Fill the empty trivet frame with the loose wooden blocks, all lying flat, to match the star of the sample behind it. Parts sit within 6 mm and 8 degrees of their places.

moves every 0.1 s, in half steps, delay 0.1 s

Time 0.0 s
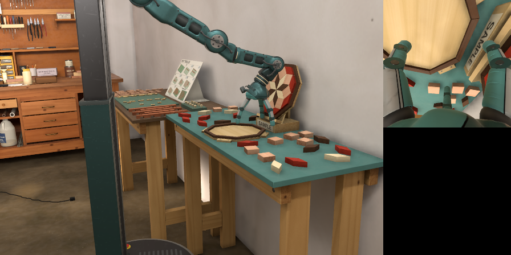C514 R566592639500600500599500510148t500416653i573542653m427542653e522509636

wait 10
R504494496500494500500t500506500i495497500m505497500
R509488489500486500500t500512500i490494500m510494500
R515480485500478500500t500511500i490494500m510494500
R516476480500472500500t500509500i491495500m509495500
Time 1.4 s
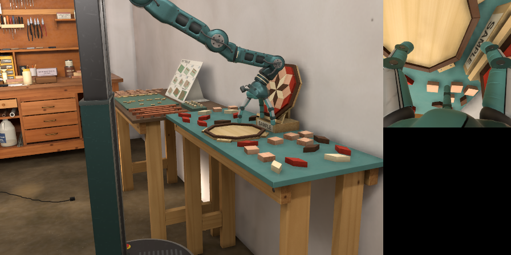C514 R567591637500600500599500517133t500425653i565537653m435537653e524507636

R518476478498468500500t500506500i491495500m509495500
R516482474498464500500t500505500i491495500m509495500
R516484474498464500500t500505500i491495500m509495500
R514490473500464500500t500507500i491495500m509495500
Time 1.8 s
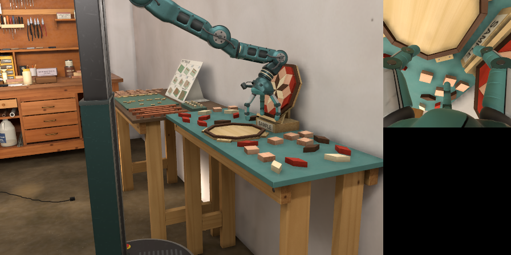C514 R571586632500600500591500541111t500433653i554531653m446531653e525505636

R516492474500464498500t500508500i490494500m510494500
R516496472498464498500t500508500i490494500m510494500
R516496472498464498500t500508500i490494498m510494498
R513496471498464500500t500508500i490494493m510494493
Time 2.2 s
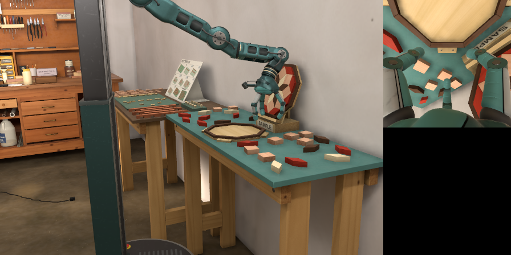C514 R574585627501600499577500564087t500443653i542525653m458525653e524507635

R511498471500466500500t500508500i490494488m510494488
R511498469500464498500t500510498i495497493m505497493
R509500467500464498500t500512492i497498493m503498493
R505500467500464498500t500512488i497499495m503499495
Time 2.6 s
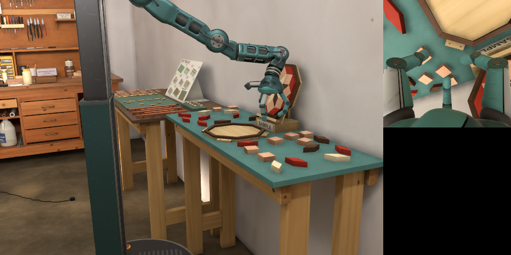C514 R576584620501600500557500582062t500455652i531518643m469518643e521512632

R503500464500464500500t500509491i499500499m501500499
R496500460500464500500t500504500i495497497m505497497
R484500451500466498500t500497503i499500499m501500499
R463502443500468500500t500500498
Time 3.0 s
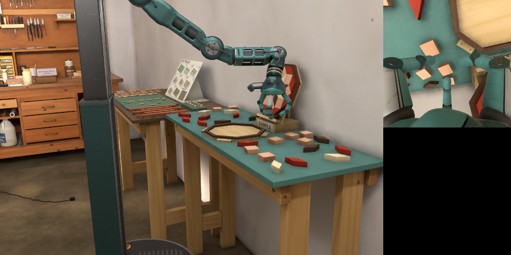C514 R576584612501600501533499594049t500465644i528516638m472516638e514520629

R438500439t500502496i500500499m500500499
R419500443t500504497i496498498m504498498
R405500450502510500500t500501497i501501500m499501500
R402500457502516502500
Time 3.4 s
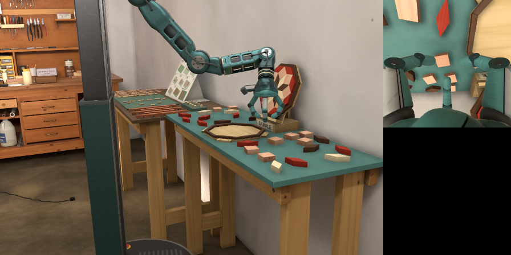C514 R562584600501600501524499597046t500467640i526515637m474515637e498533624

R404502459500516502500t500500498
R408502456498510502500
R421502451498498502500
R439502449498486502500
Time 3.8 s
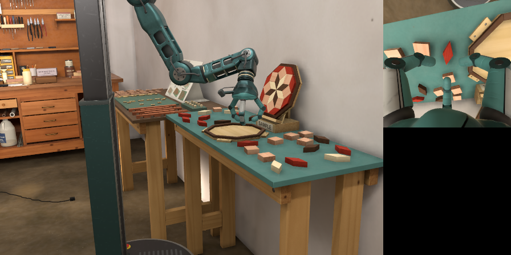C514 R542584590501600501532499595050t500467638i529517638m471517638e483541622

R460500459498480502500
R480500474498482500500
R493500489
hold
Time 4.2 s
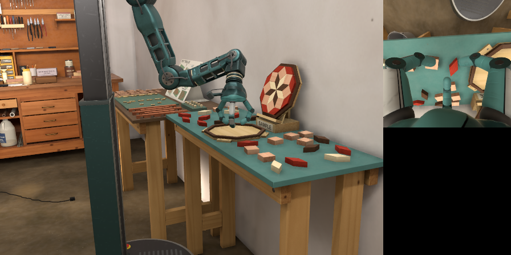C514 R534584583500600501520499598050t500467638i529517638m471517638e477543621

hold
hold
hold
B500500502
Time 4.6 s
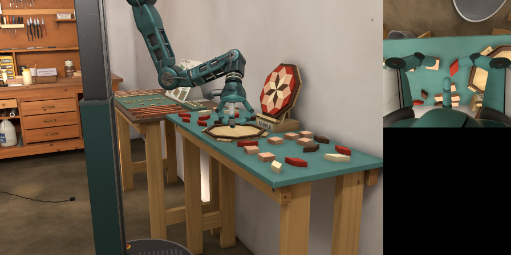C514 R534584583500600500520500598050t500467638i529517638m471517638e477543621

B501500508
B502500518
R502500500 B503500528
R502500502 B503500536
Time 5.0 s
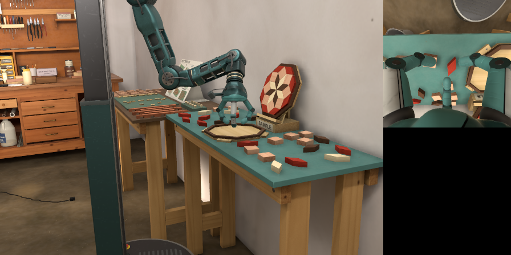C514 R537584587500600500516500599050t500467638i529517638m471517638e479543623

B504500544
B505500552
B506500560
R500500502498498500500 B506500566
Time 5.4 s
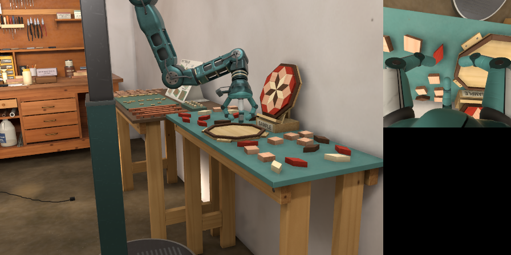C514 R544584604500600500501500600050t500467638i529517638m471517638e481543631

B507500571
R500500502500500500500 B508501576
B508501579
B508501581
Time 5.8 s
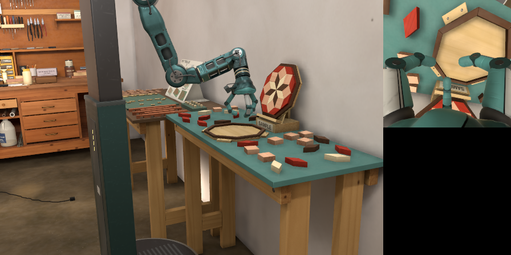C514 R550584631500600500478500598050t500467638i529517638m471517638e482543643

B508501582
B508501583
B508501583
B507501580
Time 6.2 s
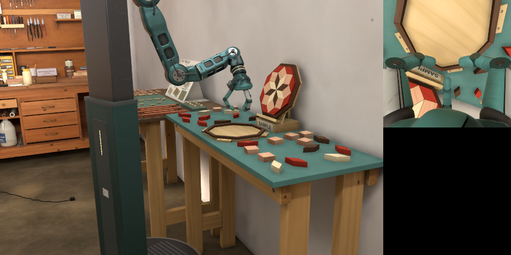C514 R549584660500600500455500589050t500467638i529517638m471517638e480543655

B507501577
B507501573
B507501567
B506501562
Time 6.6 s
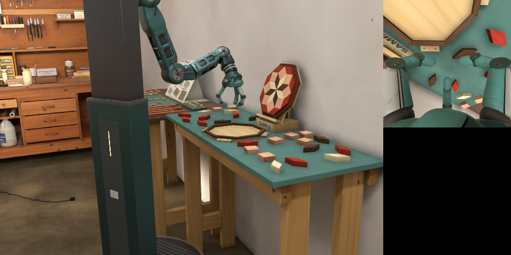C514 R542584686500600500437500577050t500467638i529517638m471517638e476543666

B505501556
B505500548
B504500540
B503500532
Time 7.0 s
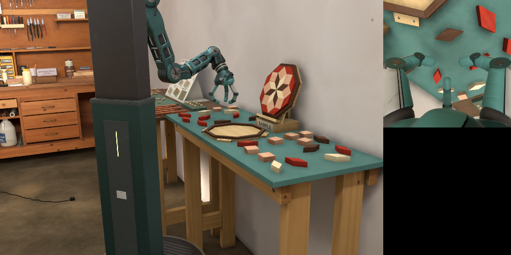C514 R535584702500600500426500567050t500467638i529517638m471517638e472543673

R502500498 B502500523
B501500514
R502500498
hold
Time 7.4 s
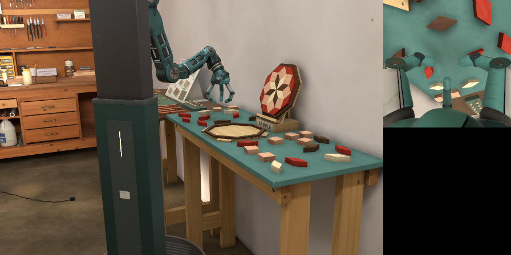C514 R532584706500600500423500563050t500467638i529517638m471517638e471543674

hold
hold
hold
R513510513500494500500
R531520527500488500500
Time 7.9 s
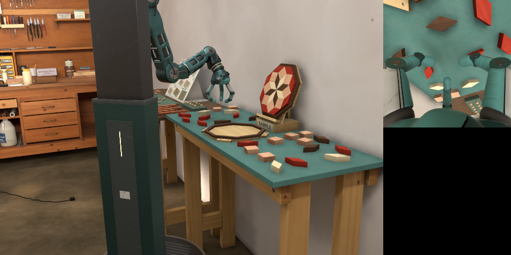C514 R532585706500600500422500563050t500467638i529517638m471517638e472543675

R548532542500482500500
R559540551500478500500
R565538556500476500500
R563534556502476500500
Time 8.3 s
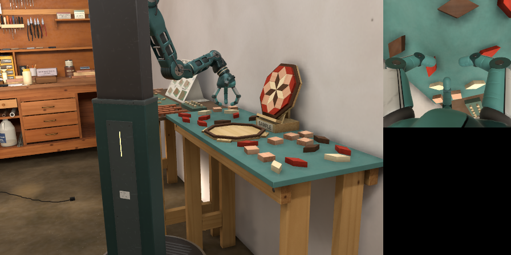C514 R543592716499600499414500552050t500467638i529517638m471517638e481537682

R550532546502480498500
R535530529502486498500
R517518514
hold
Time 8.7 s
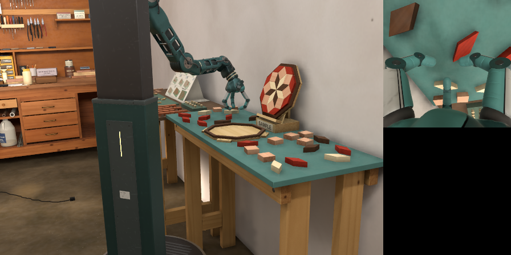C514 R552599724499600500408499540050t500467638i529517638m471517638e488532688

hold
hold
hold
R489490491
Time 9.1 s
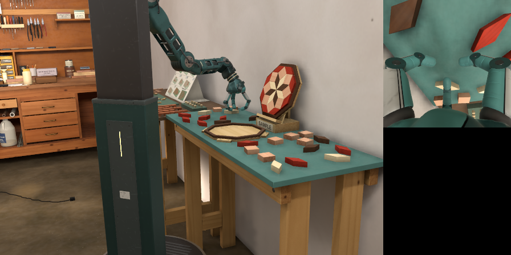C514 R553599724500600500408500540050t500467638i529517638m471517638e488532688

R476482478500502500500
R459480464500506500500
R445484453498508500500
R441498449498508500500
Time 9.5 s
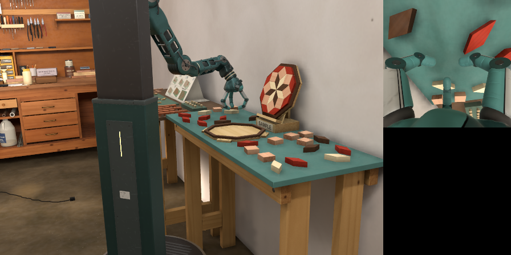C514 R546595719500600500410500543050t500467638i529517638m471517638e479538681

R443510451500508500500
R454518460500506502500
R469520473500504502500
R485514487
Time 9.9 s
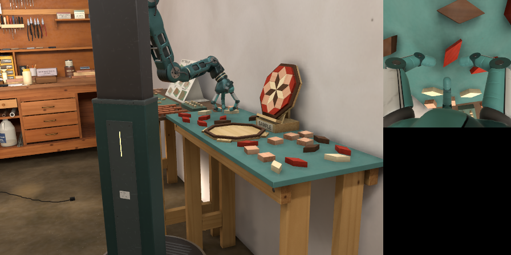C514 R535597709500600500412500547050t500467638i529517638m471517638e470543673

R496506496
hold
hold
R500514500
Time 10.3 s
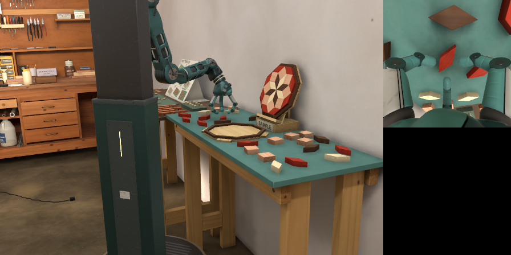C514 R534599708500600500412500548050t500467638i529517638m471517638e470543673

R500528500
R500530500
R502522500
R500512500
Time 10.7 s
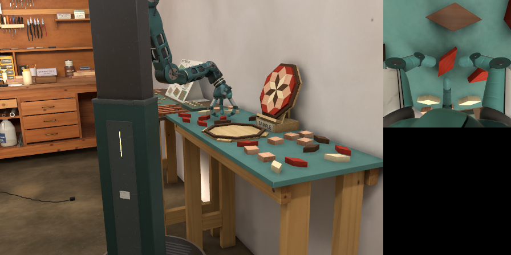C514 R534604708500600500412500548050t500467638i529517638m471517638e470543673

hold
hold
Rt500503499i497498499m503498499
Rt500505499i495497499m505497499
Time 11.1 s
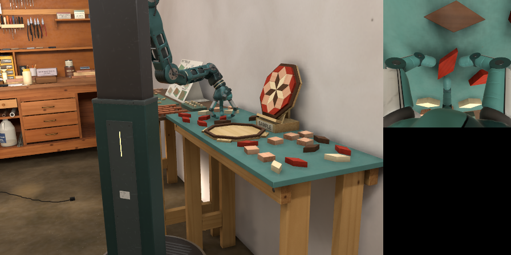C514 R534605708500600500412500548049t500468638i529516638m471516638e470543673

Rt500504499
Rt500502499i496498499m504498499
Ri495497499m505497499
Rt500505500i496498500m504498500
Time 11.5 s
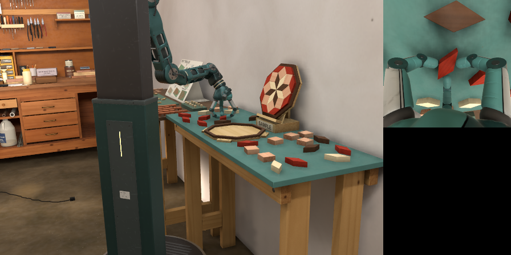C514 R534605708500600500412500548038t500471636i523513636m477513636e470543673

Rt500503499i499499499m501499499
Rt500505499i497498498m503498498
Rt500506497i494496496m506496496
hold
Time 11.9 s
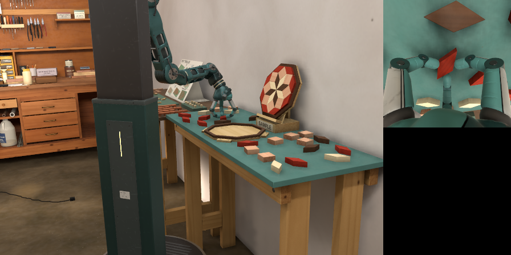C514 R534605708500600500412500548033t500474637i521512636m479512636e470543673

hold
hold
R500494500
R500486500
R502472500
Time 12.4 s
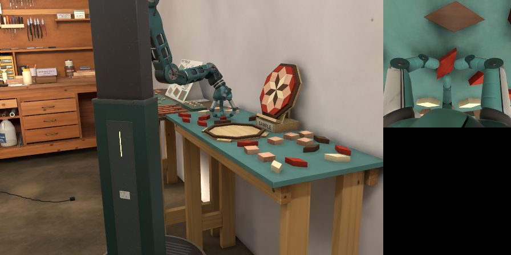C514 R534604708500600500412500548033t500474637i521512636m479512636e470544673

R500462498
R497462486498502500500
R493468468498506500500
R489474447500512500500
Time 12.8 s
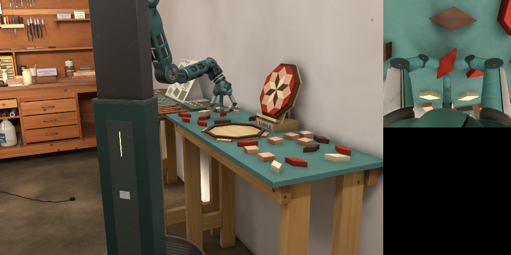C514 R534596706500600500413500549033t500474637i521512636m479512636e469544671

R483478427500514500500
R480486411500518500500
R479492403500520500500
R479498402498520500500
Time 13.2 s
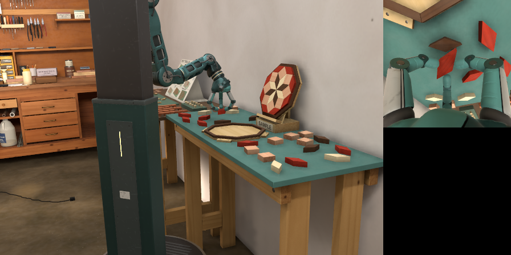C514 R530592690500600500419500559033t500474637i521512636m479512636e461546662

R479502402498518500500
R480506407498518500500
R480508417498518500500
R486512435498514500500
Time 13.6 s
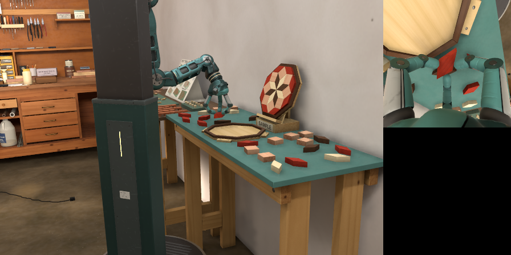C514 R526593670500600500428500569033t500474637i521512636m479512636e453547656

R490514453500510500500
R494508474
R497502492
R500500500498500500500t500507496i495497498m505497498
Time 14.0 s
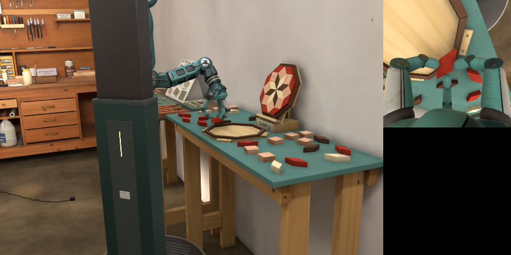C514 R524595661500600501432500573033t500474637i521512636m479512636e449547655

hold
R502502500498500498500
R502510500497500494500
R500518500495498490500
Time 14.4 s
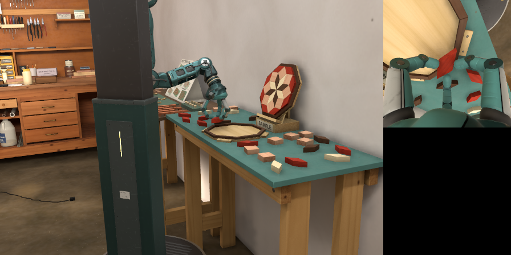C514 R524595661501600499432501574033t500474637i521512636m479512636e449547655

R498524500
R498526500
R498524502
R498518502t500505497i497498498m503498498
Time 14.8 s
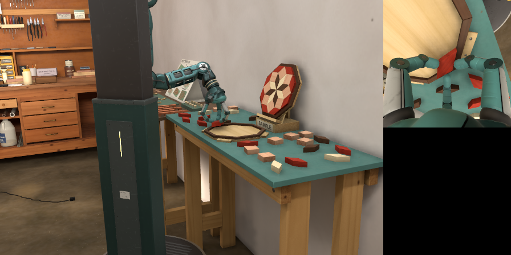C514 R524600661505600497432505573033t500474637i521512636m479512636e447547654

R498510500t500502499i499499499m501499499
Rt500499500i501500500m499500500
Rt500498500i501501500m499501500
R500500500t500497500i502501500m498501500
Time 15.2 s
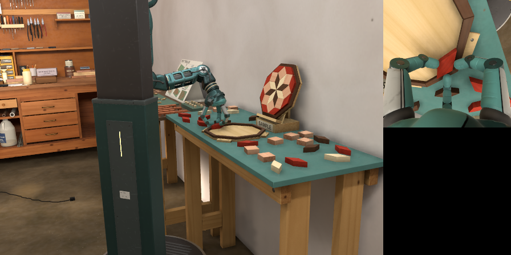C514 R524602661505600497432505573033t500473637i521512636m479512636e447547654

Rt500495500i506503500m494503500
Ri506503500m494503500
hold
hold
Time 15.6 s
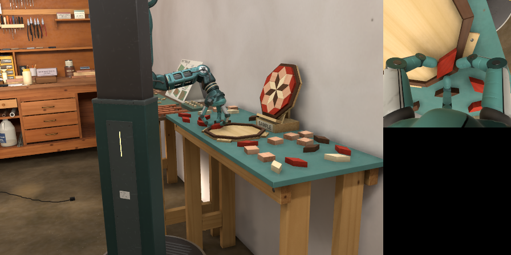C514 R524602661505600497432505573045t500468637i526515636m474515636e447547654

hold
R500492500
R500484500
R500472500502500504500
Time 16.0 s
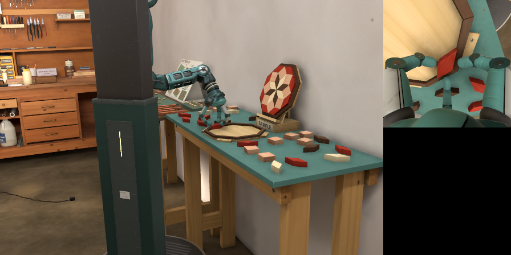C514 R524601661505600497432505573047t500468637i527516636m473516636e447547654

R500464502505500510500
R495466512505496508500t500502499i497498499m503498499
R486470523502490504500t500501499i499500500m501500500
R473466537500484502500t500501499i498499499m502499499
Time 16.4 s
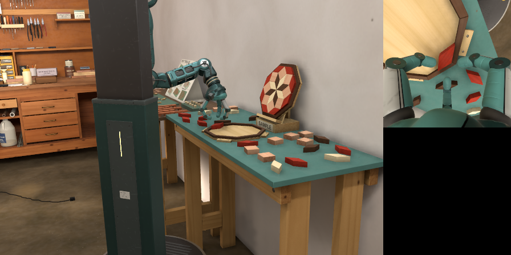C514 R523594663500600500430500572045t500469637i526515636m474515636e448547655

R466456549500480500500i501501501m499501501
R463448558500476500500
R463444560500474502500
R465446557500474502500
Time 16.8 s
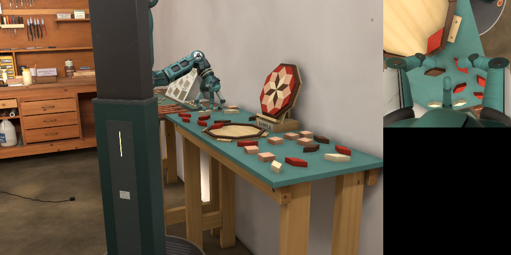C514 R516584674501600500420501560045t500469636i527515636m473515637e447547653

R467452553500478502500t500500501
R472462545500482502500
R481472532502486500500
R490484517
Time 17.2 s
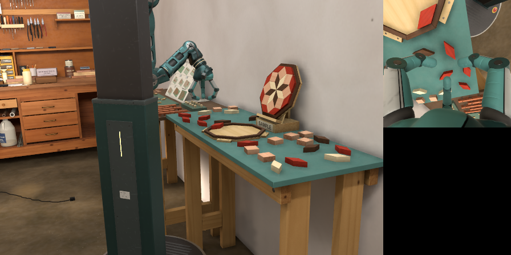C514 R509575684500600499412501547045t500469637i527516637m473516637e449547654

R496494504500498502500
hold
hold
hold
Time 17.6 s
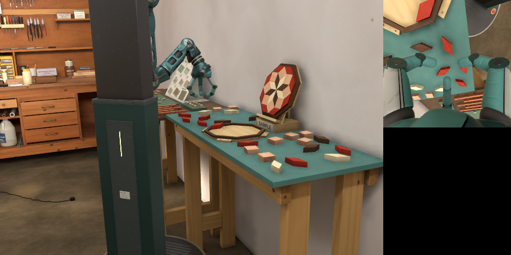C514 R508574685500600499411500545045t500469637i527516637m473516637e450547655

R500508500e500508500
R500524500e500524500
R500538500e500538498
R500550500e496542496
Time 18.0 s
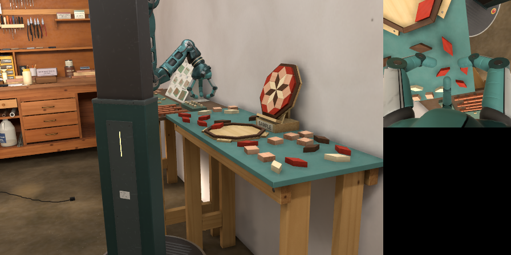C514 R508577685500600499411500545045t500469637i527516637m473516637e450552655

R500552500e496542496
R500548500e498542496
R500540500e500542500
R500540500e500542500
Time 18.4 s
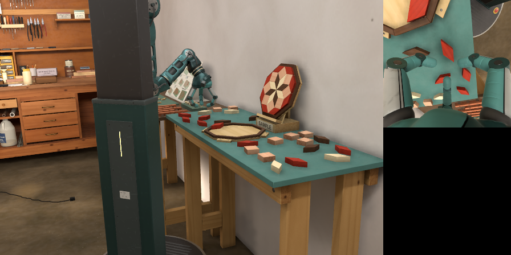C514 R508588685500600499411500545045t500469637i527516637m473516637e449561654

R500542502e500542500
R500540500e500542500
R500534500e502542502
R500524500e504538504
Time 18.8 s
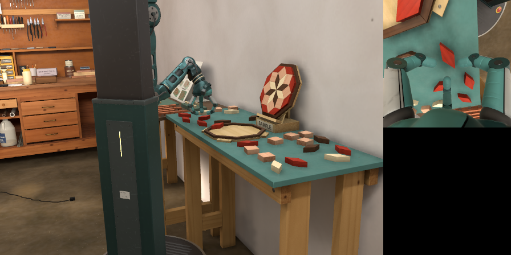C514 R508597685500600499411500545045t500469637i527516637m473516637e449570654

Re504522504
hold
hold
hold
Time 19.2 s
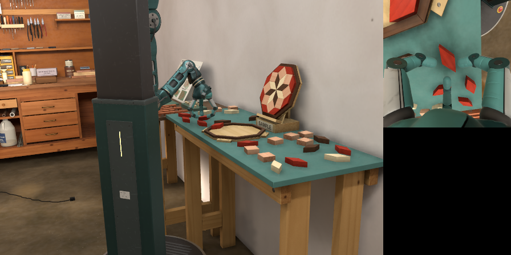C514 R508598686500600500411500545045t500469637i527516637m473516637e450572655

hold
R500516500
R500530500502500500500
R500530500
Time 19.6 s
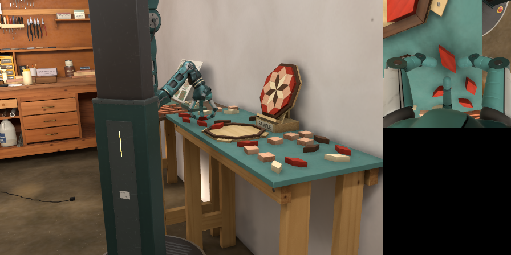C514 R509602686500600500411500545045t500469637i527516637m473516637e449572654

R498522500
R500512500
hold
R500502500
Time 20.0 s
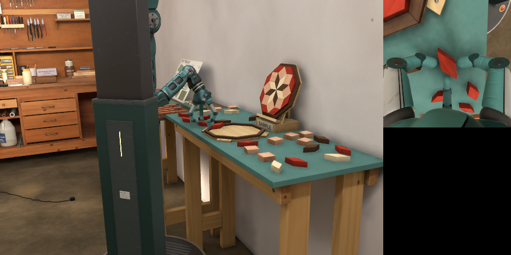C514 R509605686500600500411500545045t500469637i527516637m473516637e447572653

Rt500504500i497498500m503498500
Rt500506500i495497500m505497500
hold
Rt500501500i498499500m502499500
Rt500501498i497498498m503498498
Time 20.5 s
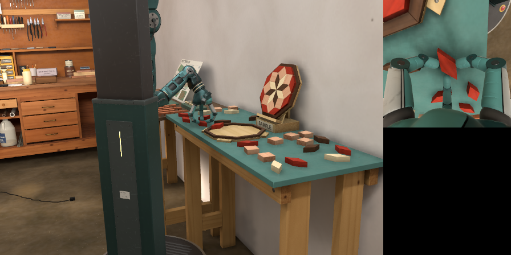C514 R508605686500600500411500545035t500475637i523513637m477513637e447572653

Rt500503498i495497497m505497497
Rt500505497i493496496m507496496
Rt500504498
hold
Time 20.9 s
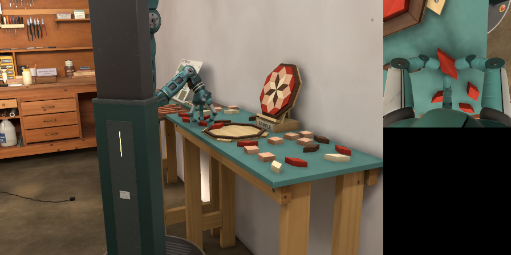C514 R508605686500600500411500545034t500475636i522513636m478512636e447572653

hold
R500494500
R500484500
R500470500
R502462498500502500500
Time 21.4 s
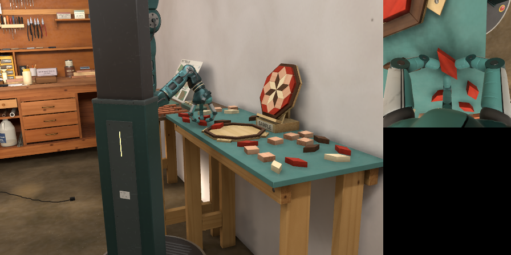C514 R508602685500600500411500545034t500475636i522513636m479512636e448572654

R505462488500506500500
R507468469500512500500
R511474449500522500500
R516478432498528500500
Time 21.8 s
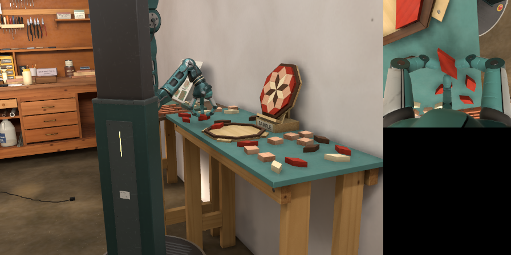C514 R509595681500600501414500551033t500475636i522513636m479512636e450572655

R519486422498532500500
R520492416498536500500m506497497
R520498414498536500500m506497497
R520502414498536500500m506497497
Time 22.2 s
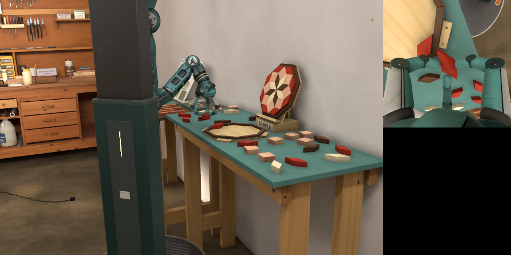C514 R513592664500600501429500570033t500475636i522513636m479512636e451572656

R518506416498534500500m506497497
R517510424498530500500m506497497
R515512440498524500500m506497497
R510512457498518498500
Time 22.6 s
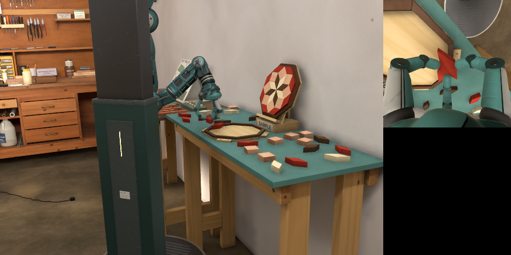C514 R517594647500600501447499585033t500475636i522513636m479512636e454572656

R504508478498510498500
hold
R500500500
hold
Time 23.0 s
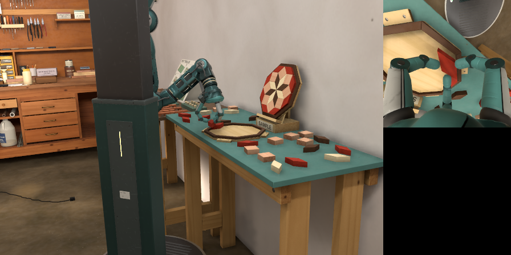C514 R518595643500600500453500588033t500475636i522513636m479512636e454572656

R502502500
R502510500499500506500
R500518500499502510500
R500524500
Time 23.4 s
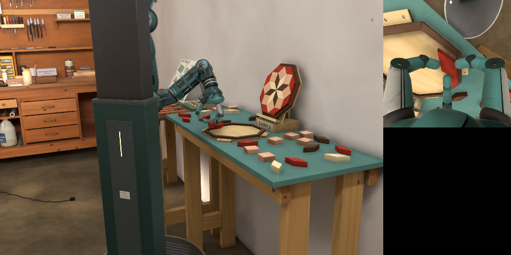C514 R518597643496600499453499588033t500475636i522513636m479512636e455572656

R500526500498500502500
R496524502
R494518505t500502499i494496497m505498498
R496510502t500501500i498499499m502499499
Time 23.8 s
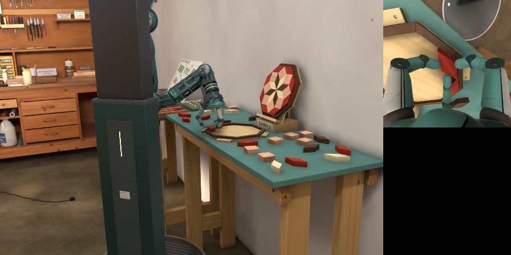C514 R518602643495600498453499588033t500475636i523513636m479512636e453572656

Rt500499500i501500500m499500500
Rt500498500i501501500m498501500
Rt500497500i502501500
Rt500496500i504502500m496502500
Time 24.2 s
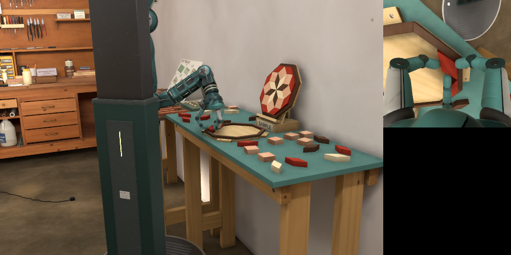C514 R517602643495600499453499588036t500474636i524514636m478513636e452572656

Rm496502500
Rt500498500i502501500
Rt500499501
Rt500499501
hold
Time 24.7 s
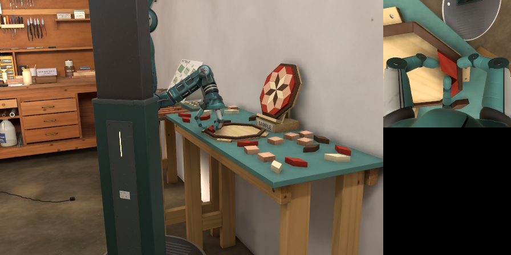C514 R517602643495600499453499588044t500470637i526515636m474515636e452572656

hold
R500494500
R500484500
R498472500502500496500
R498464502503500492500t500498501i502501501m498501501
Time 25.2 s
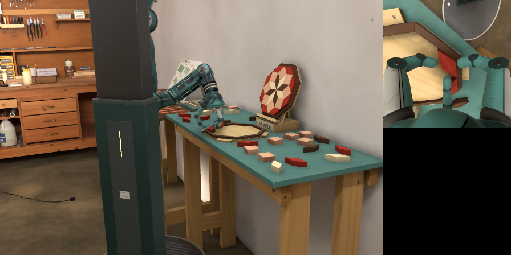C514 R517599643497600499453499588044t500470637i526515636m474515636e453572656

R503466516503496492500t500494505i507504508m493504508
R509472535500490496500t500487515i508505513m488507516
R514478561498482500500t500484514i513508513m489507512
R517482581500478500500t500483508i515509508m486508507
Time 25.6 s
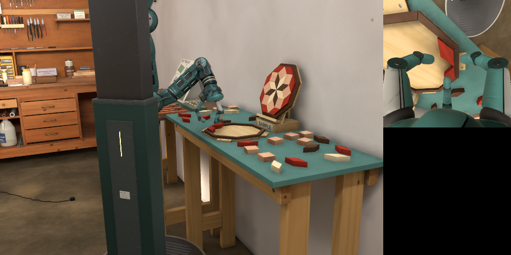C514 R519593651501600499447501585069t500457650i536521649m462522650e456572656

R523488594500474500500t500483502i515509503m486508502
R523494602500470500500
R524498606500470500500
R526498606500470500500i502501500
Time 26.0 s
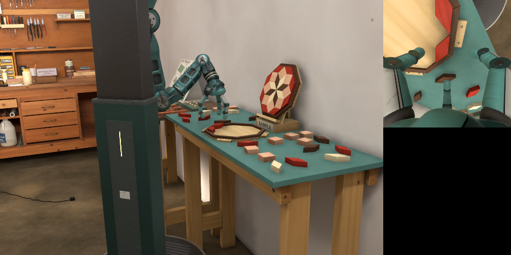C514 R524591672501600498431502572102t500440652i551529652m449529652e463571662

R526500606500470498500
R526500606502470498500
R524500604502470498500
R526500604502470498500
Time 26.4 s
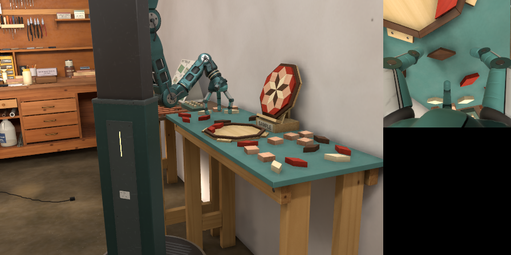C514 R529591694502600498416503555103t500440652i551530652m449530652e470569671

R526500606502470498500
R524500606502472500500
R524500606500472500500
R526500606500470498500
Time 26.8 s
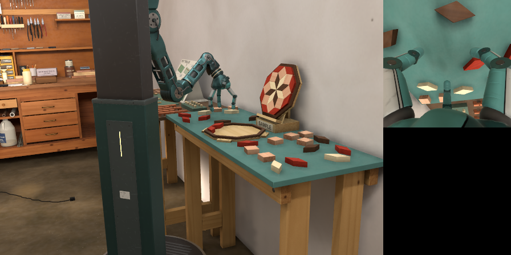C514 R535591717503600498407504536103t500440652i551530652m449530652e476564682

R526498604502470498500
R526498604502470498500
R526500604502470498500
R526500604502470496500
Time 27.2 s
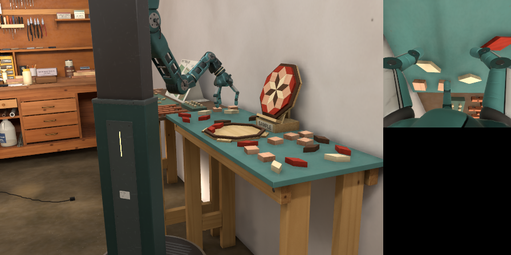C514 R540591740504600498401505514103t500440652i551530652m449530652e482556695

R524502604504470498500
R524504604504470498500
R523510598502472498500
R522518586502476498500
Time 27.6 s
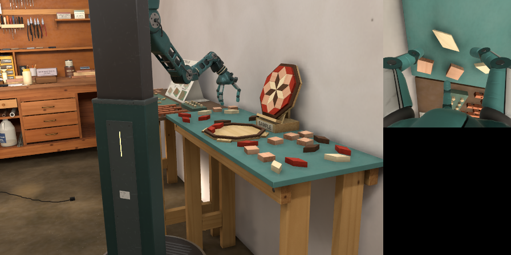C514 R545592762506600500400506492103t500440652i551530652m449530652e487545707

R518524565502482498500
R514526545504488498500
R508516521504494498500
R503506506502498498500
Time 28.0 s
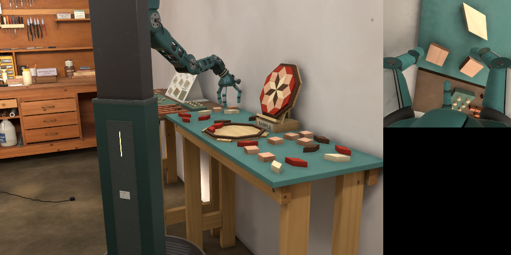C514 R548597773506600501402507482103t500440652i551530652m449530652e490536714

hold
R502500498
hold
hold
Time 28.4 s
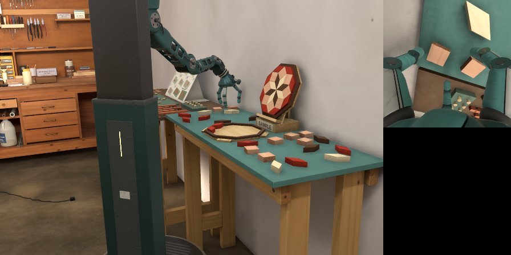C514 R548597772507600501402507482103t500440652i551530652m449530652e490536714

R500514498
R498528498
R498530500
R498522500
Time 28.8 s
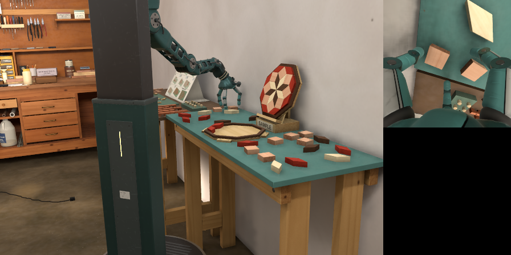C514 R548601772507600501402507482103t500440652i551530652m449530652e490535714

R496512500
R492504499
R488500499
R482500498
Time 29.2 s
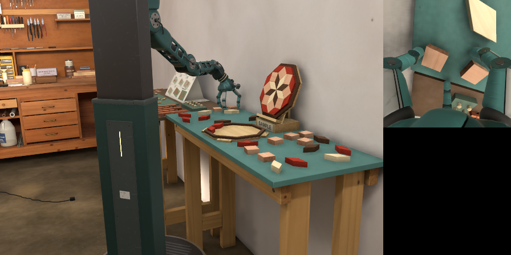C514 R546603772507600501402507482103t500440652i551530652m449530652e489537714

R478500498
R474500498
R472500497
R474500496
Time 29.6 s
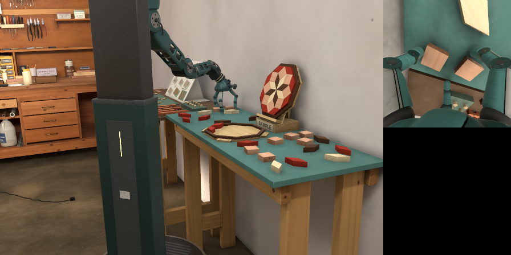C514 R541603772507600501402507482103t500440652i551530652m449530652e485542712

R484500499
hold
R500500500
R500500500
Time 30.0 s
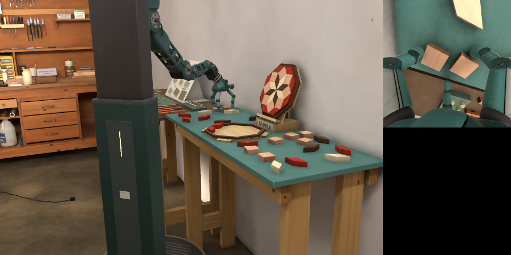C514 R539603772507600501402507482103t500440652i551530652m449530652e484543711

R500498500
R502490500
R504484500500498500500t500504500i497498500m503498500
R506482501500494502500t500510500i492495500m508495500
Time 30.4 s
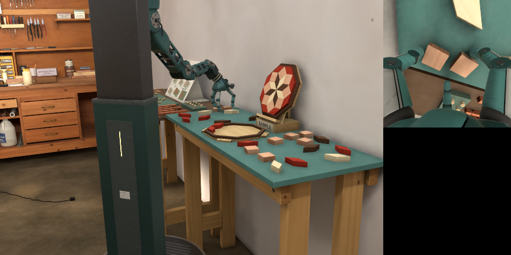C514 R539601772507600501402507482102t500441652i551529652m449529652e484543711

R510484503500488504500t500513500i489494500m511494500
R514484505498480504500t500509500i489494499m511494499
R519486506498474504500t500509498i489494494m511494494
R521490506499472506500t500510492i490494490m510494490
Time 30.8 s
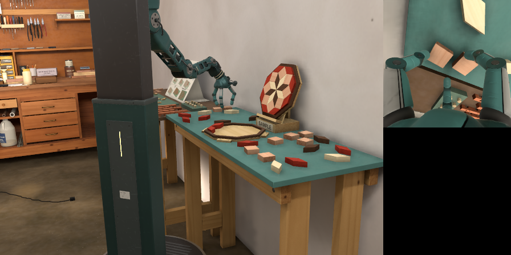C514 R542598772504600501405504469072t500454652i538522650m462522650e487541711

R519496506499474506500t500511488i495497493m505497493
R514500505498478504500t500505494i497498494m503498494
R510500503498484502500t500503497i501500500m501500500
R506502501500490502500t500501502i497498499m504498499
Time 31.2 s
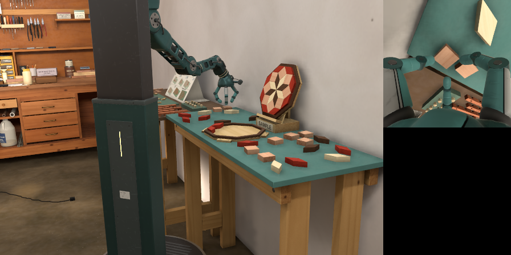C514 R545597773501600500412500453055t500464642i531518642m469518642e491538712

Rt500498501i499499498m501500498
Rt500500498i500500499m499500500
Rt500502499i498499499m502499499
R500502500t500501498i500500499m500500499
R498520500t500501500i498499499m502499499
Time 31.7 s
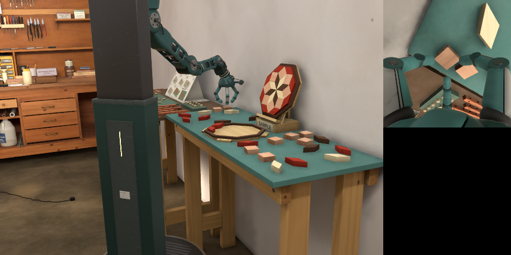C514 R545598774500600500412500452052t500465642i530517641m471517641e491538711

R498536500t500503498i495497498m504498498
R498534500t500502497i501501500m499501500
R500524500t500501499i499499499m501499499
Rt500499499i502501499m498501499
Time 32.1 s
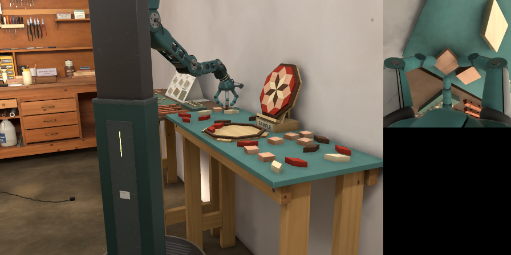C514 R545604774500600500412500452048t500467639i528516640m472516640e491537712

R500504500t500500501i500500499m501500499
Rt500503499i497498499m503498499
R500502500498500500500
Rt500504498i496498498m504498498
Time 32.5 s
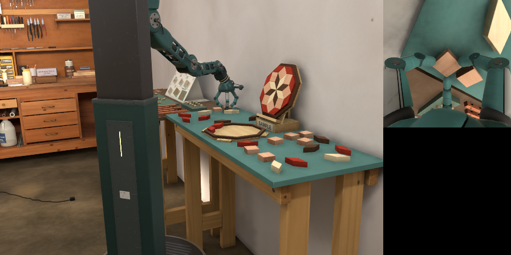C514 R545605774500600501412500452048t500467639i528516639m472516639e492536712

Rt500503498
hold
hold
R500496500m503498499
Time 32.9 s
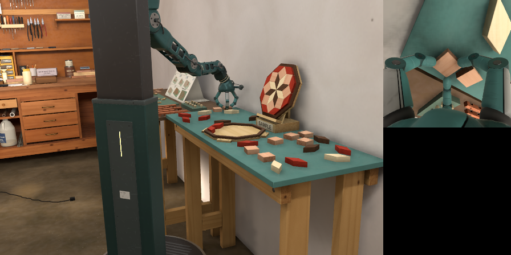C514 R545604774500600500412500452047t500467638i527516638m472516638e492536712

R500486500
R500472500
R500462498t500504498i496498498m504497498
R499460484500506500500t500505497i495497497m506496497
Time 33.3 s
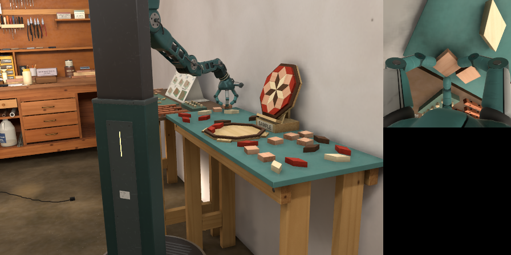C514 R545600773500600500412500452047t500468638i527516638m472516638e491538712

R497466466500512500500i494497497
R491474441500520500500t500506497
R487476419500526500500
R483484403500532502500m507496497
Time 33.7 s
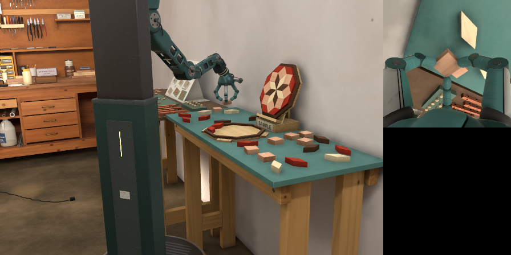C514 R543593762500600501407501464047t500468638i527515638m472516638e487548703

R482492395498536502500
R482498389498536500500
R484500391498536500500
R484502391498536502500
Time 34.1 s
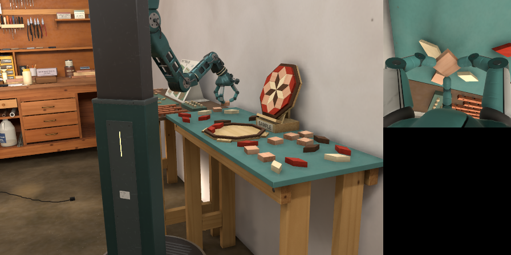C514 R540592739501600501400501490047t500468638i527515638m472516638e481559690

R484502391498536502500
R482502389498538502500
R484502391496538500500
R484502389496536500500
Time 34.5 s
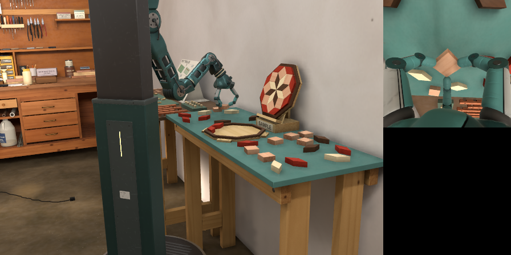C514 R536592715500600501402500517047t500468638i527515638m472516638e475566679

R484500391498536500500
R484500391498536502500
R482502391498536502500
R482502389498538500500
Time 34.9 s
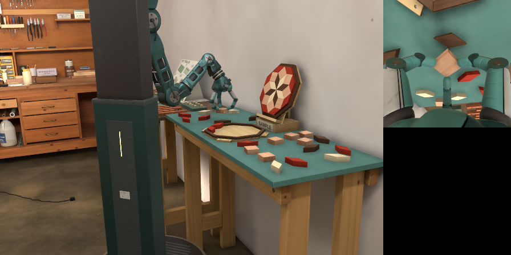C514 R532592692500600501410499543047t500468638i527515638m472516638e470569668

R484500389498538500500
R484500389498536500500
R484502393498536500500
R485506399498534500500
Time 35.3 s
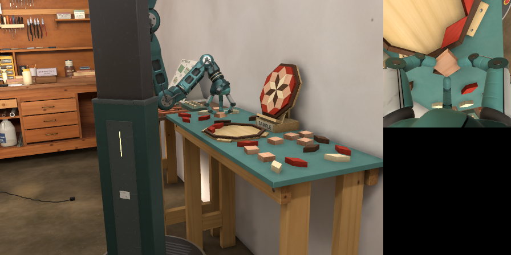C514 R528592668500600501425499566047t500468638i527515638m472516638e464571660

R485508407498530500500
R489512427498524500500
R493514446498518500500
R497510472
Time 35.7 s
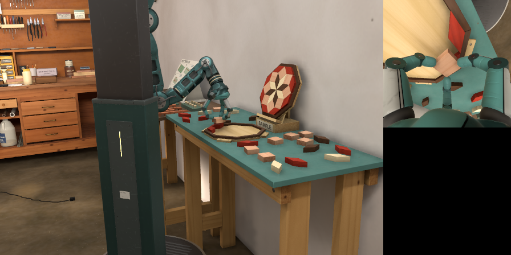C514 R525594652500600501438499579047t500468638i527515638m472516638e460572657

R499502490498502500500
R500500500
R500500500498500500500
R500500500
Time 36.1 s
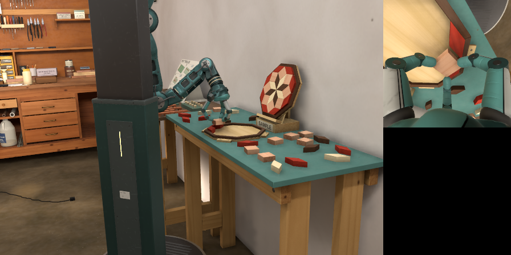C514 R525595651500600500439500579047t500468638i527515638m472516638e459572657

R500502500
R500508500504500502500
R500518500506498503500
R500524498
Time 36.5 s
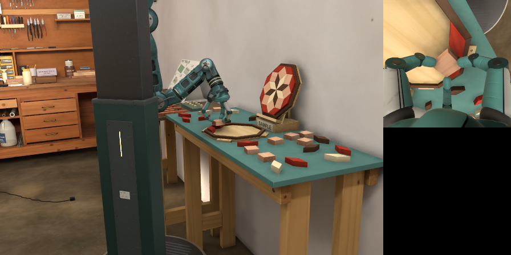C514 R525597651499600502439497579047t500468638i527515638m472516638e459572657

R500526498
R498520502t500505498i494497497m506495497
R494512505t500504499i495498498m505496498
R494502503t500501499i498499499m502499499
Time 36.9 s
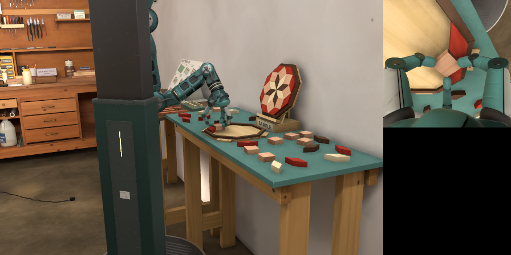C514 R525601651498600503438497579047t500468638i527515638m472516638e456572656

R498496500t500499501i501500500m500500501
R500492500t500498502i501501500m499501502
R500492500i502501500m498501504
Rt500498503i505503505m497502504
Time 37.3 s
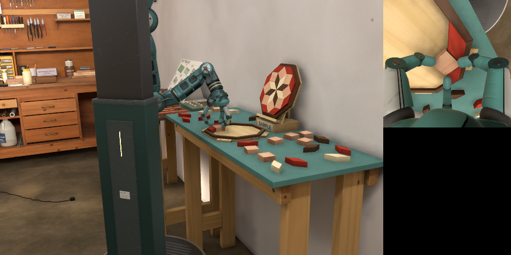C514 R524600651499600503438497579050t500466640i528516638m471517640e456572656

Rm498501502
Rt500499501
hold
R500498500
R500492500m500500499
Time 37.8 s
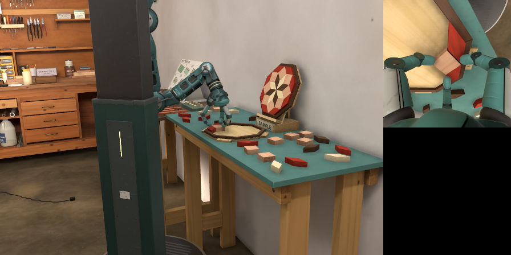C514 R524600651498600503438497579056t500465641i532519642m469518643e457572656

R500486500t500499500
R500484500498500498500t500499501
R498484502496500496500t500501498i497498496m502499496
R497486514496494498500t500505495i495497494m504498495
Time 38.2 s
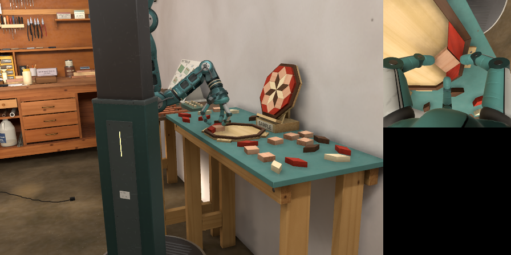C514 R524597651499600502438498579056t500464642i532519642m469518642e457572657

R495488531498484500500
R490488549500476500500t500501501i498499500m502499500
R488492561500470500500t500498502i499500499m501499499
R486494572500466500500t500500501i499499499m499500500
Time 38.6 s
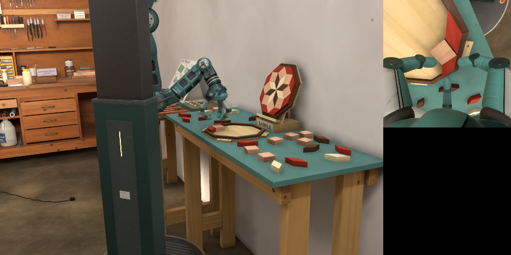C514 R523594659500600500429500570047t500468639i527516638m473516638e456572657

R485496576500464500500t500501501i496497497m503498498
R483498578502462502500t500502497i500500499m500500499
R485500578502462502500i501501500
R485500578502462500500
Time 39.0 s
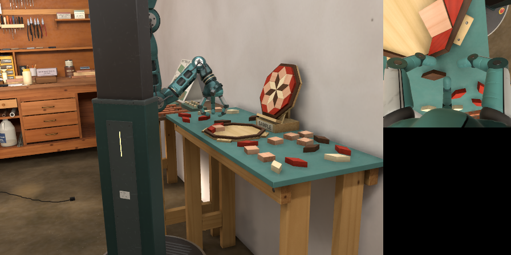C514 R520594675500600500412500548044t500469638i525515636m474515636e456572659

R485500578502462500500
R485500578502464500500
R485500580502462500500
R485502578502462500500
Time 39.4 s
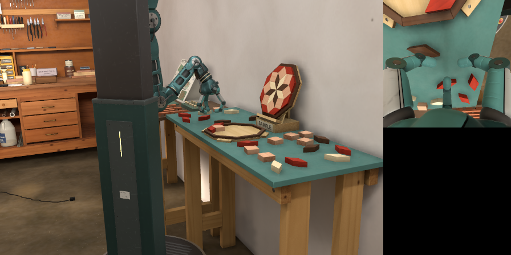C514 R517594692500600499402500522046t500469636i527515636m473516636e457572661

R485504578502462502500
R485510574500464502500
R488514567500468500500
R489520553502474500500
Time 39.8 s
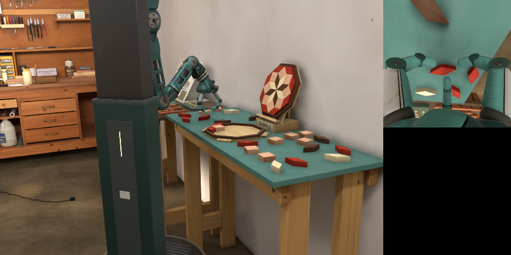C514 R513595708500600499400500495046t500469636i527515636m473516636e459571666

R491520539502482500500
R496514520502490500500
hold
hold
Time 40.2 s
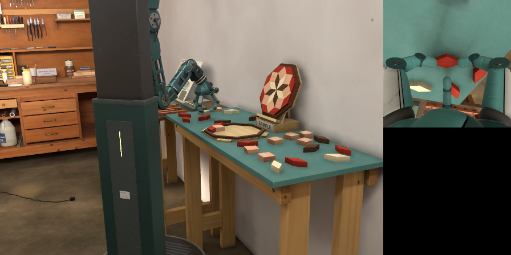C514 R512599715500600500401500483046t500469636i527515636m473516636e459571666

hold
R500514500500502500500
R500528500
R500530500
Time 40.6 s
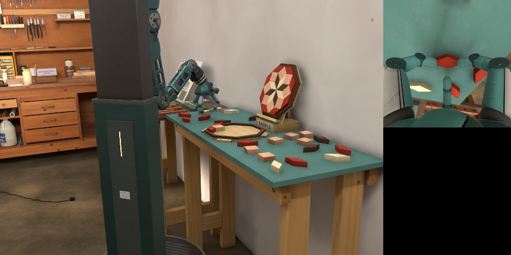C514 R512601715500600500401500484046t500469636i527515636m473516636e458572665

R500522500
R500512500
hold
hold
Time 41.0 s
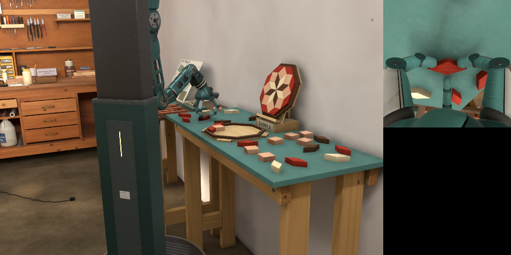C514 R512604715500600500401500484046t500469636i527515636m473516636e457572664

Rt500501500i498499500m502499500
Rt500503500i496498500m504498500
Rt500503500
Rt500505500i496498500m504498500
Rt500504500i496498500m504498500
Rt500504500
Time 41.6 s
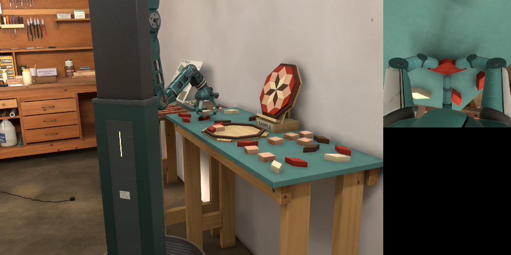C514 R512604715500600500401500484036t500473636i522513636m477513636e457572664

Rt500500499i498499499m502499499
Rt500502498i496498497m504497497
Rt500503498i493496496m507496496
hold
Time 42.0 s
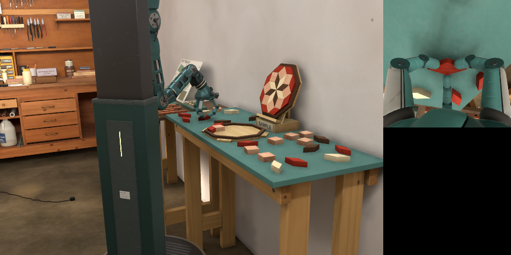C514 R512604715500600500401500484034t500475636i521512636m478513636e457572664

hold
hold
R500494500
R500486500
R500472500m508495495
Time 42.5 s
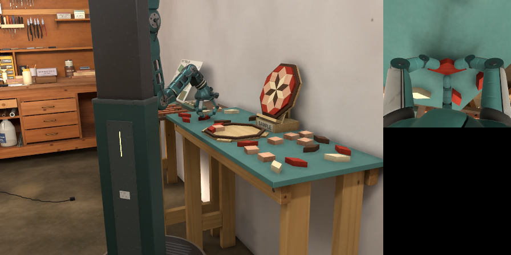C514 R512604715500600500401500484033t500475636i521512636m478513637e458572665

R500462498500502500500
R501462486500508500500
R503468470500514500500
R506474451500522502500
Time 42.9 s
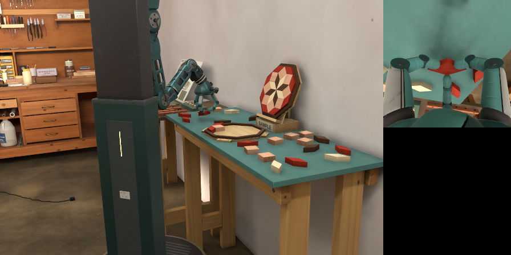C514 R512596713500600500401500488033t500475636i521512636m478513637e459571666

R508480437500530502500i494497497
R510486429500536500500
R509492423498538500500
R509496421498538500500
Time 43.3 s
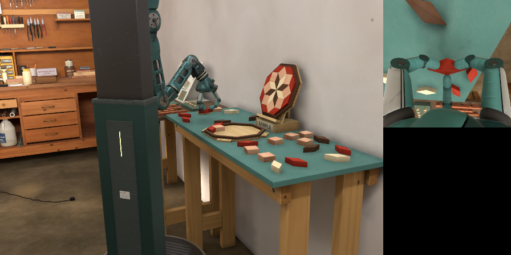C514 R514592700500600501401500511033t500475636i521512636m478513637e457572662

R511498421498538500500
R511500421498538500500
R509500423498538500500
R509500421498538500500i494497497
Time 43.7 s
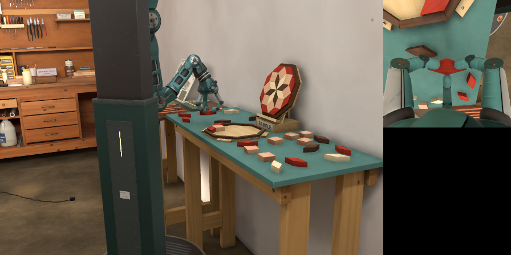C514 R516592682500600501408499538033t500475636i521512636m478513637e455572658

R509500421498536500500i494497497
R511500421498538500500i493497497
R511500423498538500500i493497497
R511500421498538498500i493498497
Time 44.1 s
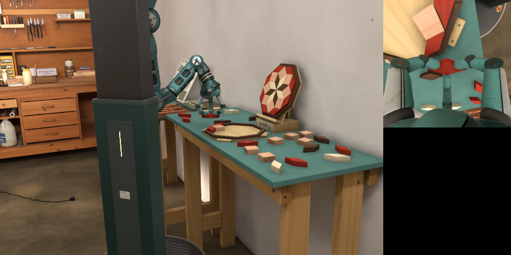C514 R518592665499600501422499562033t500475636i521512636m478513637e454572657

R509500421498538498500i493498496
R509500421498538500500i493498496
R511500421498538500500t500502499i493498496
R511502423498538500500i493498496
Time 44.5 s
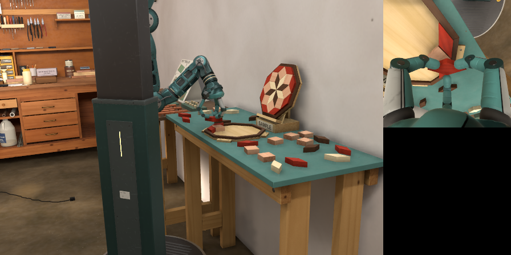C514 R520592648500600501443499582033t500475636i521512636m478513637e457572656

R509504423498538500500i493498496
R509506427498534500500i493498496
R508508433498532500500i493498496
R507510447498526500500i493498496
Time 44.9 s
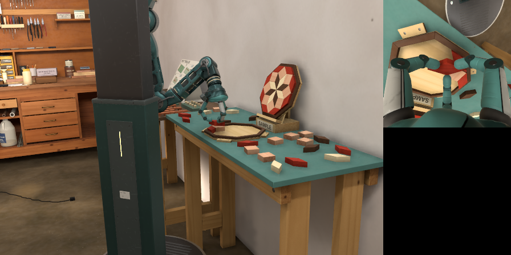C514 R522593632500600501466499594033t500475636i521512636m478513637e462572654

R504510459498520500500i493498496m509495494
R504506480i493498496
R501502494i493498496
Ri493498496
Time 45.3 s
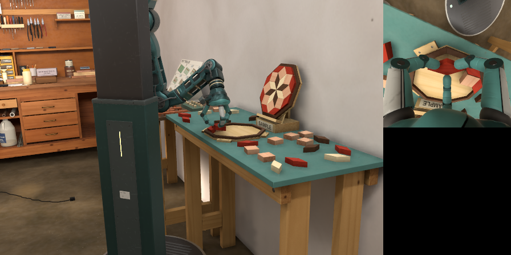C514 R523595625499600500478500598033t500475636i521512636m478513636e464571653

Ri493498496
Ri493498496
Ri493498496
R500504500502500498500i493498496
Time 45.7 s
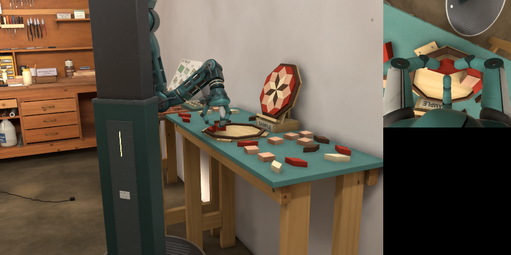C514 R523595625500600500478500597033t500475636i521512636m478513636e464571653

R500512500504500496500i493498496
R500518498i493498496
R500524498i493498496
R498526500i493498496
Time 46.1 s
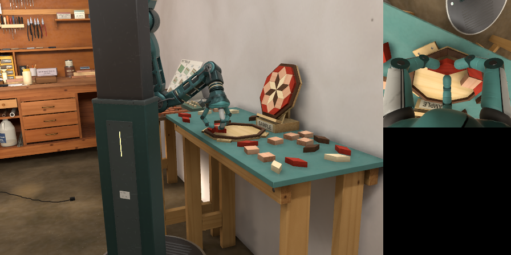C514 R523599625501600501478499597033t500475636i521512636m478513636e461572653

R496522500i493498496
R494514501t500501500i496499499m504497498
Rt500499500i499500500m501500500
Ri501501500m499500500
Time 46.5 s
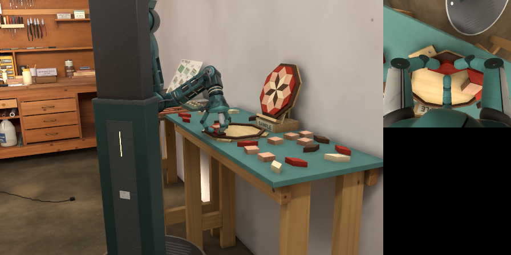C514 R522602625501600501478499597033t500475636i521512636m478513637e459572654

Rt500498500i502501500m498501500
Rt500497500i503502500m498501500
R500500500t500496500i504502500m497502500
hold
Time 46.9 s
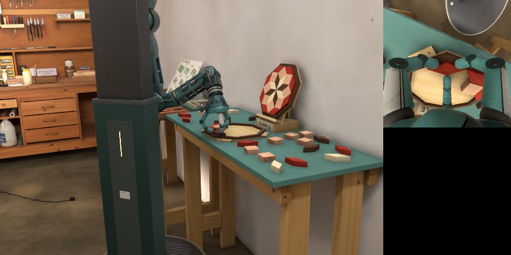C514 R522602625501600501478499597039t500472636i524514636m475514637e459572654

hold
hold
Rt500499501
hold
Ri501500500
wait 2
R500494500
R500484500
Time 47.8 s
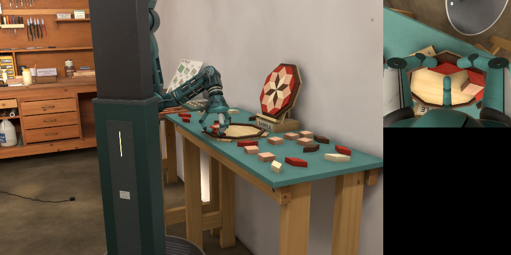C514 R522602625501600501478499597044t500469637i526515636m474515637e459572654

R500474500498500502500
R504468500t500498500i502501501m498501500
R518472494498500502500t500496503i504502504m496502503
R535482485
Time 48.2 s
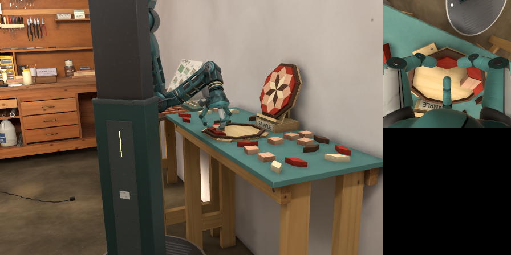C514 R523596624500600500478500597048t500467638i528516638m472516637e464571653

R556490475
R572492469500502500500
R581494464
R589496462
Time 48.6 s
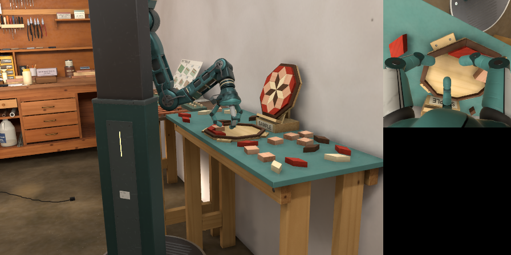C514 R538594618500600500479500598052t500465640i530517640m470517640e478568649

R591498462
R591498460500502498500
R591500460
R589504462
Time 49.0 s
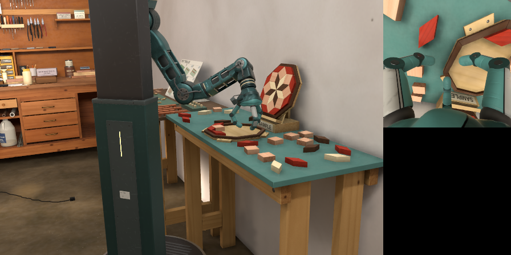C514 R557594609499600501479499598052t500465640i530517640m470517640e495559643

R585510464500502498500
R575516467
R558520475
R539522484
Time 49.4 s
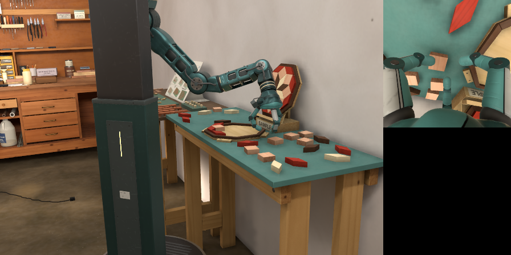C514 R573597602499600501480499598052t500465640i530517640m470517640e508548638

R520516494
hold
R500500500
hold
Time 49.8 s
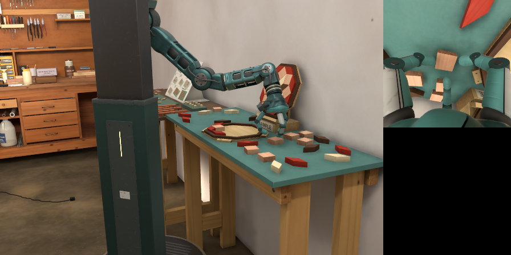C514 R576599602500600501480499598052t500465640i530517640m470517640e509547638

R500502500
R500516500
R500528500t500501498i499499498m501499498
R500528500t500503498i497498499m503498499
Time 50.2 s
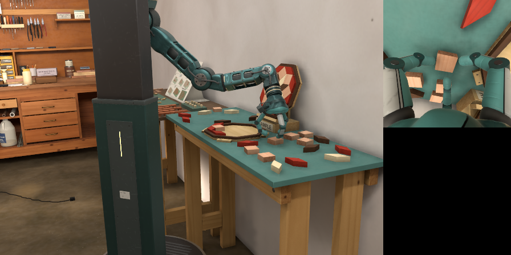C514 R576602601500600501480499598052t500466639i529517640m471517639e509547638

R500522500t500501499i499500499m501500499
R500512500i500500499
hold
hold
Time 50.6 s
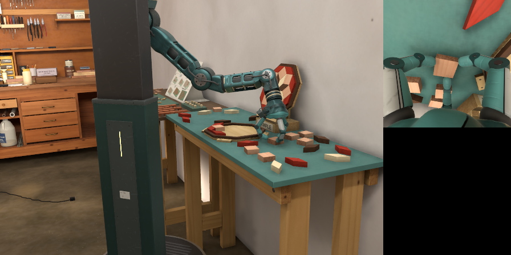C514 R576605601500600500480500598050t500466638i529517638m471517638e509547638

hold
Rt500503499i496498498m504498498
Rt500504499i495497498m505497498
Rm505497498
Rt500504499
Rt500504498
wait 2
R500494500
R500486500
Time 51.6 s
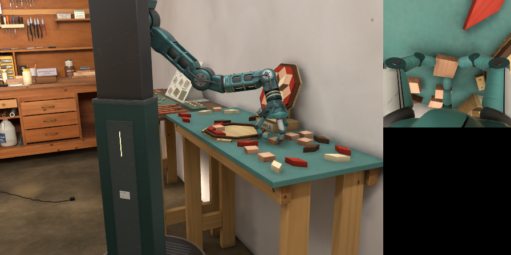C514 R576604601500600501480499598048t500467638i528516637m473516637e509547638

R500472500
R498462502498498500500t500504498i495497498m504497498
R487460509498494500500
R474466518500490500500t500505498i493496497m506496497
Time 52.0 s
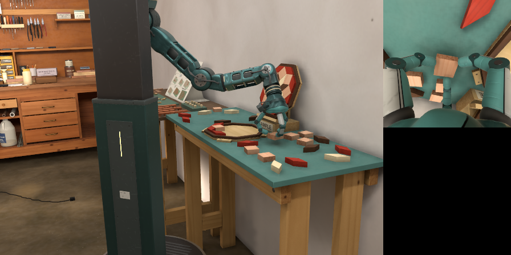C514 R575597602500600500478500598047t500468638i528516638m473516637e508548638

R453472532502484500500
R436478542500478502500
R422486551500472502500
R415492556500468500500
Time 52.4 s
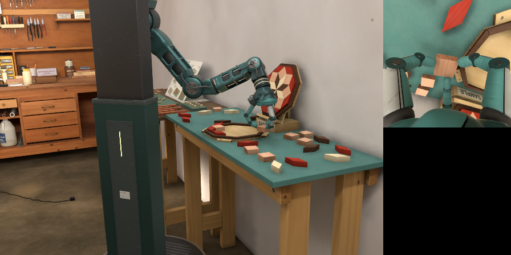C514 R562592611500600500464500593047t500468638i528516638m473516637e496558643

R411498558500468500500
R411500558500468502500
R411502558502468502500
R413504558502468502500
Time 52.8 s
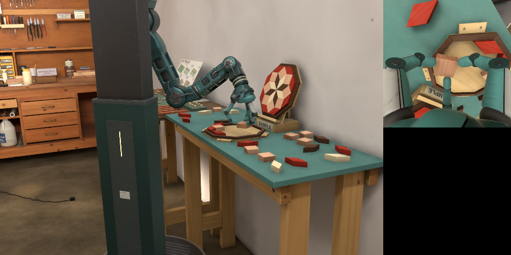C514 R543592623501600499443501582047t500468638i528516638m473516637e477568650

R419508554500470502500
R426510549500474502500
R439512540502480502500
R456512528502484502500
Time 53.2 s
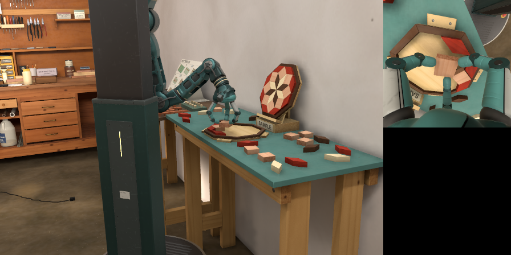C514 R527594634500600499428501569047t500468638i528516638m473516637e460572654

R479508514
R494504505
hold
hold
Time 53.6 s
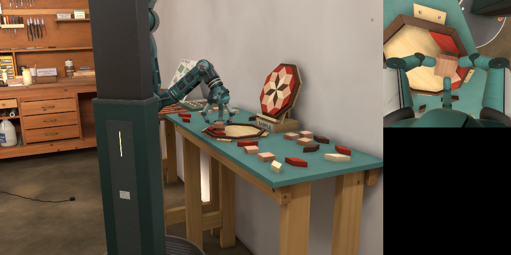C514 R525595636500600500425500567047t500468638i528516638m473516637e456572655

R500510500500500504500
R500518498501500506500
R500524498
R498526500
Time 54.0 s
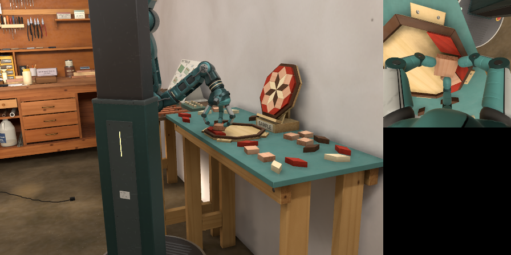C514 R525598635497600500425498567047t500468638i528516638m473516637e456572655

R492520501
R486510501t500504498i495496498m504497498
R490500501t500501499i498499499m502499499
R496494500t500499501i500500501m500500501
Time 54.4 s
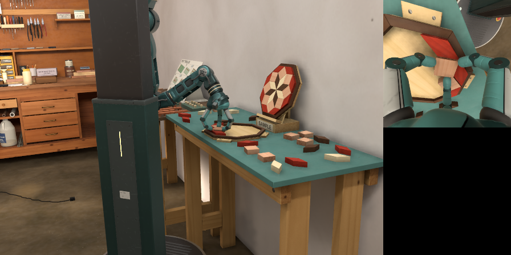C514 R523601635497600500425498567047t500468638i528516638m473516637e453572655

R500492500t500498502i501501502m499501502
R500494500t500498503i502501504m498501504
R500496500t500498504i503502505m497502505
Rt500498503m497502503
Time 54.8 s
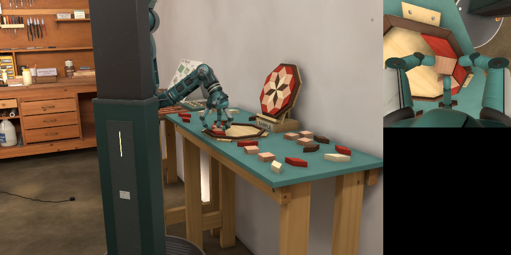C514 R522600635497600500425498567053t500465641i530517642m470517641e453572655

Ri502501501
hold
R500498500
R500492500
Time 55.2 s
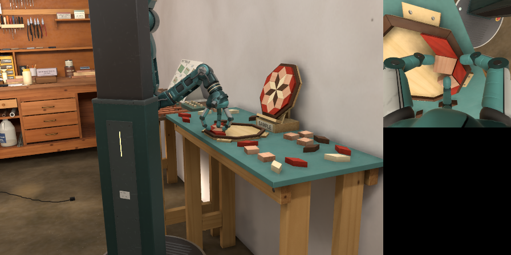C514 R522599635497600500425498567056t500464643i532518643m469518643e453572655

R500486500
R500484500500500498500m499500500
R498486504499500494500t500502498i498499496m502499496
R498486520500498496500t500505494i496498494m504498494
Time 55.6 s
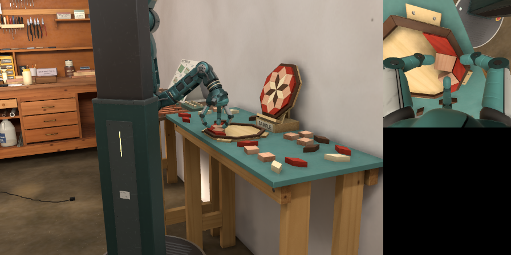C514 R523596636499600500426499567055t500464642i531518642m469518642e454572655

R496488541500494498500i496498495m504498495
R496488567500490500500
R492492587500488500500
R491494601500486500500t500499503i498499499m501499499
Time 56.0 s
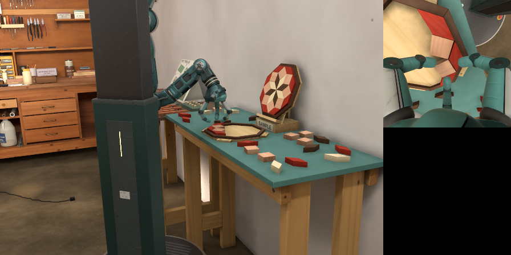C514 R521594649500600499421501562047t500469637i528516637m473516637e452572656

R492498607502484502500t500501502i495497498m505497498
R492500609502484502500t500500499i499500500m501500500
R492500611502484500500
R490500613502484500500t500500498m498501501
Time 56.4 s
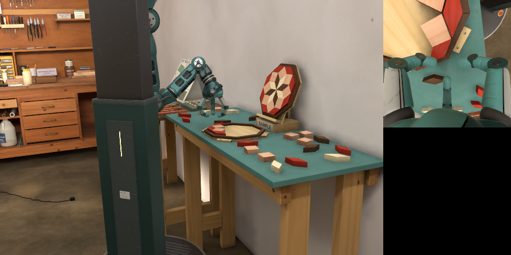C514 R520594672501600499415501552044t500469637i526515636m474515636e455572658

R490500613502484502500
R492500611502484502500
R492500611502484502500
R490500611502484502500
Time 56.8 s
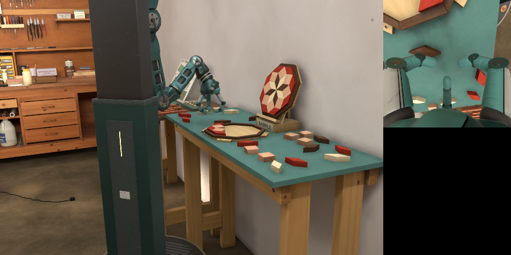C514 R518594696500600499409500542045t500469636i526515637m474515637e461571665

R492500611502484500500
R492500611502484500500
R490500611502484500500
R490500611502484500500
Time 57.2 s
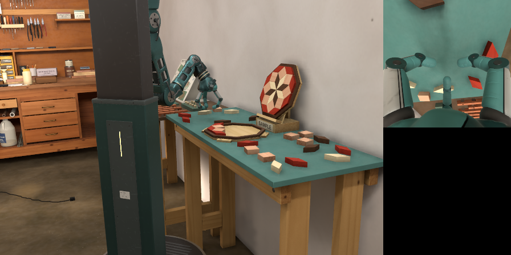C514 R516594720500600499405500531045t500469636i526515637m474515637e466568678

R492502609502484500500
R493508603502484502500
R492514593502486502500
R494520571502490500500
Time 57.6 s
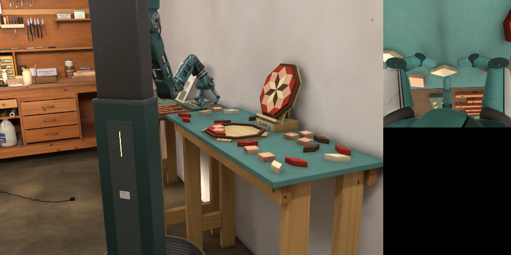C514 R514596742500600500402500519045t500469636i526515637m474515637e469563691

R496522549502494500500
R498514522502496500500
R499504506
hold
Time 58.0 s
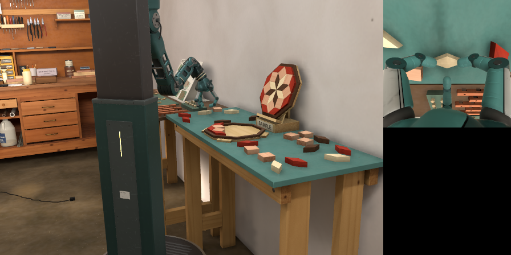C514 R513599749500600500401500516045t500469636i526515637m474515637e469561695

hold
R502514500
R502528500
R500530500
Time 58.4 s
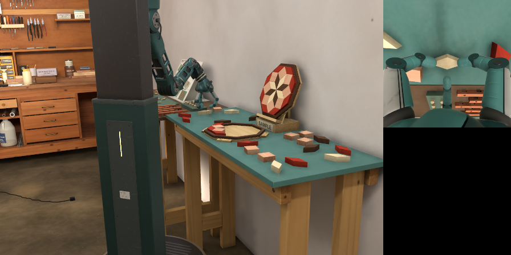C514 R514601749500600500401500516045t500469636i526515637m474515637e469561694

R500524500
hold
R500504498
hold
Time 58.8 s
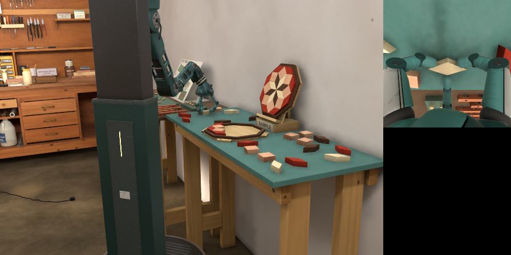C514 R514605749500600500401500516045t500469636i526515637m474515637e469562693

R500500500t500504500i496497500m504497500
hold
Rt500504500i495497500m505497500
Rt500504500
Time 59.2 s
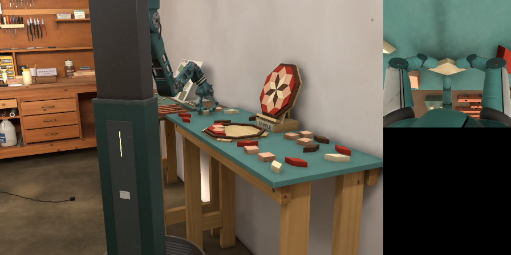C514 R514605749500600500401500516036t500473636i522513637m478513637e469562693

Rt500499500i499500500m501500500
Rt500500499i497498498m503498498
Rt500502498i494497496m506497496
Rt500504498i493496496m507496496
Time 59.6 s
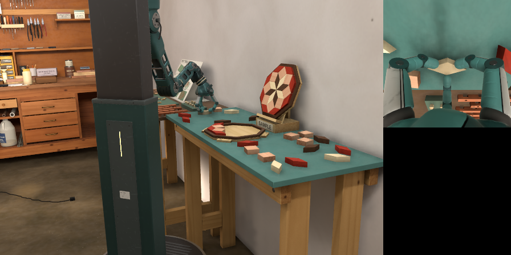C514 R514605749500600500401500516034t500473636i521512636m478512636e469562693

Rt500502499i496497498m505497498
Rm505497497
hold
hold
R500494500
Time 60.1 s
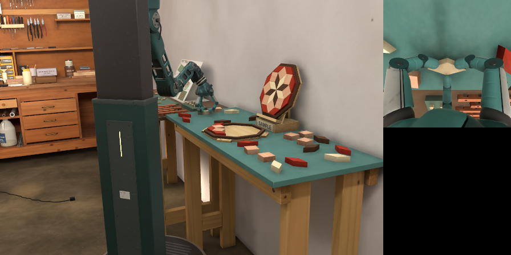C514 R514605749500600500401500516034t500473636i521512636m478513636e469562693

R500484500
R500470500
R500462498500502500500
R503464486
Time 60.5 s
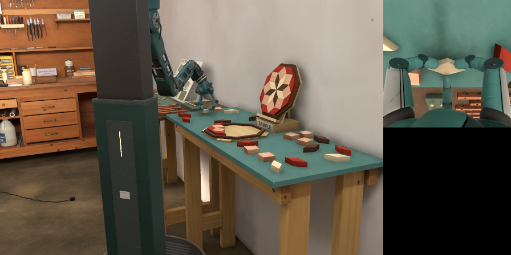C514 R513600748500600501401500516034t500473636i521512636m478513636e469561694

R507468467498504500500
R511474441498506500500
R513478421500508500500
R516484406500510500500t500502499i495498497
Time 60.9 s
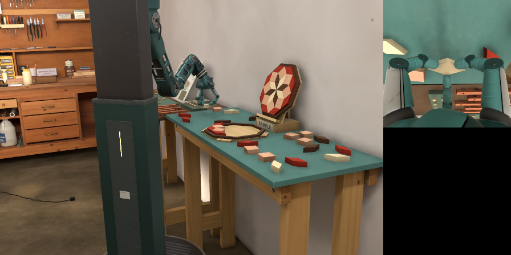C514 R515594739500600500402500520034t500473636i521512636m478513636e469564688

R519492400498512500500t500503499i495497497m506496497
R519498396498512500500i494497497m507496496
R519500396500510500500t500504498i493497496
R518500394500510500500
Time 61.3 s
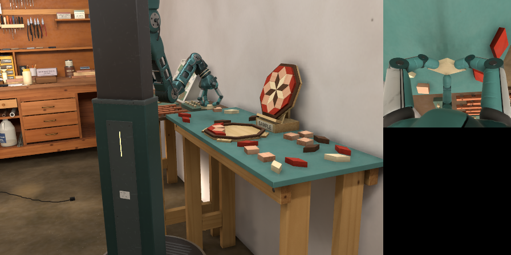C514 R519592718500600501404500528034t500474636i521512636m478513636e467568676

R518500394498512500500
R519500396498512500500
R519500396498510500500
R519500396498510500500t500502499i495498498m507496496
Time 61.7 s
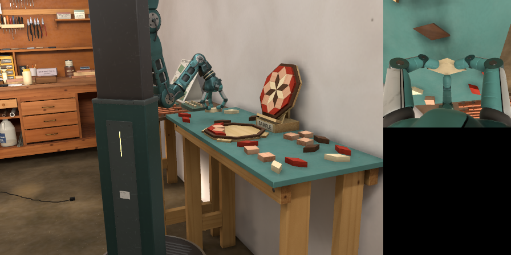C514 R523592695500600501407499536034t500474636i521512636m478513637e463571665

R519500396498512500500i496498498m506497496
R518500394498512498500i495498498m507496496
R518500394498512498500t500503499i494497497
R519500396498512500500t500503498m508496495
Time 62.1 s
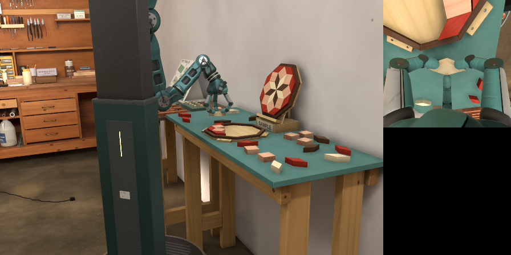C514 R527592672500600500410500543034t500474636i521512636m478513636e460572659

R519502396498510500500
R517506404498510498500
R516508412498510498500
R514510428500508500500i494498496
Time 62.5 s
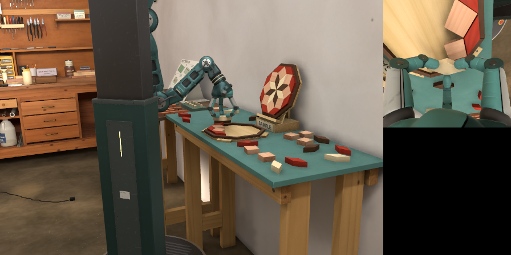C514 R530593651500600500414500550034t500474636i521512636m478513636e461572656

R509512449500506500500i494498497
R506508473t500502499i495498497m507496496
Rt500501499i496499498m506497496
R500500502498500498500i496499498
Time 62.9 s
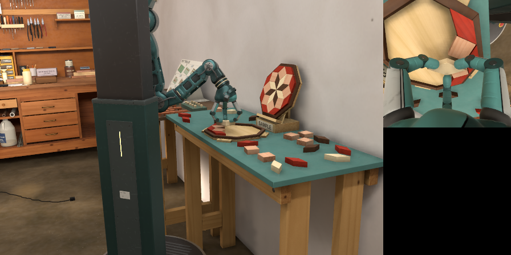C514 R532595642500600501415499553034t500474636i521512636m478513636e462572655

R498500502i496499498
Ri496499498
R500502500i496499498
R500510500502498498500i496499498
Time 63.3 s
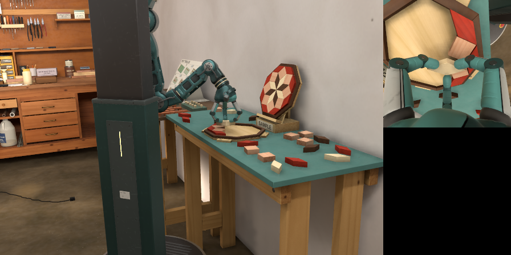C514 R532595642500600500415500553034t500474635i521512636m478513636e461572655

R498518500506496497500i496499498
R498524500t500501500i496499498
R498526500502500498500i496499498
R494520501i496499499
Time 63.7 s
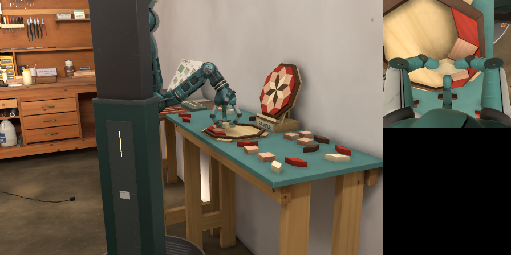C514 R532599642501600503414500552034t500474635i521512636m478513636e457572655

R490510501i497500499m505497498
Ri499500499m502499499
Rt500499500i501500500m499500500
Rt500498500m499501500
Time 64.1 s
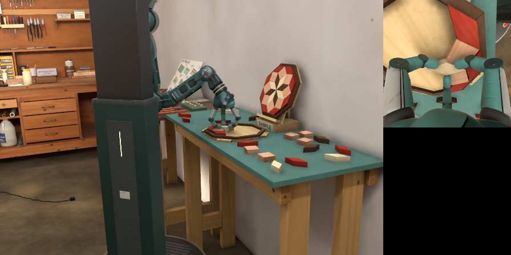C514 R531601642502600503415501552034t500474636i521512636m478513636e455572655

Rt500497500i502501500m498501500
Rt500497500i505503500m496502500
hold
hold
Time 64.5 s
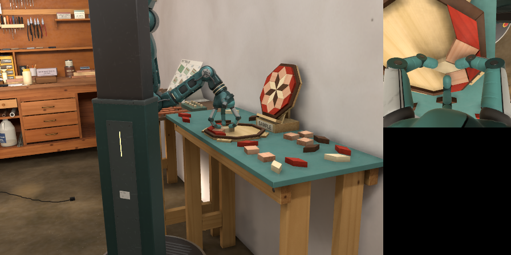C514 R531601642502600503415500552041t500471636i524514636m475514636e455572655

hold
hold
R500494500
R500486500
R500478500498500502500t500500501
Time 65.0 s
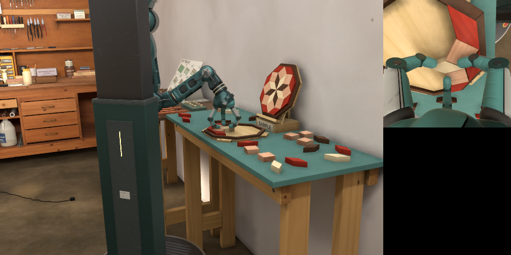C514 R531600642502600503415500552044t500470636i526515636m474515636e456572655

R500474504494500505500t500497502i503502502m497502502
R508476519494502505500
R516482539498504502500i502501501
R516488565500506500500
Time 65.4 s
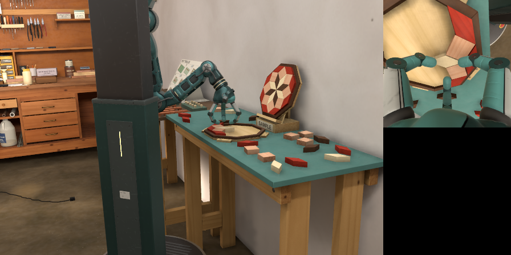C514 R532595645500600500415500553049t500467638i529517638m472516638e461572656

R510492585500508500500
R499496600500508500500
R492498609502508500500
R488498612502508500500
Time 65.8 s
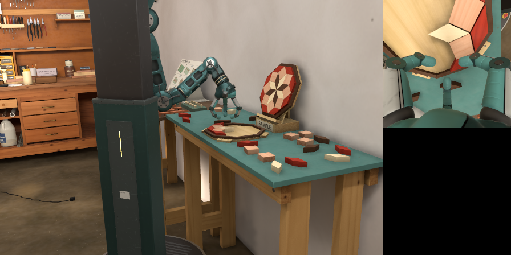C514 R533594663500600499418501558050t500467638i529517638m471517638e465571660

R488500610502510502500
R490500611502510502500
R498500611500510500500
R518500607500510500500
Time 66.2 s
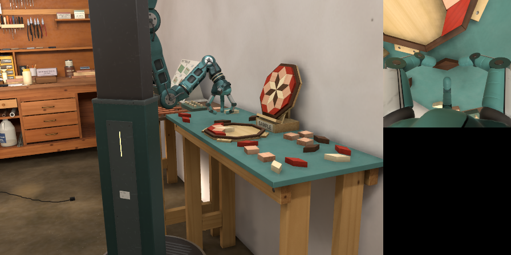C514 R531594687500600500423500564050t500467638i529517638m471517638e470569669

R539500599502510502500
R567500578502510502500
R591500552502508500500
R607500524502508500500
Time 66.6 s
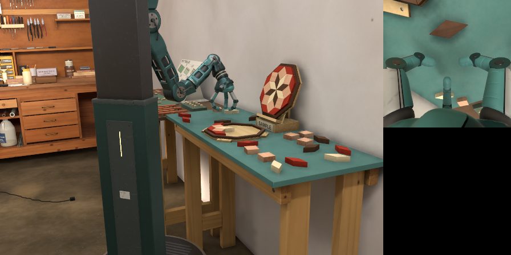C514 R541594706500600499428500569050t500467638i529517638m471517638e484561682

R609502506502508500500
R604508493
R595514487502504498500
R573520485
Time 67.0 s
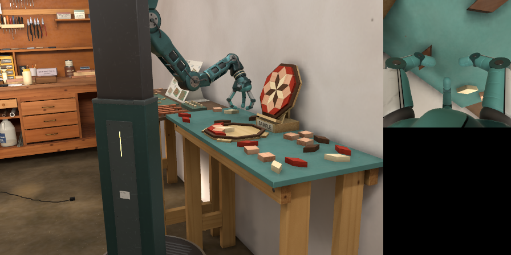C514 R564595708499600500431499572050t500467638i529517638m471517638e499550686

R551522487
R525516492500500498500
hold
R500500498
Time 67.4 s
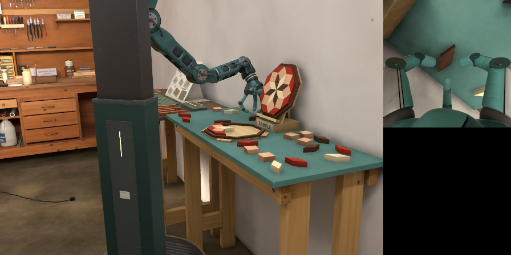C514 R573599706499600500432499573050t500467638i529517638m471517638e504546686

hold
R500502500
R502514500
R500528500500502500500
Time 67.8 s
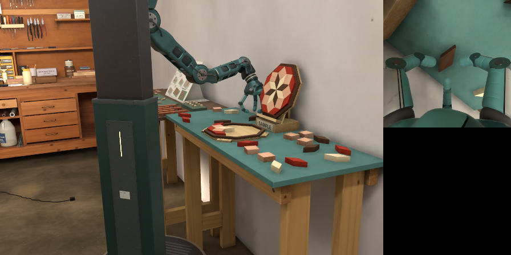C514 R573599706500600500432500573050t500467638i529517638m471517638e504547686

R500530500
R500522500
R500510500
hold
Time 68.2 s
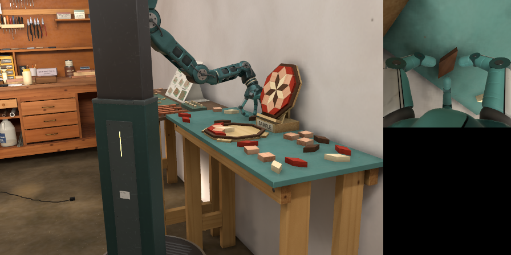C514 R573604706500600500432500574050t500467638i529517638m471517638e504547686

hold
Rt500503499i498499499m502499499
Rt500505499i496498499m507496499
Rm506497499
Ri496498500m502499499
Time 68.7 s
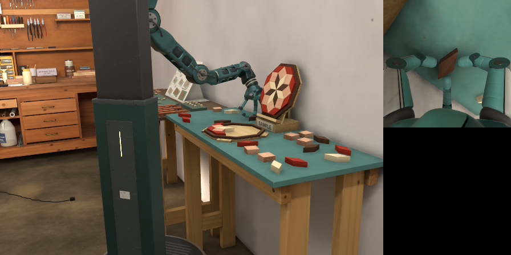C514 R573605706500600500433500574043t500471637i526515637m475515637e504547686

Ri495497499m504498499
Rt500502499i498499499m501499499
Rt500504499i498499498m504498498
Rt500502500i498499500m502499500
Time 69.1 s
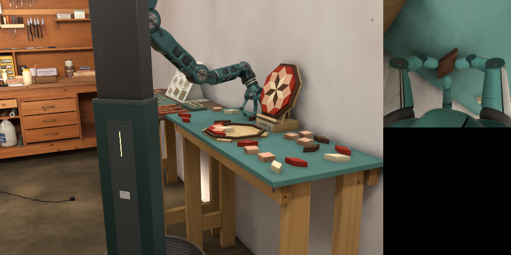C514 R573605706500600500433500574036t500473636i522513636m478513636e504547686

Rt500499500i499499500m501499500
Rt500501499i496498499m503498499
Rt500504498i494497497m506497497
Rt500506497i493496496m507496496
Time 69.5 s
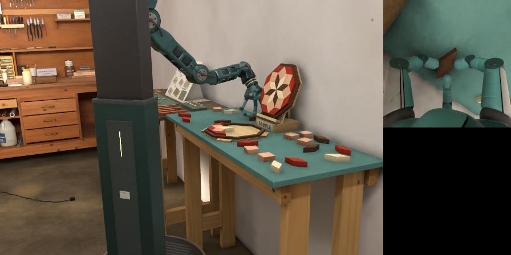C514 R573604706500600500433500574033t500473636i521512636m480512636e504547686

hold
R500502500i494496497
Rt500506497
hold
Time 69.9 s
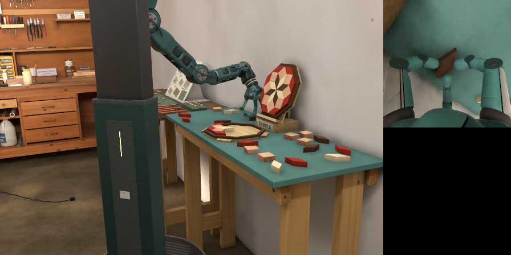C514 R573604706500600500433500574032t500473636i520512636m480511636e504547686

hold
R500494500
R500486500
R500472500
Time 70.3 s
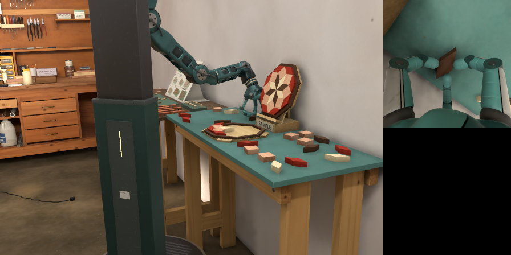C514 R573603706500600500433500574032t500473637i520512636m480511636e504547686

R500464500i495497497m505497497
R500474500
Ri496497498m504497498
Ri496497498m504497498
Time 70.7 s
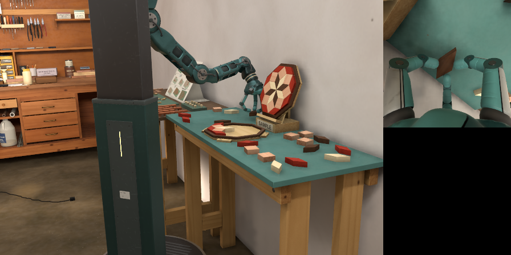C514 R573598706500600500433500574032t500473637i520512636m480511636e504547686

Ri496497498m503497498
R500498500i497497498m503497498
R498490500t500506497i497497498m503497498e498492500
R498476500i497497498m503497498e498478500
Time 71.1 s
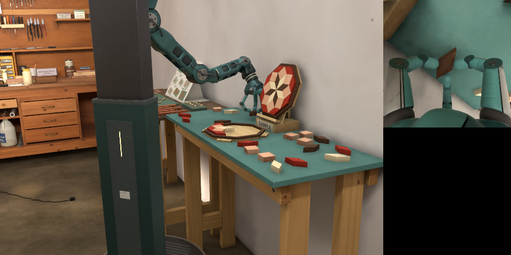C514 R573597706500600500433500574032t500473637i520512636m480511636e504546686

R500462500i497497498m503497498e498464500
R500450500i497497498m503497499e500458500
R500446500i497497498m502497499e500458500
R500458500i498497498m502497498e500460500
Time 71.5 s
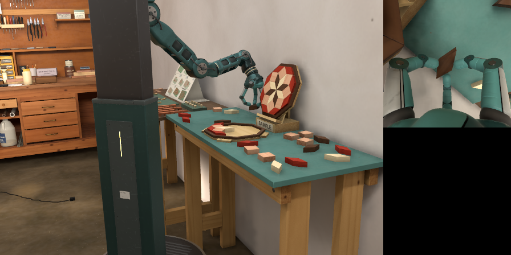C514 R573587706500600500432500574032t500473637i520512636m480511636e504538686

R500462500i498497498m502497498e500460500
R500462500t500505497i498497499m502497499e498460500
R500460500i498497499m502497499e498460500
R500462500i498497499m502497499e498460500
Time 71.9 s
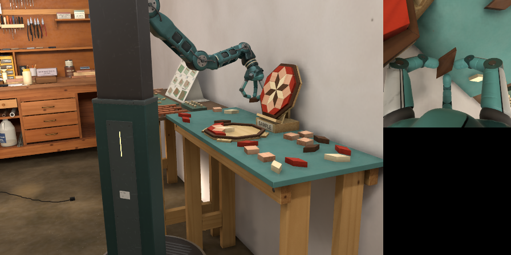C514 R573579706500600500432500574032t500473637i520512636m480511636e504529686

R500462500i498497499m502497499e498460500
R500470500i499497499m501497499e498462498
R500484500i499497499m501497499e498474498
Ri499497499m501498499
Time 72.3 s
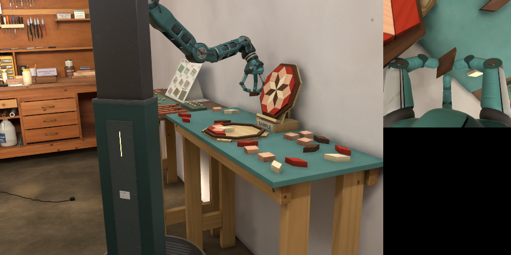C514 R573573706500600500433500574032t500473637i520512636m480511636e504521686

Ri500498499m500498499
Ri500498499m500498499
Ri500498499m500498499
R498498500t500505497i498497499m502497499
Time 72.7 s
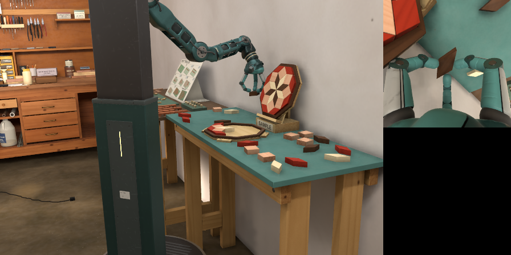C514 R573573706500600500433500574033t500473636i521512636m480512636e504521686

R483502493t500506497i497496498m503496498
R467508487i497496498m503496498
R445514475i497496498m503496498
R430516462i497496498m503496498
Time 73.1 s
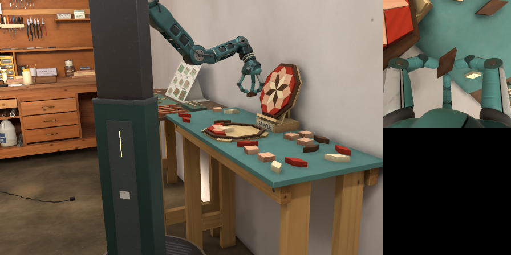C514 R566575703500600500432500574033t500473636i521512636m480512637e498528683

R425522447500500500500t500505497i497496498m503496498
R428526432i497496498m503496498
R436528419i497496498m503496498
R448528412i497496498m503496498
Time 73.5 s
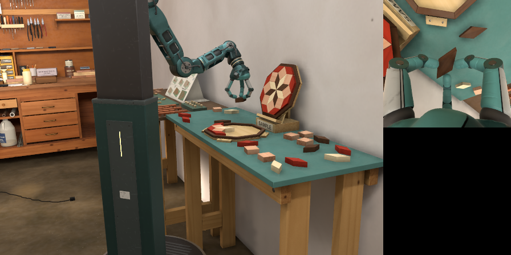C514 R551580689501600500432500574033t500473636i521512636m480512637e483539672

R459528407i497496498m503496498
R469528402i497496498m503496498
R473528400i497496498m503496498
R477528400i497496498m503496498
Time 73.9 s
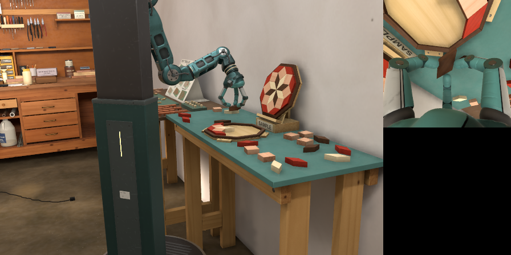C514 R544586669500600501432500574033t500473636i521512636m480512637e471545662

R479528400i497496498m503496498
R479526400i498496498m503496498
R475522404i498496498m503496498
R472518412498498498500i498496498m503496498
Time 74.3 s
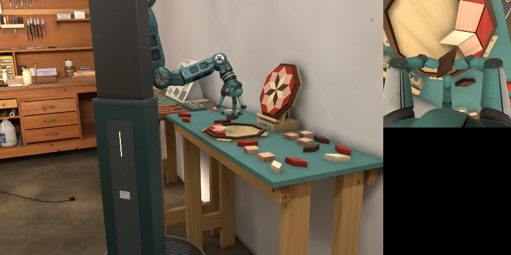C514 R539591647500600501432499574033t500473636i521512636m480512637e462547656

R476518432i498496498m503496498
R480518452i498496498m503496498
R486512473i498496498m503496498
R495504490i498496498m503496498
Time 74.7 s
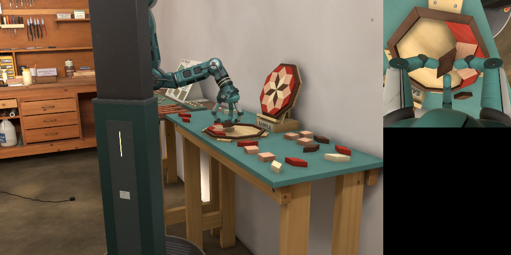C514 R534595636500600500432500573033t500473636i521512636m480512637e457547655

Ri498496498m502496498
Ri498496498m502496498
R500502500i498496498m502496498
R500508500500502496500i498496498m503496497
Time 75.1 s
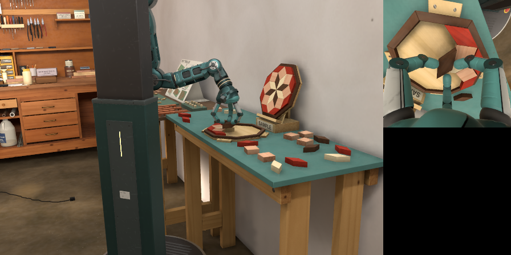C514 R534595636500600500432500573033t500473636i521512636m480512637e457547655

R500516500499502494500i498496498m503496497
R500522502501500494500i498496498m503496498
R500526502t500506497i497495498m503496498
R496520502i497495498m503495498
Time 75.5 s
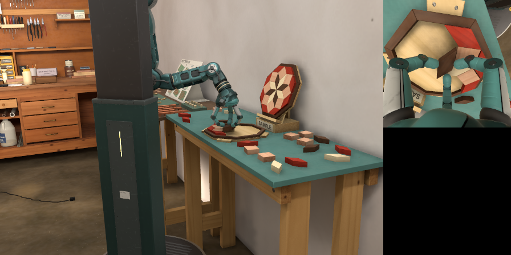C514 R534599636504600500432503573033t500473636i521512636m480512636e455547655

R494512503t500505497i498496498m503496498
R494506503t500502499i499498499m501498499
Rt500499500i501500500m499500500
Ri501501500m499501500
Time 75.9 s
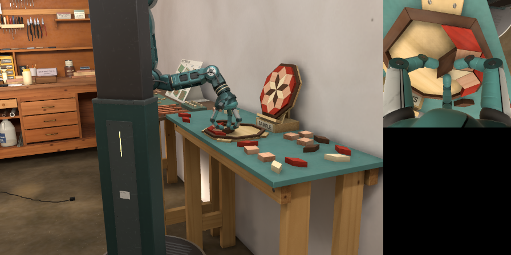C514 R533601636504600500432503574033t500473636i521512636m480512636e453547655

Rt500498500i502501500m498501500
Rt500495500i505503500m494503500
Ri506503500m493504500
Rm495503500
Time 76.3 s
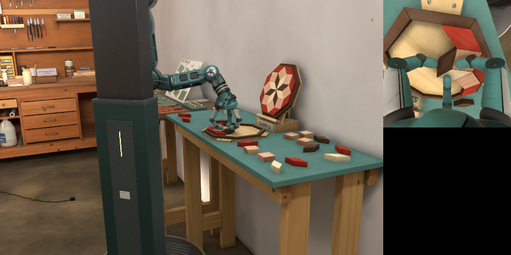C514 R533601636504600500432503573043t500469636i525514636m475514636e453547655

hold
hold
R500492500
R500486500500502502500
R500478500498502504500
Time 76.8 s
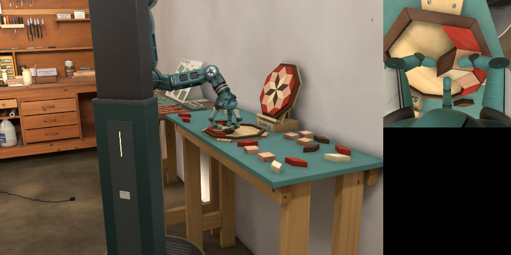C514 R533600636504600500432503574047t500468636i527516636m473516637e454547655

R500474504499500508500t500500501
R500476520501496506500t500501500
R500484540500492502500
R498490562500490500500
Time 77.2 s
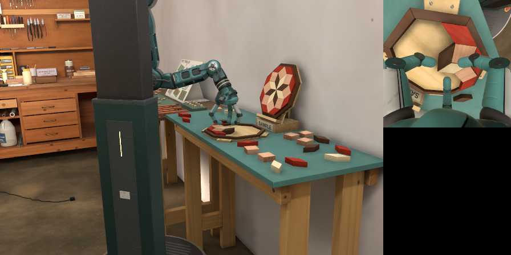C514 R533595639500600500431500573047t500468637i527516636m473516637e455547655

R497490581500486500500
R499494595500484502500
R499498602500482502500
R499500604502482500500
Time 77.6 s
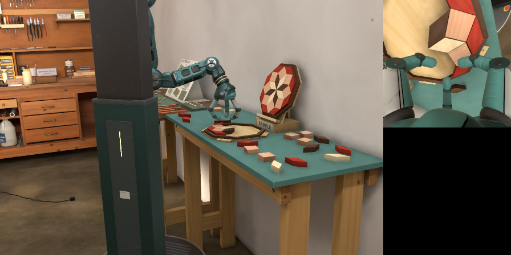C514 R533594657500600499424501565046t500468636i527516636m473516637e456547657

R497504603502484500500
R497510599502484502500
R498514589502484500500
R498520568502488500500
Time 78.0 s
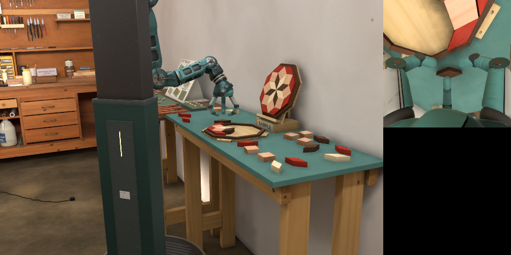C514 R533595679500600499416501555046t500468636i527516636m473516637e460547660

R500522544502492500500
R500514522
R501506506
hold
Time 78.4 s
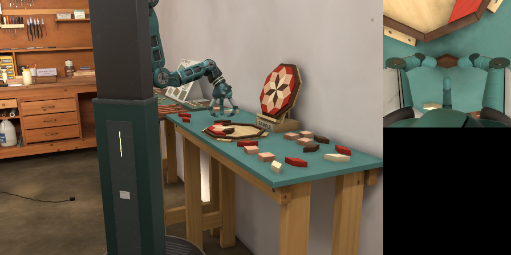C514 R532599687500600500414501551046t500468636i527516636m473516637e461547662

hold
R500514500
R500528500
R500530500
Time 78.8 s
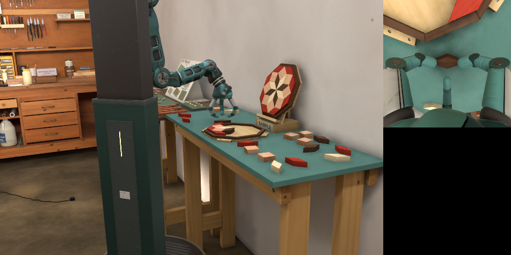C514 R532601687500600500414500551046t500468636i527516636m473516637e461547662

R500522500
R500512500
hold
hold
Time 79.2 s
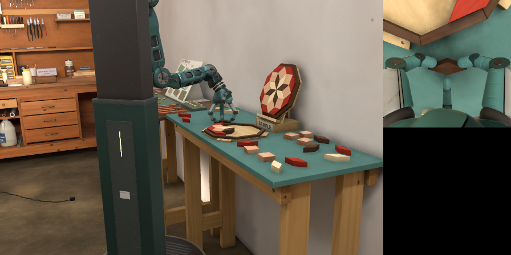C514 R533605687500600500414500551046t500468636i527516636m473516637e461547662

Rt500502500i498499500m502499500
Rt500504500i496498500m504497500
Ri496498500
Rt500505500i496498500m504497500
Rt500504500i496498500m504498500
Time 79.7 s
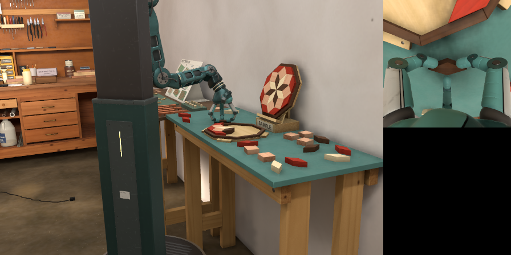C514 R533605687500600500414500551038t500472636i524514636m476514637e461547662

Rt500499500i499500500m501500500
Rt500500499i497498498m503498498
Rt500503498i494497497m506497497
Rt500505498i493496496m507496496
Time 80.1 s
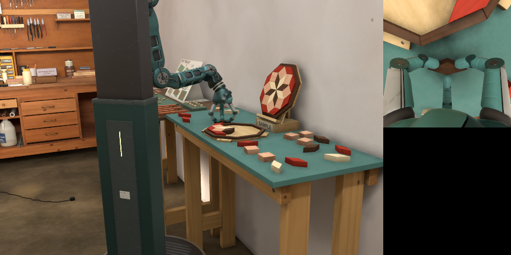C514 R532605687500600500414500551034t500474636i522513636m478513636e461547662

Rt500504498
hold
hold
R500494500
R500484500
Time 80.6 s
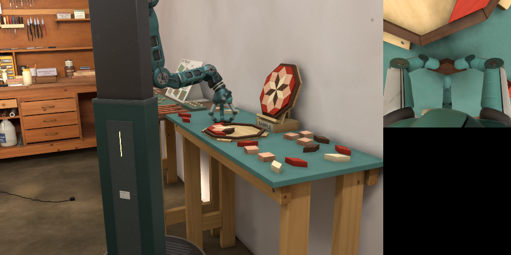C514 R533604687500600500414500551034t500474636i521512636m478513636e461547662

R500472500
R500464498t500502499i496498498m505497497
R501466490500506502500
R502472480500512502500i496498498
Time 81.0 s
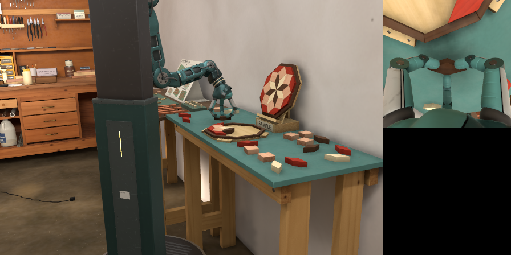C514 R532598686500600500415500552034t500474636i521512636m478513636e461547662

R503476470500520500500i496498498
R502480460500526500500
R504486451500530500500
R503490449498532500500i496498498
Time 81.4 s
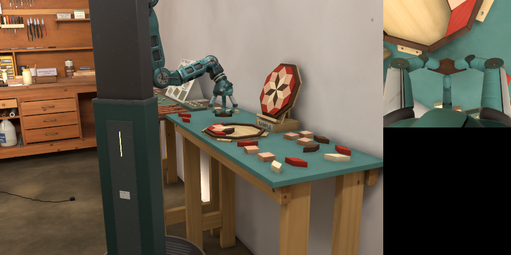C514 R533593678500600501425500566034t500474636i521512636m478513636e461547661

R503494449498534500500i496498498
R503496449498534500500i496498498
R503498447500532500500i496499498
R503500447500532500500
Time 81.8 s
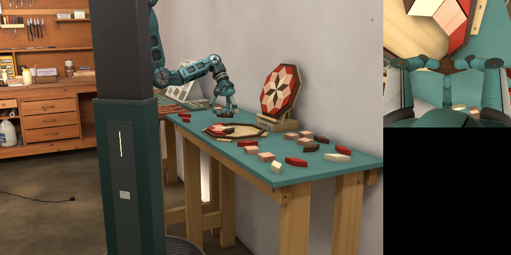C514 R534592667500600500444500583034t500474636i521512636m478513636e463547660

R503502447498532500500i496499498
R503504449498532500500i496499498
R504506451500532500500i496499498
R502510456500528500500i496499498
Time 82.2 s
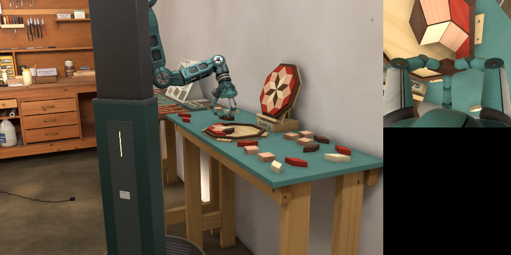C514 R534593656500600500465500594034t500474636i521512636m478513636e465546659

R501510466498522500500i496499498
R502508474498516500500i496499498
R501504486500510500500i496499498
Ri496499498
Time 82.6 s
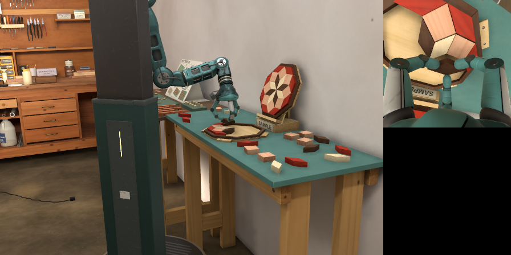C514 R535595650500600500478500597034t500474636i521512636m478513636e466546658

Ri496499498
Ri496499498
Ri496499498
Ri496499498
R500504500i496499498
R500514500500498496500i496499498
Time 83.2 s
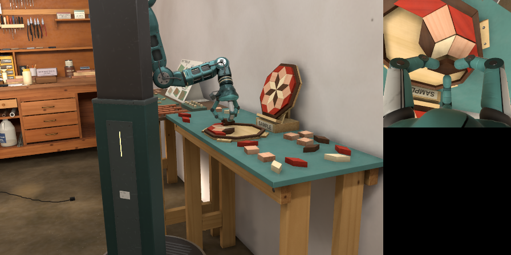C514 R535595650500600500478500598034t500474636i521512636m478513636e466546658

R498522500499498494500i496499498
R498526500i496499498m506497497
R498522498i496499498
R495514494i496499498
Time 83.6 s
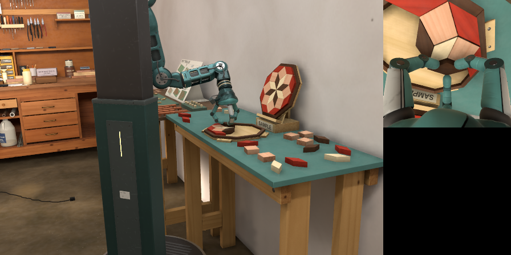C514 R535600650503600500477501597034t500474636i521512636m478513636e464546658

R493508495t500501499i498500499m503499498
Rt500501500i499500500m501500500
Rt500499500i501501500m499500500
Rt500498500i502501500m498501500
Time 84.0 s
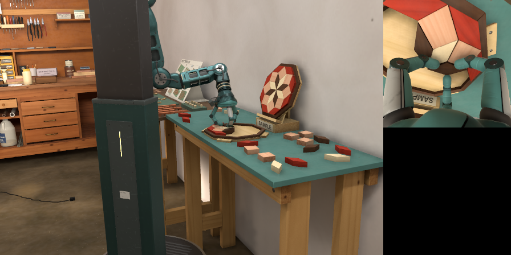C514 R534601649503600500477501597034t500474636i521512636m478513636e463547657

Rt500497500i503502500m497502500
Rt500496500i504502500m496502500
hold
hold
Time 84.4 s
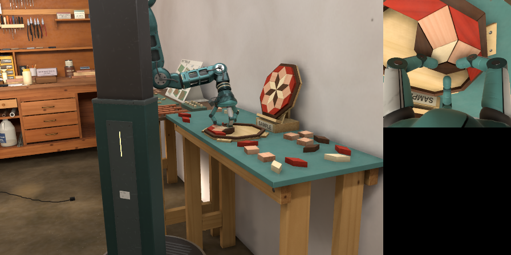C514 R534601649503600500477501597043t500470636i526515636m474515636e463547657

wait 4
R500494500
R500486500
R500476500500500504500
R502472498501498506500t500497503i504502503m497502503
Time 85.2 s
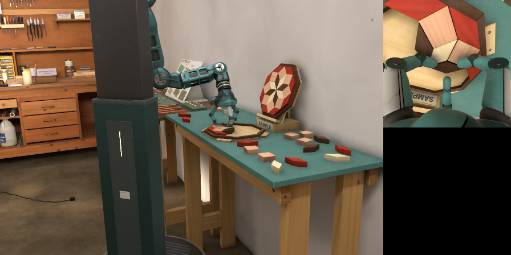C514 R534599649503600500477501597044t500470636i526515636m474515636e463546657

R506476481t500496503i504502504m496502504
R508484459500498502500m497502503
R514490434500496500500
R518492416500494500500
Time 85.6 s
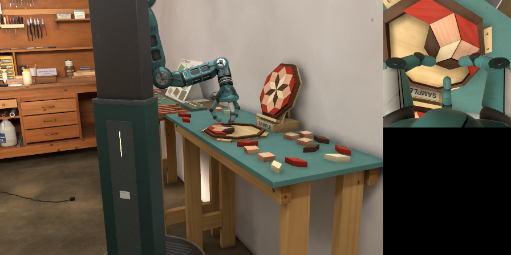C514 R535595643500600500475500597052t500466639i530517640m470517640e466546656

R521494404498492500500
R523496398498492500500
R522498394498492500500
R524500393500492498500
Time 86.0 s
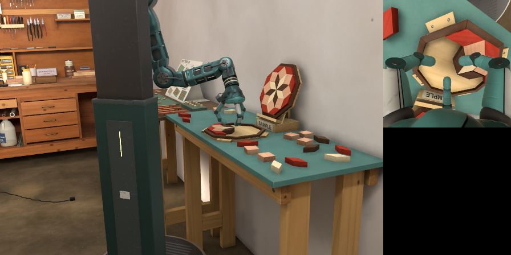C514 R540594622499600500470499595052t500466639i530517640m470517640e472545651

R524500393500492498500
R522500394498492498500
R522500394498492500500
R525502395498492500500
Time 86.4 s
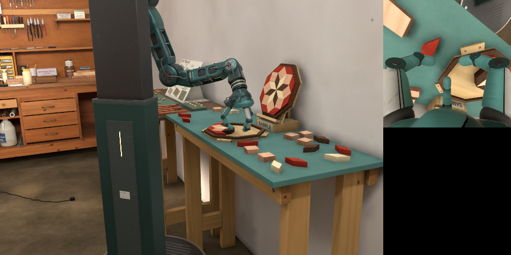C514 R545594600500600501464499593052t500466639i530517640m470517640e480541641

R523508401498492498500
R520516412498492498500
R514522432
R510522453500498498500
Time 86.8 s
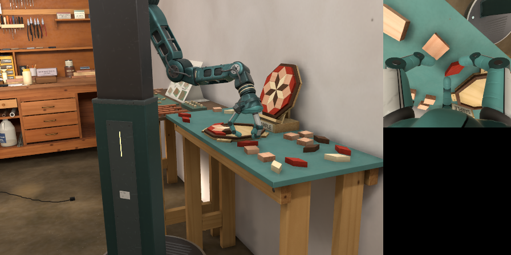C514 R549596579499600500459499591052t500466639i530517640m470517640e488535630

R504516478
R501506494498498500500
R500500502
hold
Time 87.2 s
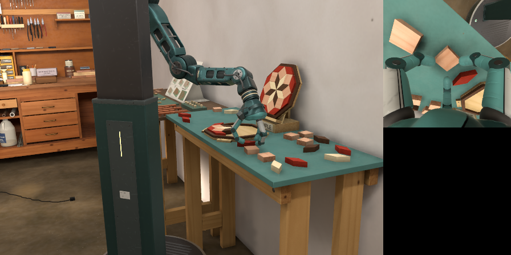C514 R550599575499600500458499591052t500466639i530517640m470517640e489533628

hold
hold
R500514502
R500528502t500501499i499500498m501499498
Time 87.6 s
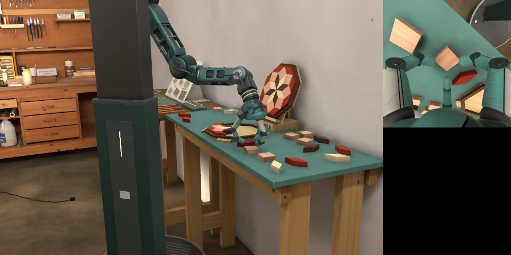C514 R550599575500600500458500591052t500466639i530517640m470517640e489533628

R500530502
R500522500
R500512500
Rt500499501
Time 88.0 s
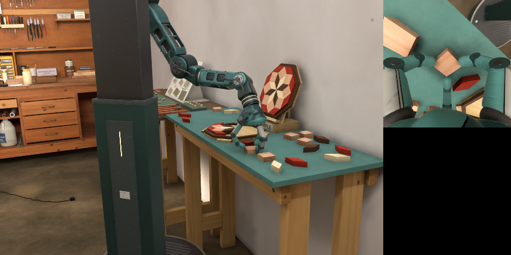C514 R550605575499600500458500591050t500467638i529517638m471517638e490533628

hold
Rt500502499
Rt500501499i498499499m501499499
Rt500503499i495497498m505497498
Rt500503499
Rm505497498
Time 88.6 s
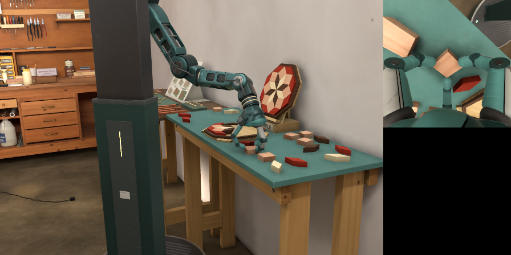C514 R550605575500600500458500591048t500468638i528516637m472516637e490533628

Rt500503499
Ri496498498
Rt500504499i495497498m505497498
Rt500505498i494497497m506497498
Ri493496497
R500496500
R500486500
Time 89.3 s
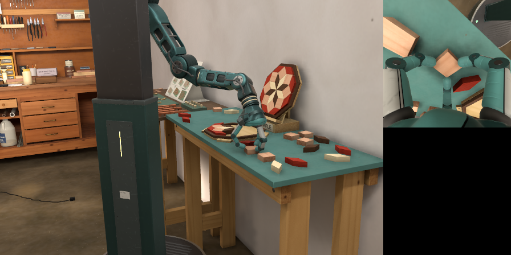C514 R550605575500600500458500591048t500468638i528516637m472516637e490533628

R500472500m507496497
R500460502
R495460514
R491466533500496500500
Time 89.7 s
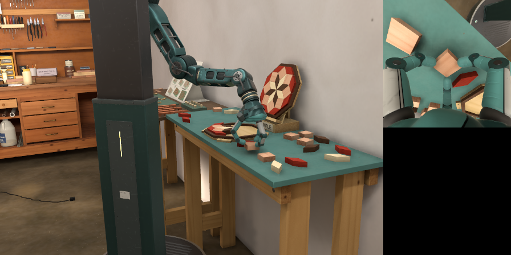C514 R550598575500600500458500591047t500468638i527516637m472516637e488534630

R483474558500492500500
R477478578500490500500
R472486595502488500500
R469492603502488500500
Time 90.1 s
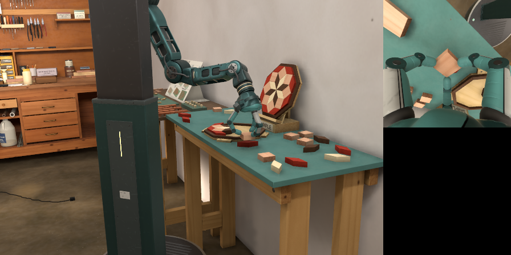C514 R546593589500600499453501588047t500468638i527516637m472516637e479541640

R470498607500488502500
R469502605500486502500
R471506599502486500500
R474510591502488500500
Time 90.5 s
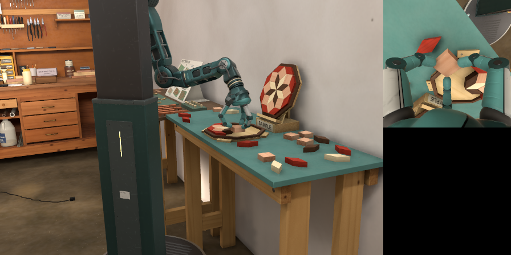C514 R539592611500600499444501583047t500468638i527516637m472516637e467546650

R480512572502492500500
R487514551502494502500
R492510527
hold
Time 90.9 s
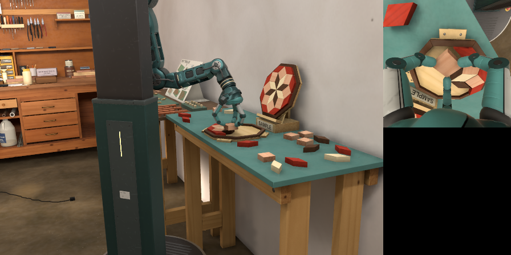C514 R536595625500600500439500580047t500468638i527516637m472516637e461547653

R500500500
hold
R500500500
R500508500500500498500
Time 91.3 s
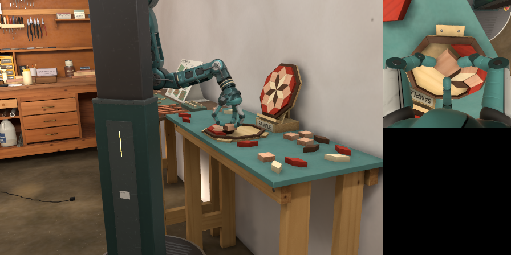C514 R535595626500600500439500580047t500468638i527516637m472516637e461547653

R500518500500500496500
R500526500
R498526500
R494518501
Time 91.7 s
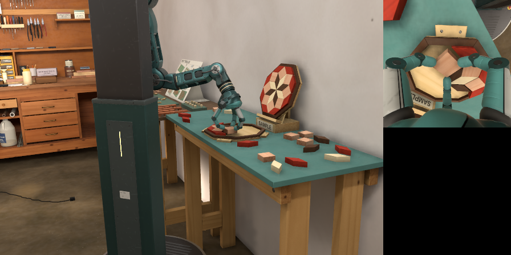C514 R535600626501600500439501580047t500468638i527516637m472516637e460547654

R488510503t500504498i495497498m505496497
R490502503t500501499i498499499m502499499
R496496502t500499501i501500500m500500501
R500492500t500498502i501501500m499501502
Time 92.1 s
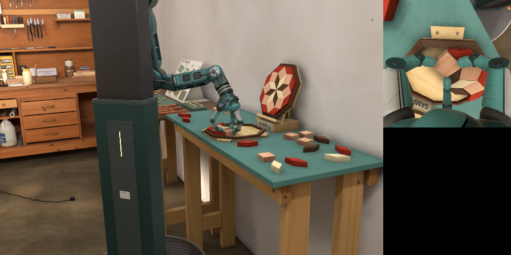C514 R534601626501600500439501580048t500467638i527516637m472516638e458547654

R500492500t500498503i502501501m498501504
Ri505503505m497502503
Rt500499501m498501502
R500500500i502501503
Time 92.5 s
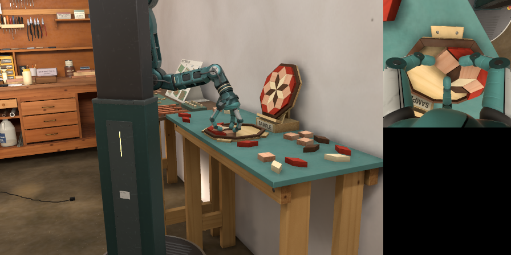C514 R534600626501600500439501580054t500465641i531518641m469518641e458547654

hold
Rt500499500
R502492500
R500486500t500499501
R500484500
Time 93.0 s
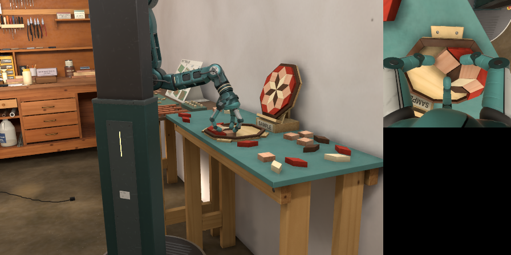C514 R534598626502600500439501580055t500464641i531518642m469518642e458547654

R498486504500500502500t500501499i499499498m501500498
R500484518500496502500t500503499i497498499m503498499
R499486538500490502500t500501499i499499499m500500499
R500490562500482502500i500500499
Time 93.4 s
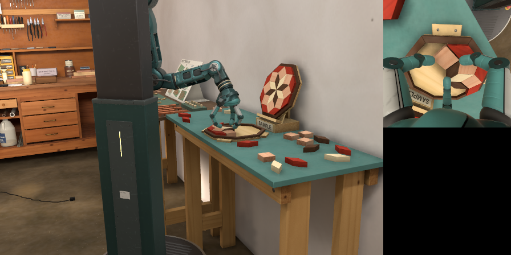C514 R534595629501600500438500578052t500466641i530517641m471517640e458547654

R497492583500476500500
R497494597500472500500
R495498603500470500500
R497498605502470500500
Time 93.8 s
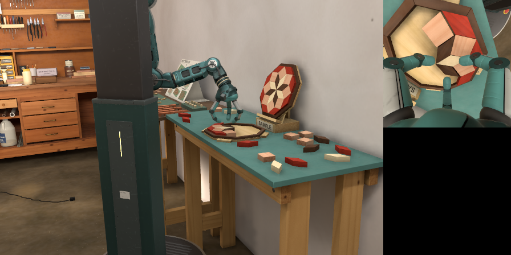C514 R533594647500600499425501566053t500465640i530517640m469518640e455547656

R497500605502470502500
R499500604502470502500
R500502606502470500500
R498500607502472500500
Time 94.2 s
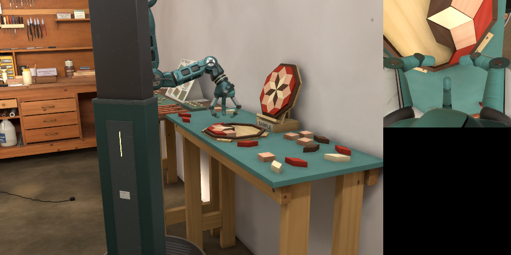C514 R533594669500600499412501547053t500465640i530517640m469518640e456547658

R498500607502470500500
R498500607502470500500
R497500605502470502500
R499500604502470502500
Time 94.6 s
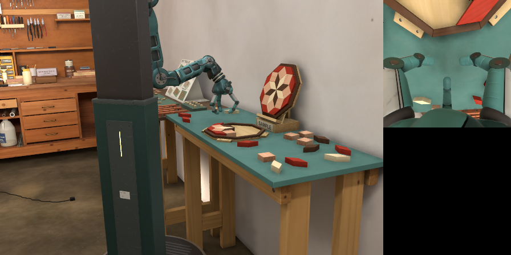C514 R532594692500600499404501527053t500465640i530517640m469518640e461546663

R499500604502470500500
R497500605502472500500
R495500605502470500500
R497498605502470500500
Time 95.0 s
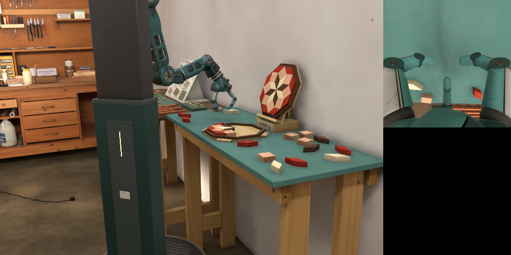C514 R532594715500600499400500505053t500465640i530517640m469518640e468544672

R497498605502470500500
R497500605502470500500
R497500605502472500500
R497500605500470500500
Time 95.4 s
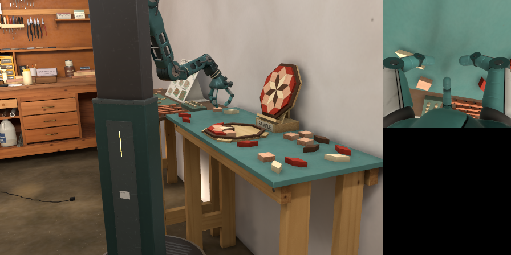C514 R532594737500600500402500483053t500465640i530517640m469518640e473539685

R497502605500470500500
R499510597502474500500
R498516587502476500500
R498522566502482500500
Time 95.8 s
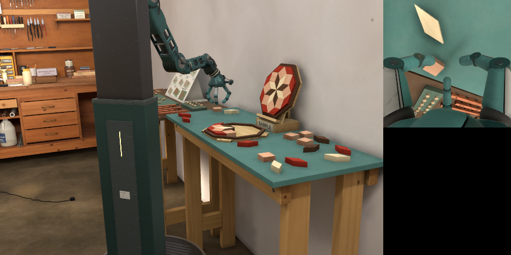C514 R531595759500600499407500463053t500465640i530517640m469518640e479530700

R500522546502486500500
R500514522
R501504506
hold
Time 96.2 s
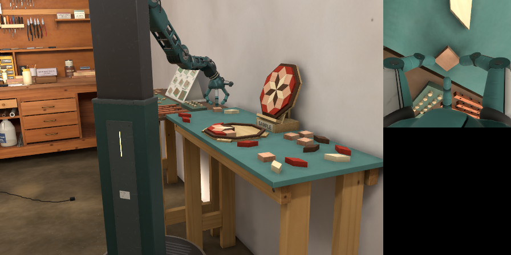C514 R531599767500600499411500455053t500465640i530517640m469518640e481524705

hold
R500514498
R500528498t500502498i499499498m502499498
R500530500t500503499i497498499m503498499
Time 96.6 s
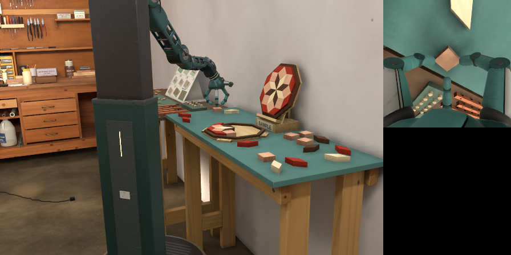C514 R531601767500600500411500455053t500465640i530517640m469518640e482524706

R500522500t500501498i499499498m501499498
R500512500t500501500i498499499m502499499
Rt500502499i496498498m504498498
Ri496498499m504498499
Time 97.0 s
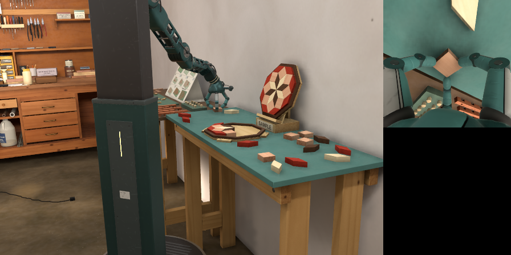C514 R531605767500600500411500455049t500467639i528516638m472516638e483522708

Rt500503498i496498498m504498498
hold
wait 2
R500494500
R500486500
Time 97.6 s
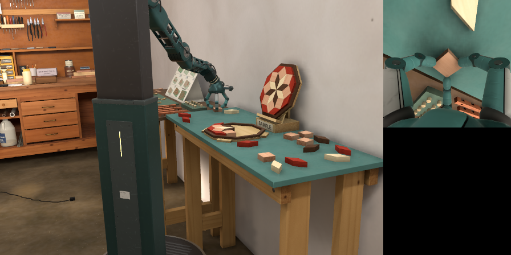C514 R531604767500600500411500455047t500468638i527516637m472516637e483522707

R500472500
R500462498t500503499i496497499m505497499
R501462484500502500500t500504499i495497498m506497498
R503468468500506500500m506496498
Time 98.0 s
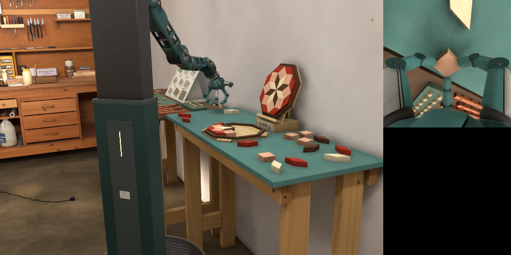C514 R531597766501600500410500456047t500468638i527516637m472516638e481526703

R503474444500510500500t500505498i494496497m507496497
R505476423500512500500
R504484409500514502500
R505492399500516502500
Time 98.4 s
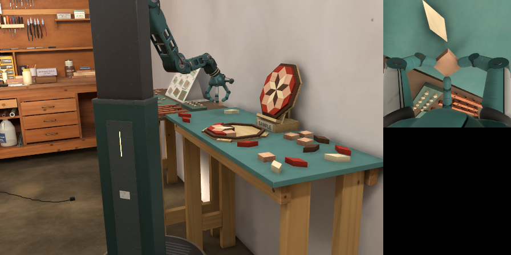C514 R532592751500600501407501464047t500468638i527516637m472516638e476536691

R506498395498518500500
R507500397498518500500
R507502397498516500500
R505502397498516500500
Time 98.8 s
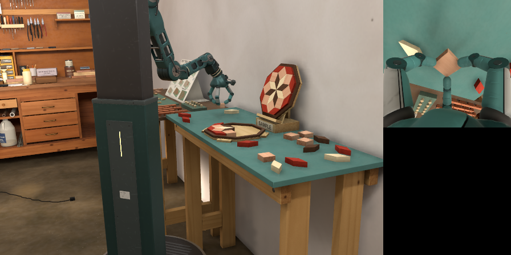C514 R533592728500600501403500476047t500468638i527516637m472516638e470543676

R505500397498518500500
R506500395498518500500
R507500397500516500500
R507502397500516500500
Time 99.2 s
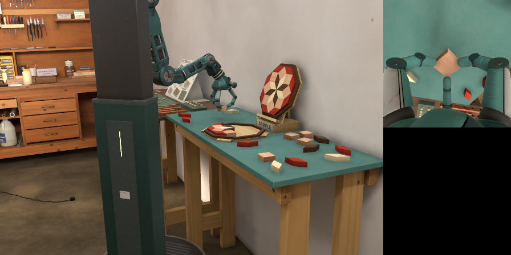C514 R534592706500600501401500488047t500468638i527516637m472516638e464546665

R507502397498516500500
R505500397498518500500
R505500397498518500500
R505502397498516500500
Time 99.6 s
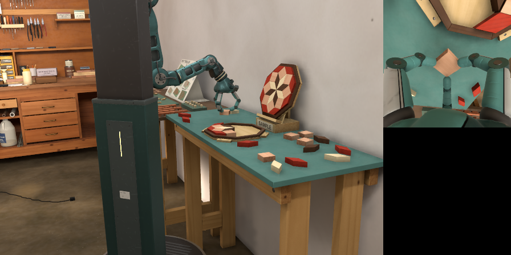C514 R535592684500600501400500501047t500468638i527516637m472516638e458547659

R505506403498516500500
R506508413498514500500
R506512429498510500500
R503512449498508500500
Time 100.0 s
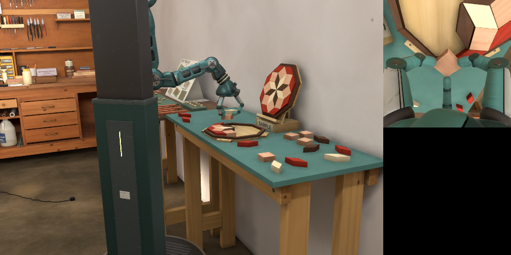C514 R536594665500600500401500511047t500468638i527516637m472516638e455547656

R500508476
R499504492500502498500
hold
hold
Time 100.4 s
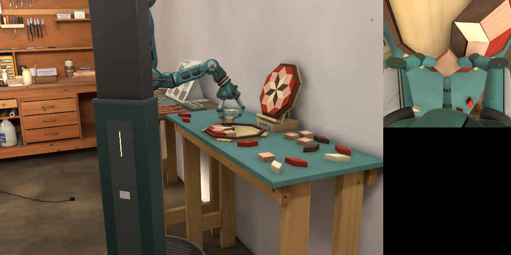C514 R536595662500600501401500513047t500468638i527516637m472516638e454547656

R502508500
R502516500502500500500i495496498m506495497
R500522500i495496498m506495497
R498526500i495496498m506495497
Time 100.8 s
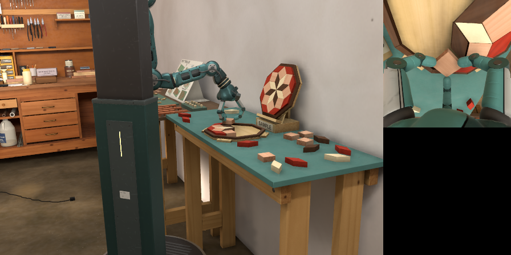C514 R537598662500600501401500513047t500468638i527516637m472516638e454547656

R492520499m506495497
R486512497t500504498i496497498m505496498
R488502497t500501499i499499499m502499499
R496494498t500499501i500500501m500500501
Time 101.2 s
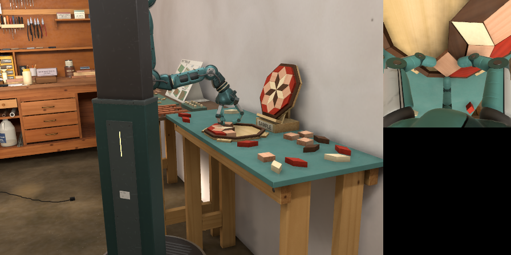C514 R535601661500600501401500513047t500468638i527516638m472516638e451547656

R500492500i501501502m499501502
R500494500t500498504i502501504m498501504
Rt500497503i503502503m498501503
Rm498501502
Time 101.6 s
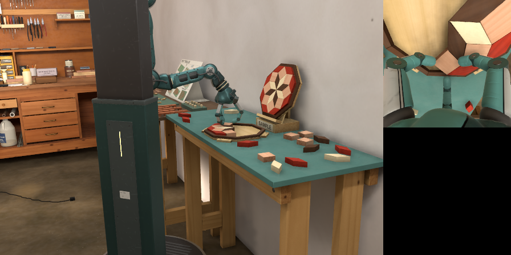C514 R534600661500600501401500513053t500465642i530517641m470517642e451547656

Ri502501501
Rt500499500
R500498500
R500492500
R500486500
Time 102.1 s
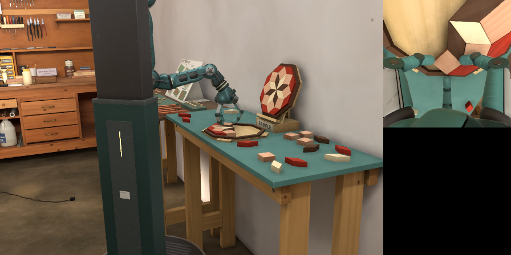C514 R534599661500600501401500513055t500464642i531518642m469518642e451547656

R500484502498500500500
R500484504t500502497i498499496m501499496
R504484520498496500500t500505494i496498494m503498494
R508486541498492500500m503498495
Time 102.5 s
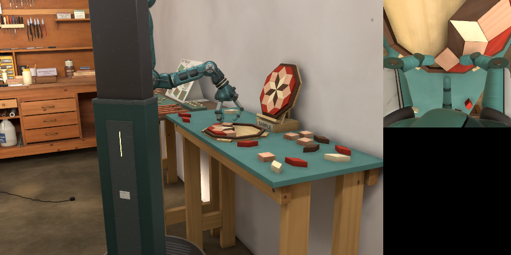C514 R534596662500600500401500513052t500465640i529517640m470517640e452547656

R514490565500488500500t500501500i498499500m502499500
R516492585500484502500t500498502i499500500m501499500
R517494601500482502500t500500501i499499499m501499499
R518496609500482500500t500502500i496498497m505497497
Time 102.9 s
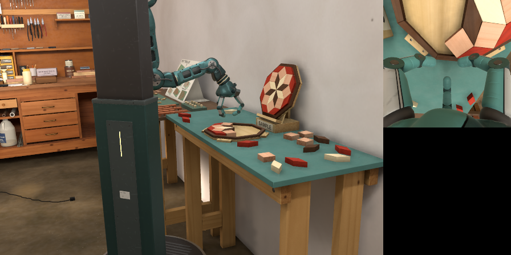C514 R537594677500600499400500503047t500467639i527515637m473516637e459547659

R518498611502480500500t500501499i500500499m501500499
R518500609502480500500t500501498m499501500
R518500609502480500500i502501501
R518500609502480500500
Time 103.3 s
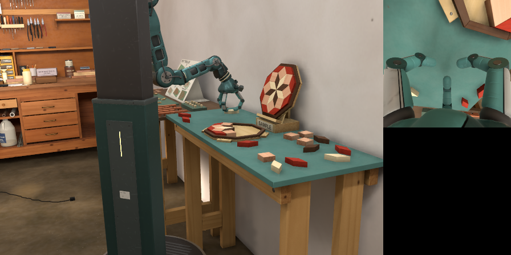C514 R541594701500600499401500489044t500469637i526515636m474515636e469545667

R520498611502480500500
R520500609502480500500
R520500609502480500500
R518502609502480500500
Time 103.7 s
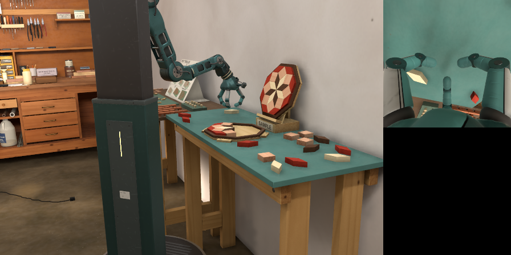C514 R546594724500600499403500474045t500469636i527515636m473515636e479539680

R517508601502482500500
R516514591502484498500
R512520569502488498500
R509522549500490500500
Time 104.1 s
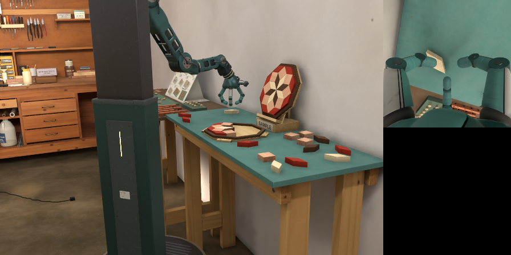C514 R549596745500600500408500461045t500469636i527515636m473515636e487529693

R504514524
hold
hold
R500500498
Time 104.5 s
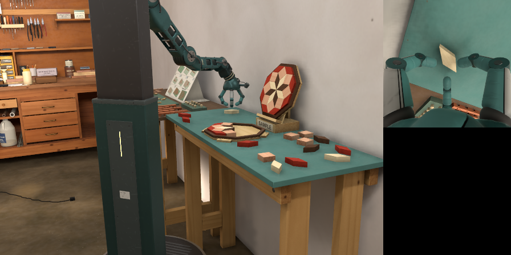C514 R550599750500600499409499459045t500469636i527515636m473515636e489526696

R500504500
R500516500
R500526500502500500500
R500528498
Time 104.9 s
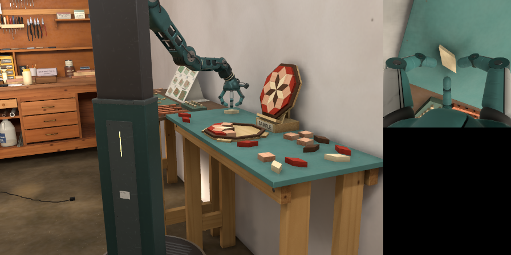C514 R550601750500600500409500459045t500469636i527515636m473515636e490526697

R500522498
hold
R498504500
hold
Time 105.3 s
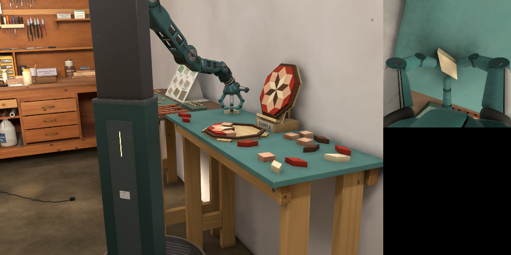C514 R550605750500600500409500459045t500469636i527515636m473515636e491525697

Rt500501500i498499500m502499500
Rt500503500i496498500m504498500
Rt500503500
Rt500505500i496498500m504498500
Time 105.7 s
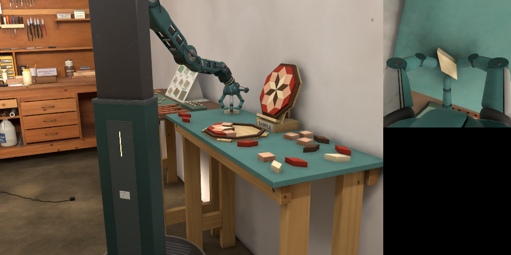C514 R550605750500600500409500459040t500471636i524514636m476514636e491525697

Rt500504500i497498500m503498500
Rt500504500
Rt500500499i498499499
Rt500501498i495497497m504498497
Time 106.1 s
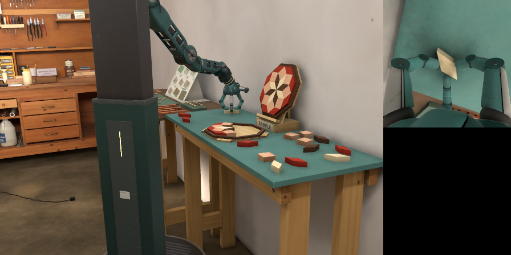C514 R550605750500600500409500459034t500475637i522513636m478513636e491525697

Rt500503497i494496496m506497496
hold
Rt500503499
hold
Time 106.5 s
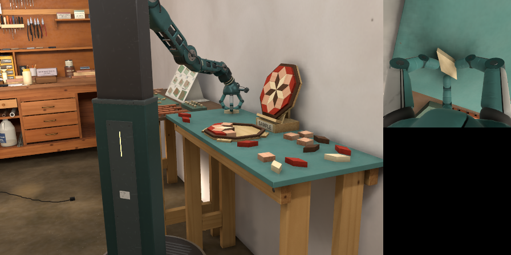C514 R550605750500600500409500459034t500474635i522513636m478512636e491525697

Ri493496497
R500498500m506496497
R500492500
R500486500i493496496
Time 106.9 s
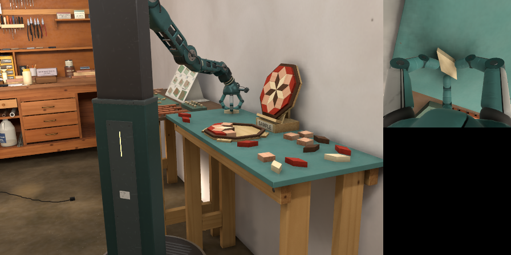C514 R550604750500600500409500459034t500475636i522513636m479512636e490526697

R500472500
R500462498500502500500
R501462484500508498500
R497468468500514500500
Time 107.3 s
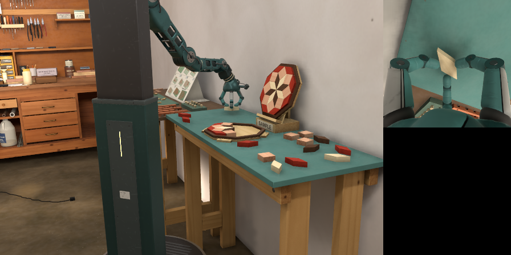C514 R550598749500600501408500460034t500475636i522513636m479512636e488529694

R497474448500522500500
R496478434498530500500
R495486422498536502500
R495492418500538502500
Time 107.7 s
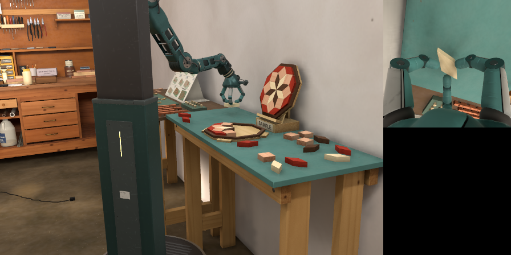C514 R549593737501600500403501477034t500475636i522513636m479512636e483535686

R496498414500538500500
R494500416498538500500
R494500416498538500500i492495495
R496500416498538500500
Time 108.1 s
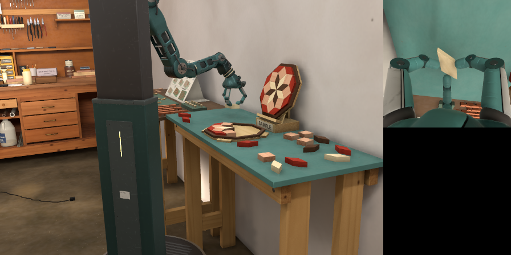C514 R548592719500600501400500506034t500475636i522513636m479512636e478540677

R496500416498538500500m506497497
R494500416498538500500m506497497
R494502414500538500500t500501499i494496496m505498497
R494502416500538502500t500502499i493496495m506498497
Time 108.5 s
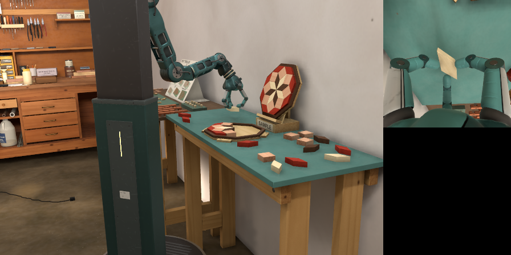C514 R547592701501600501406501534034t500475636i522513636m479512636e474543670

R494500416498538502500t500501500i494497496m504499498
R494500416498538500500m504499498
R496500416498538500500m504499498
R494500416498536500500m504499498
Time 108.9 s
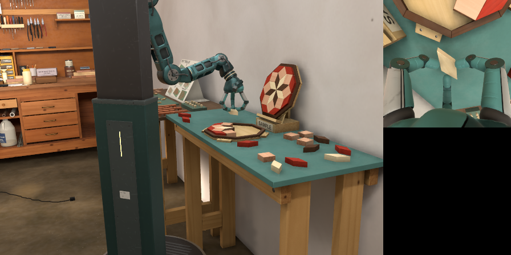C514 R545592683500600501419500559034t500475636i522513636m479512636e471544665

R494502416498536500500m504499498
R494504416500538500500m504499498
R497506422500536500500m504499498
R495508428498532500500m504499498
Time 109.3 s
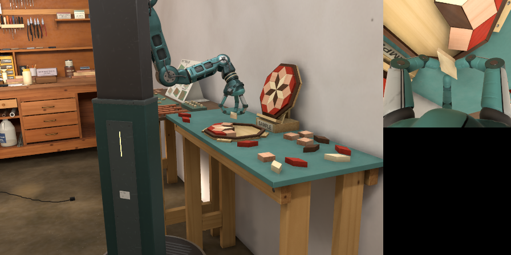C514 R544593665500600501438500579034t500475636i522513636m479512636e470545660

R497510442498526500500m505499497
R496512458498520500500m504499498
R498508478m504499498
Rm504499498
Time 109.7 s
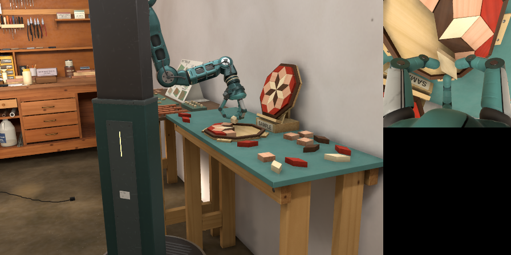C514 R544595653500600500453500588034t500475636i522513636m479512636e470545659

Rm504499498
R500500500500500500500m504499498
Rm504499498
R500508502498500504500m504499498
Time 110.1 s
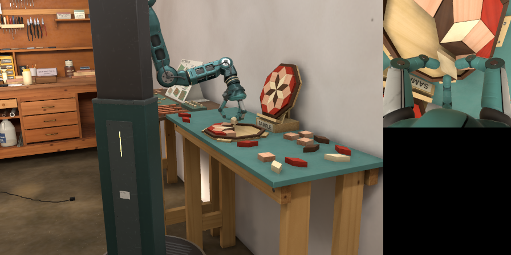C514 R544595653500600500453500588034t500475636i522513636m479512636e470545659

R500518502495500507500m504499498
R500524502m504499498
R500526500m504499498
R496520498m504499498
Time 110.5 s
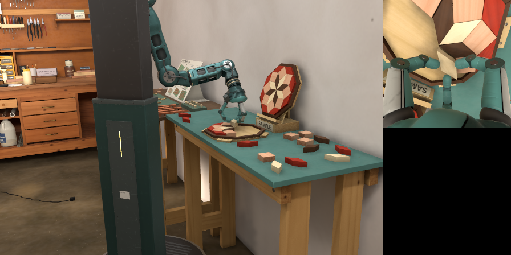C514 R544599653497600498453501588034t500475636i522513636m479512636e472545659

R492512497i495497498m503500499
R494506499t500500499i498499499m501500500
Rt500499500i501500500m499500500
R500500500t500498500i501501500m499501500
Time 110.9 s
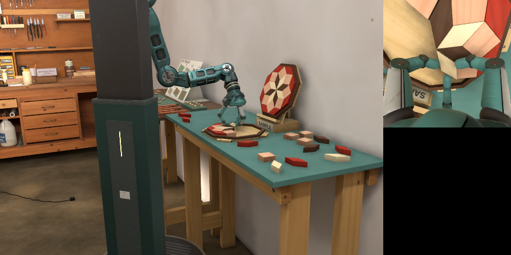C514 R543602653498600498453501588034t500475636i522513636m479512636e471545659

Rt500498500i502501500m498501500
Rt500496500i504502500m496502500
hold
Ri502501500
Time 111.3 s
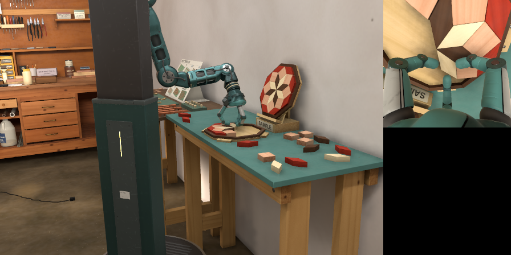C514 R543602653498600498453501588040t500471636i525514636m476514636e471545659

hold
hold
Rm499500500
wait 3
R500494500
R500486500
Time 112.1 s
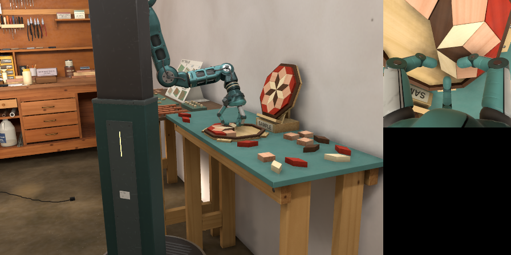C514 R543601653498600498453501588044t500470636i526515636m474515636e471545659

R500476500502500498500
R500470496506500495500t500498501i503501501m498501501
R500474482504504496500t500497502i503502502m497502502
R503484464502508498500
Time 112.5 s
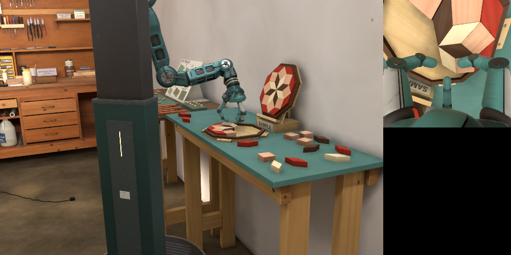C514 R543596651500600500454500589047t500468637i528516637m473516637e470545658

R507490441500512500500
R509492423500516500500
R510494411500520500500
R511496405500520500500
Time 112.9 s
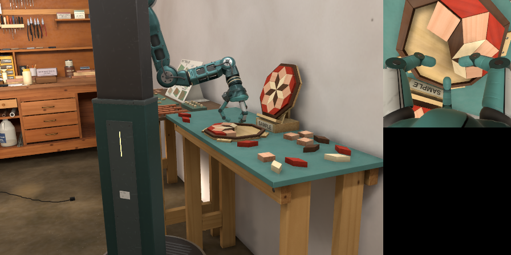C514 R544594636500600501465500594050t500467638i529517638m471517638e473545655

R511498401498520500500
R511500401498522500500
R509502403498522500500
R511502403498520500500
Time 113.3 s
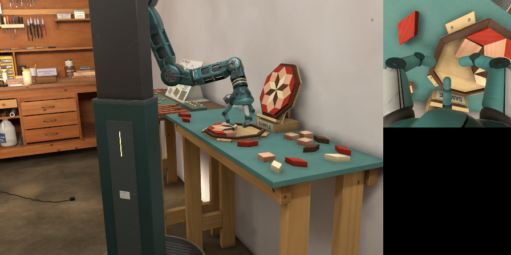C514 R547594615500600501480499598050t500467638i529517638m471517638e479542648

R510508409498520500500
R509514419498518500500
R506520437498514500500
R504520457498508498500
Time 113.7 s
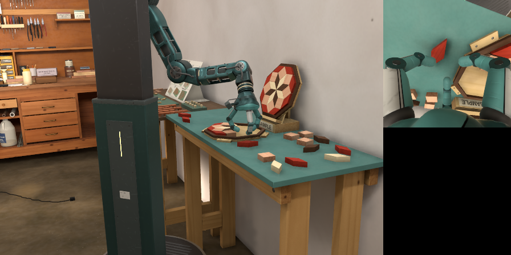C514 R548597597499600501493499600050t500467638i529517638m471517638e487538640

R502514480500504498500
hold
hold
R500498500498500500500
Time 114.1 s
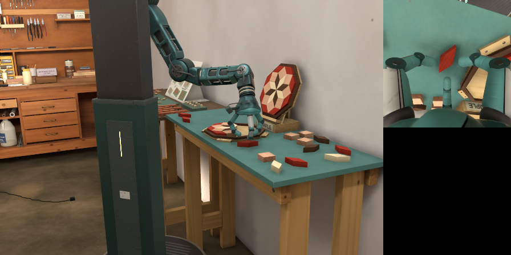C514 R549599595500600501495499600050t500467638i529517638m471517638e488537639

R500500500
hold
hold
hold
R500514500
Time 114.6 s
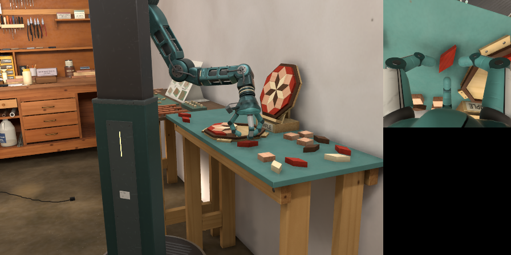C514 R549599595500600500495500600050t500467638i529517638m471517638e488537639

R500528500
R500528500
R500522500
R500512500
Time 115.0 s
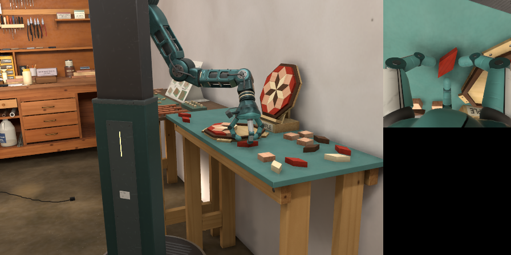C514 R549604595500600500495500600050t500467638i529517638m471517638e488537639

hold
hold
Rt500503499i498499499m502499499
Rt500505499i493496499m504498499
Ri496498499
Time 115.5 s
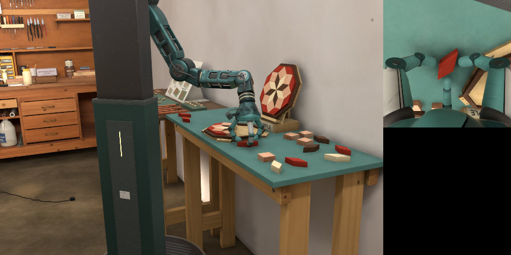C514 R549605595500600500495500600045t500470637i527515638m473516637e488537639

Ri497498499m503498499
Ri496498499m505497499
Rt500504500
Rt500503499i498499499m502499499
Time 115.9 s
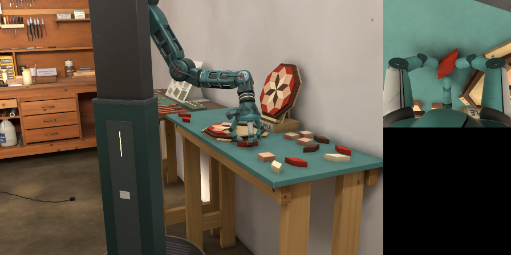C514 R549605595500600500495500600036t500473637i522513636m478513636e488537639

Rt500505498i496498498m503498498
Rt500500499i498499499m502499499
Rt500501499i496497498m505497498
Rt500504498i493496497m507496497
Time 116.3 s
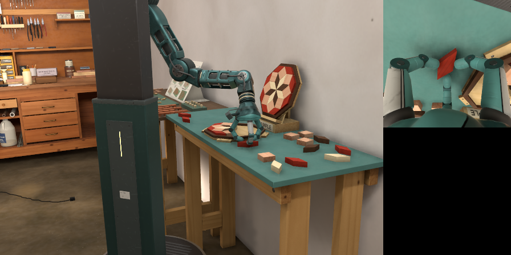C514 R549605595500600500495500600033t500474636i521512636m479512636e488537639

hold
hold
Rt500506497
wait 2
R500494500
R500486500
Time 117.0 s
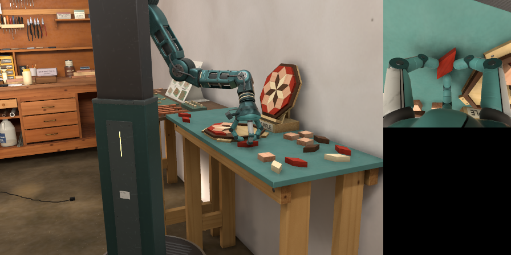C514 R549605595500600500495500600033t500473637i520511636m479512636e488537639

R502472500
R500462502
R495462512500502500500
R491468529500504500500
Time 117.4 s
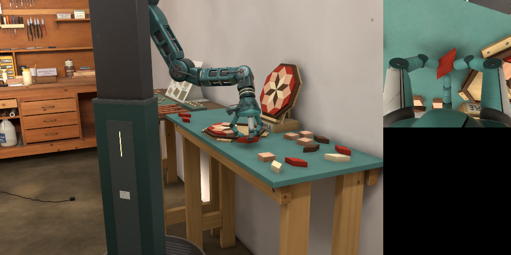C514 R549598595500600500495500600032t500473637i520511636m480512636e487538640

R484476550500506500500
R480480566500508500500t500505497i496496497m504496497
R477492574500508502500
R477502574502508502500i496496497m504496497
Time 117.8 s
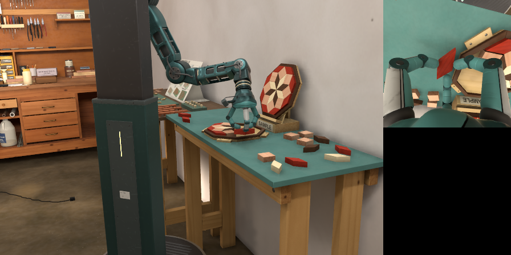C514 R545593606501600499500501600032t500473637i520511636m480512636e482541646

R481508560502506500500i496496497m504496497
R486510543500504500500i496496497m504496497
R492508523i496496497m504496497
R499504506502502502500t500506497i496496497m504496497
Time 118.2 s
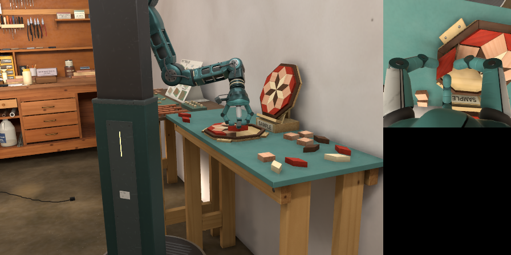C514 R541595618500600499504501600032t500473637i520511636m480512636e478543650

R500500500i496496497m504496497
Ri496496497m504495497
R500500500i496496497m504495497
R500508500496500498500i496496497m504495497
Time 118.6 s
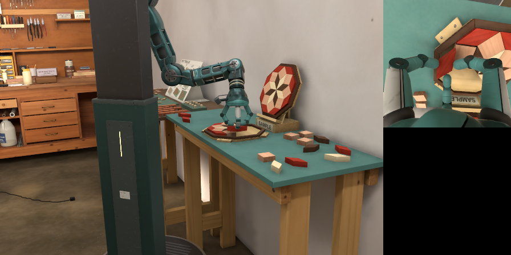C514 R541595618500600500504500600032t500473637i520511636m480512636e478543650

R498516500492502499500t500505497i496496497m503495497
R498518502492502499500i496496497m503495498
R500514502i497496497m503495498
R498510502500500500500t500506497i497495497m503495498
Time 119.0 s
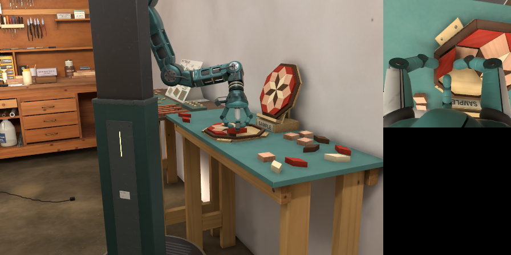C514 R541598619501600496505504600032t500473637i520511636m480512636e477543651

R496508504i497495497m503495497
R496508502i497495498m503495498
R498510502i497495498m503495498
R498508500i497495498m503495498
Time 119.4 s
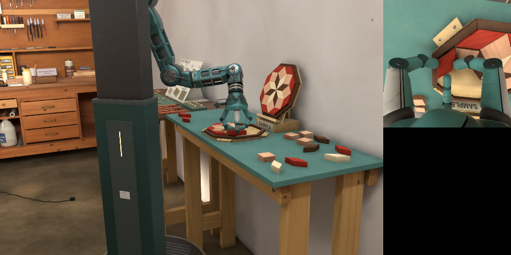C514 R541600619501600496505504600032t500473637i520511636m480512636e477543651

R496506498t500504498i498497498m502496498
R496504498t500501499i499499499m501499499
Rt500499500i501500500m499500500
Rt500498500i501501500m499501500
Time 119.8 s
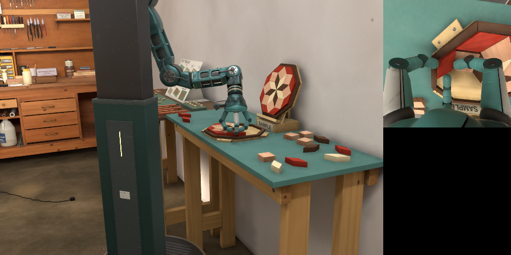C514 R540601619500600496505504600032t500473637i520511636m480512636e476543651

Rt500498500i502501500m498501500
Rt500495500i507504500m494504500
Rt500496500
Rt500498500
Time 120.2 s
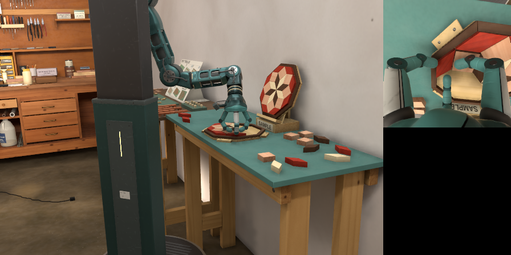C514 R540601619500600496505504600041t500469637i524514636m476514636e476543651

hold
hold
R500494500
R500486500
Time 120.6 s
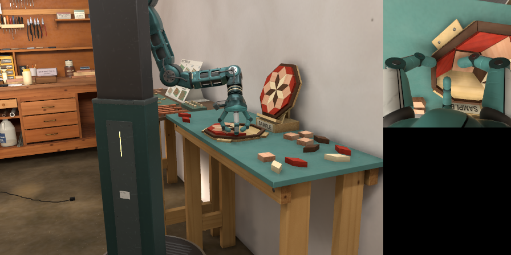C514 R540601619501600496505504600046t500468637i527516636m473515636e476543651

R500478500504500500500
R500472500508500501500
R500468498
R500470498
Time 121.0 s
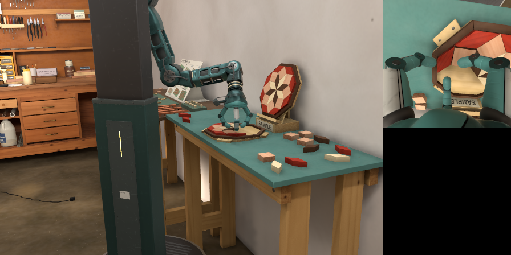C514 R540595619500600499506501600046t500468637i527516636m473516636e477543650

R500472500
R500474502
R500482502
hold
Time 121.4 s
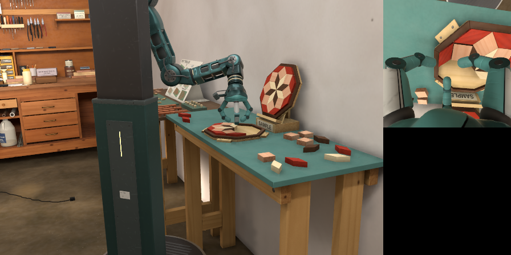C514 R540590619500600499506500600046t500468637i527516636m473516636e477543650

hold
R500500498502500500500
hold
R500500500500500500500
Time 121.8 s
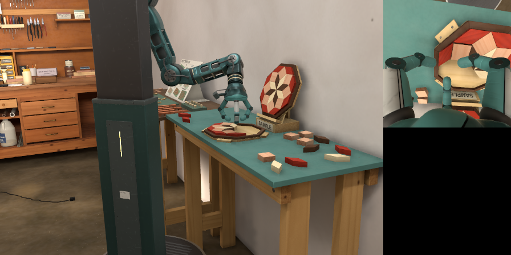C514 R540590619500600500506500600046t500468637i527516636m473516636e477543650

hold
B498500495
B493500485
B488500472
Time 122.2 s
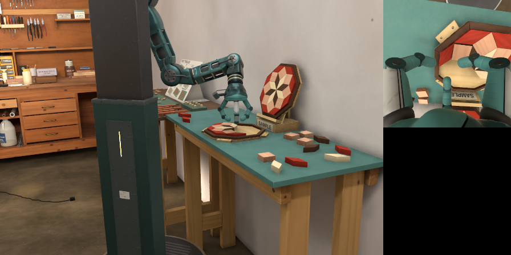C514 R540590617500600500507500600046t500468637i527516636m473516636e477543648

B483501461
R497500494 B479501451
B475501443
B472502436
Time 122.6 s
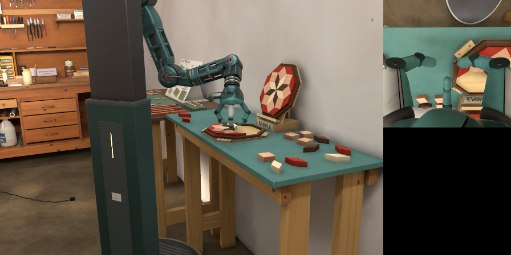C514 R532590595500600500521500598046t500468637i527516636m473516636e475543636

B469502428
R498500498 B468502425
B467503422
B466503420
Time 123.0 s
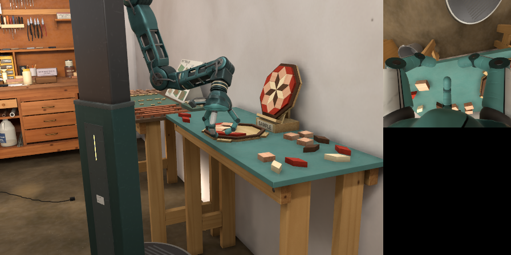C514 R514590564500600500543500591046t500468637i527516636m473516636e467543616

B466503423
B467502426
B469502428
R500498502 B471502432
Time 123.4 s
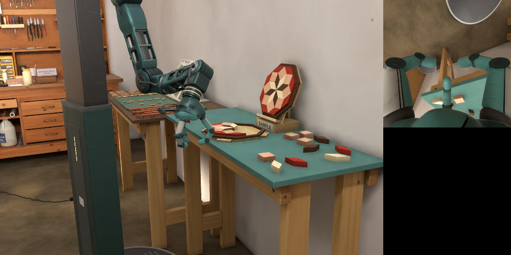C514 R488590537500600500562500579046t500468637i527516636m473516636e455543599

B474502440
B478501450
B482501459
R502500504 B487501468
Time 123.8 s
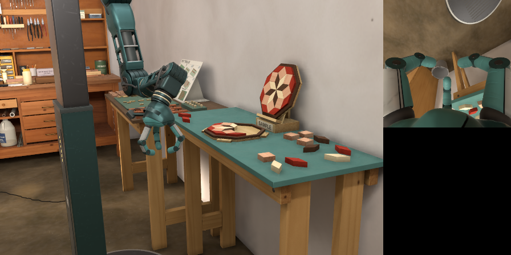C514 R468590523500600500573500568046t500468637i527516636m473516636e444543589

B491501479
B497501490
R504500502 B504501491
B512500481
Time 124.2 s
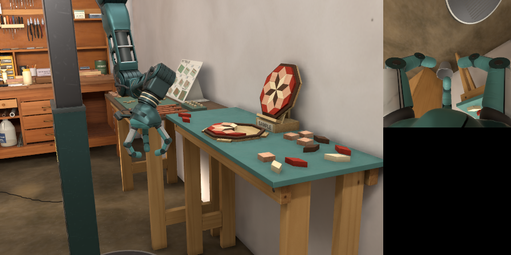C514 R463590520500600500576500565046t500468637i527516636m473516636e442543587

B521500464
B530499450
R502500500 B537498438
B542498430
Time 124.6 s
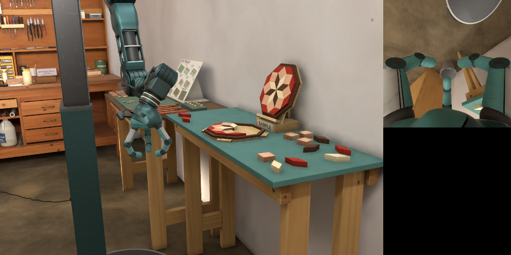C514 R463590518500600500584500555046t500468637i527516636m473516636e451543587

B546497425
B547497421
B547496422
B545496426
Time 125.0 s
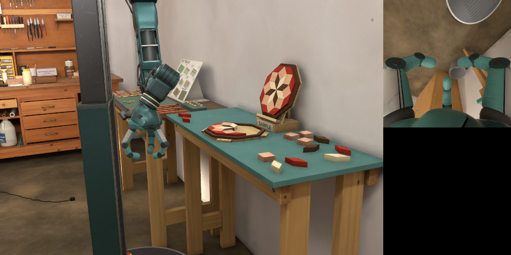C514 R462590513500600500594500535046t500468637i527516636m473516636e466543583

B541497433
B536497444
B528498456
R498500500 B519499470
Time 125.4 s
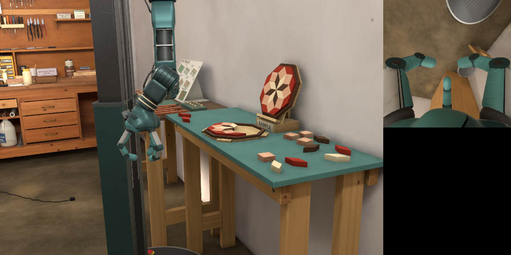C514 R461590510500600500598500519046t500468637i527516636m473516636e476543578

B510499485
hold
hold
hold
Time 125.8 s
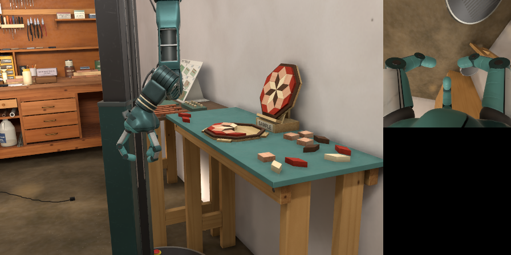C514 R461590510500600500599500516046t500468637i527516636m473516636e478543578

R502500500
hold
hold
hold
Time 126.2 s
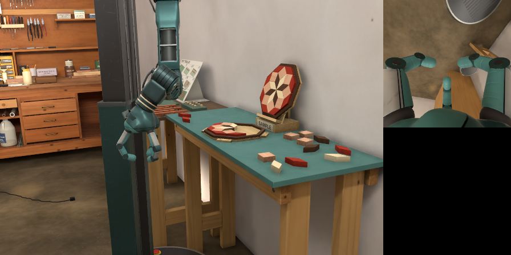C514 R461590510500600500599500516046t500468637i527516636m473516636e478543578

hold
R514500505500494500500
R535502509500486500500t500502499i497498499m503498499
R557504513500478500500t500501500i500500501m500500501
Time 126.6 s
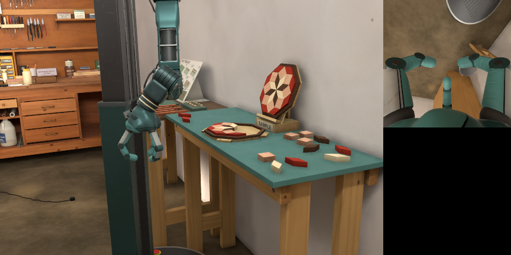C514 R464590510500600500598500521045t500468636i527515636m474515636e479543579

R570506516500472500500i500500501m499500501
R580506521500468500500
R584506522500464500500
R586506522500464498500
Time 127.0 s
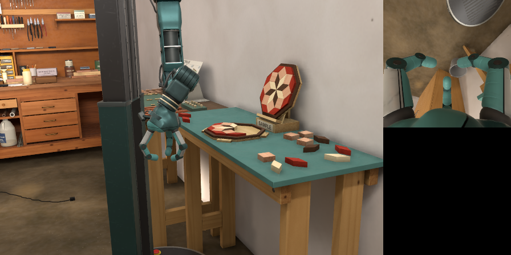C514 R481591514499600500590501543045t500469637i526515637m473515637e482545585

R586506520500464498500
R588508520500464498500
R588506520500464500500
R588506520500464500500
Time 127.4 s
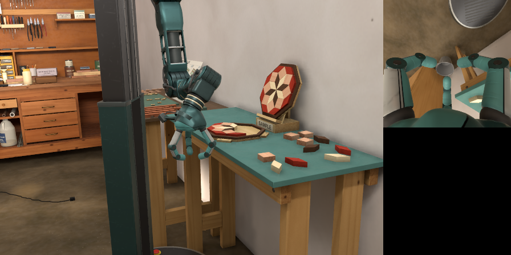C514 R500593519499600499576501565045t500469637i526515637m473516637e485546589

R588506522502464498500
R586504522502466498500
R586500520500464498500
R588500520500464498500
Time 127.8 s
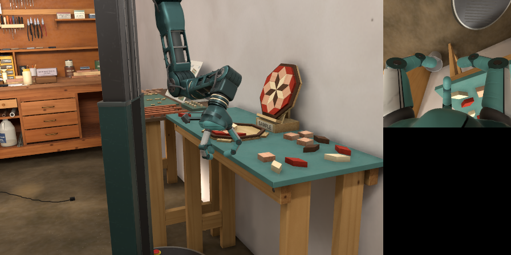C514 R519594523499600500556501583045t500469637i526515637m473516637e489545590

R588500520500464498500
R586500520500464498500
R586500520500466498500
R586500522502466500500
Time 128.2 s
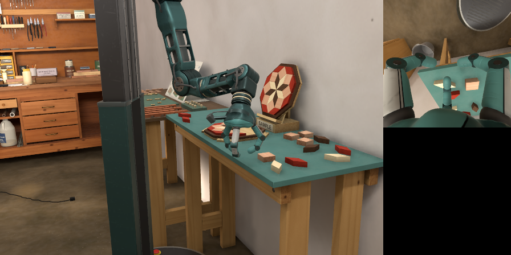C514 R537594528500600499532501595045t500469637i526515637m473516637e495544589

R588498522502464500500
R586500522500464498500
R586500520500464498500
R588502520500464498500
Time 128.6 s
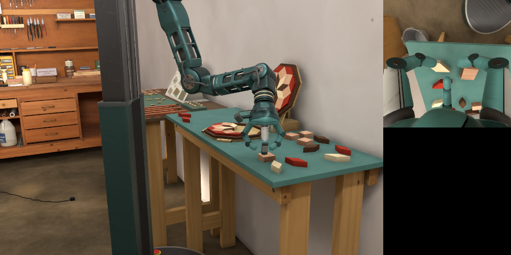C514 R556594532499600500506500600045t500469637i526515637m473516637e503542587

R586504520500464498500
R582508521500466500500
R576514519500470500500
R560520515500476498500
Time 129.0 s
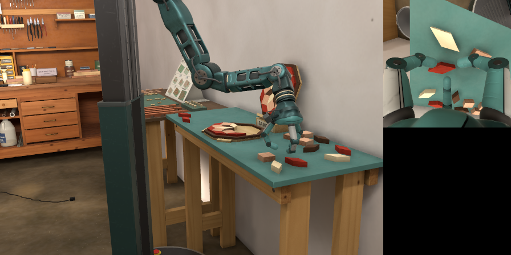C514 R574596536499600500481500598045t500469637i526515637m473516637e513537585

R541522510500482498500
R521514506
R506504501
hold
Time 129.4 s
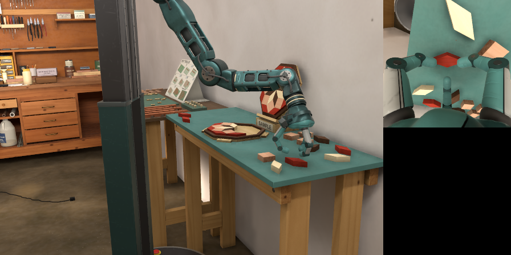C514 R580599538499600500473500596045t500469637i526515637m473516637e517535585

hold
hold
R498514498
R496528496
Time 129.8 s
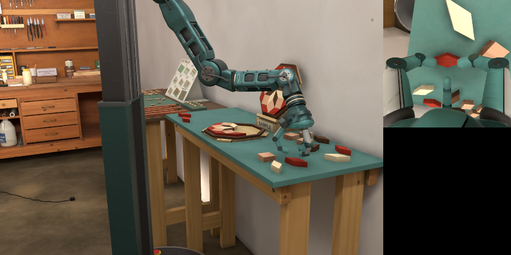C514 R580600538500600500473500596045t500469637i526515637m473516637e516536585

R496530496
R498522498
hold
R500504502
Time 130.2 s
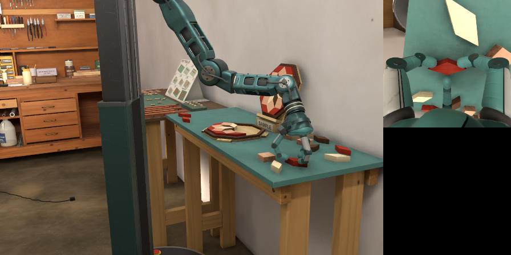C514 R579604537500600500473500596045t500469637i526515637m473516637e517535584

hold
Rt500504500i497498500m503498500
Rt500506500i495497500m505497500
hold
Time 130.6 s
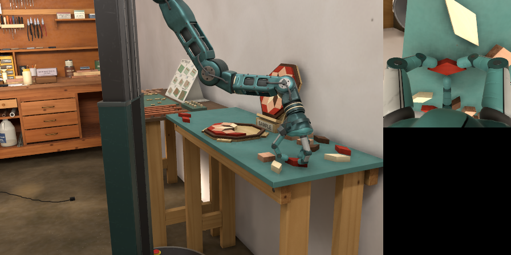C514 R579605537500600500473500596039t500472637i524514637m475514637e517535585

Rt500504500i496498500m504498500
Rt500501499i497498498m503498498
Rt500503498i495497497m505497497
Rt500504497i493496495m507496495
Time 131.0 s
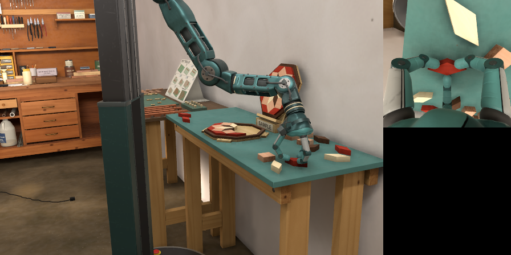C514 R579605537500600500473500596034t500475636i521512636m478513636e517535585

Ri494496496m507496496
hold
hold
R500494500
R500484500
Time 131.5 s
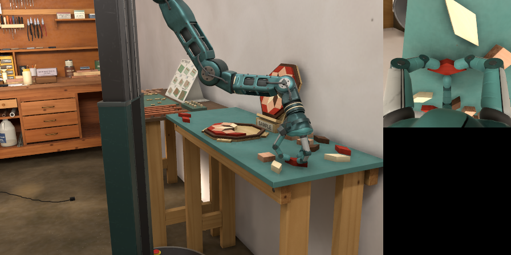C514 R579604537500600500473500596033t500475636i521512636m477513636e517535585

R500470500
R498462502
R495462514500498500500
R491468533502496500500
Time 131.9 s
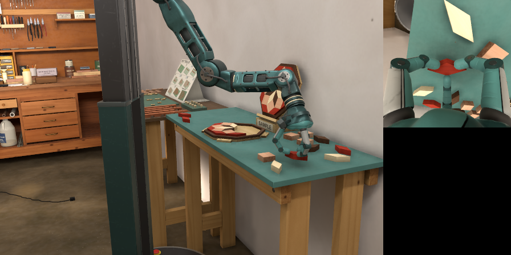C514 R579597539500600499472501596033t500475636i521512636m477513636e515537586

R485474558502492500500
R479476578500486500500
R472484593500484500500
R471494601500484502500
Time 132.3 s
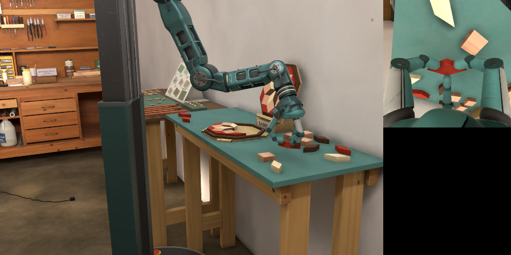C514 R574592554501600500464501593033t500476636i521512636m477513637e506542594

R471498605500484502500
R471500605502482500500
R471502605502482500500
R469502605502482502500
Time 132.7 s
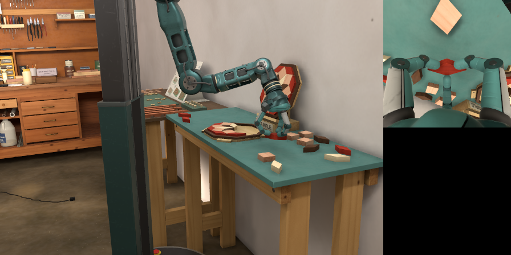C514 R568592577501600499453501588033t500476636i521512636m477513637e495546602

R471500605502484502500
R471500605502484500500
R471500605502482500500
R471502605502482502500
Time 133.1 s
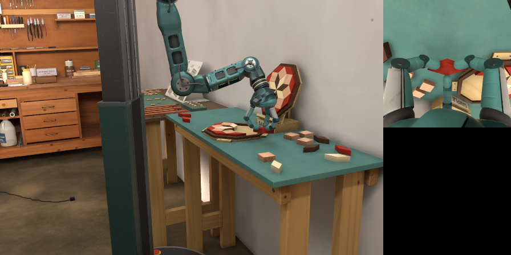C514 R562592599501600499442501581033t500476636i521512636m477513637e487547606

R471502605502482502500
R471502605500482500500
R471500605502484500500i494498497m508495495
R472500607502484502500
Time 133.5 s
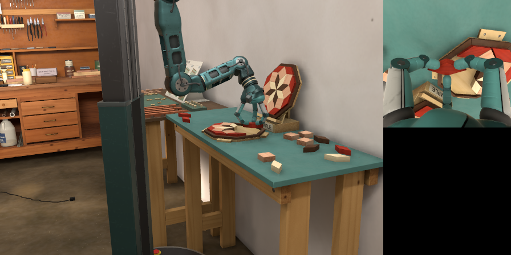C514 R555592622501600499432501573033t500476636i521512636m477513637e484547608

R472500607502482502500
R474500607502482500500
R474502607502482500500
R472502607502484502500i494498497
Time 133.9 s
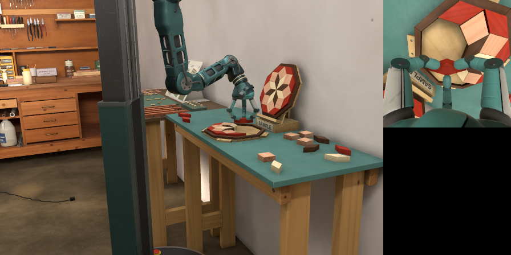C514 R549592644501600499423501563033t500476636i521512636m477513636e487547613

R473504601502484502500i494498498
R476508591502486502500i494498498
R482512572502488500500i494498497
R487512551500492500500i494498497
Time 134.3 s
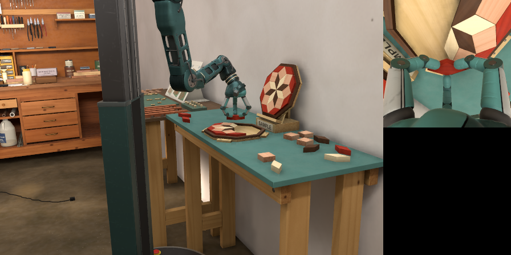C514 R544594663501600500417501555033t500476636i521512636m477513636e490545621

R492508527i494498497
R499502508502498502500t500501500i497500498m506496496
Ri497500498
Ri497500498
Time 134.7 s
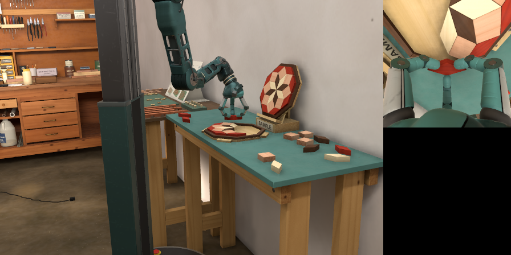C514 R543595667500600500415500553033t500475636i521512636m477513636e490545623

Ri496500498
Ri496500499
R500504500502500498500i496500499
R500512498i496500499
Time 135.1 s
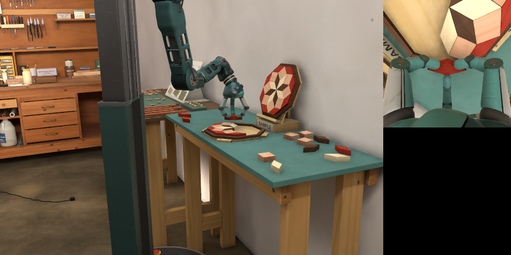C514 R543595667500600501415500553033t500475636i521512636m477513636e490545622

R500518498502500498500i496500498
R500516498i496500498
R500512498i496500498
R500508498i497500498
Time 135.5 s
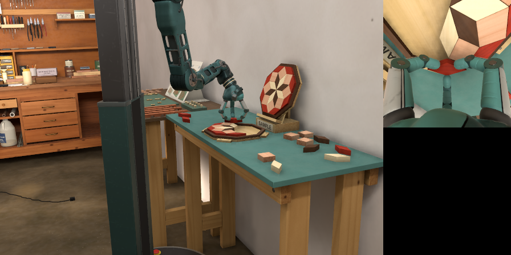C514 R543598666501600501415500553033t500475636i521512636m477513636e489545621

R500506498i497500498
R498508498i497500499
R498510498i497500499m507496496
R496510500i497500499
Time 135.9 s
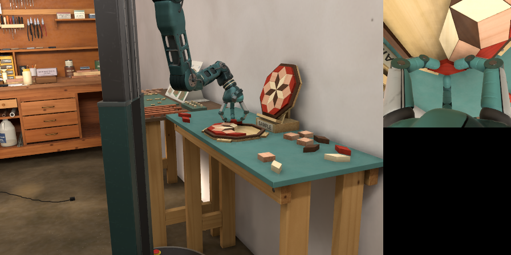C514 R543600666501600501415500553033t500475636i521512636m478513636e489545621

R496506500t500501499i498500499m503498498
Rt500501500i500500499m500500501
Rt500499500i501501500m499501500
R500500500t500498500i502501500m498501500
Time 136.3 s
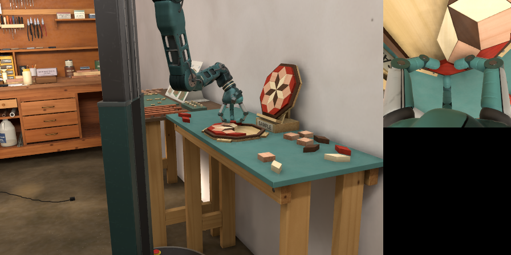C514 R542601666501600501415500553034t500475636i521512636m477513637e489545621

Rt500495500i504502501m497502500
Rt500495500i504503501
hold
hold
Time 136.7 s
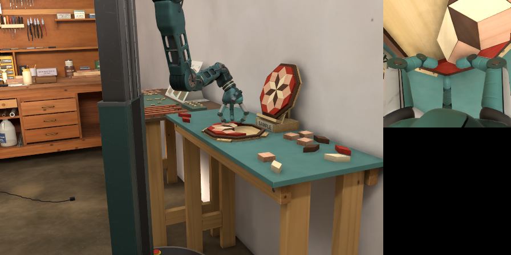C514 R542601666501600501415500553043t500470636i525515637m474515637e489545621

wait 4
R500494500
R500486500
R500476500498500500500
R502472498496500502500t500497502i504502502m496502502
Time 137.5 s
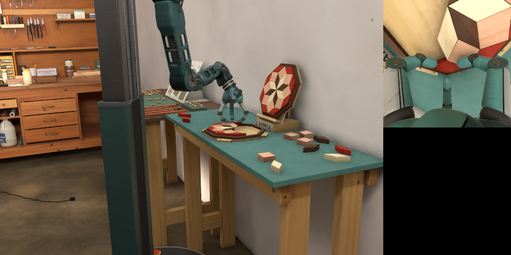C514 R542599666501600501415500553043t500470636i526515637m474515637e489545621

R509476485498504502500t500496504i505503503m496503503
R519484466500508502500t500496503i504502503
R531488445500512500500
R542492430500516500500
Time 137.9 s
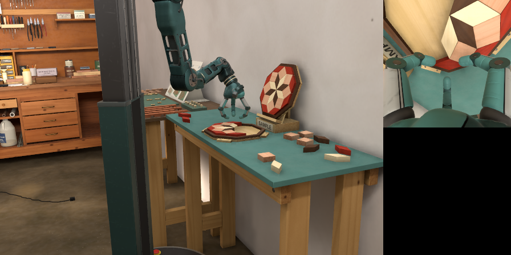C514 R545595661500600500417500556052t500466640i530517640m470517639e490545619

R549496419500520500500
R554496415500522500500
R558498414498522500500
R561500418498522498500
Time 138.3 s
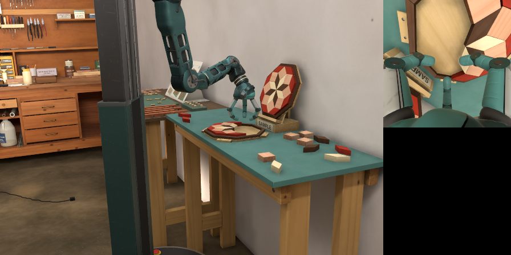C514 R556593644500600501427499568053t500465640i530518640m470517640e492546615

R563500418498522498500
R567500420498522498500
R567500422498522500500
R569500421500522498500
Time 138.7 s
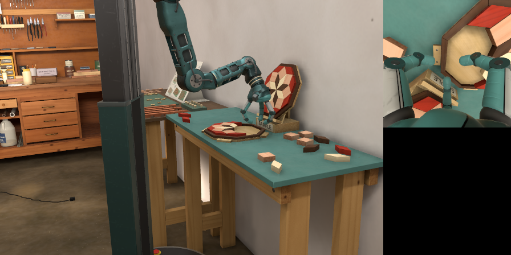C514 R570594626500600500439500579053t500465640i530518640m470517640e500544614

R571500423500522498500
R574500427498522498500
R576500429498522498500
R576502431500522500500
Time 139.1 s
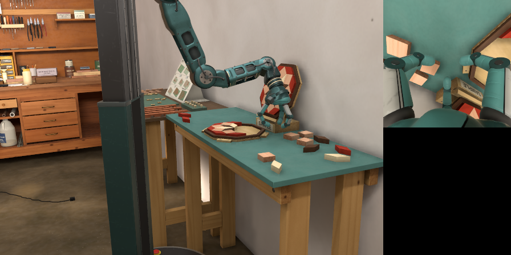C514 R585594610500600500453500588053t500465640i530518640m470517640e514539612

R573508437500520500500
R565514446498518498500
R551520459498514498500
R536522473500510498500
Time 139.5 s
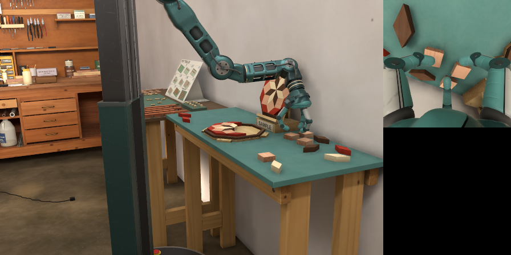C514 R600596597500600500466500594053t500465640i530518640m470517640e530530608

R517514486
hold
hold
hold
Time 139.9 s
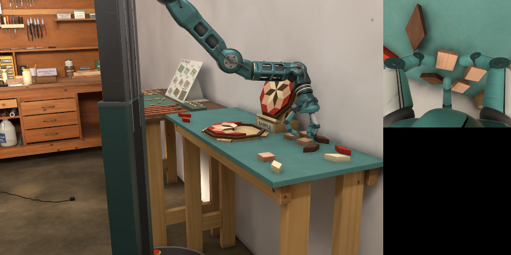C514 R603599595500600501469500595053t500465640i530518640m470517640e533527608

R500516500
R500530500498498500500t500502498i499499498m501499498
R500530500
R500520502
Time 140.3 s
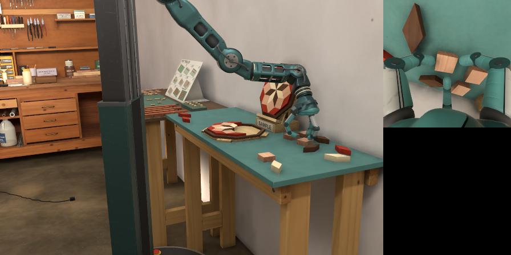C514 R603603595500600500468500595051t500466639i530517639m471517639e534526608

R500510500
hold
hold
Rt500501499m502499499
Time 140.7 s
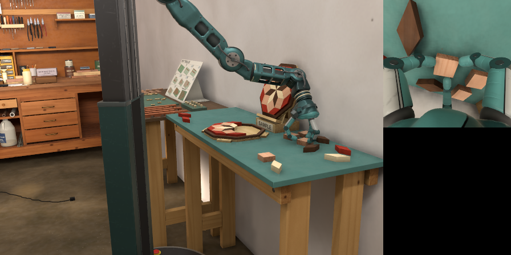C514 R603605595500600500468501595050t500467638i529517638m471516638e535526608

Rt500500501i498499499
Rt500502500i495497498m504498498
Rm504498499
Rt500504498i495497497m504498497
hold
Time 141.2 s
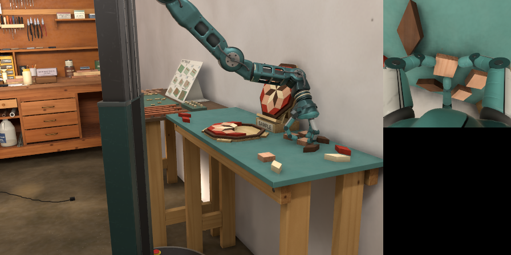C514 R603604595500600500468501595047t500467638i528516637m473515637e535526608

R500502500t500505498i495497497m505497497
Ri494496497
Rt500506497i493496497m506496497
R500500500m507496497
R500494500
R500486500
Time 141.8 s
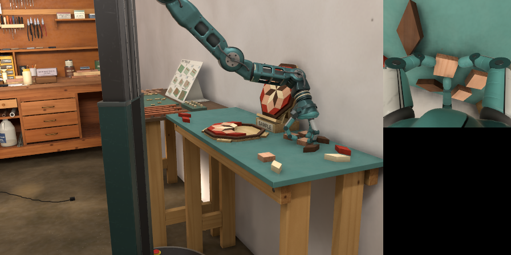C514 R603605595500600500468500595048t500467638i528516637m473515636e534526608

R500472500
R498462502
R489462509500494500500
R476468518500486500500
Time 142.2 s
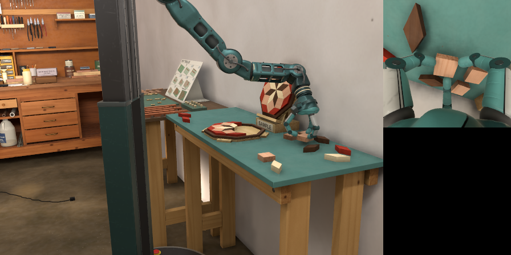C514 R603598595501600500467501595048t500467638i528516637m473515636e531529608

R461472530500478500500
R449478541500472502500
R442486547500468502500
R440492552500464500500
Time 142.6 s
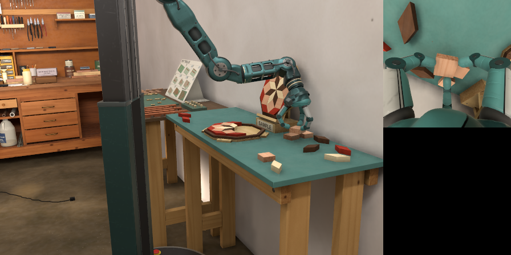C514 R594593602500600499452501587048t500467638i528516637m473515636e517538610

R441496554502464500500
R443500557502464502500
R445500557500464502500
R445500559500462500500
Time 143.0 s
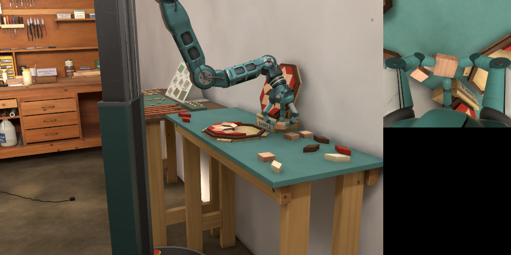C514 R581592614500600500430500571048t500467638i528516637m473515636e503543612

R445500559500464500500
R447502561502464502500
R449502563502464502500t500507496m506495497
R452502565500464500500m506495497
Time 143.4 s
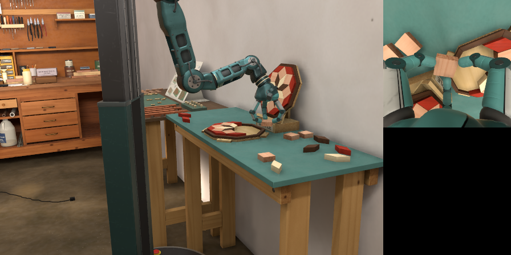C514 R569592627500600500413500550048t500467638i528516637m473515636e493546611

R454500566500464500500m506495497
R454500566502464502500i493495497m506495497
R456502566502464502500m506495497
R458504568500464500500i493495497m506495497
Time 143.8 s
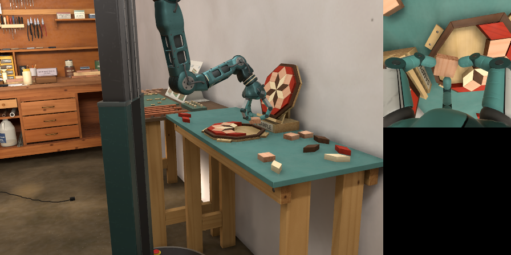C514 R559592641500600500403500525047t500467637i528516637m473515636e487547611

R462506566500466500500i493495497m506495497
R465508559502470502500i493495497m505495497
R472510549502476502500i493495497m505495497
R481512538502482500500i493495497m505495497
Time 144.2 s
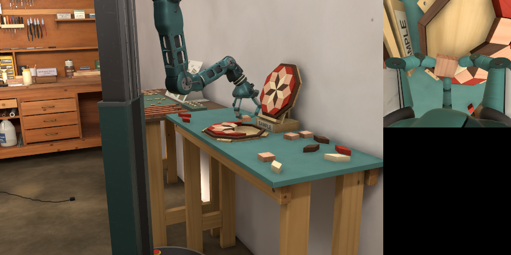C514 R551593655500600500400500501047t500468637i529516637m473515636e485547612

R490508521502490500500i493495497m505495497
Ri493495497m505495497
Ri493495496m505495497
Ri493495496m505495497
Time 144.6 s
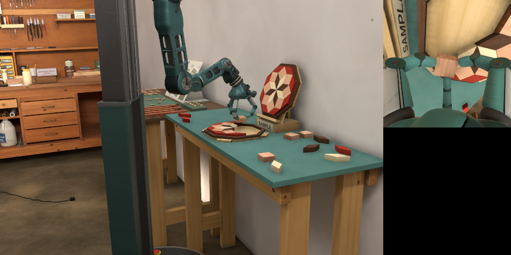C514 R549595659500600500400500494047t500468637i529517637m474515636e485547612

Ri493495496m505495497
R502510502494502503500i493495496m505495497
R502518502490502505500i493495496m505495497
R502524502492502503500i493495496m505495497
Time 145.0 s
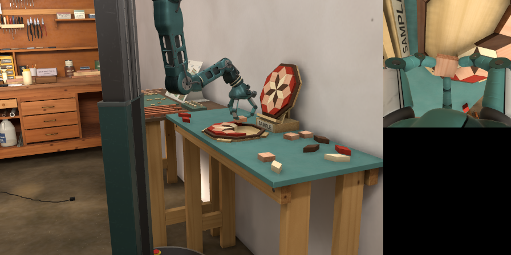C514 R550596659499600498400499495047t500468637i529517637m474515636e486547614

R500526500i493494497m505495497
R496518502i493494497m505495497
R492508503t500505498i494496498m504496498
Rt500502499i498499499m501499499
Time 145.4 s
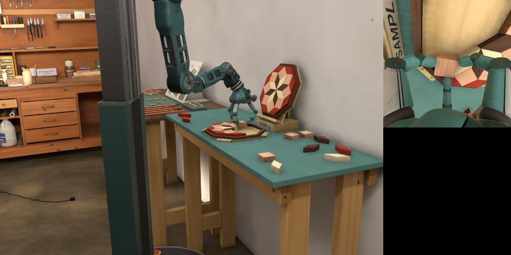C514 R549601659498600495400498496047t500468637i529517637m474515636e486547614

R498496500t500499501i500500501m499500500
R500492500t500498502i501501502m499501500
R500492500i502501503m498501502
Rt500497504i503502504m496503506
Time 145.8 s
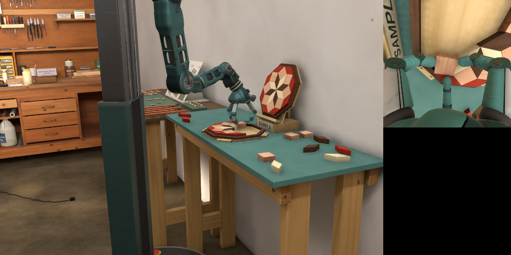C514 R549600659498600495400498496049t500466638i529517639m473516636e486547614

R500498500
hold
hold
R500492500
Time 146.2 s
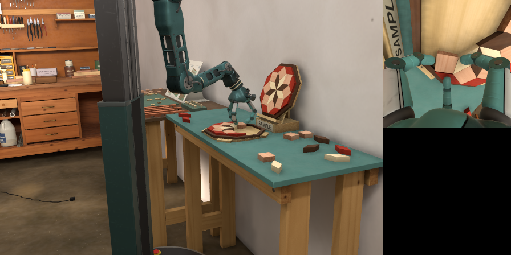C514 R549599659498600495400498496056t500464642i532519642m469518642e486547614

R500486500i499500500
R500484500506500497500
R502484496510502497500t500502497i497498496m502499496
R510486481506506497500t500502498i498499499m502499499
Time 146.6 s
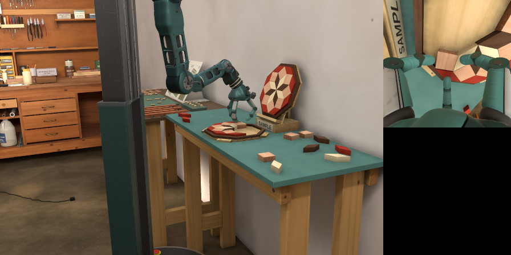C514 R549596659500600499400500496054t500465641i531518641m469518641e485547613

R523488464502512500500t500504498i495497499m504497499
R535490445500520500500t500501499i501500500m499500500
R548492427500528500500t500500501i498499498m502499498
R554494415500532500500t500502501i495497497m505497497
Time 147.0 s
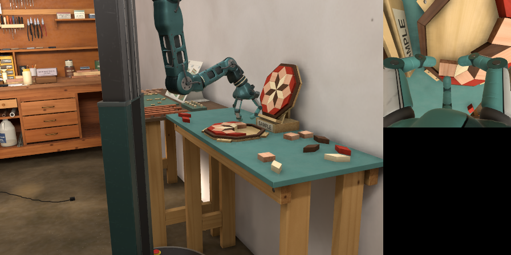C514 R556594648500600500401500511050t500467639i529517640m471517640e486547611

R558496410500534500500t500500499i501501500m499501500
R558500406498534500500t500501498i499500499m501500499
R560500406498536500500t500499498i503502499m497502499
R562500408498536498500m498501499
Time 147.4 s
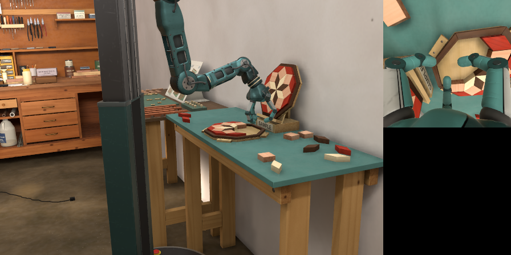C514 R569594628499600501406499535047t500468638i527516638m473516638e492546610

R560500408498534498500t500499500
R560500406498534498500
R562498406498536498500
R560498408498536500500
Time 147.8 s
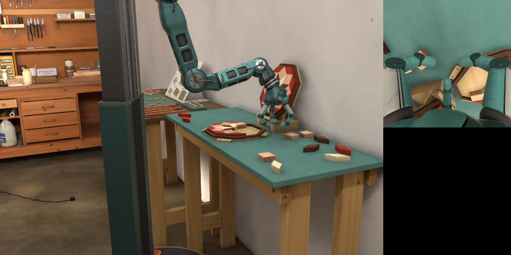C514 R582594608500600500419500559050t500467638i529517638m471517638e503544609

R560500408500534500500
R560502406498534498500
R558502408498534498500
R554506415498532498500
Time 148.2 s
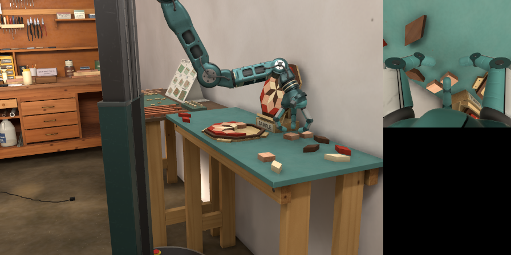C514 R594594588500600501437499577050t500467638i529517638m471517638e517538604

R549514423498530500500
R539520440500522500500
R528522459500514498500
R512514481498508498500
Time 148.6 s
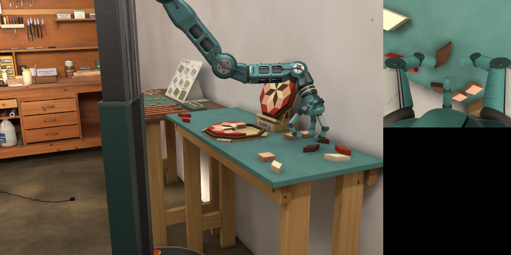C514 R603598575499600501451499587050t500467638i529517638m471517638e530529598

R503504494
hold
hold
R500514502
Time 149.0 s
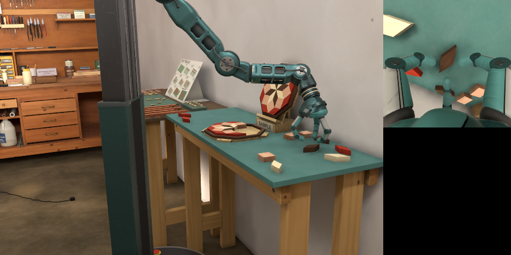C514 R603599574500600500452500588050t500467638i529517638m471517638e531529598

R500528502
R500530502
R500522502
hold
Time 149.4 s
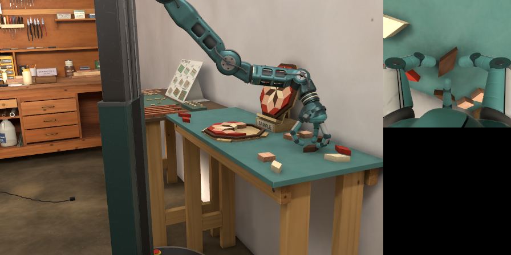C514 R603604574500600500452500588050t500467638i529517638m471517638e532528598

R498504500
hold
Rt500503499i497498499m503498499
Rt500505499i495497499m505497499
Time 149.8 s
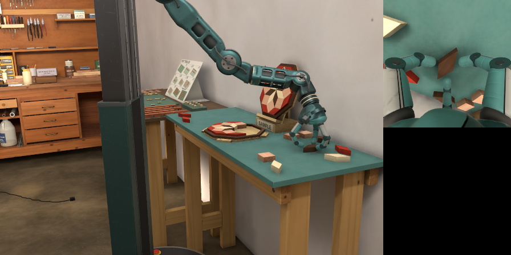C514 R603605574500600500452500588049t500467638i529516637m471517637e532528598

hold
Rt500502499i496498499m504498499
Ri495497500m505497500
Rt500502500
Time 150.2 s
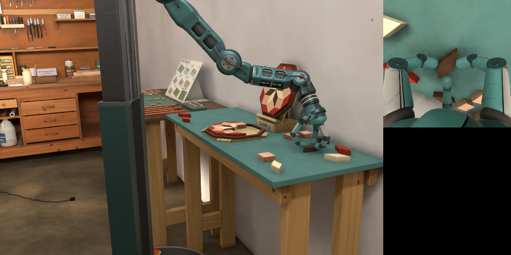C514 R603605574500600500452500588038t500471636i523513636m477513636e532528598

Rt500502500i499500500m501500500
Rt500504499i498499498m502499498
Rt500502500i499500500m501500500
Rt500500499i499499500m501499500
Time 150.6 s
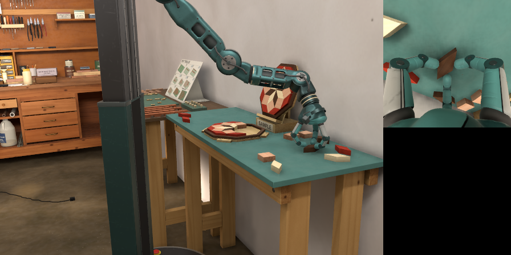C514 R603605574500600500452500588034t500474636i521512636m479512636e532528598

Rt500502499i496498498m504498498
R500500500t500504498i493496496m507496496
Rt500505498i493496496
Rt500506497
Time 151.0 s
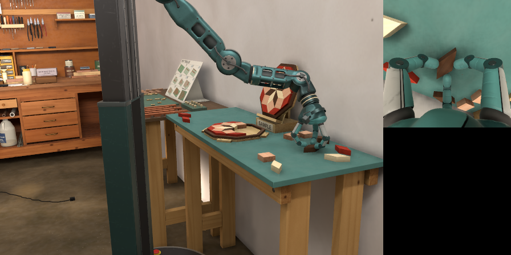C514 R603604574500600500452500588032t500473637i520511636m480511636e532528598

hold
Rt500506497i495497497m505497497
hold
R500500500t500505497
R500494500m504497497
R500486500i496497498m504497498
R500472500i496497498m504497498
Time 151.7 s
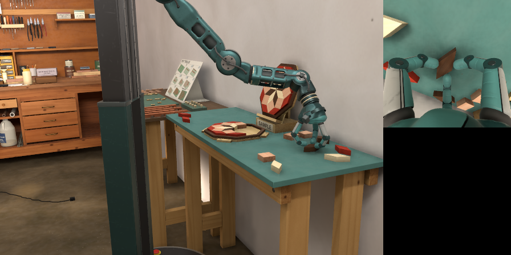C514 R603603574500600500452500588032t500473637i520511636m480511636e531528598

R500462502
R491462511
R480468526500498500500i496497498m503497498
R468474545500496500500i497497498m503497498
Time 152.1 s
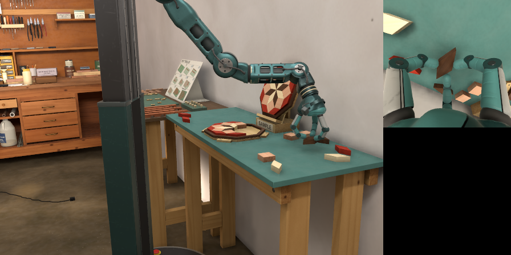C514 R601596577500600500451500587032t500473637i520511636m480511636e527532599

R455478562500494500500i497497498m503497498
R446486573500492502500i497497498m503497498
R441492580500492502500i497497498m502497498
R439498584502492502500i497497498m502497498
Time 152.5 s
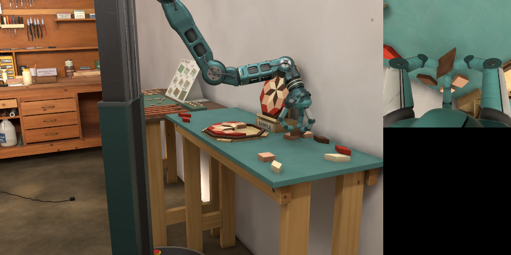C514 R590592592500600499447501585032t500473637i520511636m480511636e515539606

R439500584502492500500i497496498m502497498
R439500582500492500500i497496498m502497499
R439500582500492502500i497496498m502497499
R441502584502492502500i497496498m502497499
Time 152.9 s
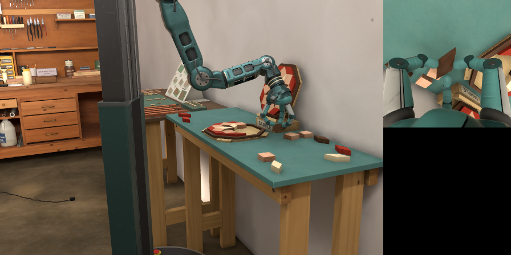C514 R577592609501600499442501581032t500473637i520511636m480511636e503543610

R441502584502492502500i498496498m502497498
R439502582500492502500i498496498m502497498
R439500582500492502500i498496498m502497498
R439500582502494502500i498496498m501497499
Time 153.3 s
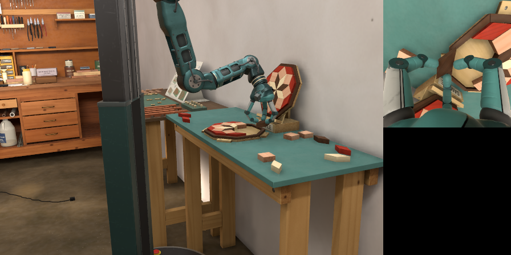C514 R564592627501600499437501578032t500473637i520511636m480511636e495545613

R439504582502494502500i498496498m501497499
R445506577500492500500i498496498m501497499
R450508571500492500500i498496498m501497499
R459512556502494502500i498496498m501497499
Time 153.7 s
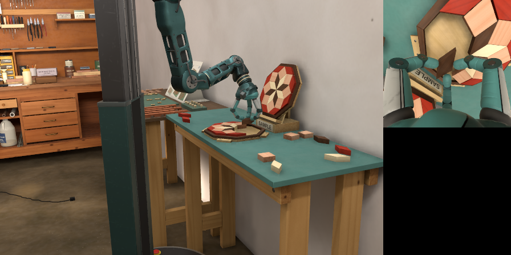C514 R552593644501600499433501575032t500473637i520511636m480511636e490546615

R471514539i498496498m501497499
R486510521i498496498m501497499
Ri498496498m501497499
R500500500i498496498m501497499
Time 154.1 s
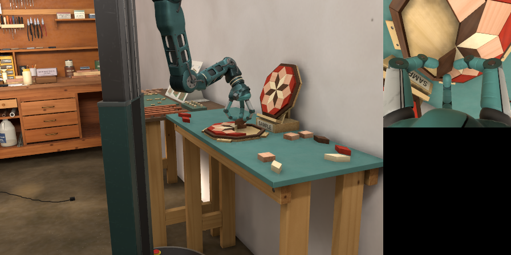C514 R548595649500600500432500574032t500473637i520511636m480511636e490546617

Ri499496498m501497499
Ri499496498m501497499
R500508500498500496500i499496498m501497499
R500518500495500492500i498496499m501497499
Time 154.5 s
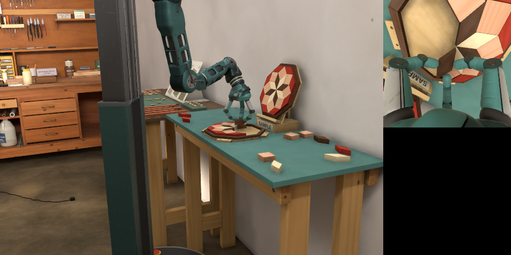C514 R549596649501600500432501574032t500473637i520511636m480511636e489546616

R500526500495500494500i498496499m501496499
R500526500i498496499m501496499
R498518504i498496498m501496499
R497510508t500504498i499497499m501497499
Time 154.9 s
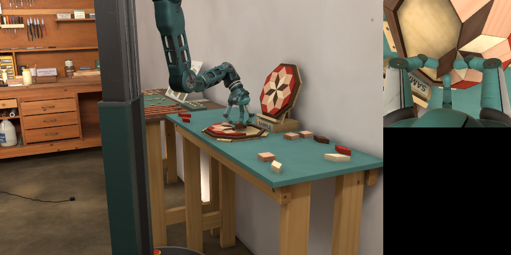C514 R548601649504600497433504574032t500473637i520511636m480511636e489546616

R499504508t500501499i500499499m500499499
Rt500499500i501500500m499500500
Rt500498500i501501500m499501500
Rt500498500i502501500m498501500
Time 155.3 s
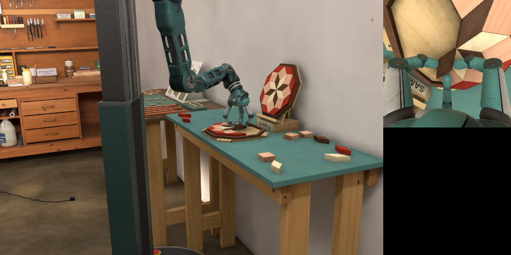C514 R548601651504600498432504574033t500472637i520512636m480512636e489546617

Rt500494501i507504500m493504500
Rt500497500i507504500
hold
hold
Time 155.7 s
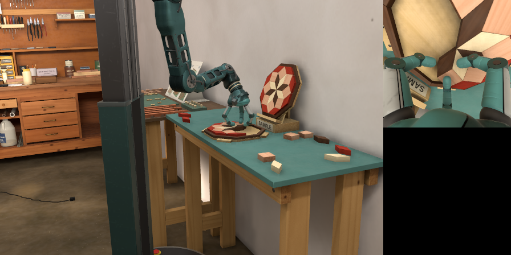C514 R548601650504600498432504574046t500468637i527515636m474515636e489546617

hold
R500494500
R500486500
R500476500502500504500
R502472496505500508500
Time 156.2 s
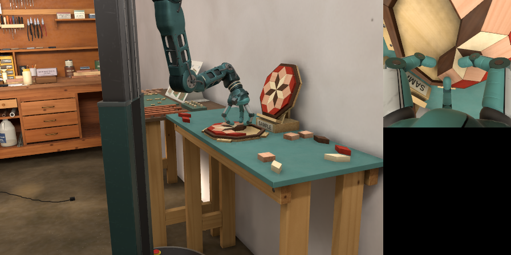C514 R548599650503600498432504574047t500468637i528516636m473516636e489546617

R504476480t500502500i497498499m503498499
R504484459502502502500t500501500i499500500m500500501
R506490435500504502500t500501499i498499499m502499499
R510492415500506500500t500499500i501500501m499501501
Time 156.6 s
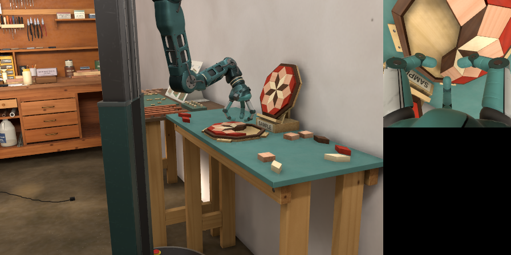C514 R549595645500600500433500574044t500469637i526515636m474515636e488546613

R513494400500506500500
R512496394498506500500
R512500392498506500500
R512500392498506498500t500501500
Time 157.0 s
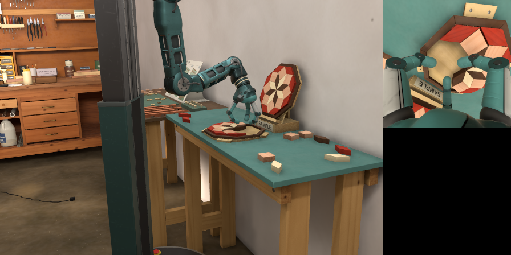C514 R551593623499600501436499577046t500468636i527515637m473515637e482547607

R514500392498506498500
R514500390498506498500
R514500390498506498500
R514500392498506500500
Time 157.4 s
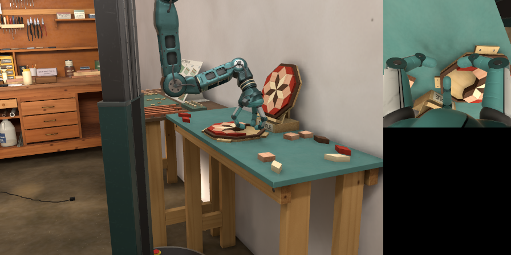C514 R554593600500600501440499580045t500469637i527515637m473515637e479547605

R514500392498506500500
R514500390498506498500
R514500390498506498500
R514500390498506500500
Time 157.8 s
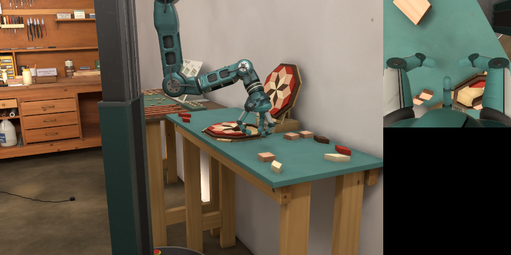C514 R557594577500600501444499583045t500469637i527515637m473515637e484547603

R514500392498506500500
R514500392498506498500
R514502390498508498500
R514502392498508500500
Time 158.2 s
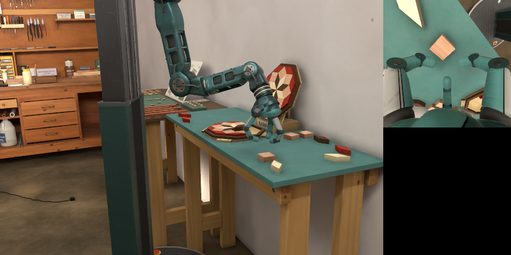C514 R559594553500600500447500585045t500469637i527515637m473515637e493546596

R513508400500506500500
R512514411498504500500
R508520431498504500500
R506522451
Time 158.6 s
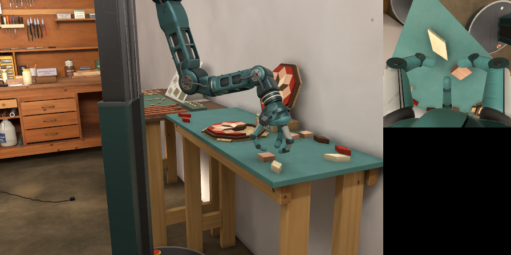C514 R562596533499600500451499587045t500469637i527515637m473515637e502542587

R504514478
R501504494
hold
hold
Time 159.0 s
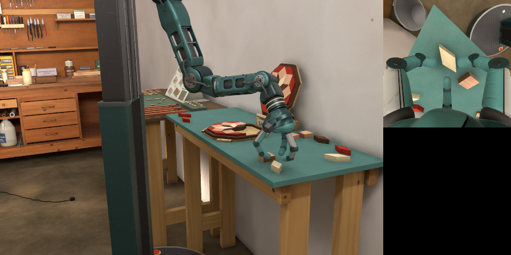C514 R563599528499600500452499588045t500469637i527515637m473515637e503541585

R500514502
R500528502
R500530502
R502522500
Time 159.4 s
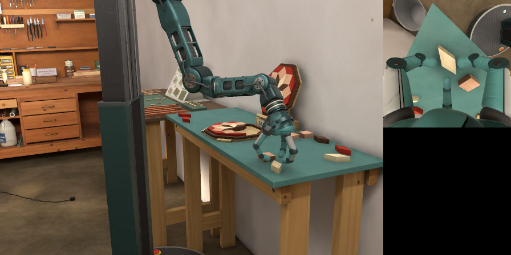C514 R562602528499600500452500588045t500469637i527515637m473515637e503541585

R500512500
hold
hold
Rt500504500i497498500m503498500
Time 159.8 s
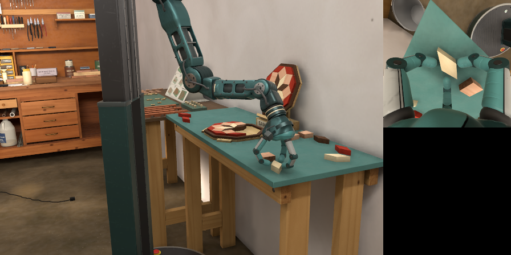C514 R563605528500600500452500588045t500469637i527515637m473515637e503541585

Rt500506500i495497500m505497500
hold
Rt500501500i498499500m502499500
Rt500501499i497498498m503498498
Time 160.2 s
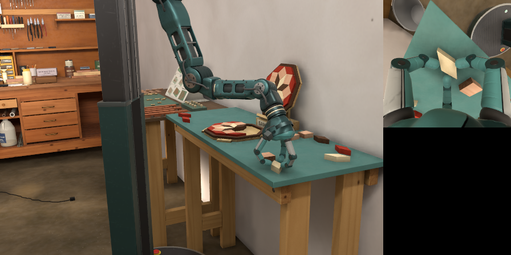C514 R563605528500600500452500588035t500475637i523513637m478513637e503541585

Rt500503498i494497497m505497497
Rt500505498i493496496m507496496
hold
Rt500504498
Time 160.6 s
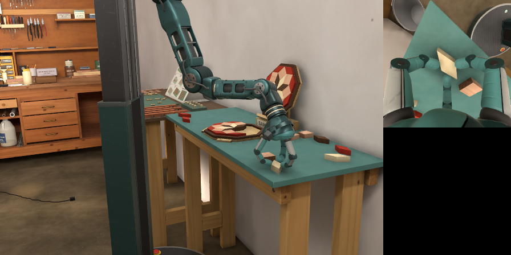C514 R563605528500600500452500588033t500475636i522513637m479512636e503541585

Ri492495496
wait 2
R500494500
R500484500
R500472500
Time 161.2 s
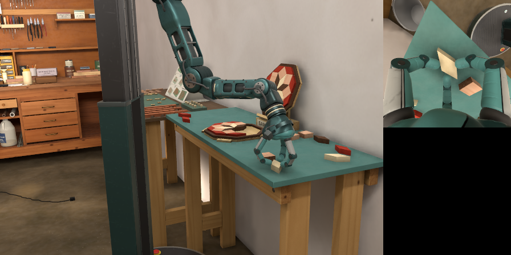C514 R562603528500600500452500588033t500476636i522513637m479512636e503541585

R500462502
R497462514
R495468533
R489474555
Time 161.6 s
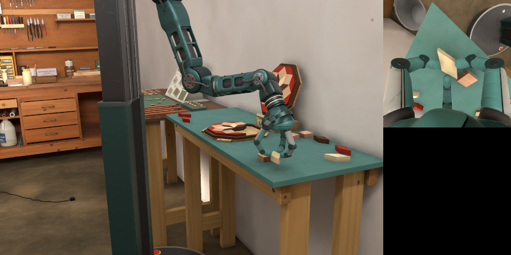C514 R562596532500600500452500588033t500476636i523513637m479512636e501542587

R487478576
R484486592
R481492600i491495494m506498497
R481498602
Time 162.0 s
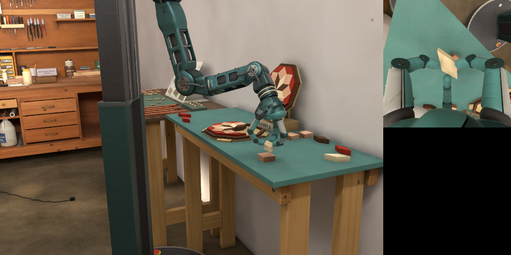C514 R559592550500600499452501588033t500476636i523513637m479512636e493546597

R481500602502502500500
R481500602
R481500602m506498497
R481502602m506498497
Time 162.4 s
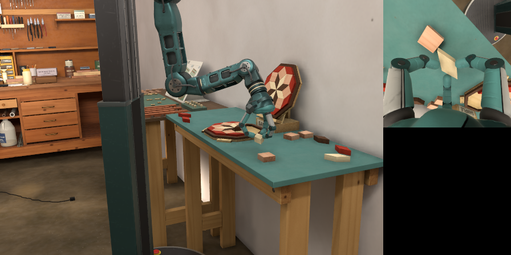C514 R555592572500600499453501588033t500476636i523513637m479512636e483547604

R481502602m506498497
R483500602m506498497
R483500602m506498497
R481502602m506499497
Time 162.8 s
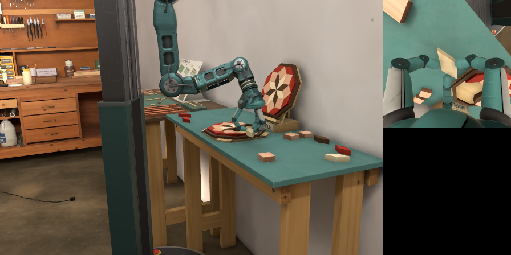C514 R551592594501600499453501588033t500476636i523513637m479512636e478547605

R481502602m506499497
R483502602m506499497
R483502602m506499498
R485506598m506499498
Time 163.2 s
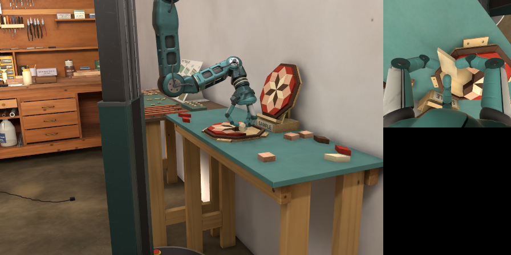C514 R546592616501600499453501588033t500476636i523513637m479512636e479547605

R486510588m506499498
R488512571502502502500m506499497
R491512551m506499497
R496508526m506499497
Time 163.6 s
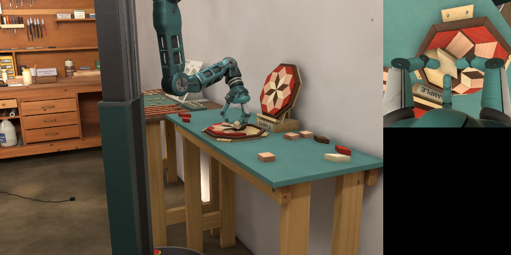C514 R544595631501600499454501589033t500476636i523513637m479512636e483547609

Rm506499497
Rm506499497
Rm506499497
R500502500m506499498
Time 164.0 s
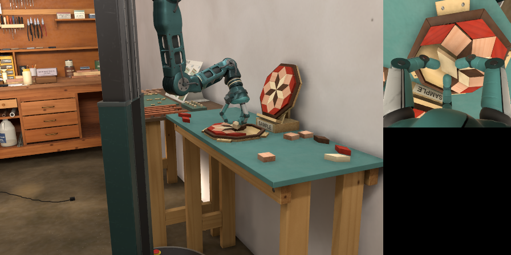C514 R544595632500600500454500589033t500476636i523513637m479512636e483547609

R502510502500500504500m506499498
R502518502499500508500m506499498
R502524500m506499498
R498526500m506500497
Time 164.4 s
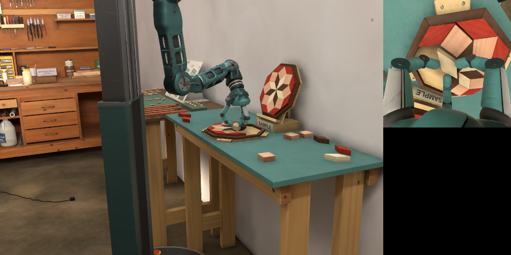C514 R544598632496600500454499589033t500476636i523513637m479512637e484547610

R492520499t500503499m505500497
R488512499500500500500t500502499i493496496m504500498
R492506501t500501500i498499499m501500500
R496502500t500499500i501500500m500500501
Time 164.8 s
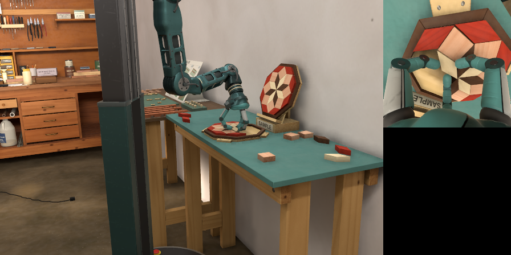C514 R542602632496600500454499589033t500476636i523513637m479512636e483547609

Rt500498500i501501500m499501500
R500500500t500497500i502501500m498501500
Rt500496500i504502500m495503500
Rt500496500i504502500m495503500
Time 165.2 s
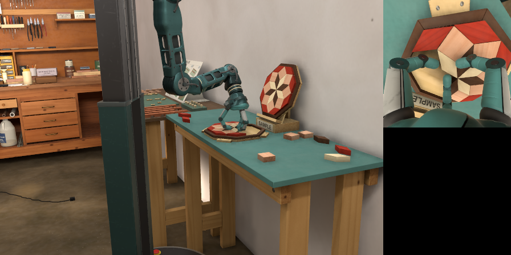C514 R542602632496600500454499589038t500473636i525514637m477513637e483547609

hold
hold
Ri499500500
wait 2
R500494500
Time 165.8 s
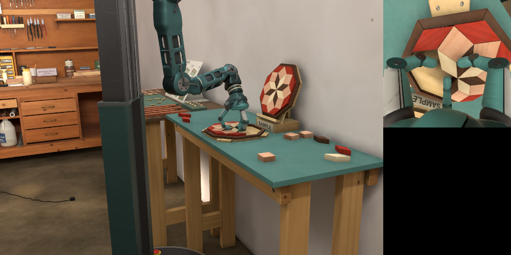C514 R542602632496600500454499589044t500470636i526515637m474515637e483547609

R500486500
R500476500500500496500
R500468498501500492500t500498501i502501500m498501500
R502472482t500496504i504502503m496502503
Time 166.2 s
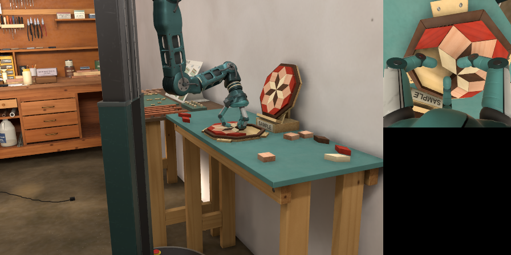C514 R542597632499600500454500589045t500469636i526515637m473515637e482547608

R507480463
R513482443500498500500
R517482424500496500500
R520480412500496500500
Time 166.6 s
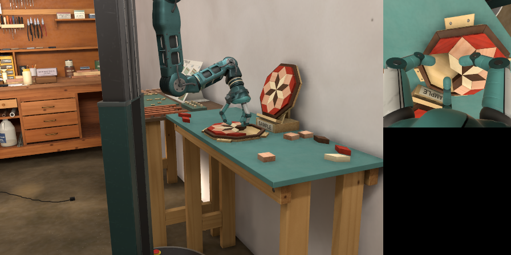C514 R545593621500600501452499588052t500466640i530517640m470517640e479547606

R520476406498496498500
R519472404498496498500t500499500
R521472404498496500500
R523472403498496500500
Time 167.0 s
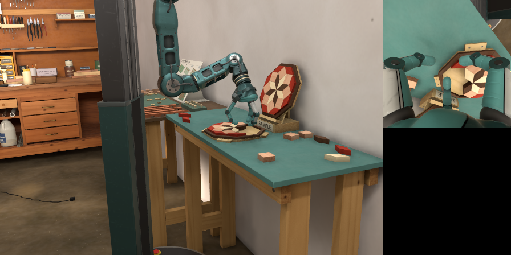C514 R549587600500600501450499586053t500465640i530517640m470517640e478547605

R523472403498496498500
R521474404498496498500
R521472402498496500500
R521472404498496500500
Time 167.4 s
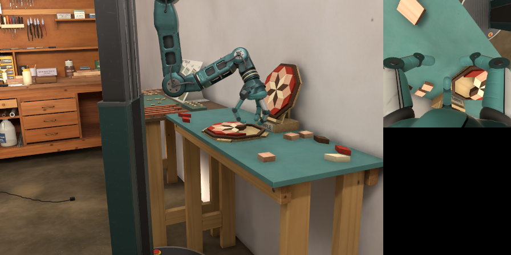C514 R553581580500600501447499585053t500465640i530517640m470517640e484547604

R522472406498496498500
R520474410498496498500
R517476418
R514480434500498500500
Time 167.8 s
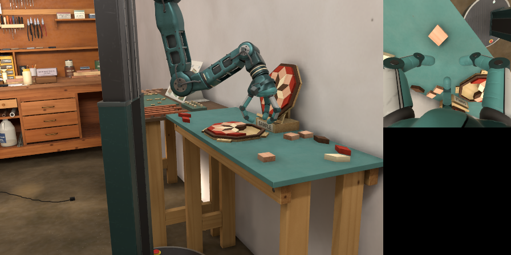C514 R558576560500600500445500583053t500465640i530517640m470517640e493546598

R510486453500498500500
R506492473
hold
hold
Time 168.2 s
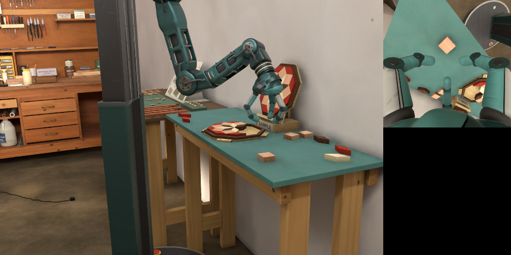C514 R559574553500600501444500583053t500465640i530517640m470517640e496545595

hold
hold
R500502500
R500510500e500508500
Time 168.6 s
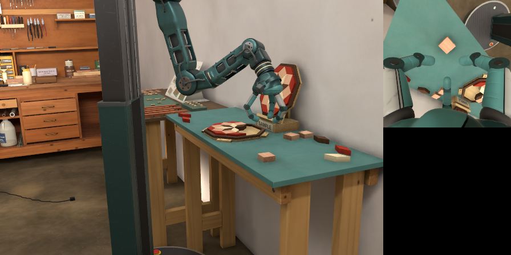C514 R559574554500600500444500583053t500465640i530517640m470517640e496545595

R500522500e500524500
R500538500e500538500
R500550500e498544502
R500554500e496544502
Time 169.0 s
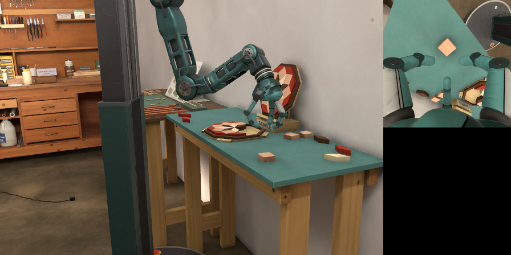C514 R559582554500600500444500583053t500465640i530517640m470517640e496552596

R500548500e498542502
R500540500e500542500
R500540500e500542500
R500540500e500542500
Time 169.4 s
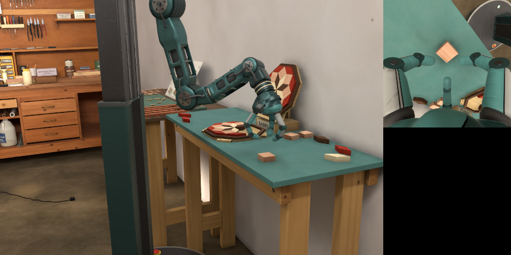C514 R559591554500600500444500583053t500465640i530517640m470517640e496561596

R500540500e500542500
R500536500e502542500
R500524500e506536497
hold
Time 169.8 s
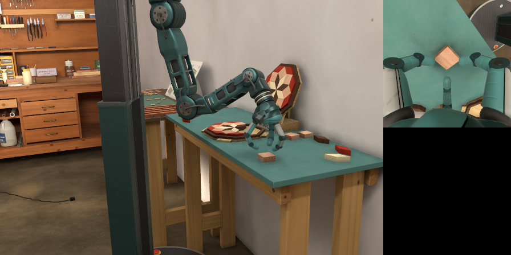C514 R559599554500600500444500583053t500465640i530517640m470517640e496569595

hold
hold
hold
hold
R500518500
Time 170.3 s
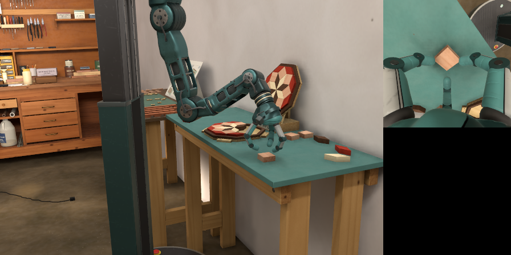C514 R559599554500600500444500583053t500465640i530517640m470517640e496570595

R500532502500498500500t500502498i499500498m501499498
R500532502t500503498i497498499m503498499
R500522500t500501498i499500498m501500498
R498512500i500500499m500500499
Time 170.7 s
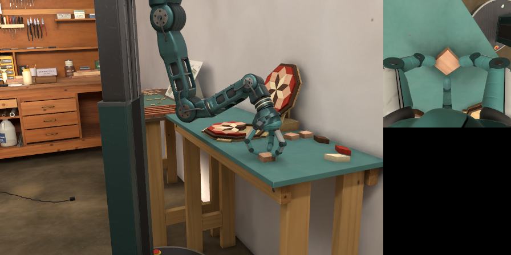C514 R559604554500600500443500582049t500467638i528516639m472516638e494570596

Rt500499502
R500502500t500499501
Ri498499499
Rt500503498m502499499
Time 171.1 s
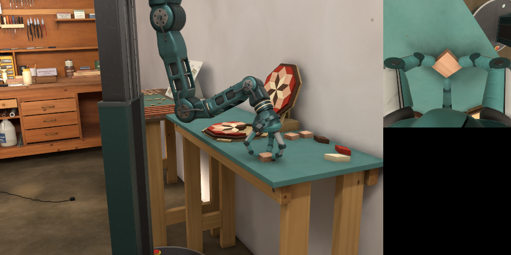C514 R559605554500600500443500582050t500466639i528516637m471517637e494570597

Rt500505498i495497498m505497498
Rt500507497i493496497m508495496
Rt500504499i496498499m506497498
R500502500t500503499
Ri496498498
Rt500504498i495497498m507496498
Rt500505498i494497498m507496497
hold
R500496500
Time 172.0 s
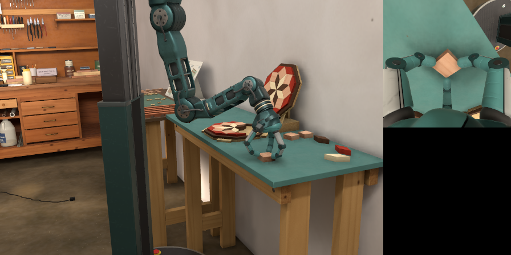C514 R559605554500600500443500582047t500467638i527515637m472516637e494570597

R500486500
R502472500498500500500
R500462502
R497462514500496500500
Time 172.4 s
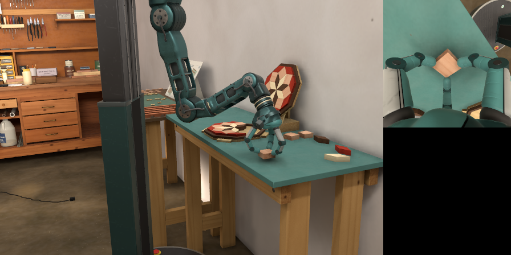C514 R559600554500600499443501582047t500467638i527515637m472516637e495570596

R495468533500490502500
R493472557500480502500
R489478577500474500500
R486486592502470500500
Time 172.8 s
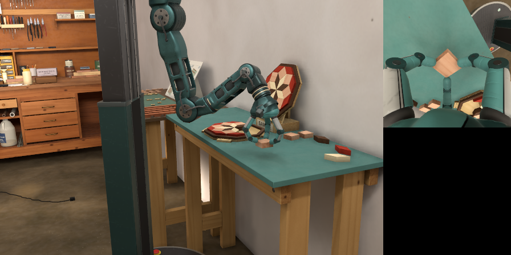C514 R557593565500600499433501575047t500467638i527515637m472516637e493571599

R485492600502466502500
R483496604502464502500
R483500604502464500500
R483502604502466500500
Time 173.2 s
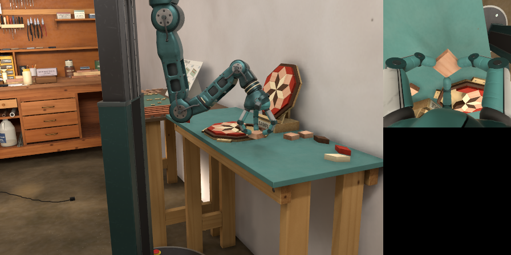C514 R554592587500600499416500555047t500467638i527515637m472516637e485572604

R486502606502466500500
R486502606502466500500
R485504604502464502500
R487506598502466502500
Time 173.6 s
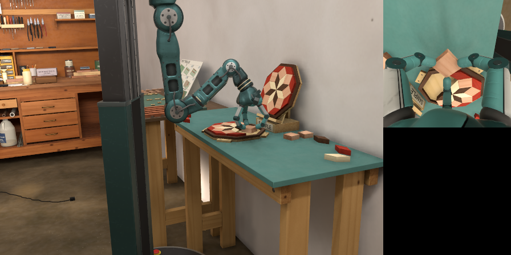C514 R551593609500600499405500532047t500467638i527515637m472516637e481572605

R488508589502470500500
R490512571502476500500
R493514551502484500500
R496510526502492500500
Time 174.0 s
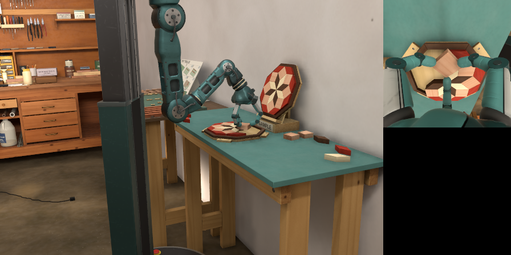C514 R548595625500600499401500514047t500467638i527515637m472516637e480572606

hold
R500500502i493497497
hold
hold
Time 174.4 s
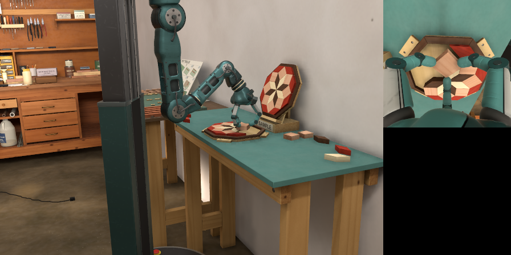C514 R548595626500600500401500513047t500467638i527515637m472516637e479572606

R502508500500498500500
R502516498500496500500
R502522498
R500524498
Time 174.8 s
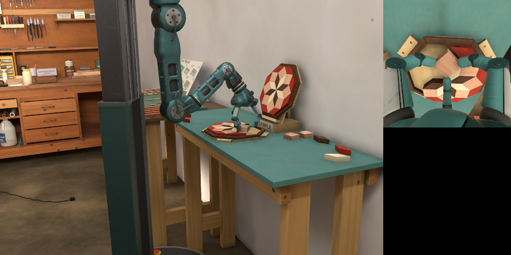C514 R549598626500600500401500511047t500467638i527515637m472516637e478572605

R496520498
R494510497t500504499i495498498m506496498
R496502498t500501499i498499499m502499499
R498496500t500499501i501500500m500500501
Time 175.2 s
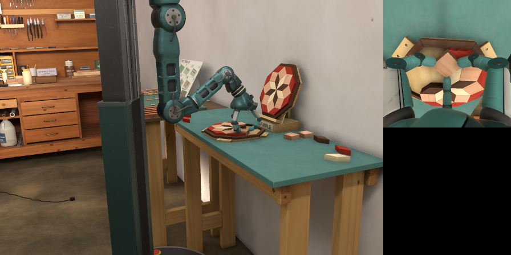C514 R548601625500600500401500511047t500467638i527515637m472516637e476572604

R500492500i501501500m499501502
R500492500t500498503i502501500m498501503
Ri505503505m497502504
R500498500t500498502
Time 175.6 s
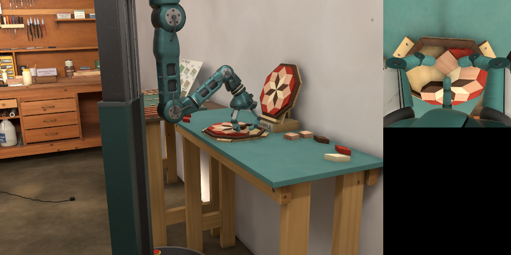C514 R548600625500600500401500511052t500465641i529517638m470518640e476572604

hold
Rt500499500
hold
R500494500
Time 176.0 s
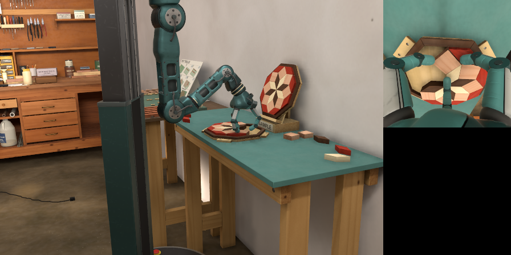C514 R548599625500600500401500511056t500464641i532518642m468518642e476572604

R500486500t500499501
R500482500
R502484500t500498502i502501503m498501503
R516480495502500502500t500494509i507504511m493504511
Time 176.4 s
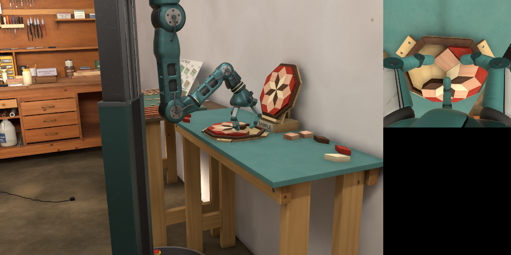C514 R548596625500600500401500511058t500463643i533519643m468519643e478572605

R531478489502502502500t500489510i511506510m489506510
R553478483502502504500t500486507i513508506m487508506
R572482475504504504500t500482502i514508501m486508501
R585488468506508503500t500481500i515509500m485509500
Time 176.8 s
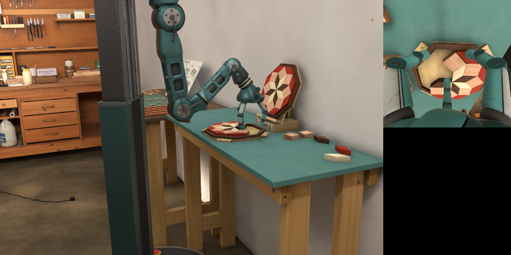C514 R558592622498600502401498513092t500446653i547527653m453527653e490571608

R591494464506510503500t500486500m489507500
R593496461506512501500
R591498462506514501500
R591500464506516501500
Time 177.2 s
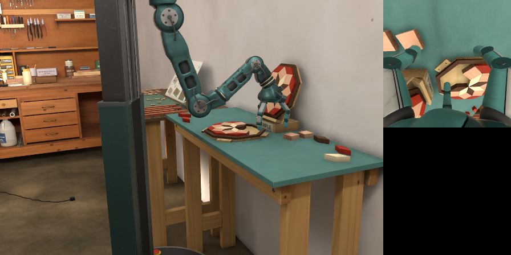C514 R578591614495600508403494522117t500433653i558533653m442533653e507567608

R593500467504518502500
R596500475506520501500
R597502483506522501500
R592506492506524499500
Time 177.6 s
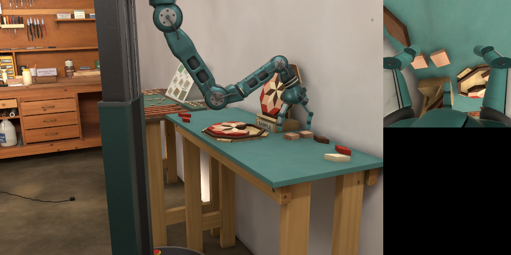C514 R598591608494599513407490535118t500433653i558533653m442534653e524559606

R584508498504524500500
R565512504504520500500
R547512508502514498500
R525510508
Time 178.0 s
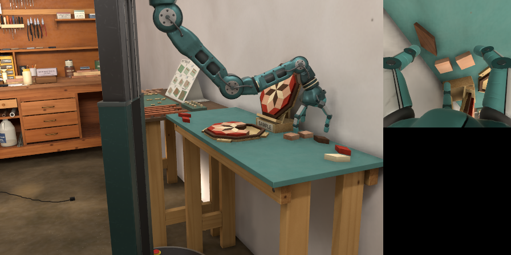C514 R613594608495598517413488548118t500433653i558533653m442534653e536550606

R509504505500502498500
hold
hold
R504504498t500505500i498499500m502499500
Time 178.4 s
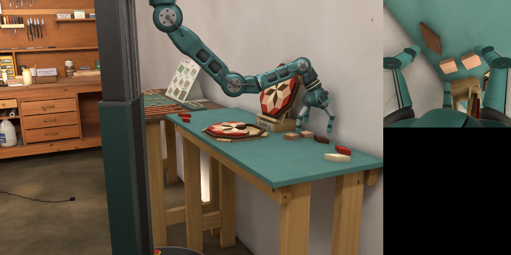C514 R614594609496598517413488548118t500433653i558533653m442534653e536549606

R510510495t500507500i496498500m504498500
R510518495
R502522498t500502500i496498500m504498500
R500522500500500498500i497498500m503498500
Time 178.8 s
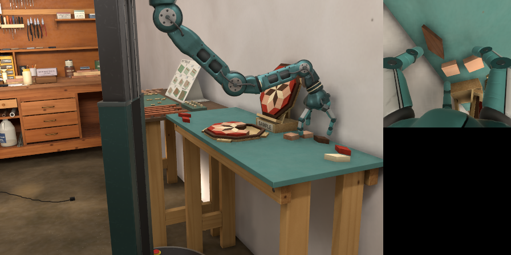C514 R615597608496598517413488548108t500439653i554531653m446531653e537549606

R498520500t500501500
R494512501t500499500i497498500m503499500
R490504499t500504500i492495500m508496500
R486500497t500500499i499499500m501499500
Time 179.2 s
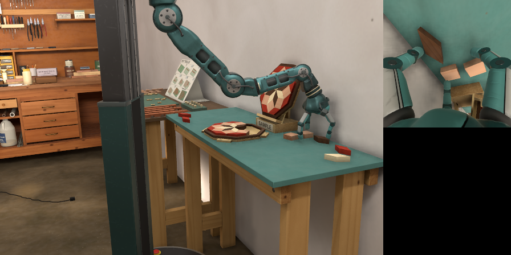C514 R614600608497599517413489548101t500439653i550529653m450529653e535550606

R482500498t500501500i502501500m498501500
R476500498t500499500
R474500498
R482502498
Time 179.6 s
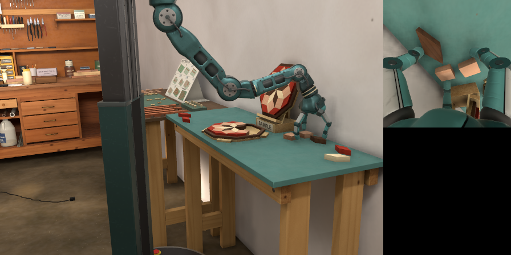C514 R609600608497599517413489548103t500440653i551530653m448530653e531554606

R494500499
hold
hold
hold
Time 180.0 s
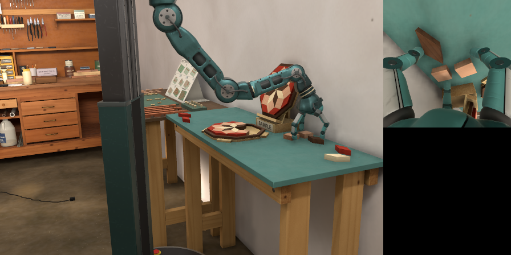C514 R608600607497599517413489548103t500440653i551530653m448530653e530554606

R502490500
R504482500t500505500i498499500m502499500
R509478493496500500500t500510500i493496500m507496500
R517482486490500499500t500512500i490494500m510494500
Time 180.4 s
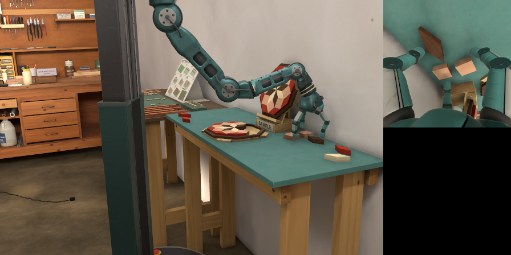C514 R609597607497599516413490548096t500445653i549528653m450529653e532553606

R526488480484500497500i490494500m510494500
R530496473480502496500t500508498i490494495m510494496
R526504476482502496500t500510492i490494490m510494491
R520510482488502497500t500511488i490494486m510494487
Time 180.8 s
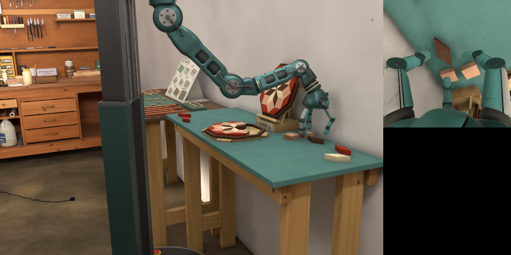C514 R615596602499600503413498550066t500457650i535520648m464521648e535550607

R511508489494500499500t500511487i496498493m509495488
Rt500504495i496498494m504498494
Rt500501499i497498497m502499497
Rt500499500
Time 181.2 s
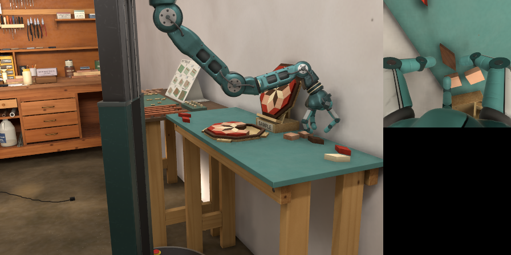C514 R617597600500600500413500550049t500466639i528516638m472516638e536549607

Rt500501498
Rt500502497
Rt500502500i498499499m502499499
Ri495497498m505497498
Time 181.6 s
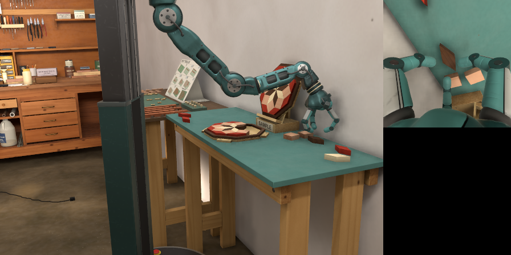C514 R617597600500600500413500550046t500468637i527515637m473516637e536549607

R500506500t500500501i500500499m501500500
R500522500498502500500t500501498i502501500m498501500
R500536500t500501498
R500534502
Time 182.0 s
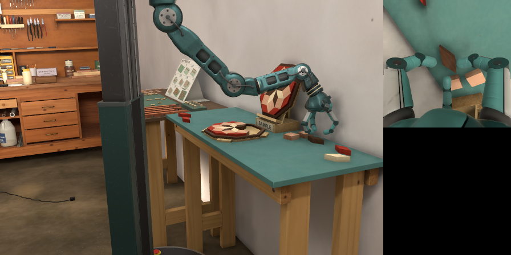C514 R617601600500600499414500551045t500469637i527515636m473515636e536550607

R500524500
R498512500
hold
R500498500
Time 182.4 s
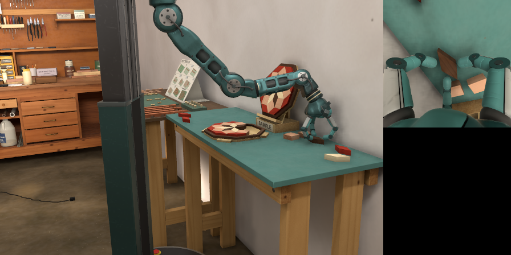C514 R616605600500600500414500551046t500469636i527516636m473516636e535550607

Rt500502500i498499500m502499500
Rt500503500i496498500m504498500
Rt500505500
Rt500505500i496498500m504498500
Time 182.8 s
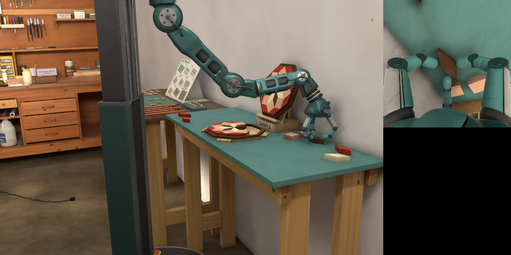C514 R616605600500600500414500551039t500472636i524514636m476514636e535550607

Rt500504500i496498500m504498500
Rt500499500i499499500m501499500
Rt500501498i496498498m504498498
Rt500503497i494496496m506496496
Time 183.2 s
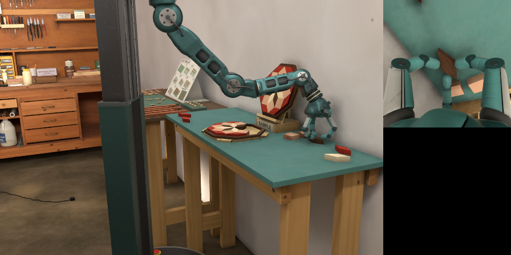C514 R616605600500600500414500551034t500474636i522513636m478513636e535550607

Rt500505498i493496496m507496496
hold
hold
Rm506497497
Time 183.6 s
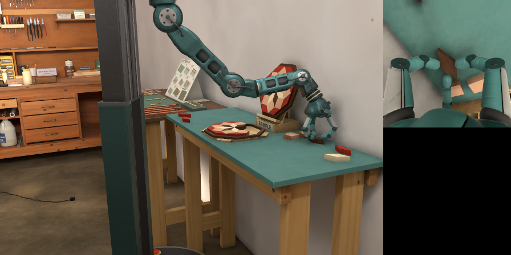C514 R616605600500600499414500551033t500476636i523513636m479512636e536550607

R500494500
R500486500
R500472500
R498462500
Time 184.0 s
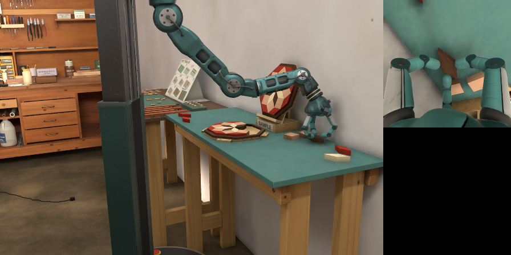C514 R616602600500600499414500551033t500476636i523513636m479512636e536550607

R484460503500498500500
R467466509500496500500
R443474517500494500500
R422478525500494500500
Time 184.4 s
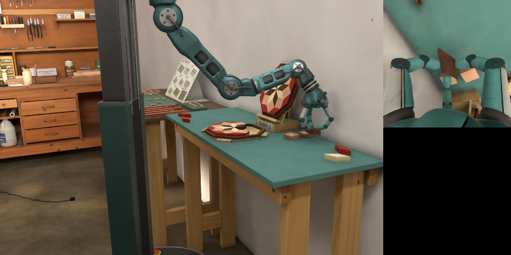C514 R610594602501600499413501549033t500476636i523513636m479512635e530554608

R406486531500492502500
R401494535500490502500
R400500543500490502500
R400502547500490502500
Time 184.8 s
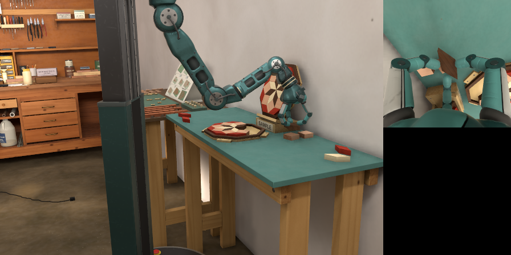C514 R589592610501600499410501543033t500476636i523513637m479512635e514564610

R402502551500490502500i491495495m506498498
R405502555500490502500m506498498
R407502559500490502500m506498497
R411504560500490502500m506498497
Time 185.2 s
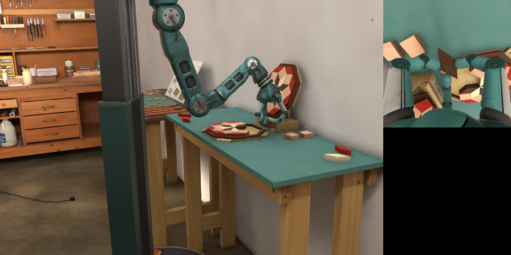C514 R569592621501600499407502536033t500476636i523513637m479512636e498570611

R419506562502492504500m506499497
R427510559502492504500m506499497
R444514547500494502500m506499497
R459514536500494502500m506499497
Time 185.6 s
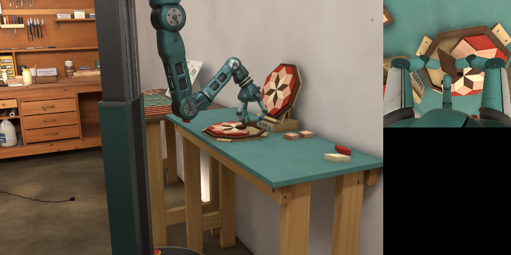C514 R553594633501600500405501531033t500476636i523513637m479512636e488572611

R480508520m506499497
R495504507m506499497
Rm506499497
Rm506499497
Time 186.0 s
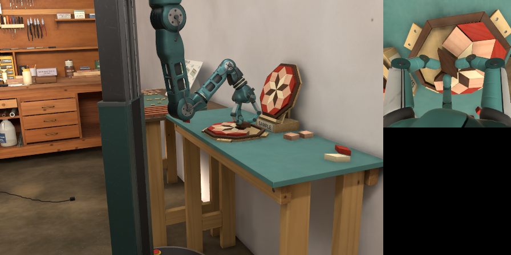C514 R551595636500600500404500529033t500476636i523513637m479512636e487572611

Rm506499497
Rm506499497
R500504500498500502500m506499497
R502514500496502504500t500503498m506499497
R502522500497502506500t500503499m506499498
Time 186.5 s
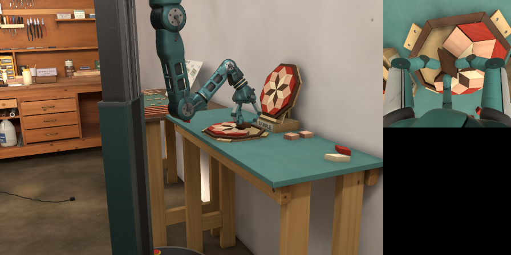C514 R551596636498600499404499530033t500476636i523513637m479512636e487572611

R502526500m506500498
R496524500m506500498
R488516499m506500497
R488508499t500501499i495497497m503500498
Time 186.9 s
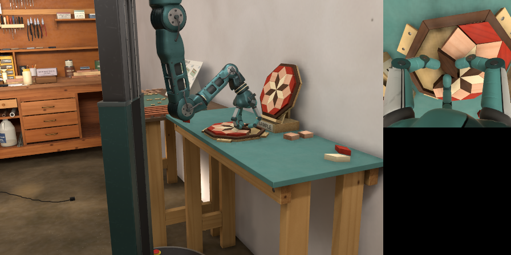C514 R550601636496600498405497530033t500476636i523513637m479512636e485572610

Rt500500499i499500500m501500500
Rt500499500i501500500m499501500
Rt500498500i502501500m498501500
Rt500497500i503502500m497502500
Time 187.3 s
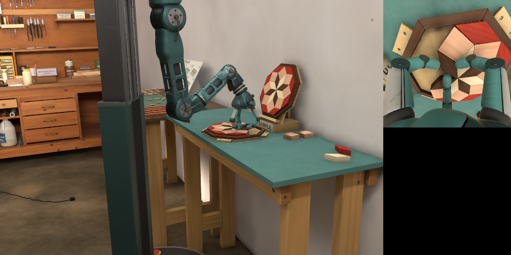C514 R549601636496600498405497530035t500475636i523513637m479512636e485572610

Rt500495500i503502500m495503500
hold
hold
Rt500499501
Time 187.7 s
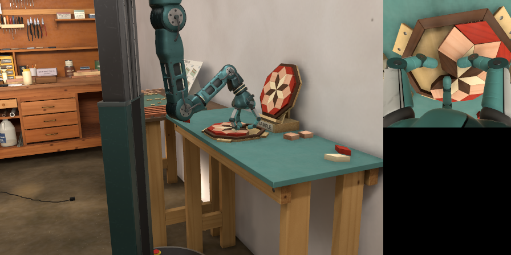C514 R549601636496600498405497530044t500470636i526515637m474515636e485572610

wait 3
R500492500
R500484500
R500476500502500496500
R502472496503500492500t500499500
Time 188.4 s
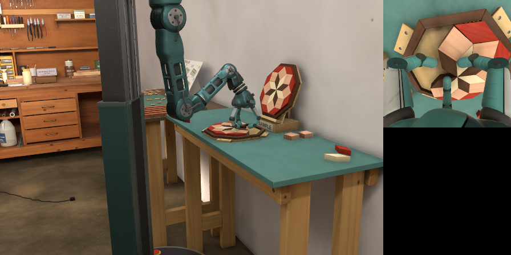C514 R549599636497600498405497530044t500470637i526515637m474515636e485572610

R510476483503502494500
R523484466502508498500
R539488446500512500500
R552492431498514502500
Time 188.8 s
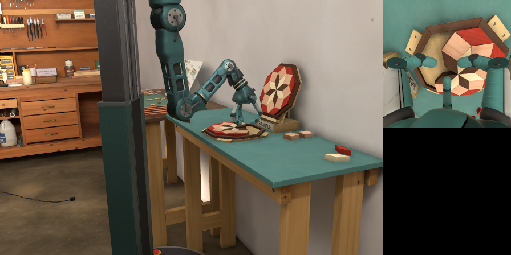C514 R553595631500600500406500533045t500469637i526515637m474515636e487572610

R559494420500518500500
R562498414500520500500
R564498412498520498500
R566498412498518498500
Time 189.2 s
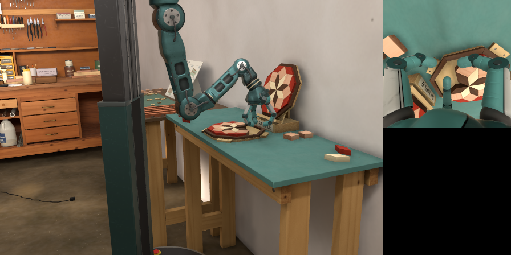C514 R566594613499600501411499546045t500469637i526515637m474515636e497570609

R566498412500518498500
R566500410500520500500
R566500412498520498500
R564500412498518498500
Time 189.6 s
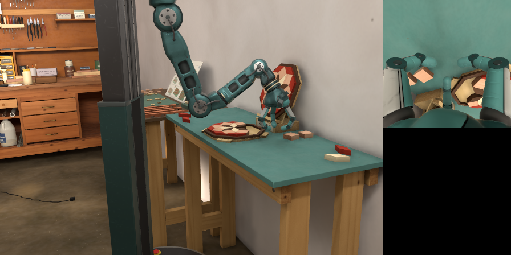C514 R579594594499600501418499558045t500469637i526515637m474515636e509566604

R564498412498518498500
R566498412498520498500
R566500412498520498500
R566500412498520498500
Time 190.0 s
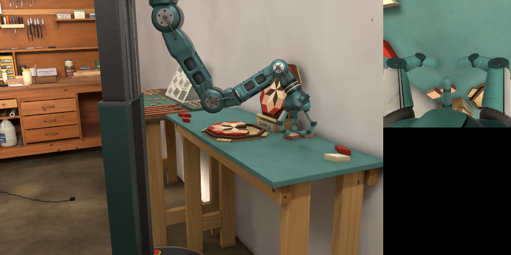C514 R593594575500600500427500569045t500469637i526515637m474515636e522559596

R566500412498520498500
R564502412500520498500
R561508420500518498500
R556514429498516498500
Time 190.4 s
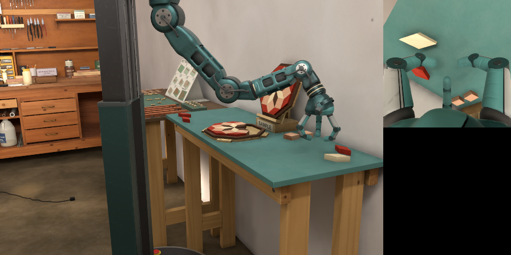C514 R607594556499600501438499579045t500469637i526515637m474515636e536547587

R543520444498512498500
R531522463498508498500
R516514482
hold
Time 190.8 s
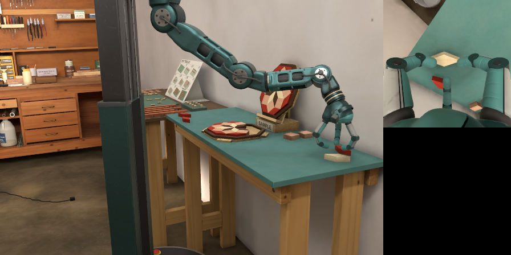C514 R615598545499600500445499583045t500469637i526515637m474515636e544536581

hold
hold
hold
hold
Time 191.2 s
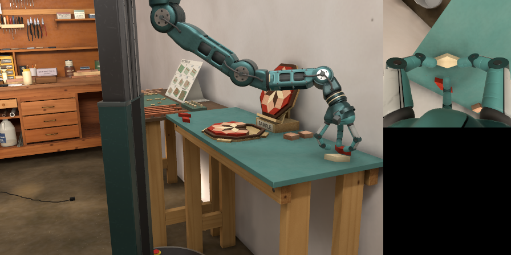C514 R615598545500600500445500583045t500469637i526515637m474515636e544536581

R500516500
R500530500
R500530500
R502520500
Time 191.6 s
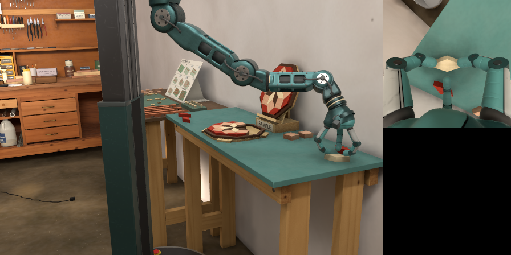C514 R615603544500600500444500583045t500469637i526515637m474515636e544535581

R500512500
R500504500
hold
Rt500504500i497498500m502499501
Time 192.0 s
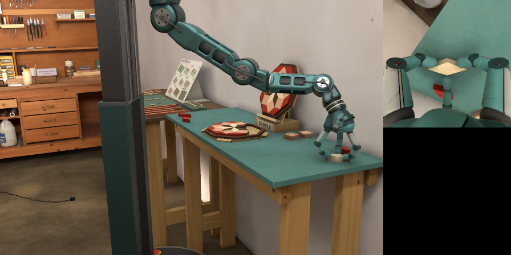C514 R615605544500600500445500583045t500469637i526515637m474515636e544535581

Rt500506500i495497500m504498501
Rt500506500m504498500
Rt500501500i499499500
Rt500501499i497498498m503498498
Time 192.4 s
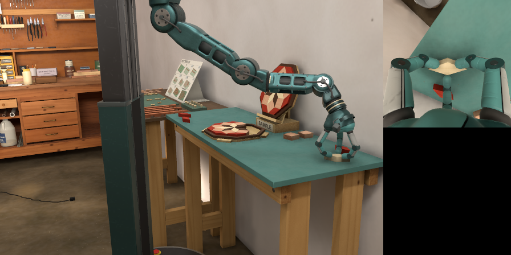C514 R616605544500600500444500583035t500475637i522513637m477513637e544535581

Ri498499500m502499500
Rt500500499i498499499m501499499
Rt500502499i496498498m504498498
Rt500504498i493496496m507496496
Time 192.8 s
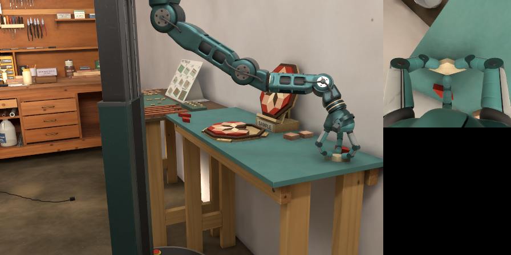C514 R615605544500600500444500583034t500475636i521512636m478513636e544535581

hold
hold
hold
R500494500
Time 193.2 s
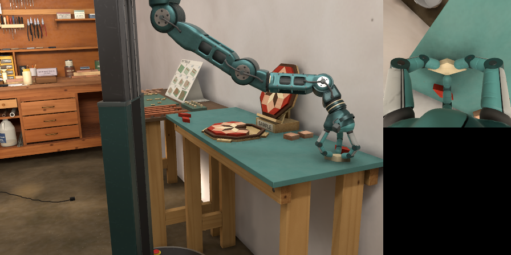C514 R615605544500600500444500583033t500475636i521512636m478513636e544535581

R500484500
R500472500
R498462502m508495495
R491462515
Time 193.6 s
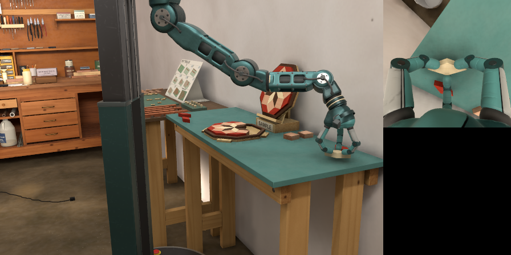C514 R615599545500600499445501583033t500475636i521512636m477513637e543537582

R481468530502498500500
R467474553502494500500
R454478572500490502500
R444486585500488502500
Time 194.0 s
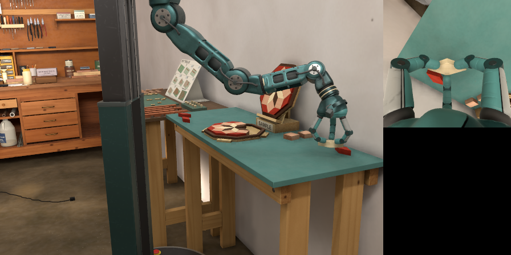C514 R609593555501600500441501581033t500476636i521512636m477513637e536547588

R440492592500488502500
R438498596500488502500
R438500596500488502500
R436502596502488502500
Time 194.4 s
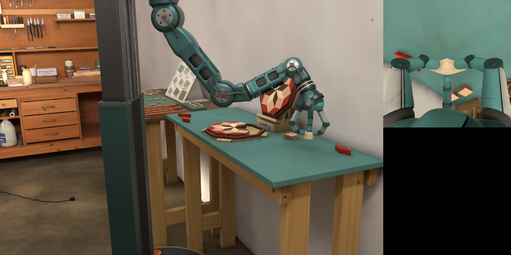C514 R596592575501600499434501575033t500476636i521512636m477513637e523559598

R438502596502488502500
R438502596500488502500
R438502596500488502500
R438502596502488502500
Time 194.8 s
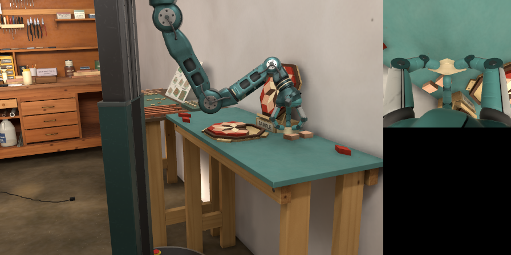C514 R582592595501600499428501569033t500476636i521512636m477513637e511566606

R438502596502488502500
R438502596500488502500
R438500596500488502500
R439502598500488502500
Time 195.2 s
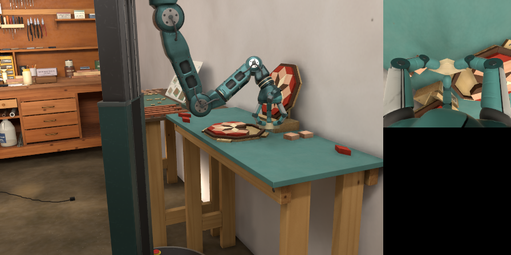C514 R569592616500600499422501563033t500476636i521512636m477513637e501569612

R440504596502488500500
R444506591502488500500
R447508581500490502500i493498496
R460512564500492502500i493498496
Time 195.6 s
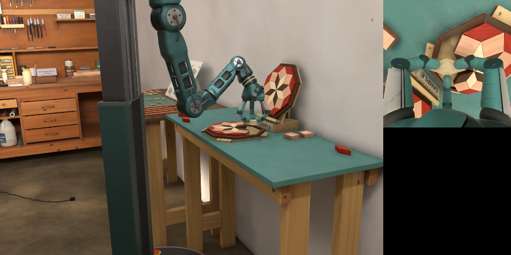C514 R557593635501600499417501556033t500476636i521512636m477513637e494570615

R470514547502494502500i493498496
R484510524502496502500i493498497
Ri493498497
R502500500i493498497
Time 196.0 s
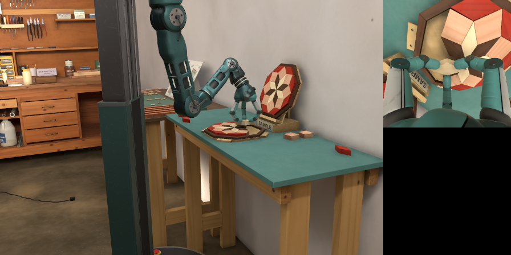C514 R553595641500600500415500553033t500476636i521512636m477513637e492570616

R502500500i493498496
Ri493498496
Ri493498496
R500504500i493498497
R500514500504500498500i493498497
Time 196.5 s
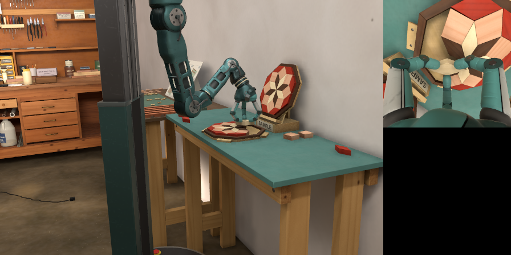C514 R553595641500600500415500553033t500476636i521512636m477513637e492570616

R500522500i493498497
R500526500502500498500i493498496
R498524500i493498496
R492516501i493498496
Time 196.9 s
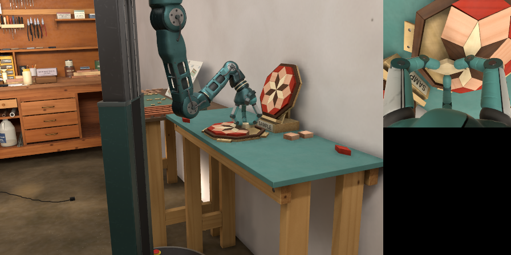C514 R553600641501600502415500553033t500476636i521512636m477513637e490571614

R490506501t500501499i496499498m504498497
Rt500499500i500500501m501500500
Ri501501500m499500500
Rt500498500i502501500m498501500
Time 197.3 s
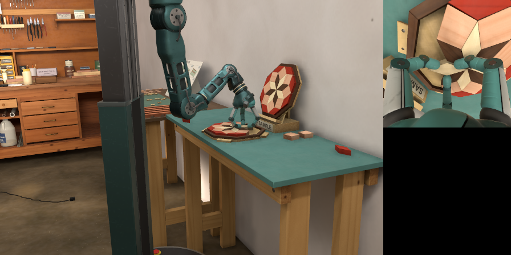C514 R552601641502600502415500553033t500475636i521512637m477513636e488571613

Rt500497500i503502500m497502500
Rt500496500i505503500m497502500
Rt500496501
hold
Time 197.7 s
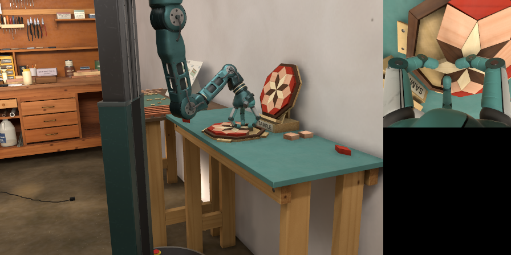C514 R552601641502600502415500553041t500471636i525514637m474515637e488571613

hold
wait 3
R500494500
R500486500
R500476500498500502500
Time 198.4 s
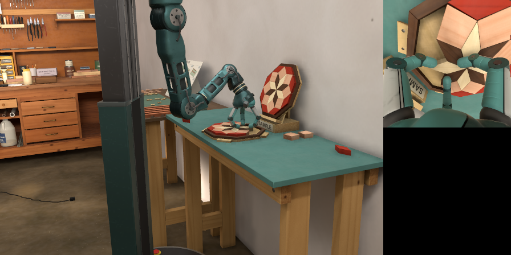C514 R552600641502600502415500553044t500470637i526515637m474515637e489571614

R504472498496500502500t500497502i503502503m496502503
R515476491496506502500t500496502i504502503
R526484478498514502500t500497502i503502503
R539490460500522500500
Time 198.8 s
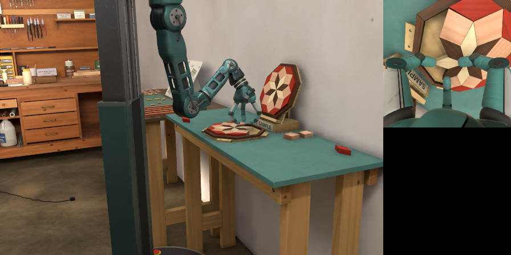C514 R554595640500600500417500556051t500466638i529517639m471517639e493570616

R547492443500530500500
R552494431500534500500
R555496423500536500500
R557498424498536500500
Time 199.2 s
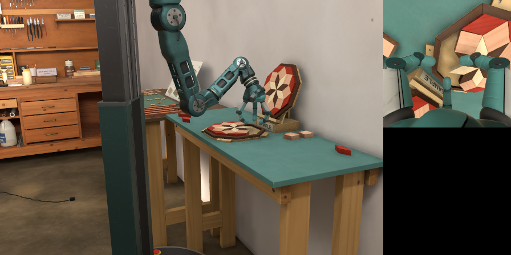C514 R564594627500600501431499573052t500466639i530517640m470517639e501568615

R562500430498536498500
R572502447498536498500
R579502465500536498500
R583508488500534500500
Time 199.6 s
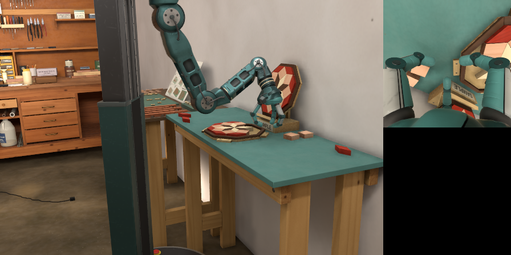C514 R578594614500600500453500588052t500466639i530517640m470517639e514564614

R583516505498528500500
R566520514498520498500
R544522516500514498500
R521514512
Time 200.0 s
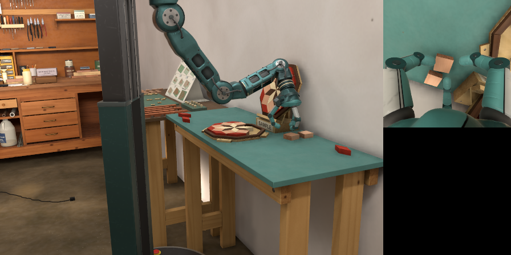C514 R594598615499600500471500596052t500466639i530517640m470517639e527556617

R507504505
hold
hold
R500514500
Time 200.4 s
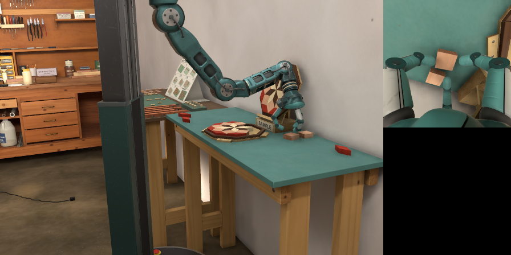C514 R595599616500600500473500596052t500466639i530517640m470517639e528555617

R500528500t500501499i499499498m501499499
R500530498
R500522498
R500512500m500500499
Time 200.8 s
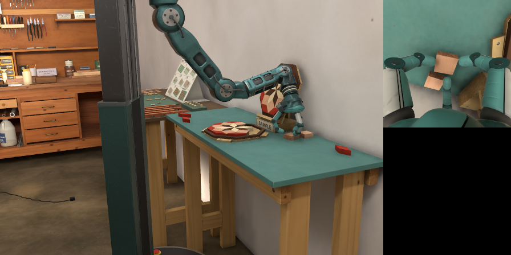C514 R595604616500600500473500596050t500467638i529517638m471517639e527556617

hold
R500502500t500499501
Rm502499498
Rt500502500i498499499m502499499
Rt500505498i495497498m505497498
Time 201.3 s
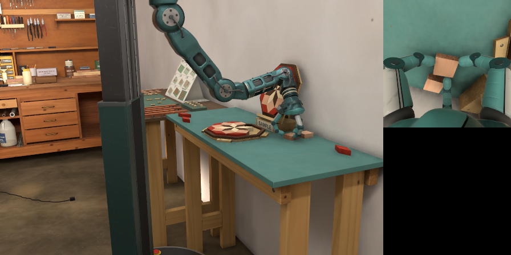C514 R595605616500600500472500596050t500466639i529517638m472516637e527556617

hold
Rt500504497i495497497m504498498
hold
Rt500504498m504498498
Rt500505498i494496497m505497498
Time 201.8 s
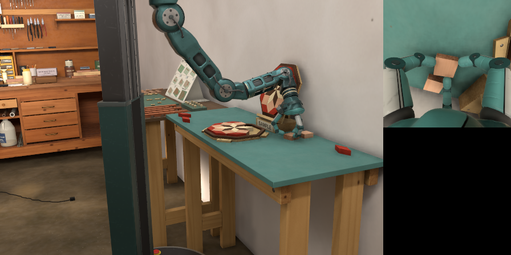C514 R595605616500600500472500596047t500467638i528516637m474515636e527556617

hold
Rt500506497i492495497m506497497
R500494500
R500484500
R500470500
R498462498500498500500
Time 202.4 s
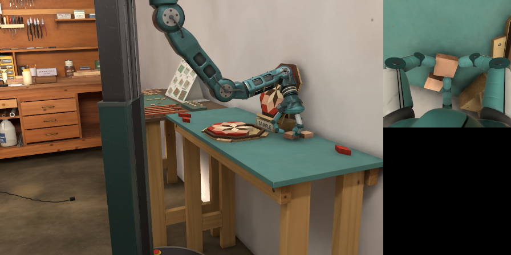C514 R595602616500600500472500596047t500467637i528516637m474515636e527556617

R487462489500494500500
R476466476500488500500
R458472462500480500500
R445478453500472500500
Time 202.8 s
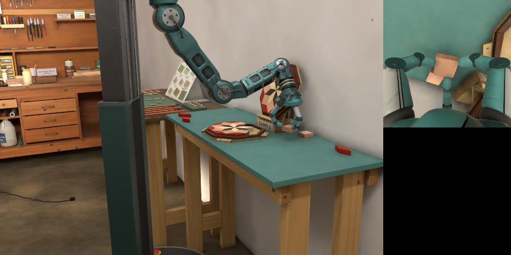C514 R590594611500600500464500593047t500467637i528516637m474515636e523559614

R440486457500466500500
R443492469500464500500
R449498487498464500500
R456500500498462502500
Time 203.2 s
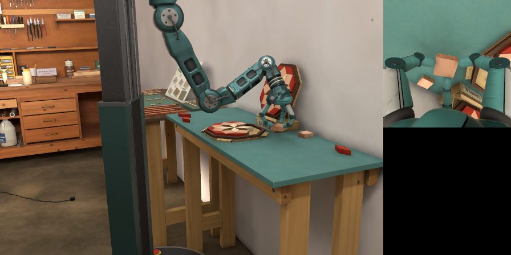C514 R578592604501600500441501581047t500467637i528516637m474515636e510566610

R463500515500462502500
R470500525500462500500
R473502535500462500500
R476502542500462500500
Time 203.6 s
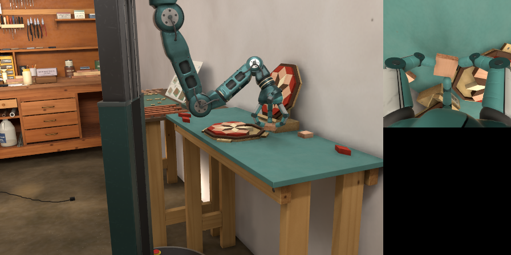C514 R571592609500600500420501561047t500467637i528516637m474515636e501569609

R480500548500462500500
R483500552502462500500
R483502554502462502500
R483504554500462502500
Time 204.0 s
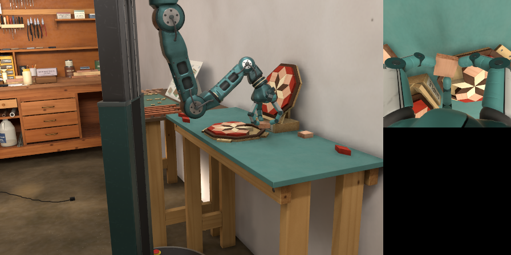C514 R567592620500600500407500536047t500467637i528516637m474515636e497570611

R482504550500462500500
R478506548502464500500
R478506540502466500500
R479508532502468500500
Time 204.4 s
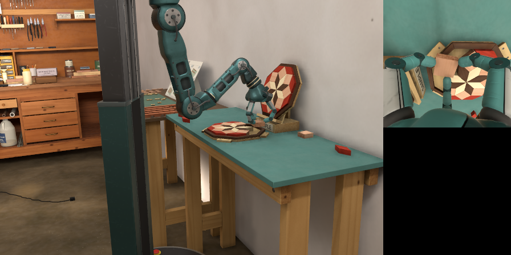C514 R563593630500600499400500509047t500467637i528516637m474515636e493571611

R480508520500474500500
R485506513500480500500
R493504507
hold
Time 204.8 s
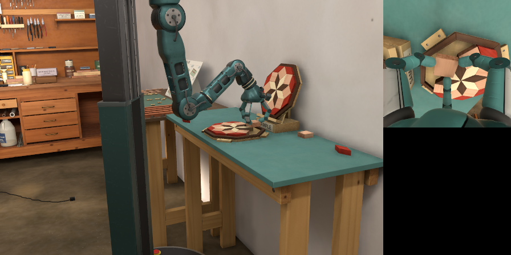C514 R559595633500600499400500494047t500467637i528516637m474515636e490571610

R500500500502500500500
hold
hold
R500508500498502500500
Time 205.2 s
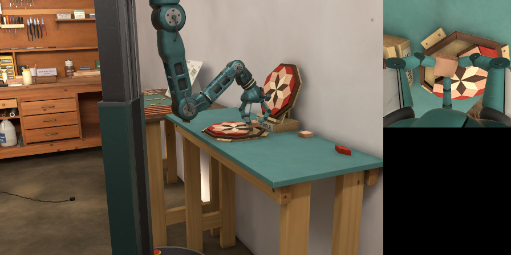C514 R559595633500600500400500494047t500467637i528516637m474515636e490571610

R500516502496504500500
R498518502
R498516500
R496512500
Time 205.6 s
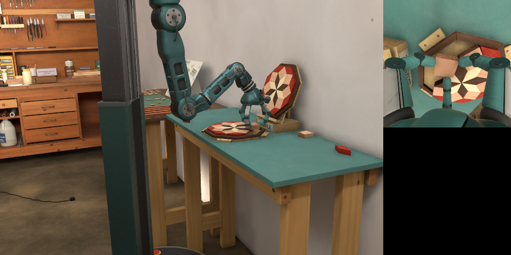C514 R559598634500600498400500496047t500467637i528516637m474515636e488572610

R494508503
R494506503
R498508500
R500510500
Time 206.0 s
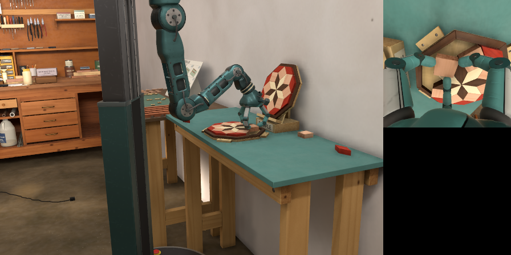C514 R558600634500600498400500496047t500467637i528516637m474515636e487572609

R498508500t500505498i495496497m505497497
R498500500t500502499i498499499m502499499
R500494498t500499501i500500501m499500500
R500492500t500498502i501501502m499501500
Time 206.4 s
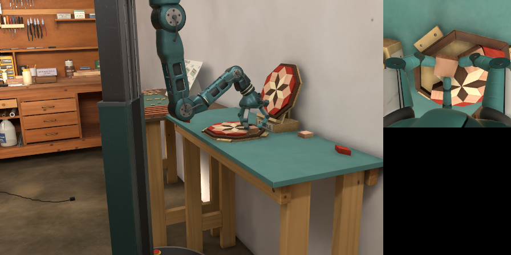C514 R558600634500600498400500496048t500467638i528516638m474515636e487572609

R500492500t500498503i502501504m498501502
Rt500497504i503501504m495503506
hold
hold
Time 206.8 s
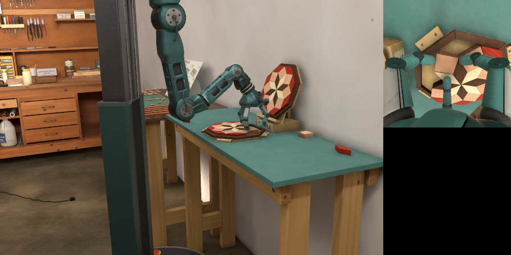C514 R558599634500600498400500496056t500464642i531518642m469518641e487572609

hold
R500494500
R500486500
R500484500
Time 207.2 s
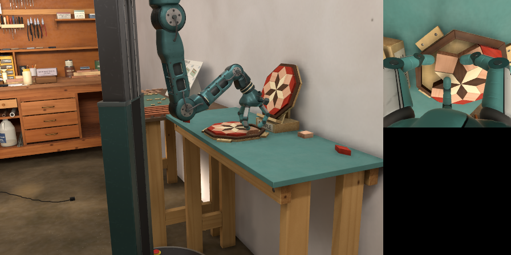C514 R558598634500600498400500496057t500463642i531518642m468518642e488572610

R498484502502500500500t500502497i498499496m503499496
R485484513502498502500t500503498i498499499m502499499
R470486529502494502500t500505498i495497499m505497499
R454490548500490500500t500501498i501500500m500500499
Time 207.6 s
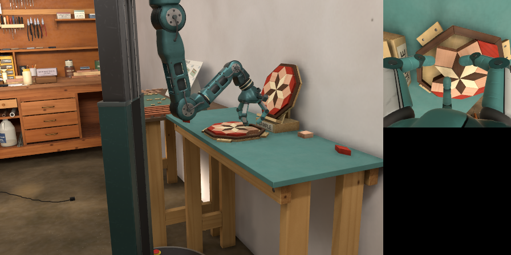C514 R555595637500600500400500494051t500467640i529517641m471517640e488572610

R440492564500488500500t500500501i498499498m503499498
R428494575500488500500t500502501i495497497m505497497
R425498579500486502500t500500499i501501500m499501500
R421500581500484502500t500501498i499500499m500500499
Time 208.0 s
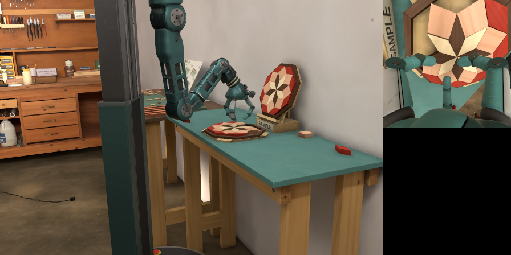C514 R541594652500600499401500485044t500468640i526515638m474515638e484572611

R423500581502484502500t500499498i503502499m497502500
R423500579502486502500t500499499
R423500579500486502500i502501500
R423500581500484502500
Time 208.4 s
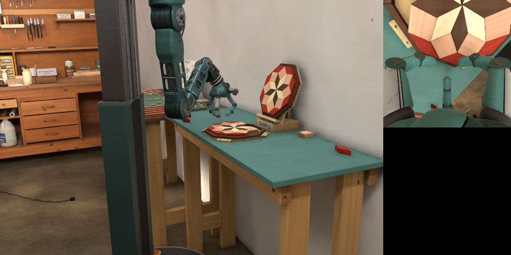C514 R524594669501600499403500474049t500467638i529517638m472516638e483572615

R423500583500484502500
R423500581502486502500
R421502581502486502500
R421502581500484502500
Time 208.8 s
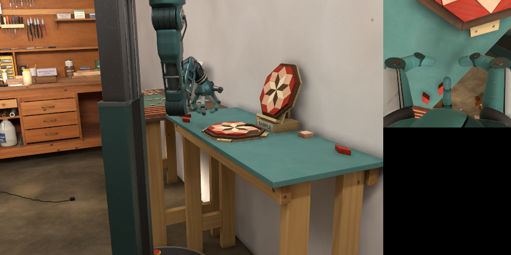C514 R507594687500600499407500463050t500467638i529517638m471517638e481570625

R423502579500484502500
R430508575502486500500
R436514568502488500500
R450520551502490502500
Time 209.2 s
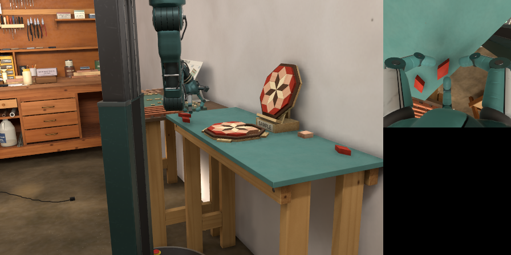C514 R492596703501600499411500454050t500467638i529517638m471517638e477567636

R465522535502494502500
R484516518
hold
hold
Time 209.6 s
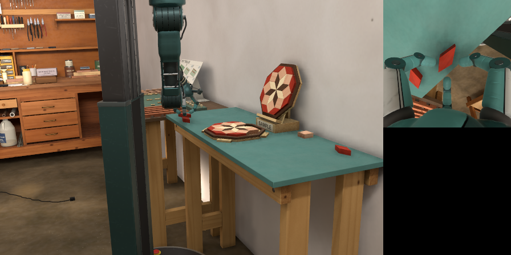C514 R487599708500600500413500451050t500467638i529517638m471517638e476566638

hold
R500500498500498500500
hold
R500508500500500500500
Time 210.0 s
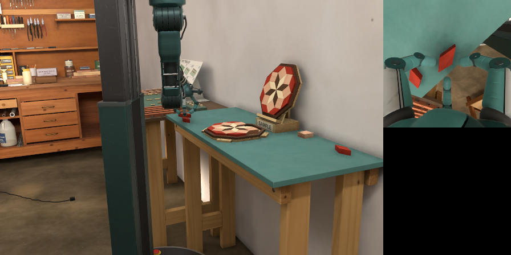C514 R487599708500600500413500451050t500467638i529517638m471517638e476566638

R502522502
R504528502
R502526500
R500518500
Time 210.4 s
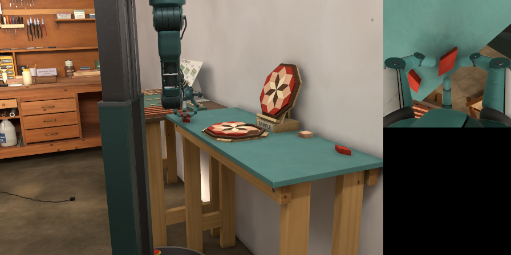C514 R488604708500600500413500451050t500467638i529517638m471517638e476566637

hold
hold
Rt500503499i498499499m502499499
Rt500505499i496498499m507496499
Rm504498499
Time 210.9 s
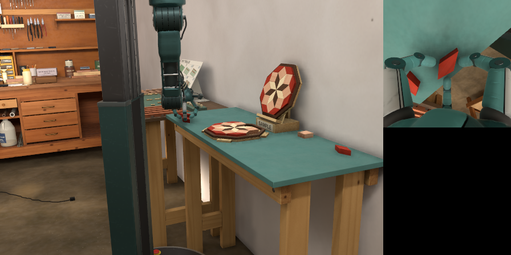C514 R488605708500600500413500451047t500468637i528516638m472516638e476566637

Ri497498499m503498499
Ri495497499m504498499
Rt500504500
Rt500503499i499499499m502499499
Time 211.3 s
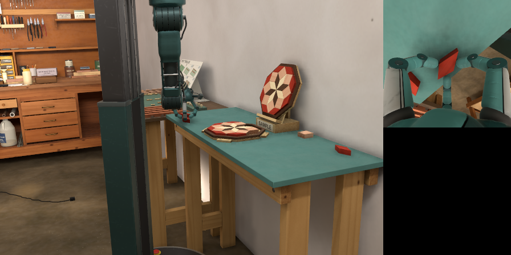C514 R488605708500600500413500451037t500472637i523513637m478513637e476566637

Rt500505498i497498498m503498498
Rt500500499i498499499m502499499
Rt500501499i495497498m504498498
Rt500504498i493496497m507496497
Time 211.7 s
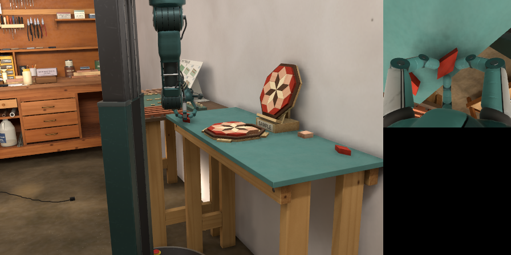C514 R488605708500600500413500451034t500474636i522513636m479512636e476566637

Ri493496497
hold
Rt500506497
Rm505497497
hold
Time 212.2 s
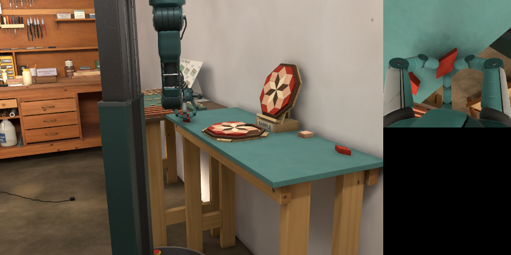C514 R488605708500600500413500451032t500473637i521512636m480511636e476566637

hold
R502494500
R502486500
R500472500
R502462498500502500500
R509462487500506500500
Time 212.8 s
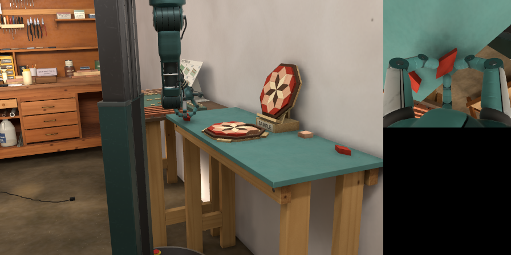C514 R488600708500600500413500451032t500473637i521512636m481511636e476566638

R522466474498512500500t500505497i495496496m504497497
R538472454498522500500i495496497m504497498
R553478439500528500500i495496497m504497498
R564486426500534500500t500506497i496496497m504497498
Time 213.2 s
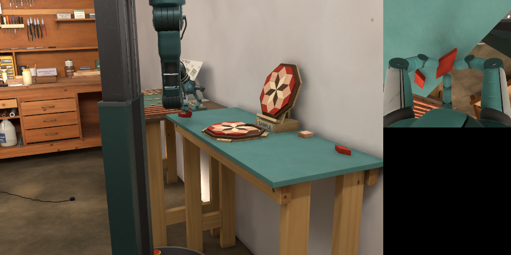C514 R494594701500600500408500462032t500473637i521512636m481511636e478567635

R569494419498536500500i496496497m503497498
R569498419498538500500t500505497i496496497m503497498
R569500419500538500500i496496497m503497498
R569500419500538498500i496496497m503497498
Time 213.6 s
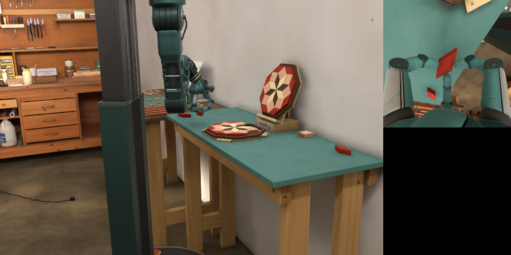C514 R508592684499600500401499488032t500473637i521512636m481511636e482570625

R569500417498538498500i496495497m503497498
R571500417498538500500i496495497m503497498
R571500419498538500500i496495497m503497498
R569500419498538498500i497495497m502497498
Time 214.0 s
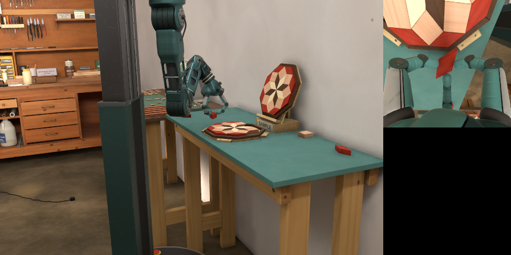C514 R523592666499600501401499516032t500473637i521512636m481511636e484571618

R569500419498538498500i497495497m502497498
R569500419498536498500t500506497i497495497m502497498
R571500417498536498500i497495497m502496498
R571502417498538498500i496495497m503496498
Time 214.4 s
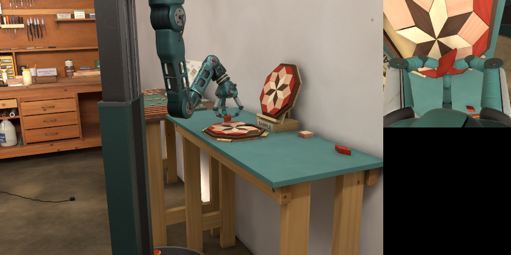C514 R538592649499600500410499543032t500473637i521512636m481511636e487571615

R569502419498538498500i496495497m503496498
R567504424498536498500i496495497m502496498
R562508432498532498500i497495497m502496498
R549512445500524498500i497495497m502496498
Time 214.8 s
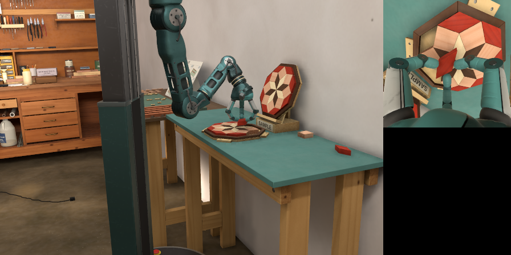C514 R552593632499600500425499566032t500473637i521512636m481511636e493571614

R535512461500518498500i497495497m502496498
R520508480498510498500i497495497m502496498
Ri497495497m502496498
Rt500506496i497494497m502496498
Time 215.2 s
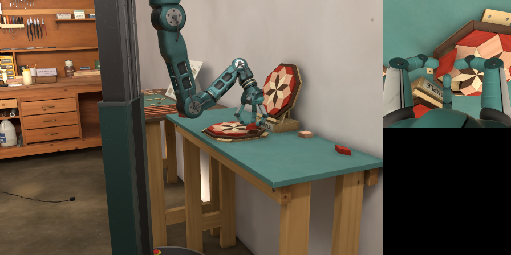C514 R558595625500600500432500574032t500473637i521512636m481511636e495570613

Ri497494497m502496498
R500502500i497494497m502496498
R500508498497496494500i497494497m502496498
R500516498495492490500i497494497m502496498
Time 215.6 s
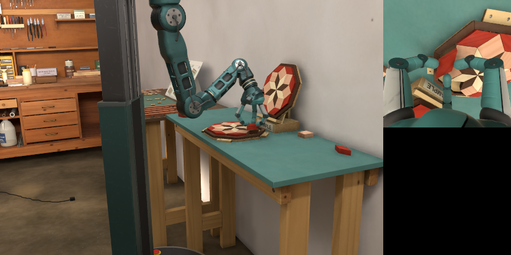C514 R558595625500600499432501573032t500473636i521512636m481511636e494571613

R498516500i497494497m502496498
R498514502i497494497m502496498
R498510504i497494497m502496498
R496508504i497494498m502496499
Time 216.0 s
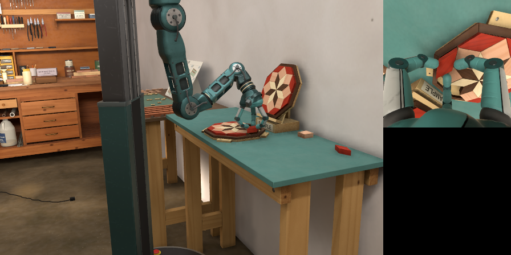C514 R558599625504600497430505571032t500473636i521512636m481511636e491571612

R498508502i497494498m502496499
R498510502i497494497m502496498
R498510500t500506497i497494498m502496498
R498506500t500504497i498496498m501497498
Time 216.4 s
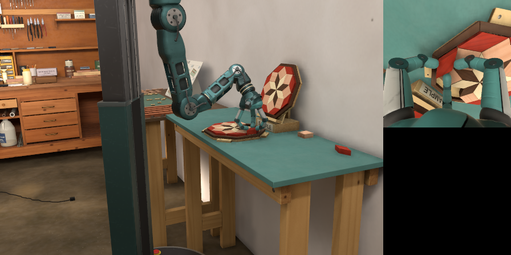C514 R558601625504600497430505571032t500473636i521512636m481511636e490571611

Rt500502499i499499499m500499499
Rt500499500i501500500m499500500
R500500500t500498500i501501500m499501500
Rt500497500i502501500m498501500
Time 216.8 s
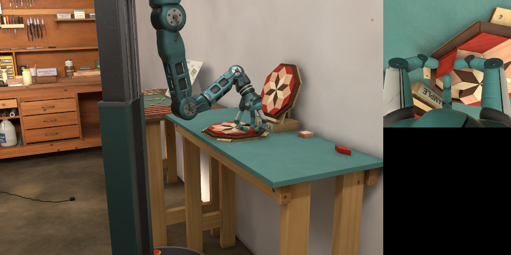C514 R558601625504600497430505571033t500472636i521512636m481511636e489571611

Rt500495500i506503500m493504500
Rt500497500m493504500
Rm494503501
Ri502501500
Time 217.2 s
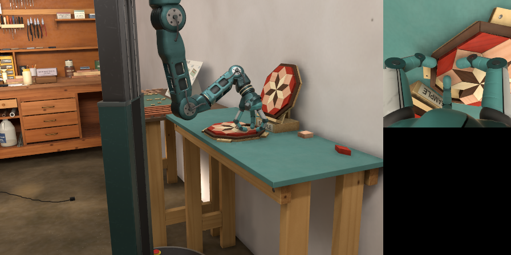C514 R557601625504600498430505571044t500468636i526515636m474515636e489571611

hold
hold
R500494500
R500486500
R500476500502500504500
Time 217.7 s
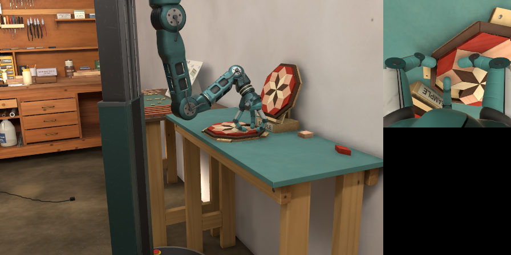C514 R557600625504600498430505571047t500468636i527516636m473516637e490571611

R502472496505500510500t500498503i503502504m497502504
R509472485t500495508i508505511m492504511
R517476470t500487516i508505514m488507515
R528480451502502500500t500483513i514508512m486508511
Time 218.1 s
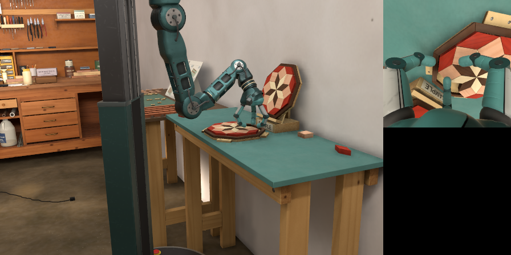C514 R559595623500600500430500571059t500464642i533519644m467519645e495570612

R540482436t500482506i515509506m486508505
R556486429502502500500t500485501i514508502m488507501
R566492432502502500500
R579496441502504498500m496502500
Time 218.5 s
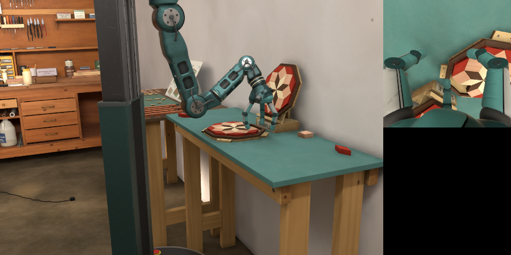C514 R568591610500600502431499572098t500442653i550529653m450529652e503568610

R587500458502504498500
R595500481502504498500
R597500503504504498500
R595502524504504496500
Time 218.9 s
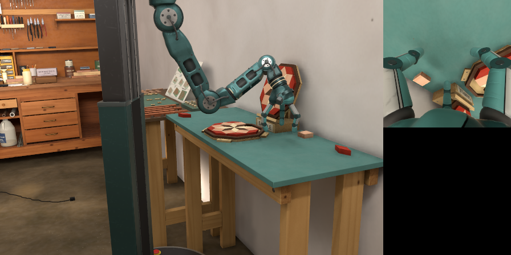C514 R587591602500600504433497574103t500440652i552530652m448530652e519562608

R590504540502504496500
R579510551
R565518552502502498500
R546524544
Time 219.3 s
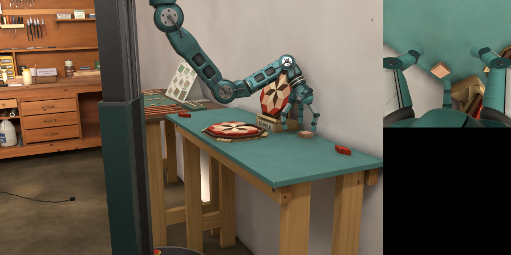C514 R605593611501600505434497575103t500440652i552530652m448530653e532553613

R531524531502502498500
R516516517
hold
hold
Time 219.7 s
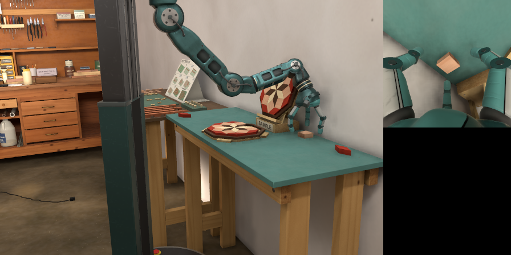C514 R611597616502600506435496576103t500440652i552530652m448530653e535550615

hold
R500514500
R500528500
R498532500
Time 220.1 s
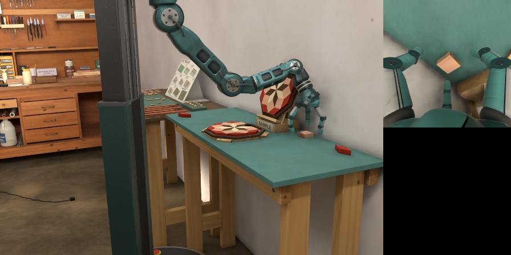C514 R611599616502600507435496576103t500440652i552530652m448530653e534550615

R500524500
R498512496
R495502490
R493500487
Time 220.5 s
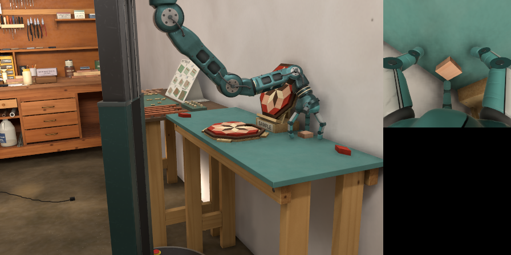C514 R611603615502600506435497576103t500440652i552530652m448530653e533551614

R493500485
R492500479
R490500475
R488500473
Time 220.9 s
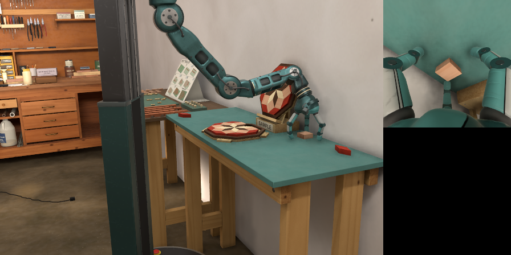C514 R609603612502600507435496576103t500440652i552530652m448530653e531553612

R488500473
R488500473
R490500475
R489500473
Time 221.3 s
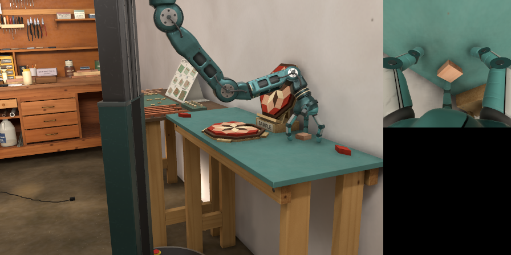C514 R606603606502600507435497576103t500440652i552530652m448530653e529555609

R490500475
R493500485
hold
hold
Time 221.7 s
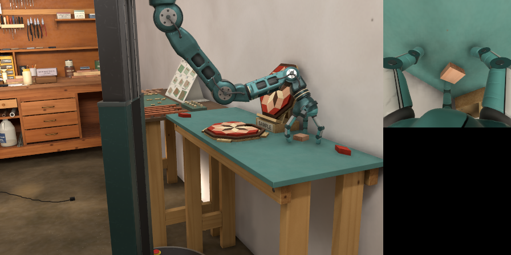C514 R605603602502600507435496576103t500440652i552530652m448530653e527557608

R500500500
R500498500
R500490502
R500484504t500505500i497499500m502499500
R501480510498494500500t500510500i493496500m507496500
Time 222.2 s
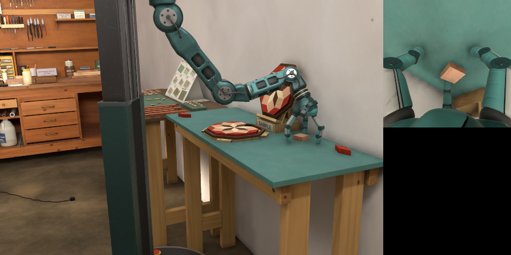C514 R605602602502600507435496576103t500440652i552530652m448530653e528556608

R501478514496490500500t500513500i489494500m510494500
R500478520496484500500t500508500i489494500m510494500
R498482526496480502500t500507499i490494495m510494496
R497492530494478503500t500509492i490494490m510494491
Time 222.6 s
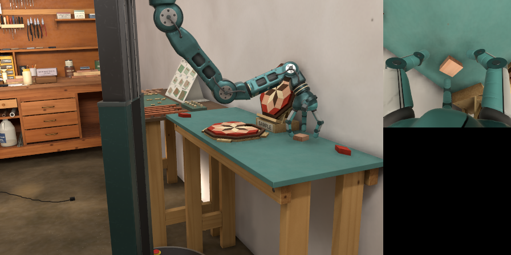C514 R605597605502600504429498570078t500453652i541524652m458524652e528556610

R499500528494478501500t500512488i494497493m507496493
R498506524496482500500t500506493i496498493m504497493
R500506518496488500500t500504496i498499498m502499497
R501504510498494500500t500500502i497498499m503498499
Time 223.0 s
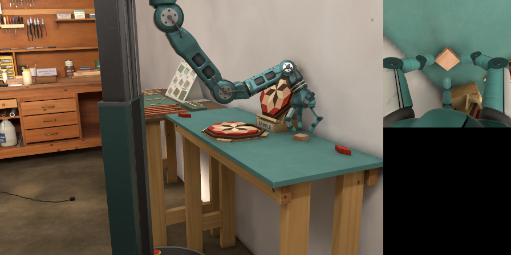C514 R604597611500600500419500559056t500464642i532518642m468518643e527556612

Rt500498502i499499498m501499498
Rt500501498i501500500m500500499
Rt500502499i497499498m503498498
R500502500t500501498i500500499m500500499
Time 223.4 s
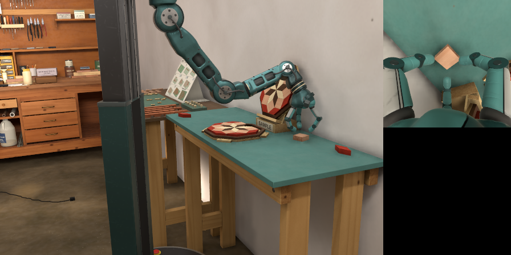C514 R605598612500600500418500558053t500465642i530517641m470517641e527556612

R498518500t500500499i498499499m501499499
R498536500t500503498i496498498m504498498
R500536498t500502497i501501500m499500500
R500526498t500502499i499499499m502499499
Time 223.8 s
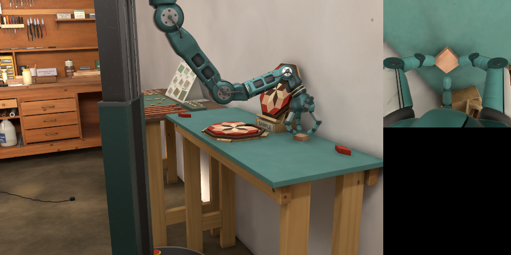C514 R604603612500600500418500558048t500467640i527516639m473516640e526557612

Rt500499499i502501499m499501499
Rt500500501i499500499m501500499
Rt500503499i496498499m503498499
hold
Rt500503498i496498498m504498498
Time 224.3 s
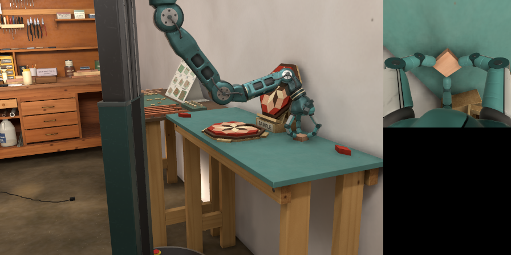C514 R604604611500600500419500558048t500467639i527516639m472516639e525557612

Rt500503498
hold
Rm503498499
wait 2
R500496502
R500488502t500505498i496497498m505497499
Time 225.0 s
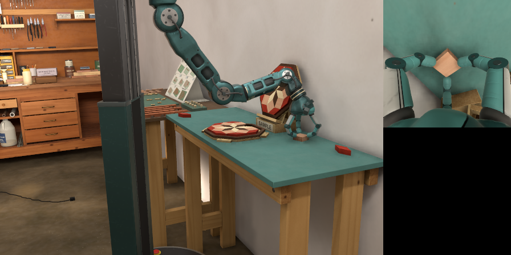C514 R604604611500600500419500558047t500467638i527515638m472516638e525558612

R502472500t500506497i495497497m506496497
R500460498i494496497m506496497
R487460491500498500500m506496496
R470466481m506496496
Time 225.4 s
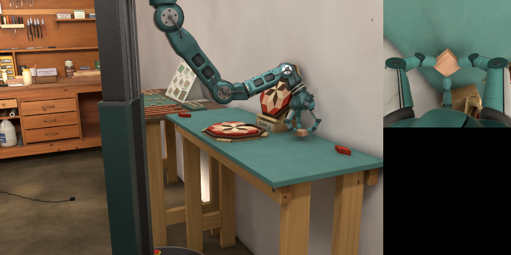C514 R603597611501600500418501558047t500468638i527515638m472516638e526557612

R447474469500496502500m506495497
R428478460500494502500
R410484456500490500500
R400492461500488500500
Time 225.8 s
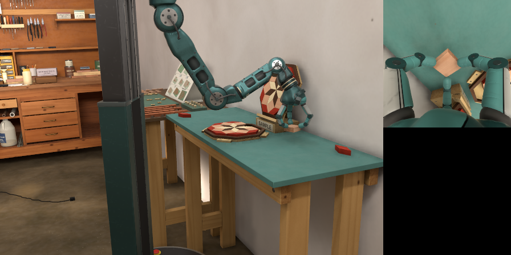C514 R589592603501600500416501554047t500468638i527515638m472516638e515564608

R396498481500484502500
R398500509500480502500
R420500549498478502500
R448502585498478502500
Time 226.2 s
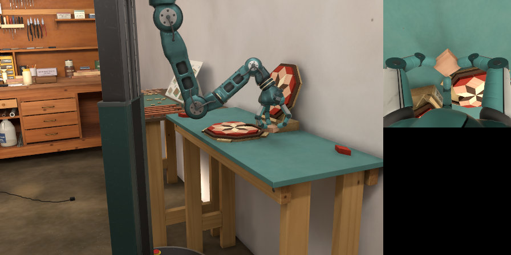C514 R568592605501600500409501542047t500468638i527515638m472516638e497570607

R473502605500480502500
R488502612502480502500
R496502613502482502500
R498502611500482502500m506495497
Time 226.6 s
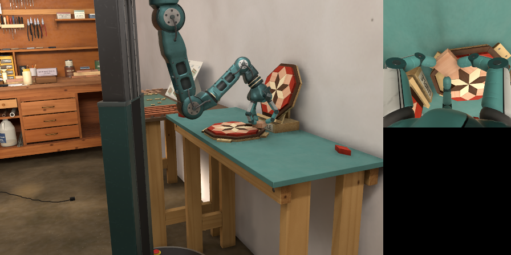C514 R565592628500600499404500528047t500468638i527515638m472516638e496570612

R491504603500482502500m506495497
R484508592502484500500m506495497
R478512570502486500500m506495497
R478512546502488500500m506495497
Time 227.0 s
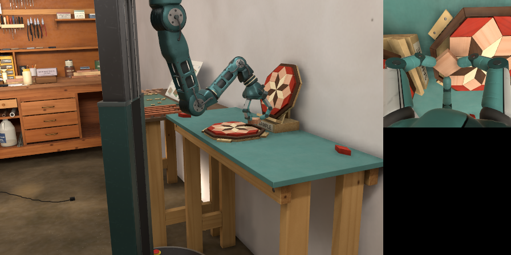C514 R562594647500600499401500516047t500468638i527515638m472516638e497569618

R486506521m506495497
R495502507m506495497
Rm506495497
Rm506495497
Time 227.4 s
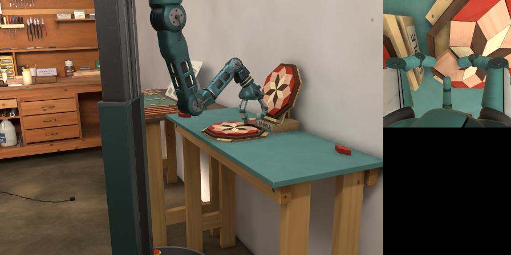C514 R560595650500600500401500513047t500468638i527515638m472516638e496569619

R500502500m506495497
R500508500502498502500m506495497
R500516500502496504500m506495497
R500518498m506495497
R500514500m506494497
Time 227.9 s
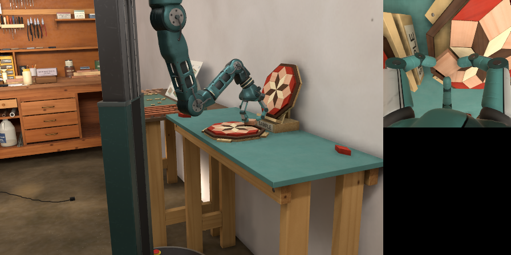C514 R560597650498600501401498512047t500468638i527515638m472516638e495570618

R498510498m505494497
R494506499m505494497
R496508498m505494497
R498510500m505494497
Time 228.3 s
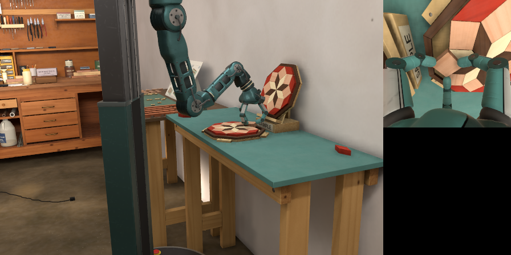C514 R559599650498600501401498512047t500468638i527515638m472516638e494570617

R500510498m505494497
R500508498t500504498i496497497m504496498
R498502498t500502499i499499499m501499499
R498496500t500499501i501500500m500500501
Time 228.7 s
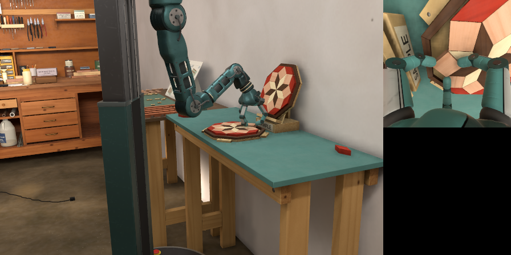C514 R559601650498600501401498512047t500468638i527515637m472516638e493570616

R500492500t500498502i501501500m499501502
R500492500t500498503i502501501m498501504
Ri506503505m497502503
Rt500499502i505503505
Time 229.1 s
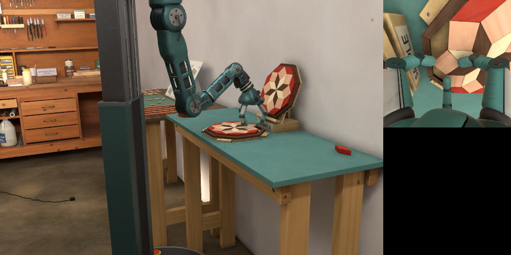C514 R559600650498600501401498512051t500466641i528516638m470517641e494570617

Rt500499500i503502503
hold
R500498500
R500492500t500499500
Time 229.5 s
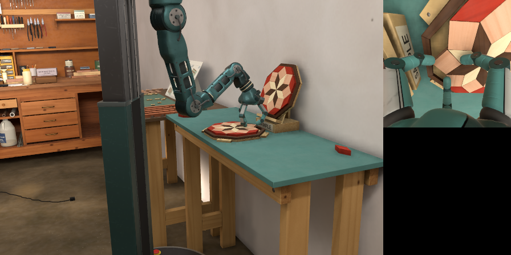C514 R559600650498600501401498512056t500465641i532519642m469518642e494570617

R500486500t500499501i499500500
R500484500500500498500
R498484502498500496500t500502498i497498496m502499496
R487484515t500505495i496497495m504498495
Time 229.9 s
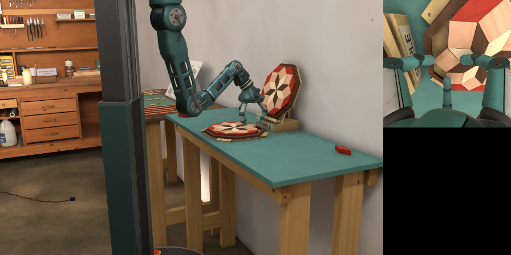C514 R559597650499600501401499512056t500464642i532518642m469518642e494570617

R473486533t500504496i499500500m501500500
R456488550500498500500t500502500i498499500m502499500
R446492565t500498502i499499498m501499498
R437494576500498502500t500500501i500500499m500500499
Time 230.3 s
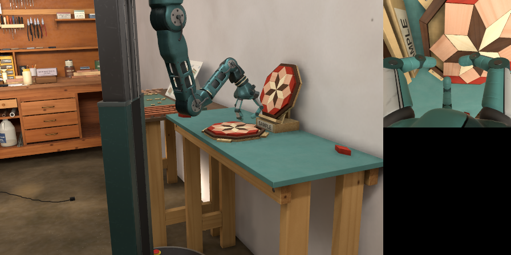C514 R552594658501600500401501511049t500468638i528516639m472516639e493570621

R429498583500496502500t500501499i497498498m503498498
R429500585t500501498i501500500m499500500
R427500585t500502499i498499499m502499499
R427500585500498502500t500501499i500500499m500500499
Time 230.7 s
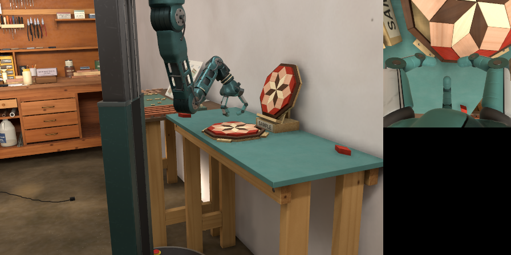C514 R537594676500600500400501509046t500468638i527516638m473516637e490568629

R429500585500496502500
R429498585t500500499
R429498583502498500500
R429500583502496500500
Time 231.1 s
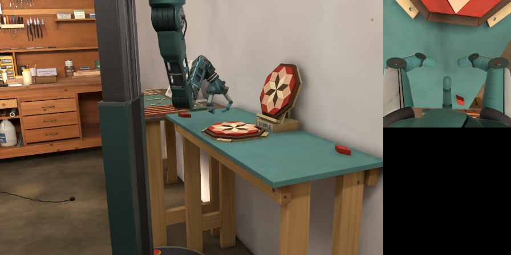C514 R522593694500600499400500507045t500469637i527515637m473515637e487564640

R429500585
R429500585500498502500
R427500585500498502500
R429500583
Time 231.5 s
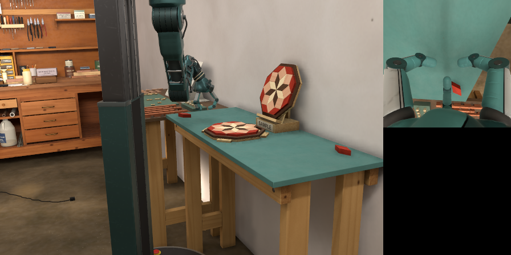C514 R507594712500600499400500505045t500469637i527515637m473515636e482557654

R429502583502496500500
R435508578
R440514570502498502500
R455520552502498502500
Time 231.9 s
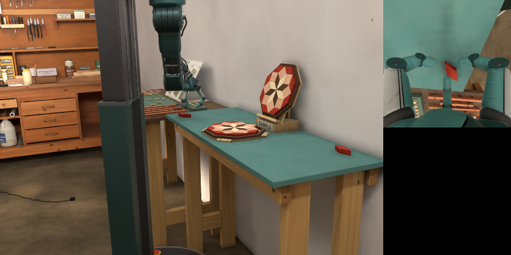C514 R492595730501600499400501503045t500469637i527515637m473515636e475546667

R469522537
R486514517
R497504506
hold
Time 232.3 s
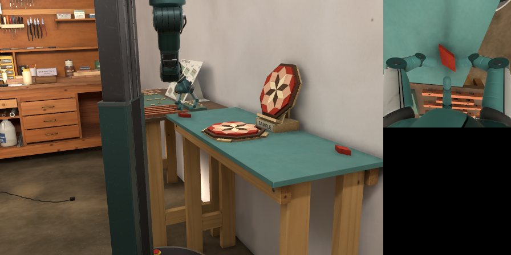C514 R486599736500600500400500503045t500469637i527515637m473515636e473541671

hold
R500514498
R500528498
R502530500
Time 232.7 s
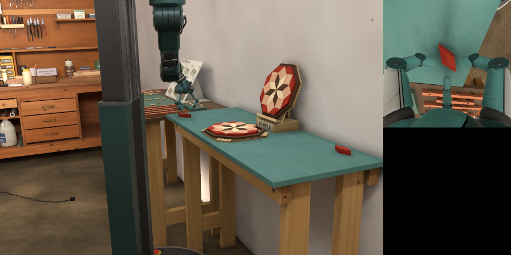C514 R486601736500600500400500503045t500469637i527515637m473515636e473541671

R502522500
R500512500
hold
hold
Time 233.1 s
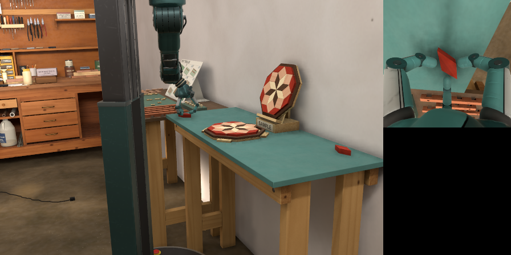C514 R486605736500600500400500503045t500469637i527515637m473515636e473541671

Rt500501500i497499500m502499500
Rt500503500i496497500m504497500
Rt500505500
Rt500505500i496497500m504497500
Rt500504500
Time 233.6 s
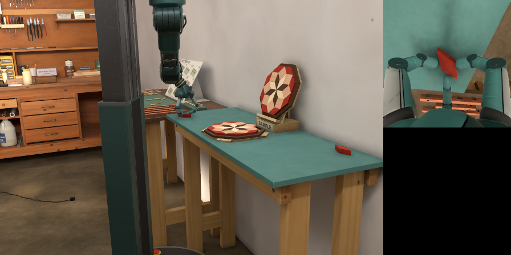C514 R486605736500600500400500503037t500473637i523513637m477513636e473541671

Rt500500499i498499499m502499499
Rt500502498i495497497m504498497
Rt500504497i493496495m507496495
Ri493496496m507496496
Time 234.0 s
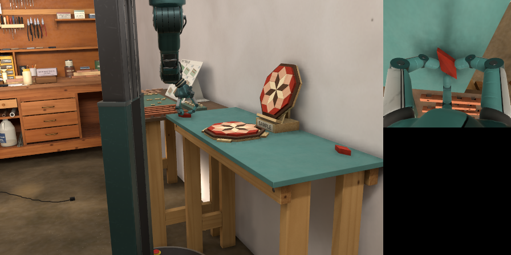C514 R486605736500600500400500503034t500474636i522513637m478512636e473541671

hold
hold
R500494500
R500484500
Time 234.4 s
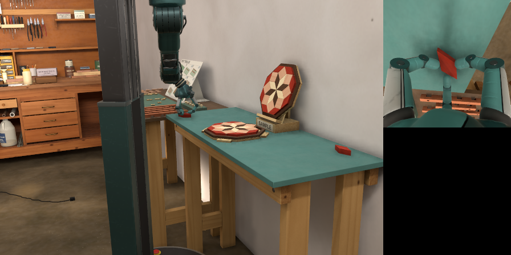C514 R486604736500600500400500503033t500475635i522513637m479512636e473541671

R500472500t500503499i492495495m506497497
R502462498
R511462489
R524468476500502500500
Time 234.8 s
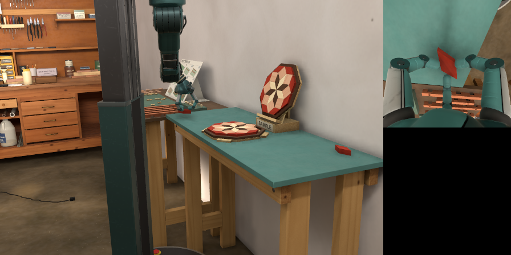C514 R487597735500600500400500502033t500475636i522513637m479512636e474543670

R540474458500504500500
R555478445498506500500
R566484434498508500500
R572492427500508500500
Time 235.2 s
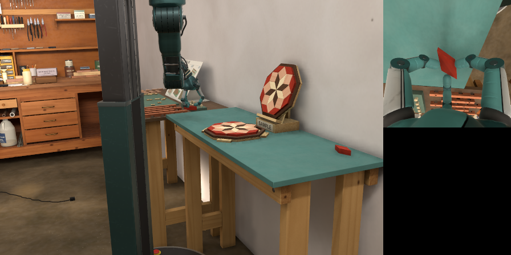C514 R498592725500600500400500507033t500475636i522513637m479512636e479551662

R574498425500508500500
R574500425498508500500
R574500427498508498500
R574500427498508498500
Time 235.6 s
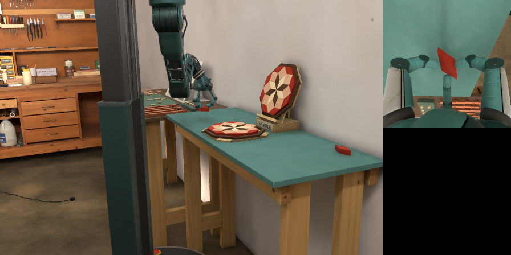C514 R514592708500600500401500513033t500475636i522513637m479512636e486559650

R574500425500508500500
R574500425500508500500
R574500425498508500500
R574500427498506498500
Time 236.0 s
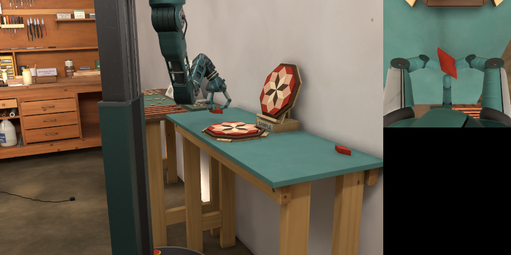C514 R530592692499600500402499519033t500475636i522513637m479512636e491564640

R574500427500506498500
R574502425500508500500
R574500425500508500500
R574502425498508498500
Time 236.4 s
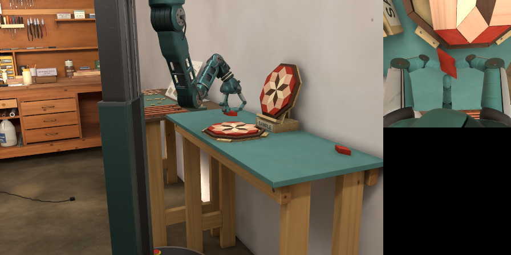C514 R545592676499600501403499524033t500475636i522513637m479512636e496566632

R568504432498508498500
R561508438500506498500m506498497
R548512449500506498500i491495494m506498497
R535512463m506498497
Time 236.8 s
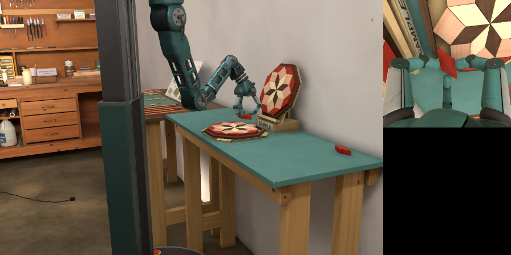C514 R558594663500600500404500529033t500475636i522513637m479512636e500567627

R520508482t500502499m506498498
Rm506498498
R500500500m506498498
Rm506498497
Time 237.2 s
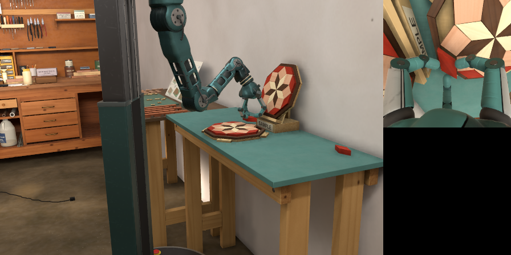C514 R561595661500600500404500529033t500475636i522513637m479512636e500567626

Rm506498497
R498508502498500502500m506498497
R498516502498498504500m506498497
R500518502500498504500m506498497
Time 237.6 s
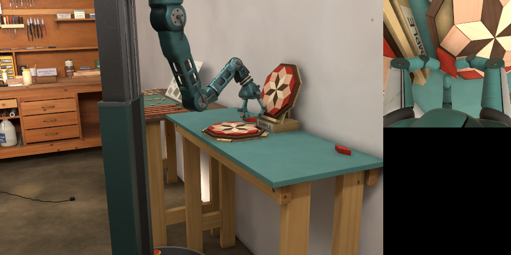C514 R561597661499600499404499528033t500475636i522513637m479512636e500567626

R500514500500500502500m506498497
R498510496m507498497
R497506494m507498497
R500506496m507498496
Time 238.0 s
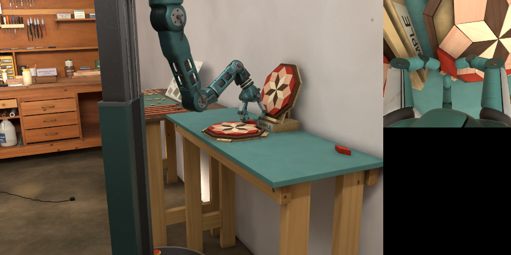C514 R560599660498600499404498528033t500475636i522513637m479512636e500567625

R500510498m507498496
R498512500m507498496
R496510500i493496496m505499497
R498506500t500501500i498499499m502500499
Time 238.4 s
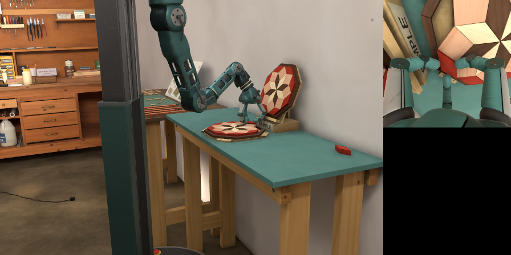C514 R560601660498600499404498528033t500475636i522513637m479512636e499567624

Rt500499500i501500500m499500500
Rt500498500i501501500m499501500
Rt500497500i502501500m498501500
Rt500496500i504502500m495503500
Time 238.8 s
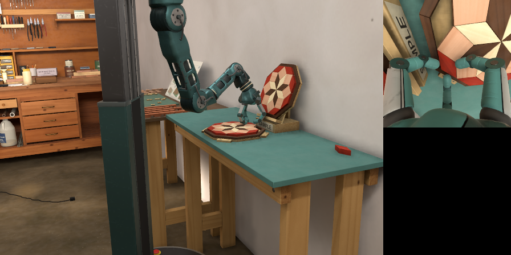C514 R560602660498600499404498528036t500473636i523513637m478513636e499567624

hold
Rt500498500
hold
hold
hold
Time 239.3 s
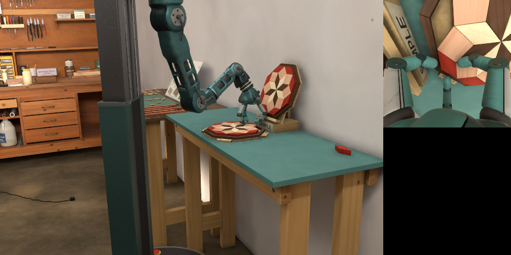C514 R560601660498600499404498528044t500470636i526515637m474515636e499567624

hold
R500492500
R500484500
R500476500500500498500
R500472496502500496500t500499500
R504474482502502496500
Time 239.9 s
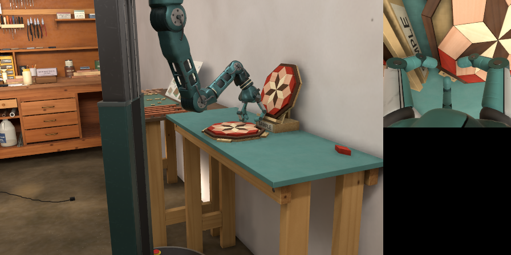C514 R560598660499600500404499528044t500470636i527515637m474515636e499567625

R511482463500504500500
R519488440500506502500
R527492421500508500500
R534496409500510500500
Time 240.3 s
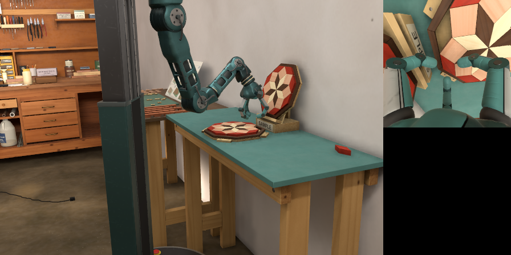C514 R563594650500600500405500532045t500469636i527515637m474515636e500568621

R537498404498510500500
R541498404498512500500
R546494405500512498500
R550492405500512498500
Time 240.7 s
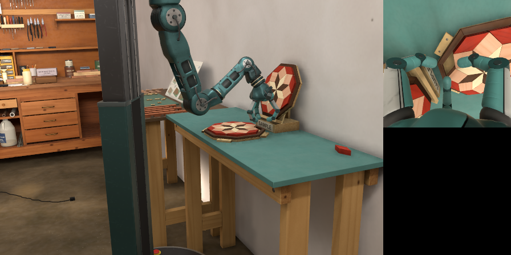C514 R571593630500600500408499539045t500469636i527515637m474515636e503568614

R550492409498510500500
R554492411498510500500
R558490412500512498500
R562490414500512498500
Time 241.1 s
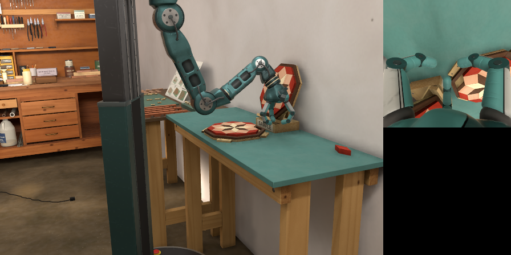C514 R583592610499600500412499547045t500469636i527515637m474515636e512565609

R565490418498512500500
R567490420498510500500
R571490421500510498500
R574490425500512498500
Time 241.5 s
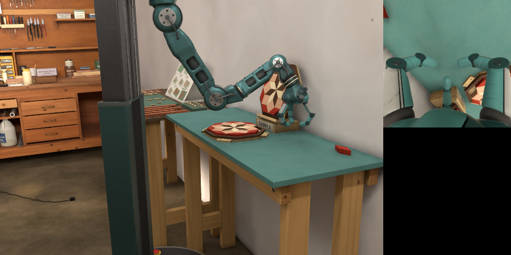C514 R597590593499600500416499554045t500469636i527515637m474515636e524559603

R576490427498512498500
R578490431498510498500
R580492434500510498500
R579492441500512498500
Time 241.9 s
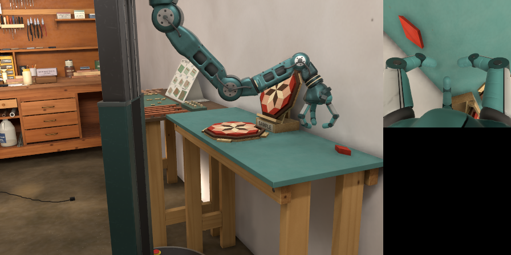C514 R613588577499600500420499560045t500469636i527515637m474515636e539546596

R574492447498510498500
R561492460498508498500
R546494474
R525496486500502496500
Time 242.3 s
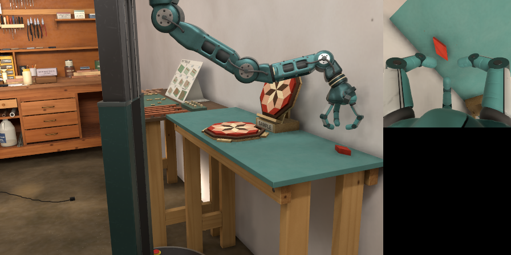C514 R627586567499600500425499566045t500469636i527515637m474515636e551529590

hold
hold
hold
hold
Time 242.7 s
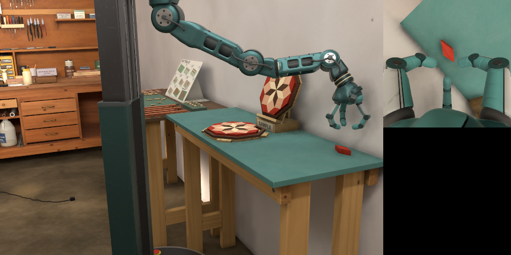C514 R629586565500600500425500566045t500469636i527515637m474515636e551528590

hold
R500500502
R500500502
hold
hold
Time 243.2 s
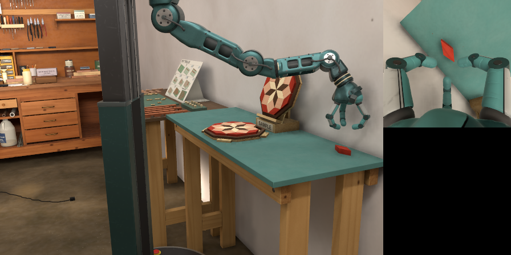C514 R629586566500600500425500566045t500469636i527515637m474515636e551528590

R502502500
R500510500e502506500
R500526500e502522500
R500542500e502536500
R500548500e502540500
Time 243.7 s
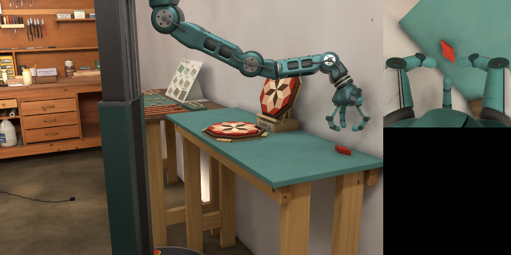C514 R629590566500600500425500566045t500469636i527515637m474515636e551532590

R500544500e502538500
R500534500e500536500
R500518500e502532500
Re502518500
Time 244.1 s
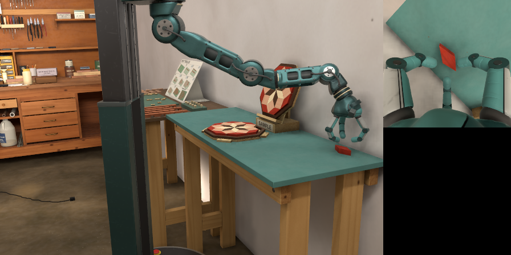C514 R629599566500600500425500566045t500469636i527515637m474515636e551540590

hold
hold
hold
R498514500
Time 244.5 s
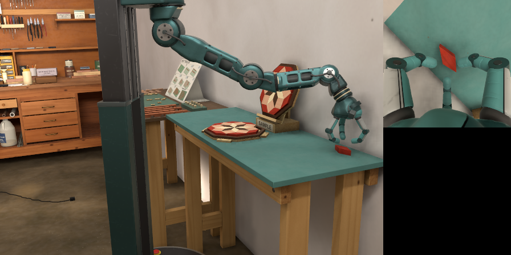C514 R629599566500600500425500566045t500469636i527515637m474515636e551541590

R498528500500500502500
R498530500
R500522500
hold
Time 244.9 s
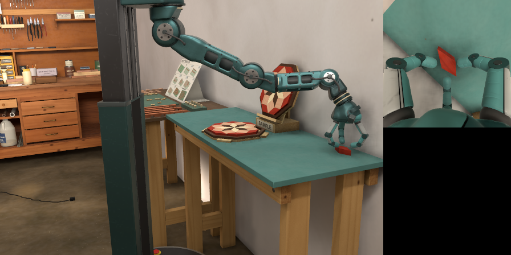C514 R629604566499600500425499566045t500469636i527515637m474515636e552540590

R500504500
hold
Rt500503501i497498500m502499500
Rt500506501i495497500m504498500
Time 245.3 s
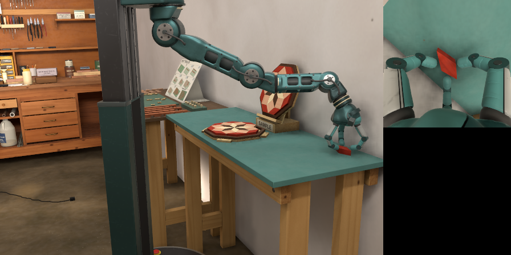C514 R629605566499600500425499566045t500469636i526515637m474515636e552539590

Rt500505500m504498500
Rt500504500i496498500m504498500
Rt500500499i498499499m502499499
Rt500502498i496497497m504498498
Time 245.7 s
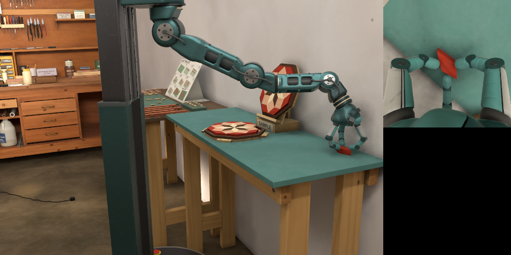C514 R629605566499600500425499566034t500475637i522513637m478513636e552539590

Rt500504497i493496496m506497496
hold
hold
Ri493496496
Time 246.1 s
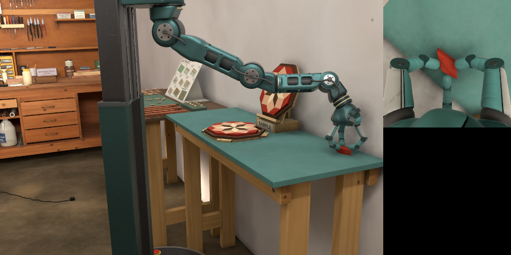C514 R629605566499600500425499566034t500475636i522513636m478513636e552539590

hold
hold
R500494500
R500484500
R500472500
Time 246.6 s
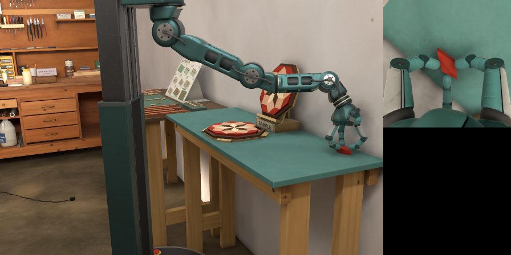C514 R629604566499600500425499566034t500475636i522513636m478513636e552540590

R500464500
R498474500
hold
R500500500
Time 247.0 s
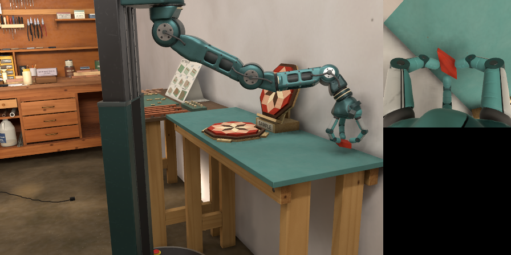C514 R629598566500600500425500566034t500475636i522513636m478513636e551541590

hold
hold
hold
R500492500e498496502
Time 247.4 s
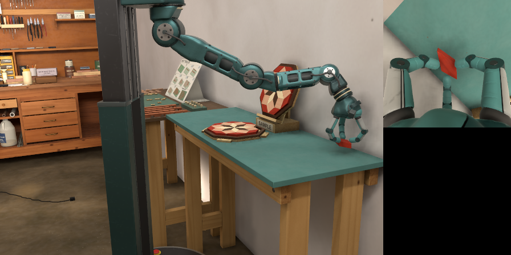C514 R629598566499600500425499566034t500475636i522513636m478513636e551540590

R500480500e498484502
R500468500e498470502
R498458500e500462502
R498450500e500460500
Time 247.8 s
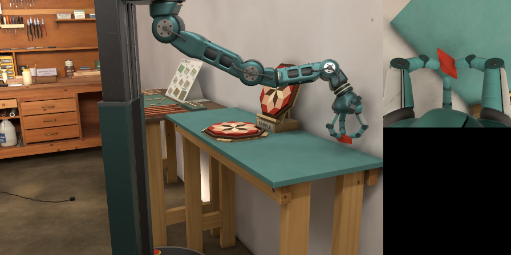C514 R629592566499600500425499566034t500475636i522513636m478513636e551535590

R500454500e500460500
R500460500e500462500
R500464500e500462502
R500462500e500462502
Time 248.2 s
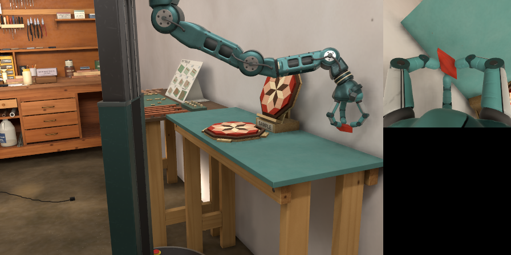C514 R629582566499600500425499566034t500475636i522513636m478513636e551527590

R500462500e500462500
R500464500e500462500
R500462500t500503499i492495495e500462500
R500460500e500462500
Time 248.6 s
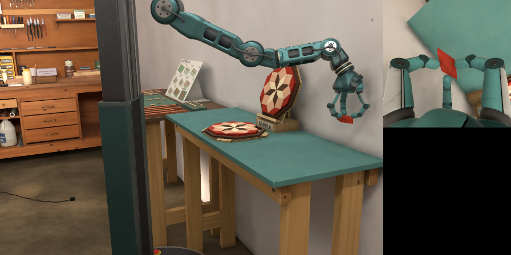C514 R629574566499600500425499566034t500475636i522513636m478513636e551518590

R500462500e500462502
R500462500e500462500
R500466500e500464500
R500466500e498464500
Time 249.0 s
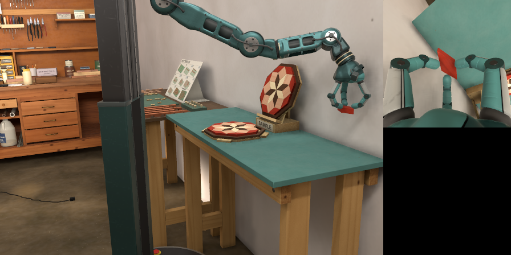C514 R629566566499600500425499566034t500475636i522513636m478513636e552510590

R500466500e498462502
R500472500e498462500
R500484500e498474500
hold
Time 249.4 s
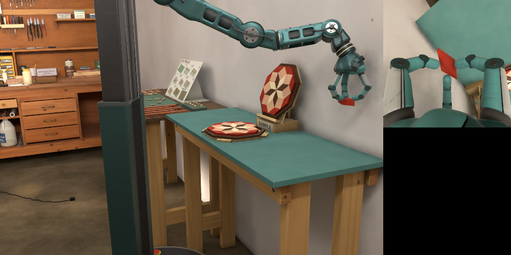C514 R629561566500600500425500566034t500475636i522513636m478513636e551503590

hold
hold
hold
R498500502
R487506515
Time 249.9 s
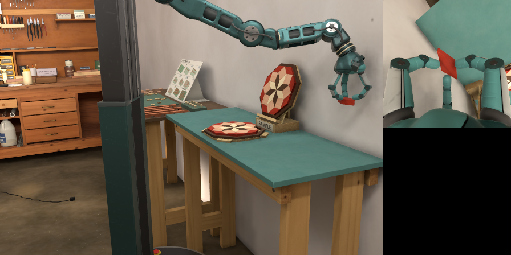C514 R629561566499600500425499566034t500475636i522513636m478513636e551503590

R473514533
R456522550500502500500
R444528563500504500500
R432534570500504500500
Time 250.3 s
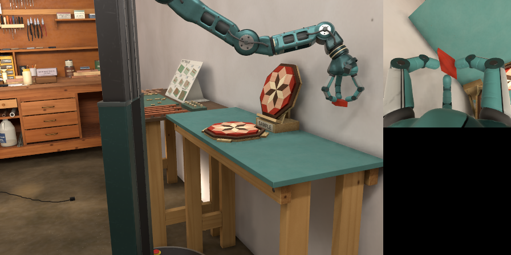C514 R622564574500600500426500567034t500475636i522513636m478513636e543517596

R426538575500504500500
R425538575500506500500m505498498
R425538575500508502500
R425538575500510502500
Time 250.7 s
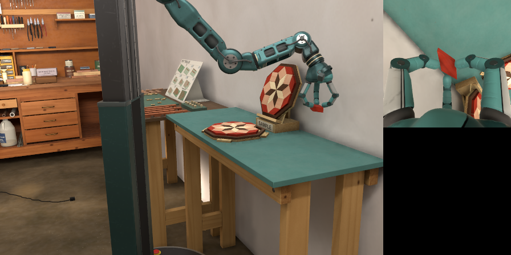C514 R607572590501600500428501570034t500475636i522513636m478513636e528532605

R426538575500510502500
R427538577500510502500
R429536577500512502500
R431538581500514502500
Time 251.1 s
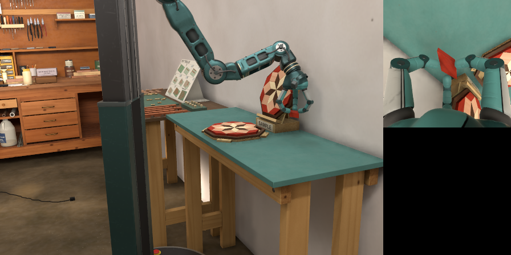C514 R591580606500600499434501575034t500475636i522513636m478513636e514539611

R435538582500514500500
R438538586500514500500
R442536588502516502500
R449532585502518502500
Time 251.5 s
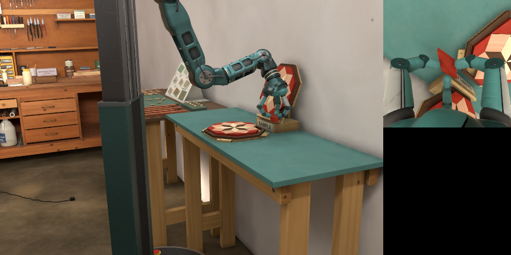C514 R577588624501600499442501582034t500475636i522513636m478513636e505542616

R457528580500516502500
R470524565500512502500
R480520548500510502500
R490512525
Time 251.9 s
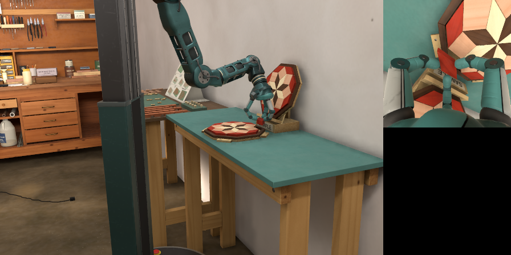C514 R569594640500600499452501588034t500475636i522513636m478513636e504542622

hold
R500500500502500500500
hold
hold
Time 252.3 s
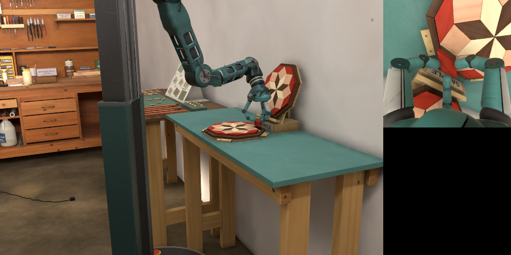C514 R568595642500600499453501588034t500475636i522513636m478513636e504542622

R500508500498498504500
R502516500499498506500
R502518500498500504500
R500514500
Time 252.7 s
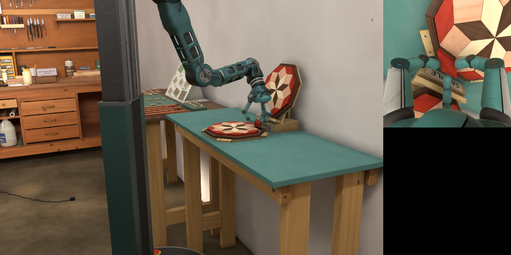C514 R568597642497600499452500588034t500475636i522513636m478513636e506541623

R498510500
R496506500
R496508500
R498510500
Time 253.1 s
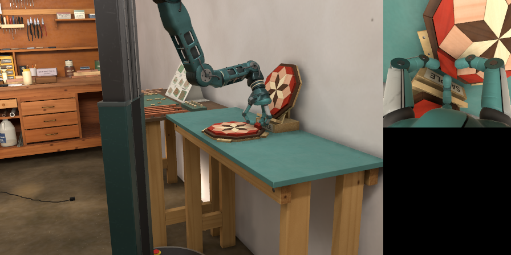C514 R567600642497600498453500588034t500475636i522513636m478513636e505541623

R500510500
R500508500t500502499i494496496m504498498
R498506500t500501500i498499499m501499500
Rt500499500i501500500m499500500
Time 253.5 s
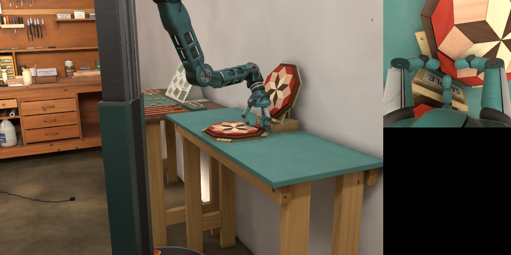C514 R567602642497600498453500588034t500475636i522513636m478513636e505541623

Rt500498500i501501500m499501500
Rt500497500i502501500m498501500
Rt500497500i503502500m497502500
Rt500497500i504502500
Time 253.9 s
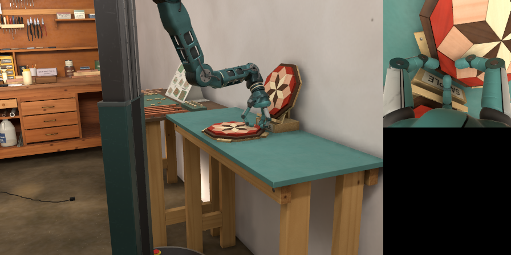C514 R567602642497600498453500588037t500473636i523513636m477513636e505541623

Ri504502501m498501500
hold
Ri502501501
Ri502501501
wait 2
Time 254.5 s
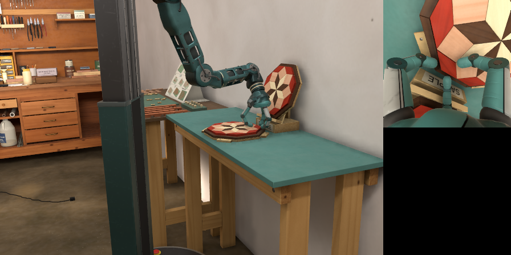C514 R567602642497600498453500588043t500470636i527515636m475515636e505541623

R500494500
R500486500
R500476498502500496500i499500500
R500468496503500494500m499500500
R492470483502498496500
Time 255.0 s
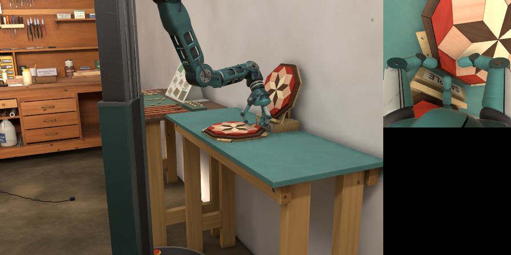C514 R567598642499600499453500588044t500470636i527516637m475515636e503542622

R485472467500494498500t500497501i501501500m497502501
R475470446500492500500t500494506i506504507m493504508
R470462430500490500500t500487515i511506515m488507516
R463454421500490500500t500484514i511506512m489506512
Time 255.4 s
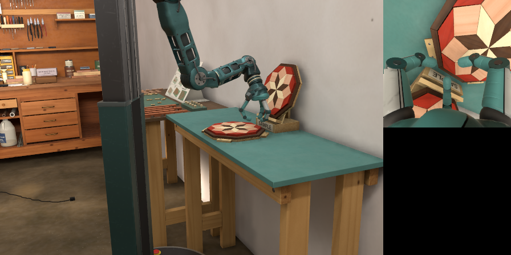C514 R563591633500600500449500586054t500465641i531518641m469518642e496545615

R460452415500488502500t500483509i514508508m486508508
R460450413500488502500t500486502i515509503m485509503
R462450413498488500500t500485499i517510501m483510501
R464454419498488500500t500481499i516509500m484509500
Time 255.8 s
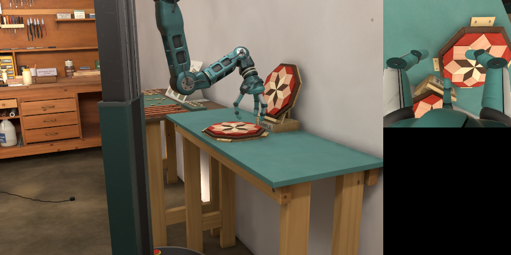C514 R555580615500600501442499581095t500445653i549528653m451528653e486547608

R467458425498490500500t500482500i516509499m484509499
R472466440498492500500t500481500i516509499m484509499
R480476458498494500500t500489501i512507500m488507500
R490488477t500493500
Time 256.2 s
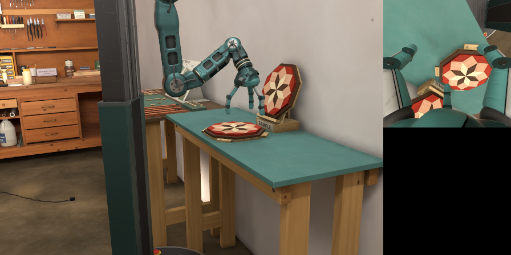C514 R548572600500600500436500577143t500421652i569540652m431540652e480548605

R497496492t500495499
Rt500498499
R500500502500500500500
hold
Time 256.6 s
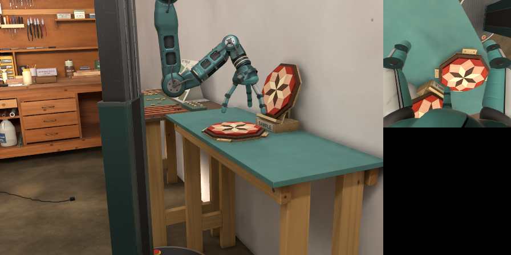C514 R547571599500600500435501576148t500415652i573542653m426542653e480548605

R500500500
hold
hold
hold
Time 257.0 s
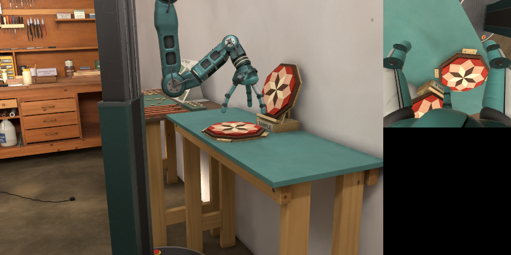C514 R547571599500600500435500576148t500416652i573542653m427542653e480548605

hold
hold
hold
hold
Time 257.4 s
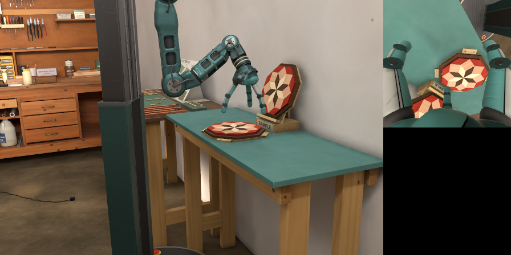C514 R547571599500600500435500576148t500416652i573542653m427542653e480548605

done
